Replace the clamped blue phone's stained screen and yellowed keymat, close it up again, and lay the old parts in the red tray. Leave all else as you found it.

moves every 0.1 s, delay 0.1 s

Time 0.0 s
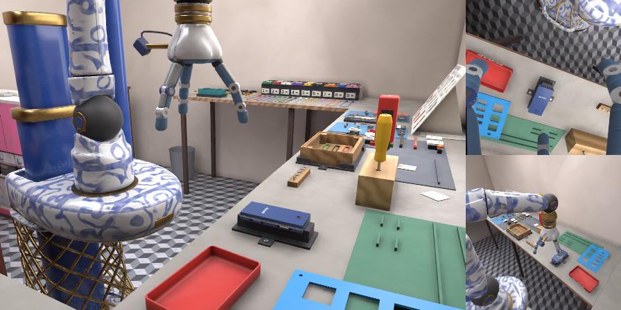C517 R485528399500600501560500580142t500418647i571541647m429541647e424455451

hold
R500503500
R500509500e500509500
R500517500e500518500
R500523500e500522500
R500524500e500521500
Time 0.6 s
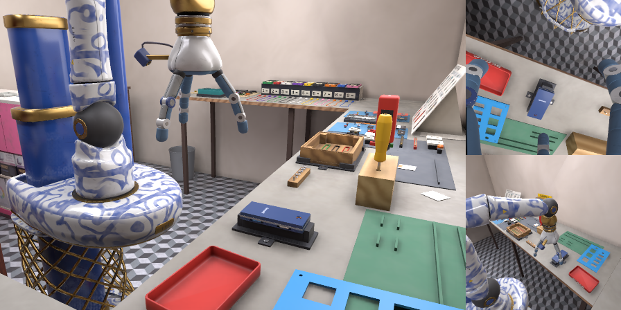C517 R485534399500600501560500580142t500418647i571541647m429541647e424459451

R500522500e500521500
R500516500e500521500
R500508500e499515500
Re500505500
hold
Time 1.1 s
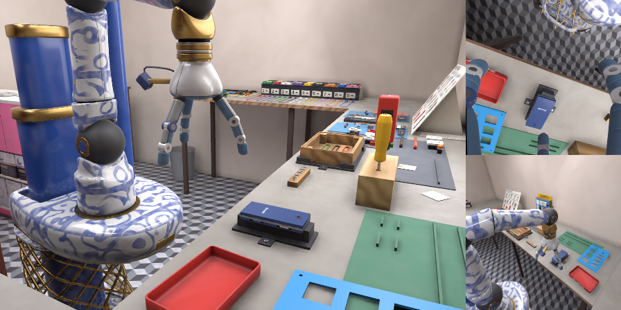C517 R485542399500600500560500580142t500418647i571541647m429541647e424470451

hold
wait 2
R499500500
hold
R498500499 B501502500
R498500498
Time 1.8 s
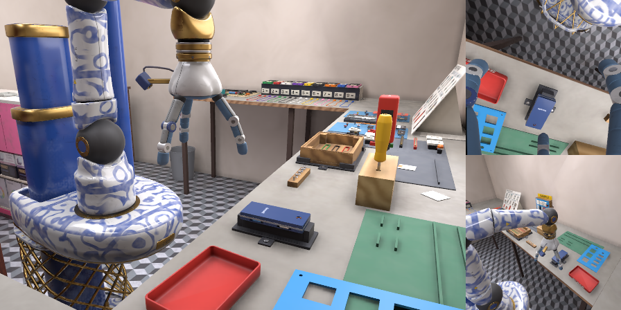C517 R485542399500600501560500580142t500418647i571541647m429541647e423470451

R498500499 B502503500
R496500498 B502503500
R496500498 B503504500
R495500498 B503505500
R494500498 B503505500
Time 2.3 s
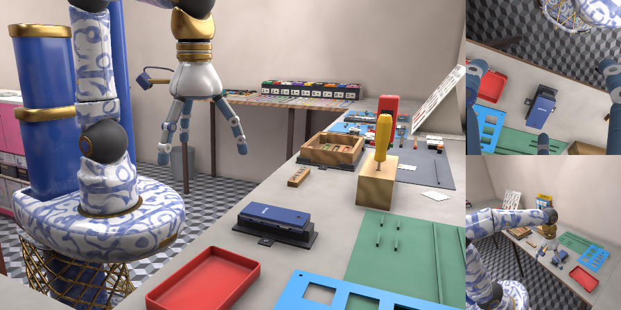C517 R485542399500600500560500580142t500418647i571541647m429541647e425469452

R494500497 B503505500
R493500496 B504506500
R493500497 B504507500
R492500497 B504508500
R491499496 B505508500
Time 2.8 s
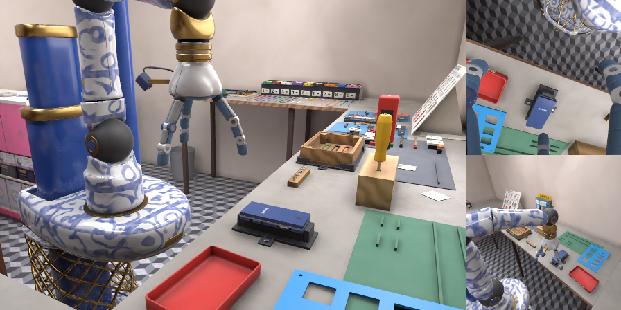C517 R485543399500600501560500580142t500418647i571541647m429541647e427469454

R491500496 B506508500
R490500496 B506509500
R489500496 B505510500
R489500496 B506510500
R489500495 B506510500
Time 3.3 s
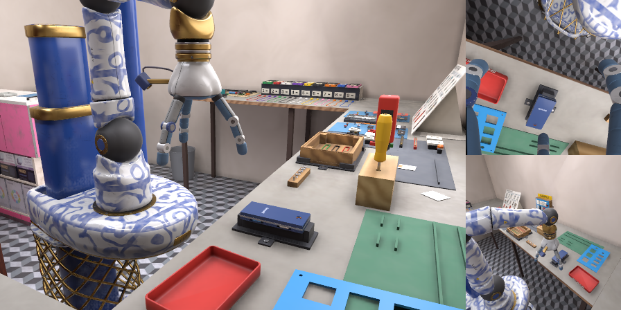C517 R485543399500600501560499580142t500418647i571541647m429541647e430469457

R489500494 B507511500
R488499495 B507511500
R488500494 B507512500
R487500494 B507512500
R486500495 B508513500
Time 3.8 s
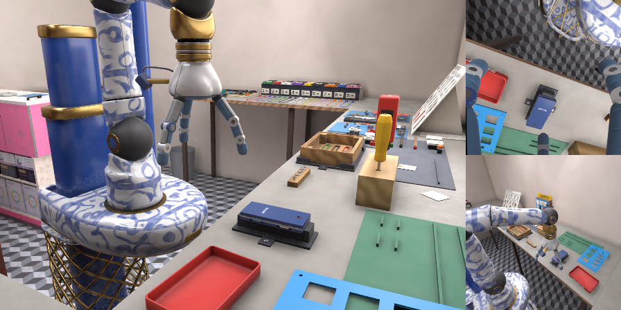C517 R485542399500600501560499580142t500418647i571541647m429541647e434470461

R486500494 B508513500
R486500493 B508513500
R486499494 B508513500
R485499494 B508513500
R485500494 B509514500
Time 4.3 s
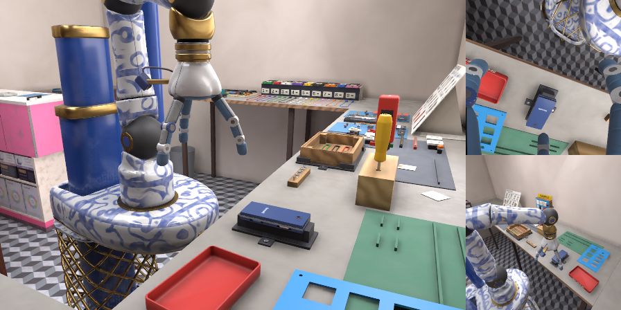C517 R485542399500600501560499580142t500418647i571541647m429541647e440470465

R485500493 B509514500
R485500493 B509514500
R484500493 B508514500
R484500493 B509515500
R484500493 B509515500
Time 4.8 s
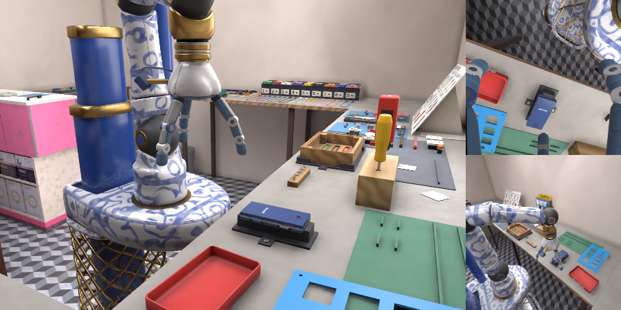C517 R485543398500600501560499580142t500418647i571541647m429541647e447470469

R484500493 B509515500
R484499493 B509515500
R484499493 B509515500
R484500493 B509515500
R483500493 B509515500
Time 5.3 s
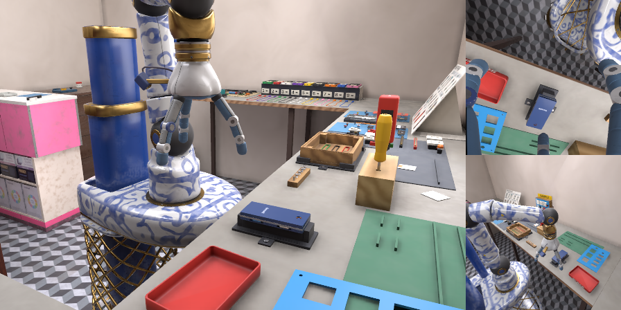C517 R485542399500600501560499580142t500418647i571541647m429541647e455470473

R484500493 B509515500
R485500493 B509515500
R484500493 B509515500
R484500493 B509515500
R485500494 B509514500
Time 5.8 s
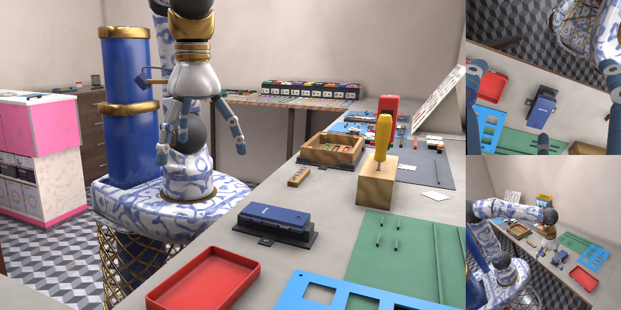C517 R485542399501600501560499580142t500418647i571541647m429541647e464470476

R485500494 B509514500
R485500493 B509514500
R485500493 B508514499
R485500494 B508513500
R485499494 B508513500
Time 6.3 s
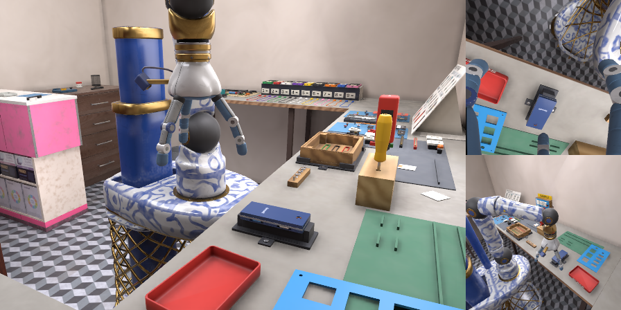C517 R485543399500600501560499580142t500418647i571541647m429541647e473470478

R487500494 B508513500
R487500494 B508513500
R486500494 B508512500
R487500494 B507512500
R488500495 B507512500
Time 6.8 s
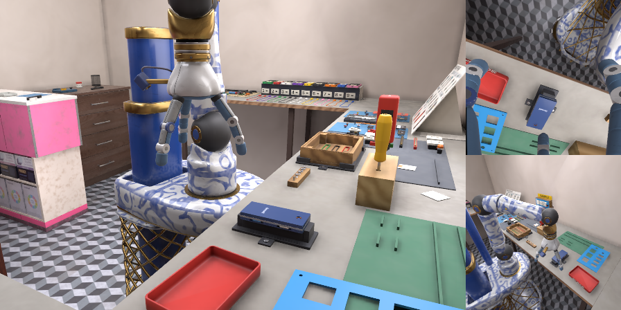C517 R484543399501600500560499580142t500418647i571541647m429541647e482470479

R488499495 B507512500
R489499495 B507511500
R489500495 B506510500
R489500496 B506509500
R489500495 B506509500
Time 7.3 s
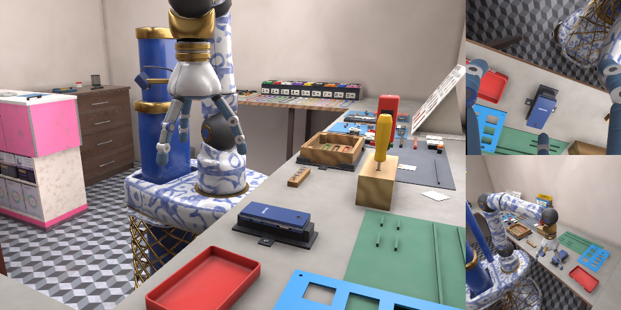C517 R485542399501600500560499580142t500418647i571541647m429541647e491470479

R491500496 B506509500
R492500496 B505509500
R492500496 B505508500
R492500497 B504507500
R492500497 B504507500
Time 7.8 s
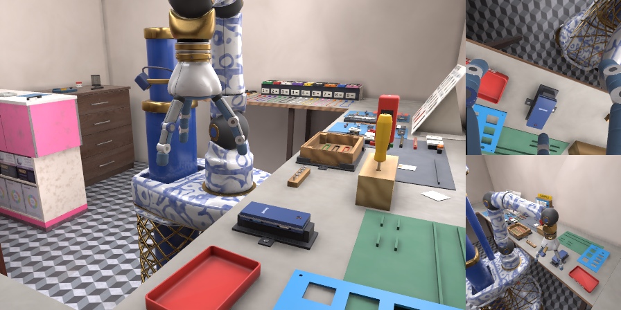C517 R485543399501600500560499580142t500418647i571541647m429541647e498470478

R493500497 B504506500
R495500497 B504506500
R495500497 B503505500
R495499499 B502504500
R495500499 B502504500
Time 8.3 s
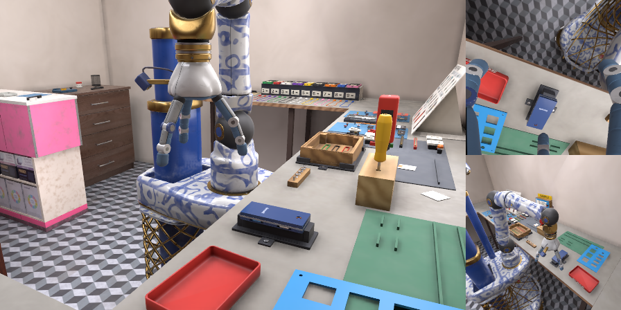C517 R485543399500600500560499580142t500418647i571541647m429541647e503470477

R496500498 B502503500
R498500498 B502503500
R498500499
R499499500
B500501500
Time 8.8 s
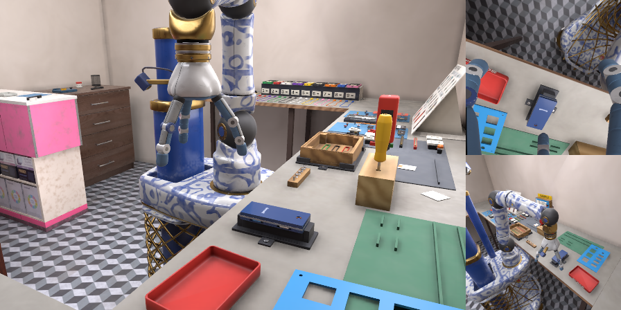C517 R485543399500600500560500580142t500418647i571541647m429541647e505470477

hold
hold
hold
R510505499498513502500t500503500i498499500m502499500
R521511498496526503500t500508500i493496500m507496500
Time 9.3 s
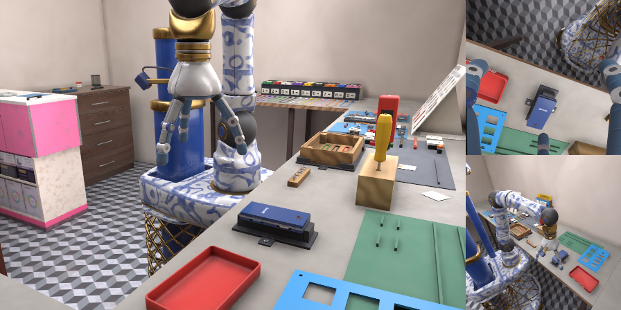C517 R485542399500600500560500580142t500418647i571541647m429541647e505470477

R527514497496533504500t500512500i490494500m510494500
R529515496496536505500t500510500i491495500m509495500
R531515496497537506500t500508500i491495500m509495500
R531515497497537507500t500506500i491495500m509495500
R531515496498538507500t500505500i491495500m509495500
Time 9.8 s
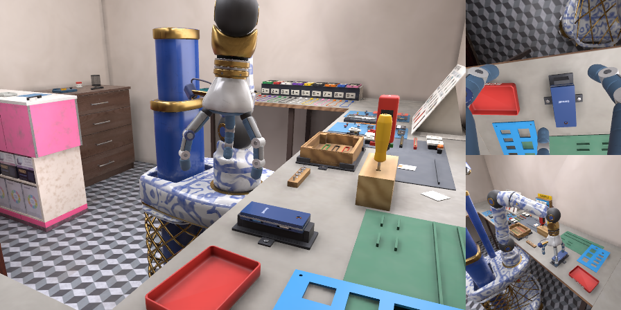C517 R498550397490599497594511532119t500432647i559534647m441534647e506470478

R530516496499538506500t500506500i491495500m509495500
R530517496501537506500t500507500i491495500m509495500
R528517496501534506500t500507500i491494500m509494500
R520517497501524504500t500508500i491494500m510494500
R511516498501514502500t500508500i496498500m504498500
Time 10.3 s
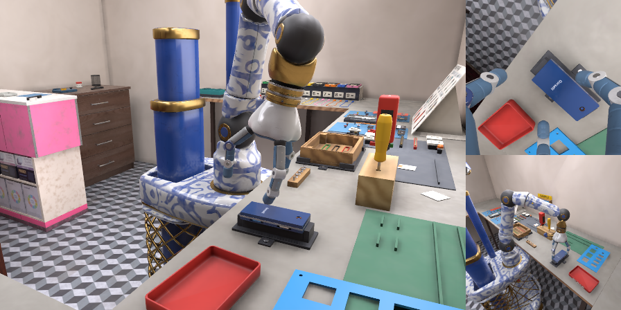C517 R514559395477597508591524466091t500442647i545526647m455526647e520473467

R504510500500507500500t500508500i496498500m504498500
Rt500508500
Rt500502500i493496499m507496499
Rt500515497i478487494m522487494
R500501499t500503499i497498499m503498499
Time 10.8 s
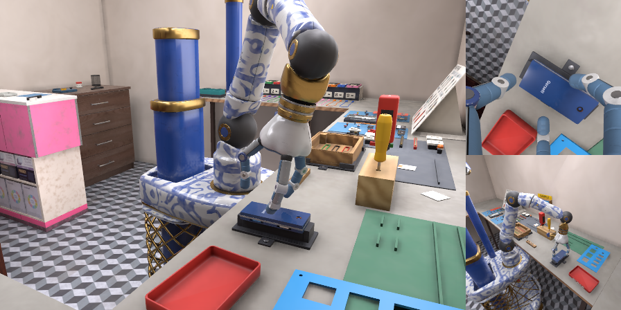C517 R517563395477597512585526454073t500453647i538522647m462522647e524475463

R499507500501499500500i506504501m493504501
R498512500t500495501
R499513500m493504501
R499511500
R500507500
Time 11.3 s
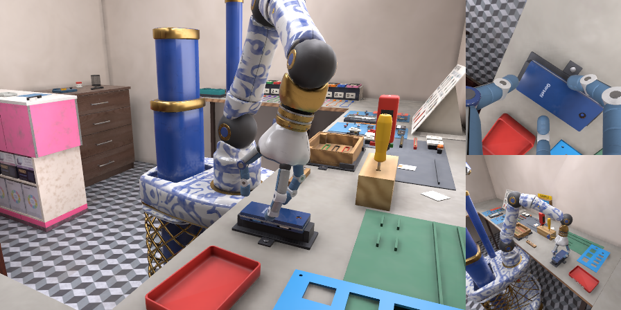C517 R517567395477597513585526455070t500456646i537522647m463522647e525476462

hold
hold
hold
Rt500505500i495497500m505497500
R500500501t500511500i490494500m510494500
Rt500512500i490494500m510494500
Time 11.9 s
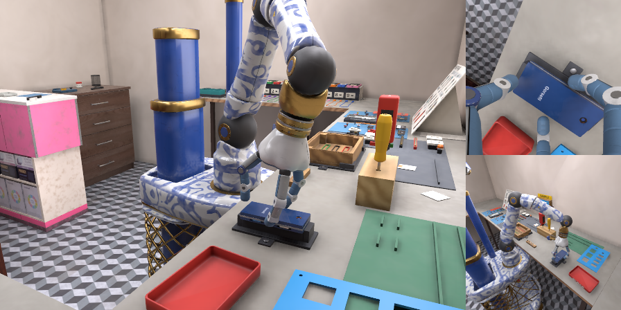C517 R517569395477597513585526455069t500457647i537522647m463521647e525476461

Rt500512500i489494500m511494500
Rt500512500i500501500m500501500
R499500500t500512500i501501499m499502499
R500500500t500504498i488494496m513494496
R501501499t500511493i474485489m527486489
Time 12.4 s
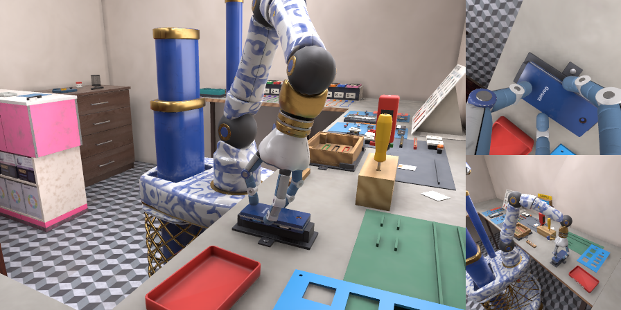C517 R517569395477597513585526455049t500477647i532518647m467518647e525476461

R502501499t500519488i463479480m538479480
Rt500518490i464483481
R499501500t500510495i464485480m536485481
R498501501t500502500i463487480m537487480
R498501501500500501500t500500501i462487479m538487479
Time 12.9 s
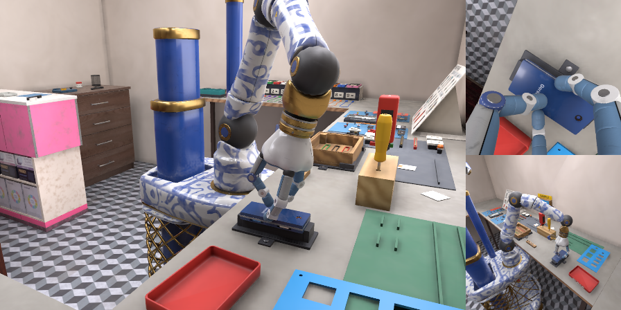C517 R518569394478597512585525455026t500497635i528508645m470508645e526476461

R499501501t500501500i461487478m539487478
Rt500502499i461487477
R498501500m540488477
hold
R497500501
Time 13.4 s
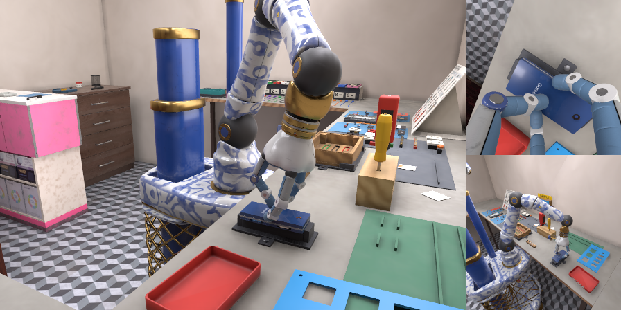C517 R519570393478597512585525455024t500499635i528504645m470505645e526477461

R497498501
R497497501
R497496501
R497494501
R497493501
R497495501
R497496501
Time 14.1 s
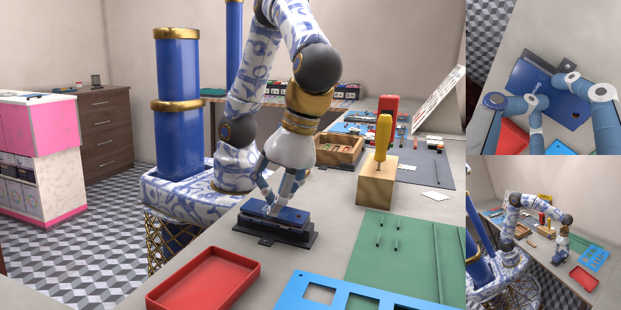C517 R519568393477597512585526455023t500499635i529503645m471504645e526476461

R497495502
hold
hold
Rm539493478
hold
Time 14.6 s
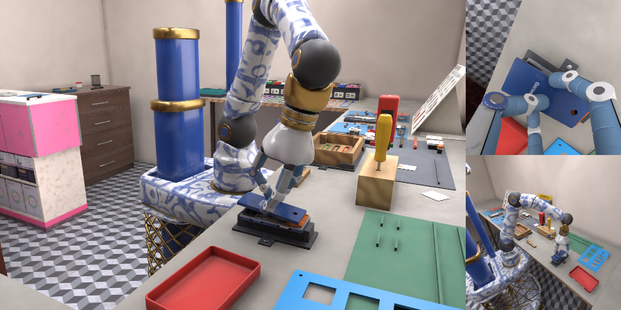C517 R518567394477597512585526455023t500499635i529499644m471500644e525476462

hold
hold
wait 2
R500498500t500498501i463497481m537496481
R500496500t500493504i469500487m531499487
R500493500t500491505i472502490m528501490
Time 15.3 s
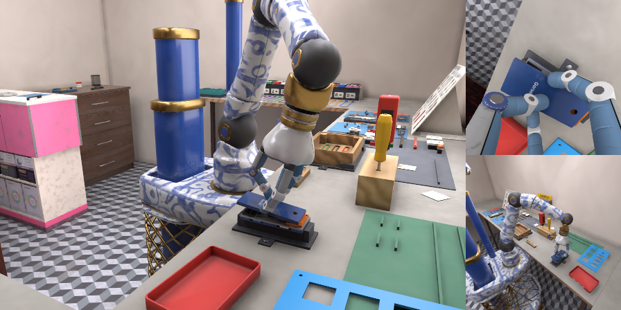C517 R518566394477597512585526455023t500499635i528498644m471500644e525476462

R500492500t500491505i475504492m525502492
R500494500t500494503i477504493m522502493
Rt500496502i479504494m521502493
Rt500497501i480503494m520501493
Rt500497501i481502494m519500494
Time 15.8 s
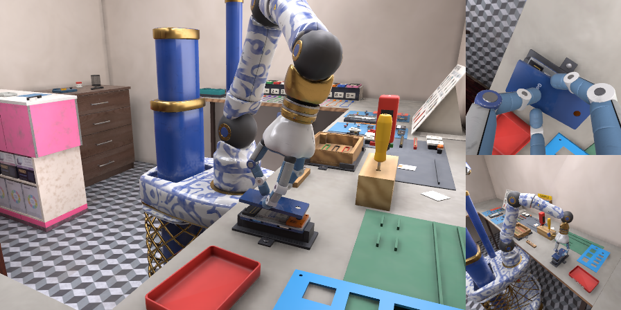C517 R518563394477597512585526455031t500487641i528503645m470506646e524476463

Ri482502494m519499494
Rm518499494
Rt500499501i483501495
hold
R502500499
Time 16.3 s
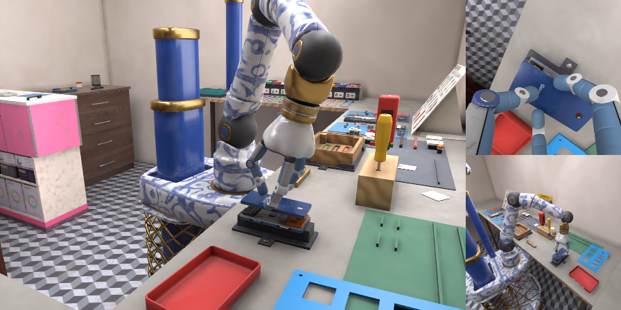C517 R518564394477597512585526455034t500484642i528507646m470508646e525476463

R510499493m517499495
R521498486499501499500
R532499478
R539500473499501498500e526517479
R543501471499501498500
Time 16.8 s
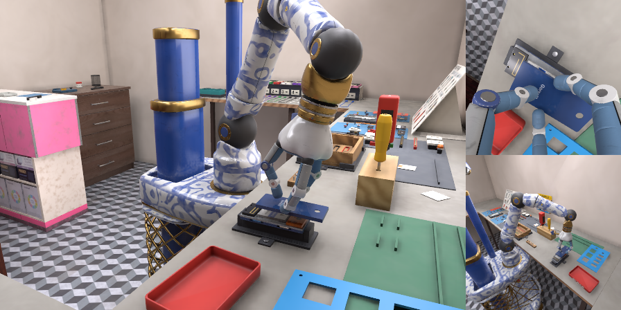C517 R527563388478597512585525454034t500484643i528507646m471509646e530479458

R544500471498502498500t500499500
R544500470498502498500
R543502470498501498500
R539509473498501498500
R531516478498501498500
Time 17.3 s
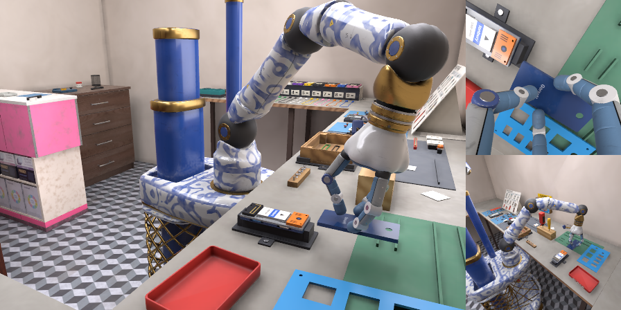C517 R550563371480598510584522451035t500483643i528507646m471509646e542492443

R518524487499501498500
R506527495
R500522499
R499515500
R500508500
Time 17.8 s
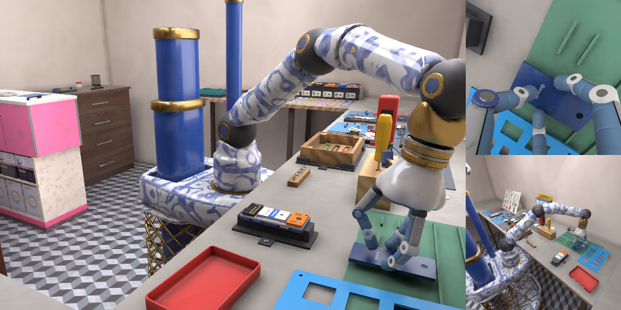C517 R559575365482598510584520450035t500483643i528507646m471509646e547501436

hold
hold
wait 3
R500500500t500498500i486499495m515498495
R500499500t500488503i496505499m505504499
Rt500475504i509512501m493511500
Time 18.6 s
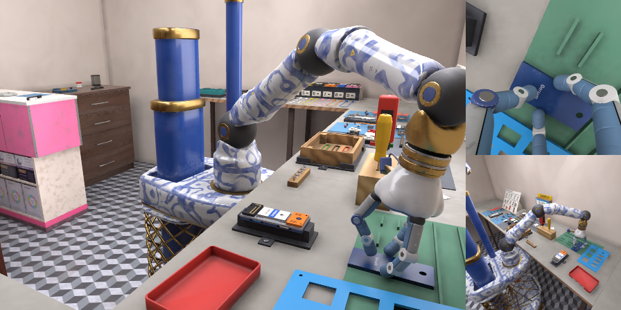C517 R559577365483598509584520450036t500481643i528507646m471509646e547501436

R500498500t500473503i514515501m488514500
R500497500i516514500m486513500
R500497500i508508500m492507500
R500498500m497502500
R500498500
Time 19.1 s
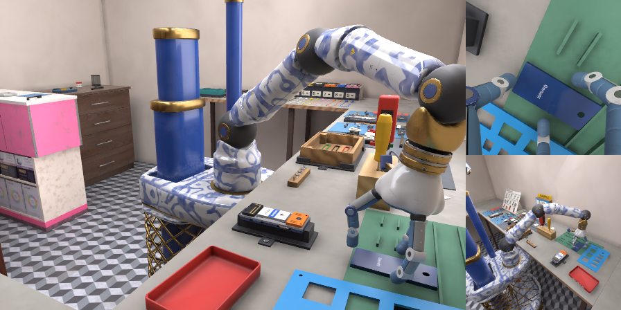C517 R559576365483598509584520450080t500453647i542524647m458524646e547501436

Ri499500500
hold
hold
R500498500
R499495500
R499492500
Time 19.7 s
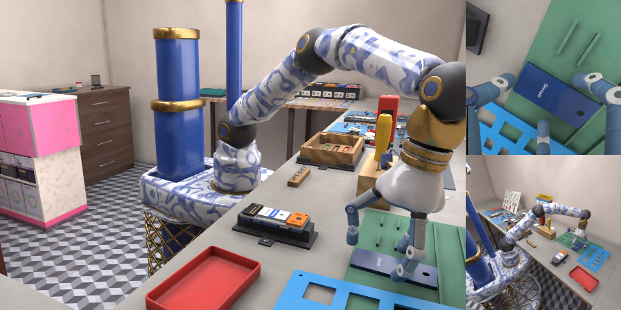C517 R559575365483598509584520450080t500452647i542524647m458524646e547501436

R500490500
R500493501
hold
hold
hold
R500494500
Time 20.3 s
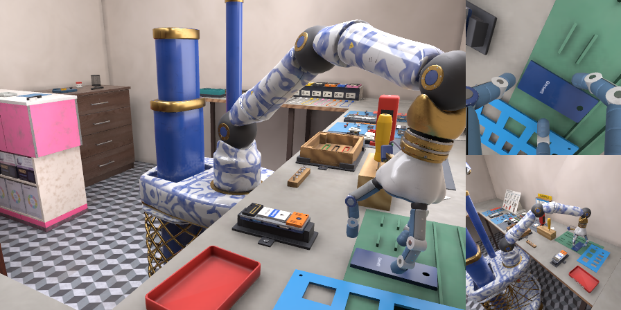C517 R558572365483598509584520450080t500452647i542524647m458524646e546500437

R500488500
R500491500
R500497500
hold
hold
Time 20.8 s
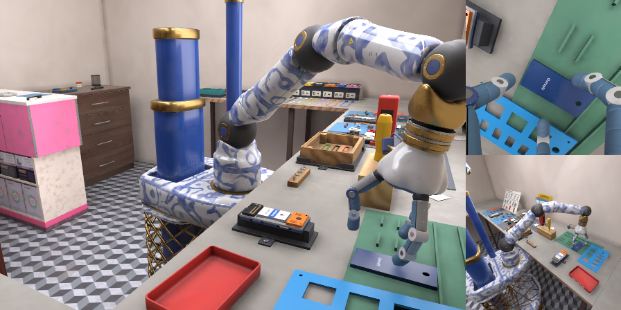C517 R559569365483598509584520450080t500452647i542524647m458524646e546500437

Rt500498500i501501500m499501500
Rt500489502i509505502m492505502
Rt500481502i519511502m481511502
Rt500473500i525514500m475514500
Rt500476498i521511498m479512498
hold
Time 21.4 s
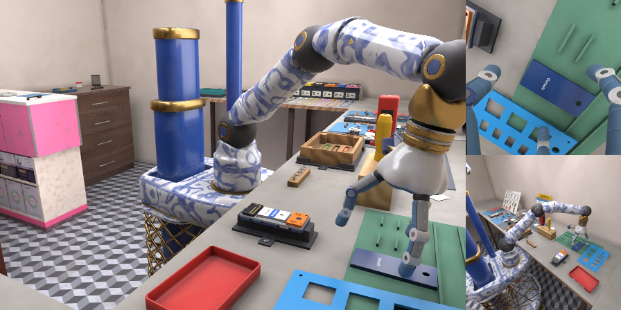C517 R559569365483598509584520450129t500428648i563537649m437536648e546500437

Rt500493499
Ri501501499
Rt500501500
Rt500510500i495498500m505497500
Rt500513500i491495500m510494500
Rt500511500i490494500m510494500
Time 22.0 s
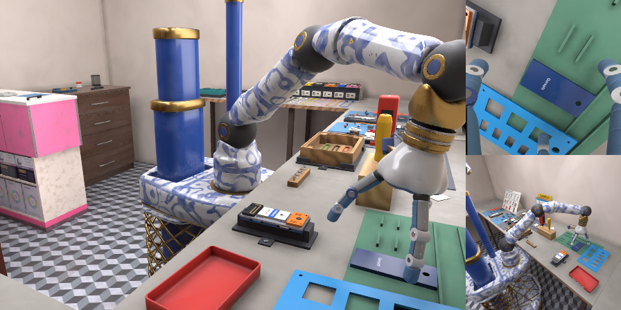C517 R559569365483598509584520450142t500421647i569540647m431540647e546500437

Rt500508499i491495499m509495499
Rt500505500i491495500m509495500
Rt500504500i490494500m510494500
Rt500505500i490494500m510494500
Rt500507500i490494500m510494500
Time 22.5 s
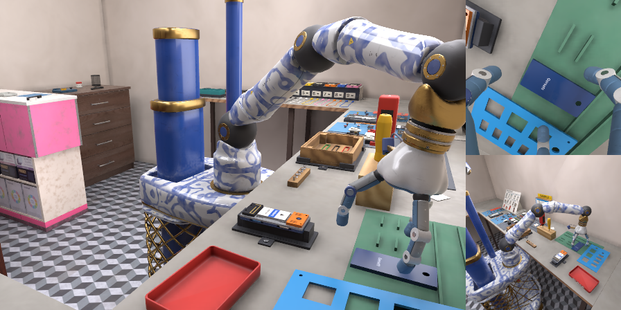C517 R559569365483598509584520450110t500435647i554531647m447531647e546500437

Rt500508500i490494500m510494500
Rt500508500i490494499m510494499
Rt500508500i490494495m510494495
Rt500508499i494497497m504498498
Rt500508500i495497495m504498495
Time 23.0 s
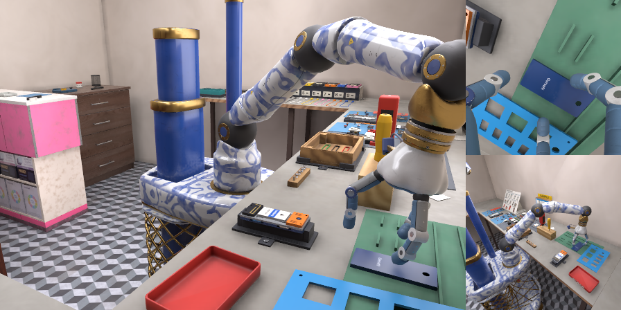C517 R559569365483598509584520450078t500446647i538522645m462522645e546500437

Rt500510496
Rt500502499i498499499m502499499
Rt500505500i494497497m506496497
Rt500505496i500500499m501500500
Rt500506499i498499499m503498499
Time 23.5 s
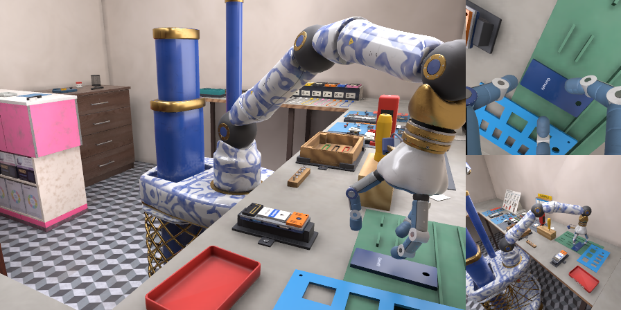C517 R559569365483598509584520450063t500456645i532518641m467519641e546500437

Rt500500498i503502501m498502500
Rt500500498m498501500
hold
Rt500501498
hold
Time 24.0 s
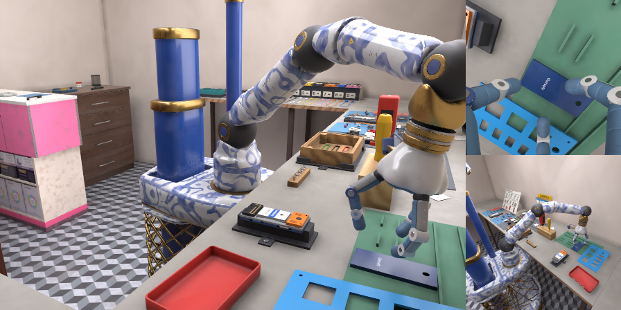C517 R559569365483598509584520450060t500461641i533519640m467519640e546500437

hold
R493497505
R484495511500499501500
R473496518501499502500
R466499523502499502500e490478522
R461499526502499502500
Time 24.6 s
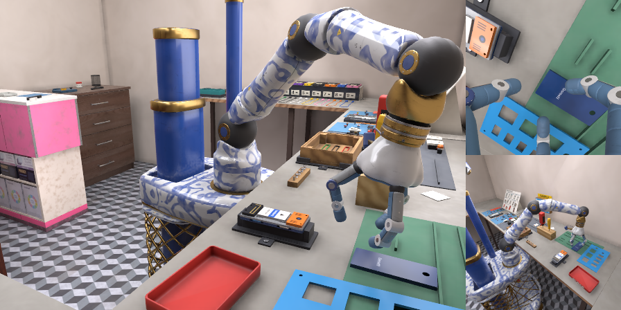C517 R550568371481598510584521451060t500461640i533519640m467519640e543494442

R460499527502499503500
R460499527502499503500
R460499527502499503500
R461500526502499503500
R464501524502499503500
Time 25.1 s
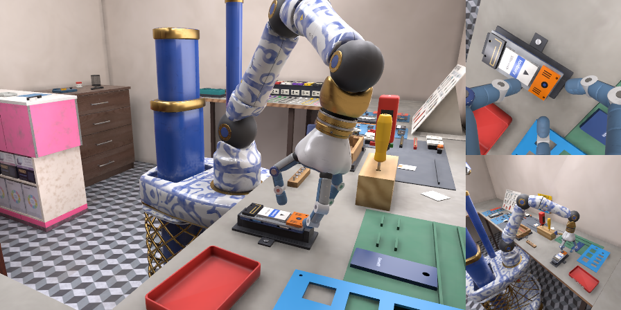C517 R529567386477597512585526453060t500461640i533519640m467519640e534482454

R470503520502499502500
R477506515501499502500
R488510508
R496512502
R500508500
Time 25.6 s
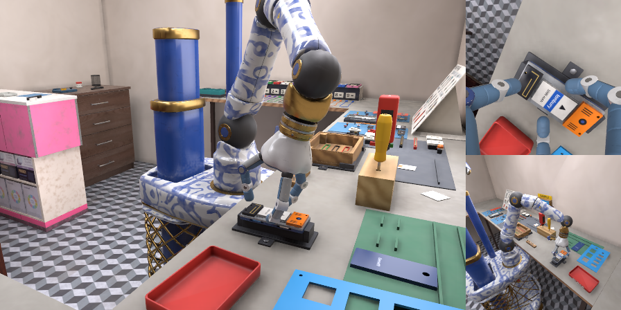C517 R517571395474596513585529455060t500461640i533519640m467519640e527477461

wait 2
R500500500
Rt500502498i498499497m502499497
R500501500t500507493i493496492m507496492
Rt500512493i490494493m503498498
R500501500i501501502m498502502
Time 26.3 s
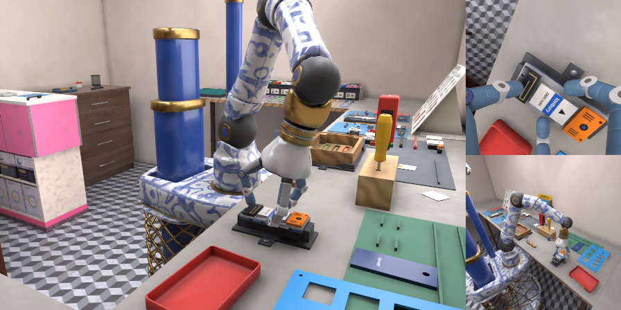C517 R517573394474596513584529455053t500466636i531517636m469517636e528478460

hold
Rt500502499
Rt500499502i497499499m503499499
Rt500494504i492496496m508496497
Rt500495504i491496496m509495497
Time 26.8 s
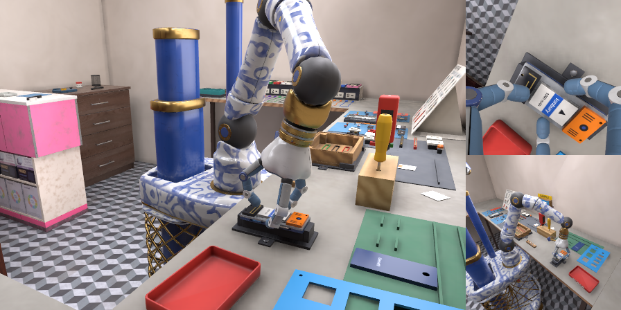C517 R517573394474596513584529455051t500473634i532517638m468518638e528478460

Rt500497501i493497497m507497497
R501500499i493498497
R502500499t500501499i492497497m508497497
R502500499i491497496m508497497
R502499499t500502499m509498496
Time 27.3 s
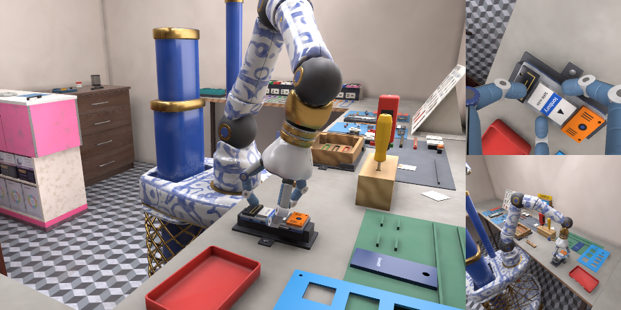C517 R517573394474596513584529455050t500469636i531514636m469515637e528478459

R503499499t500502499i490498496m510498496
R503499498t500502499i489498496m511498496
Rt500502499i488498495m512498495
R502499499t500502499i487498495m513498495
Rt500502499i486498494
R502498499t500502499i485497494m514497494
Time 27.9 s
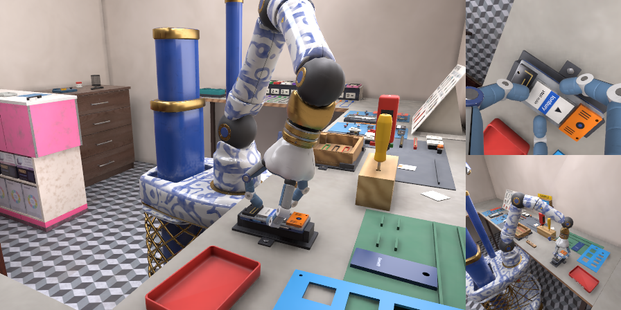C517 R518573394474596514584529455046t500473634i531512636m469512636e529478459

R502497499t500502500m515497494
R501495499t500502500i484497493m516497493
R501494500t500502500i483497493m517497493
R501493500t500502499i482496491m517496492
R501492499t500502499i481495491m518495491
R501492499499500497500t500502499i481495490m520494490
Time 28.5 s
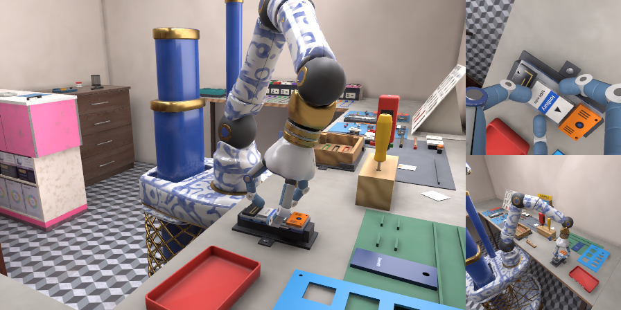C517 R518573394474595514584530455044t500476633i530512637m469512637e529478459

R501490500497500494500t500502499i480494489m520494489
R500487500496500493500t500502499i479494488m521494489
R499490500497500494500t500505496i476494484m524494484
R500494500t500505494i476494484m525494484
Ri476495486m524495485
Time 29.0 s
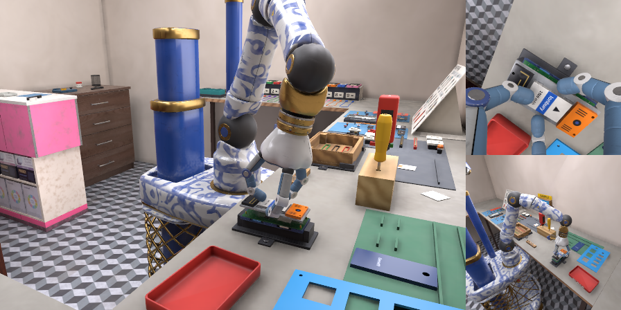C517 R519568394482598510586521454039t500480631i530508635m469508635e524476462

Rt500498500i480499491m521499490
Rt500494503i484502494m517502493
Rt500492504i488504496m513504495
Rt500493503i490505497m511504496
hold
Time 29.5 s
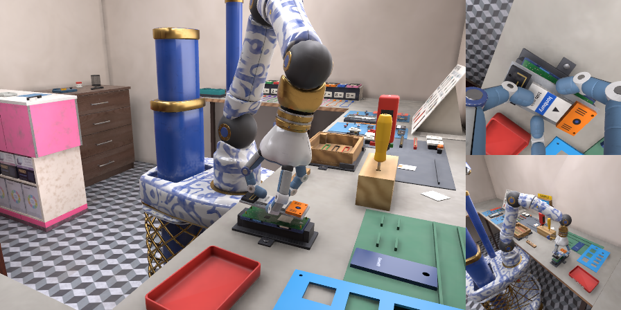C517 R519568394482598510586520454041t500478630i530508634m469509634e524475463

hold
R503499503497500495500
R508498507495500490500
R516498514496500492500
R525499520498500496500
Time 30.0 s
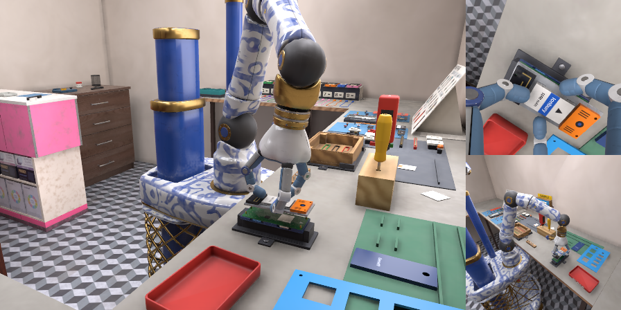C517 R520568395489599506588512453045t500474631i531512634m469512634e520474466

R531499524
R533500526
R533505526
R529510523
R518518514
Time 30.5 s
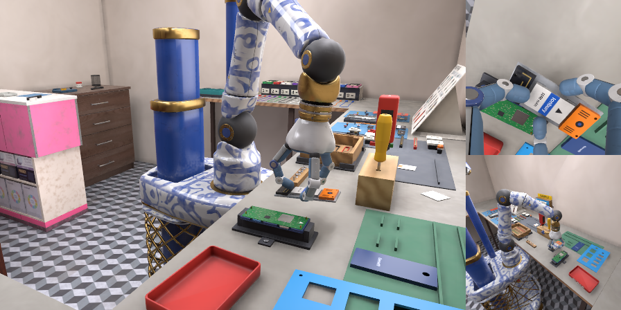C517 R537568407492600503588508453045t500474631i531512634m469512634e516471474

R508525506502500501500
R503524501504501505500
R502518499505500509500
R502513499505500511500
R501509499505500510500
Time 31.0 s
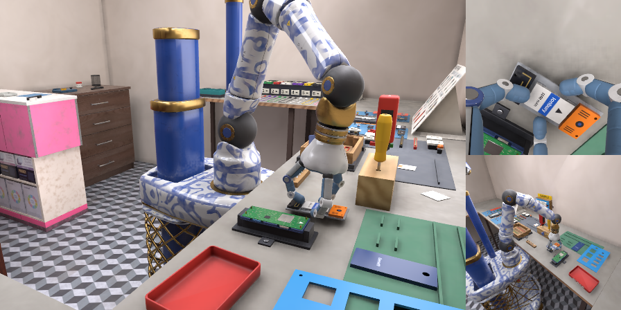C517 R542579411485598509587517453045t500474631i531512634m469512634e526474470

R501505499503500506500
Ri489499496
Rt500501500i488499496m511499496
Ri487499496m512499496
Rt500502499i486499495m513499495
Rt500502499i485498495m514498495
Rt500502499m515498495
Rt500501501i486498496m514498496
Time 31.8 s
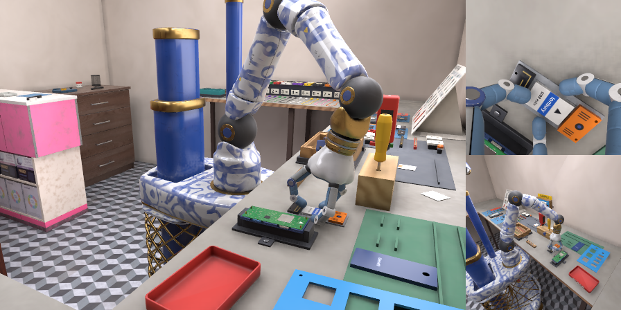C517 R542582411476596513585528454044t500476631i531511633m469511633e532477466

R499500501t500496506i492501501m508502501
Rt500487511i500506507m499506507
R499500500t500485510i505508509m495508509
R500500500i507508508m494507508
R500502500t500494502i508509507m492509507
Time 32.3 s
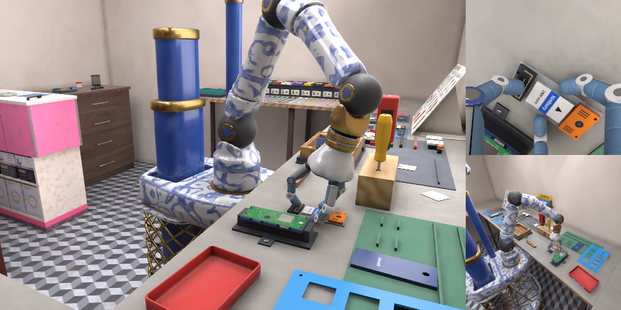C517 R542580411476596513585527454052t500463642i530512638m470513638e531476466

R500503500t500495502i509511506m491511506
R500503500t500499500i510512506m490512506
R500503500t500501499i510513505m490513505
Ri510514504m490514504
Ri510514504m490513503
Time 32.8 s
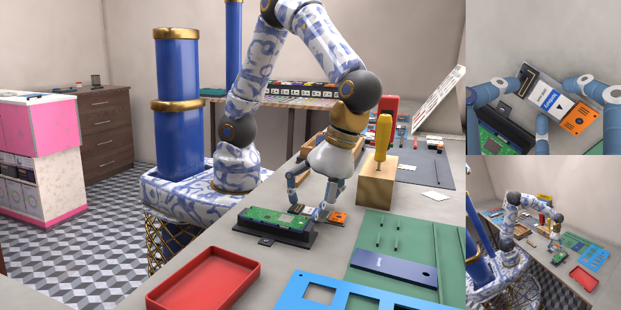C517 R542579411476596513585527454059t500460643i532516642m468517643e530476467

Rt500499500i510514503m490513503
Rm490513502
R501506499i510514502
R501505500i510513502m491512502
R501501500
R501497500
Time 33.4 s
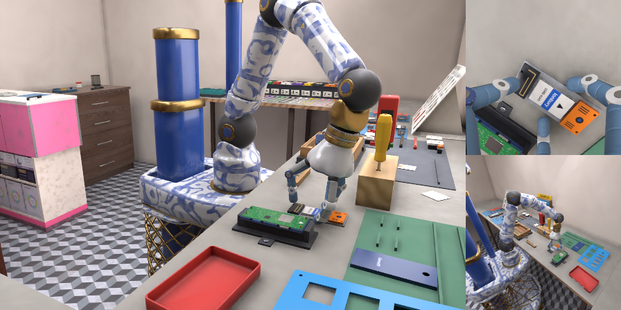C517 R542578411476596513585527454066t500459642i535521643m464521643e530476467

R500495499m494507501
Ri503504500m498503500
Ri497495499m505494498
Ri493491498m507491498
Ri493491498m506491498
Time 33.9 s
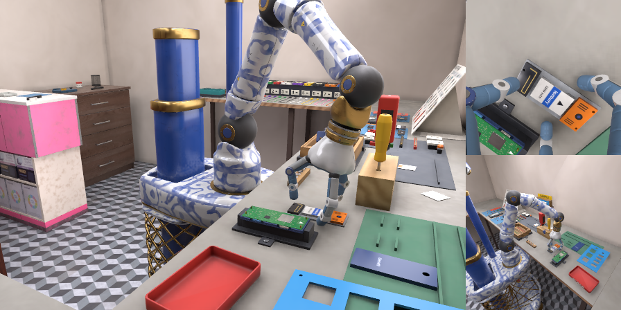C517 R542577411476596513585528454079t500459642i542530644m459529644e530476468

R500495500t500502498i494494498m504495498
R498485499t500507498i492494499m508494499
R491480492499500499500t500502498i498498498m502498498
R477484481499500497500t500504499i494496498m506496498
R467491473499500497500t500509498i488493496m512493496
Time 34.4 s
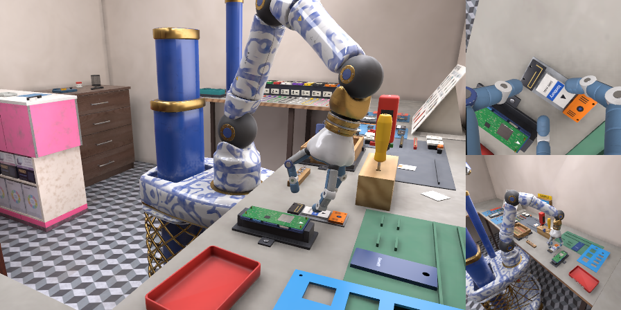C517 R540571409476596513585527454058t500464640i532519642m468518642e527475469

R463497470498500497500t500498500i502501499m498501499e498502490
R466500471498500497500i505503500
R471502476498499497500
R479505482
R489510491
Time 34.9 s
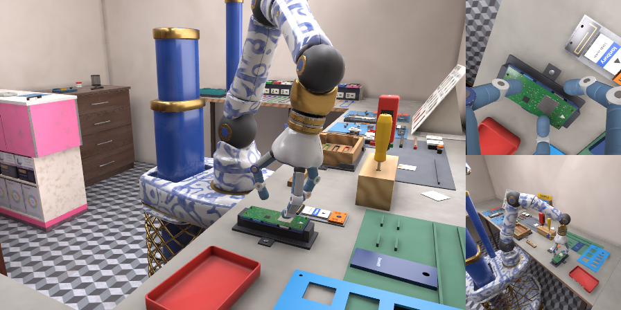C517 R523570395483598510587520454058t500462640i532519640m468518640e525476463

R497511498499500500500
R500506500
hold
hold
hold
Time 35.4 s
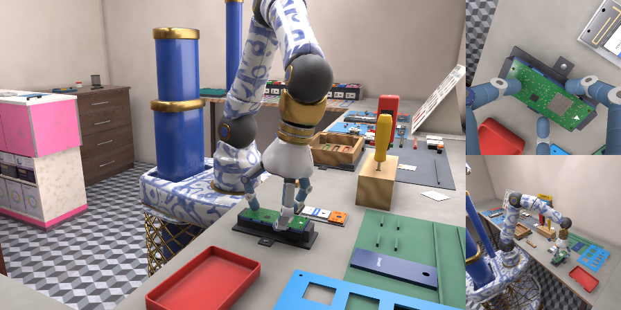C517 R520573393483598509587519454060t500462640i533519640m467519640e525477461

R500500501t500504497i496497494m505498494
Rt500512493i491495493m510495493
Rt500512493i490494494m510494494
Ri498499499m499500500
R500500500i502502501
Rt500501500i502502501m498502501
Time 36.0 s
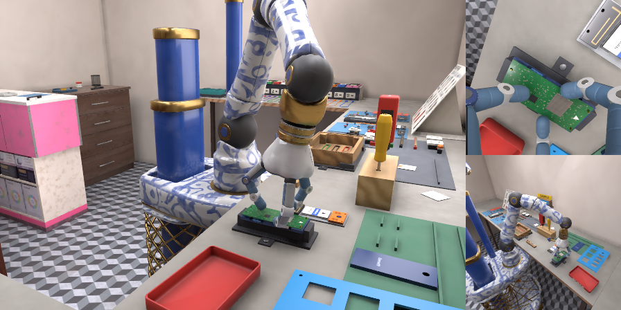C517 R520573393483598509587519454044t500474633i528515635m472515635e525476461

Rt500502500
Rt500492503i499500499m502500499
Rt500500499i491494495m511494495
Rt500502498i490494495
Rt500505497
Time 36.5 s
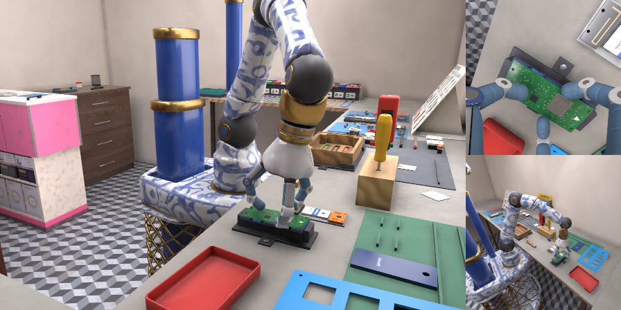C517 R520573393483598509587519454046t500471634i528516634m472516634e525476461

hold
R499500501
hold
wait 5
R499498501
hold
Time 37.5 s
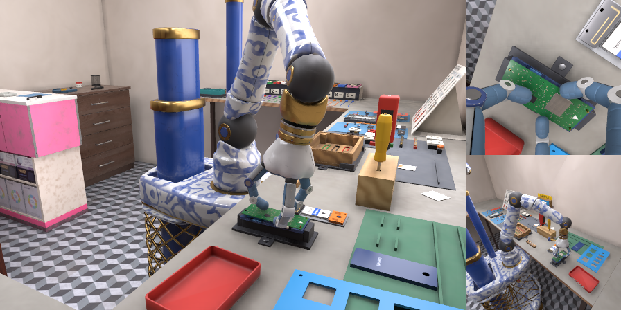C517 R520573393483598509587519454042t500476631i528514634m472514634e525476461

R499498501
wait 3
R498499501
hold
hold
R499498501
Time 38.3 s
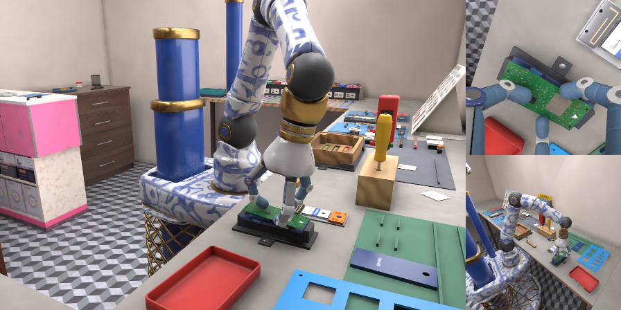C517 R520573393483598509587519454041t500476631i527514634m472514634e525476461

R499496501
R498496501
R498495501
R498492501
R500490500
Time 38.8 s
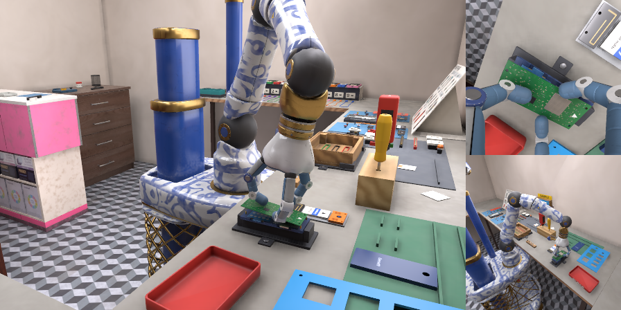C517 R520571393483598509587519454040t500476631i527513634m472513634e525476462

R500494500
R500498500
hold
hold
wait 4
R507499508
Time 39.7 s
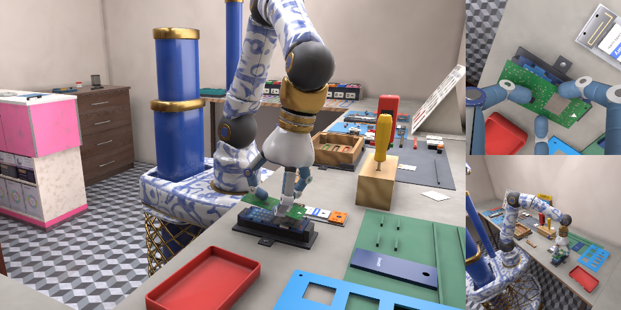C517 R520568393483598509587519454040t500476631i527512634m472513634e524476463

R516498517500500499500
R525498528499500499500
R530499534499500499500
R534499538499500498500
R535500539
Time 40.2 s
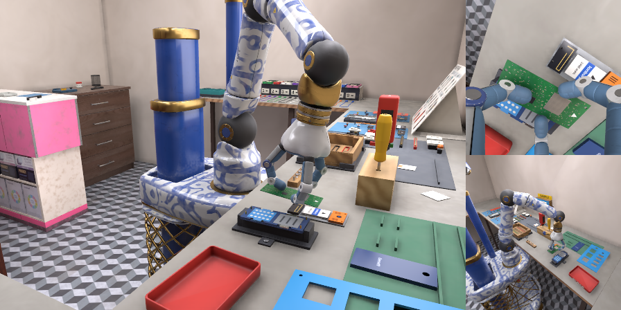C517 R532568406484599507587517454040t500476631i527512634m472513634e520473471

R535500540499500498500
R534501539
R531508535500500498500
R526517529500500498500
R515524517
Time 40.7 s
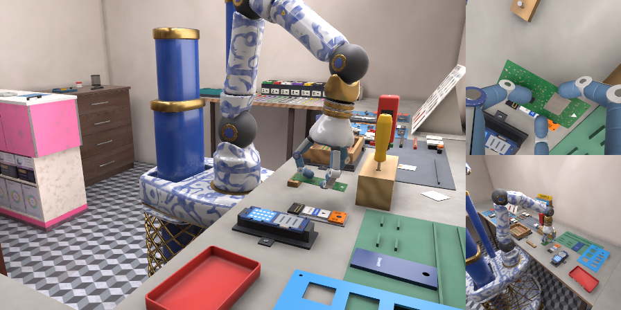C517 R549569424487599505588514454040t500476631i527512634m472513634e514470479

R505527506
R501523500
R499516500
R499507500
R500502500
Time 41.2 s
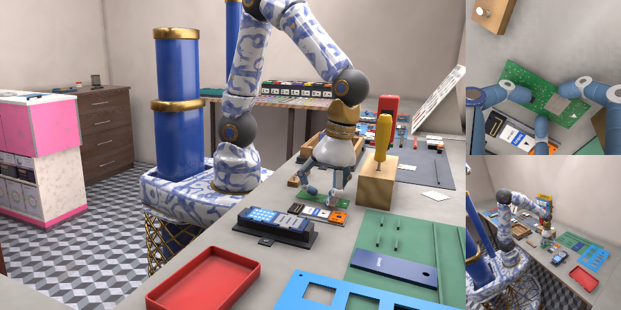C517 R553582428488599505588513453040t500476631i527512633m472513634e520471477

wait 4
Rm509498496
Rt500498502i494500499m507499498
Rt500494503i499503502m501502501
Rt500490505i503505504m497505503
Rt500491503i504506504m496506503
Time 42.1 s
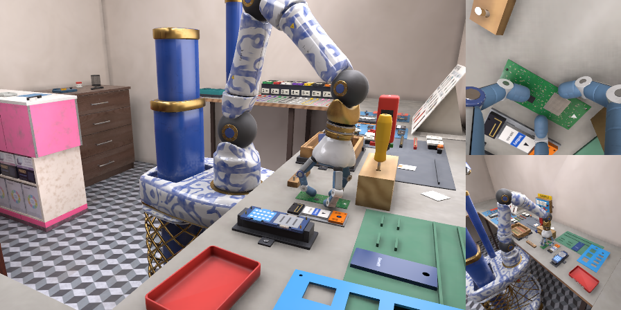C517 R553582428488599505588513453043t500472634i527513634m472513634e520471477

Ri505507504m496506503
Ri506507504m496506503
Ri507508504
Ri507508504m495505503
R501503499i508508504m495505503
Ri508508504m495505503
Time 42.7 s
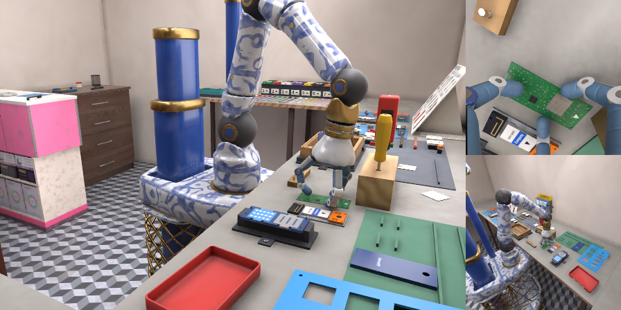C517 R552581428488599505588513454051t500465636i528516636m471517636e519471477

R501502499i508508504m494505503
R501499499i508508504m494506503
R501496500t500500501i508508504
R500492500
R500493500t500499501i504503501m501498499
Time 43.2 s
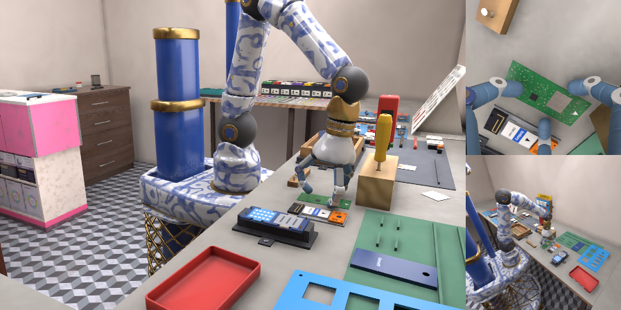C517 R553580428488599505588513454063t500465637i535523640m465522639e519471478

Ri497496498m503496498
Ri495494497
Ri495495498m502498499
R500498500t500499502i499498502m499500503
R500490499t500498503
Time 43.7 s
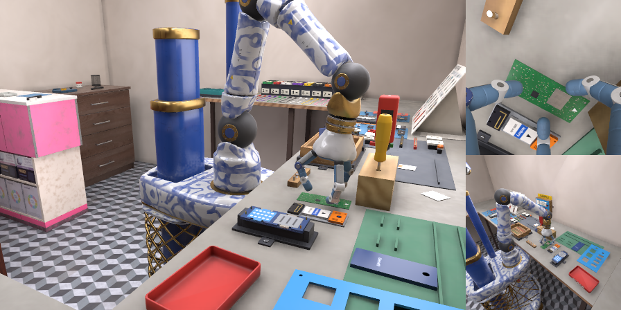C517 R553578428488599505588513454058t500464637i532519638m468519637e518471478

R498481498m499500502
R489479487
R479483474
R473490466501501501500
R470497463
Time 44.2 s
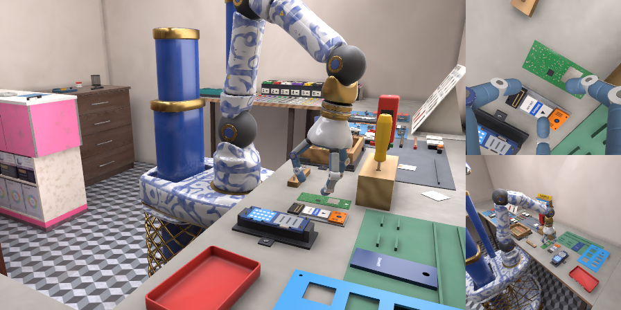C517 R547570421488599505588513453061t500462640i533519640m466519640e514470479

R469500461501500501500
R469500460
R470500462500500501500
R472500465
R475502469500500501500
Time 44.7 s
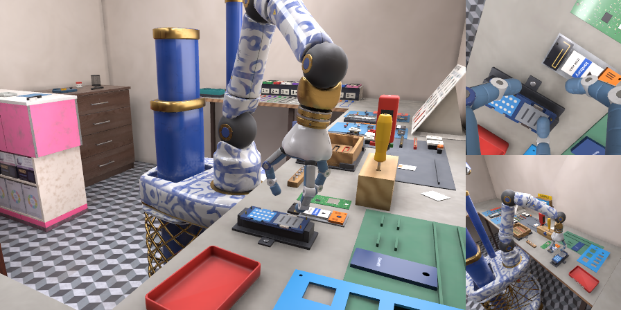C517 R530569400487599508587515453061t500462640i533519640m466519640e521473469

R480504475e512508482
R489508485
R496511495
R499508499
R500503501
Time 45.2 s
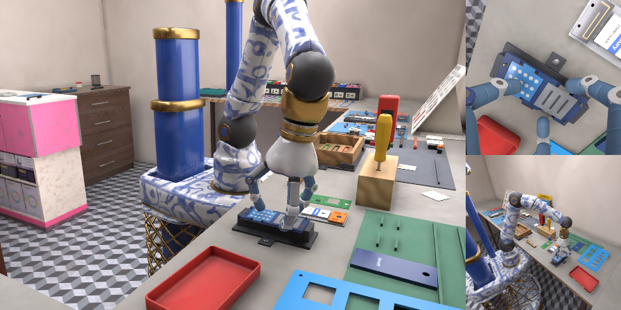C517 R522573392487599508587516453061t500462640i533519640m466519640e526477461

hold
hold
R500501499t500501498i498499497m502499497
Rt500507494i493496492m507496492
Rt500513493i490494493m510494493
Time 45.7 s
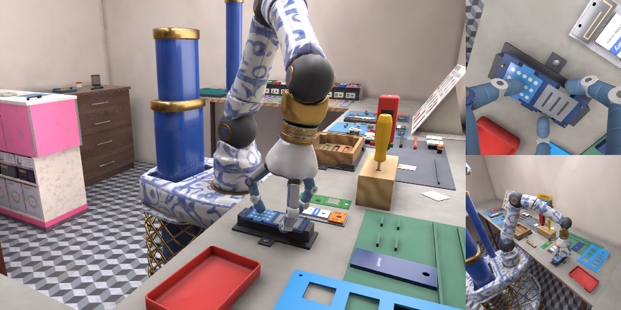C517 R522574392486599508587516453058t500463639i532518639m468518638e526477461

Rt500510495i499500500m506497498
Ri501501502m500501502
Rm499502501
Rt500502500
Rt500492504i497499499m502499499
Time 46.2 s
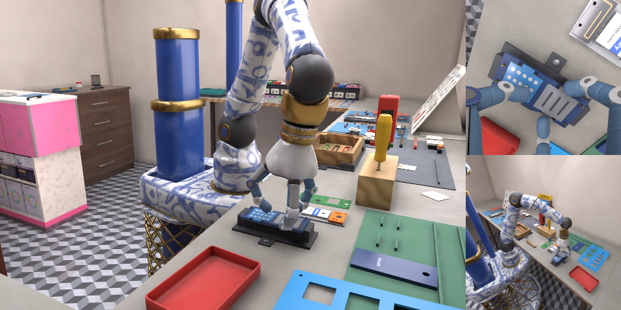C517 R522574392486599508587515453048t500474633i531517637m470517637e526477460

Rt500495502i493497497m507496497
R501500500t500505496i485492491m515491492
R501500500t500510493i484491490m516491490
R501500500t500508495m517492491
R500499500t500502499
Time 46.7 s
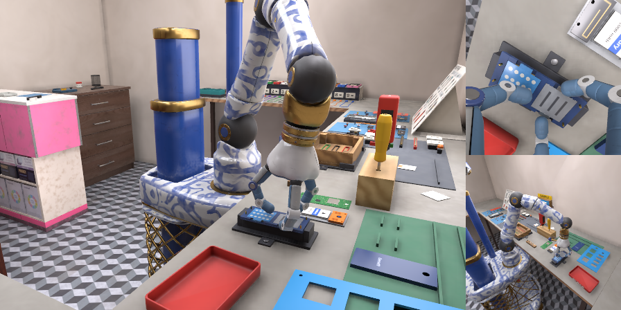C517 R523574391486599507587516453043t500478630i530514635m470514635e526477460

R500498500m517494492
hold
R500498500
Rm516495492
hold
R500497501
R500496501
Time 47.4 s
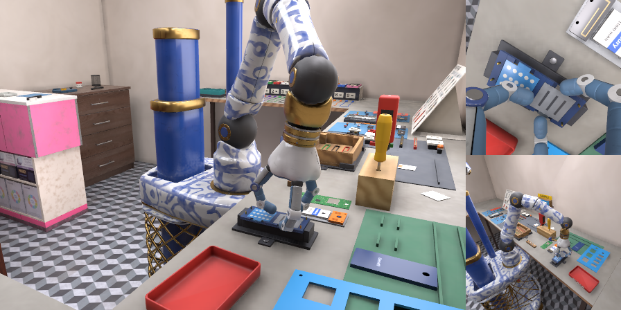C517 R523574391486599508587516453042t500478630i530513635m470513635e527477460

R500495501
R500497500
R500497500i485498494
R500497500
R500497500
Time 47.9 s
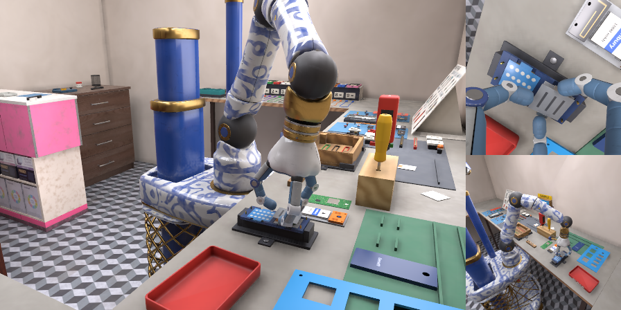C517 R523572391486599507587515453041t500478630i530510633m470511634e526477461

R500496500
R500493500
R500491500
R500493500
hold
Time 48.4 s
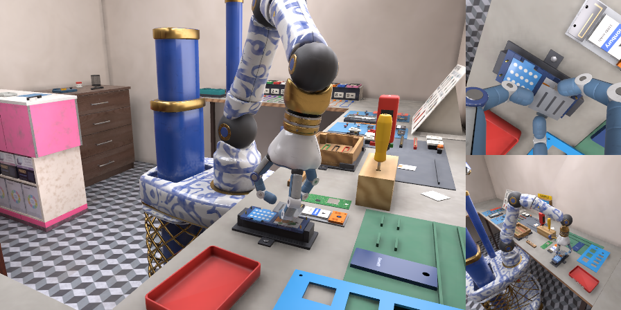C517 R523569391487599507587515453040t500478630i530510633m470511634e525476462

hold
hold
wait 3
R498499511
R495498524499501499500
R492498537498501498500
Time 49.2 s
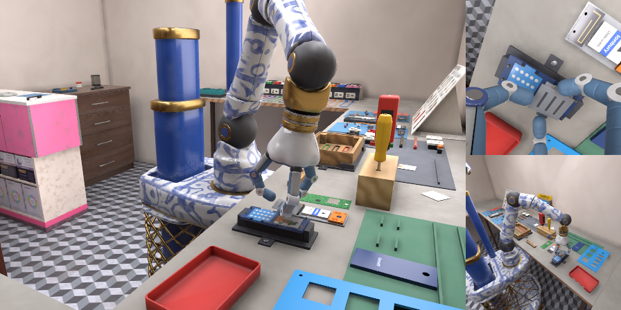C517 R523569394487599507587515453040t500478630i530510633m470511634e524475463

R491499545498501498500
R491499550498501498500
R490501551498501498500
R491507547498501498500
R492514540499501498500
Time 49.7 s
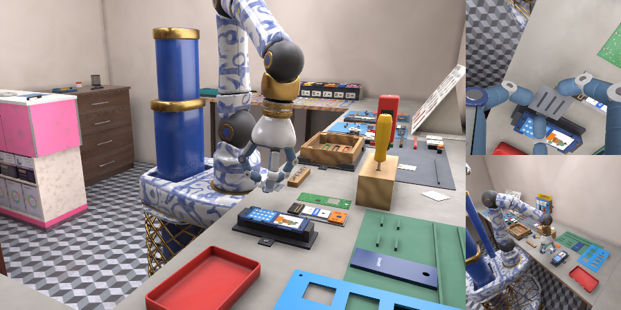C517 R518569420491600502587509451040t500478630i530510633m470511634e502470484

R495522524
R499527508
R501524500
R500516500
R499508500
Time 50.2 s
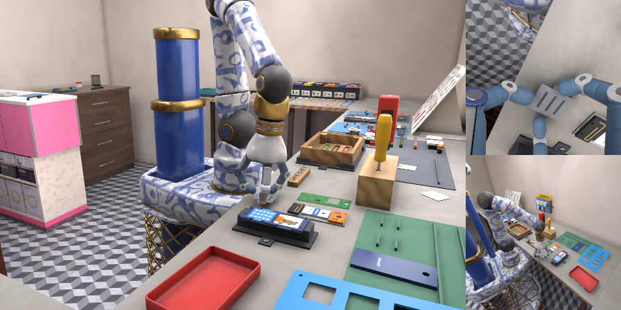C517 R517581428492600502586508450040t500478630i530510633m470511634e497470488

hold
hold
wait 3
Rt500499501i488497496m514496495
Rt500494505i494500500m507499499
Rt500487508i502505505m499504504
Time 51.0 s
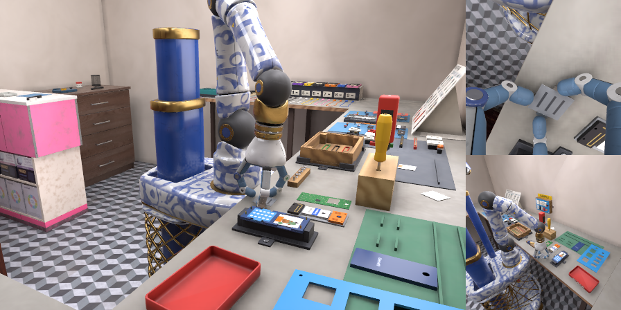C517 R517582428492600502586508450040t500478630i530509633m470511634e498470487

Rt500486507i505507506m497508505
Rt500490504i506508506m495507505
R501502500i507509506m495508505
Ri507511506m495508504
R501503500500500500500i507512506m495509504
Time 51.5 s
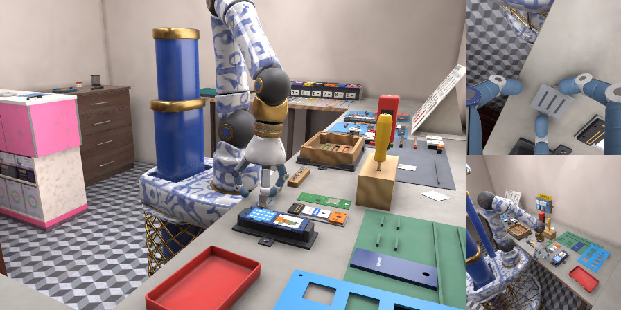C517 R517581428492600501586507450053t500463639i530511636m469515638e497470488

Ri507513505m495509503
Ri507514505m495508503
Ri507515505m495507503
R501502499i508515505
R501499499i509514504m495506502
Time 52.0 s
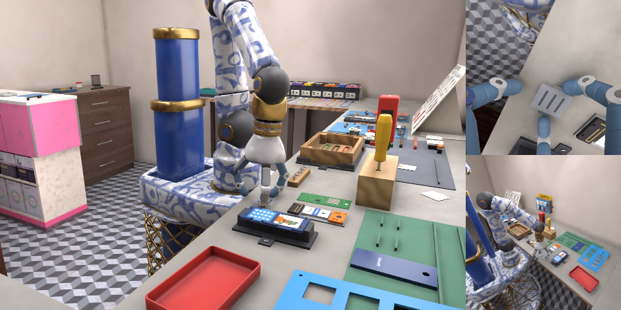C517 R517580428493600501587506450057t500462639i531517639m468520640e497470488

R501495500t500500501m496503501
R501494500m500498499
R500496500i501499500m503495498
Ri496491498
Ri495490498m503497499
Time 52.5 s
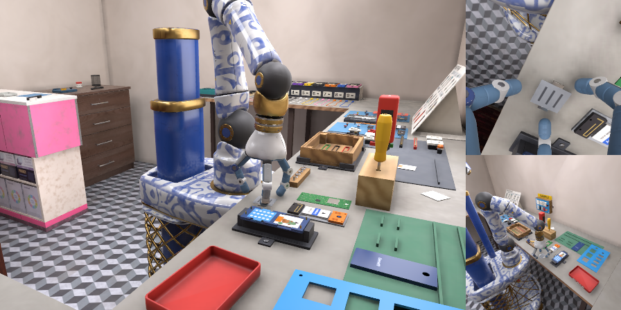C517 R517578428493600501587507450069t500462640i539529642m464522641e495470489

Ri496493498
R500494499t500503496i494495494m505496494
R500483498
R502479489t500503496i496497494m504498495
R505482473501499502500
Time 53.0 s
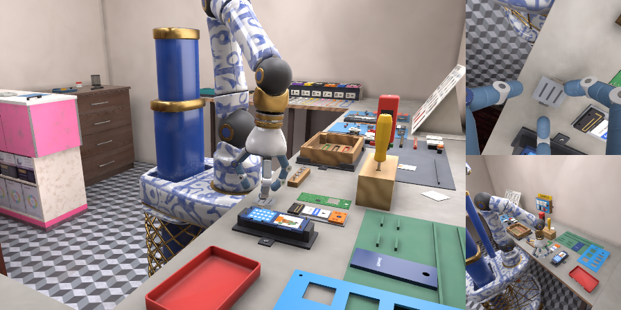C517 R517575428493600501586507450053t500465637i530518636m471517635e494470491

R508488459503499503500t500502498i499499498m500500499
R508495452503499502500t500502500i499499500m501499500
R508499451502499502500t500501502i495497498m504497498
R508500452501499503500t500500499i500501500m500500499
R507503458501499502500t500500498i501501500m499501500
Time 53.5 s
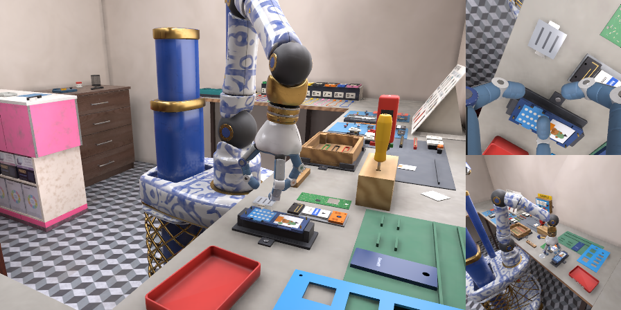C517 R520569409490599505587512452048t500467635i528516633m473516634e513471475

R505508466501499501500
R503512478
R502514491
R500511499499500500500
hold
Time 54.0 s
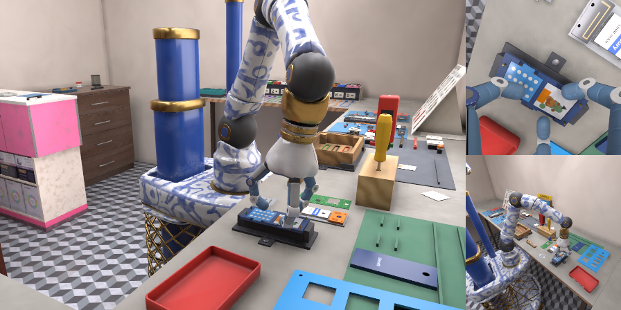C517 R522574392487599508587516453048t500467633i528516633m472516633e526477460

R500501500
hold
Rm499500501
Rt500505499i495497500m505497500
R500501500t500511499i490494500m510494500
Rt500511499m506496500
Rt500506500i500501499m500500499
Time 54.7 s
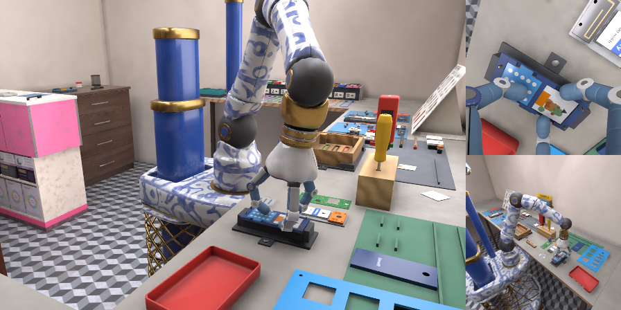C517 R522575391487599507587515453042t500472633i526514633m474514633e527477460

Rt500499500i496499498m504499498
Rt500500498i493498496m508497496
Rt500502498i490495496m510495496
Rt500504497m511495495
Rt500502499
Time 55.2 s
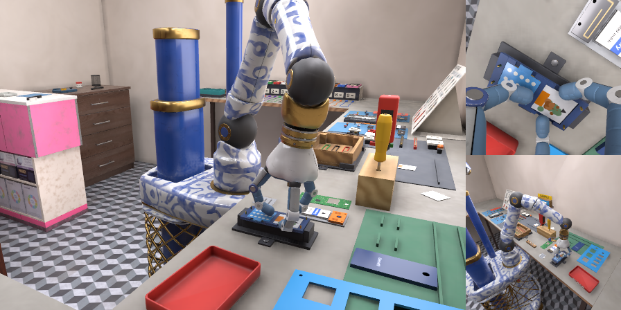C517 R523575391487599507587515453037t500478631i526514633m474513633e527477460

R499501500
R500501500
R501501500
Ri489497496
hold
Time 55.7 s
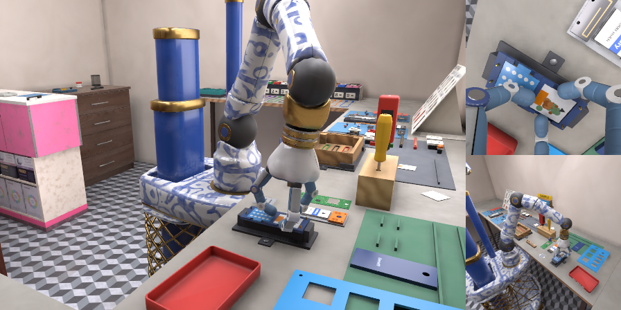C517 R523575391487599507587515453035t500480630i526512633m474512633e527477460

hold
R499500500
R499499500
R499497501
R500496501
R500496500
R499493500
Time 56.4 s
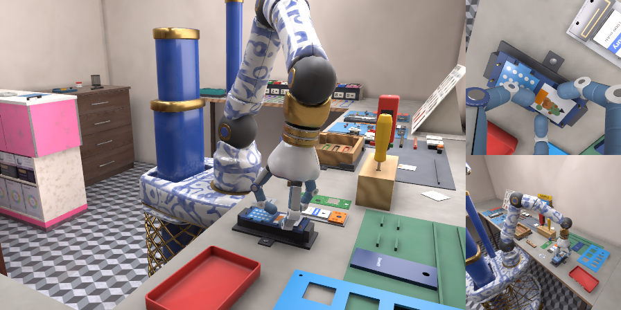C517 R523574391487599507587515453035t500480630i526512633m474511633e527477460

R499489500
R500490501
R500495500
hold
hold
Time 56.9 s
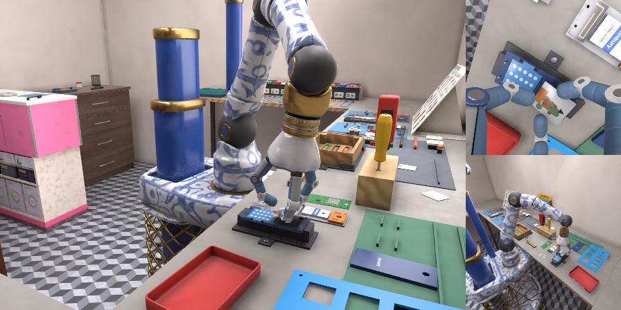C517 R523570391487599507587515453034t500480630i526511633m474511633e526476462

hold
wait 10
R507499510
R514498521
R522498532
R527499539
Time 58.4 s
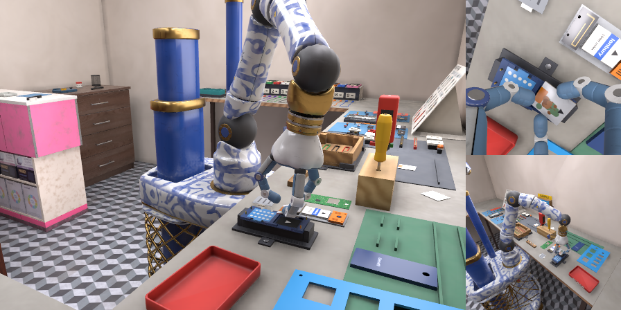C517 R526570396487599507587515453034t500480630i526511633m474511633e524475465

R530500544501499500500
R530500545
R531500545
R531500545501500500500
R531500545
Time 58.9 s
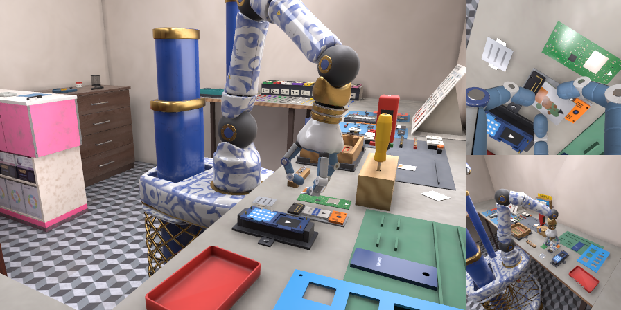C517 R542570418486599507587516454034t500480630i526511633m474511633e516471477

R531500545
R529503543
R526509538
R517519524
R507527509501499500500
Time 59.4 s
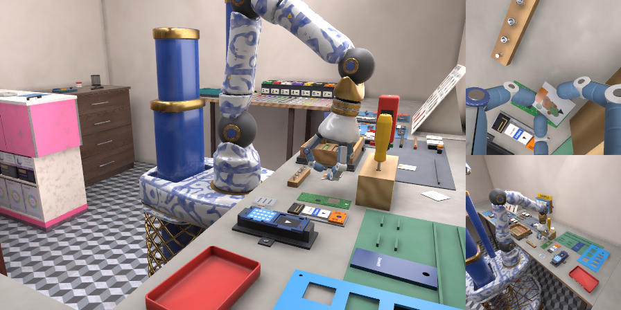C517 R558572441485599507587516454034t500480630i526511633m474511633e513470482

R502524502
R501516500501500499500
R500508500
R500503500
hold
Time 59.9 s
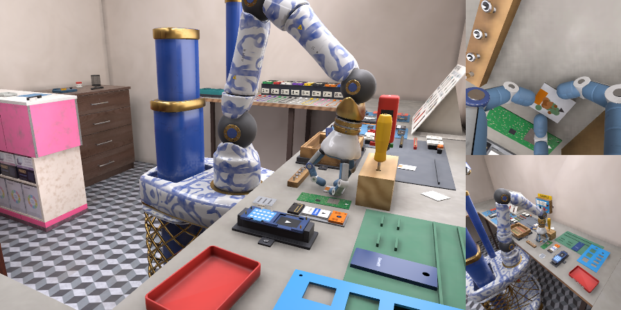C517 R560582443486599508588517455034t500480630i526511633m474510633e520471480

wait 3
Ri490498496m510498496
Rt500497501i493499497m507499497
Rt500491503i499503500m501503500
Rt500487504i503505502m496505502
Rt500489503i504506502m496506502
Rt500494502i505506502m496507502
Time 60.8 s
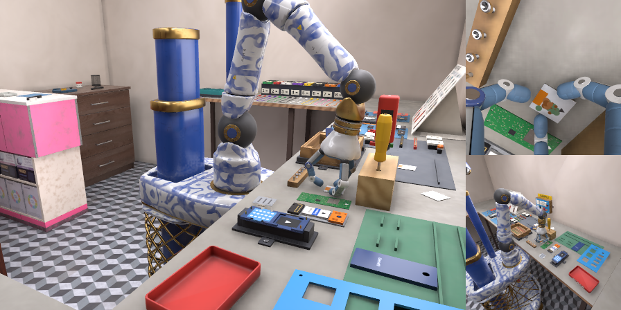C517 R560582443486599508588516455041t500472633i526512633m474512633e520471480

Ri505506503m496507503
Ri504506503m496506503
Ri504505503m496506503
R500500500i504505503
R500498500i505505503m495505503
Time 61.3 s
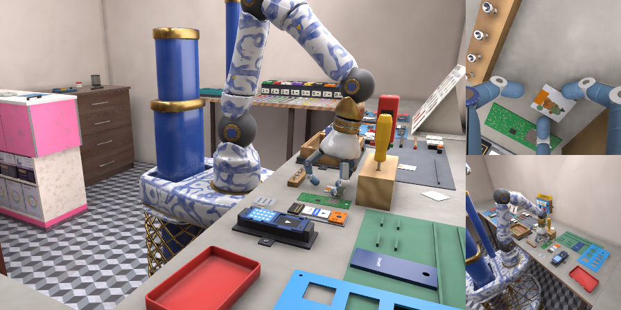C517 R560581444486599508588516455050t500466635i528516634m472516634e519471481

R501494500
R501491499
R500493500i499498499m501498499
Ri497497498m503496498
R500499500i497497498
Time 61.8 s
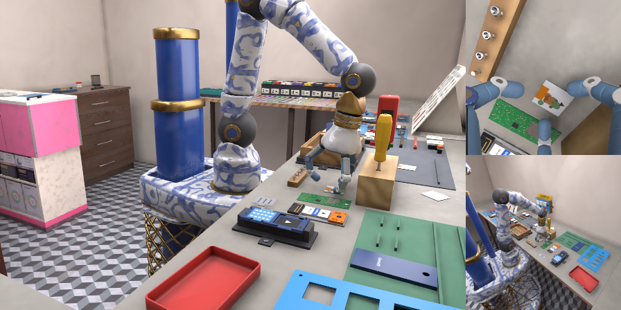C517 R560579443486599508588516455057t500466635i532520637m468521637e517471481

Ri498498499
R499498499
R498489499499499499500
R496479497499497498500
R492473487499491497500
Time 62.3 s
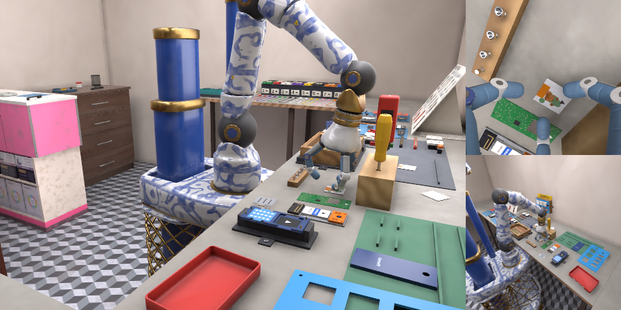C517 R560576443486599507588516455052t500466635i530517635m470517635e515470482

R490472476499486497500
R489477470499484497500
R489483468500483497500
R490488466501483498500
R492489465501483499500
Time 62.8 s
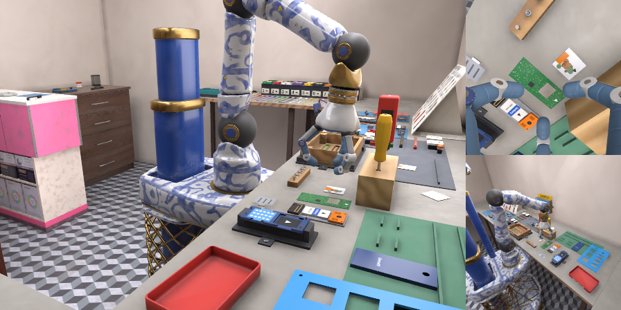C517 R555564431492600504597509478052t500466635i529517635m470517635e508470483

R497490465500482498500
R503490465500482498500
R514491465501483498500
R525491466502483498500
R535492470502484499500e542513479
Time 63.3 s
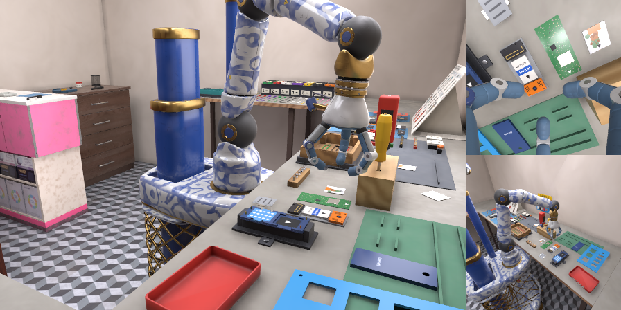C517 R555558412495600504599505511052t500466635i529517635m470517635e519471476

R542494474502487499500
R546495476501488499500
R546495477501489499500
R548495480502489499500
R548495485502488499500
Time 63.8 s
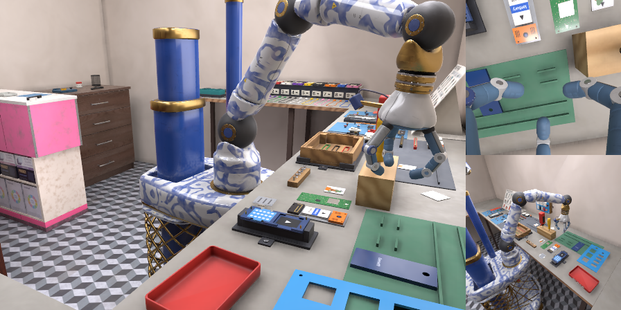C517 R577554396494600507593503536052t500466635i529517635m470517635e541481462

R548496498502489499500
R546496513502490499500
R541497528502491500500
R533498536502493500500
R526498535501494500500
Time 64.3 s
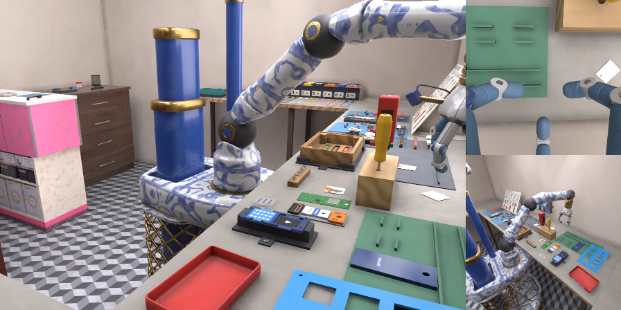C517 R602552398493599510584501554052t500466635i529517635m470517635e554493455

R522499530501495500500
R516499523501497500500
R511499517501498500500
R506500510
hold
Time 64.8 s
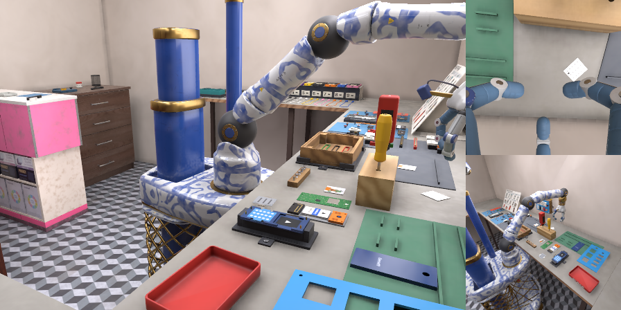C517 R613551413491599511579500561052t500466635i529517635m470517635e558493460

hold
hold
R500493502499488500500
R500486505498477500500
R499484507498473500500e498495509
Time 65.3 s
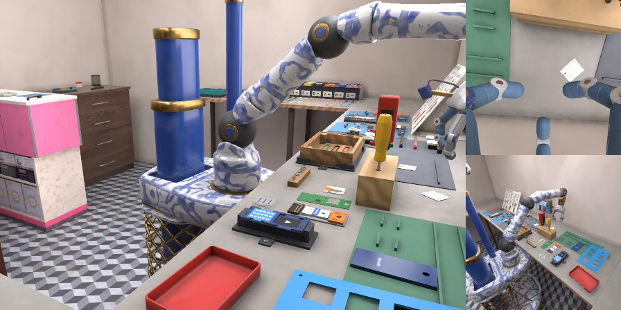C517 R614551414491599510575500567052t500466635i529517635m470517635e558493461

R499484507498472500500
R499484507498472499500
R499484506498472499500
R499484507498472499500
R499485507498472499500
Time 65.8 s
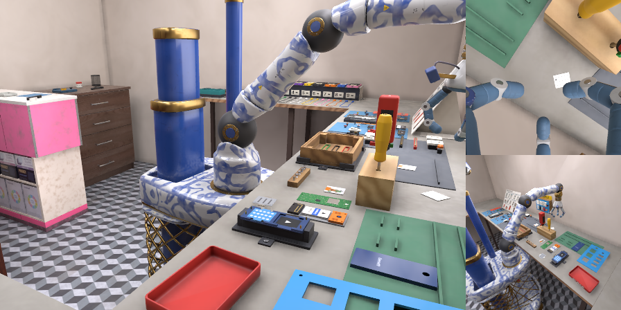C517 R613542417489599500531503595052t500466635i529517635m470517635e555489465

R498485506498472499500
R499484506498473499500
R499485506499473498500
R499486506499476498500
R499491504499485499500
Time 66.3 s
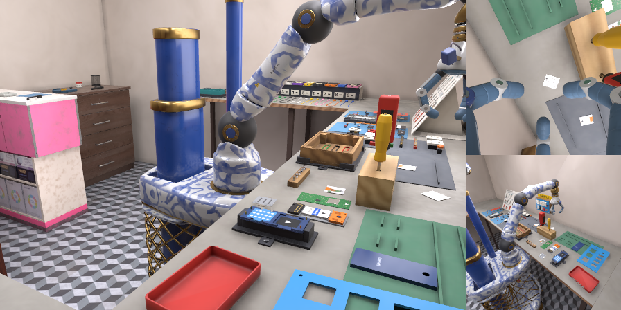C517 R613534420494600492479506598052t500466635i529517635m470517635e549484468

hold
hold
R504502509500512500500t500501499i499499499m501499499
R509504520500524499500t500502500i497498499m503498499
R512505527500531499500t500501500i499499499m501500499
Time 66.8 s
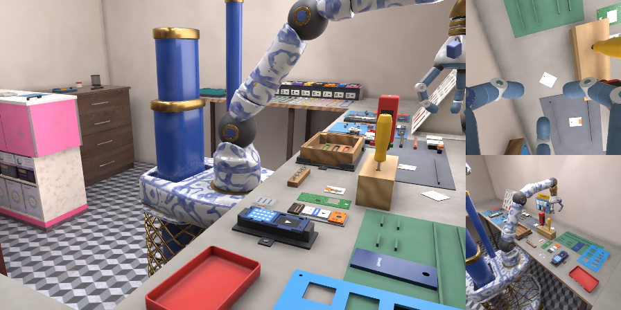C517 R613532423495599491472507596052t500466635i529517635m470517635e548483470

R512505530500534499500
R512505531500536499500t500500499
R512506531500536499500
R512508531499536499500e508503516
R510509531499536499500e507503518
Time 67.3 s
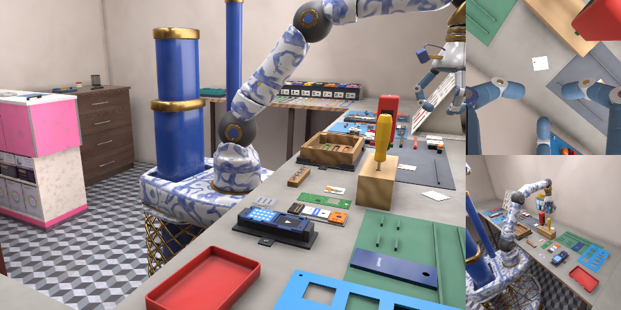C517 R620534437493600494529508595049t500467634i528516634m472517634e552484476

R508511531499536499500
R507514531499536500500
R505517532499536500500
R503519532499536500500
R501521532499536501500
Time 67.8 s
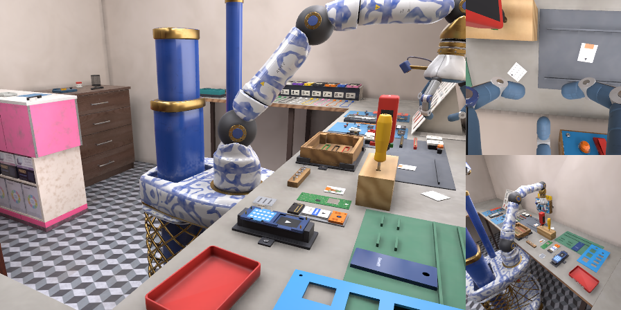C517 R625542456490599497586510550049t500467634i528516634m472517634e555485485

R500523532499536501500
R500525532499536501500
R499527531499535501500
R498533529500534502500
R497537526500532502500
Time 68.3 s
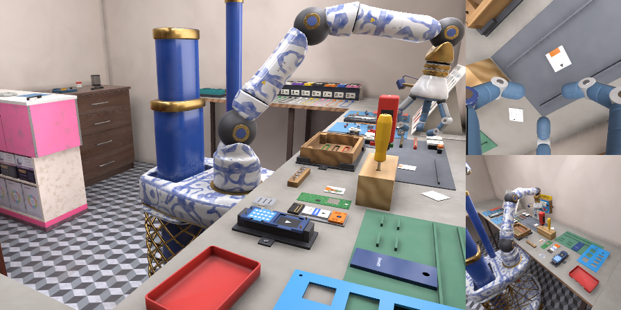C517 R626555474487599502598513485049t500467634i528516634m472517634e555485493

R497536519500524501500e503504513
R496533512501516500500e503504510
R496527506501511500500e503503505
R497519503501507500500
R499510502
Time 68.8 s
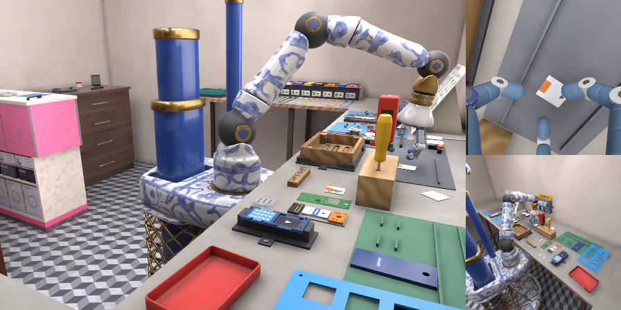C517 R624574483487599508584515447049t500467634i528516634m472517634e557488499

hold
hold
hold
R500505499500500501500
R500511499501500502500
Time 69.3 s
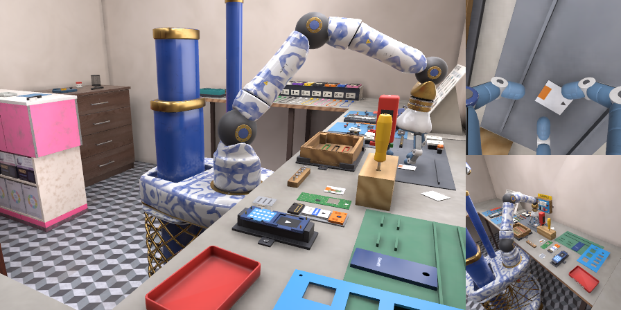C517 R624576484487599509582516445049t500467634i528516634m472517634e557488499

R500512499
R500509499
R500505500
hold
R500501500i501501500
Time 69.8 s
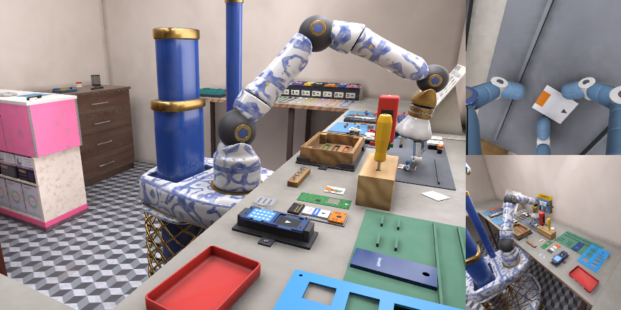C517 R624581483486598510582517445049t500467634i528516633m472516633e560490499

Rm500500501
Rt500502499i498499500m503498500
R500501500t500508499i493496500m508496500
R500502500t500511499i490495499m510494499
R500501500i498499500m502499500
Rt500501499i497500498m503499498
Rt500501499i494498497m506498497
Rt500502498i491497496m509497496
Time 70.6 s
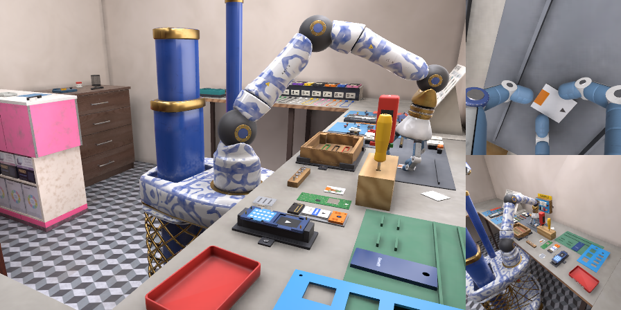C517 R624581483486599510582517445037t500478632i526513633m474513633e560490499

Rt500504498i490496495m510496495
Ri490497496
hold
hold
Rm510499496
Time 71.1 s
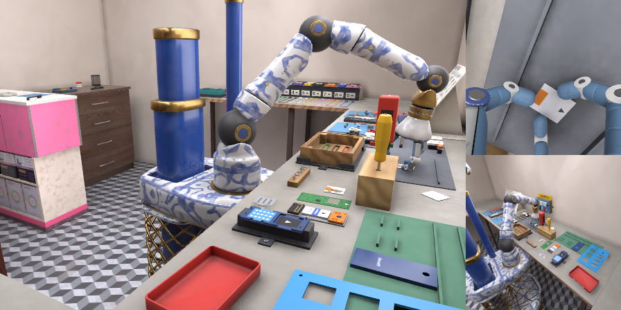C517 R624581483486598510582517445034t500481630i526511633m474511633e560490499

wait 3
R500498500
R500497500
R500496500
R500495500
R499491500
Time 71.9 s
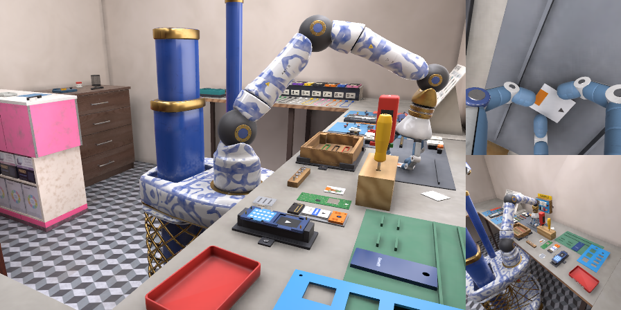C517 R624580483486598510582517445034t500481630i526511633m474511633e559490498

R499487500
R500491500
hold
R500500500
hold
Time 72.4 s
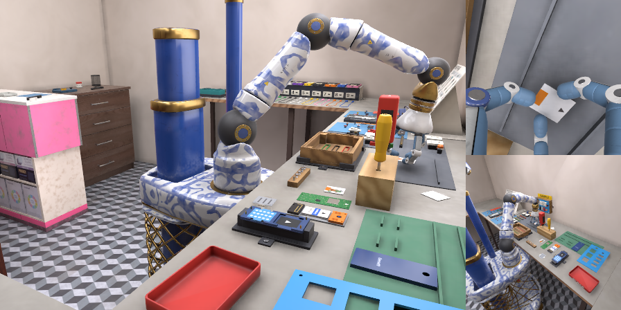C517 R624576483486598510582517445034t500481630i526511633m474511633e558489498

hold
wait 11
R500487500
R499473500
R493461500
R486457500
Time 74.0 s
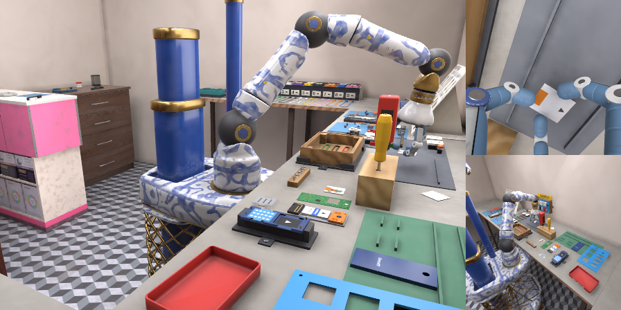C517 R623569483486598510582517445034t500481630i526511633m474511633e556487498

R469470501
R453487502501499501500
R445496502
R444499501501499502500
R443500501501498502500
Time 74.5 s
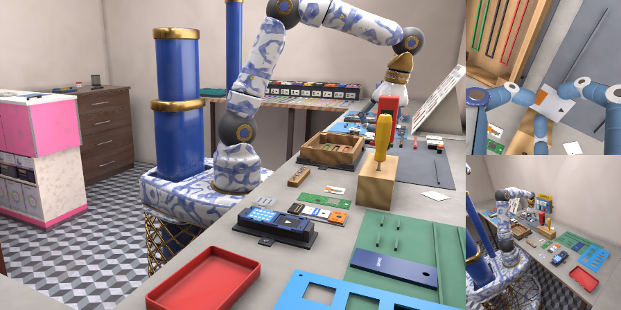C517 R602558485486598511583518446034t500481630i526511633m474511633e536476495

R445500498
R450500485501499502500
R457501471501499502500
R465501460501498502500
R470500453
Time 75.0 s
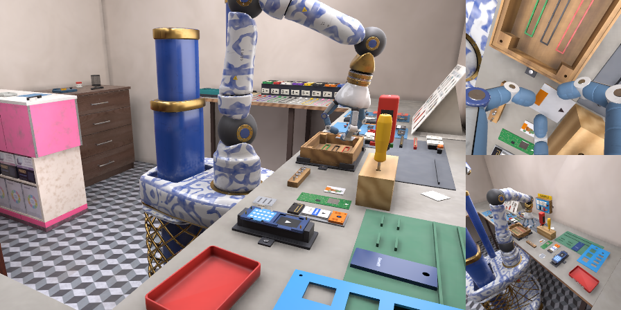C517 R575558477484598512584520449034t500481630i526511633m474511633e511470485

R471500450500499502500
R472500450500499501500e490500492
R472500450500499501500e494500493
R472500450500498502500e500500497
R472500450
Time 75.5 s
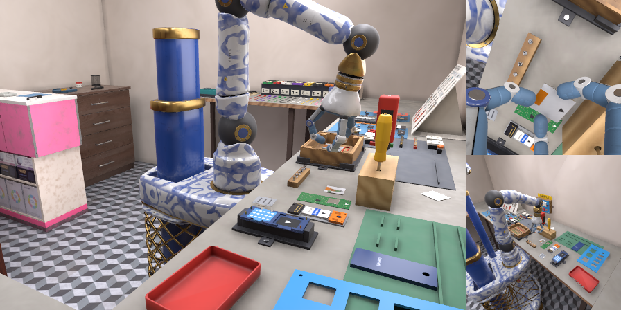C517 R559558451483598514585522451034t500481630i526511633m474511633e503470481

R472500450500499501500
R472501450500499501500
R472501449499498502500
R472500449499498502500
R472500450500499501500
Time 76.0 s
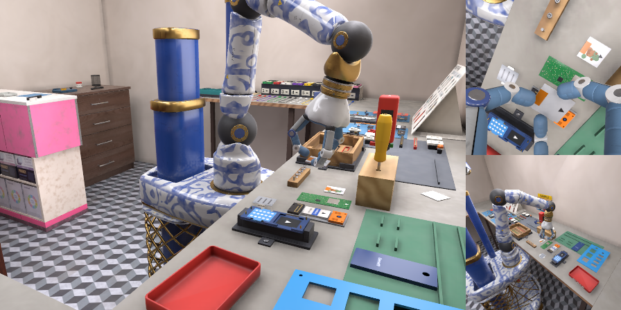C517 R543558425481597515586524454034t500481630i526511633m474511633e512470481

R472500450500499501500
R472500449499498502500
R472502450499498502500
R474506453500499501500e529519464
R481517465500499501500e522518469
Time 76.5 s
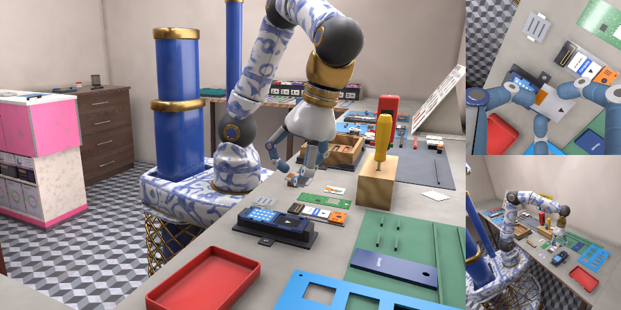C517 R528558399479597516586526456034t500481630i526511633m474511633e534476470

R489528479e515514478
R495528491e510510488
R498523497
R500513499
hold
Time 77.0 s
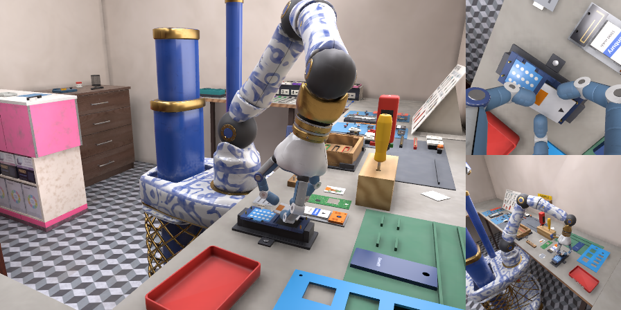C517 R523571391478596516586526457034t500481630i526511633m474511633e542483459

R500500500
hold
hold
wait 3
R499503500502500500500
R499505500503500501500
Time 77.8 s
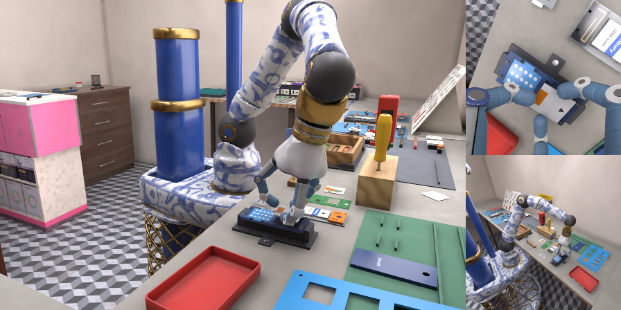C517 R523571391478596515586526457034t500481630i526511633m474511633e542484459

R500505500503501501500
R500504500
R500502500500500500500
R500500499
R501500497
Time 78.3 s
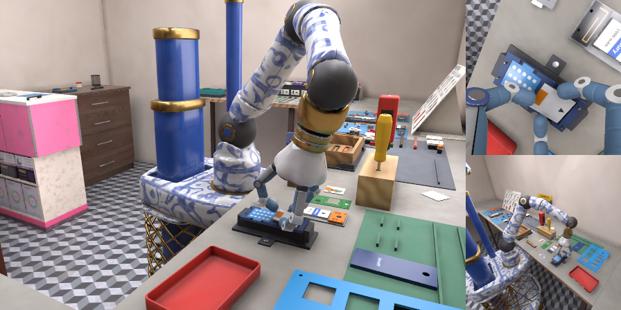C517 R523573391478596519586529457034t500481630i526511633m474511633e543485456

R502501496
R502501498497500501500
R501501500494499502500
R500501501494499499500
R500501501496500496500
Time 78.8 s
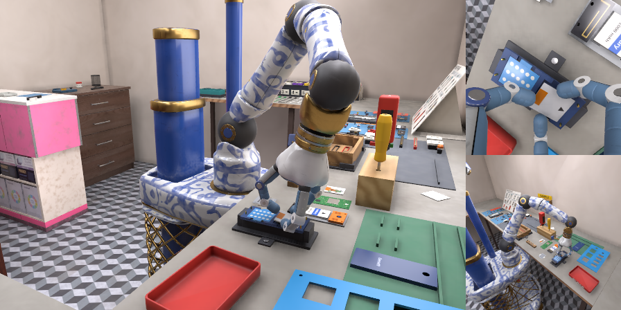C517 R524574390476596515586528457034t500481630i527510633m475510632e544485457

R500501500497500495500
R500502500498500495500
R500502501498500496500
hold
R499500501
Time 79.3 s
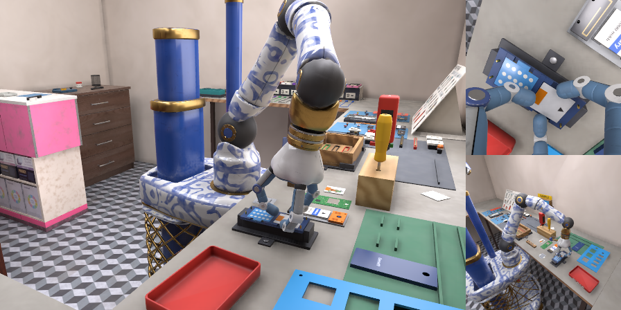C517 R523575390484598509587519455034t500481630i526510633m475510632e540482460

hold
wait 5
Rt500498501i492498496m508499497
Rt500494502i496501498m503501499
Rt500489503i501504500m498504500
Rt500489503i502505501m497505501
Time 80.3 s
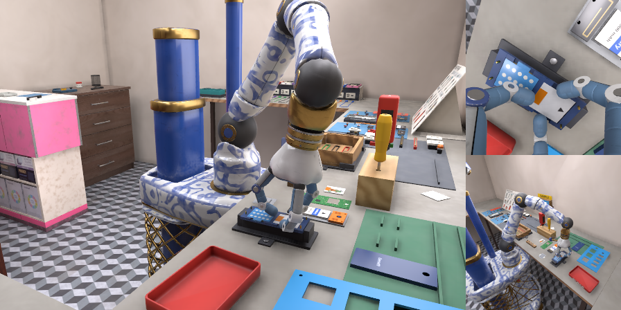C517 R523575391484598509587518455035t500479631i526510633m474510632e539482460

Ri502505501m497506501
Ri502505501
R500500500t500499500i502504501
R500498500m499503501
R500494500i502503501
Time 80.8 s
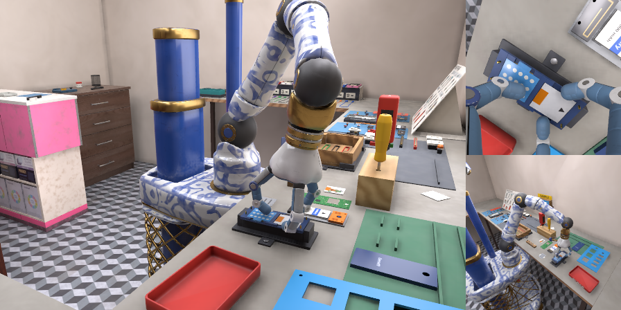C517 R523575391484598509587518455048t500468634i527516633m472516633e539481460

R500490500i501500500m500501500
R500491500i500499500m500499500
hold
Ri499499500
hold
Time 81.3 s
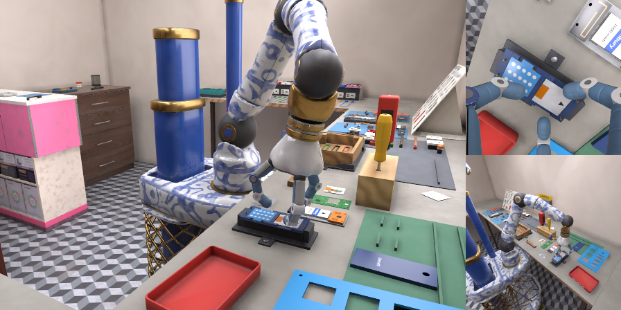C517 R523571391484598509587518455049t500468634i529517634m472517634e538481462

hold
R498493506t500496504i504502505m496502505
R496488515500500499500t500495506
R494490528499500498500e477483527
R491496538499499498500t500498502i501500502m499500502
R489498545499499498500m500500501
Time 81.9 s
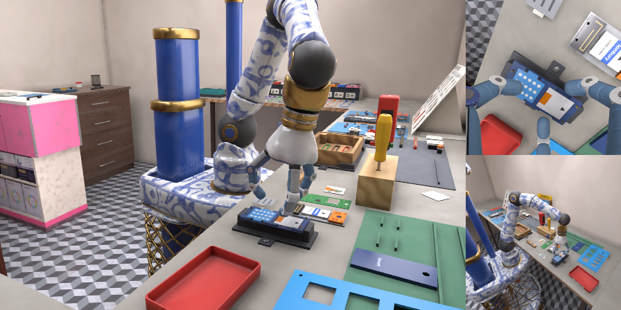C517 R522568397485599508588517455058t500463639i532519638m468519638e532476468

R489500548499500498500
R490502547500500497500
R490503543500500497500
R492508533499500499500
R494515524
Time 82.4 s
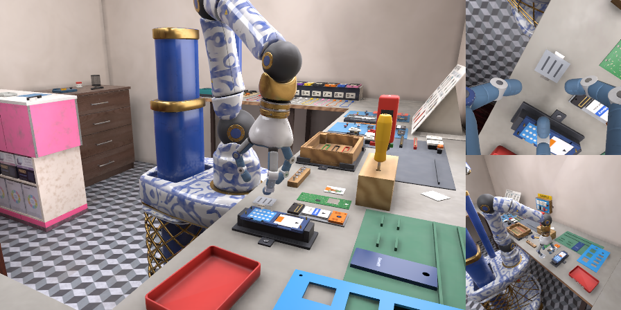C517 R517569422490599505589511456059t500462639i532519639m468519639e487472482

R497517513
R499515504500500499500
R500509500
R500503500
hold
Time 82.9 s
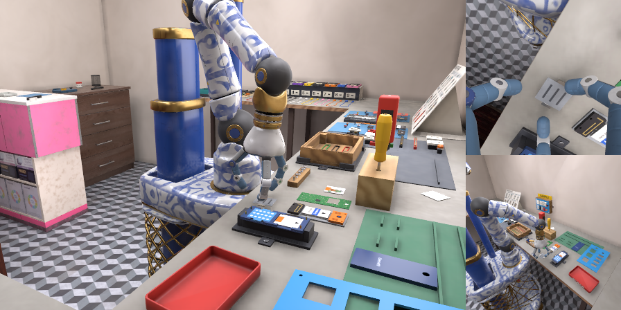C517 R516576428491599504589510456059t500462639i532519639m468519639e483473484

hold
R500506500
R500511500
R500511500
R500509500
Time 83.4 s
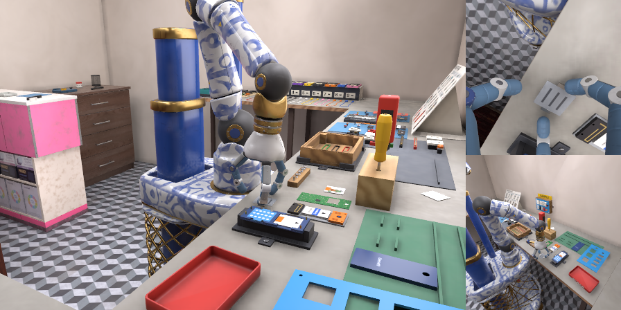C517 R516579428491599504589510456059t500462639i532519639m468519639e485472483

R500505500
hold
Ri500501501
hold
Rt500502498i497499497m503499497
R500503500t500509493i492496494m507496494
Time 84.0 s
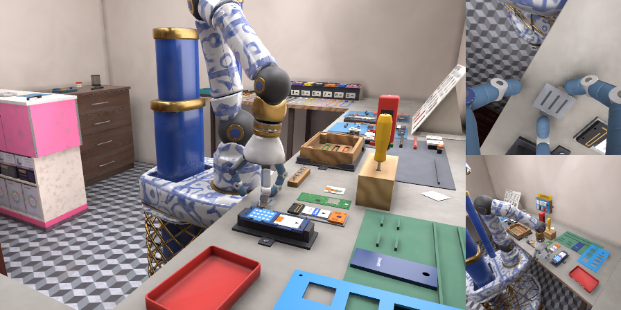C517 R516580428491600504589509456058t500462639i533518638m468518639e486472483

R500503500t500512494i489494495m510494495
Ri500501500m500501500
R500499500i500502501
R500499500t500502500
Rt500493503i497500499m503500499
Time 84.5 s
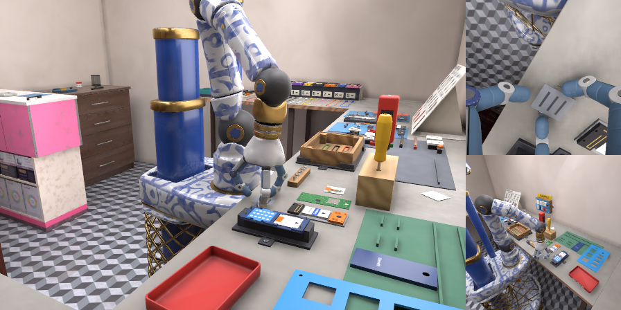C517 R516581428491600504589510456047t500475633i530516636m470516636e487472482

Rt500493503i494497497m506497497
Rt500496502i493497497m507496497
hold
hold
hold
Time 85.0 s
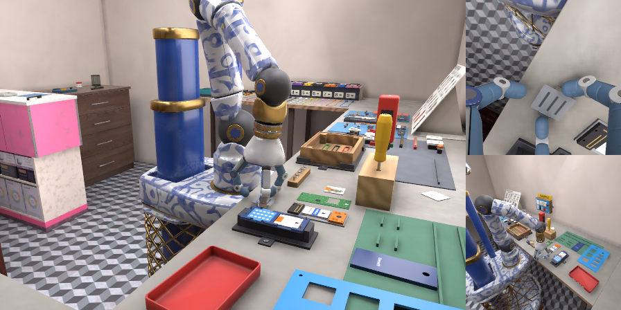C517 R516581428491599504589510456049t500469636i530515635m470515635e487472483

hold
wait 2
R500499500
R500498500
R500496500
R500495500
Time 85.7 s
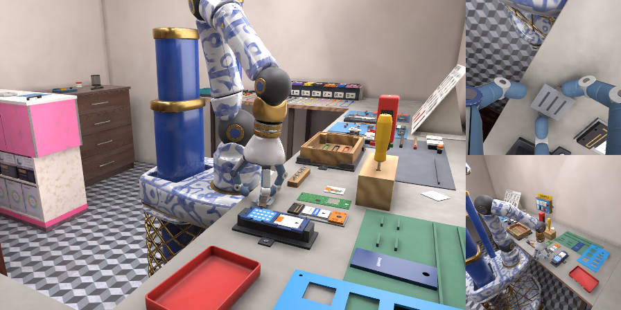C517 R516580428491599504589510456049t500469636i530515635m470515635e487472483

R500491500
R500488500
R499492500
R500497500
hold
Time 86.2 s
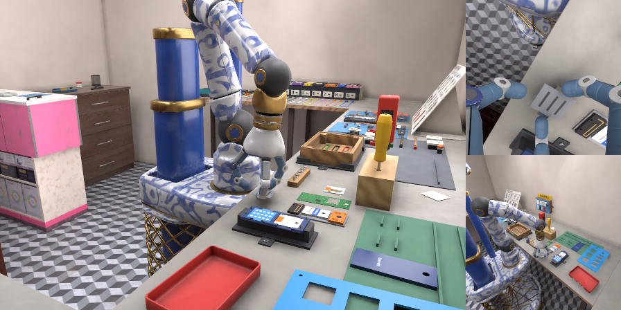C517 R516576428491600504589510456049t500469636i530515635m470515635e483473484

R500500500
hold
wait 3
R501489497
R502479490
R505483474501500500500
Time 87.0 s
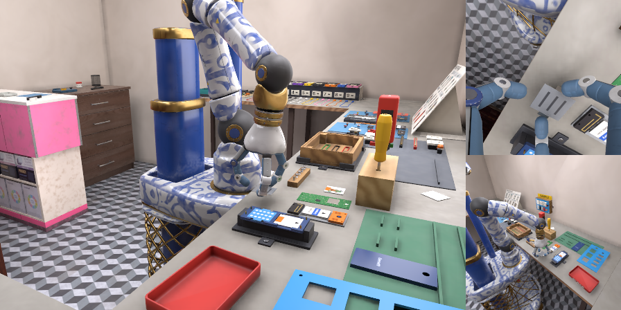C517 R516573427491600504589510456049t500469636i530515635m470515635e482473485

R510492459502501500500
R511497456
R509497460498501500500e598503490
R508498461e578513483
R507501461499501500500e554517473
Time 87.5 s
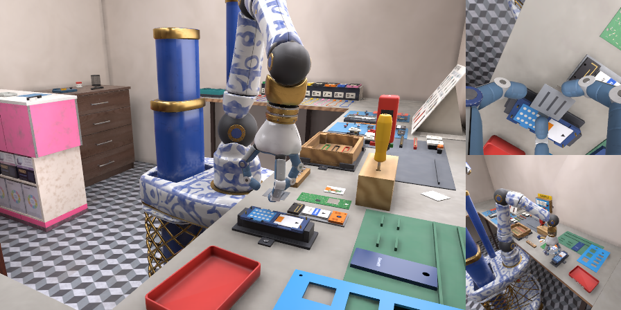C517 R520569407491599505588510455049t500469636i530515635m470515635e517471478

R507502463
R506504471499501500500
R504505481
R502503490
R501501497500500499500
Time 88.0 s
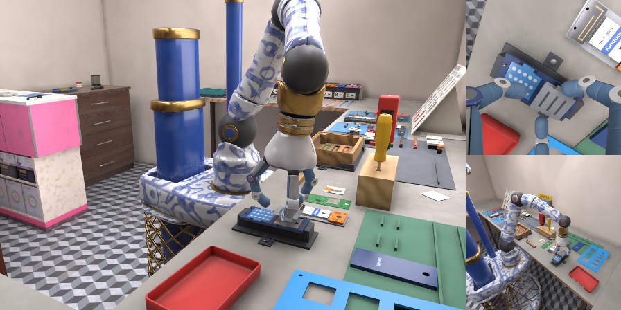C517 R523571392491599505588511453049t500469636i530515635m470515635e537479465

R500500500
hold
hold
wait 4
R500502500500501501500
R500504500501501502500
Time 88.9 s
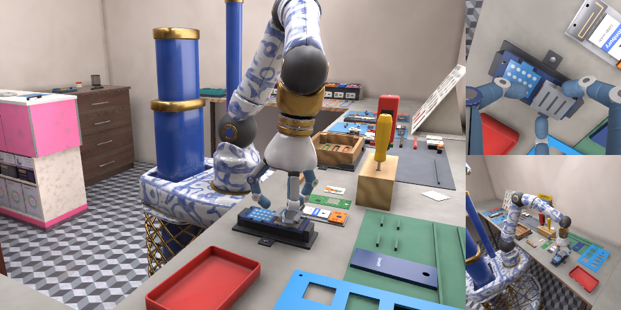C517 R523571391491599505588510453049t500469636i530515635m470515635e537479464

R501505500
R501504500
R500503500
R500502500
hold
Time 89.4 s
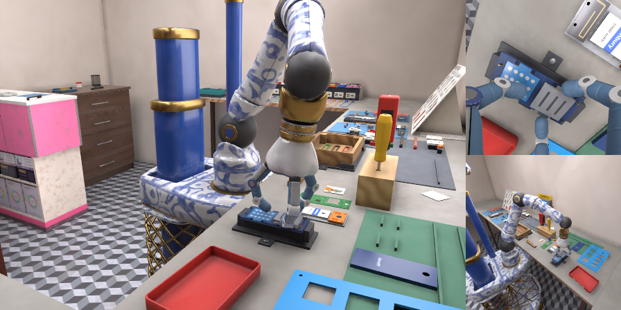C517 R523573391490599506587512453049t500469636i530515635m470515635e538480463

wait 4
Rt500501499m507499498
Rt500497502i497500501m503501501
Rt500495502i501503503m499503503
Rt500493504i503504504m497504504
Rm497503503
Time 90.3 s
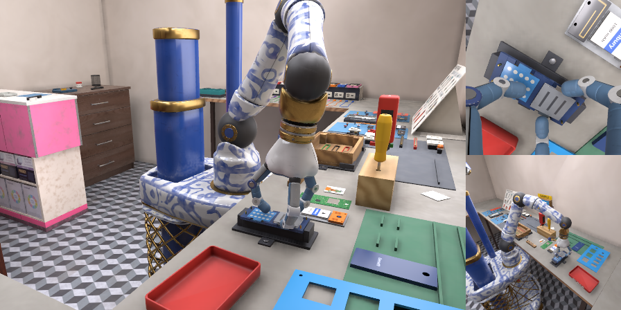C517 R523573391490599506587512453051t500467637i530516636m469516637e539480463

Rm498502502
Rt500499500m500501500
hold
hold
R500497500
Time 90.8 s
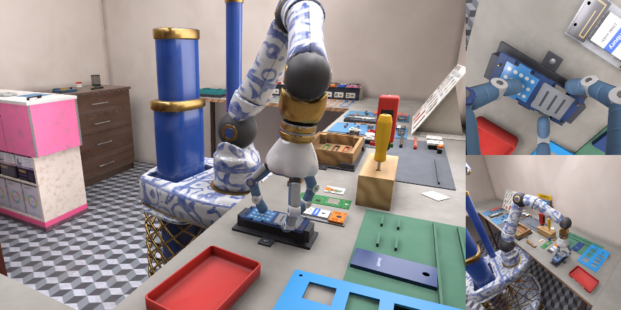C517 R523573391490599506587512453059t500462639i533519639m467519640e539480463

R500494500
R499490500
R499491500
R500495500
hold
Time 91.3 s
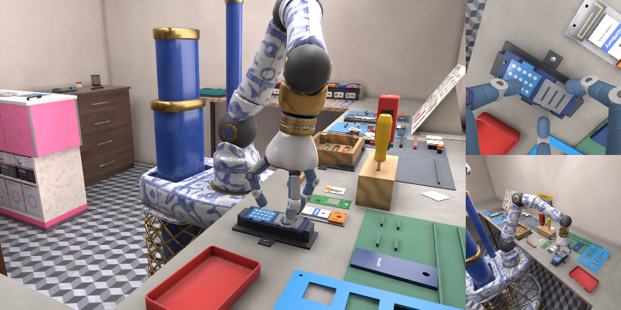C517 R523570391490599506587512453059t500462639i533519639m467519639e537479464

hold
hold
R501501500499499499500t500503497i496498494m504497494
R502501499t500511493i491495493m509494493
R502502499499499498500t500512494i490494495m510494495
R502502499499499498500i490494498m509495498
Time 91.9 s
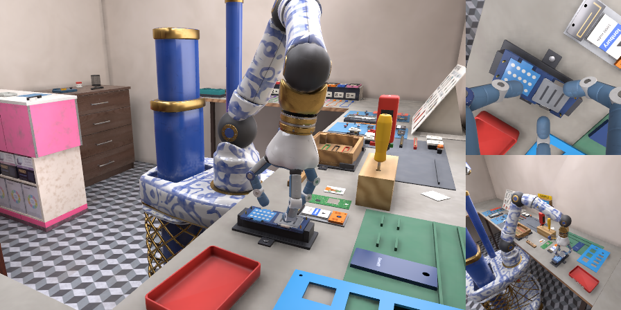C517 R523570391491599505588511453050t500467636i529516635m472516635e537479464

R502502499499499498500t500503499i490495499m510495499
R503502499499499498500t500501500i495497500m505497500
R502502499499499498500t500502500i495497500m505497500
R502502499499499498500t500503500
R502502498499498498500t500506500
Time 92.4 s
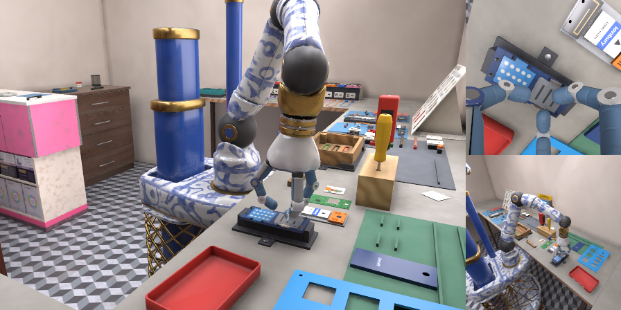C517 R525571390494600503589507455027t500475633i517510633m483510633e536479464

R502502498499498498500t500505500
R502502499499499497500t500505500
R502502499499499497500t500503498i495497497m505497497
R502502499499499498500t500502500i500500499m501500500
R502502499499499498500i501501500m499500500
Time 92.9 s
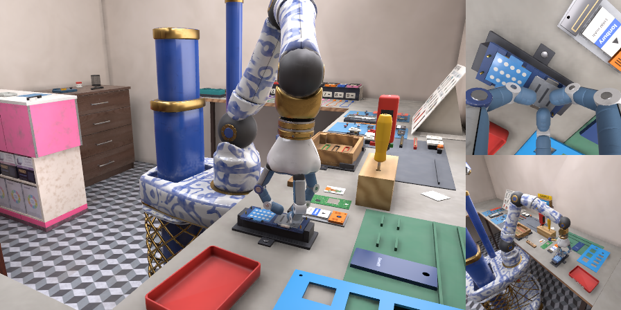C517 R526572389499600501590502457017t500482632i514508632m486508632e534478464

R501502499t500500501
R500503500
R500504500
R500504500
R500503500
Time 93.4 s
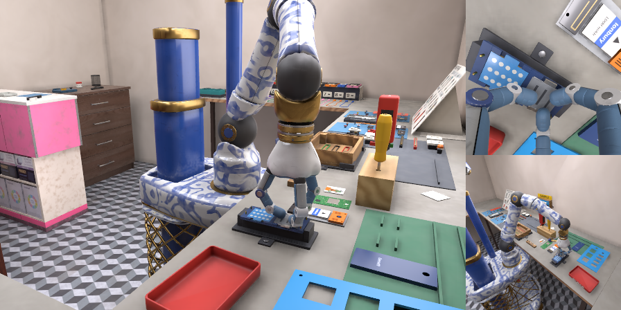C517 R527574389500600500591500458018t500483633i515509632m485508632e534478463

R500503500
hold
hold
R501502500500501500500m500500501
R501502500500503500500
R500502500500504500500i500500501
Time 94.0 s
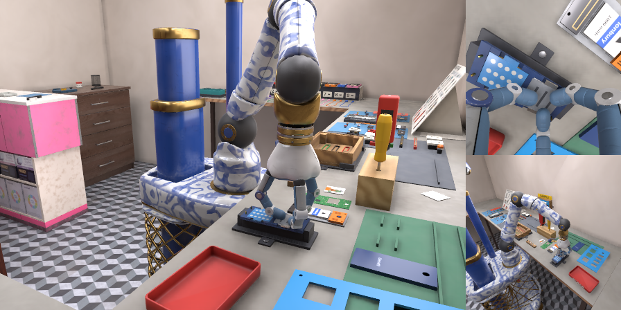C517 R527575389500600500590500457018t500483632i515509632m485508632e534479463

R500502500500504500500
R500502500500503500500t500499501i500500501
R500502500500503500500m500500501
hold
Ri500500501
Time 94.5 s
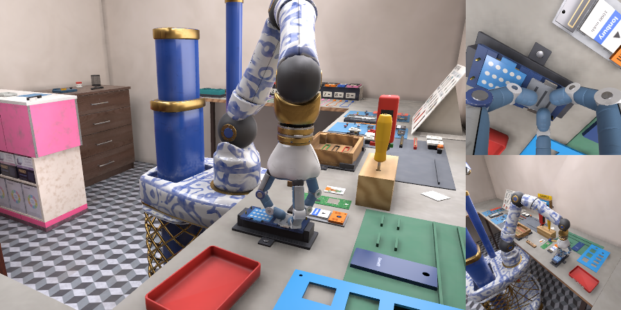C517 R527575389500600500588500452018t500483632i515508632m486508632e535479463

R500505500
R500507500
R500509500t500499502i500501502m499501502
R500512500e507504497
R501513501
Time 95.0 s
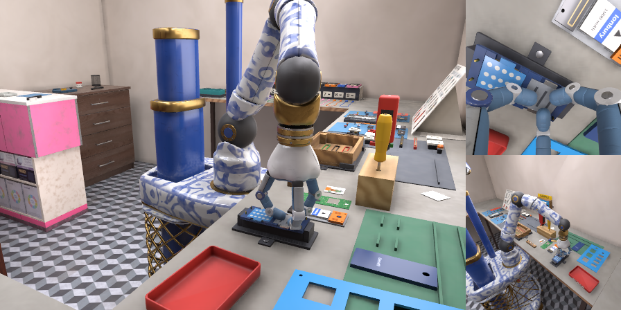C517 R526575389500600500587500451018t500483632i515508632m486508632e535479463

R501516500
Rt500501501i497499500m502499500
Rt500505498i492496496m507495496
Rt500509496i487493492m513492492
Rt500513493i483490487m517489487
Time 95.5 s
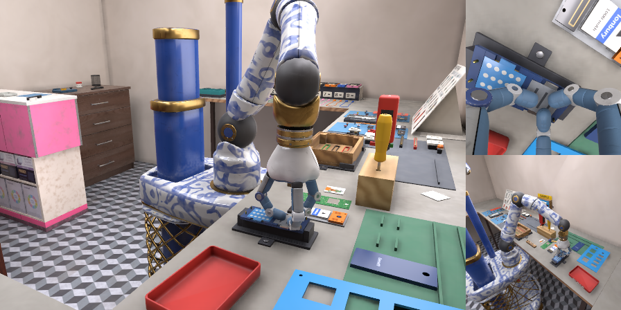C517 R526576389500600499587500451010t500486628i511506628m489507628e536479463

Rt500508498i489494493m511493493
R501511501t500504502i494497499m507496498
R501512501t500501503i498499502m503499501
Rt500499504i500501503m500500502
Rt500497505i502502504m498501504
Rt500496505i504503505m497502504
Rt500495506i505503506m496503505
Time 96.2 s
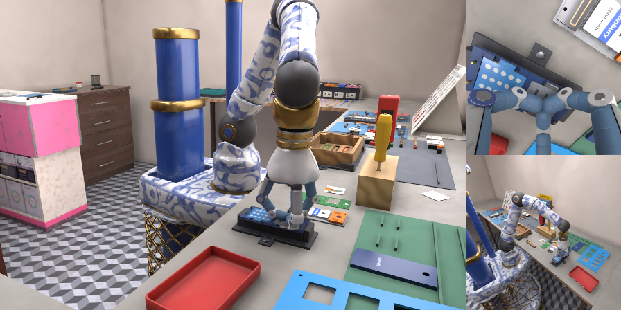C517 R526577389500600499587500451001t500490626i507503625m493504626e536480462

R502511501m495503505
R502504501t500493506i507505506m493504506
R501496501t500489507i511507507m489506507
R500490501t500487506i513508506m487508506
R500488500t500489504i510506503m490506503
R500491500t500495501i505503501
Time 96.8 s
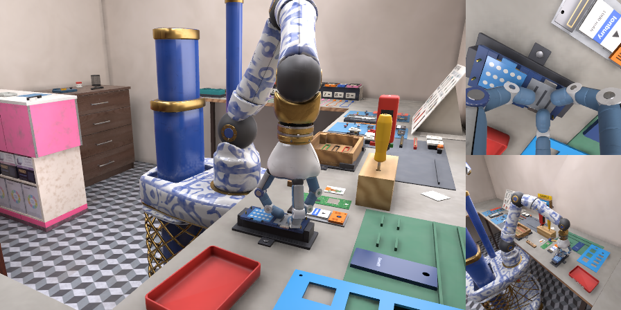C517 R526574389500600500587500451025t500479632i517510632m482510632e535479464

hold
hold
hold
R500495500t500498500i502501500m498501500
R500491500t500493500i507504500m494504500
R500494500t500490504i511506506m489507506
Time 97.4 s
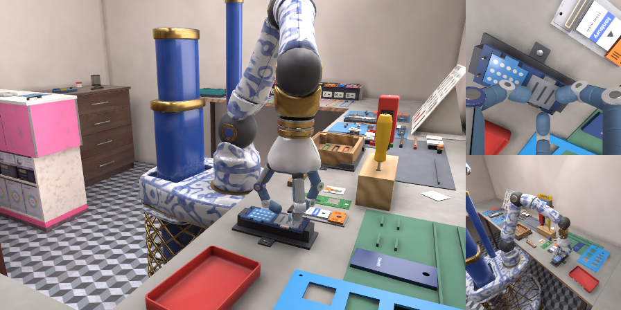C517 R526571389500600500587500451033t500475633i521512632m479512633e534478465

R500498500t500489508i511506508m490506508
Rt500492506m493504506
Rt500496503
Rt500498501
Rt500499500
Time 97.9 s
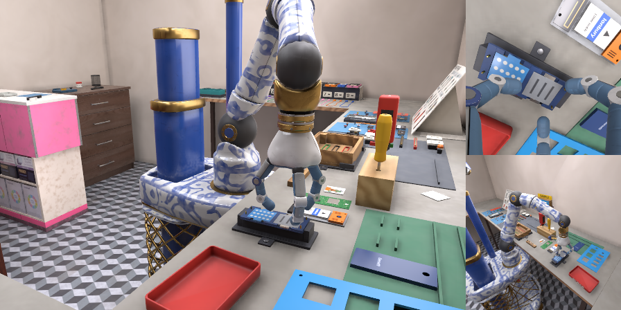C517 R526570389500600500587500451060t500462640i533519640m467519640e533478465

Rt500500499
Rt500501500
hold
hold
R493499504501500501500
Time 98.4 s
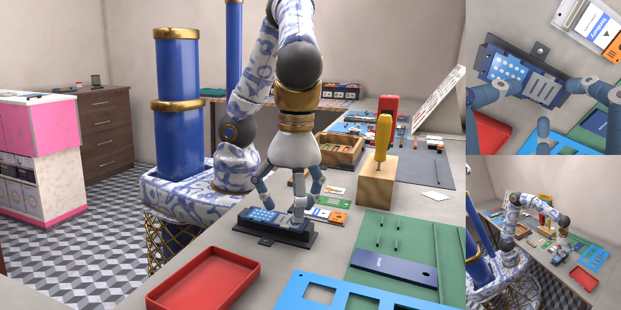C517 R526570389500600500587500451061t500462640i534519640m467519640e533478465

R484498509501500503500
R475498513502500504500e494496507
R470500515503499505500
R472503514503499505500
R478505511502500504500
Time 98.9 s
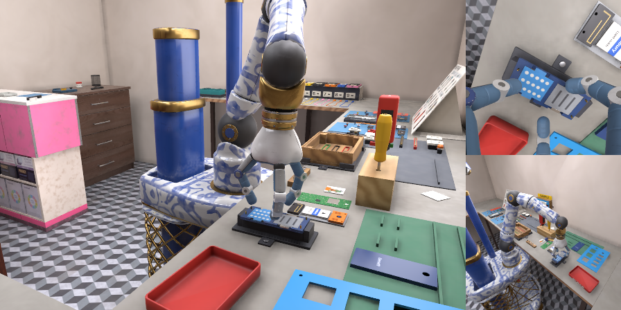C517 R518569394496600502587505452060t500462641i534519640m467519640e530476468

R488509506501500503500
R496511502
R500507500
hold
hold
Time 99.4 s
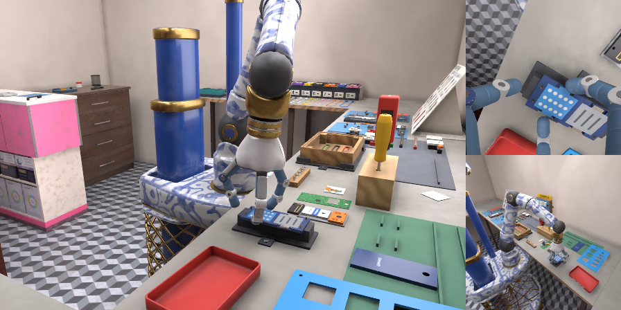C517 R511573398491599505587510452060t500462641i534519640m467519640e530476467

R500501500t500501498i497499497m502499497
R500502500t500506493i493496492m507496492
Rt500511493i490494493m510494494
Rt500509495i491494496m509495496
Rt500506498i500502501m500502501
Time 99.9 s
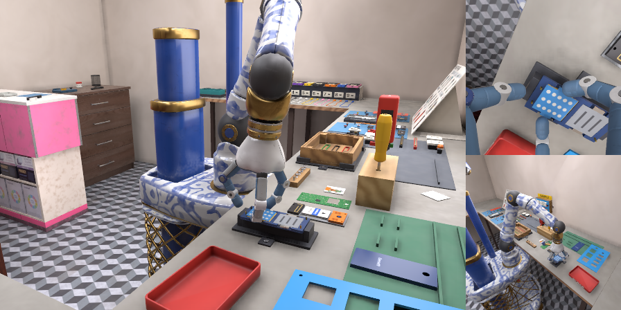C517 R511574398491599505587510452049t500470634i530515635m470515635e530476467

hold
Rt500502500
Rt500495503i498500499m502500499
Rt500494503i495497498m506497498
Rt500496502i493496497m507496497
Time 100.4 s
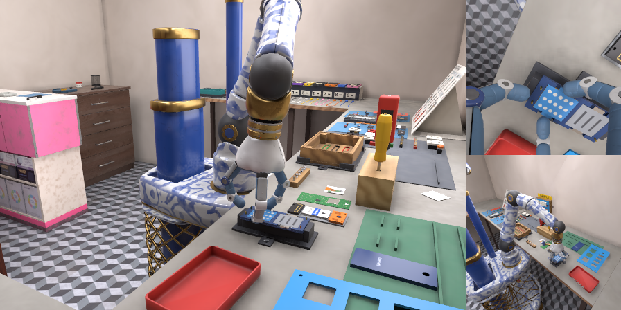C517 R511574398491599505587510452049t500472635i530517636m470517636e530476467

R501500500
hold
hold
R500500499
hold
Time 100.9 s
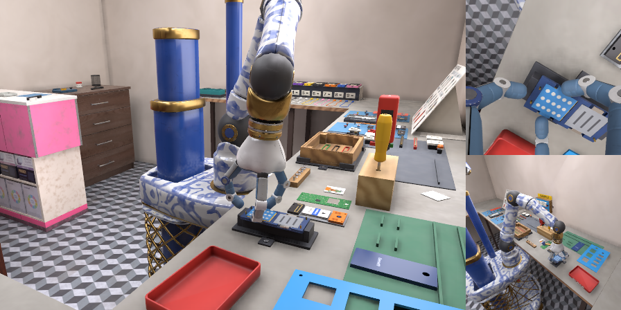C517 R511574398491599505587510452049t500469636i530515636m470515635e530476467

R501500500
hold
hold
R500499500
R500498500
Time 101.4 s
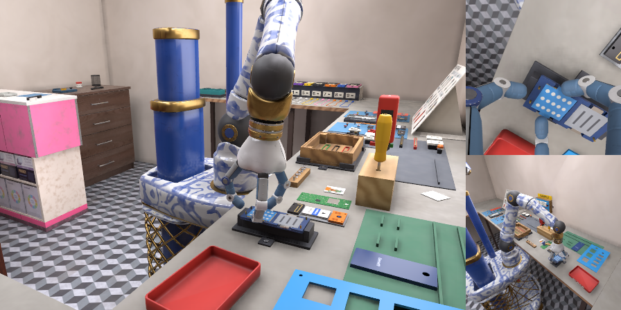C517 R511574398491599505587510452049t500469636i530515636m470515635e530476467

R500497500
R500497500
R500496500
R500495500
R499492500
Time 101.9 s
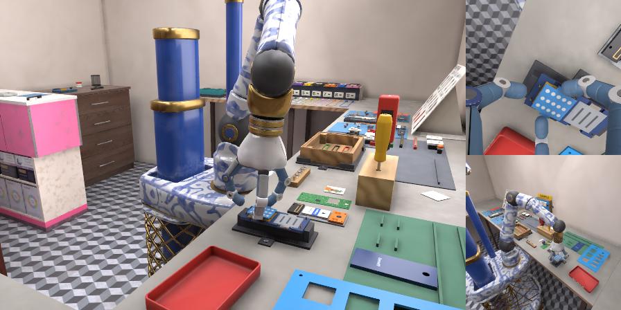C517 R511572398491599505587510452049t500469636i530515636m470515635e530476468

R499489500
R500492500
hold
hold
hold
hold
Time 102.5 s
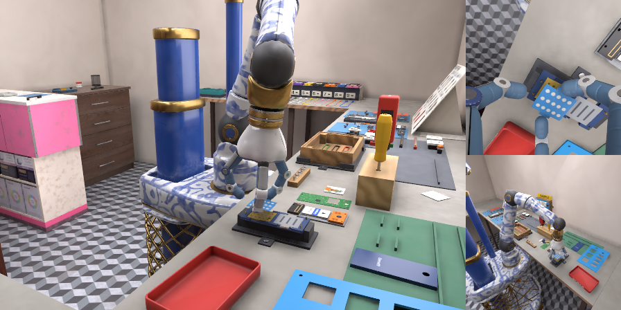C517 R511569398491599505587510452049t500469636i530515636m470515635e528475469

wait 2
R500499501
R501498509
R503498519
R504498526e468489523
R504499530500500499500
R504501534501500499500e410495514
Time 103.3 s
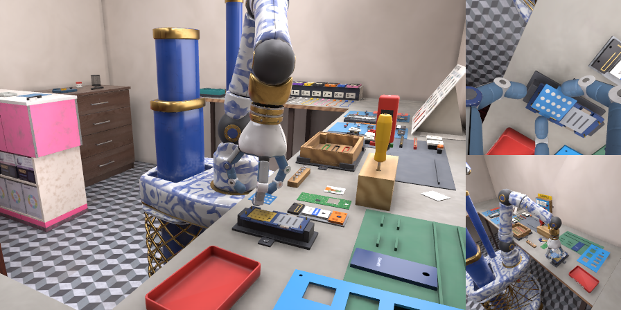C517 R512568405491599504587510452049t500469636i530515636m470515635e520471476

R504502539501500499500e409505512
R505502541499500499500
R505508538
R504517528
R502523514
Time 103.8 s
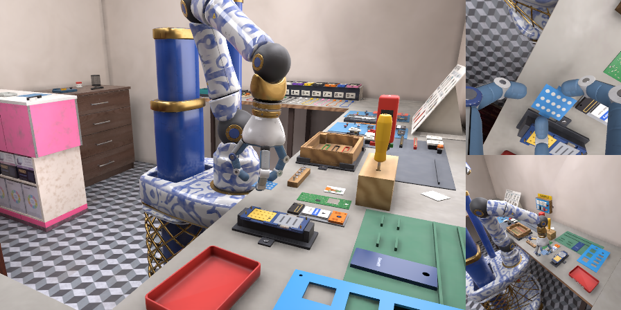C517 R516570425493600503588508453049t500469636i530515635m470515635e481473485

R500523505
R500518501
R500512500
hold
R500501499
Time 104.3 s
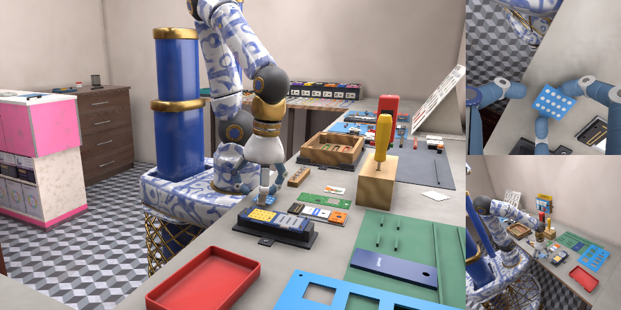C517 R516581429492600504588508453049t500469636i530515635m470515635e486472483

hold
R500500500
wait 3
Ri494499499m506499499
Rt500498501i497501501m503501501
Rt500494503i501503503m499504503
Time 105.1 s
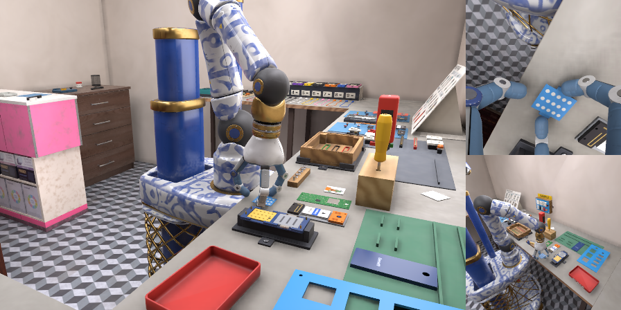C517 R516581429493600504588508453049t500469636i530515636m470515635e487472483

Ri503504504m497504504
Ri503504503m497504503
Ri504504503m496503503
Ri504505503m496503503
Ri505505503
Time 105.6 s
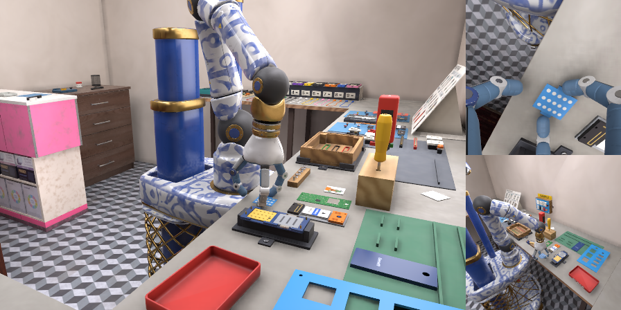C517 R516581429493600504588508453055t500464639i530517638m469518638e486472484

R500501500m495504503
R501499500t500499501i505505503m495504502
R501496500i505505502m495504502
R501492500m496503501
R500491500i501500499m500499499
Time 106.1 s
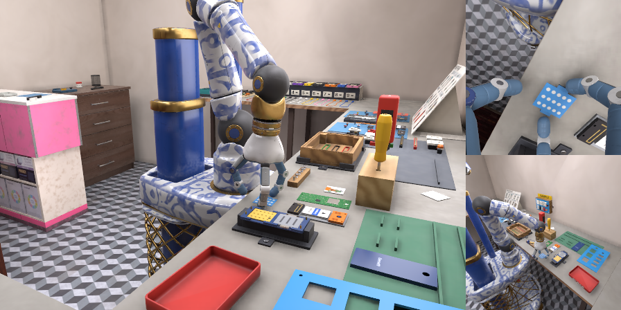C517 R516580429493600504588508453062t500463640i534521641m466521641e485472484

Ri498497499m502498499
Rm503498499
Ri498498499
Rm501499499
R500493499t500503496i495497494m504497494
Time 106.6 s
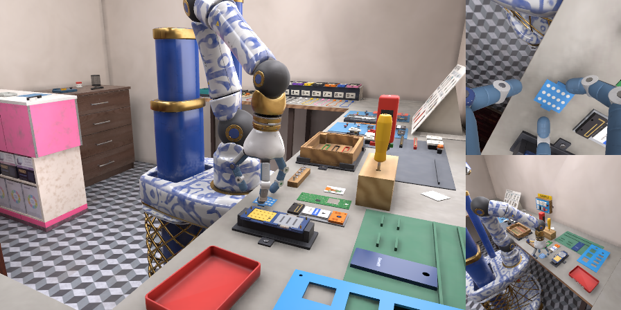C517 R516577429493600504588508453060t500463640i533519640m467520640e483473485

R499482497t500504495m504497494
R497479485500500501500i496498495m504498495e500500497
R495485466502500502500t500502498e530493485
R495492457502500503500t500501498e561490481
R495496460501500503500t500500502i498498499m503498499
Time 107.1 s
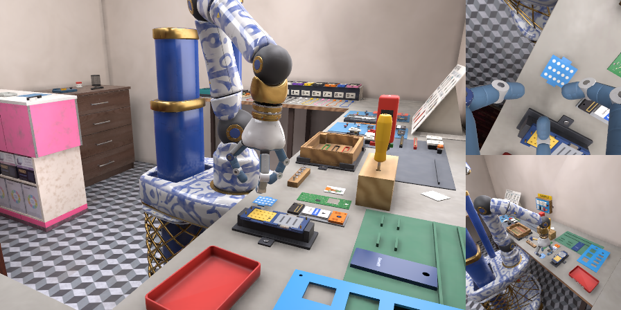C517 R514570419491599506588511453049t500467635i528516634m472516634e486472483

R495497464500500503500t500498502i500500499m500500499e600503487
R496500464t500500499e583513478
R495507465500500502500t500501497i501501500e555518468
R495511473500500502500
R498515487500499501500
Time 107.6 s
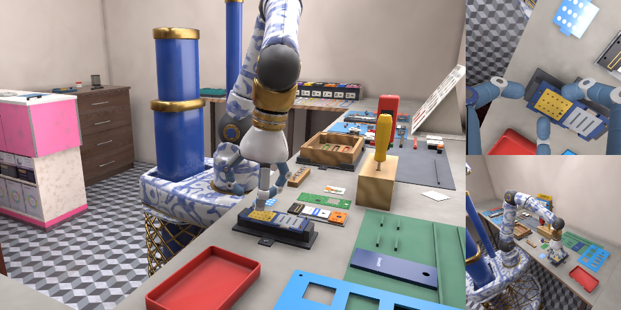C517 R511571400487599508587515453049t500467634i528516633m472516633e530475470

R499513497
R500507500
hold
Rm500500501
hold
Rt500505499i496498500m504497500
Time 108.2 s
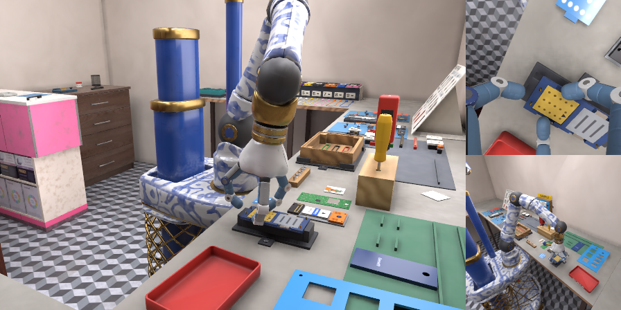C517 R511575398486599507587516454048t500467633i528516633m472516633e534478465

R500501501t500511500i491495500m509495500
Rt500511500i491495500m509495500
Rt500506500i500501500m500501500
Rt500500499i497499498m504500498
Rt500500498i494498496m507498496
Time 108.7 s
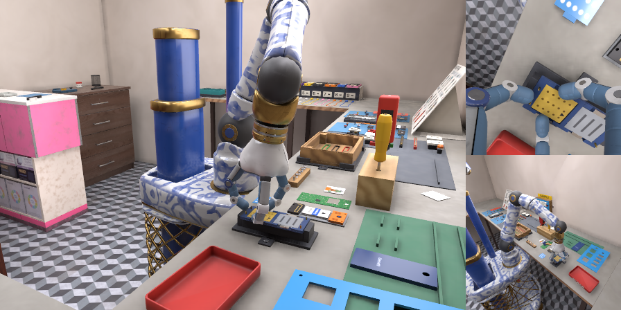C517 R511575398486599507587515454038t500478633i526514634m474514634e534477466

Rt500502498i491495496m510496496
Rt500503498i490495495m510495495
Ri490495496
R500500500i490496496
R500500500
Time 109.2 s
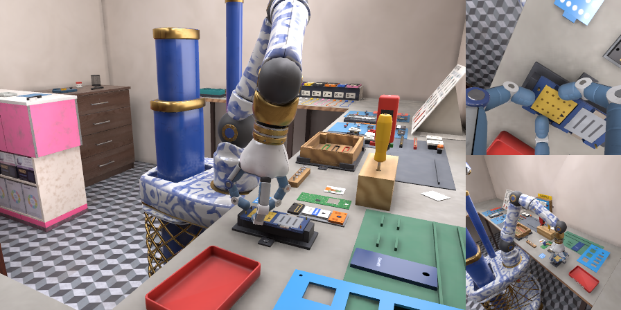C517 R511575398486599507587515454036t500480630i526513633m474513633e534478465

R500500500
R500500500
R500500500
hold
R500499500
R500498500
R500497500
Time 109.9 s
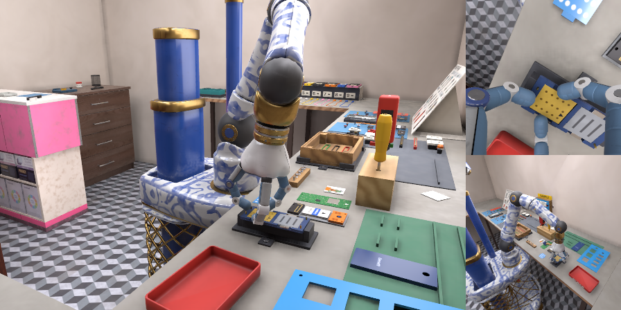C517 R512575397486599507587516454035t500481630i526512633m474511633e534478465

R500497500
R499496500
R499493500
R500489500
R500490500500501500500
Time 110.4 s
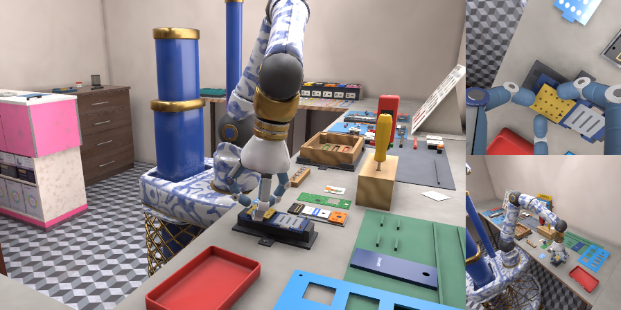C517 R511573397486599507587516454034t500481630i526511633m474511633e533477466

R500495500
hold
hold
hold
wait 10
R511498500
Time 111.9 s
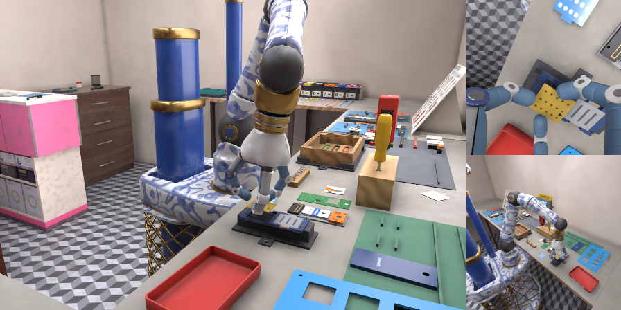C517 R511570397486599507587516453034t500481630i526511633m474511633e532477467

R523498499500501500500
R536499499500502500500
R545499498500502500500
R550499499500502500500e523510501
R552500498500503499500e525511501
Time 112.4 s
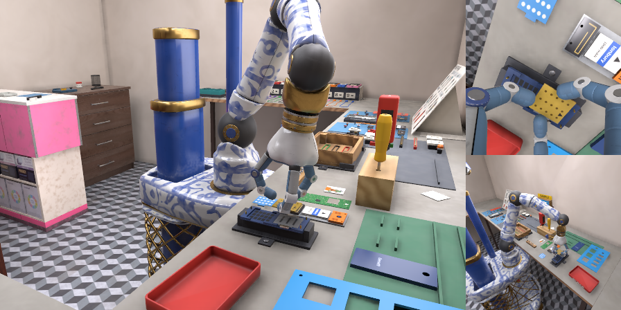C517 R526569397486599508586516451034t500481630i526511633m474511633e537478468

R553500498500503499500e523512499
R552500498500503499500e522513498
R551500499500503499500e522514498
R552500498500502499500
R551500498500502499500
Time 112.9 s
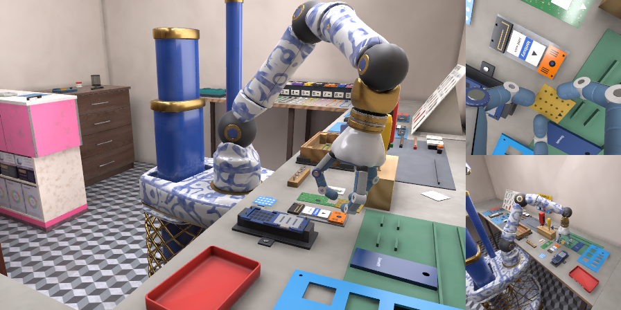C517 R554569395486599509583516446034t500481630i526511633m474511633e551485468

R552500498500503499500
R551500498500503499500
R551500499500503499500
R551500503500503499500e519522494
R549500510500503499500e518520498
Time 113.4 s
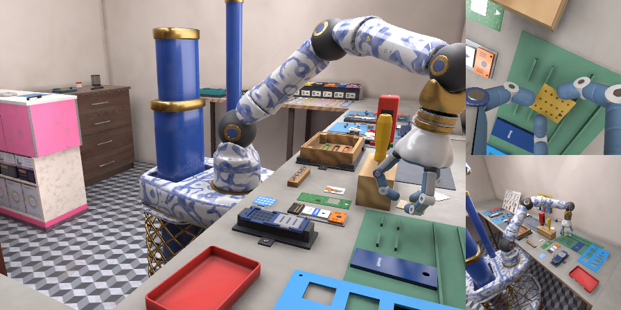C517 R583569394487599509580516442034t500481630i526511633m474511632e562496463

R543500522e512510508
R536501532500502498500e508502518
R530506535500503498500
R525512532
R515520520500501500500
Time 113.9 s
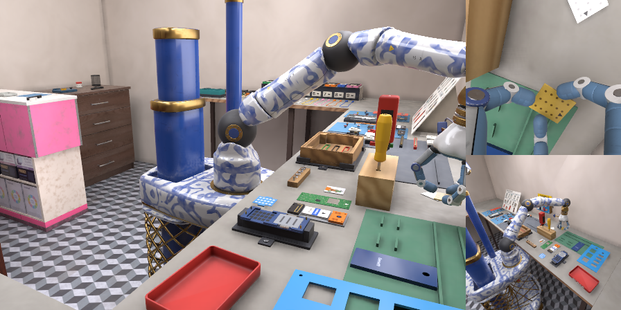C517 R605571406489599510577515438034t500481630i526511633m474511632e569501469

R505525507
R500522500
R500515500
R500508500
hold
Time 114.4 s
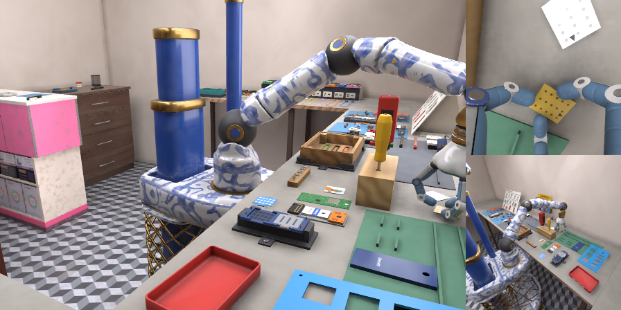C517 R609581411489599510577515438034t500481630i526511633m474511632e572504471

hold
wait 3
Rt500499501i491498497m509498497
Rt500494503i496501499m504501499
Rt500488504i501504501m499504501
Rt500487504i504506502m496505502
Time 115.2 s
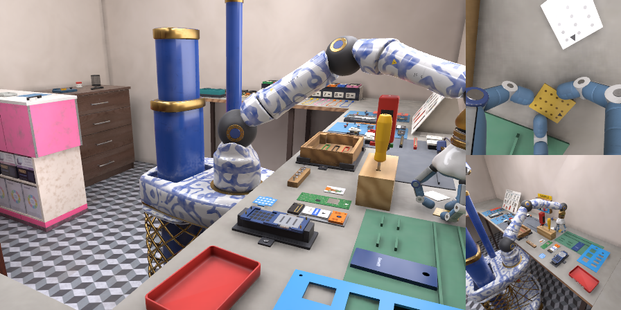C517 R609582411489599510577515438037t500477632i526511633m474511633e572504471

Ri504506502m496506502
Ri505505502m496506502
Ri504504502m497505502
Ri504504502m497505502
R500501500
R500499500i504503502m497503502
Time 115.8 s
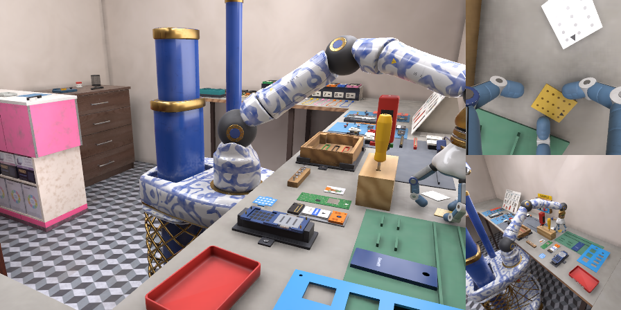C517 R609582411489599510577515438051t500466635i529517634m471517634e572504472

R500496500
R500492500m498501502
R500491500i499499500m501499500
R500494500i498498499m502498499
Ri497498499
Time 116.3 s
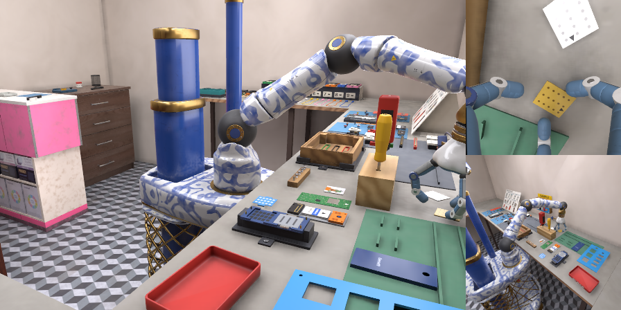C517 R609579411489599510577515438056t500466635i532520636m468520636e571503471

Ri498498499m501498499
hold
R500495502500501500500t500501500i499499500m501499500
R502485506500504500500t500503500i495497498m505497498
R504482513500508500500t500501500i499499500m501500500e498495510
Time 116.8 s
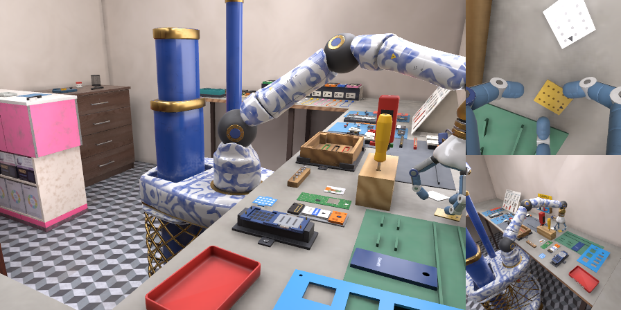C517 R609577411489599510576515437051t500466635i529517635m471517635e571502472

R507488524500513500500t500502499i497498498m503498498e500495517
R510495531500518500500t500499499i502501500m498501500
R510498533500519500500
R510500533501519501500m498501500
R510502533501519501500
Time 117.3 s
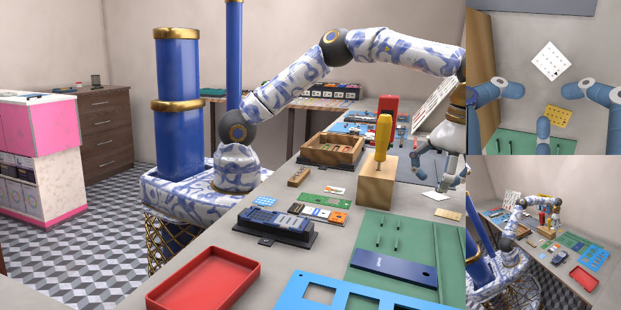C517 R614572426492599512555515418049t500467634i528516634m472516634e570499481

R509506528501516500500
R505512518500510500500
R502513508500505500500
hold
R500501500
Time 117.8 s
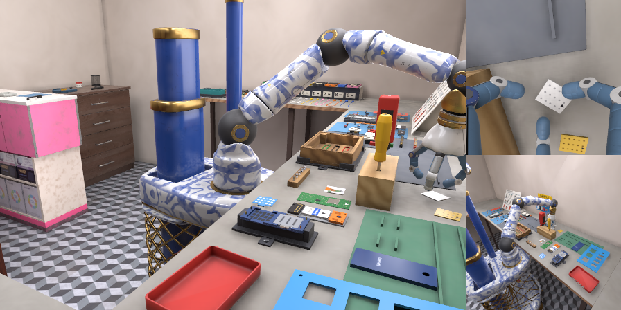C517 R618577436494599514536515408050t500467634i529516634m471516634e570499488

R500500500
hold
R500502500e503503502
R500508499
R500512499
R500511499
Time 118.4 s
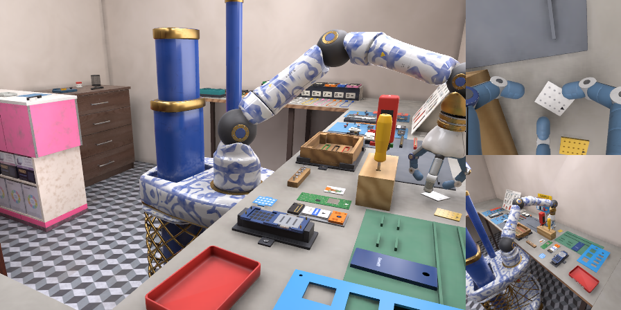C517 R618578436494599514536516408050t500467634i529516634m471516634e571500489

R500508500500499500500
hold
hold
R499502500t500503498i498499499m502499499
Rt500509498i493496499m507496499
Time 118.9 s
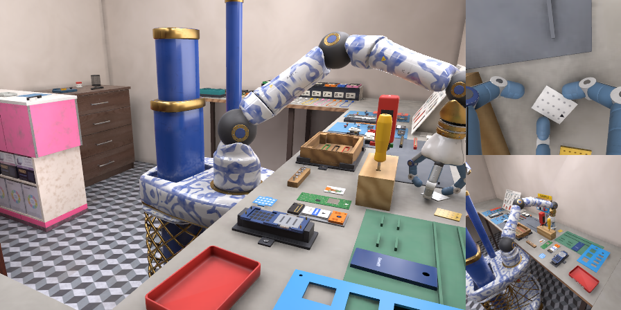C517 R618582436494599514537515408050t500467634i529516633m471516633e571501489

Rt500512499i489494500m511494500
R500500501i491495500m509495500
Rt500502500i498500499m502500499
Rt500501499i495500496m505500496
Rt500502498i492498495m508498495
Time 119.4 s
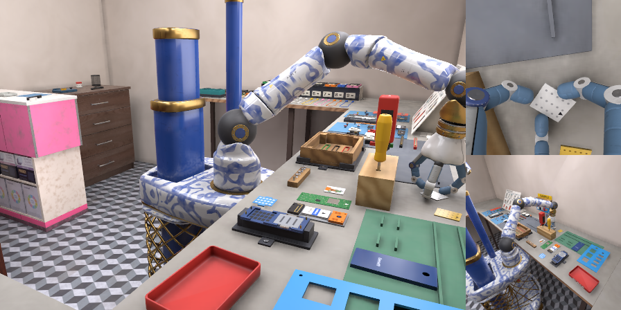C517 R618582436494599514537515408037t500478632i526512634m474512634e571500489

Rt500503497i491497495m509497495
hold
Rt500501499i491498496
hold
hold
hold
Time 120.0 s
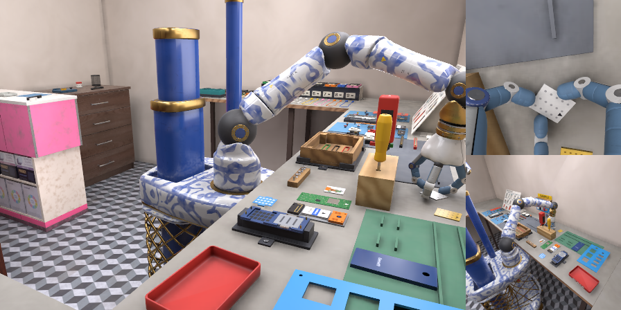C517 R618582436494599515537516408035t500481630i526511632m474511632e571501489

hold
R500498500
R500497500
R500496500
R500495500
R499491500
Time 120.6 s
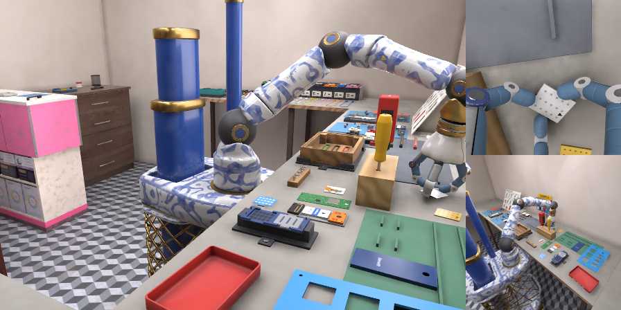C517 R618581436494599515537516408035t500481630i526511632m474511632e571500489

R500488500
R500491500
hold
hold
hold
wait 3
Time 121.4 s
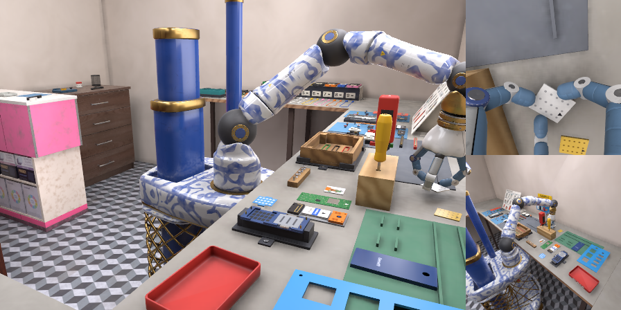C517 R618577436494599515537516408035t500481630i526511632m474511632e570499489

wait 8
R499488498
R497478493500499500500
R489480477500497500500
R481487462501494500500e500501477
R477494454502492500500
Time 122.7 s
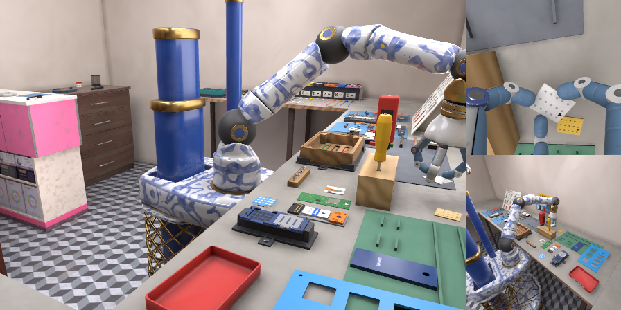C517 R614570429494599515540516410035t500481630i526511632m474511632e568497485

R476499452501491500500
R476500451501491500500
R476500452501492500500
R474500453501492501500e499512466
R470500457501491501500e496510470
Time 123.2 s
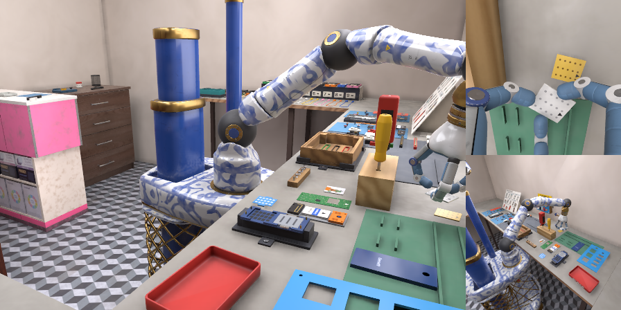C517 R601569404491598516554519418035t500481630i526511632m474511632e568500467

R461501471501491500500e491497484
R451500486501491500500
R447499497500491500500
R446499500500492501500
R446499502501492501500
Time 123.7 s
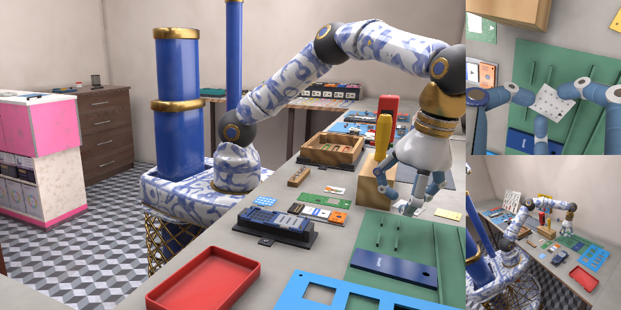C517 R576569394489598516567520429035t500481630i526511632m474511632e562497461

R446499502501492502500
R446499502501492502500e482485505
R446499503501492501500e482486504
R446500502501492501500e481486503
R445500502501491502500e480487501
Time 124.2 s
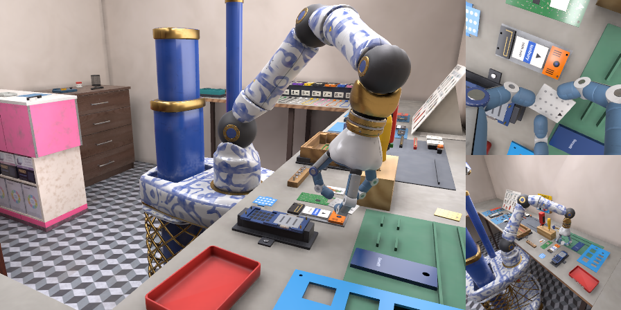C517 R546569395485598516577522440035t500481630i526511632m474511632e551487463

R446500502501491502500e480489500
R447499502501492502500e481490500
R453500502501493502500e483492499
R461501502501494501500e486494499
R471503501500496501500
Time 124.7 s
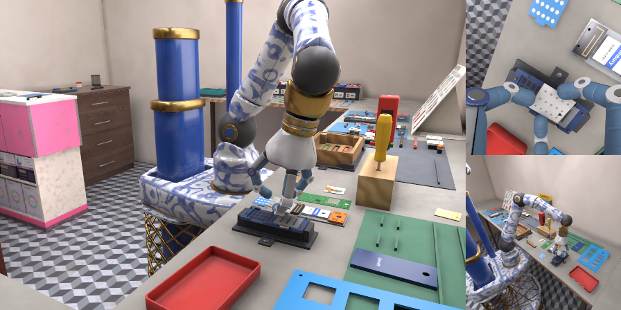C517 R519569397481597516585524453035t500481630i526511632m474511632e540481463

R481505501500497501500
R491504500
hold
hold
hold
hold
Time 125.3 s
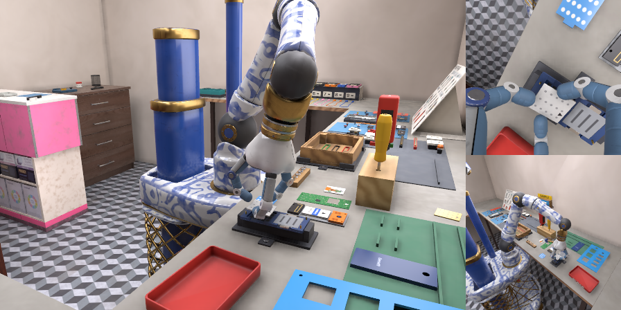C517 R512571397480597515586525456035t500481630i526511632m474511632e537480462

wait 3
R500503501502500501500
R500506501504500502500
R500506500503500502500
R500504500
R500502500
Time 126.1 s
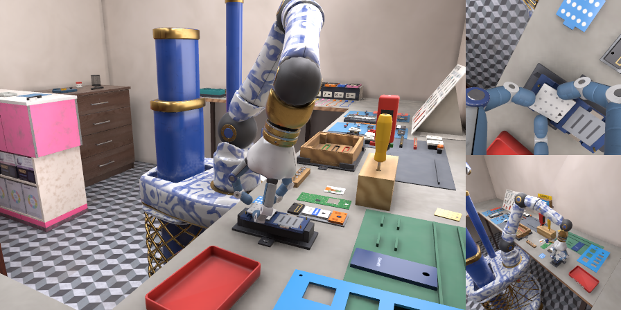C517 R512573398478596519586528457035t500481630i526511632m474511632e539482460

R500500499
R501500497
R502500496
R502501497497500501500
R501501499494499502500
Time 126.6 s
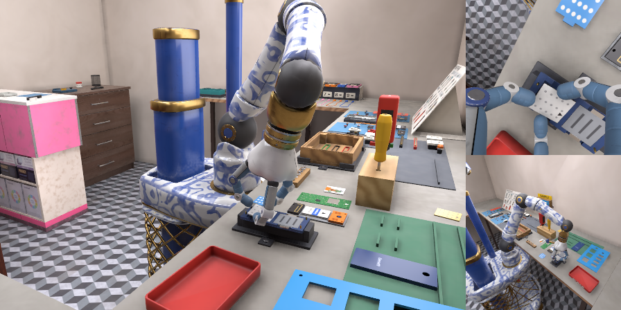C517 R512574397478596519586528457034t500481630i526511632m474511632e540482459

R501501501495499500500m508500497
R500502501496500496500
R500502501497501495500
R500502501498500495500
R500501500498500496500
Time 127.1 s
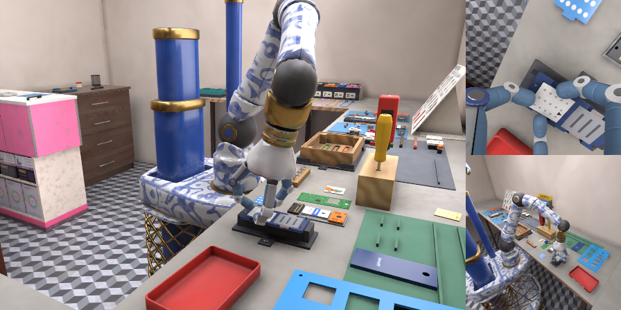C517 R512575397480597511587523455034t500481630i526510632m474510632e537480463

R499501500
R499501501
R499500501
hold
hold
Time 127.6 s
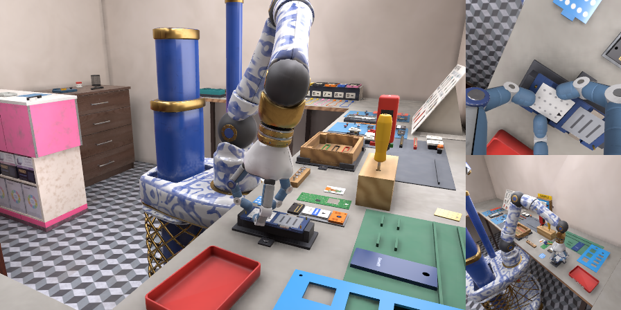C517 R512575397484598509587519455033t500481630i525511632m474510632e535479464

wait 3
Rt500499501i493499497m507499497
Rt500495502i496501499m504501499
Rt500489503i501504500m499504500
Rt500488503i503505501m497505501
Ri503505501m497505501
Ri503504501m497505501
R500500500t500499500i503504501
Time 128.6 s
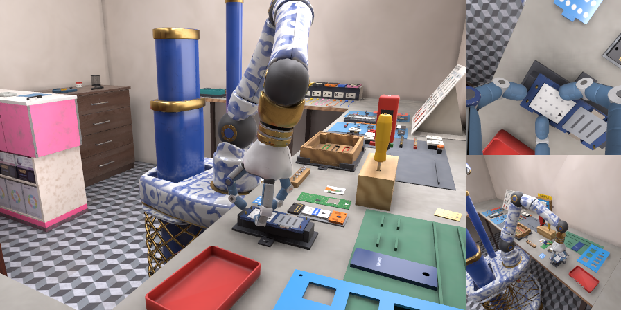C517 R512575397484598509587519455045t500468633i527514632m473514632e535479464

R500498500m498504502
R500495500
R500491500i500500501m500500501
R500491500i499499500m501498500
R500495500i499498500m501498499
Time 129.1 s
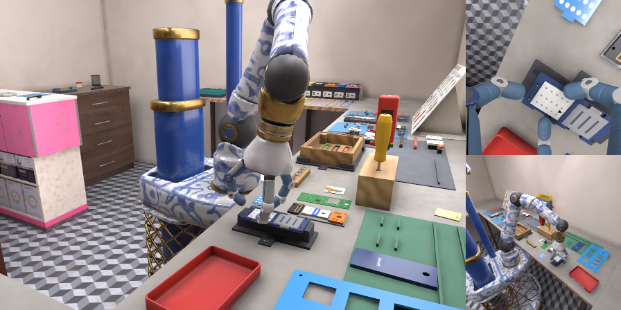C517 R512573397484598509587519455051t500468633i529518633m471518634e534478465

R500498500
hold
hold
R501493507500500499500t500497504i504502506m496502506
R501488516499500498500t500496505e484489520
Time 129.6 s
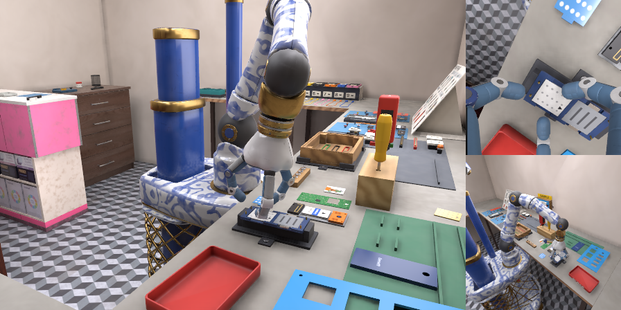C517 R512571397484598509587519455049t500467633i529516634m472517633e533478465

R502490527498500498500i503502504
R504495534498501498500
R503499537500501497500
R502502535500500497500e401498509
R502502532499500498500e422507508
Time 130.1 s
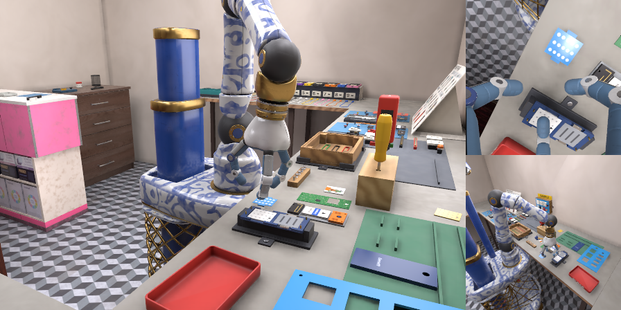C517 R514568414489599507588513454058t500464638i532519639m468519639e507470479

R503501531498501498500t500499501
R503508529499501498500
R502515524500500498500
R501518514
R501517504
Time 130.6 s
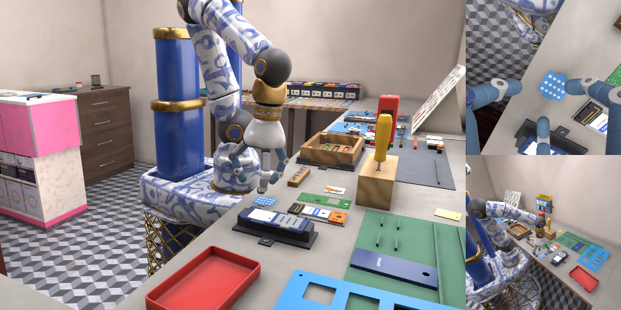C517 R516573428492600504588509454058t500463639i532519639m468519639e479474485

R501510500
R500502500
hold
hold
R500505500
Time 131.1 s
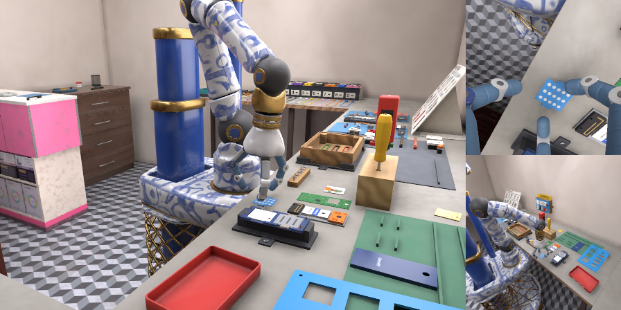C517 R516576429492600504588509454058t500463639i532519639m468519639e482473484

R500511500
R500512500
R500509500
R500505500
hold
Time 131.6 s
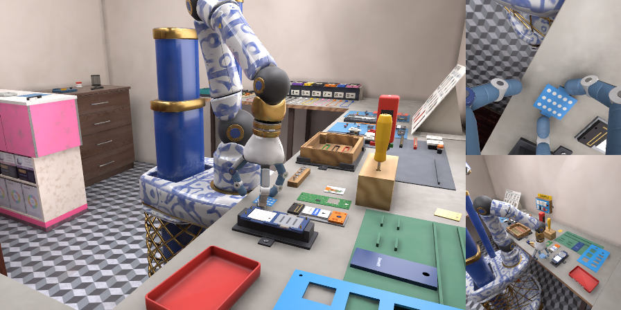C517 R516580429492600504588509454058t500463639i533518638m468518639e485472483

Ri500501501
R500502500m499501501
Rt500502498i497499497m502499497
R500503500t500509493i492496494m507497494
Rt500512494i489495495m511495495
Rt500509496i500501500m500501500
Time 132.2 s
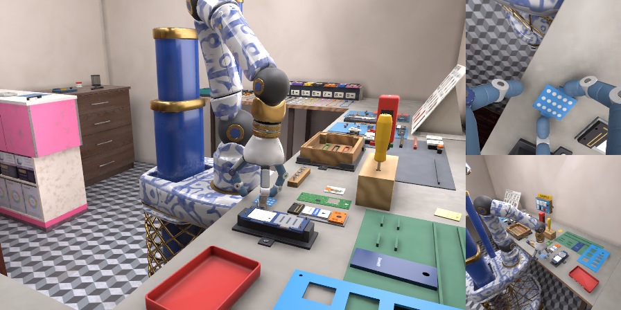C517 R516581429492600504588509454052t500466637i530516636m470517636e486472483

hold
Rt500502499
Rt500492504i497500499m503499499
Rt500493504i493497498m506497498
Rt500496502i493497497m507496497
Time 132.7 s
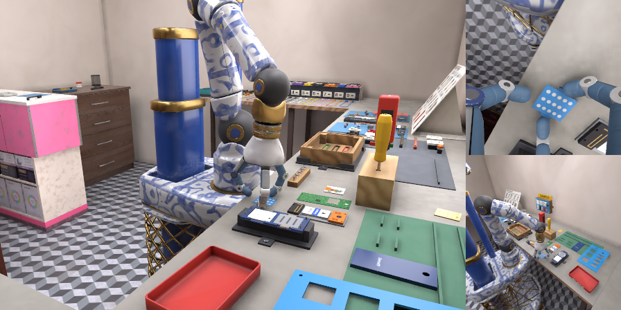C517 R516581429492600504588509454048t500473634i530517635m470517636e486472483

hold
hold
Ri493498498
hold
hold
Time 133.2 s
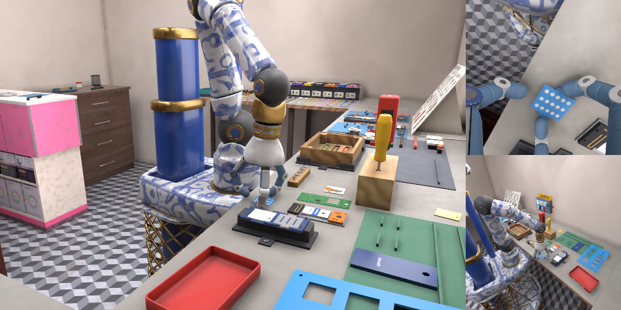C517 R516581429492600504588509454049t500470636i530515635m469514635e486472482

hold
R500499500
R500498500
R500496500
R500495500
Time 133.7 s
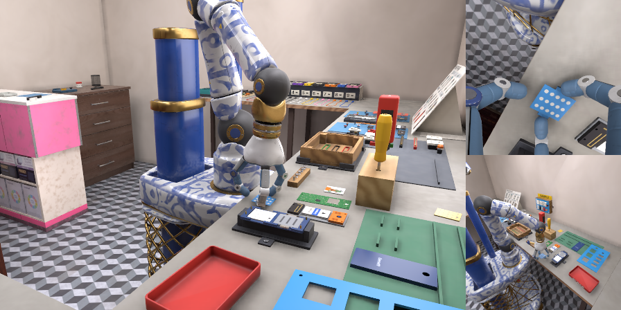C517 R516581429492600504588509454049t500470636i530514635m469514635e486472483

R500491500
R500488500
R500491500
R500497500
hold
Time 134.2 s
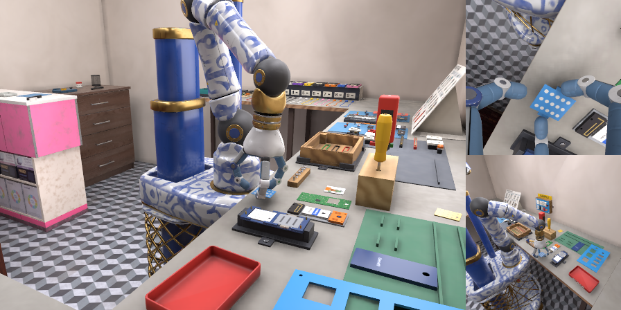C517 R516576429492600504588509454049t500470636i530514635m469514635e482473484

hold
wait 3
R500498500
R500490498
R499482494
R497483479501501501500e511498492
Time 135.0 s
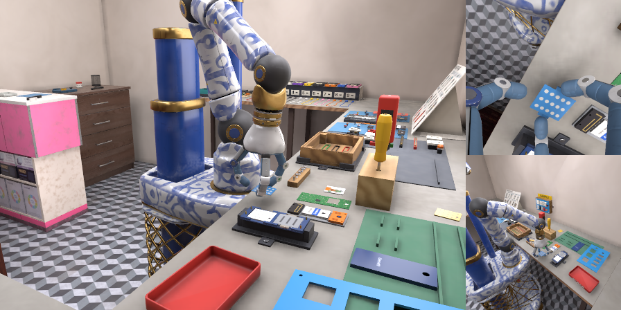C517 R516573428492600504588509454049t500470636i530514635m469514635e481473485

R496489466503501502500
R498495467503500502500
R498498474502500502500
R497499478501500502500e588499498
R499499477e585508494
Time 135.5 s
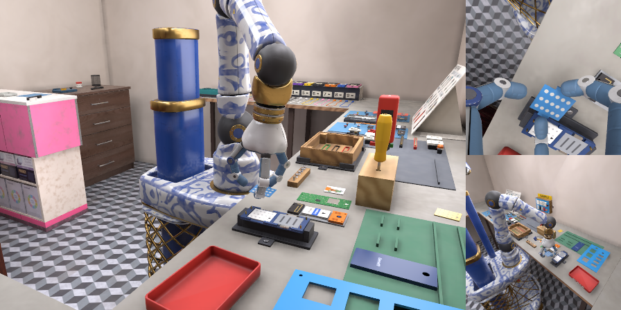C517 R514569414490599509587514454049t500470636i530514635m469514635e502470479

R497501474500500502500e560513481
R496501470501500502500
R497502473502500501500
R498504480501500501500
R498503489
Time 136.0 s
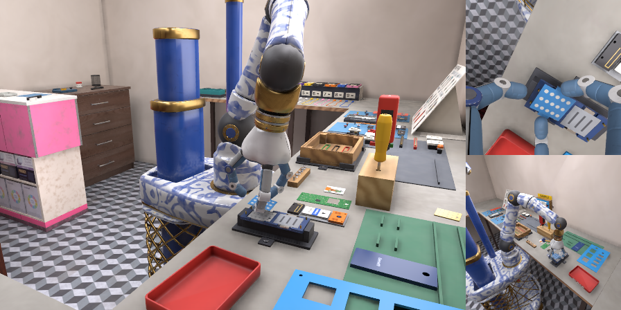C517 R512570400487598512587517454049t500470636i530514635m469514635e533476468

hold
hold
hold
hold
hold
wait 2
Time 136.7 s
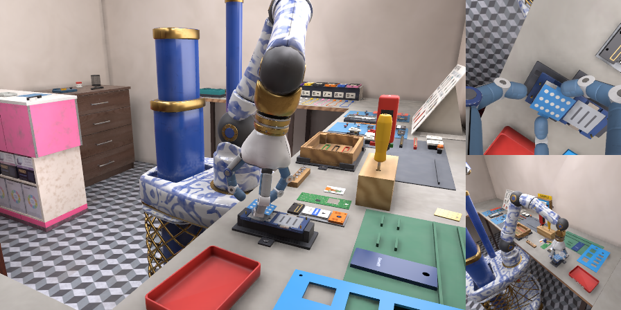C517 R512570398486598511587517453049t500470636i530514635m469514635e535478465

R500503500502500501500
R500506501504500501500
R500506500503500501500
R500505500
hold
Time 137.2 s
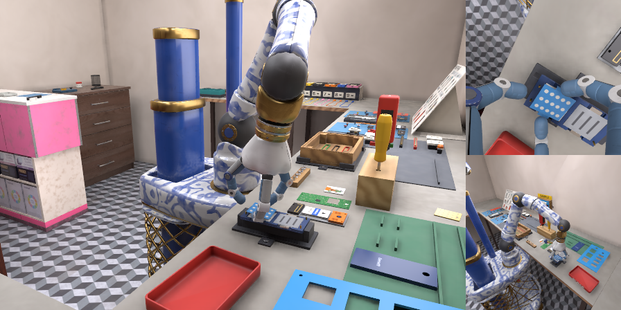C517 R511572398485598515586520454049t500470636i530514635m469514635e537480463

hold
R501500498
R501500496
R501501497497500501500
R501501500494500502500
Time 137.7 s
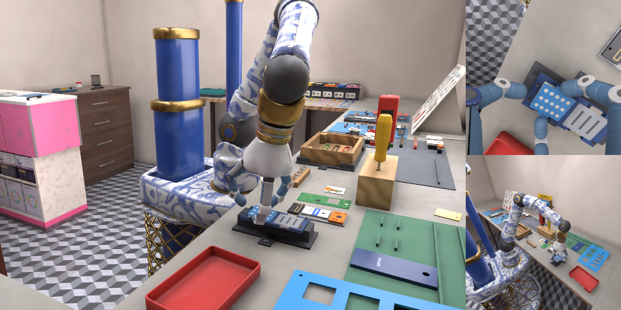C517 R512573397485598514586520454048t500470636i530514635m470514635e538480461

R501501501495499500500m507500498
R500501501496500497500
R499502501497500495500
R499502501497500495500
R499502500498500496500
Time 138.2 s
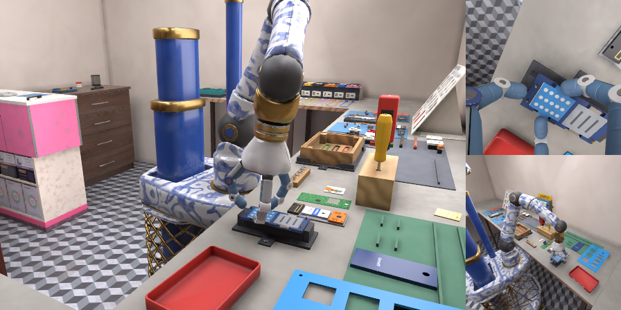C517 R512574397488599506587513453048t500469636i530514635m470514635e534478466

R499501501t500501498i492499496m508499496
R499501501500500499500
Rt500501499
R499500500
hold
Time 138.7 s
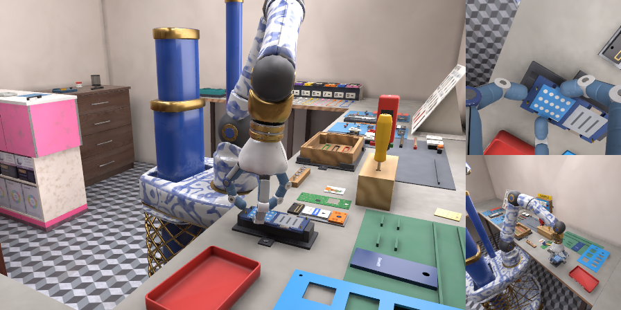C517 R512575397491600505588510453048t500470634i530513634m470514634e532476467

hold
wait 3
Ri493499498m508499498
Rt500497502i496501501m504501500
Rt500495503i501504504m500503503
Rt500494503i503505504m498504504
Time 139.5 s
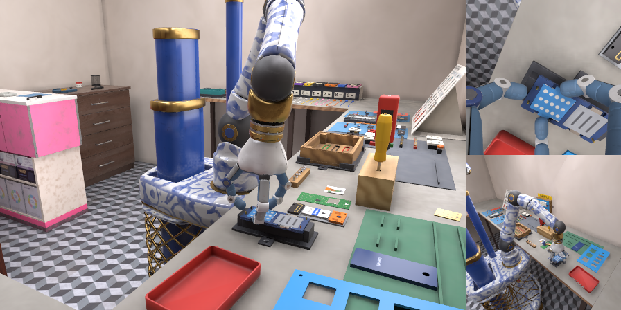C517 R512574397491600505588510453048t500470635i530513634m470515634e532476467

Ri503505504m498504504
Ri503505504
Rm497505503
Ri500501500m496505503
R500501500i499499499m496506504
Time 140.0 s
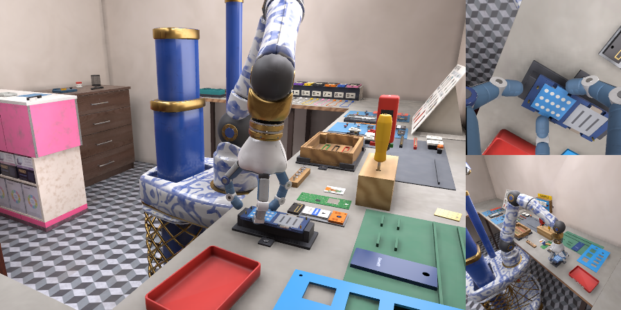C517 R512574397491600504587510452056t500464638i533520640m470516637e531476467

R500499500t500499501m495506504
R501496500m495507504
R501492500
R500491500m500500499
Rm502497498
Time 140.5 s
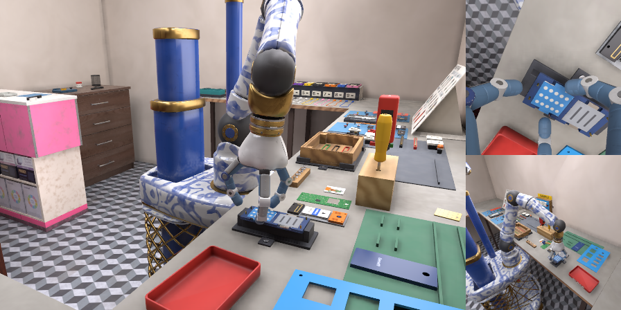C517 R512571397491600505588510453061t500463639i532519639m466522641e531476468

hold
Rm501498499
hold
R502500499499499498500t500503497i496497494m504497494
R508501496497498493500t500510494i491494494m509494494
R510501495496497492500t500511495i490494495m510494495
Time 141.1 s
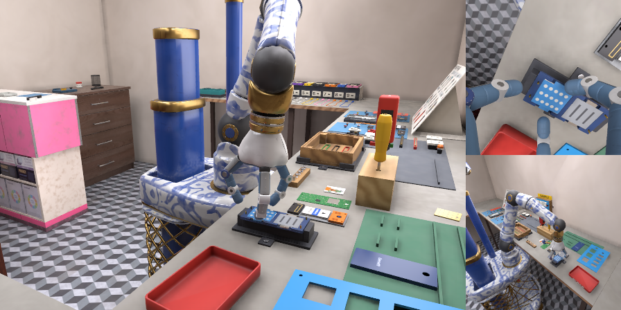C517 R512571397492600504588509453056t500464638i531518637m469518638e530475468

R506500497497498495500i491495498m509495498
Ri491495499m509495499
Rt500502500i491495500m509495500
Rt500503500i496498500m504497500
Rt500504500i496498500m504497500
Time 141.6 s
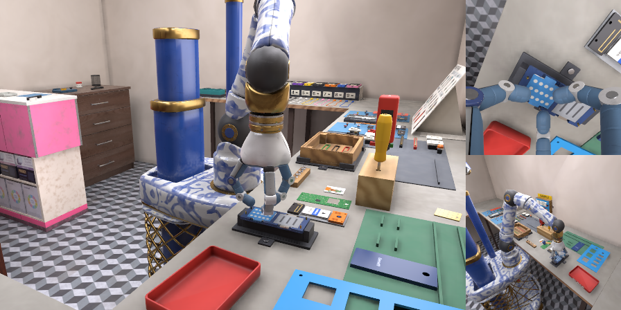C517 R515571396500600500589500455027t500475633i517510633m483510633e526474469

Rt500506500
Rm502499500
Rt500505500
Rt500501499i498499499m502499499
Rt500503497i495497497m505498497
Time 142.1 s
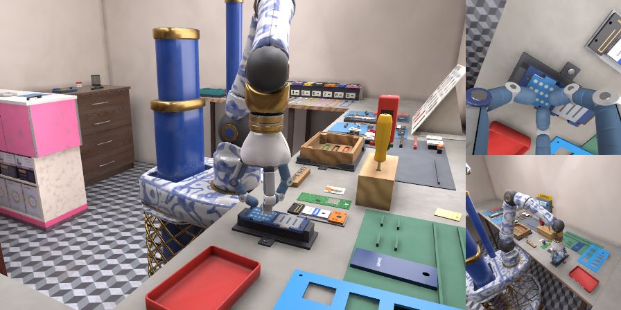C517 R515571396500600500589500455016t500482633i513508633m486507633e526474469

Rt500501500i499500500m501500500
Rt500502499i498499499m502499499
Rt500501501i502501501m498501501
Ri502501501m498501501
R500504500
R500509500
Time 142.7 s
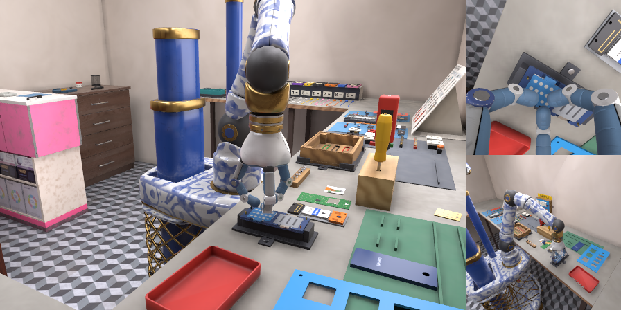C517 R515571396500600500589500455013t500485632i512507632m488507632e526474469

R500510500
R500508500
R499505500
R500502500
R500502499500501500500
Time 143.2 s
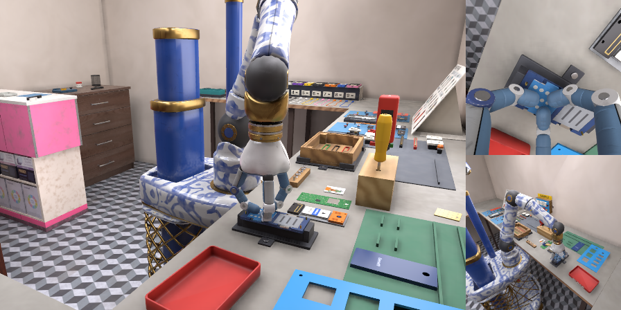C517 R515575396500600500589500455012t500486632i512507632m488507632e528475467

R501501498t500499501
R501501498500502500500i501501501
Rm498501501e506503498
R500501499500501500500t500499502i502501502
Rm498501502
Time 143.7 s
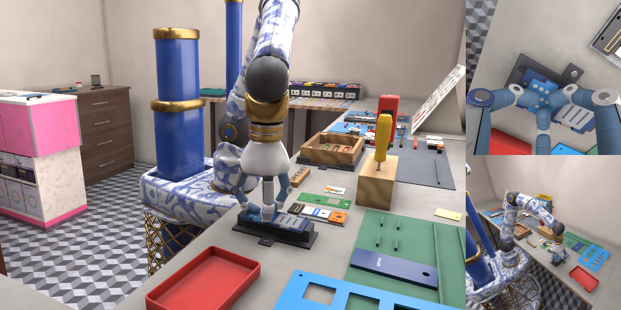C517 R515575395500600500588500453013t500485632i512507632m488507632e529476467

hold
hold
R500494499t500494501i506504501m494503501
R500488499t500486501i512508501m488507501
R500490500t500484500i514508500m486508500
Rt500488501i511506501m489506501
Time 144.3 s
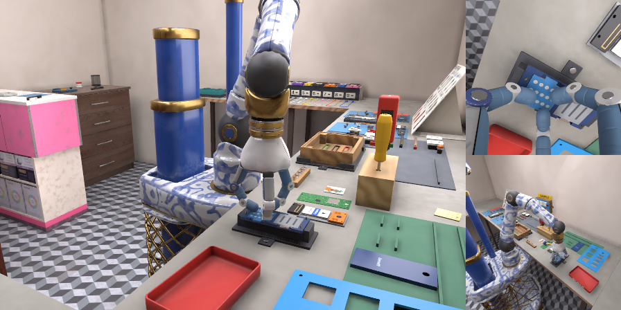C517 R515573395500600500588500453025t500479634i518510633m482510633e529475468

R500499500t500494500
hold
R501498501t500498502i503502503m497502503
R504493504t500497503
R509489510
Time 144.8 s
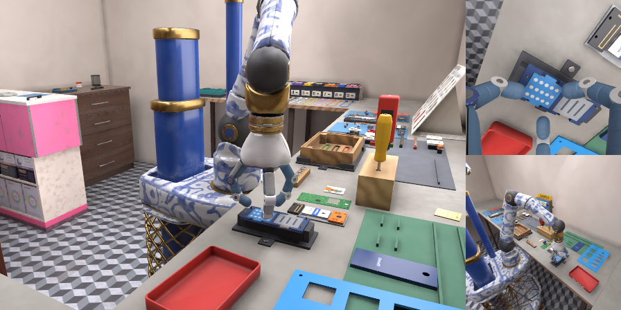C517 R515571395500600500588500453051t500467634i529517635m471516635e528475468

R519491520501500501500
R528496529
R532498534501499501500
R533499535501499501500
R534500535501499501500
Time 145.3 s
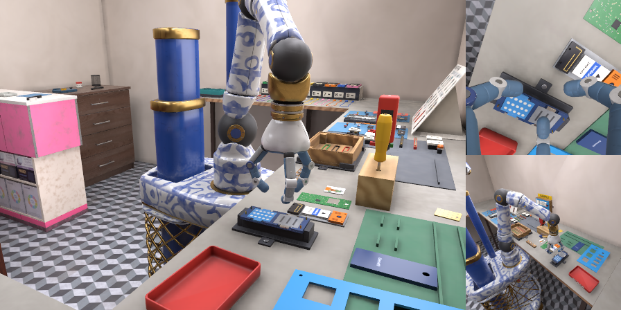C517 R527568407498600500589502454055t500464637i531518637m469518637e514470479

R534500536501499501500
R533500536501500501500
R531503533501500501500
R524511525
R516519517502500500500
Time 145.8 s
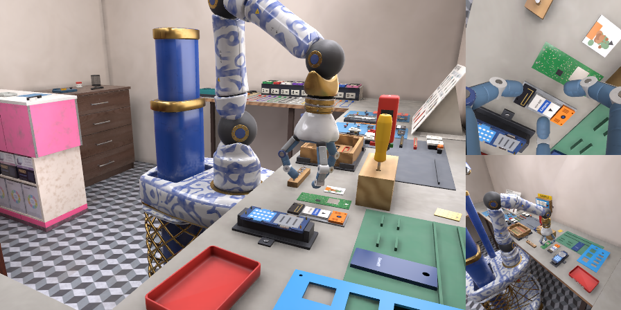C517 R545568425496600501589504455055t500464637i531518637m469518637e499470479

R508520508
R502517502
R499509500
hold
R500500500
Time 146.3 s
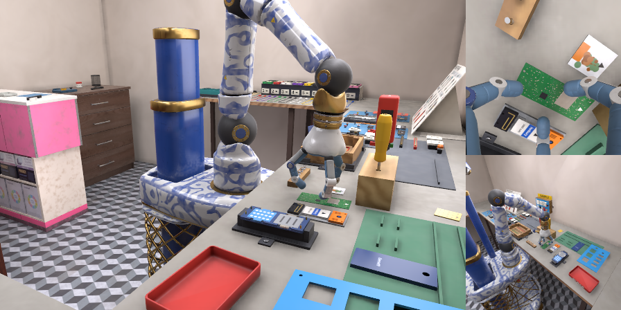C517 R549577430495600502589505455055t500464637i531518637m469518637e509470481

hold
R500501500
R500506500
R500510500500499500500
R500511500
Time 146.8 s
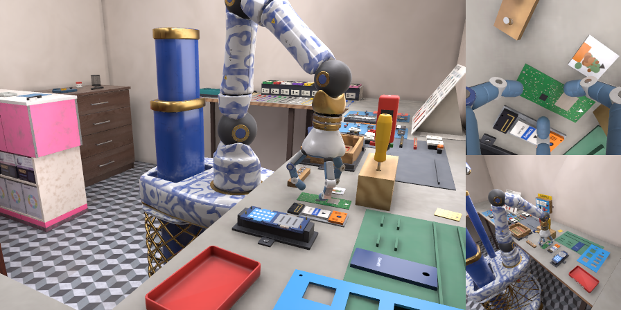C517 R549578430496600503589505455055t500464637i531518637m469518637e510470481

R500509500
R500505500
hold
hold
R500503501t500506496i494497496m505498496
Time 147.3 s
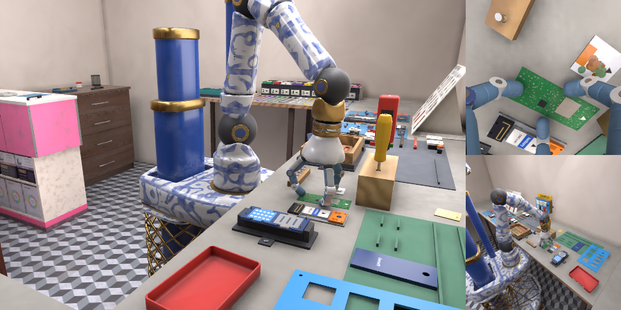C517 R549581430496600502590505456055t500464637i531517636m469517636e514470481

Rt500512496i490495496m510495496
Rt500502499i498499500m502499500
Rt500499500i495499499m505498499
Rt500498500i494498499m506498499
R499501500
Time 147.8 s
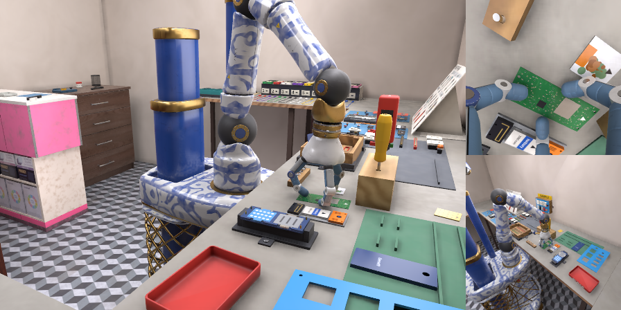C517 R550582430496600502590505456048t500470634i529515635m470516635e514470481

hold
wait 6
R499500501
R499499501
R499498500
R500497500
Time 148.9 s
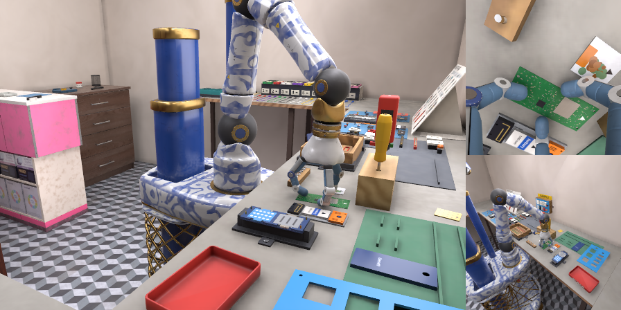C517 R549582430496600502590505456047t500470634i529514635m470515635e514470481

R500495500
R500490500
R500488500
R500491500
hold
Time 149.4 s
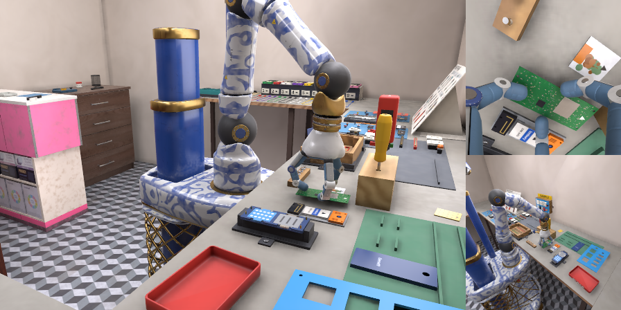C517 R549578430496600502590505456047t500470634i529514635m470515635e509470481

hold
hold
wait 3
R500498500
R499489498
R495480494e478501494
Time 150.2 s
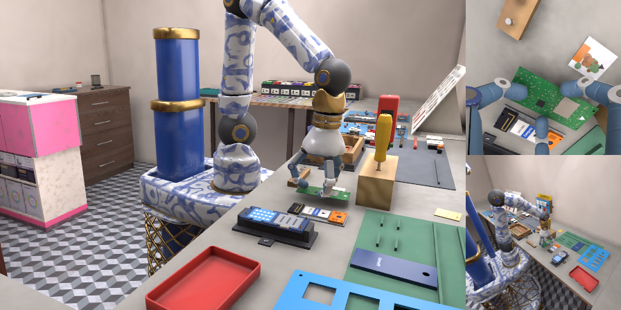C517 R549577430495600502590505456047t500470634i529514635m470515635e508470481

R483481482500501500500
R472489469
R467495461499501501500
R466498459499501501500
R466500459
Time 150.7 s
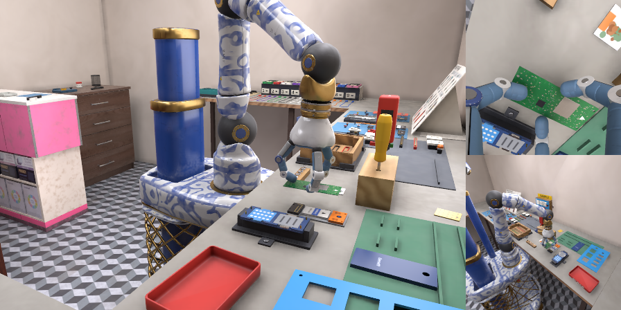C517 R539569418496600502589505455047t500470634i529514635m471515635e505470479

R467501460499501501500
R469501464
R473501469499501500500
R481501477
R487502484
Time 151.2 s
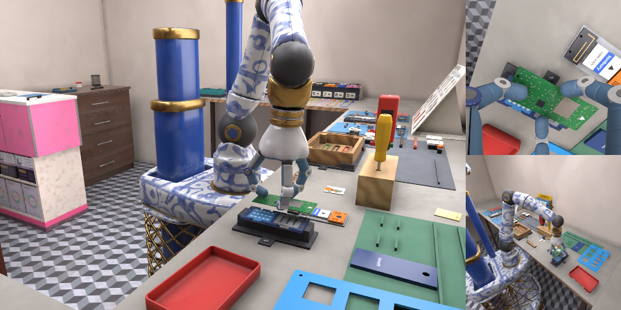C517 R521569399496600502588505453047t500470634i529514635m470515635e529474472

R493502492
R498501497
hold
hold
hold
hold
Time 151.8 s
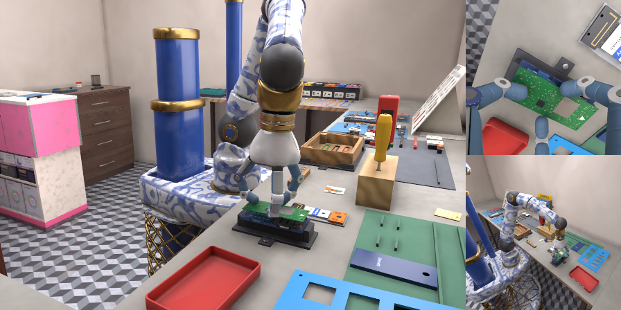C517 R518570394496600502588505453047t500470634i529514635m470515635e531476468

hold
R500502500
R500505500
R500505500
R500504500
R500503499
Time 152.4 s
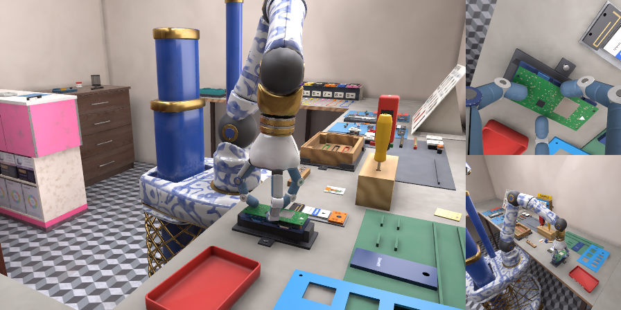C517 R518572394495600502588505453047t500470634i529514635m470515635e531476467

R500502499
R500501499
R501501500m506499498
R501501501
hold
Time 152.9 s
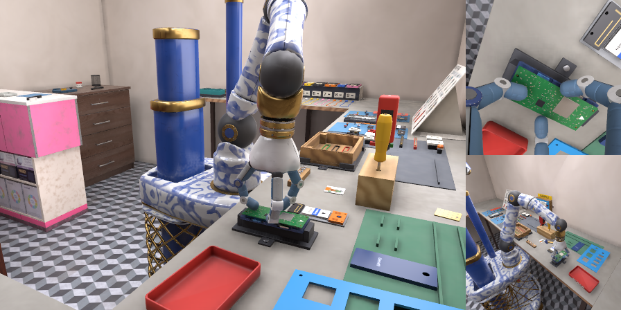C517 R518573394495600502588505453047t500470634i529514635m471514635e532477466

R499500501
R498501501
R499501500
R500502499
hold
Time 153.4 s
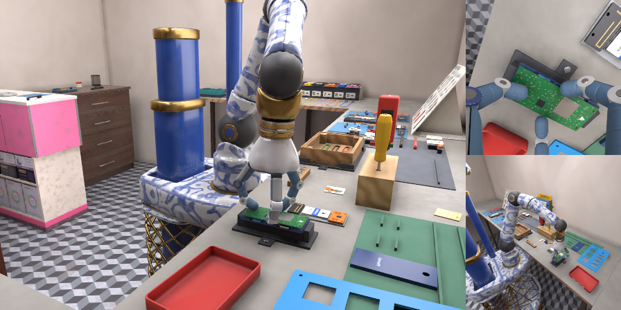C517 R517573394496600502588505453047t500471634i529514635m470514635e532477467

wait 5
Ri496500499m505500499
Rt500496503i499502501m501502501
Rt500495502i502504502m499503502
R501500500t500494503m498504502
Ri503504502
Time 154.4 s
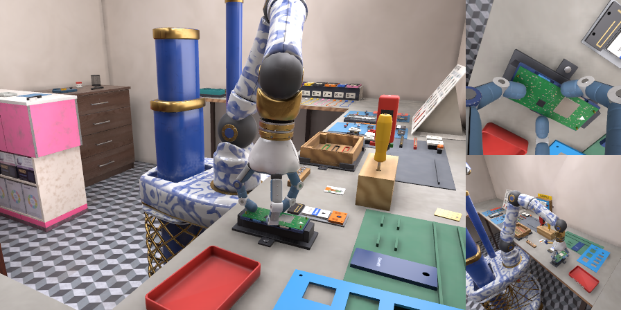C517 R517574394496600502588505453049t500468635i529515636m470515636e532477466

Rm498503501
R500499500i503503502
R500497500i503503502m498502501
R500493500
R500490500i500500499m500499500
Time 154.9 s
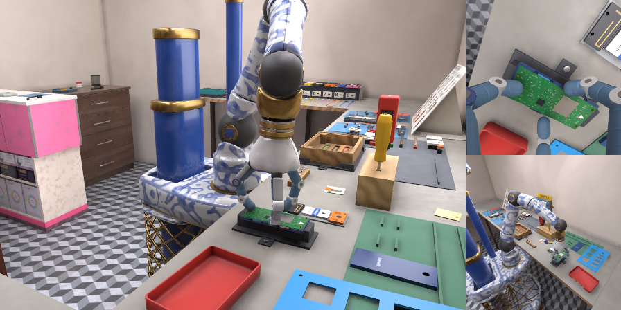C517 R518573394496600502588505453057t500464637i532519638m469519637e532477467

R500492500i499499499
hold
hold
hold
R503496507500500501500t500502500i499499500m501499500e500498507
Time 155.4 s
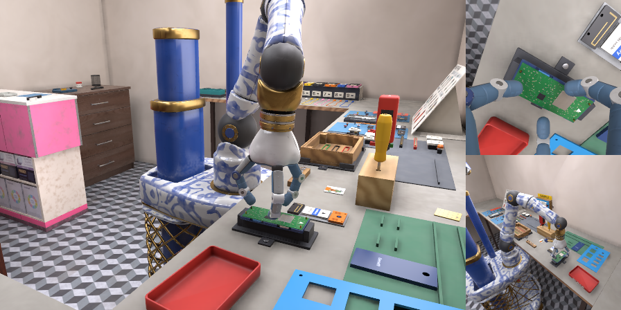C517 R518570394496600502588505453057t500464637i531519637m468518637e530476468

R508493514t500504500i495497499m505497499
R515494525501500502500t500501499i499499498m502499498
R519498533502501503500t500501500i498499499m502499499
R522500537503501503500t500502498i496497498m504498498
R521502535503500502500t500499500i500500499m500501500
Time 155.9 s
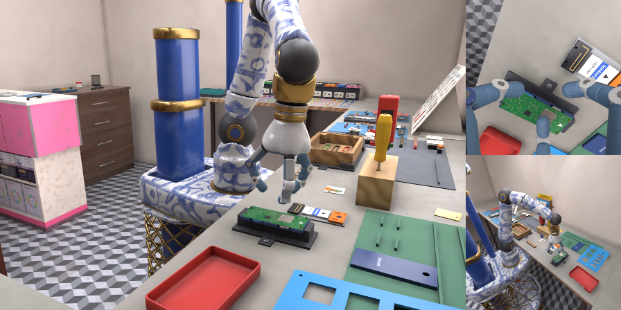C517 R525568406492600503587509452051t500466637i529517636m471516636e524472477

R516510527502500502500t500499499i502501500m498501500
R510517519e504500504
R506519510501500501500m498501500e520503503
R502516503e522504500
R500509500
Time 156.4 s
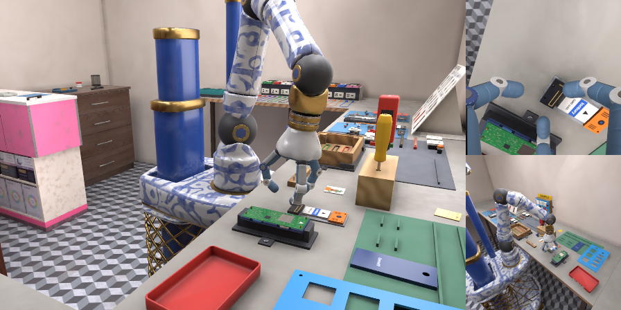C517 R531575417489599505587512453052t500466636i530517636m470517636e519471481

hold
R500500500
hold
R500501500
R500504500
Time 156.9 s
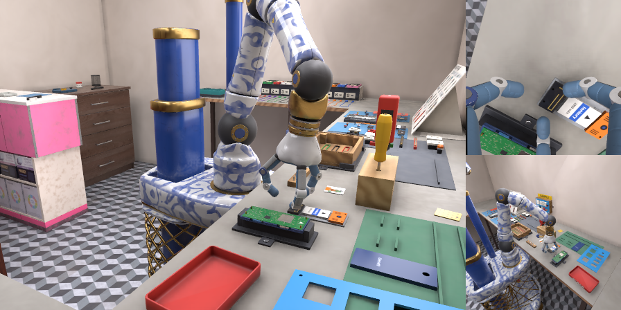C517 R531577417489599506587512453052t500466636i530517636m470517636e523471481

R500507500
R500508500500501500500
R500506501
R500503500
hold
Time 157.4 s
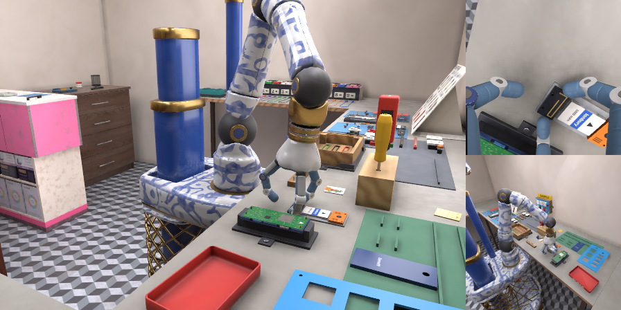C517 R531580417489599506587512452052t500466636i530517636m470517636e526472480

R500500500
hold
R500500500t500502498i498499497m502499497
Rt500509497i493496497m507496497
R500501500t500512498i490494498m510494498
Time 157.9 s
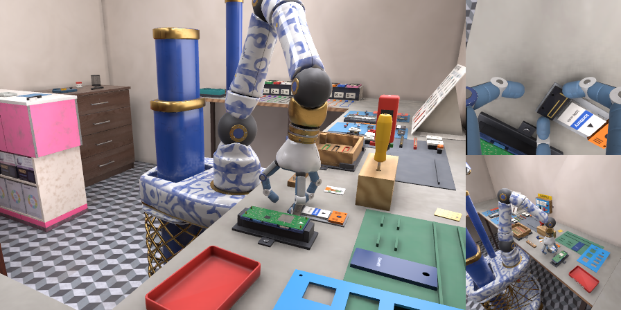C517 R531580417489599506587512452050t500467634i529516634m471517634e526472480

Rt500499500i498499500m502499500
Rt500497500i495499498m505499498
Rt500498499i492498496m508498496
hold
Ri492498497
hold
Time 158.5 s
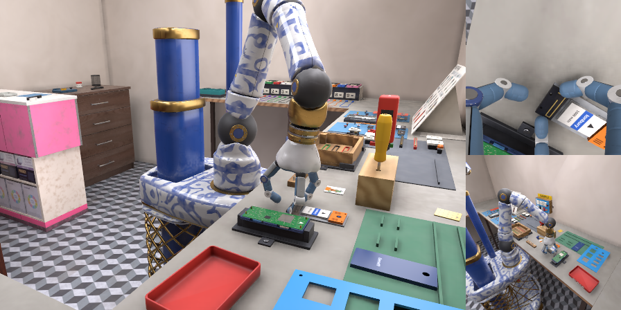C517 R531580417489599506587512452044t500472633i528513634m471513634e527472480

R501500499
R502500499
R502500499
hold
R500499500
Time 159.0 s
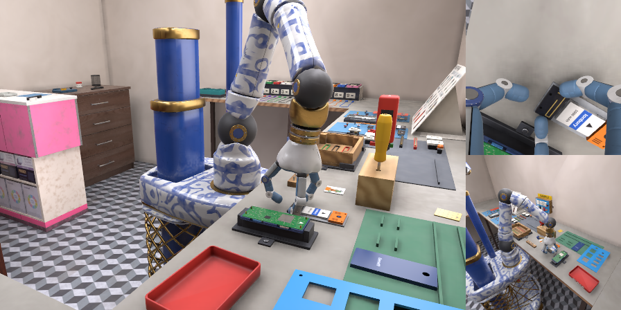C517 R532581417489599506587512452044t500472632i528513634m471513634e528473480

R500498500
hold
hold
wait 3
R500498500
R500495500
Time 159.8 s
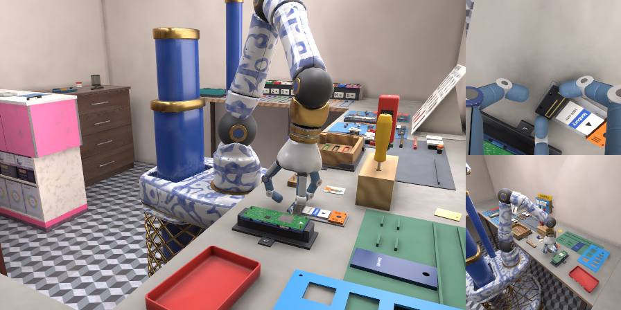C517 R532580417489599506587512452044t500472632i528513634m471513634e527473480

R500491500
R499488500
R500492500
hold
R500500500
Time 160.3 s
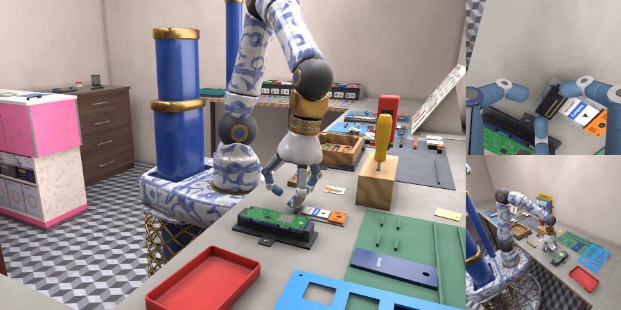C517 R532576417489599506587512452044t500472632i528513634m471513634e522471481

hold
hold
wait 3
R502498511500500499500
R504498523e426494489
R505500534500499498500e408501481
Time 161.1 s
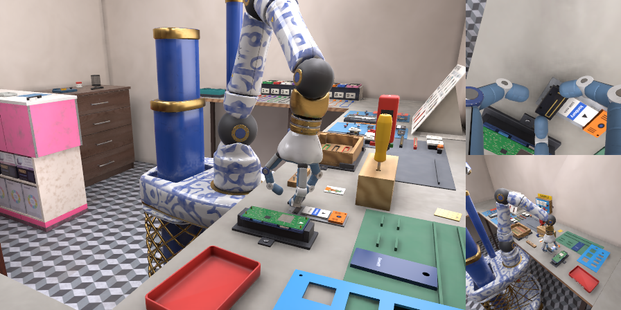C517 R532576418490599506587512452044t500472632i528513634m471513634e518471481

R507501539499499497500e426508489
R507504535498500498500e458507500
R505511525499500498500e485503501
R503514513
R500513505
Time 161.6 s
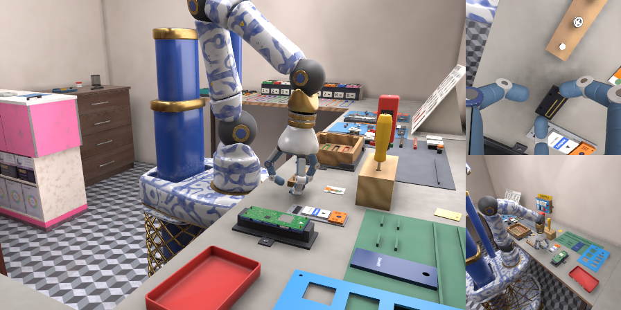C517 R536578436493600503588507453044t500472632i528513634m471513634e487473477

R500509501
hold
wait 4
Ri493499498m507499498
Rt500497502i496501500m504501500
Rt500494503i500504502m500504502
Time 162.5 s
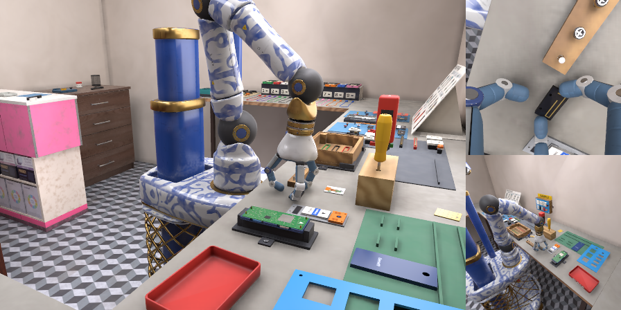C517 R536582437494600503588507453044t500472632i529513634m471513634e489472477

Rt500493503i503505503m497505503
Rt500495502i503505503m497505503
Ri503505503m497505503
Ri504505503m497504503
Ri504505503m496504503
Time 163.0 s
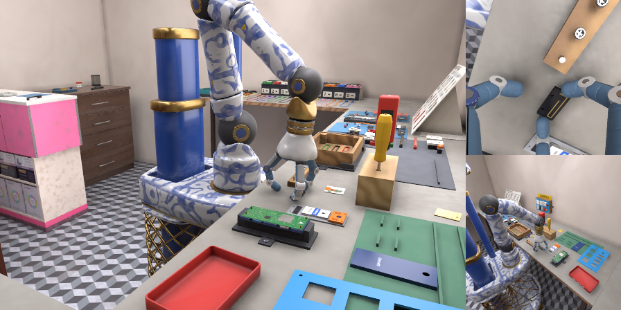C517 R536581437494600503588507453052t500465636i529516636m471516636e489472477

Ri504505503m496504503
Ri505505503m496505503
R501502500i505505503m495505503
R501500500t500499501i505506503
R500497500i506505503m495505503
R500493500i505504503
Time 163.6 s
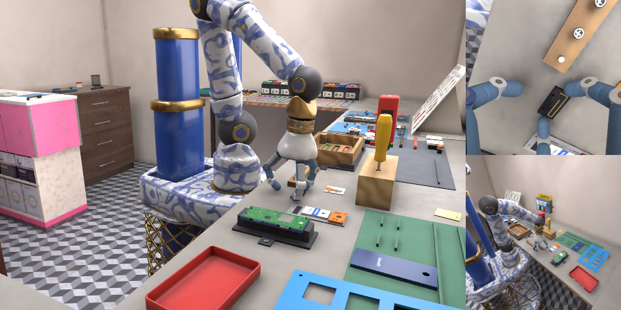C517 R536581437494600503588507453057t500464637i531519638m468519638e488472477

R500491500i502501501m498501501
R500494500i498497499m502498499
Ri496496498m503497498
Ri497497498m503497498
hold
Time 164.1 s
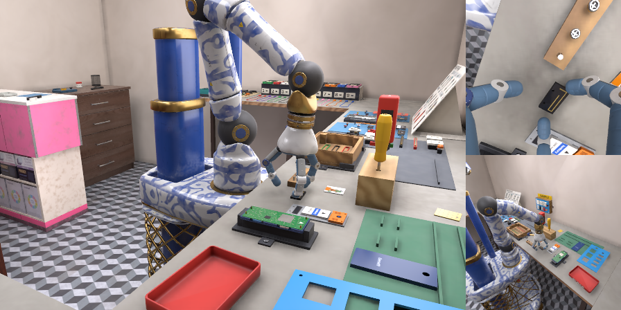C517 R536578437494600503588507453058t500464637i532519638m468519638e486473477

R500496499t500502499i498499498m502498498
R500486499t500502501i496498499m504497499
R502478494500500501500t500499501i499499499m501499499
R506477481501500502500t500500501i499499499m501500499
R511482471502500504500t500503499i497498498m503498498
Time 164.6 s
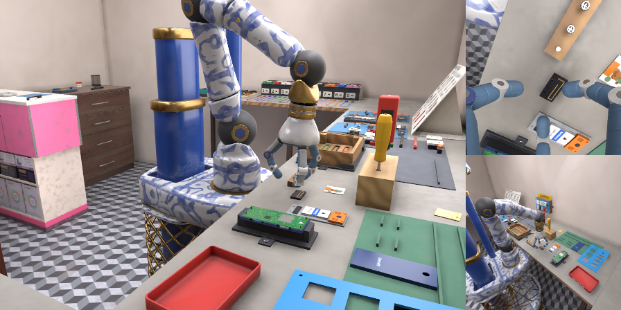C517 R537571435493600504588508453052t500464638i529517636m471517636e483473478

R513491468503500504500t500501498i501500500m499501500
R513497468502500504500i501501500m499501500
R516498465500500504500e606507519
R522499462500500505500
R522507465502500504500
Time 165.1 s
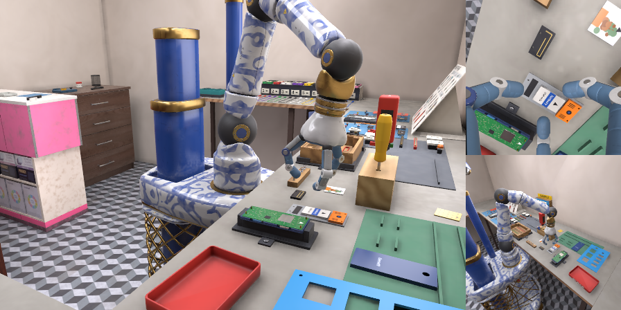C517 R544567417486599508587516453052t500465636i529517636m471517635e523471482

R518516474502500503500
R511519485
R505519494
R500513499
R500506501
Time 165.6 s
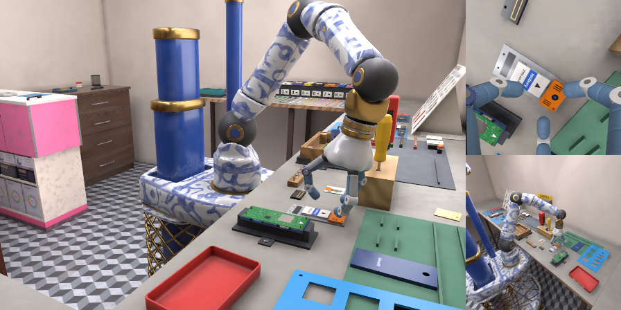C517 R550575406482598510586521453053t500465636i530517636m470517635e547482474

R500501500500500500500
hold
hold
R499504500
R498509499
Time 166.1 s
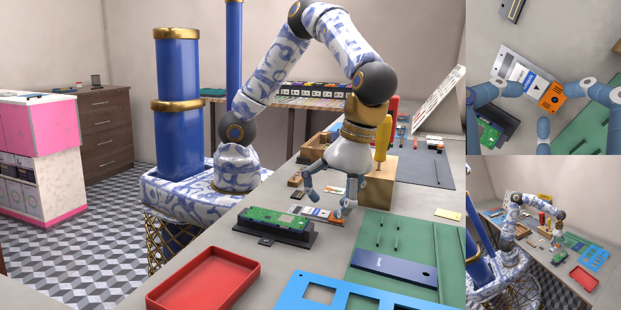C517 R550576406482598510586521453053t500465636i530517636m470517635e548482474

R499509499
R500507500
R500504501
hold
R500500500
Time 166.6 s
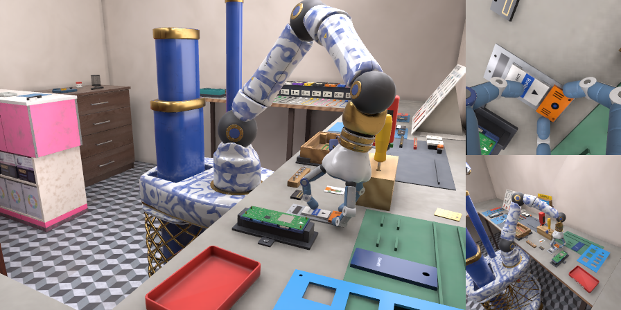C517 R550580406482598510586521453053t500465636i529517635m470517635e549483473

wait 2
Rt500502497i498499497m502498497
R500501499t500509497i493496497m507496497
Rt500512498i490494498m510494498
Rt500502501i499500500m501500500
Rt500496501i496500498m504500498
Rt500497499i493499496m507499496
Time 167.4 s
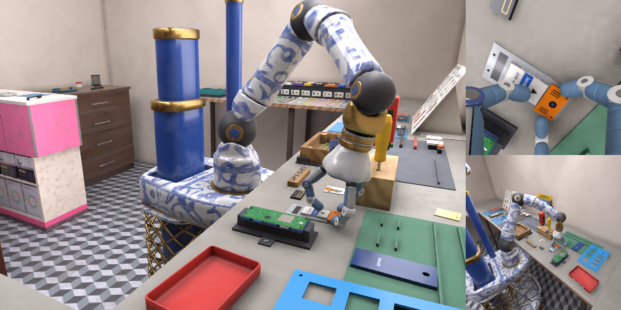C517 R550580406482598510586521453044t500473634i529514635m471514635e549483472

Rt500501499i491497496m509497496
Rt500502499
R501500500
R502500499
hold
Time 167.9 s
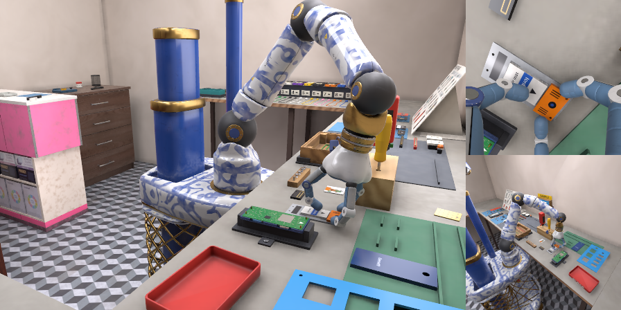C517 R550580406482598510586521453044t500472633i529513634m471513634e549483472

hold
R500499500
hold
R500499500
hold
hold
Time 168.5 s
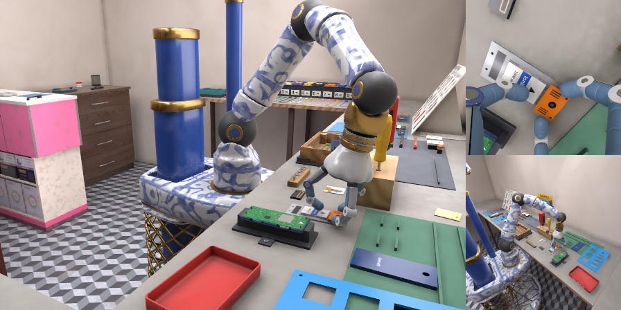C517 R551580406482598510586521453044t500472633i529513634m471513634e550483472

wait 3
R500497500
R500495500
R500491500
R500489500
R500492500
R500497500
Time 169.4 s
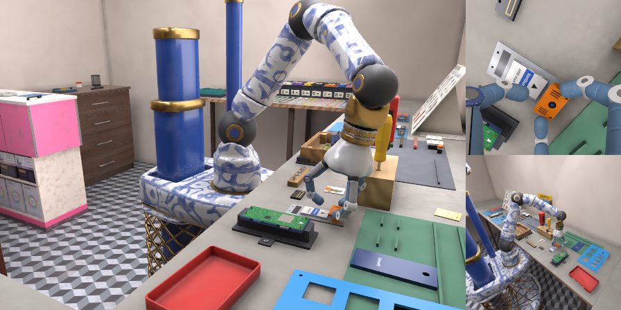C517 R551577406482598510586521453044t500472633i529513634m471513634e548482473

hold
hold
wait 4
R495499508e496496508
R491498518
R490498529499501499500
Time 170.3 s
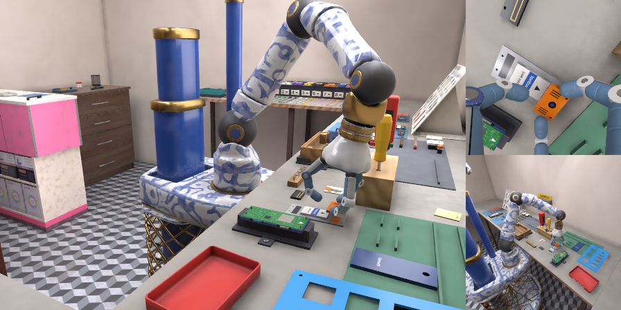C517 R549576408482598510586521453044t500472633i529513634m471513634e547481474

R493499535
R503500537500500499500
R514502533500500499500
R514507523
R509513513
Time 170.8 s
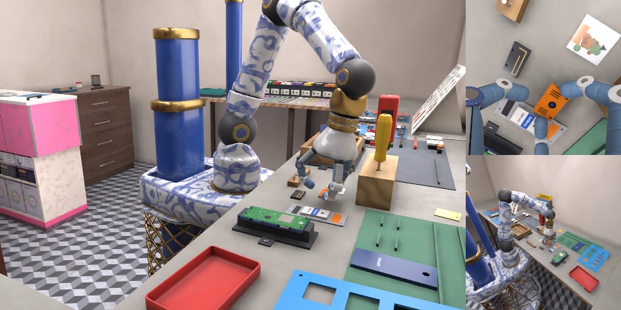C517 R551576426484598508586518453044t500472633i529513634m471513634e533474485

R504514505e512504503
R501511502e510504501
R500506500e505502500
R500502500e501500500
hold
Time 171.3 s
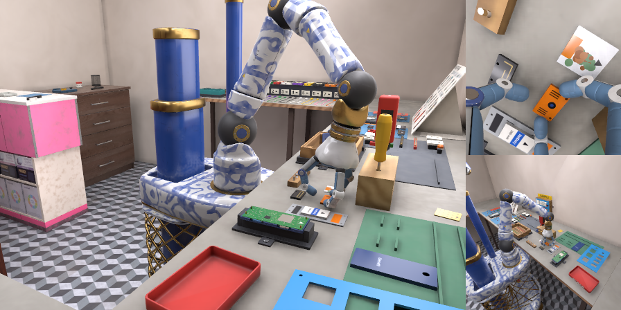C517 R553581428484598509586518452044t500472633i529513633m471513633e537475486

Rm509499497
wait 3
Ri493499498m508499498
Rt500497501i496501500m504501500
Rt500493503i501504503m499504503
Rt500493503i503505504m497505504
Ri503506504m497506504
Ri503506504m497506504
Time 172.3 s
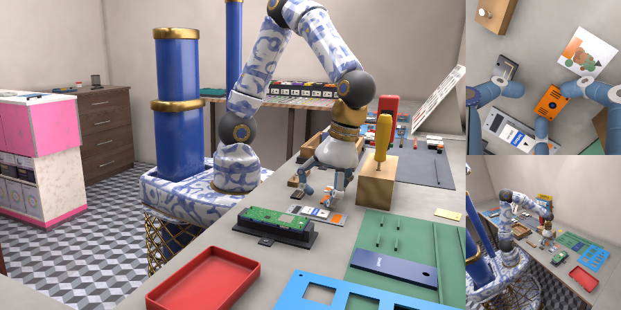C517 R553581428484598509586518452049t500466636i529514635m471514635e536475486

Ri504506504m496506504
Ri504507504m496507504
Ri505507504m495507504
Ri505508504m495507503
R501503499m494508503
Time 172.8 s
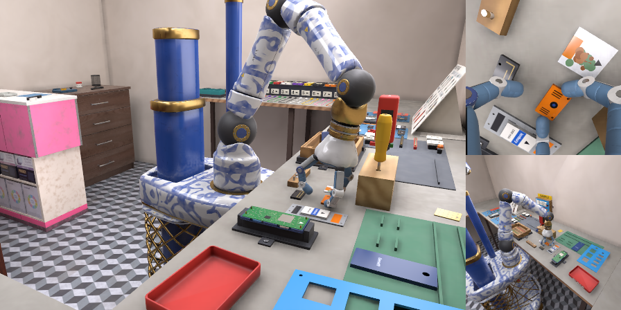C517 R553581428484598508586518452051t500465636i529516636m471516636e536475486

R501501499i506508504
R501498500i506508504
R501494500t500499501i506508503m495506503
R500492500m496503502
R499495500500500500500i500499499m501497499
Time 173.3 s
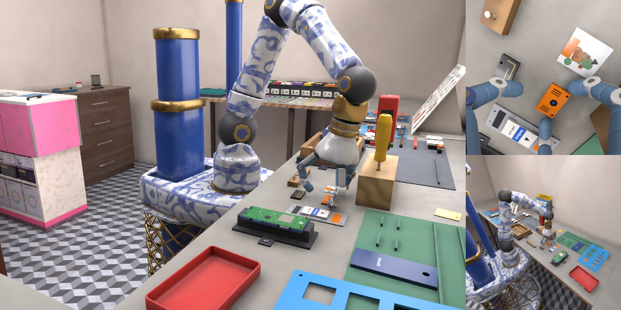C517 R553579428484598509586518453063t500465637i534523640m466523639e534475486

R499498500i497495498m503495498
Ri496494498m504495498
hold
R500496500t500498502i500499501m500500501
R500487500
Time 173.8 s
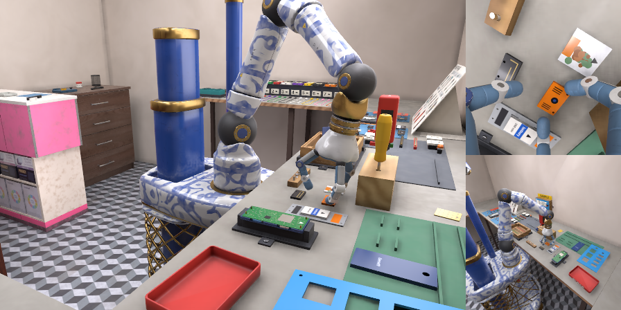C517 R553578428484598509586518453056t500464637i532518638m468518638e533474486

R497480495501500501500
R490477485501500503500
R484481475502500504500
R480491470503500505500e530511488
R480502470503500506500
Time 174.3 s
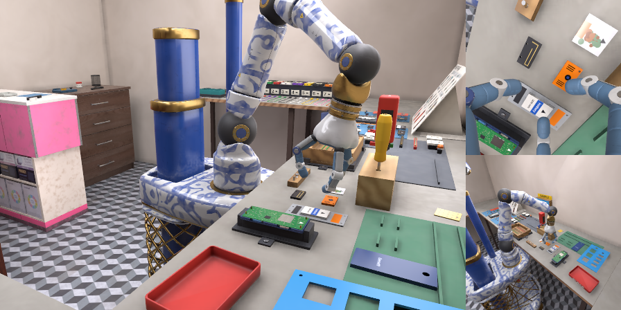C517 R548568421481597511585522453059t500462639i533519639m467519639e531474484

R484511475502499505500
R489515484501499503500
R496517493
R499513498
R500506500
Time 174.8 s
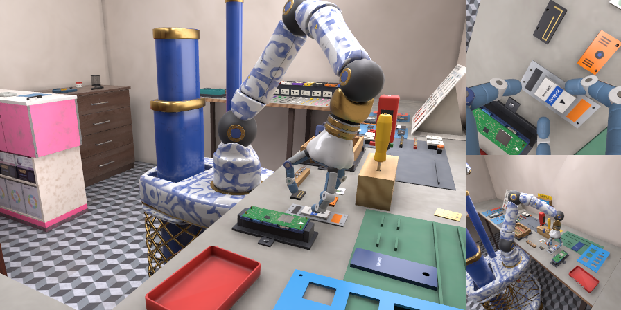C517 R541575412474596514584529455059t500462639i533519639m467519639e545480476

hold
hold
hold
R499505500500501500500
R498511500
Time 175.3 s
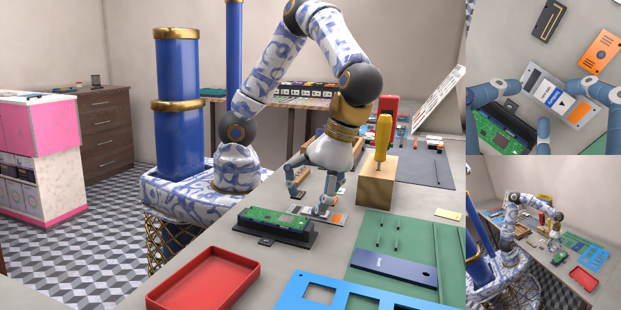C517 R541576412475596514584529454059t500462639i533519639m467519639e545480476

R499512500
R500509500
hold
hold
hold
Rt500505496i494498494m505497494
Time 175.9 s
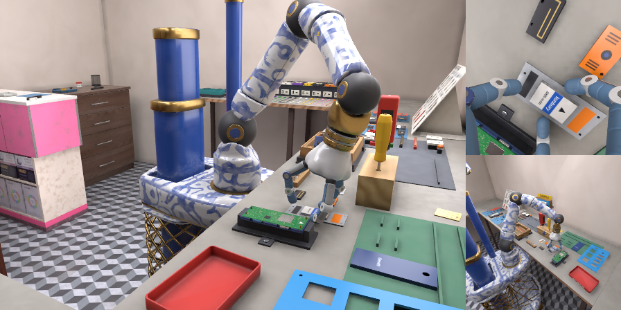C517 R541580412475596514584529454059t500462639i533518638m467518638e547481474

R499501501t500512493i490495494m510495494
Rt500506498i498499500m502499500
R499499500t500501501i495499501m505499501
Rt500499502i492498500m508498500
Ri492497498m508497498
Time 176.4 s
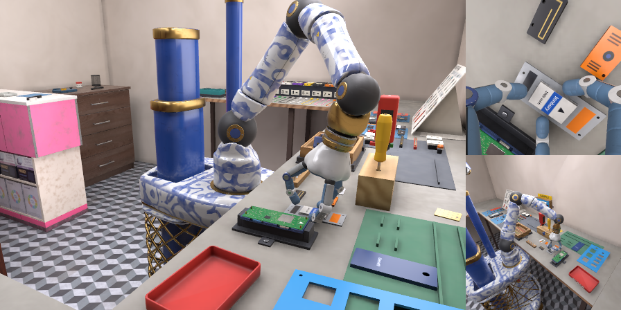C517 R540580412475596514584529454051t500469636i531516637m469516637e547481474

hold
hold
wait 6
R500498500
R500497500
R500497500
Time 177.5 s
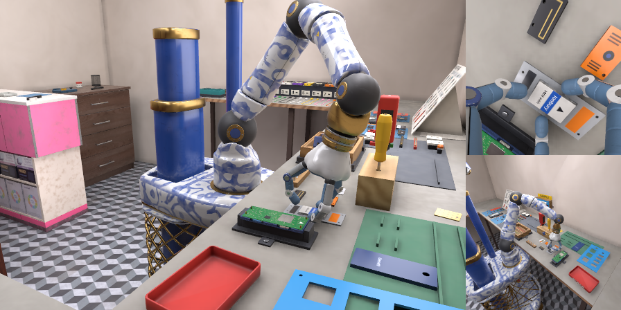C517 R540580412475596514584529454049t500470636i531515638m469515637e547481475

R500495500
R500491500
R500488500
R500491500
hold
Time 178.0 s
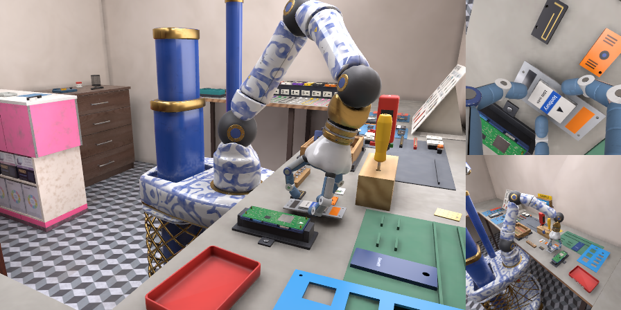C517 R540576412475596514584529454049t500470636i531515638m469515637e545480476

hold
hold
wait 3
R500498500
R499490499e499499503
R495482497
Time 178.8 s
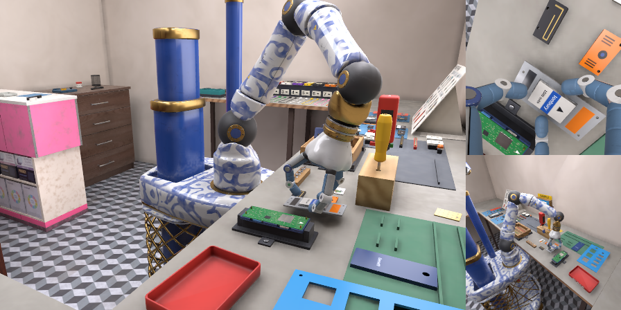C517 R540575412475596514584529454049t500470636i531515638m469515637e544480476

R485483489500500501500
R474488479
R470494474501500501500
R469498474501499501500
R471500477500499502500
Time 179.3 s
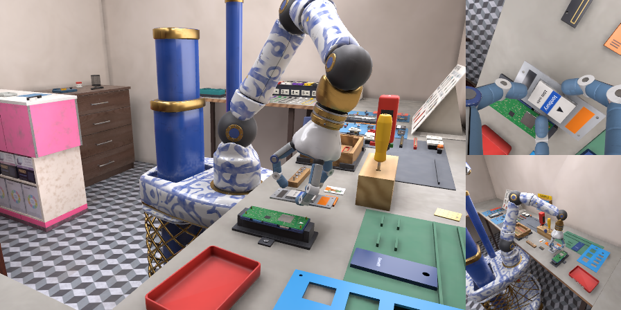C517 R531568404474595515584530454049t500470636i531515638m469515637e542480471

R475500480
R481500484e504506486
R487502489
R493501494
hold
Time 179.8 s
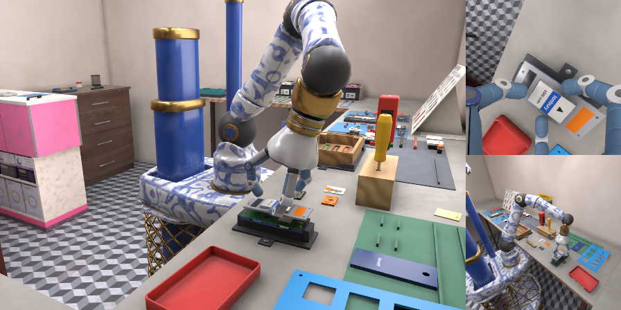C517 R518568394472595515584531455049t500470636i531515638m469515637e544483462

hold
hold
hold
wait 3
R500503500
R500506500
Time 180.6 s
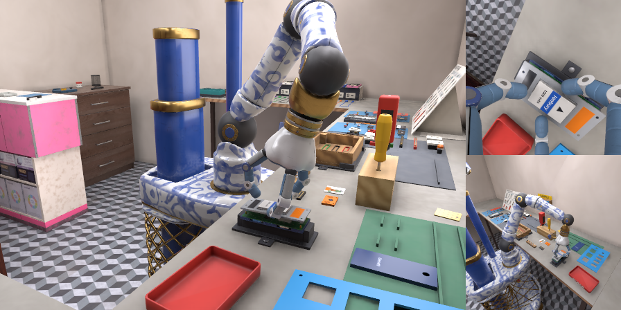C517 R518568394472595515584531455049t500470636i531515638m469515637e543483462

R500506500
R500504499
R500503499
R500502499
R500501500
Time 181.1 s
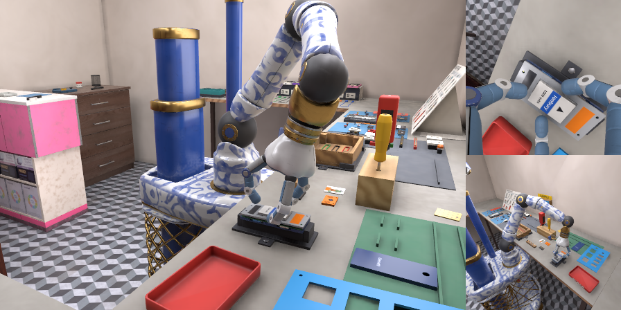C517 R518571394472595515584532455049t500470636i531515638m469515637e544484461

R501500500
R501500501
R500500502
R499500501
R499500500
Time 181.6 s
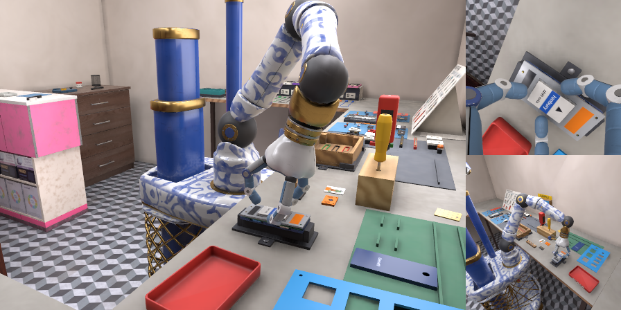C517 R518571394472595515584531455049t500470636i530514637m469515638e544484461

hold
R500500500
hold
hold
R500500500
hold
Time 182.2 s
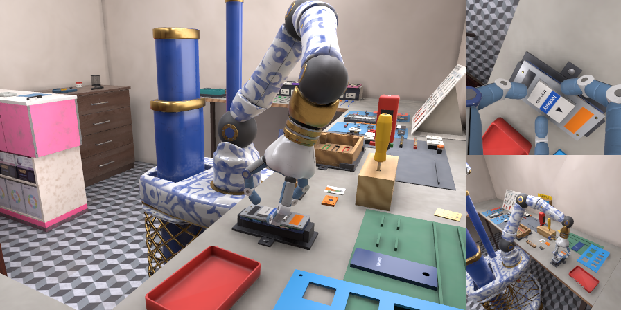C517 R518571394472595515584531455049t500470636i530514637m469515638e544484461

Rt500501499
Rt500498502i496501500m505500500
Rt500494505i501504504m500503504
Rt500489507i505506506m496505506
Rt500492505i506506505m494506505
Ri505505504m494505504
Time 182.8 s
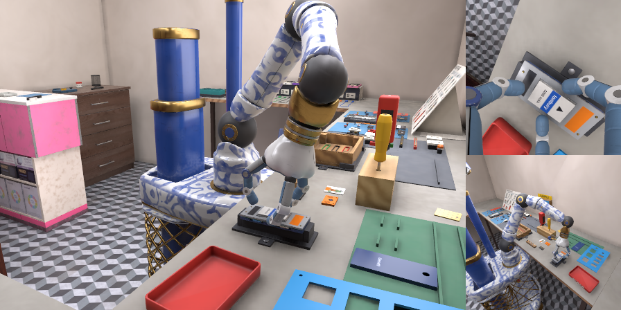C517 R518571394472595515584531455056t500464641i532517641m468517641e544484461

Ri502502501m498502501
hold
hold
Rt500499501
hold
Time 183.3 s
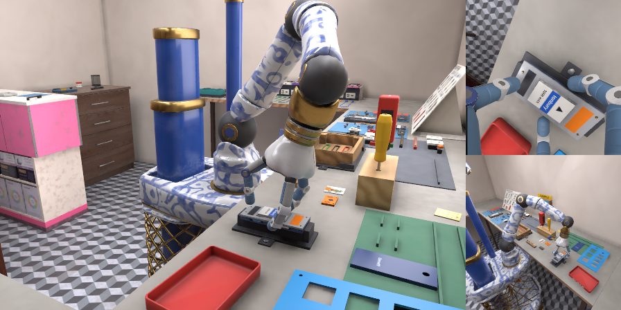C517 R518572394472595515584531455067t500460643i536521644m464521644e544484461

Rt500499500
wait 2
R500498500
R500495500
R500489500
R500485500
R500489500
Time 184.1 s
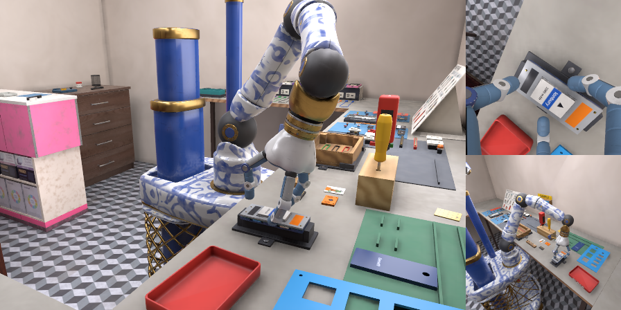C517 R518568394472595515584531455068t500458644i536521644m464521644e543483462

R500496500
hold
hold
R500500500500500499500t500505495i495497494m504497494
R501500499499500497500t500505494
R501501499498500496500t500505494i496497494m504498494
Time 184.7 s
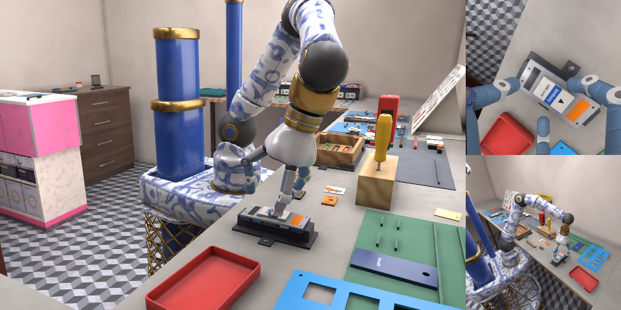C517 R518566394473595514584530455061t500461641i533519641m466519641e542482462

R501502500498500496500t500503496i496498494m504498494
R501503500498500496500i496498495m504498495
R501503499498500496500i496498496m504498496
R501502499498500496500t500502498i496498498m504498498
R501502500498500496500t500503497i497498499m504498499
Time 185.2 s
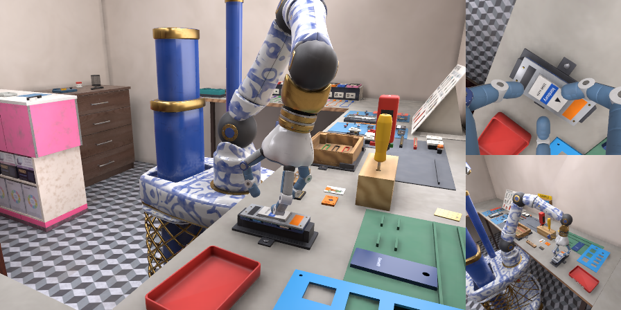C517 R519568393480598511586522454049t500466636i527516633m473516633e539480464

R501502500498500496500t500504498i496497500m505497500
R501501499498500497500t500504499i496497500m504497500
R500502500498500497500i496497500m504497500
R501502500498500496500t500502500i496498500m504497500
R501501499498500496500t500504500i496498500m505498500
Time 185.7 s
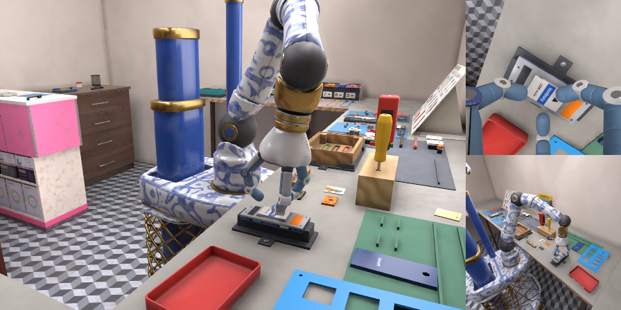C517 R519569393487599507587515453036t500471633i521512633m479512633e536478465

R501501499498500496500t500506500i496498500m505498500
R501502500498500496500i496498500m505498500
R501502500498500496500t500505500i496498500m504497500
R501502500498500496500t500504500i496498500m504497500
R500502499498500496500t500505500i496497500m504497500
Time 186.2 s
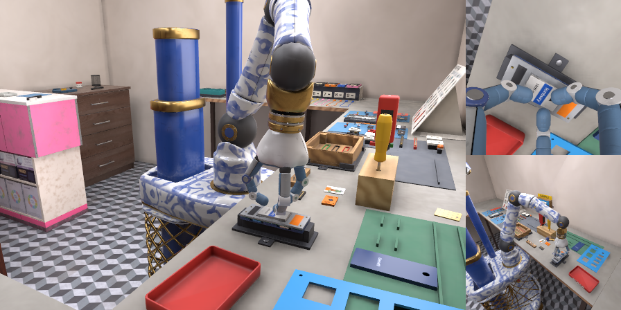C517 R520570393494600503588506453022t500478633i516509633m485508633e532477466

R500502499498500496500t500505500i496497500m505498500
R501502499498500496500t500505500i496497500m505498500
R501502500t500505500i495498500m505497500
R500503501t500505500i495498500m505497500
R500504500t500505500i495498500m505497500
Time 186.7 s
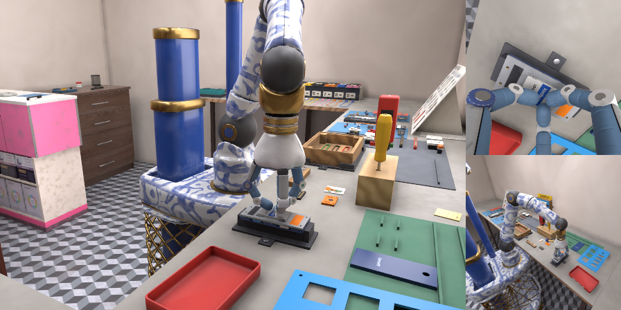C517 R521571392500600500588500452007t500486633i510506633m492505633e529476467

R500504500t500505500i495497500
R500505500t500506499
R500507500t500506499
R500510500t500504497i494497495m507497495
R500512500t500512491i483490485m517490485
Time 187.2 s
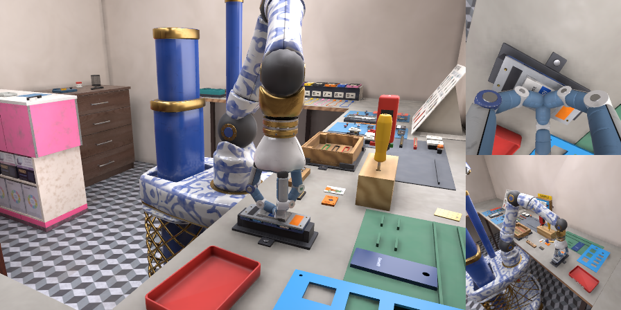C517 R521572392500600500588500453000t500492633i507504633m494503633e530476466

R500515500t500519483i475485473m526486472e509506495
R500516500t500520483i473485471m527485470
Rm527485472
hold
hold
R500507501t500517486i476487476m524487475
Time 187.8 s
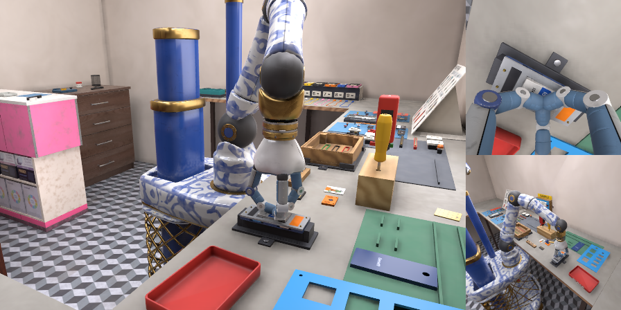C517 R521574392500600499588499452000t500493630i506503630m495502630e531477466

R500499501t500508494i487493489m513493489
R500493501t500496500i502501499m498502499
R499489501t500492502i507505502m492505502
R499491500i507505502
hold
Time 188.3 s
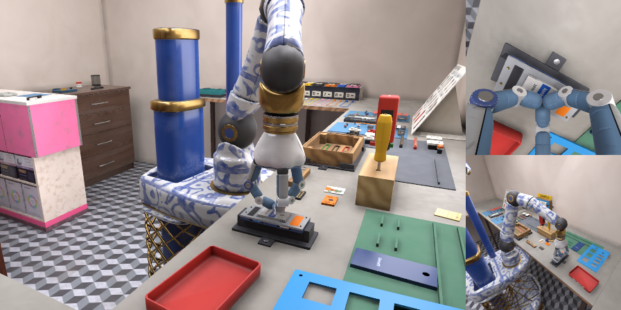C517 R521570392500600500588500452006t500488632i509505631m491505631e530476467

Rm498502501
hold
R501499502t500498500i502501500m498502500
R504496509t500492500i507504500m493504500
R507493520500500501500t500487501i512507500m488507500
R511494534t500484502i515508503m485508503
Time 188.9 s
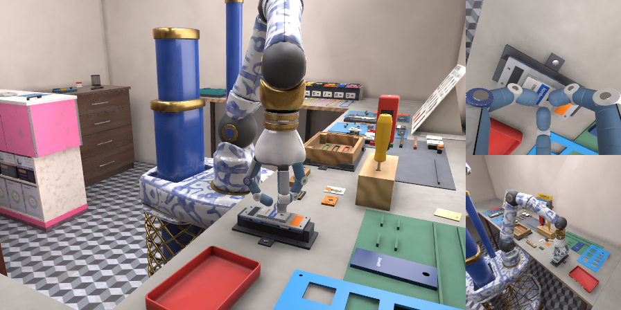C517 R521569394500600500588500453018t500482633i515509632m485509632e528475469

R514497546501500501500t500488503i512507505m488507505
R516500551502500501500m492504504
R517502552502500502500
R517500552m499501500
R516500550501500502500
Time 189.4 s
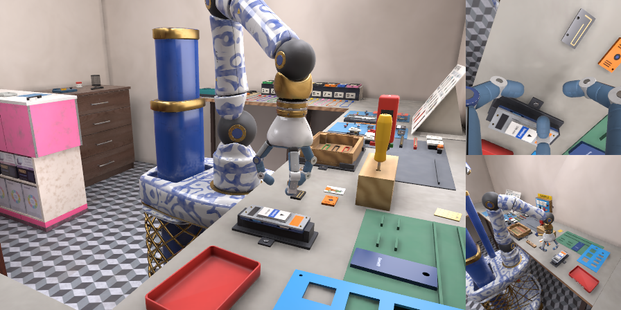C517 R530568418497600501588503453053t500466636i530517637m470517637e494471480

R513508541
R511517531t500499501
R506520518502501500500
R502519506
R500511500
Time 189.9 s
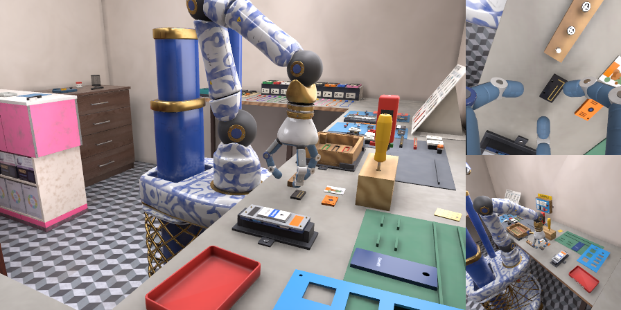C517 R536574437495600502588505452054t500465637i530518637m470518637e486472483

hold
hold
R500500500
R500501500
R500506500
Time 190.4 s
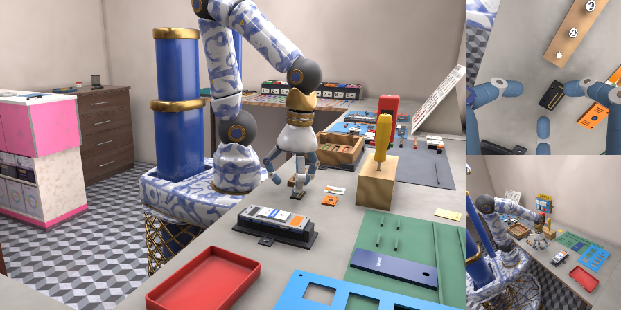C517 R536577437495600503588505452054t500465637i530518637m470518637e489471482

R500510500
R500511500
R500509500
R500505500
hold
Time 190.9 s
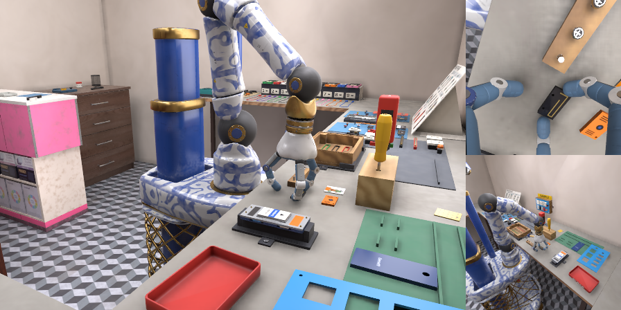C517 R536581437495600503588505452054t500465637i530517637m470518637e493471482

hold
R500503500t500506495i495498496m505497496
Rt500511495i491495496m510495496
Rt500511497i490495497m510494497
R499499501i501501501m499501501
hold
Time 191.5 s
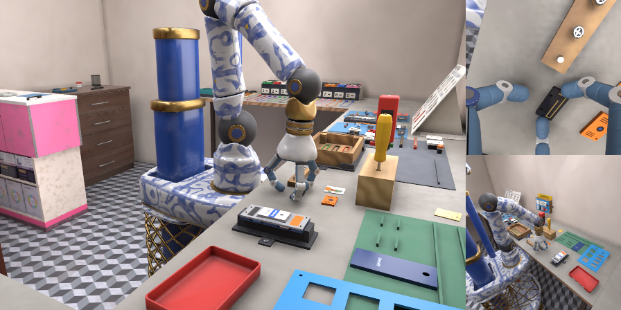C517 R536582437496600502588505452043t500474633i529514634m471514634e493471482

Rt500499500i497500499m503501499
Rt500499499i491496496m509496496
Rt500500498i489495495m511495495
Rt500501498m511495495
Rt500502499i488496495m512496495
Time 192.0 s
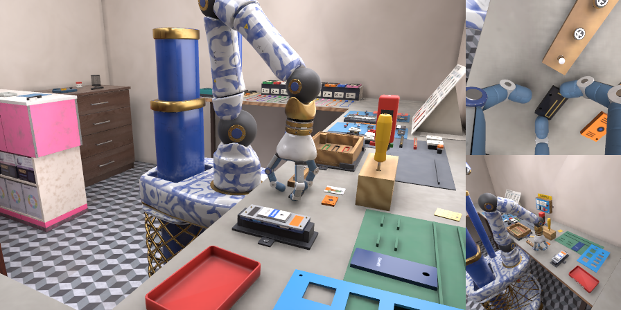C517 R536582437495600502588505452042t500476632i528513634m471513634e493471482

Rm513497495
Rt500502499i487496494m513497494
Ri486497494
Rm513497494
R500499500
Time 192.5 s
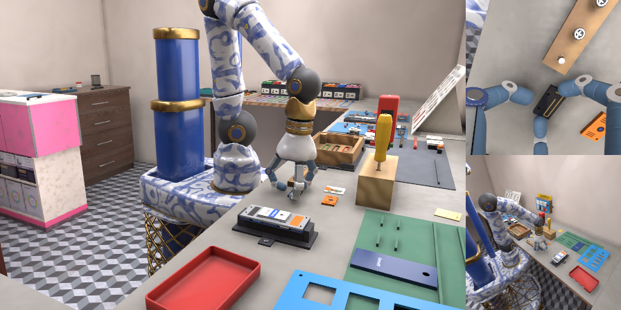C517 R536582437495600503588505452039t500479630i529511634m472511634e493471482

R500498500
R500496500
R500495500
R500491500
R500488500e487502499
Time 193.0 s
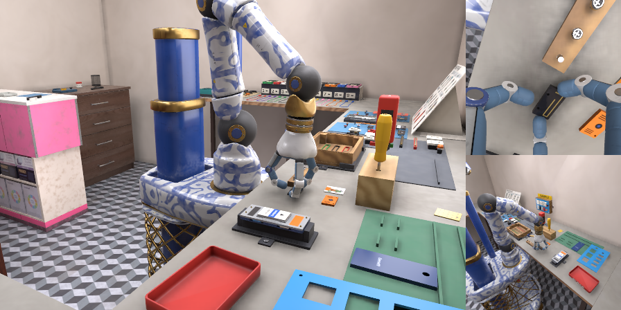C517 R536580437495600502588505452038t500479630i528511634m471511634e491471482

R500492500
hold
R500499500
hold
R500500500
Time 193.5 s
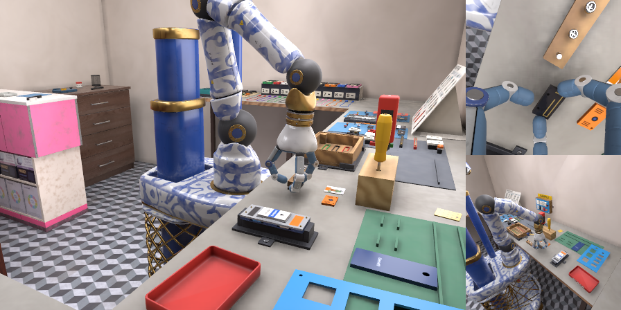C517 R536577437495600502588505452038t500479630i528511634m471511634e488472482

hold
hold
hold
R499488498
R496478494
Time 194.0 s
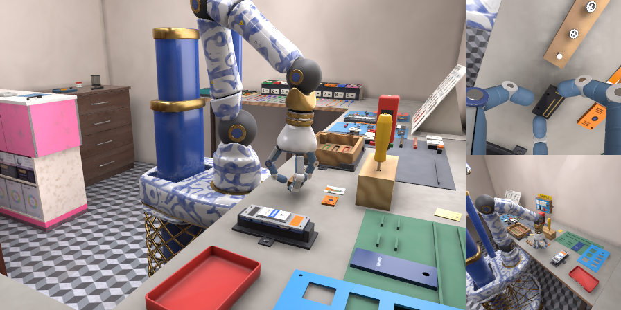C517 R536576437495600503588505452038t500479630i528511634m471511634e488472482

R486481481
R476489466
R471495458500500500500
R470498457499499500500e514497492
R470500456499499500500
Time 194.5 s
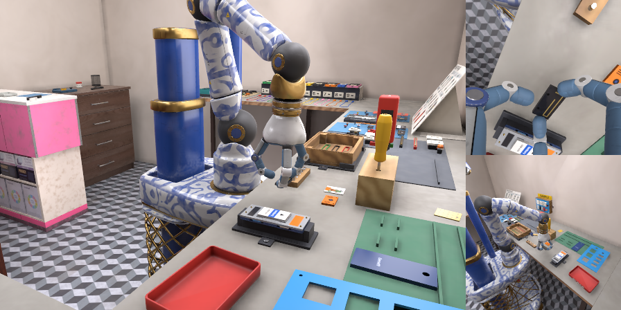C517 R525569422497600503588505452038t500479630i528511634m471511634e486472482

R470501458499500500500
R476499465498500500500e514500485
R481499471e484506480
R483502476
R488502481
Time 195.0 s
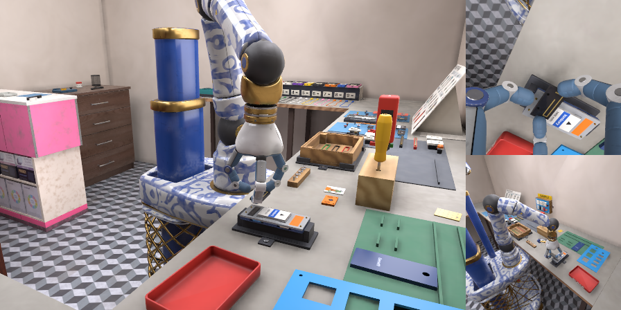C517 R512569404498600502588503453038t500479630i528511634m471511634e492472474

R491502486
R495502492
hold
R500499500
hold
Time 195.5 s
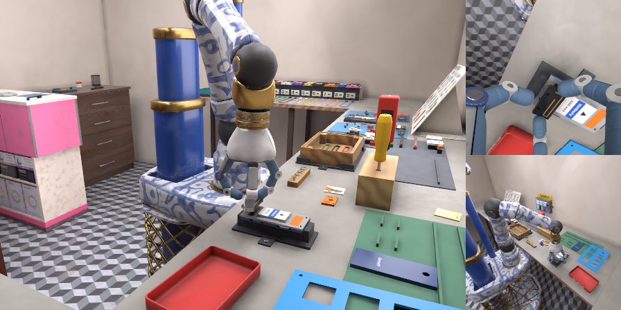C517 R508570399497600502588503453038t500479630i528511634m471511634e485475468

hold
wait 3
R501503500500500499500
R501507501
R501507501
R501505500
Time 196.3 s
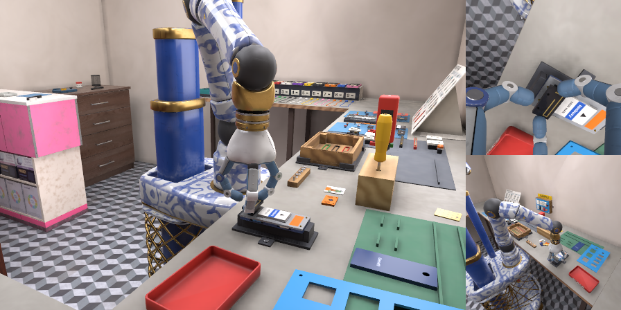C517 R509571399498600501588502453038t500479630i528511634m471511634e485475468

R500503499
R499503499
R500502500
R501501500
R501500501
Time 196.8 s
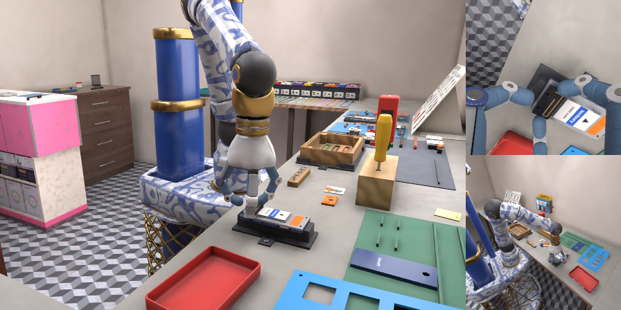C517 R509573399498600501588502453038t500479630i528510634m471510633e484475466

R500501502
R499501501
Ri487498495
R499501500
R499501499
R500501499
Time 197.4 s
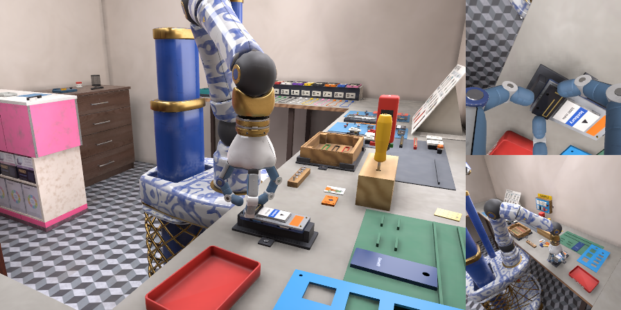C517 R509573399498600501588502453038t500479630i528510633m471510633e484475467

R500501500
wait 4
Rt500499501i487499496m513499496
R500500500t500498501i489500496m511500496
Ri490501497m510500497
R500500500t500498501i491501497m510501497
Rt500498501i491501498m509501498
hold
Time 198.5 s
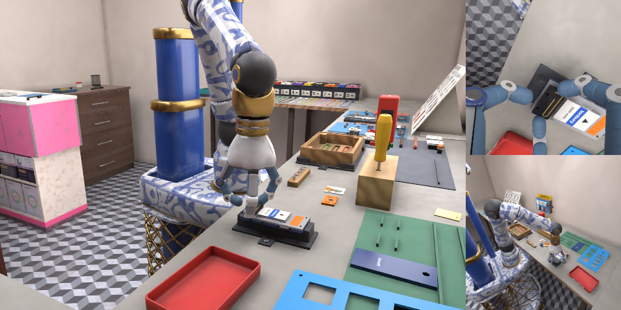C517 R509573399498600501588502453040t500477631i528511633m471511633e484475467

Ri492501498m508501498
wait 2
R500500500t500499501i494500498m506500498
Rt500495503i497502501m503502501
R500499500t500491505i502504503m499504503
Rt500490504i503505503m497505503
Ri503506503m497506503
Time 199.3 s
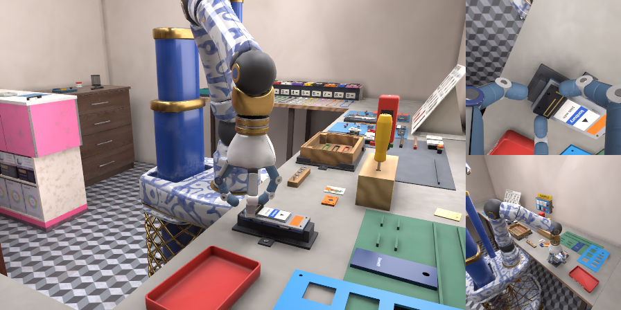C517 R509573399498600501588502453047t500469636i529513636m471513635e484475467

Ri502505502m498506502
Ri502505502m498505502
R501501500i502504501m498504501
hold
R501500500i502503501m498503501
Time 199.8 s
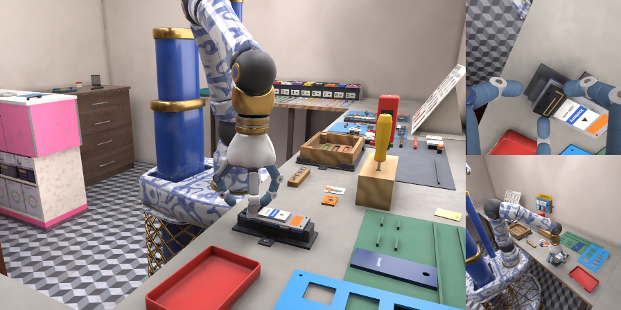C517 R509572399498600501588502453055t500464637i531518637m469518637e484475467

R500499500i501500500
R500498500i499499499m498502501
R500495500i499498499m500499500
R500492500m501498499
R500492500m501498499
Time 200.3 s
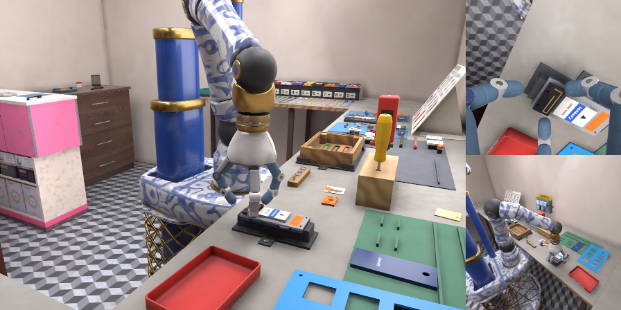C517 R509571399498600501588502453057t500464637i531519637m468520638e485475467

hold
hold
hold
R507496505m501499500
R516493511500500501500
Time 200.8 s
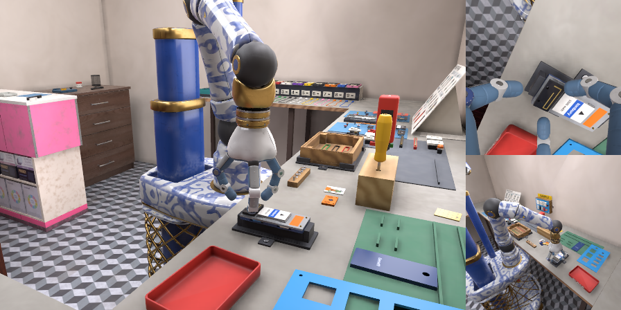C517 R509569399498600501588502453056t500464637i531518637m468519637e485474468

R527495519501500503500e527492513
R535499525502500503500
R540500528502500503500
R540500528502500503500
R542500529503500503500e512499503
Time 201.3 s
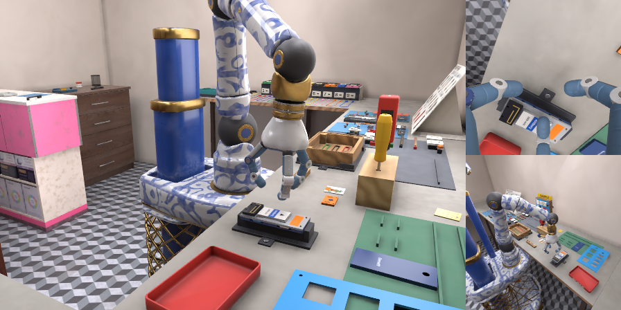C517 R526568411493600503588508453056t500464637i531518637m469518637e499471475

R542499529503500503500e498501492
R540500528502500503500e499501488
R538502527502500503500
R531508521502500502500
R522515515502500502500
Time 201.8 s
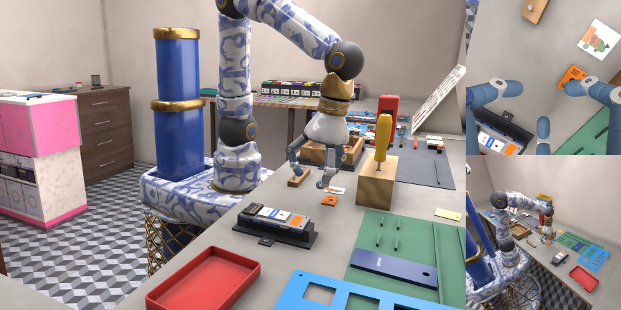C517 R548568425486599507587516453056t500464637i531518637m469518637e504471473

R513518508
R505517503
R501510500
hold
R500500500
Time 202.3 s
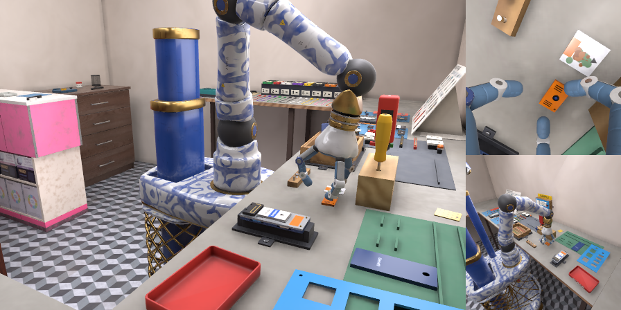C517 R552576428484598508587518453056t500464637i531518637m469518637e503474461

hold
R500501500
R500505500
R500510501
R500511501
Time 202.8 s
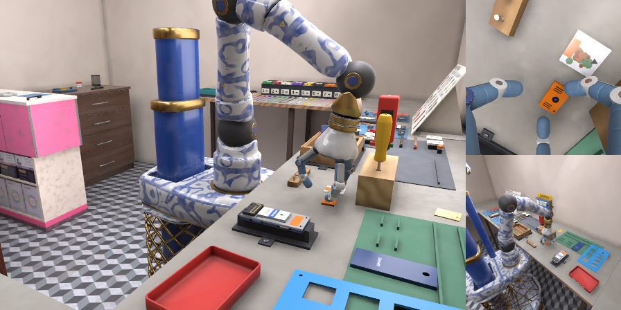C517 R552577428484598508587518453056t500464637i531518637m469518637e503474460

R500509500
R499505499
hold
R500501500
Ri499500500
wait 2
R500502500
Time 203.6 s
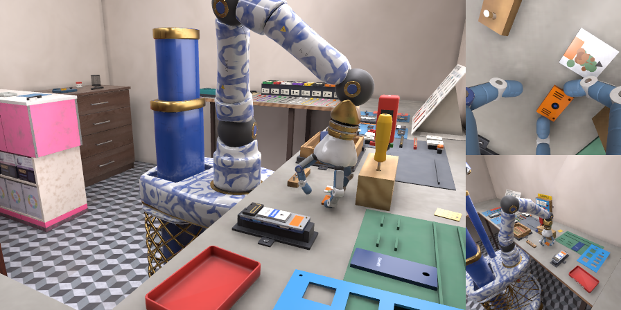C517 R552581428485598508587517453055t500464637i531517636m470517636e502475457

Rm499501500
Ri499501501
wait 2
R499502501t500506496i495498497m505498497
Rt500512496i490495497m510495497
Rt500511497i490494497m510494497
R500499500i501501500m499501500
Rt500503499i501503500
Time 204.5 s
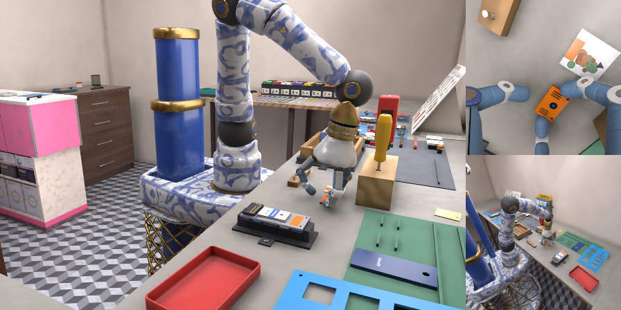C517 R552581429485598508587517453042t500475633i528514635m471514635e502475457

Rt500502500
Rt500499499i492497497m508497497
Rt500500498i489494495m512494495
hold
Rt500501499i489496495
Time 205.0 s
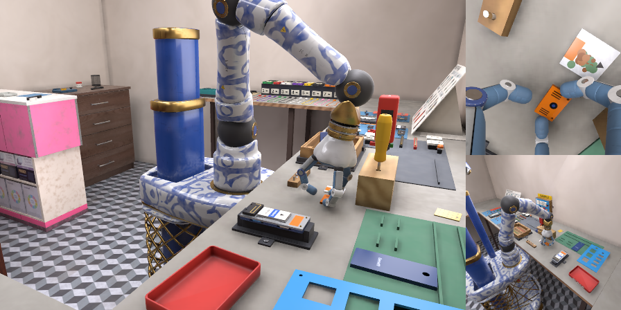C517 R552581429484598508587518453041t500477631i529513634m471513634e502475457

Rt500501500i488497495m512497495
Rt500502500i487497495
Rt500502499i487497494m513497494
hold
R500499500
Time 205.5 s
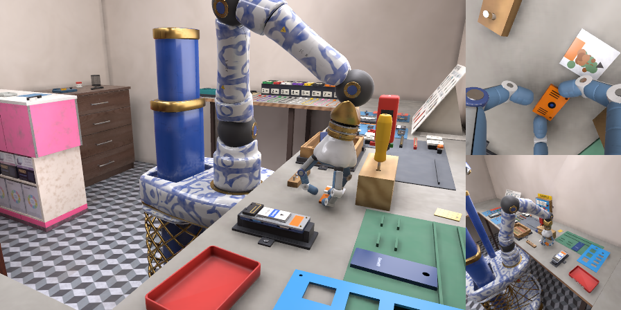C517 R552581429484598508587518453039t500479630i528512634m471511634e502475457

R500498500
R500496500
R500495500
R500491500
R500488500
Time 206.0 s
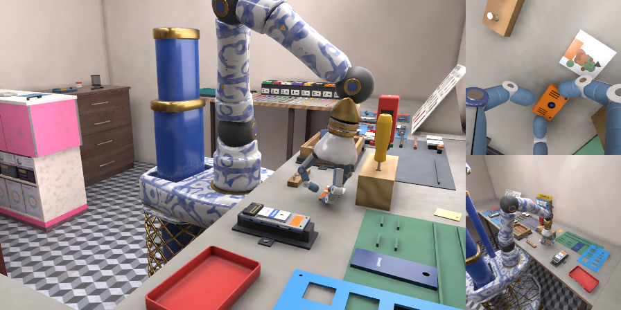C517 R552579429484598508587518454039t500479630i528511633m471511634e502475458

R500491500
hold
hold
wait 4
R500498500
R499489499e502497512
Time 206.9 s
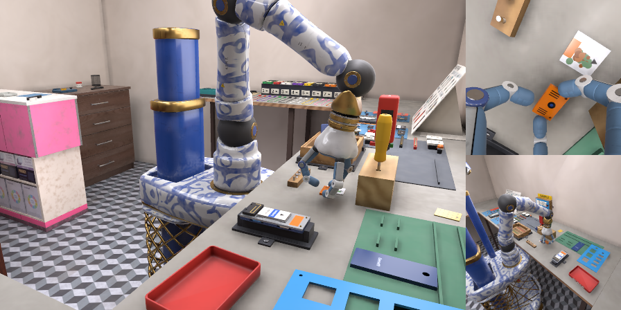C517 R552576429484598508587518453039t500479630i528511633m471511634e502474461

R496480494e501495517
R487482479500499499500e495498506
R478489464e488503491
R474495457
R473499455499500500500
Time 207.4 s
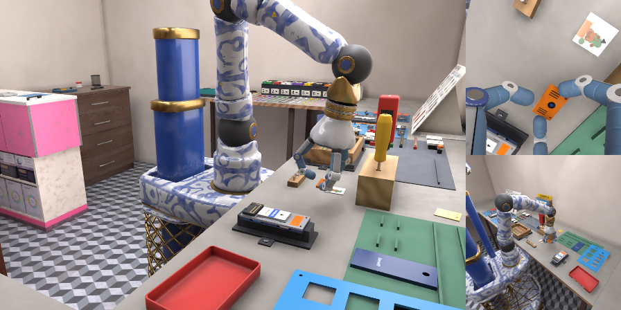C517 R547569420486599508587517454039t500479630i528511633m471511634e500473463

R473501454
R474500456499500499500
R476500461
R480501467e492510484
R485502474
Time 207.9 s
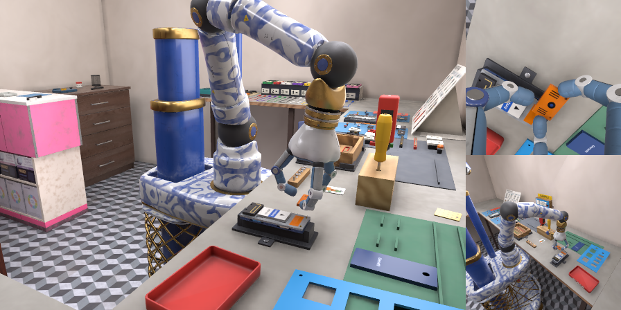C517 R532569397487599508588515454039t500479630i528511633m471511634e490480450

R490502482498500500500
R495501491
R498500497
hold
hold
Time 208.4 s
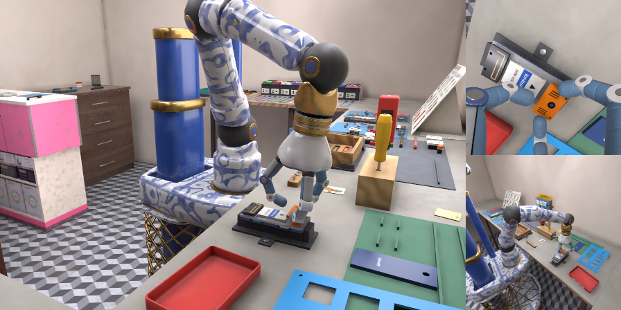C517 R527569389487599507588514454039t500479630i528511633m471511634e488483446

hold
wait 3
R501503500
R500506500
R500507500
R500505500
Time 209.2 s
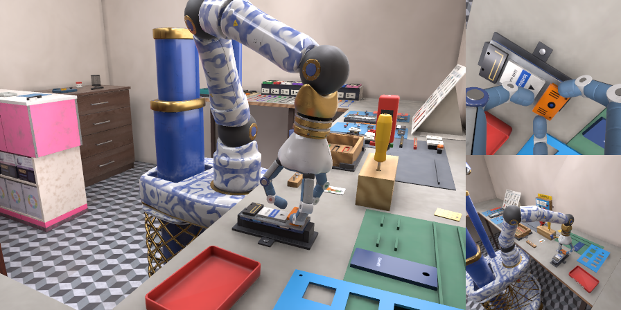C517 R528571389487599506588514454039t500479630i528511633m471511634e488483446

R500504500
R499503499
R500501499i487498495
R501501500
R500501501
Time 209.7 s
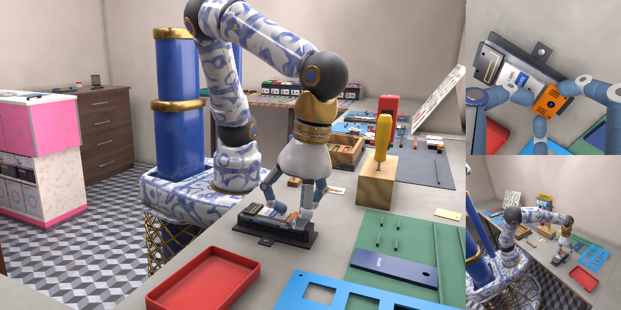C517 R528572389487599506588514454038t500479630i529511633m472511633e488484445

R500501502
R499501501
R498501500
hold
R499502499
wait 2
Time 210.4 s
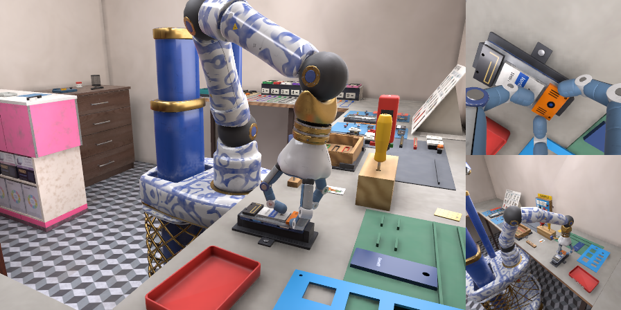C517 R528573389487599506588514454038t500479630i529510633m472511633e488484445

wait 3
R500501500i488496495m512496495
R500500500t500497502i491498497m509498497
R499499500t500491505i497502501m502502501
R499498500t500487506i503505504m497505504
R500497500t500488505i504506504m496506504
R500497500i504506503m497507503
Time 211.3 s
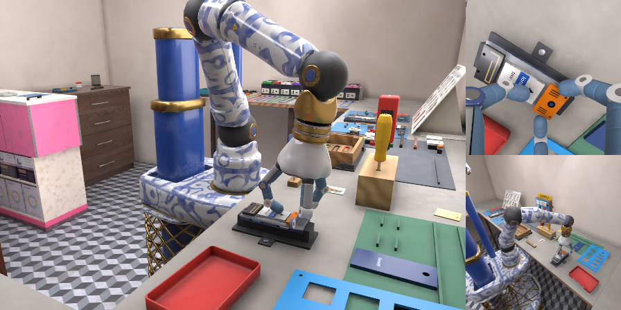C517 R527572389487599506588514454045t500471634i529512635m472513635e488484445

R500494501t500497501i501505501m499504501
R500492501
R500494500i499501500
hold
hold
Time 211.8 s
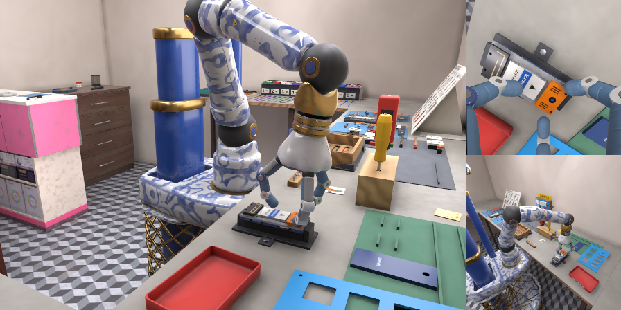C517 R527569389487599506588514454056t500464637i532518637m469518637e488483446

hold
R501497500500500499500t500502499i497498497m502498497
R502496500499500498500t500505496i496497495m504497495
R501498499499500498500i496497496m504497496
R501502499499500498500i496498498m504498498
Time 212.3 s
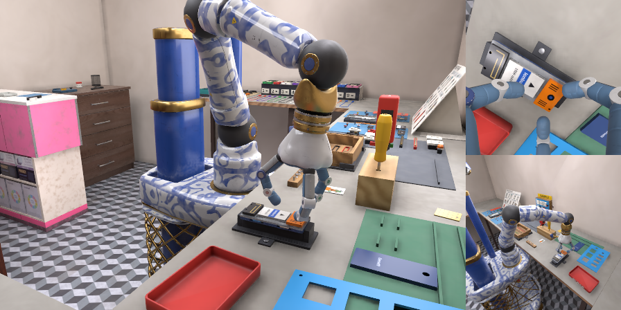C517 R528568389489599505588512454049t500467635i528516634m472516634e488482447

R501504499499500498500t500501499i496498499m504498499
R501503500499500498500i495497500m505497500
R502502499499500498500t500502500i495497500m505497500
R502501499499500498500t500503500i496497500m504497500
R501500500499500497500i495497500m505497500
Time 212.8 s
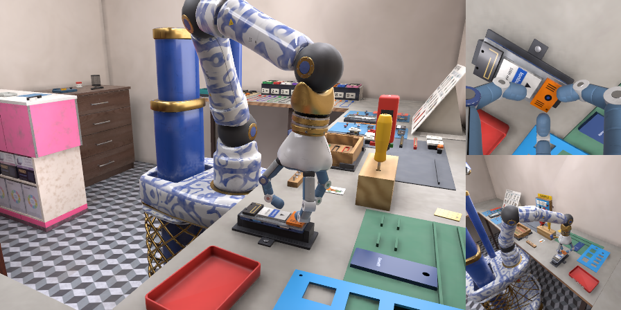C517 R529570388493600504588508454038t500470633i522513633m478513633e487482447

R501500500t500505500i495497500m505497500
R501500500499501498500t500505500i495498500m505498500
R502501499499501498500t500505500i495498500m505498500
R501500500499500498500t500505500i495497500m505497500
R502501499499500498500t500505500i495497500m505497500
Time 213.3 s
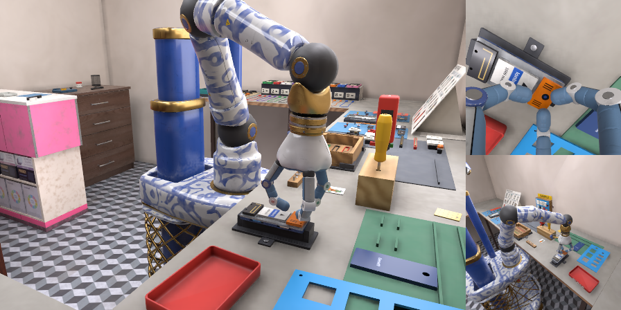C517 R530570388497600502588504453023t500477633i515509633m485509633e486482448

R502500500499500498500t500505500i495497500m505497500
R501500500499500498500t500505500i495497500m505497500
R501501500499500498500t500505500i495497500m505497500
R500503499t500505499i495497499m505497499
R500504500t500505499i495497499m505497499
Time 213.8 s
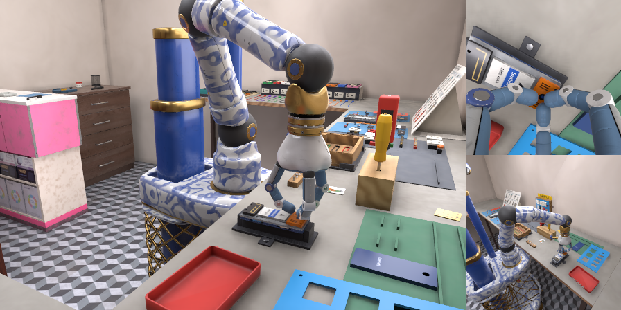C517 R531571388500600500588500453006t500485633i508505633m492505633e485482449

R500504500t500505500
R500505500t500505500e503500499
R500507500t500505500m503499499
R500508500t500505500
R500510500t500505500
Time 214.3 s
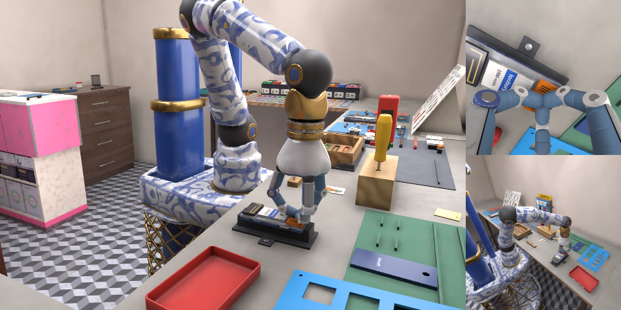C517 R531572388500600500588500453000t500491633i507502633m493503633e485482449

R500513500t500504497i493497495m507497495
R500515500t500512490i482491484m518490484
Rt500519483i474486472m526486472
R500513500t500520484i474486472m526485472
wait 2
R500514500t500499503i500501503m500501503
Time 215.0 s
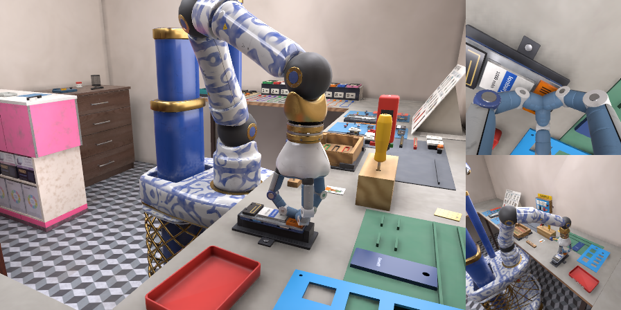C517 R530573388500600499588499453000t500492630i506502630m495502630e485482448

R500515500t500502503i498500503m502499503
hold
Rt500502503
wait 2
R500507500t500491503i507505503m491505503
R500499500t500489503m490506503
R500492500t500488503i507505502m489507503
R500488500t500492502m491506502
R500491500t500501500m499501500
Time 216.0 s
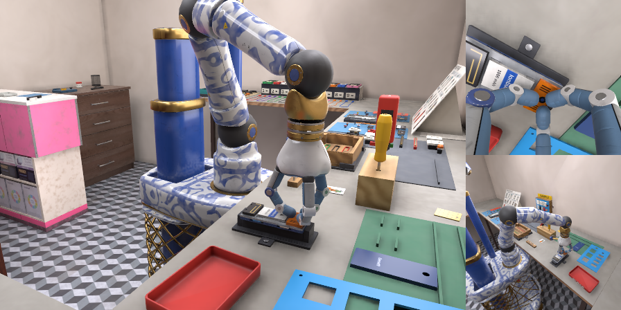C517 R530572388500600500588500453014t500483633i511506632m486508633e485482449

Rm503498499
hold
hold
R491500504t500503500i498499500m502499500
R482500509t500505500i496497500m504498500
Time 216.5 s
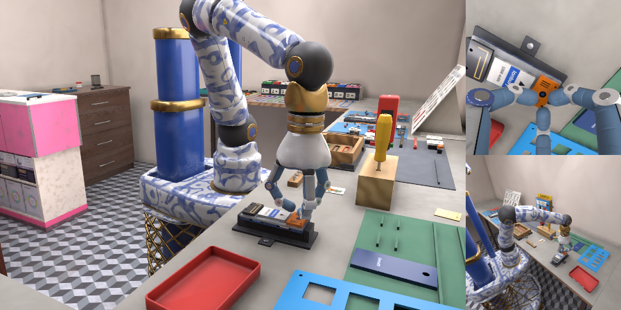C517 R530569388500600500588500453015t500484633i513508633m487508632e485482450

R473501514t500505500m504498500
R469501516t500505500i496497500m504497500e496489527
R470501515t500505500i495498500m504497500e499490525
R475501513t500505500i495498500m504497500
R481503509t500505500i495498500m505498500
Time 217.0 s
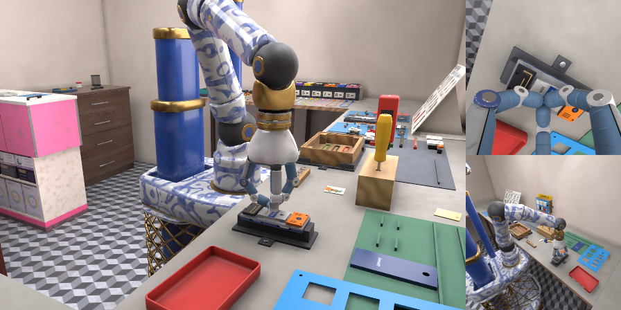C517 R517570395500600499588499453002t500491633i508504633m492505633e483477462

R488505506t500502498i498498498m502499498
R494505503t500504497i495497497m504497497
R498504501i495497496m505497497
R500506500
R501507500
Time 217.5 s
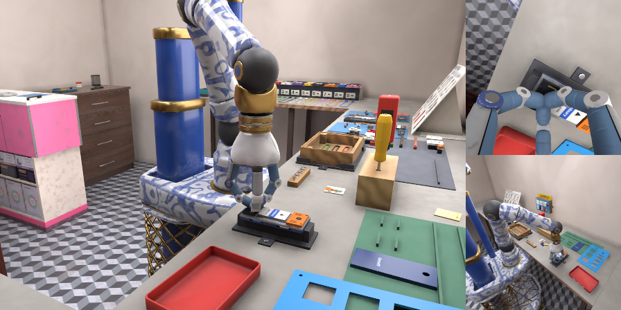C517 R511572398500600500588500453000t500493634i507504634m493504633e482476466

R501509500t500508495i490494493m509495493
R500511500t500516488i480488482m519489482
R500514500t500523481i473484470m526485471
R500514499t500522481i473484469m526485470
R500514499i473484471
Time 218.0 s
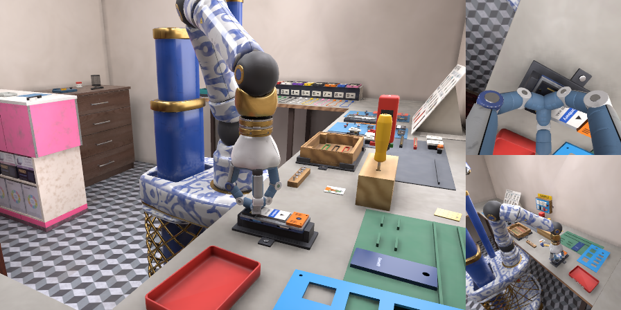C517 R511573398500600499588499453000t500495631i506504631m495504631e481476465

Rm526484471
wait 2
R500506499t500519485i475486475m524486475
R500499499t500509493i486492488m513492488
R500493499t500495500i501501499m498501499
R500489500t500490501i507504501m492504501
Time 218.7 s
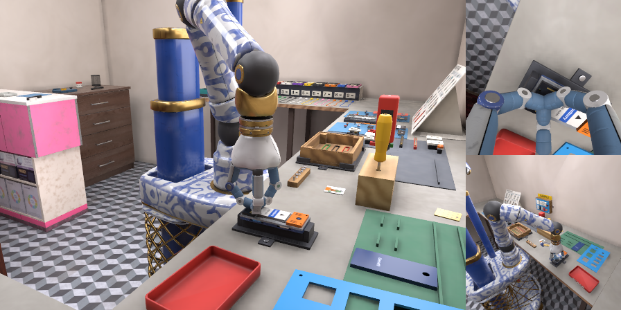C517 R511573398500600500588500453000t500495631i506503631m495503631e482476465

R500491501t500492501
hold
hold
hold
R507496494501500501500t500497500i503502500m498501500
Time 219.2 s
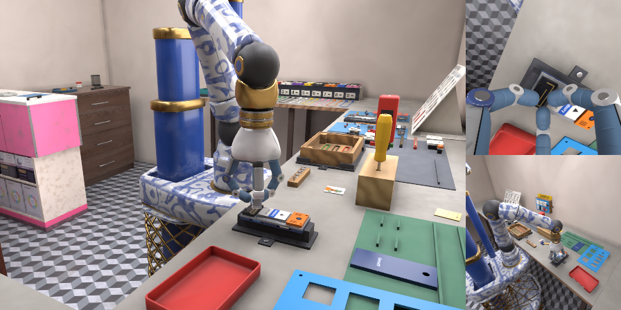C517 R511570398500600500588500453013t500485632i512507632m487507632e482475467

R517493488501500502500t500492500i507504500m493504500
R529495481501501503500t500486501i512507500m489507500
R538498475502501504500t500485502i515508503m486509503
R543500471502500504500t500486507i515509509m485509509
R545501470502500504500t500490507m489506508
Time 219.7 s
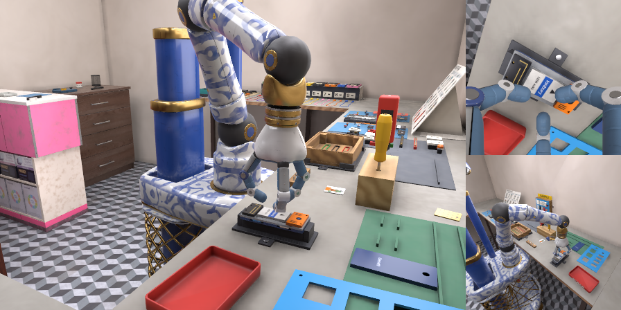C517 R522567390496600503588505452038t500472633i523513633m477513633e484480453

R545501471502500505500
R545501471501500505500i502501501e536526459
R545500471501501504500e541528464
R543501472501501503500e543530467
R536506476501500503500
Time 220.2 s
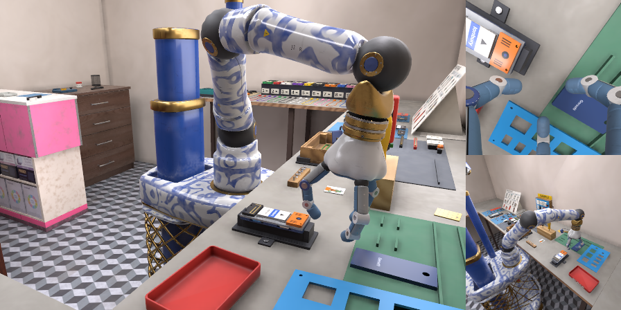C517 R546567373487599508586515452061t500462641i534520641m466519641e500495428

R529510481501500503500
R517514489t500499500
R507516496
R501510499
R500504500
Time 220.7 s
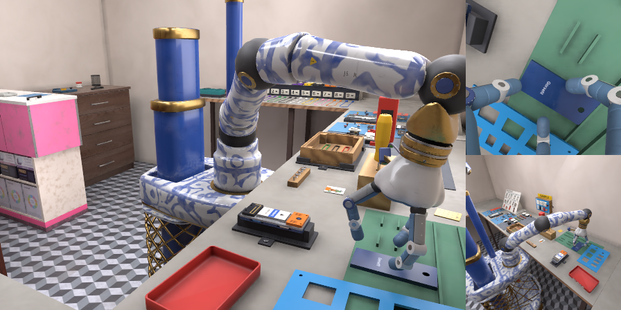C517 R558573365483598510585519452061t500461641i534520641m466519641e515507418

hold
hold
R501505500
R502510500
R501510500
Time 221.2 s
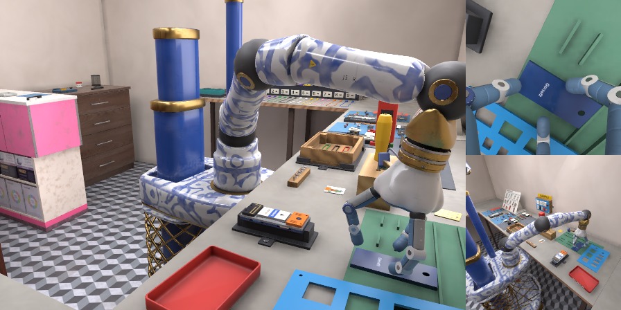C517 R559575365484598509586519452061t500461641i534520641m466519641e514507418

R500508500
hold
R500502500
hold
hold
R500502501t500504496i495498493m505498493
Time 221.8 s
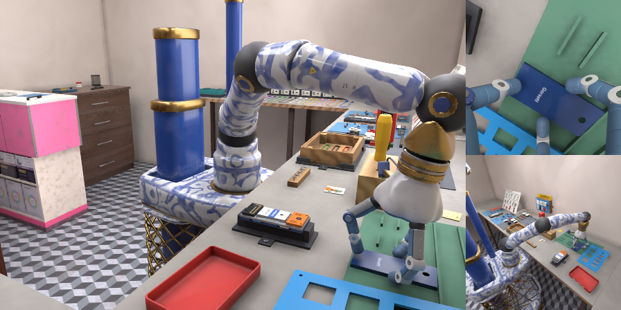C517 R559578365484598509586519452061t500461641i534519640m466519640e514508417

Rt500511492i490495492m510495492
Rt500511493i489494494m506497496
Ri501502503m499502503
Rt500503499i501503503m499503503
Rt500502499
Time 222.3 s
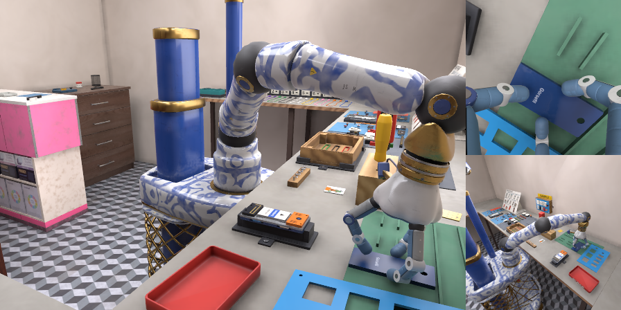C517 R559579365484598509586519452049t500473633i531516637m468516637e514508417

Rt500497503i497499498m504499498
Rt500494505i493497497m508497497
Rm507497497
hold
Rt500501500i493497498m508498498
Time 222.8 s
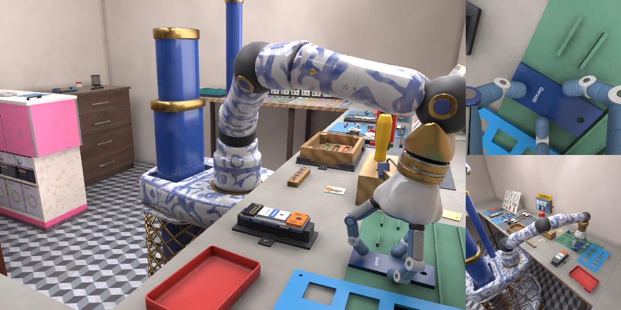C517 R559579365484598509586519452051t500468637i531516637m469516637e514508417

Ri492497497m508497497
Rt500502499i491497497m509497497
Rt500502499i490497496m510497496
R500499500t500502499i489497496m511497496
R500498500t500502499i488497496m512497496
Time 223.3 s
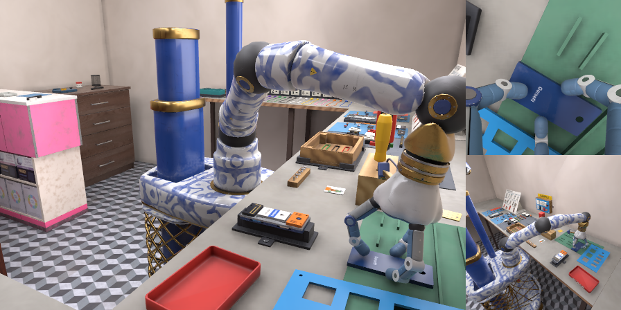C517 R559579365484598510586519452049t500471636i531514636m469514637e514509417

R500496500
R500495500m512497496
R500491500
R500488500
R500491501
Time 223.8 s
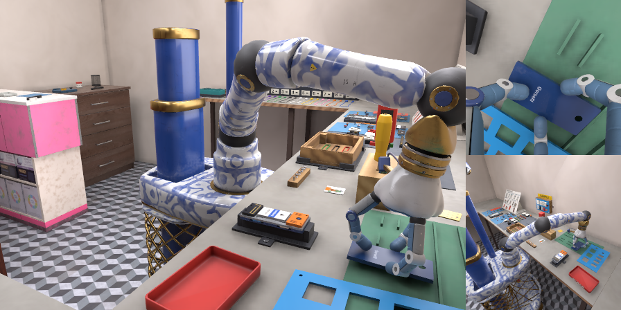C517 R559576365484598510586519452047t500472636i531513636m469513636e514508418

hold
hold
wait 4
R499498500
R497489501
R492480505
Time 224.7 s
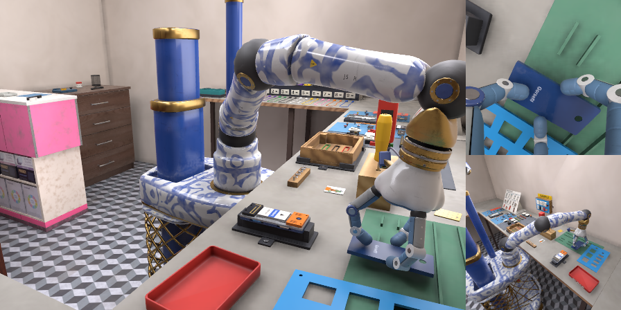C517 R559574365484598510586519452047t500472636i531513636m469513636e514507418

R478482515
R464489524
R456495530500499499500
R455498531
R455499531500500499500
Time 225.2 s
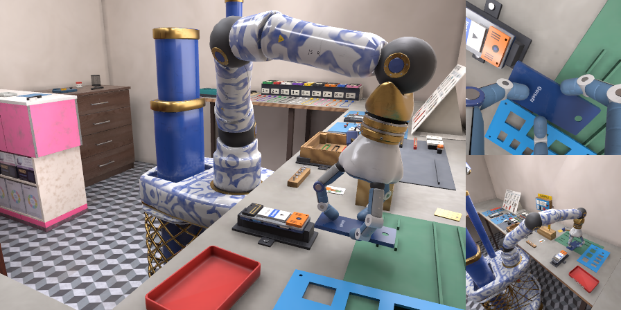C517 R545567375484598508586518452047t500472636i531513636m469513636e500495428

R456500530
R461500527e480479537
R466500523e487482534
R474500518501500500500
R482501513
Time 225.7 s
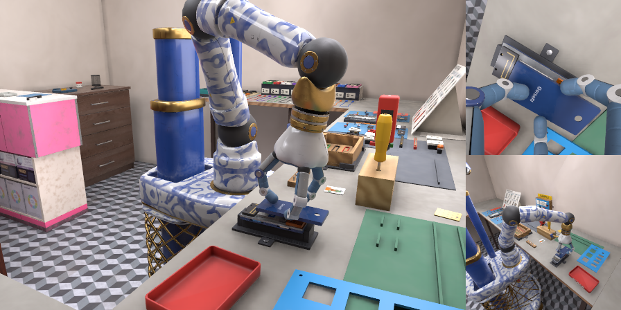C517 R524567390485599508586517452047t500472636i531513636m469513636e487482448

R491501507
hold
R500500499500500500500
hold
hold
hold
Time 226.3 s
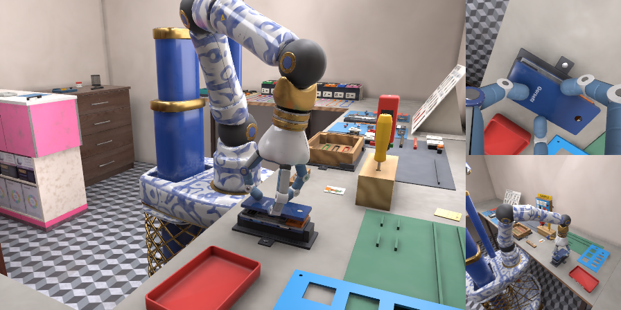C517 R519568394486599508586517452047t500472636i531513636m469513636e485480453

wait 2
R499503500
R499506500500499499500
R500506500
R500504500
R500503499
R499503499
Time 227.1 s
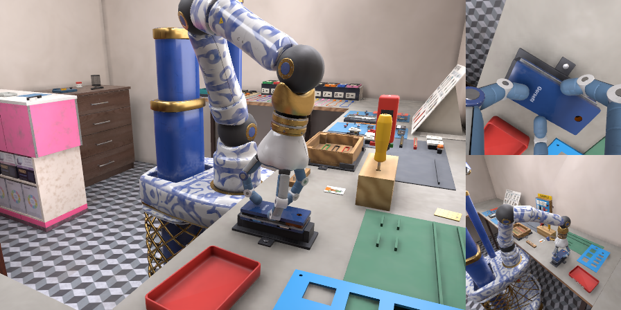C517 R519570394486599508587516453047t500472636i531513636m469513636e484481452

R500502500
R501500500
R501500501
hold
R499500501
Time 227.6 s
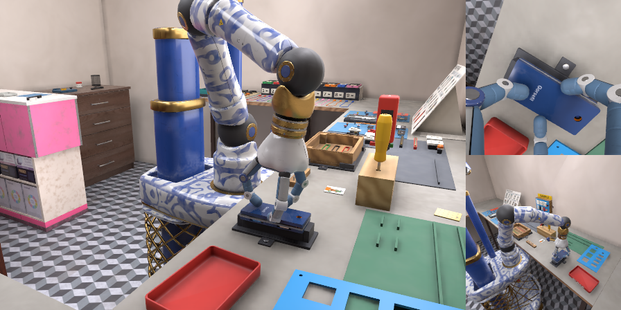C517 R519571394486599508587516453047t500472636i531513637m469513636e484481451

hold
hold
R500501500
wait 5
R500500500i490498497m510498497
Rt500494505i496501502m504501502
Rt500489507i503505506m497505506
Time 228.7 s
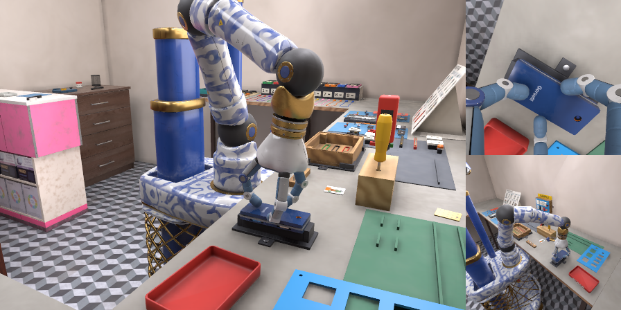C517 R519571394486599508587516453047t500472636i531513637m469513636e484481451

Rt500489506i506507507m494507507
Ri506508506m494508506
Rt500496501m496506503
Rt500497500i501502500m499502500
Rt500498499i499500499m501500499
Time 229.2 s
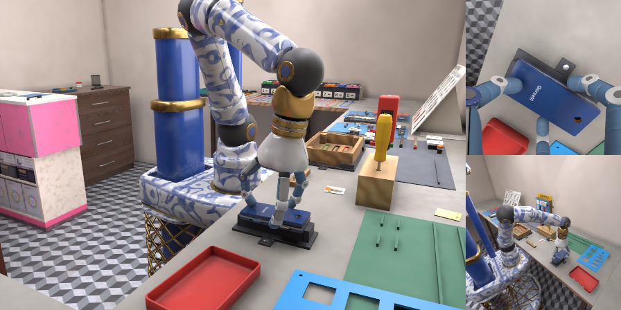C517 R519571394486599508587516453065t500462642i537521644m463521644e484481451

Rt500500498
Rt500499500
Rt500498502
hold
hold
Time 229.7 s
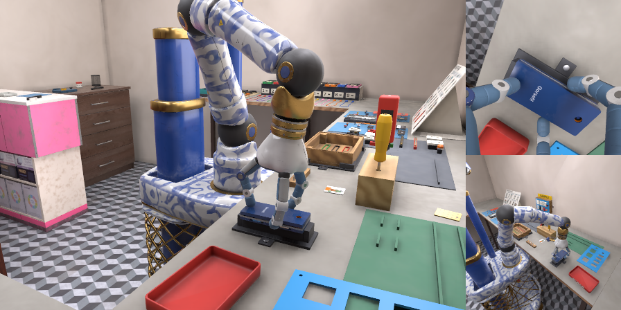C517 R519571394486599508587516453066t500459642i536521643m464521643e484481451

Rt500500501
R500499500
R500497500
R500492500
R500486500
R500486500
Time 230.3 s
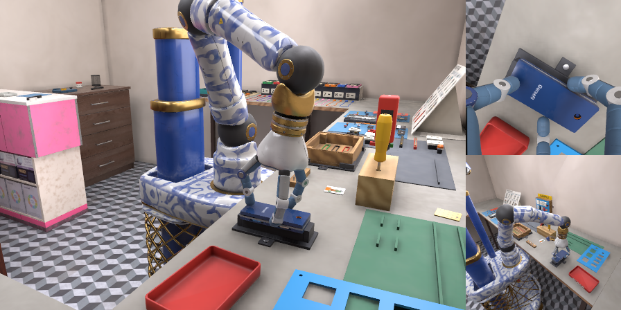C517 R519570394486599508587516453067t500459644i536521643m464521643e484481452

hold
hold
R500500500
hold
Rt500504495i495497493m505497493
R500501500499500499500t500509491i490494489m510494489
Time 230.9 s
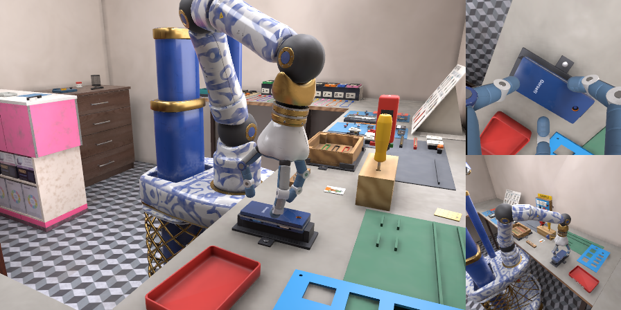C517 R519566394486599508587516453066t500459644i535521643m464521643e485480453

R501502499499500498500t500512490i490494491m510494491
R501502499499500498500t500509493i491494495m509495495
R501502499499501498500t500505497i492495498m508495498
R501502500499501498500i490494499m510494499
R501502499498500498500t500503500i496497500m505497500
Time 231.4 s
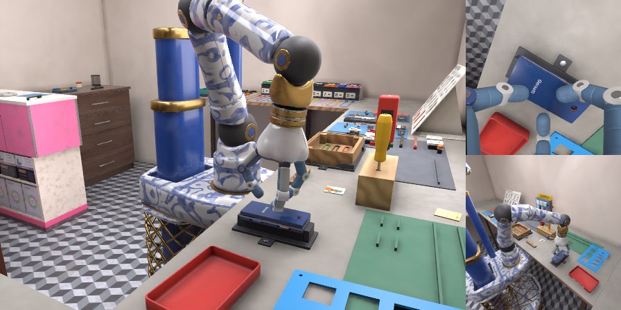C517 R519567393489599506587512452034t500472633i521512633m479512633e484480454

R501502499498500497500t500506500i496498500m504498500
R501502500t500506500i497499500m503499500
R501502499499500498500t500505500m502499500
R502502499499500498500t500504500
R501502500499500498500t500502500i500499500
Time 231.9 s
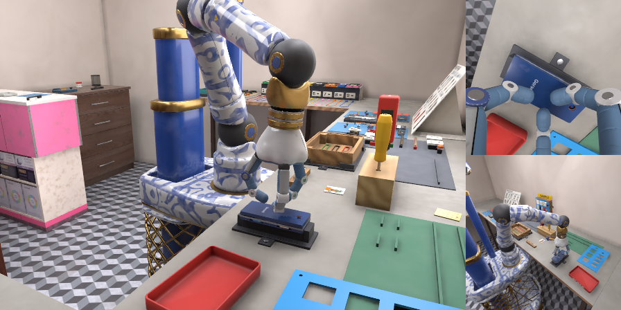C517 R520568393494600503587507452021t500479633i515509632m485509633e483479455

R501502499499500498500t500504497i494496496m506496496
R501502499499500498500t500502500i500499500m500499500
R501502500499500498500t500504498i496498497m504497497
R501502500499500498500t500500501i503502502m497502502
R502502500499500498500
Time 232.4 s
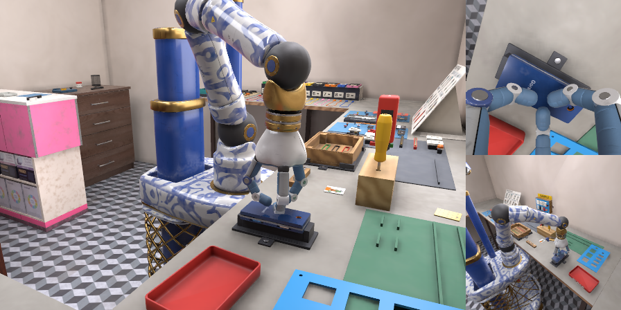C517 R521570392497600502587503452013t500484631i512507630m488506631e482480456

R502502499499500498500
R501502499499500498500m499501501
R500503500
R500503500
R500503500
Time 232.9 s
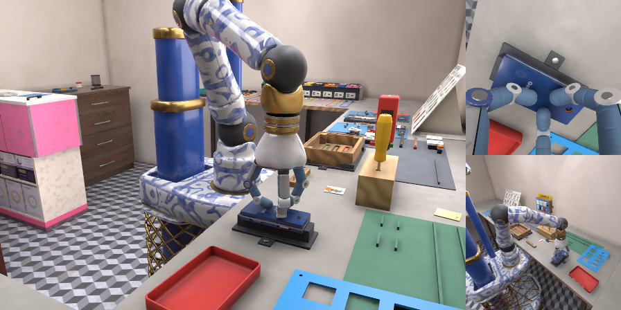C517 R521571392500600500587500452018t500483632i515509632m485509633e481480456

R500504500
R500504500
hold
R500502500500499500500
hold
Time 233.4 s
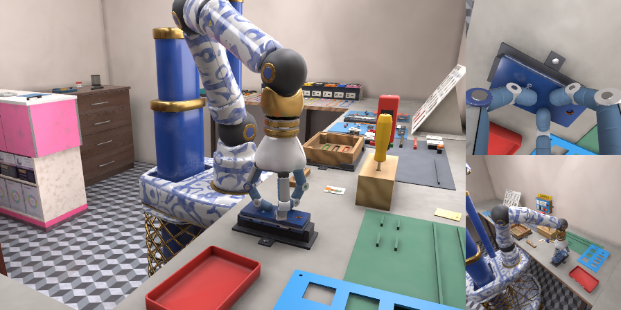C517 R521572392500600500588500452018t500483632i515508632m485508632e481480456

R500502500500498500500t500500501
R500503500
R500506500i500500501e502500499
R500508500
R500511500
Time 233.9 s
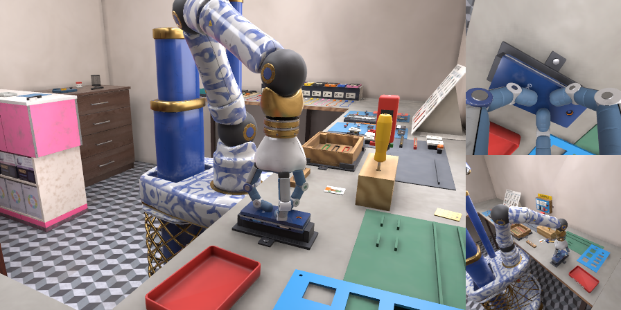C517 R521572392500600500589500453018t500483632i515509632m485508632e481480456

R500512500
R500514500t500501500i498499499m503499499
R499515500t500505498i492496496m508496496
Rt500510496i487492492m514492492
R500513500t500514493i482489487m518489487
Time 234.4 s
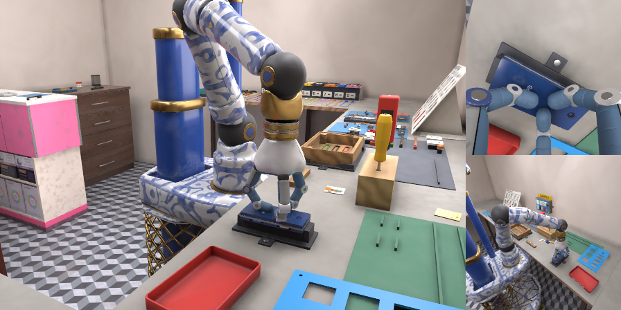C517 R521574392500600500589500454009t500486627i510507627m490506627e481480455

Rt500510497i487492491m513492491
Rt500506500i491495496m509495495
R500511500t500502502i496498500m505498499
R500514500t500498504i500501503m500501502
R500515500t500497505i502502504m498502504
Rt500496506i504503506m497503505
Rt500495506i505503506m496504506
Rt500494506i506504506m495504506
Rt500494507i506504507
R500510500t500493507i507505507m494505507
R500501500t500490507i510506507m491507507
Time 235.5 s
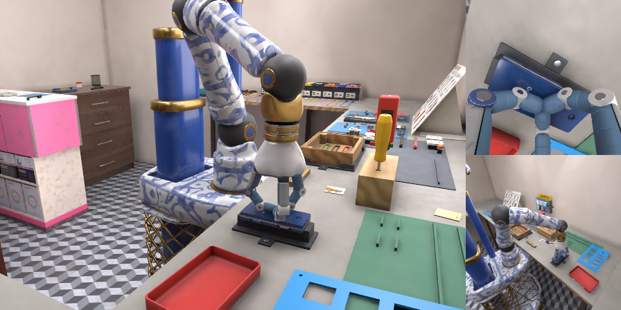C517 R521574392500600500589500454000t500491625i507503625m493503625e481480455

R500493500t500487507i513508507m487508507
R500488501t500487506i511507506m488507506
R500488500i507504502m492505502
R500493500i503502501m497502501
Rt500499500
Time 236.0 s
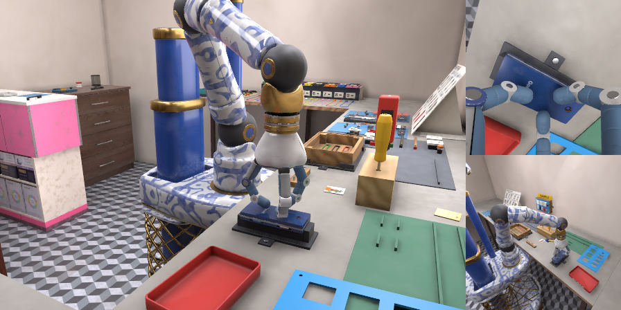C517 R521570392500600500589500453029t500477633i519511632m480511632e481479457

hold
hold
R510497500t500496500i504502500m496502500
R523494501500501501500t500492501i508505501m492505501
R538495501501503502500
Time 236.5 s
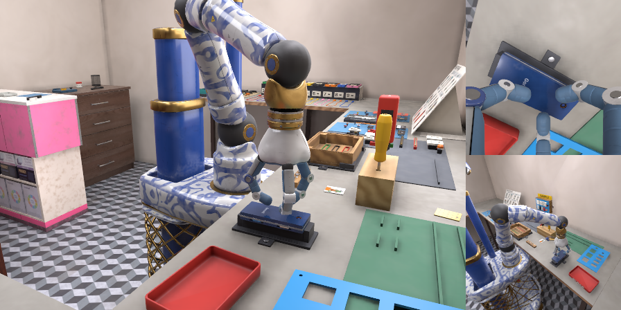C517 R524568392500600500588500453036t500473633i522513633m478513633e482479457

R549498501501503502500
R555500501501503502500t500498500
R555501503501504502500
R556501502501504502500
R556500502501503501500
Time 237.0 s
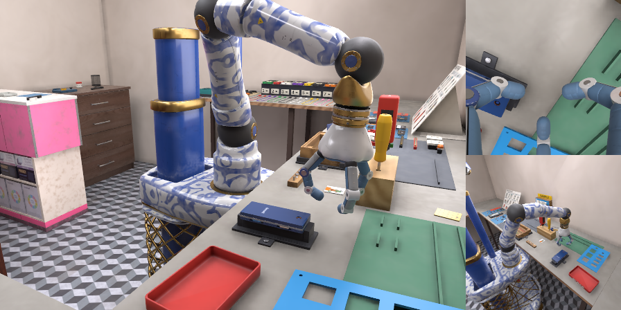C517 R551568393495600503585506448049t500467634i528517633m472517634e494483444

R556500502501503501500e538515477
R556500503501503502500e542517479
R556501502501503502500e544521481
R555501503501504501500e546523485
R554500509501504501500e543525488
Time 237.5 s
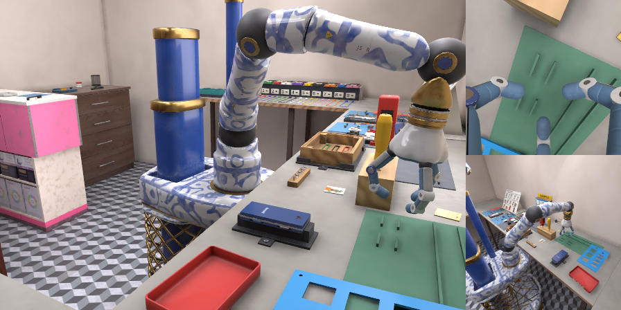C517 R582568393491599506581511443050t500467634i528517633m472517634e515493430

R551500516501503502500e541525491
R543501527501503502500
R535502537501503501500
R525509535501503500500
R518518525501502500500e511510497
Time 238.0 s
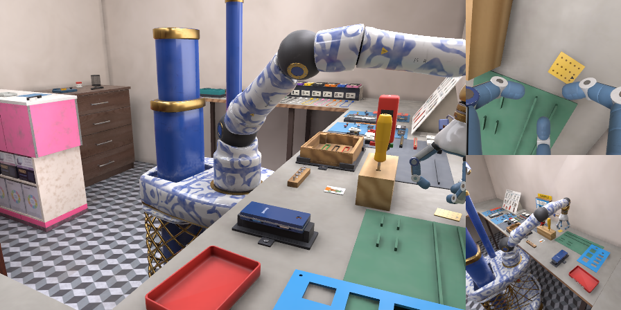C517 R605568406488599509577515438050t500467634i528517633m472517634e536503428

R509522513e505513492
R503520504
R500511501500500500500
R500503500
hold
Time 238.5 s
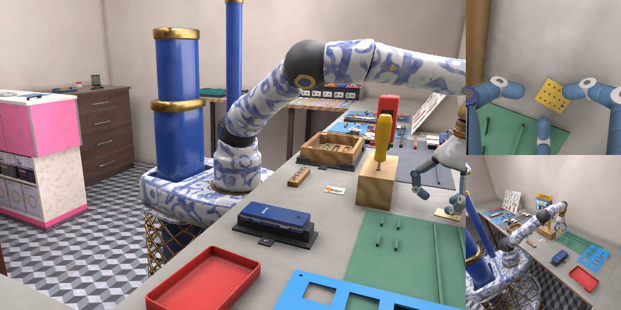C517 R609577411488599510576516437050t500467634i528517633m472517634e539507426

hold
R500505501
R500510501
R500511501
R500509500
R500505500
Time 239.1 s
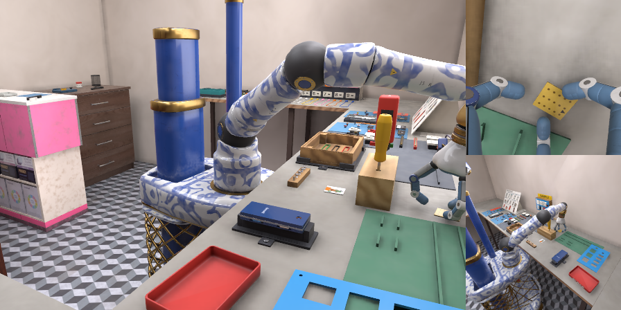C517 R609581411488599510576516437050t500467634i528517633m472517634e539508425

Ri500500501
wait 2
R499503500t500506499i495497500m505497500
Rt500511499i490494500m510494500
R499502500t500511499m510494500
R499501501t500504499i499500499m501500499
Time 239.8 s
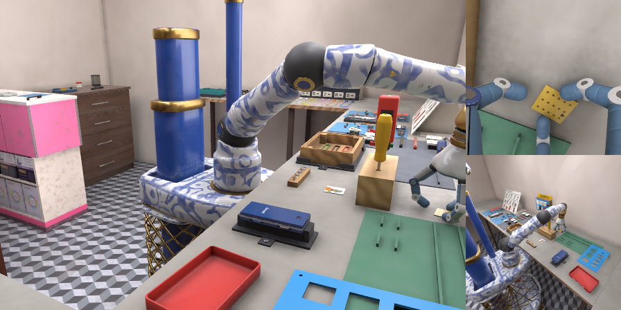C517 R609582411488599510576515437042t500473633i526514633m474514633e539508425

Rt500501499i496500497m504500497
Rt500502498i493498495m507498495
R500501500t500503498i491497496m509497496
Rt500503498i491497496
hold
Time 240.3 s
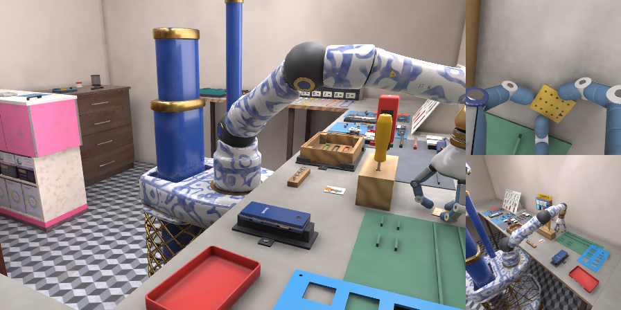C517 R609582412488599510576516437036t500479631i526512632m474512632e539509425

hold
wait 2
Rm509498496
hold
R500499500
R500497500
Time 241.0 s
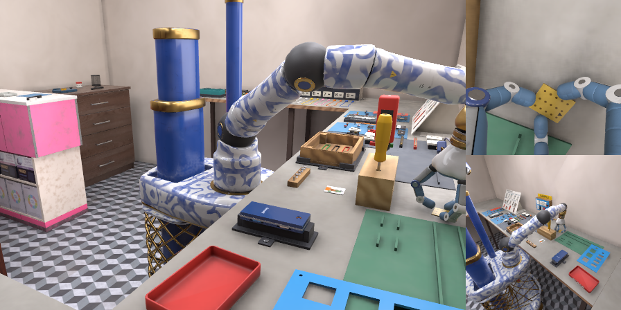C517 R609582412488599510576516437034t500481630i526511632m474511632e539509425

R500495500
R500494500
R500491500
R500488500
R500491500
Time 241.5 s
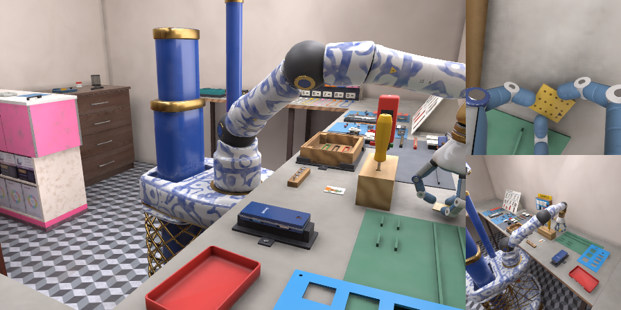C517 R609578411488599510576516437034t500481630i526511632m474511632e539508426

hold
hold
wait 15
R499488499
R496478495
R485480483501499499500
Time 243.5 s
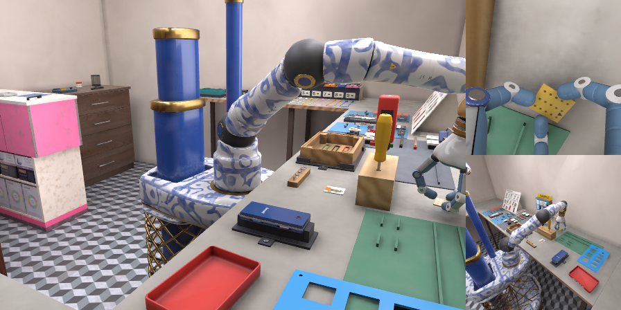C517 R609575411488599510576516437034t500481630i526511632m474511632e539507427

R473488470502499499500
R462493468503499499500
R456498472
R452500475502499500500e463491495
R451500477503498499500e463491497
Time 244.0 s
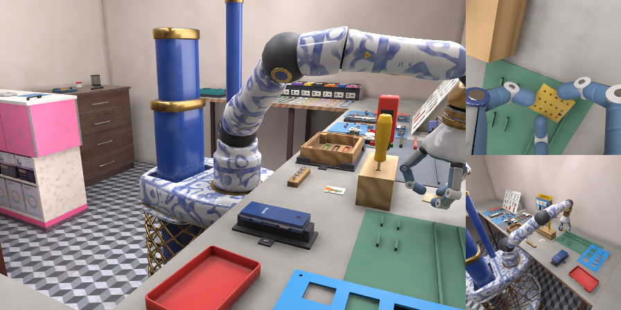C517 R593569399490599513577516439034t500481630i526511632m474511632e526504423

R451499478503499499500
R450500478502499500500
R451500478502499500500
R451500477503499500500
R451500478503499500500
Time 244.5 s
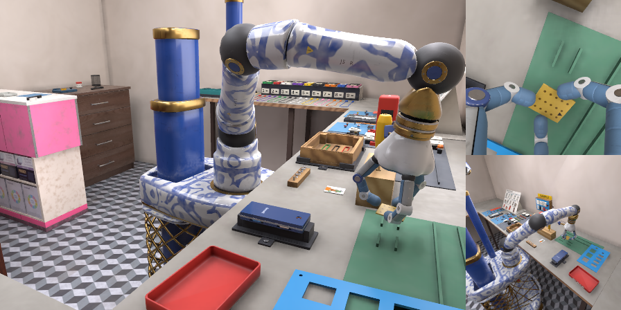C517 R566569387491598517579517441034t500481630i526511632m474511632e506500423

R451500478502499500500
R450500478502499500500
R451500478503499500500
R452500478503499499500
R452500478502499500500
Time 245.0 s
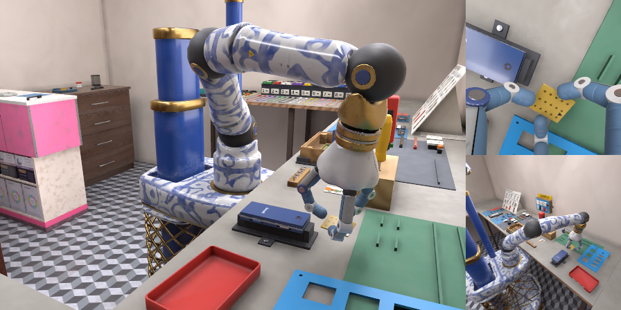C517 R539569375493597522581519444034t500481630i526511632m474511632e491503423

R451500478502499500500
R451500478502499500500
R451500478502499500500
R454500479502499500500
R458501481502499500500
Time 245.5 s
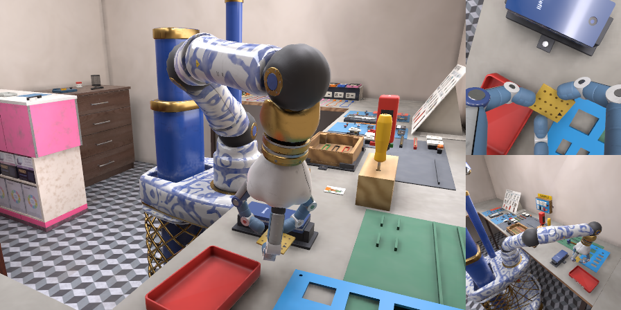C517 R512569364494596526582519446034t500481630i526511632m474511632e481509421

R465502484502499500500
R476505489
R485508493
R493506497
hold
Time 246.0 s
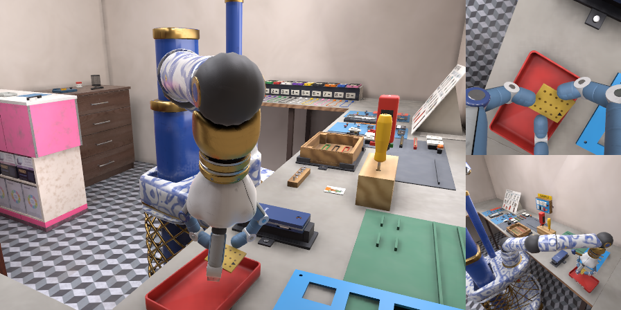C517 R495571357495596529583520448034t500481630i526511632m474511632e480516417

hold
hold
hold
R500499500
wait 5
R500510499
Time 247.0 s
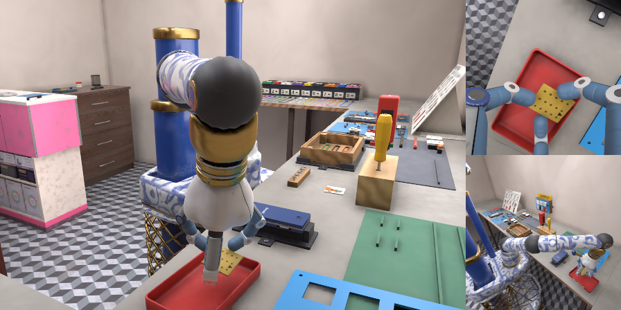C517 R495571357494596528583520448034t500481630i526511632m474511632e479516417

R500519499e499504498
R500520499
R501515501
R500509500500500500500
hold
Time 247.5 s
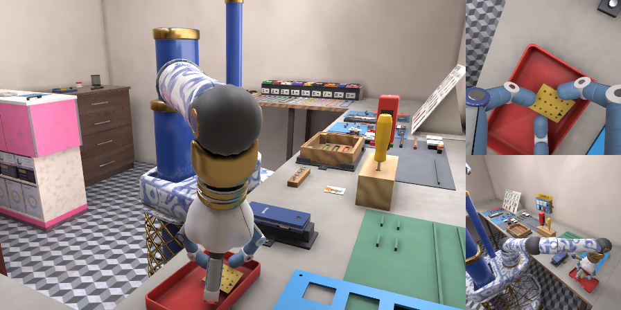C517 R495579356494596528583521448034t500481630i526511632m474511632e478518417

hold
Rm509499497
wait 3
R500501500
R500502500
hold
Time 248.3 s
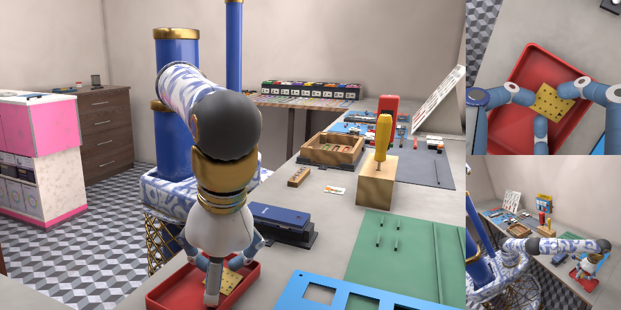C517 R495580356494596528583521448034t500481630i526511632m474511632e478518417

hold
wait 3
Rt500499501i491498497m507499498
Rt500494502i495501498m503501500
Rt500489504i500503501m499504502
Rt500488503i502505501m496505503
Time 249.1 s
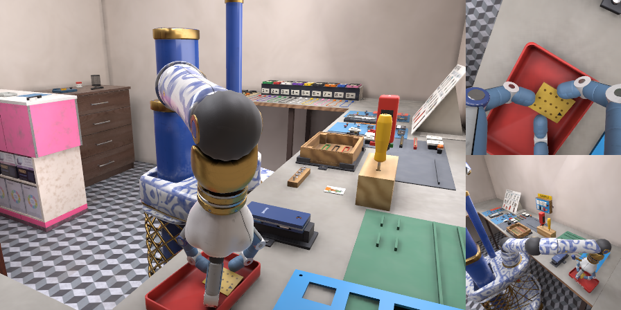C517 R495580356494596528583520448035t500479631i527511633m475510631e478518417

Ri502505501m496506503
Rm495507503
Rm495508503
R501499500m494508504
R501491500m494508504
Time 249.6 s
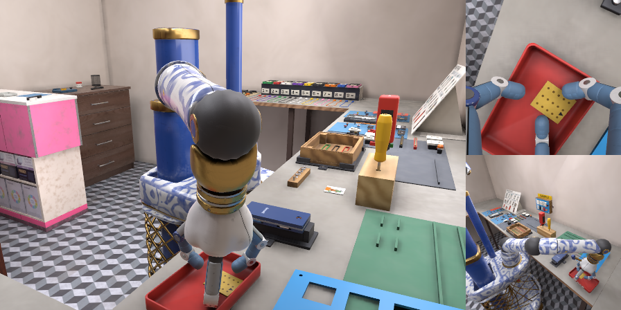C517 R494580356494596528583521448047t500467634i528517634m474513632e478518417

R501478500m494507504
R500474501m499500500
R500484501m502497499
R500496500m503496498
hold
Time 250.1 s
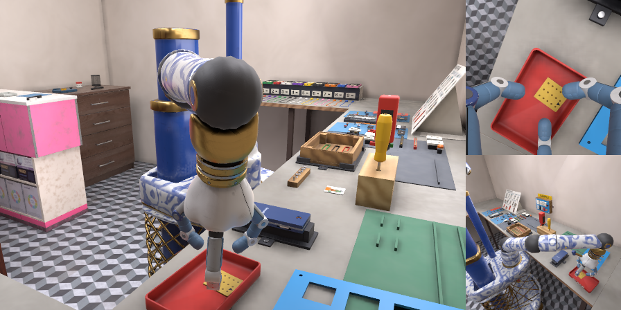C517 R495571356494596528583520448052t500467634i529517634m469519635e480516417

hold
R504494506
R509488513499499500500
R517490524498499501500
R525496535498499501500
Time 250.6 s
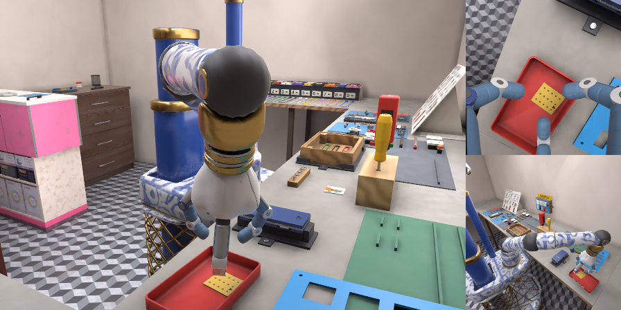C517 R497568360493596527583520448050t500467634i529517634m471517634e479513419

R529498541498498500500
R530499542498498500500e495471527
R531499542498499500500
R531499543498499500500
R530499542498499500500
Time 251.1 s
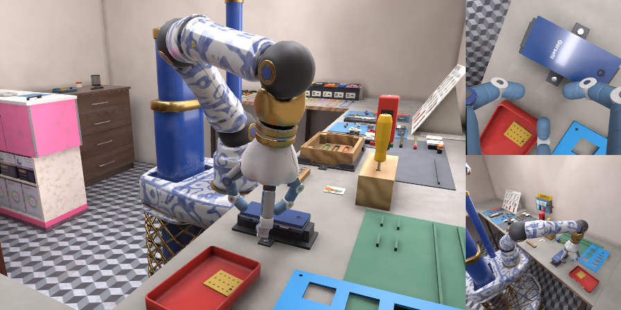C517 R514568382491597522584520450050t500467634i529517634m471517634e475497433

R531499542497498500500
R531500542497498500500
R531500543498499500500
R531499542498499500500
R531499542498498499500
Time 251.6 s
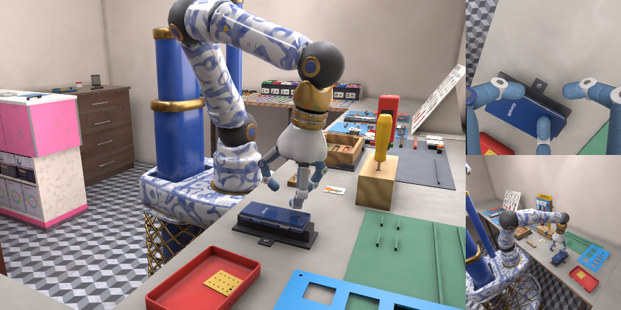C517 R530568405488598516585519451050t500467634i529517634m471517634e480486446

R531499543498498499500
R531499543498499500500
R532499543498499500500
R531499542498498500500
R530500542498498500500
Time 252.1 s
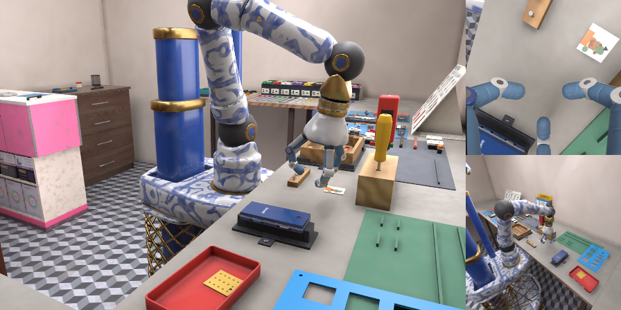C517 R547568427486598511586517453050t500467634i529517634m471517634e489477457

R529502540498499499500
R524510531499499499500
R516518521
R509520511500499499500e513500495
R504517503e507502491
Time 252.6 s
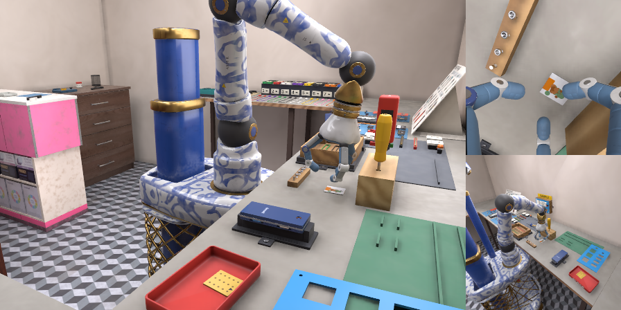C517 R559574443486599507587516454050t500467634i529517634m471517634e500473464

R501510500
hold
R500500500500500500500
hold
hold
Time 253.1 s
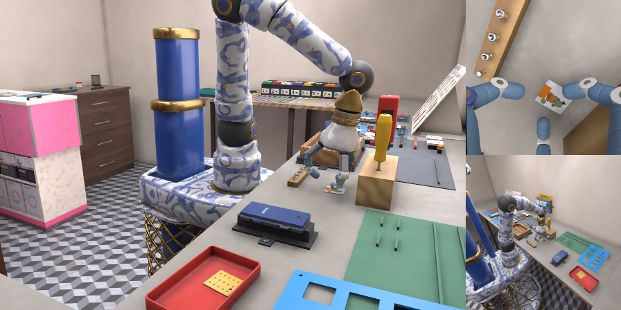C517 R560577444486599507588516454050t500467634i529517634m471517634e502474461

R500505500
R500511500
R500512500
R500509500
R500505500
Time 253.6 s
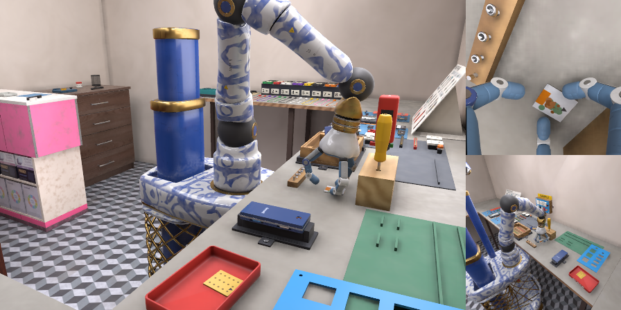C517 R560581444486599507588516454050t500467634i529517634m471517634e503475459

hold
Ri500500501
hold
Rt500502499i497499500m503499500
R499502500t500508499i492496500m508496500
Rt500511499i490495500m511494500
Ri499500500m503498500
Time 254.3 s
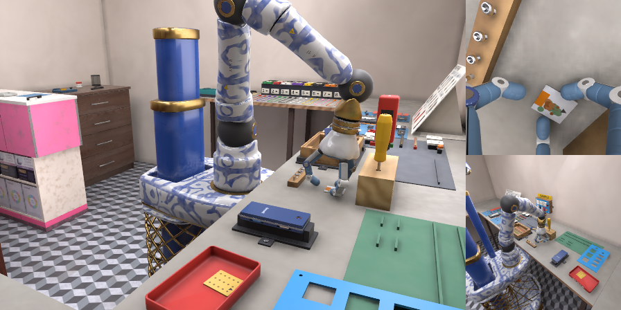C517 R560582444487599507588515454044t500470633i526515632m474515633e504475458

R499501500t500501500i498500499m502500499
Rt500501499i495499497m505499497
Rt500502498i491497496m508497496
Rt500504498i491496496m509497496
hold
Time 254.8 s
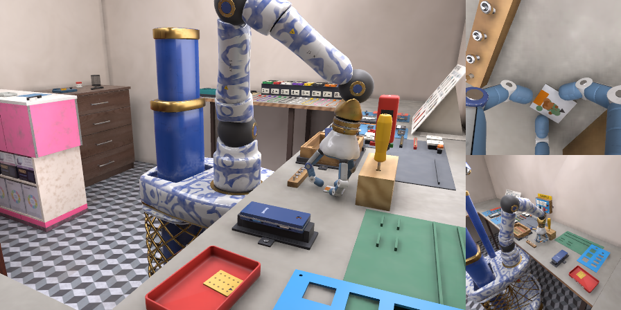C517 R560582444486599507588515454037t500478632i526513632m474512633e504475458

Ri491497496
hold
hold
hold
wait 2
R499499500
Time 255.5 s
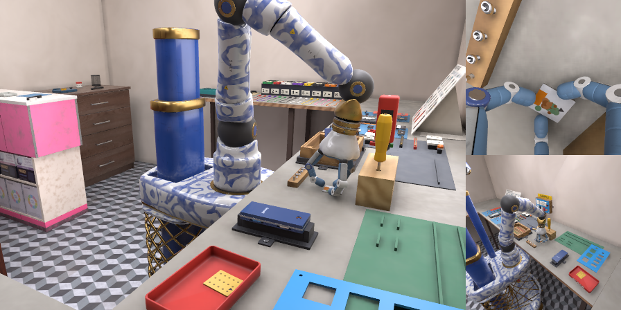C517 R560582444486599507588516454034t500481630i526511632m474512632e504475458

R500497500
R500496500
R500495500
R500491500
R500488500
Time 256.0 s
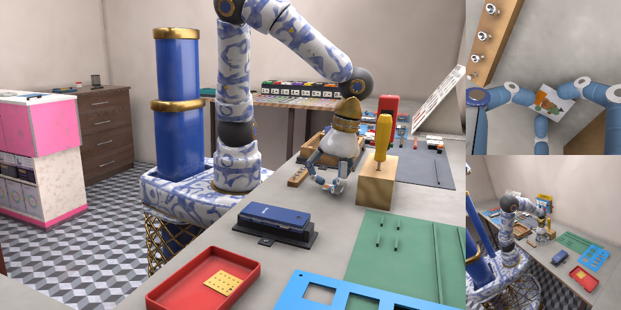C517 R560580444486599507588516454034t500481630i526511632m474512632e503475459

R500491500
hold
hold
hold
hold
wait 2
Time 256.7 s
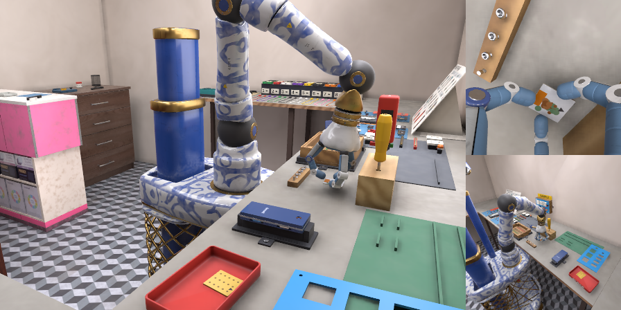C517 R560577444486599507588516454034t500481630i526511632m474512632e502474461

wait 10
R499489499
R496478496
R487479482500501500500
R477486467
R471493459500502501500
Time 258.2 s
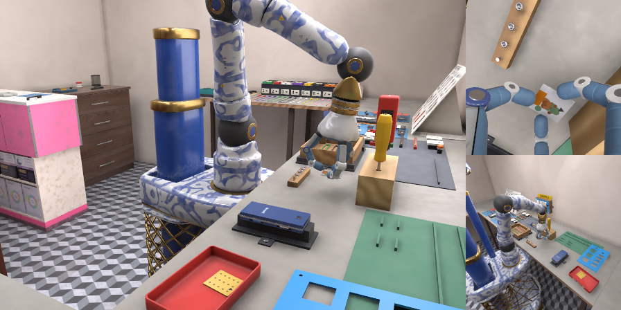C517 R556570438486599507587515454034t500481630i526511632m474512632e498473464

R469498458
R469500456500502502500
R469500456e485510482
R469501456500501501500
R468501456500502501500
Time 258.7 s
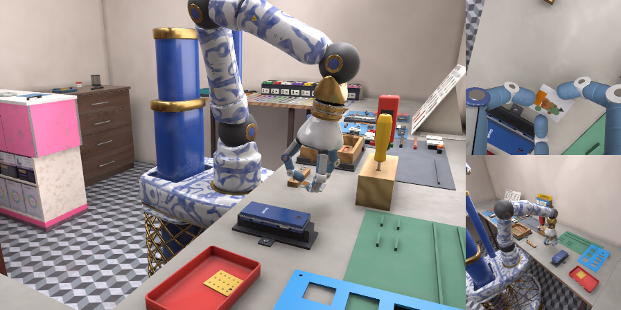C517 R539569416486599509586517451034t500481630i526511632m474512632e489477457

R469500456
R469500457499501502500
R469501457499502502500
R469501456
R469501456500501501500
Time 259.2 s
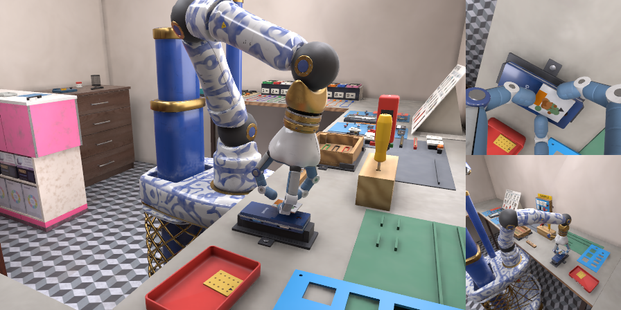C517 R522569392485598510584518449034t500481630i526511632m474512632e481485447

R469501456500502501500
R469501456
R469500456499501502500
R470500457500502502500
R471501458
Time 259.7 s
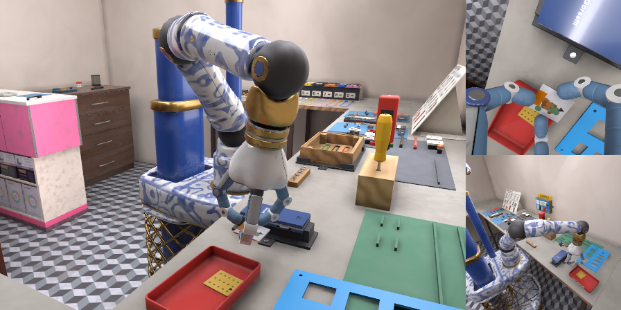C517 R504568369484598511582520446034t500481630i526511632m474512632e477496434

R474502463499501501500
R478503469499501502500
R485505478
R491508485
R496506493
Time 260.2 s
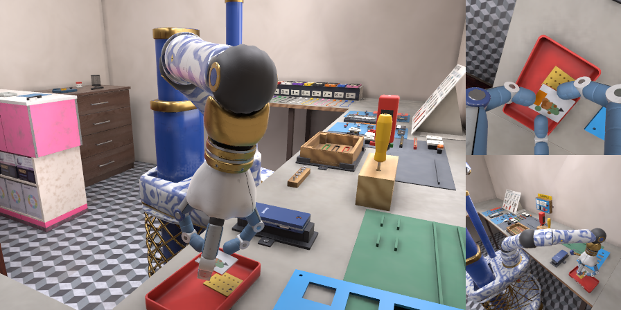C517 R492570353483598512581521445034t500481630i526511632m474512632e478508423

hold
hold
hold
hold
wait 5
R497503495494500504500
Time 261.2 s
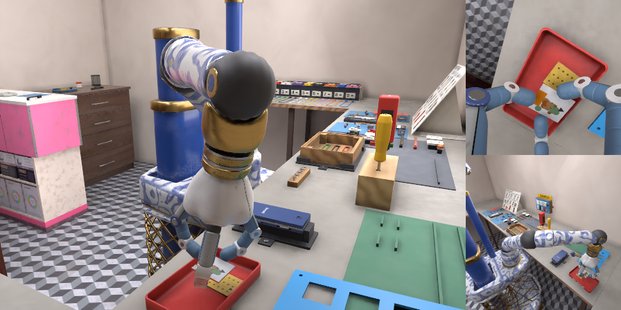C517 R492571352483598512581521445034t500481630i526511632m474512632e478509422

R494506490489499507500
R494511491489499508500e500489508
R495515492490499506500
R497515495494500504500
R499513499
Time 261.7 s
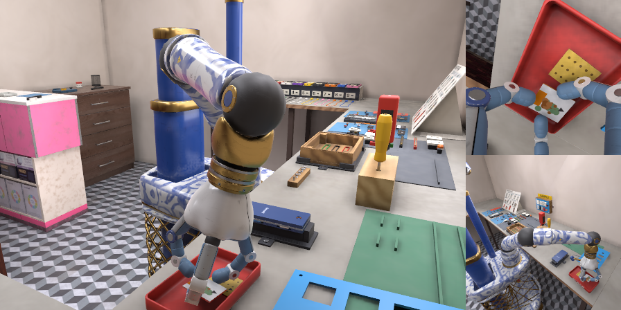C517 R489577347472596496579521442034t500481630i526511632m474512632e478505425

R501508500
Ri491499497
hold
hold
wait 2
Ri492499498m509498496
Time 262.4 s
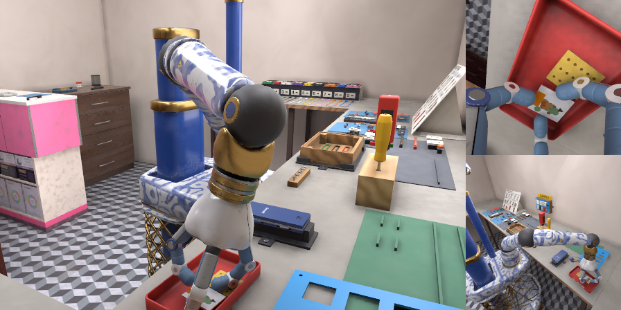C517 R489579347471596495579521442034t500481630i525510631m473511633e478506424

Rt500497501i495500499m507499497
Rt500491502i500503501m502502499
Rt500488503i503505502m498504500
Rt500490503i504506503m498505501
Ri505507503m498504501
Ri505508504m499502501
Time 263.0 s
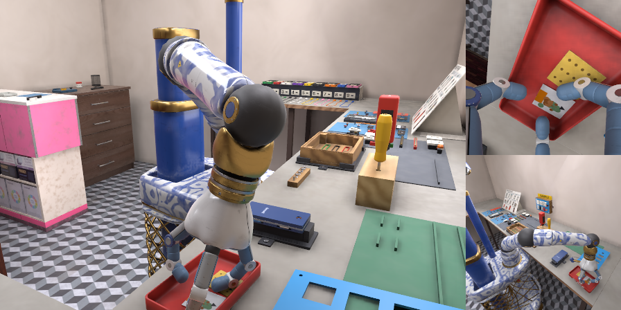C517 R488579347471596495579521442045t500469634i525511631m472515633e478506424

R500500500t500499500i506508504
R500497500i506507504
R500485500i506506504
R500473500i505504503
R500478501i500499500
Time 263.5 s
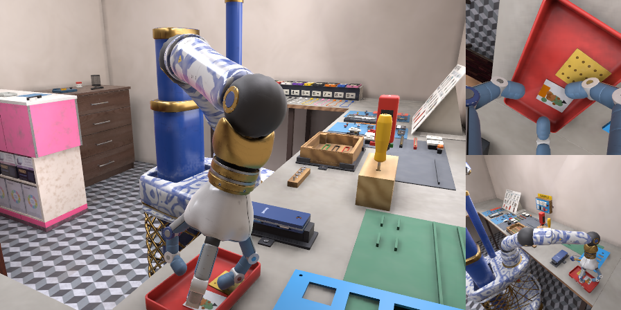C517 R488575347471596495579521442052t500467634i531520635m471517634e478505425

R500492500i498496499
Ri497496498
hold
R500499500t500499501i501500502m498501503
R500490501t500495507i507504510m493504510
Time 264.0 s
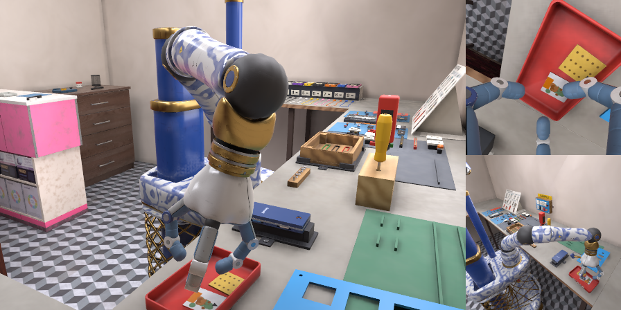C517 R488571347471596495579521442050t500467634i529517634m471517634e479504426

R500479504500500499500t500488512i511506512m489507512
R501470515501500495500t500484510i514508509m486508509
R502465526501501492500t500482505i514508503m485508503
R502464534502501490500t500482501i515509501m485508501
R502465538503501488500t500481500i515509500m484509500
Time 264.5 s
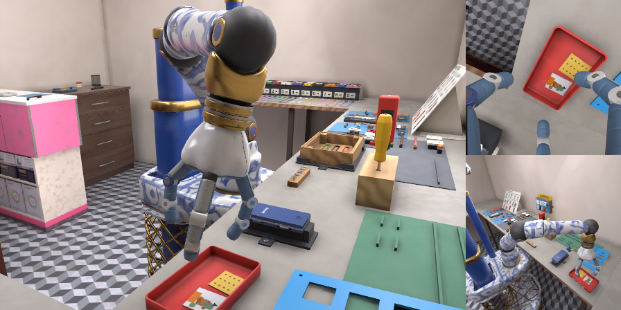C517 R489557355479598496580515441091t500447647i547527647m453527647e477497432

R502469536503501488500t500481500i516509500m484509500
R503472534503501489500t500482500i516509500m484509500e492482532
R503477528502500491500t500486500i512507500m488507500
R502482522502500493500
R500490512502500495500
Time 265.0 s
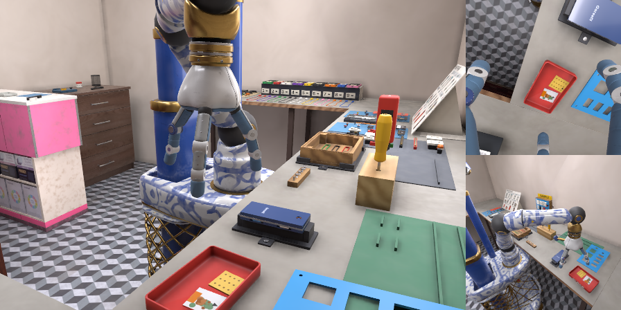C517 R492542373497600498581501441142t500419647i570541647m429541647e472487450

R500496504
Rt500501500m501500500
hold
hold
hold
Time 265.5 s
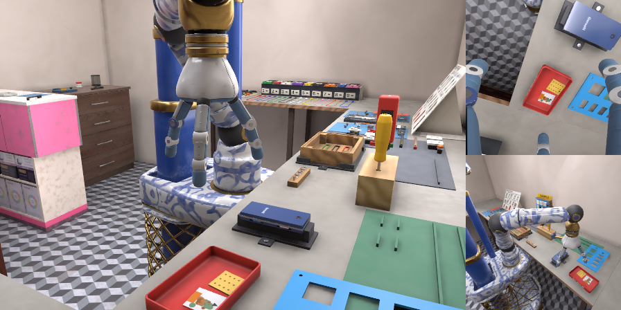C517 R492540375500600500581500441142t500418647i571541647m429541647e471486452

hold
hold
hold
hold
hold
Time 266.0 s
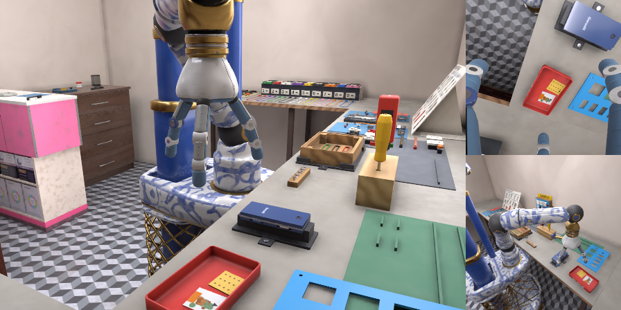C517 R492540375500600500581500441142t500418647i571541647m429541647e471486452

done
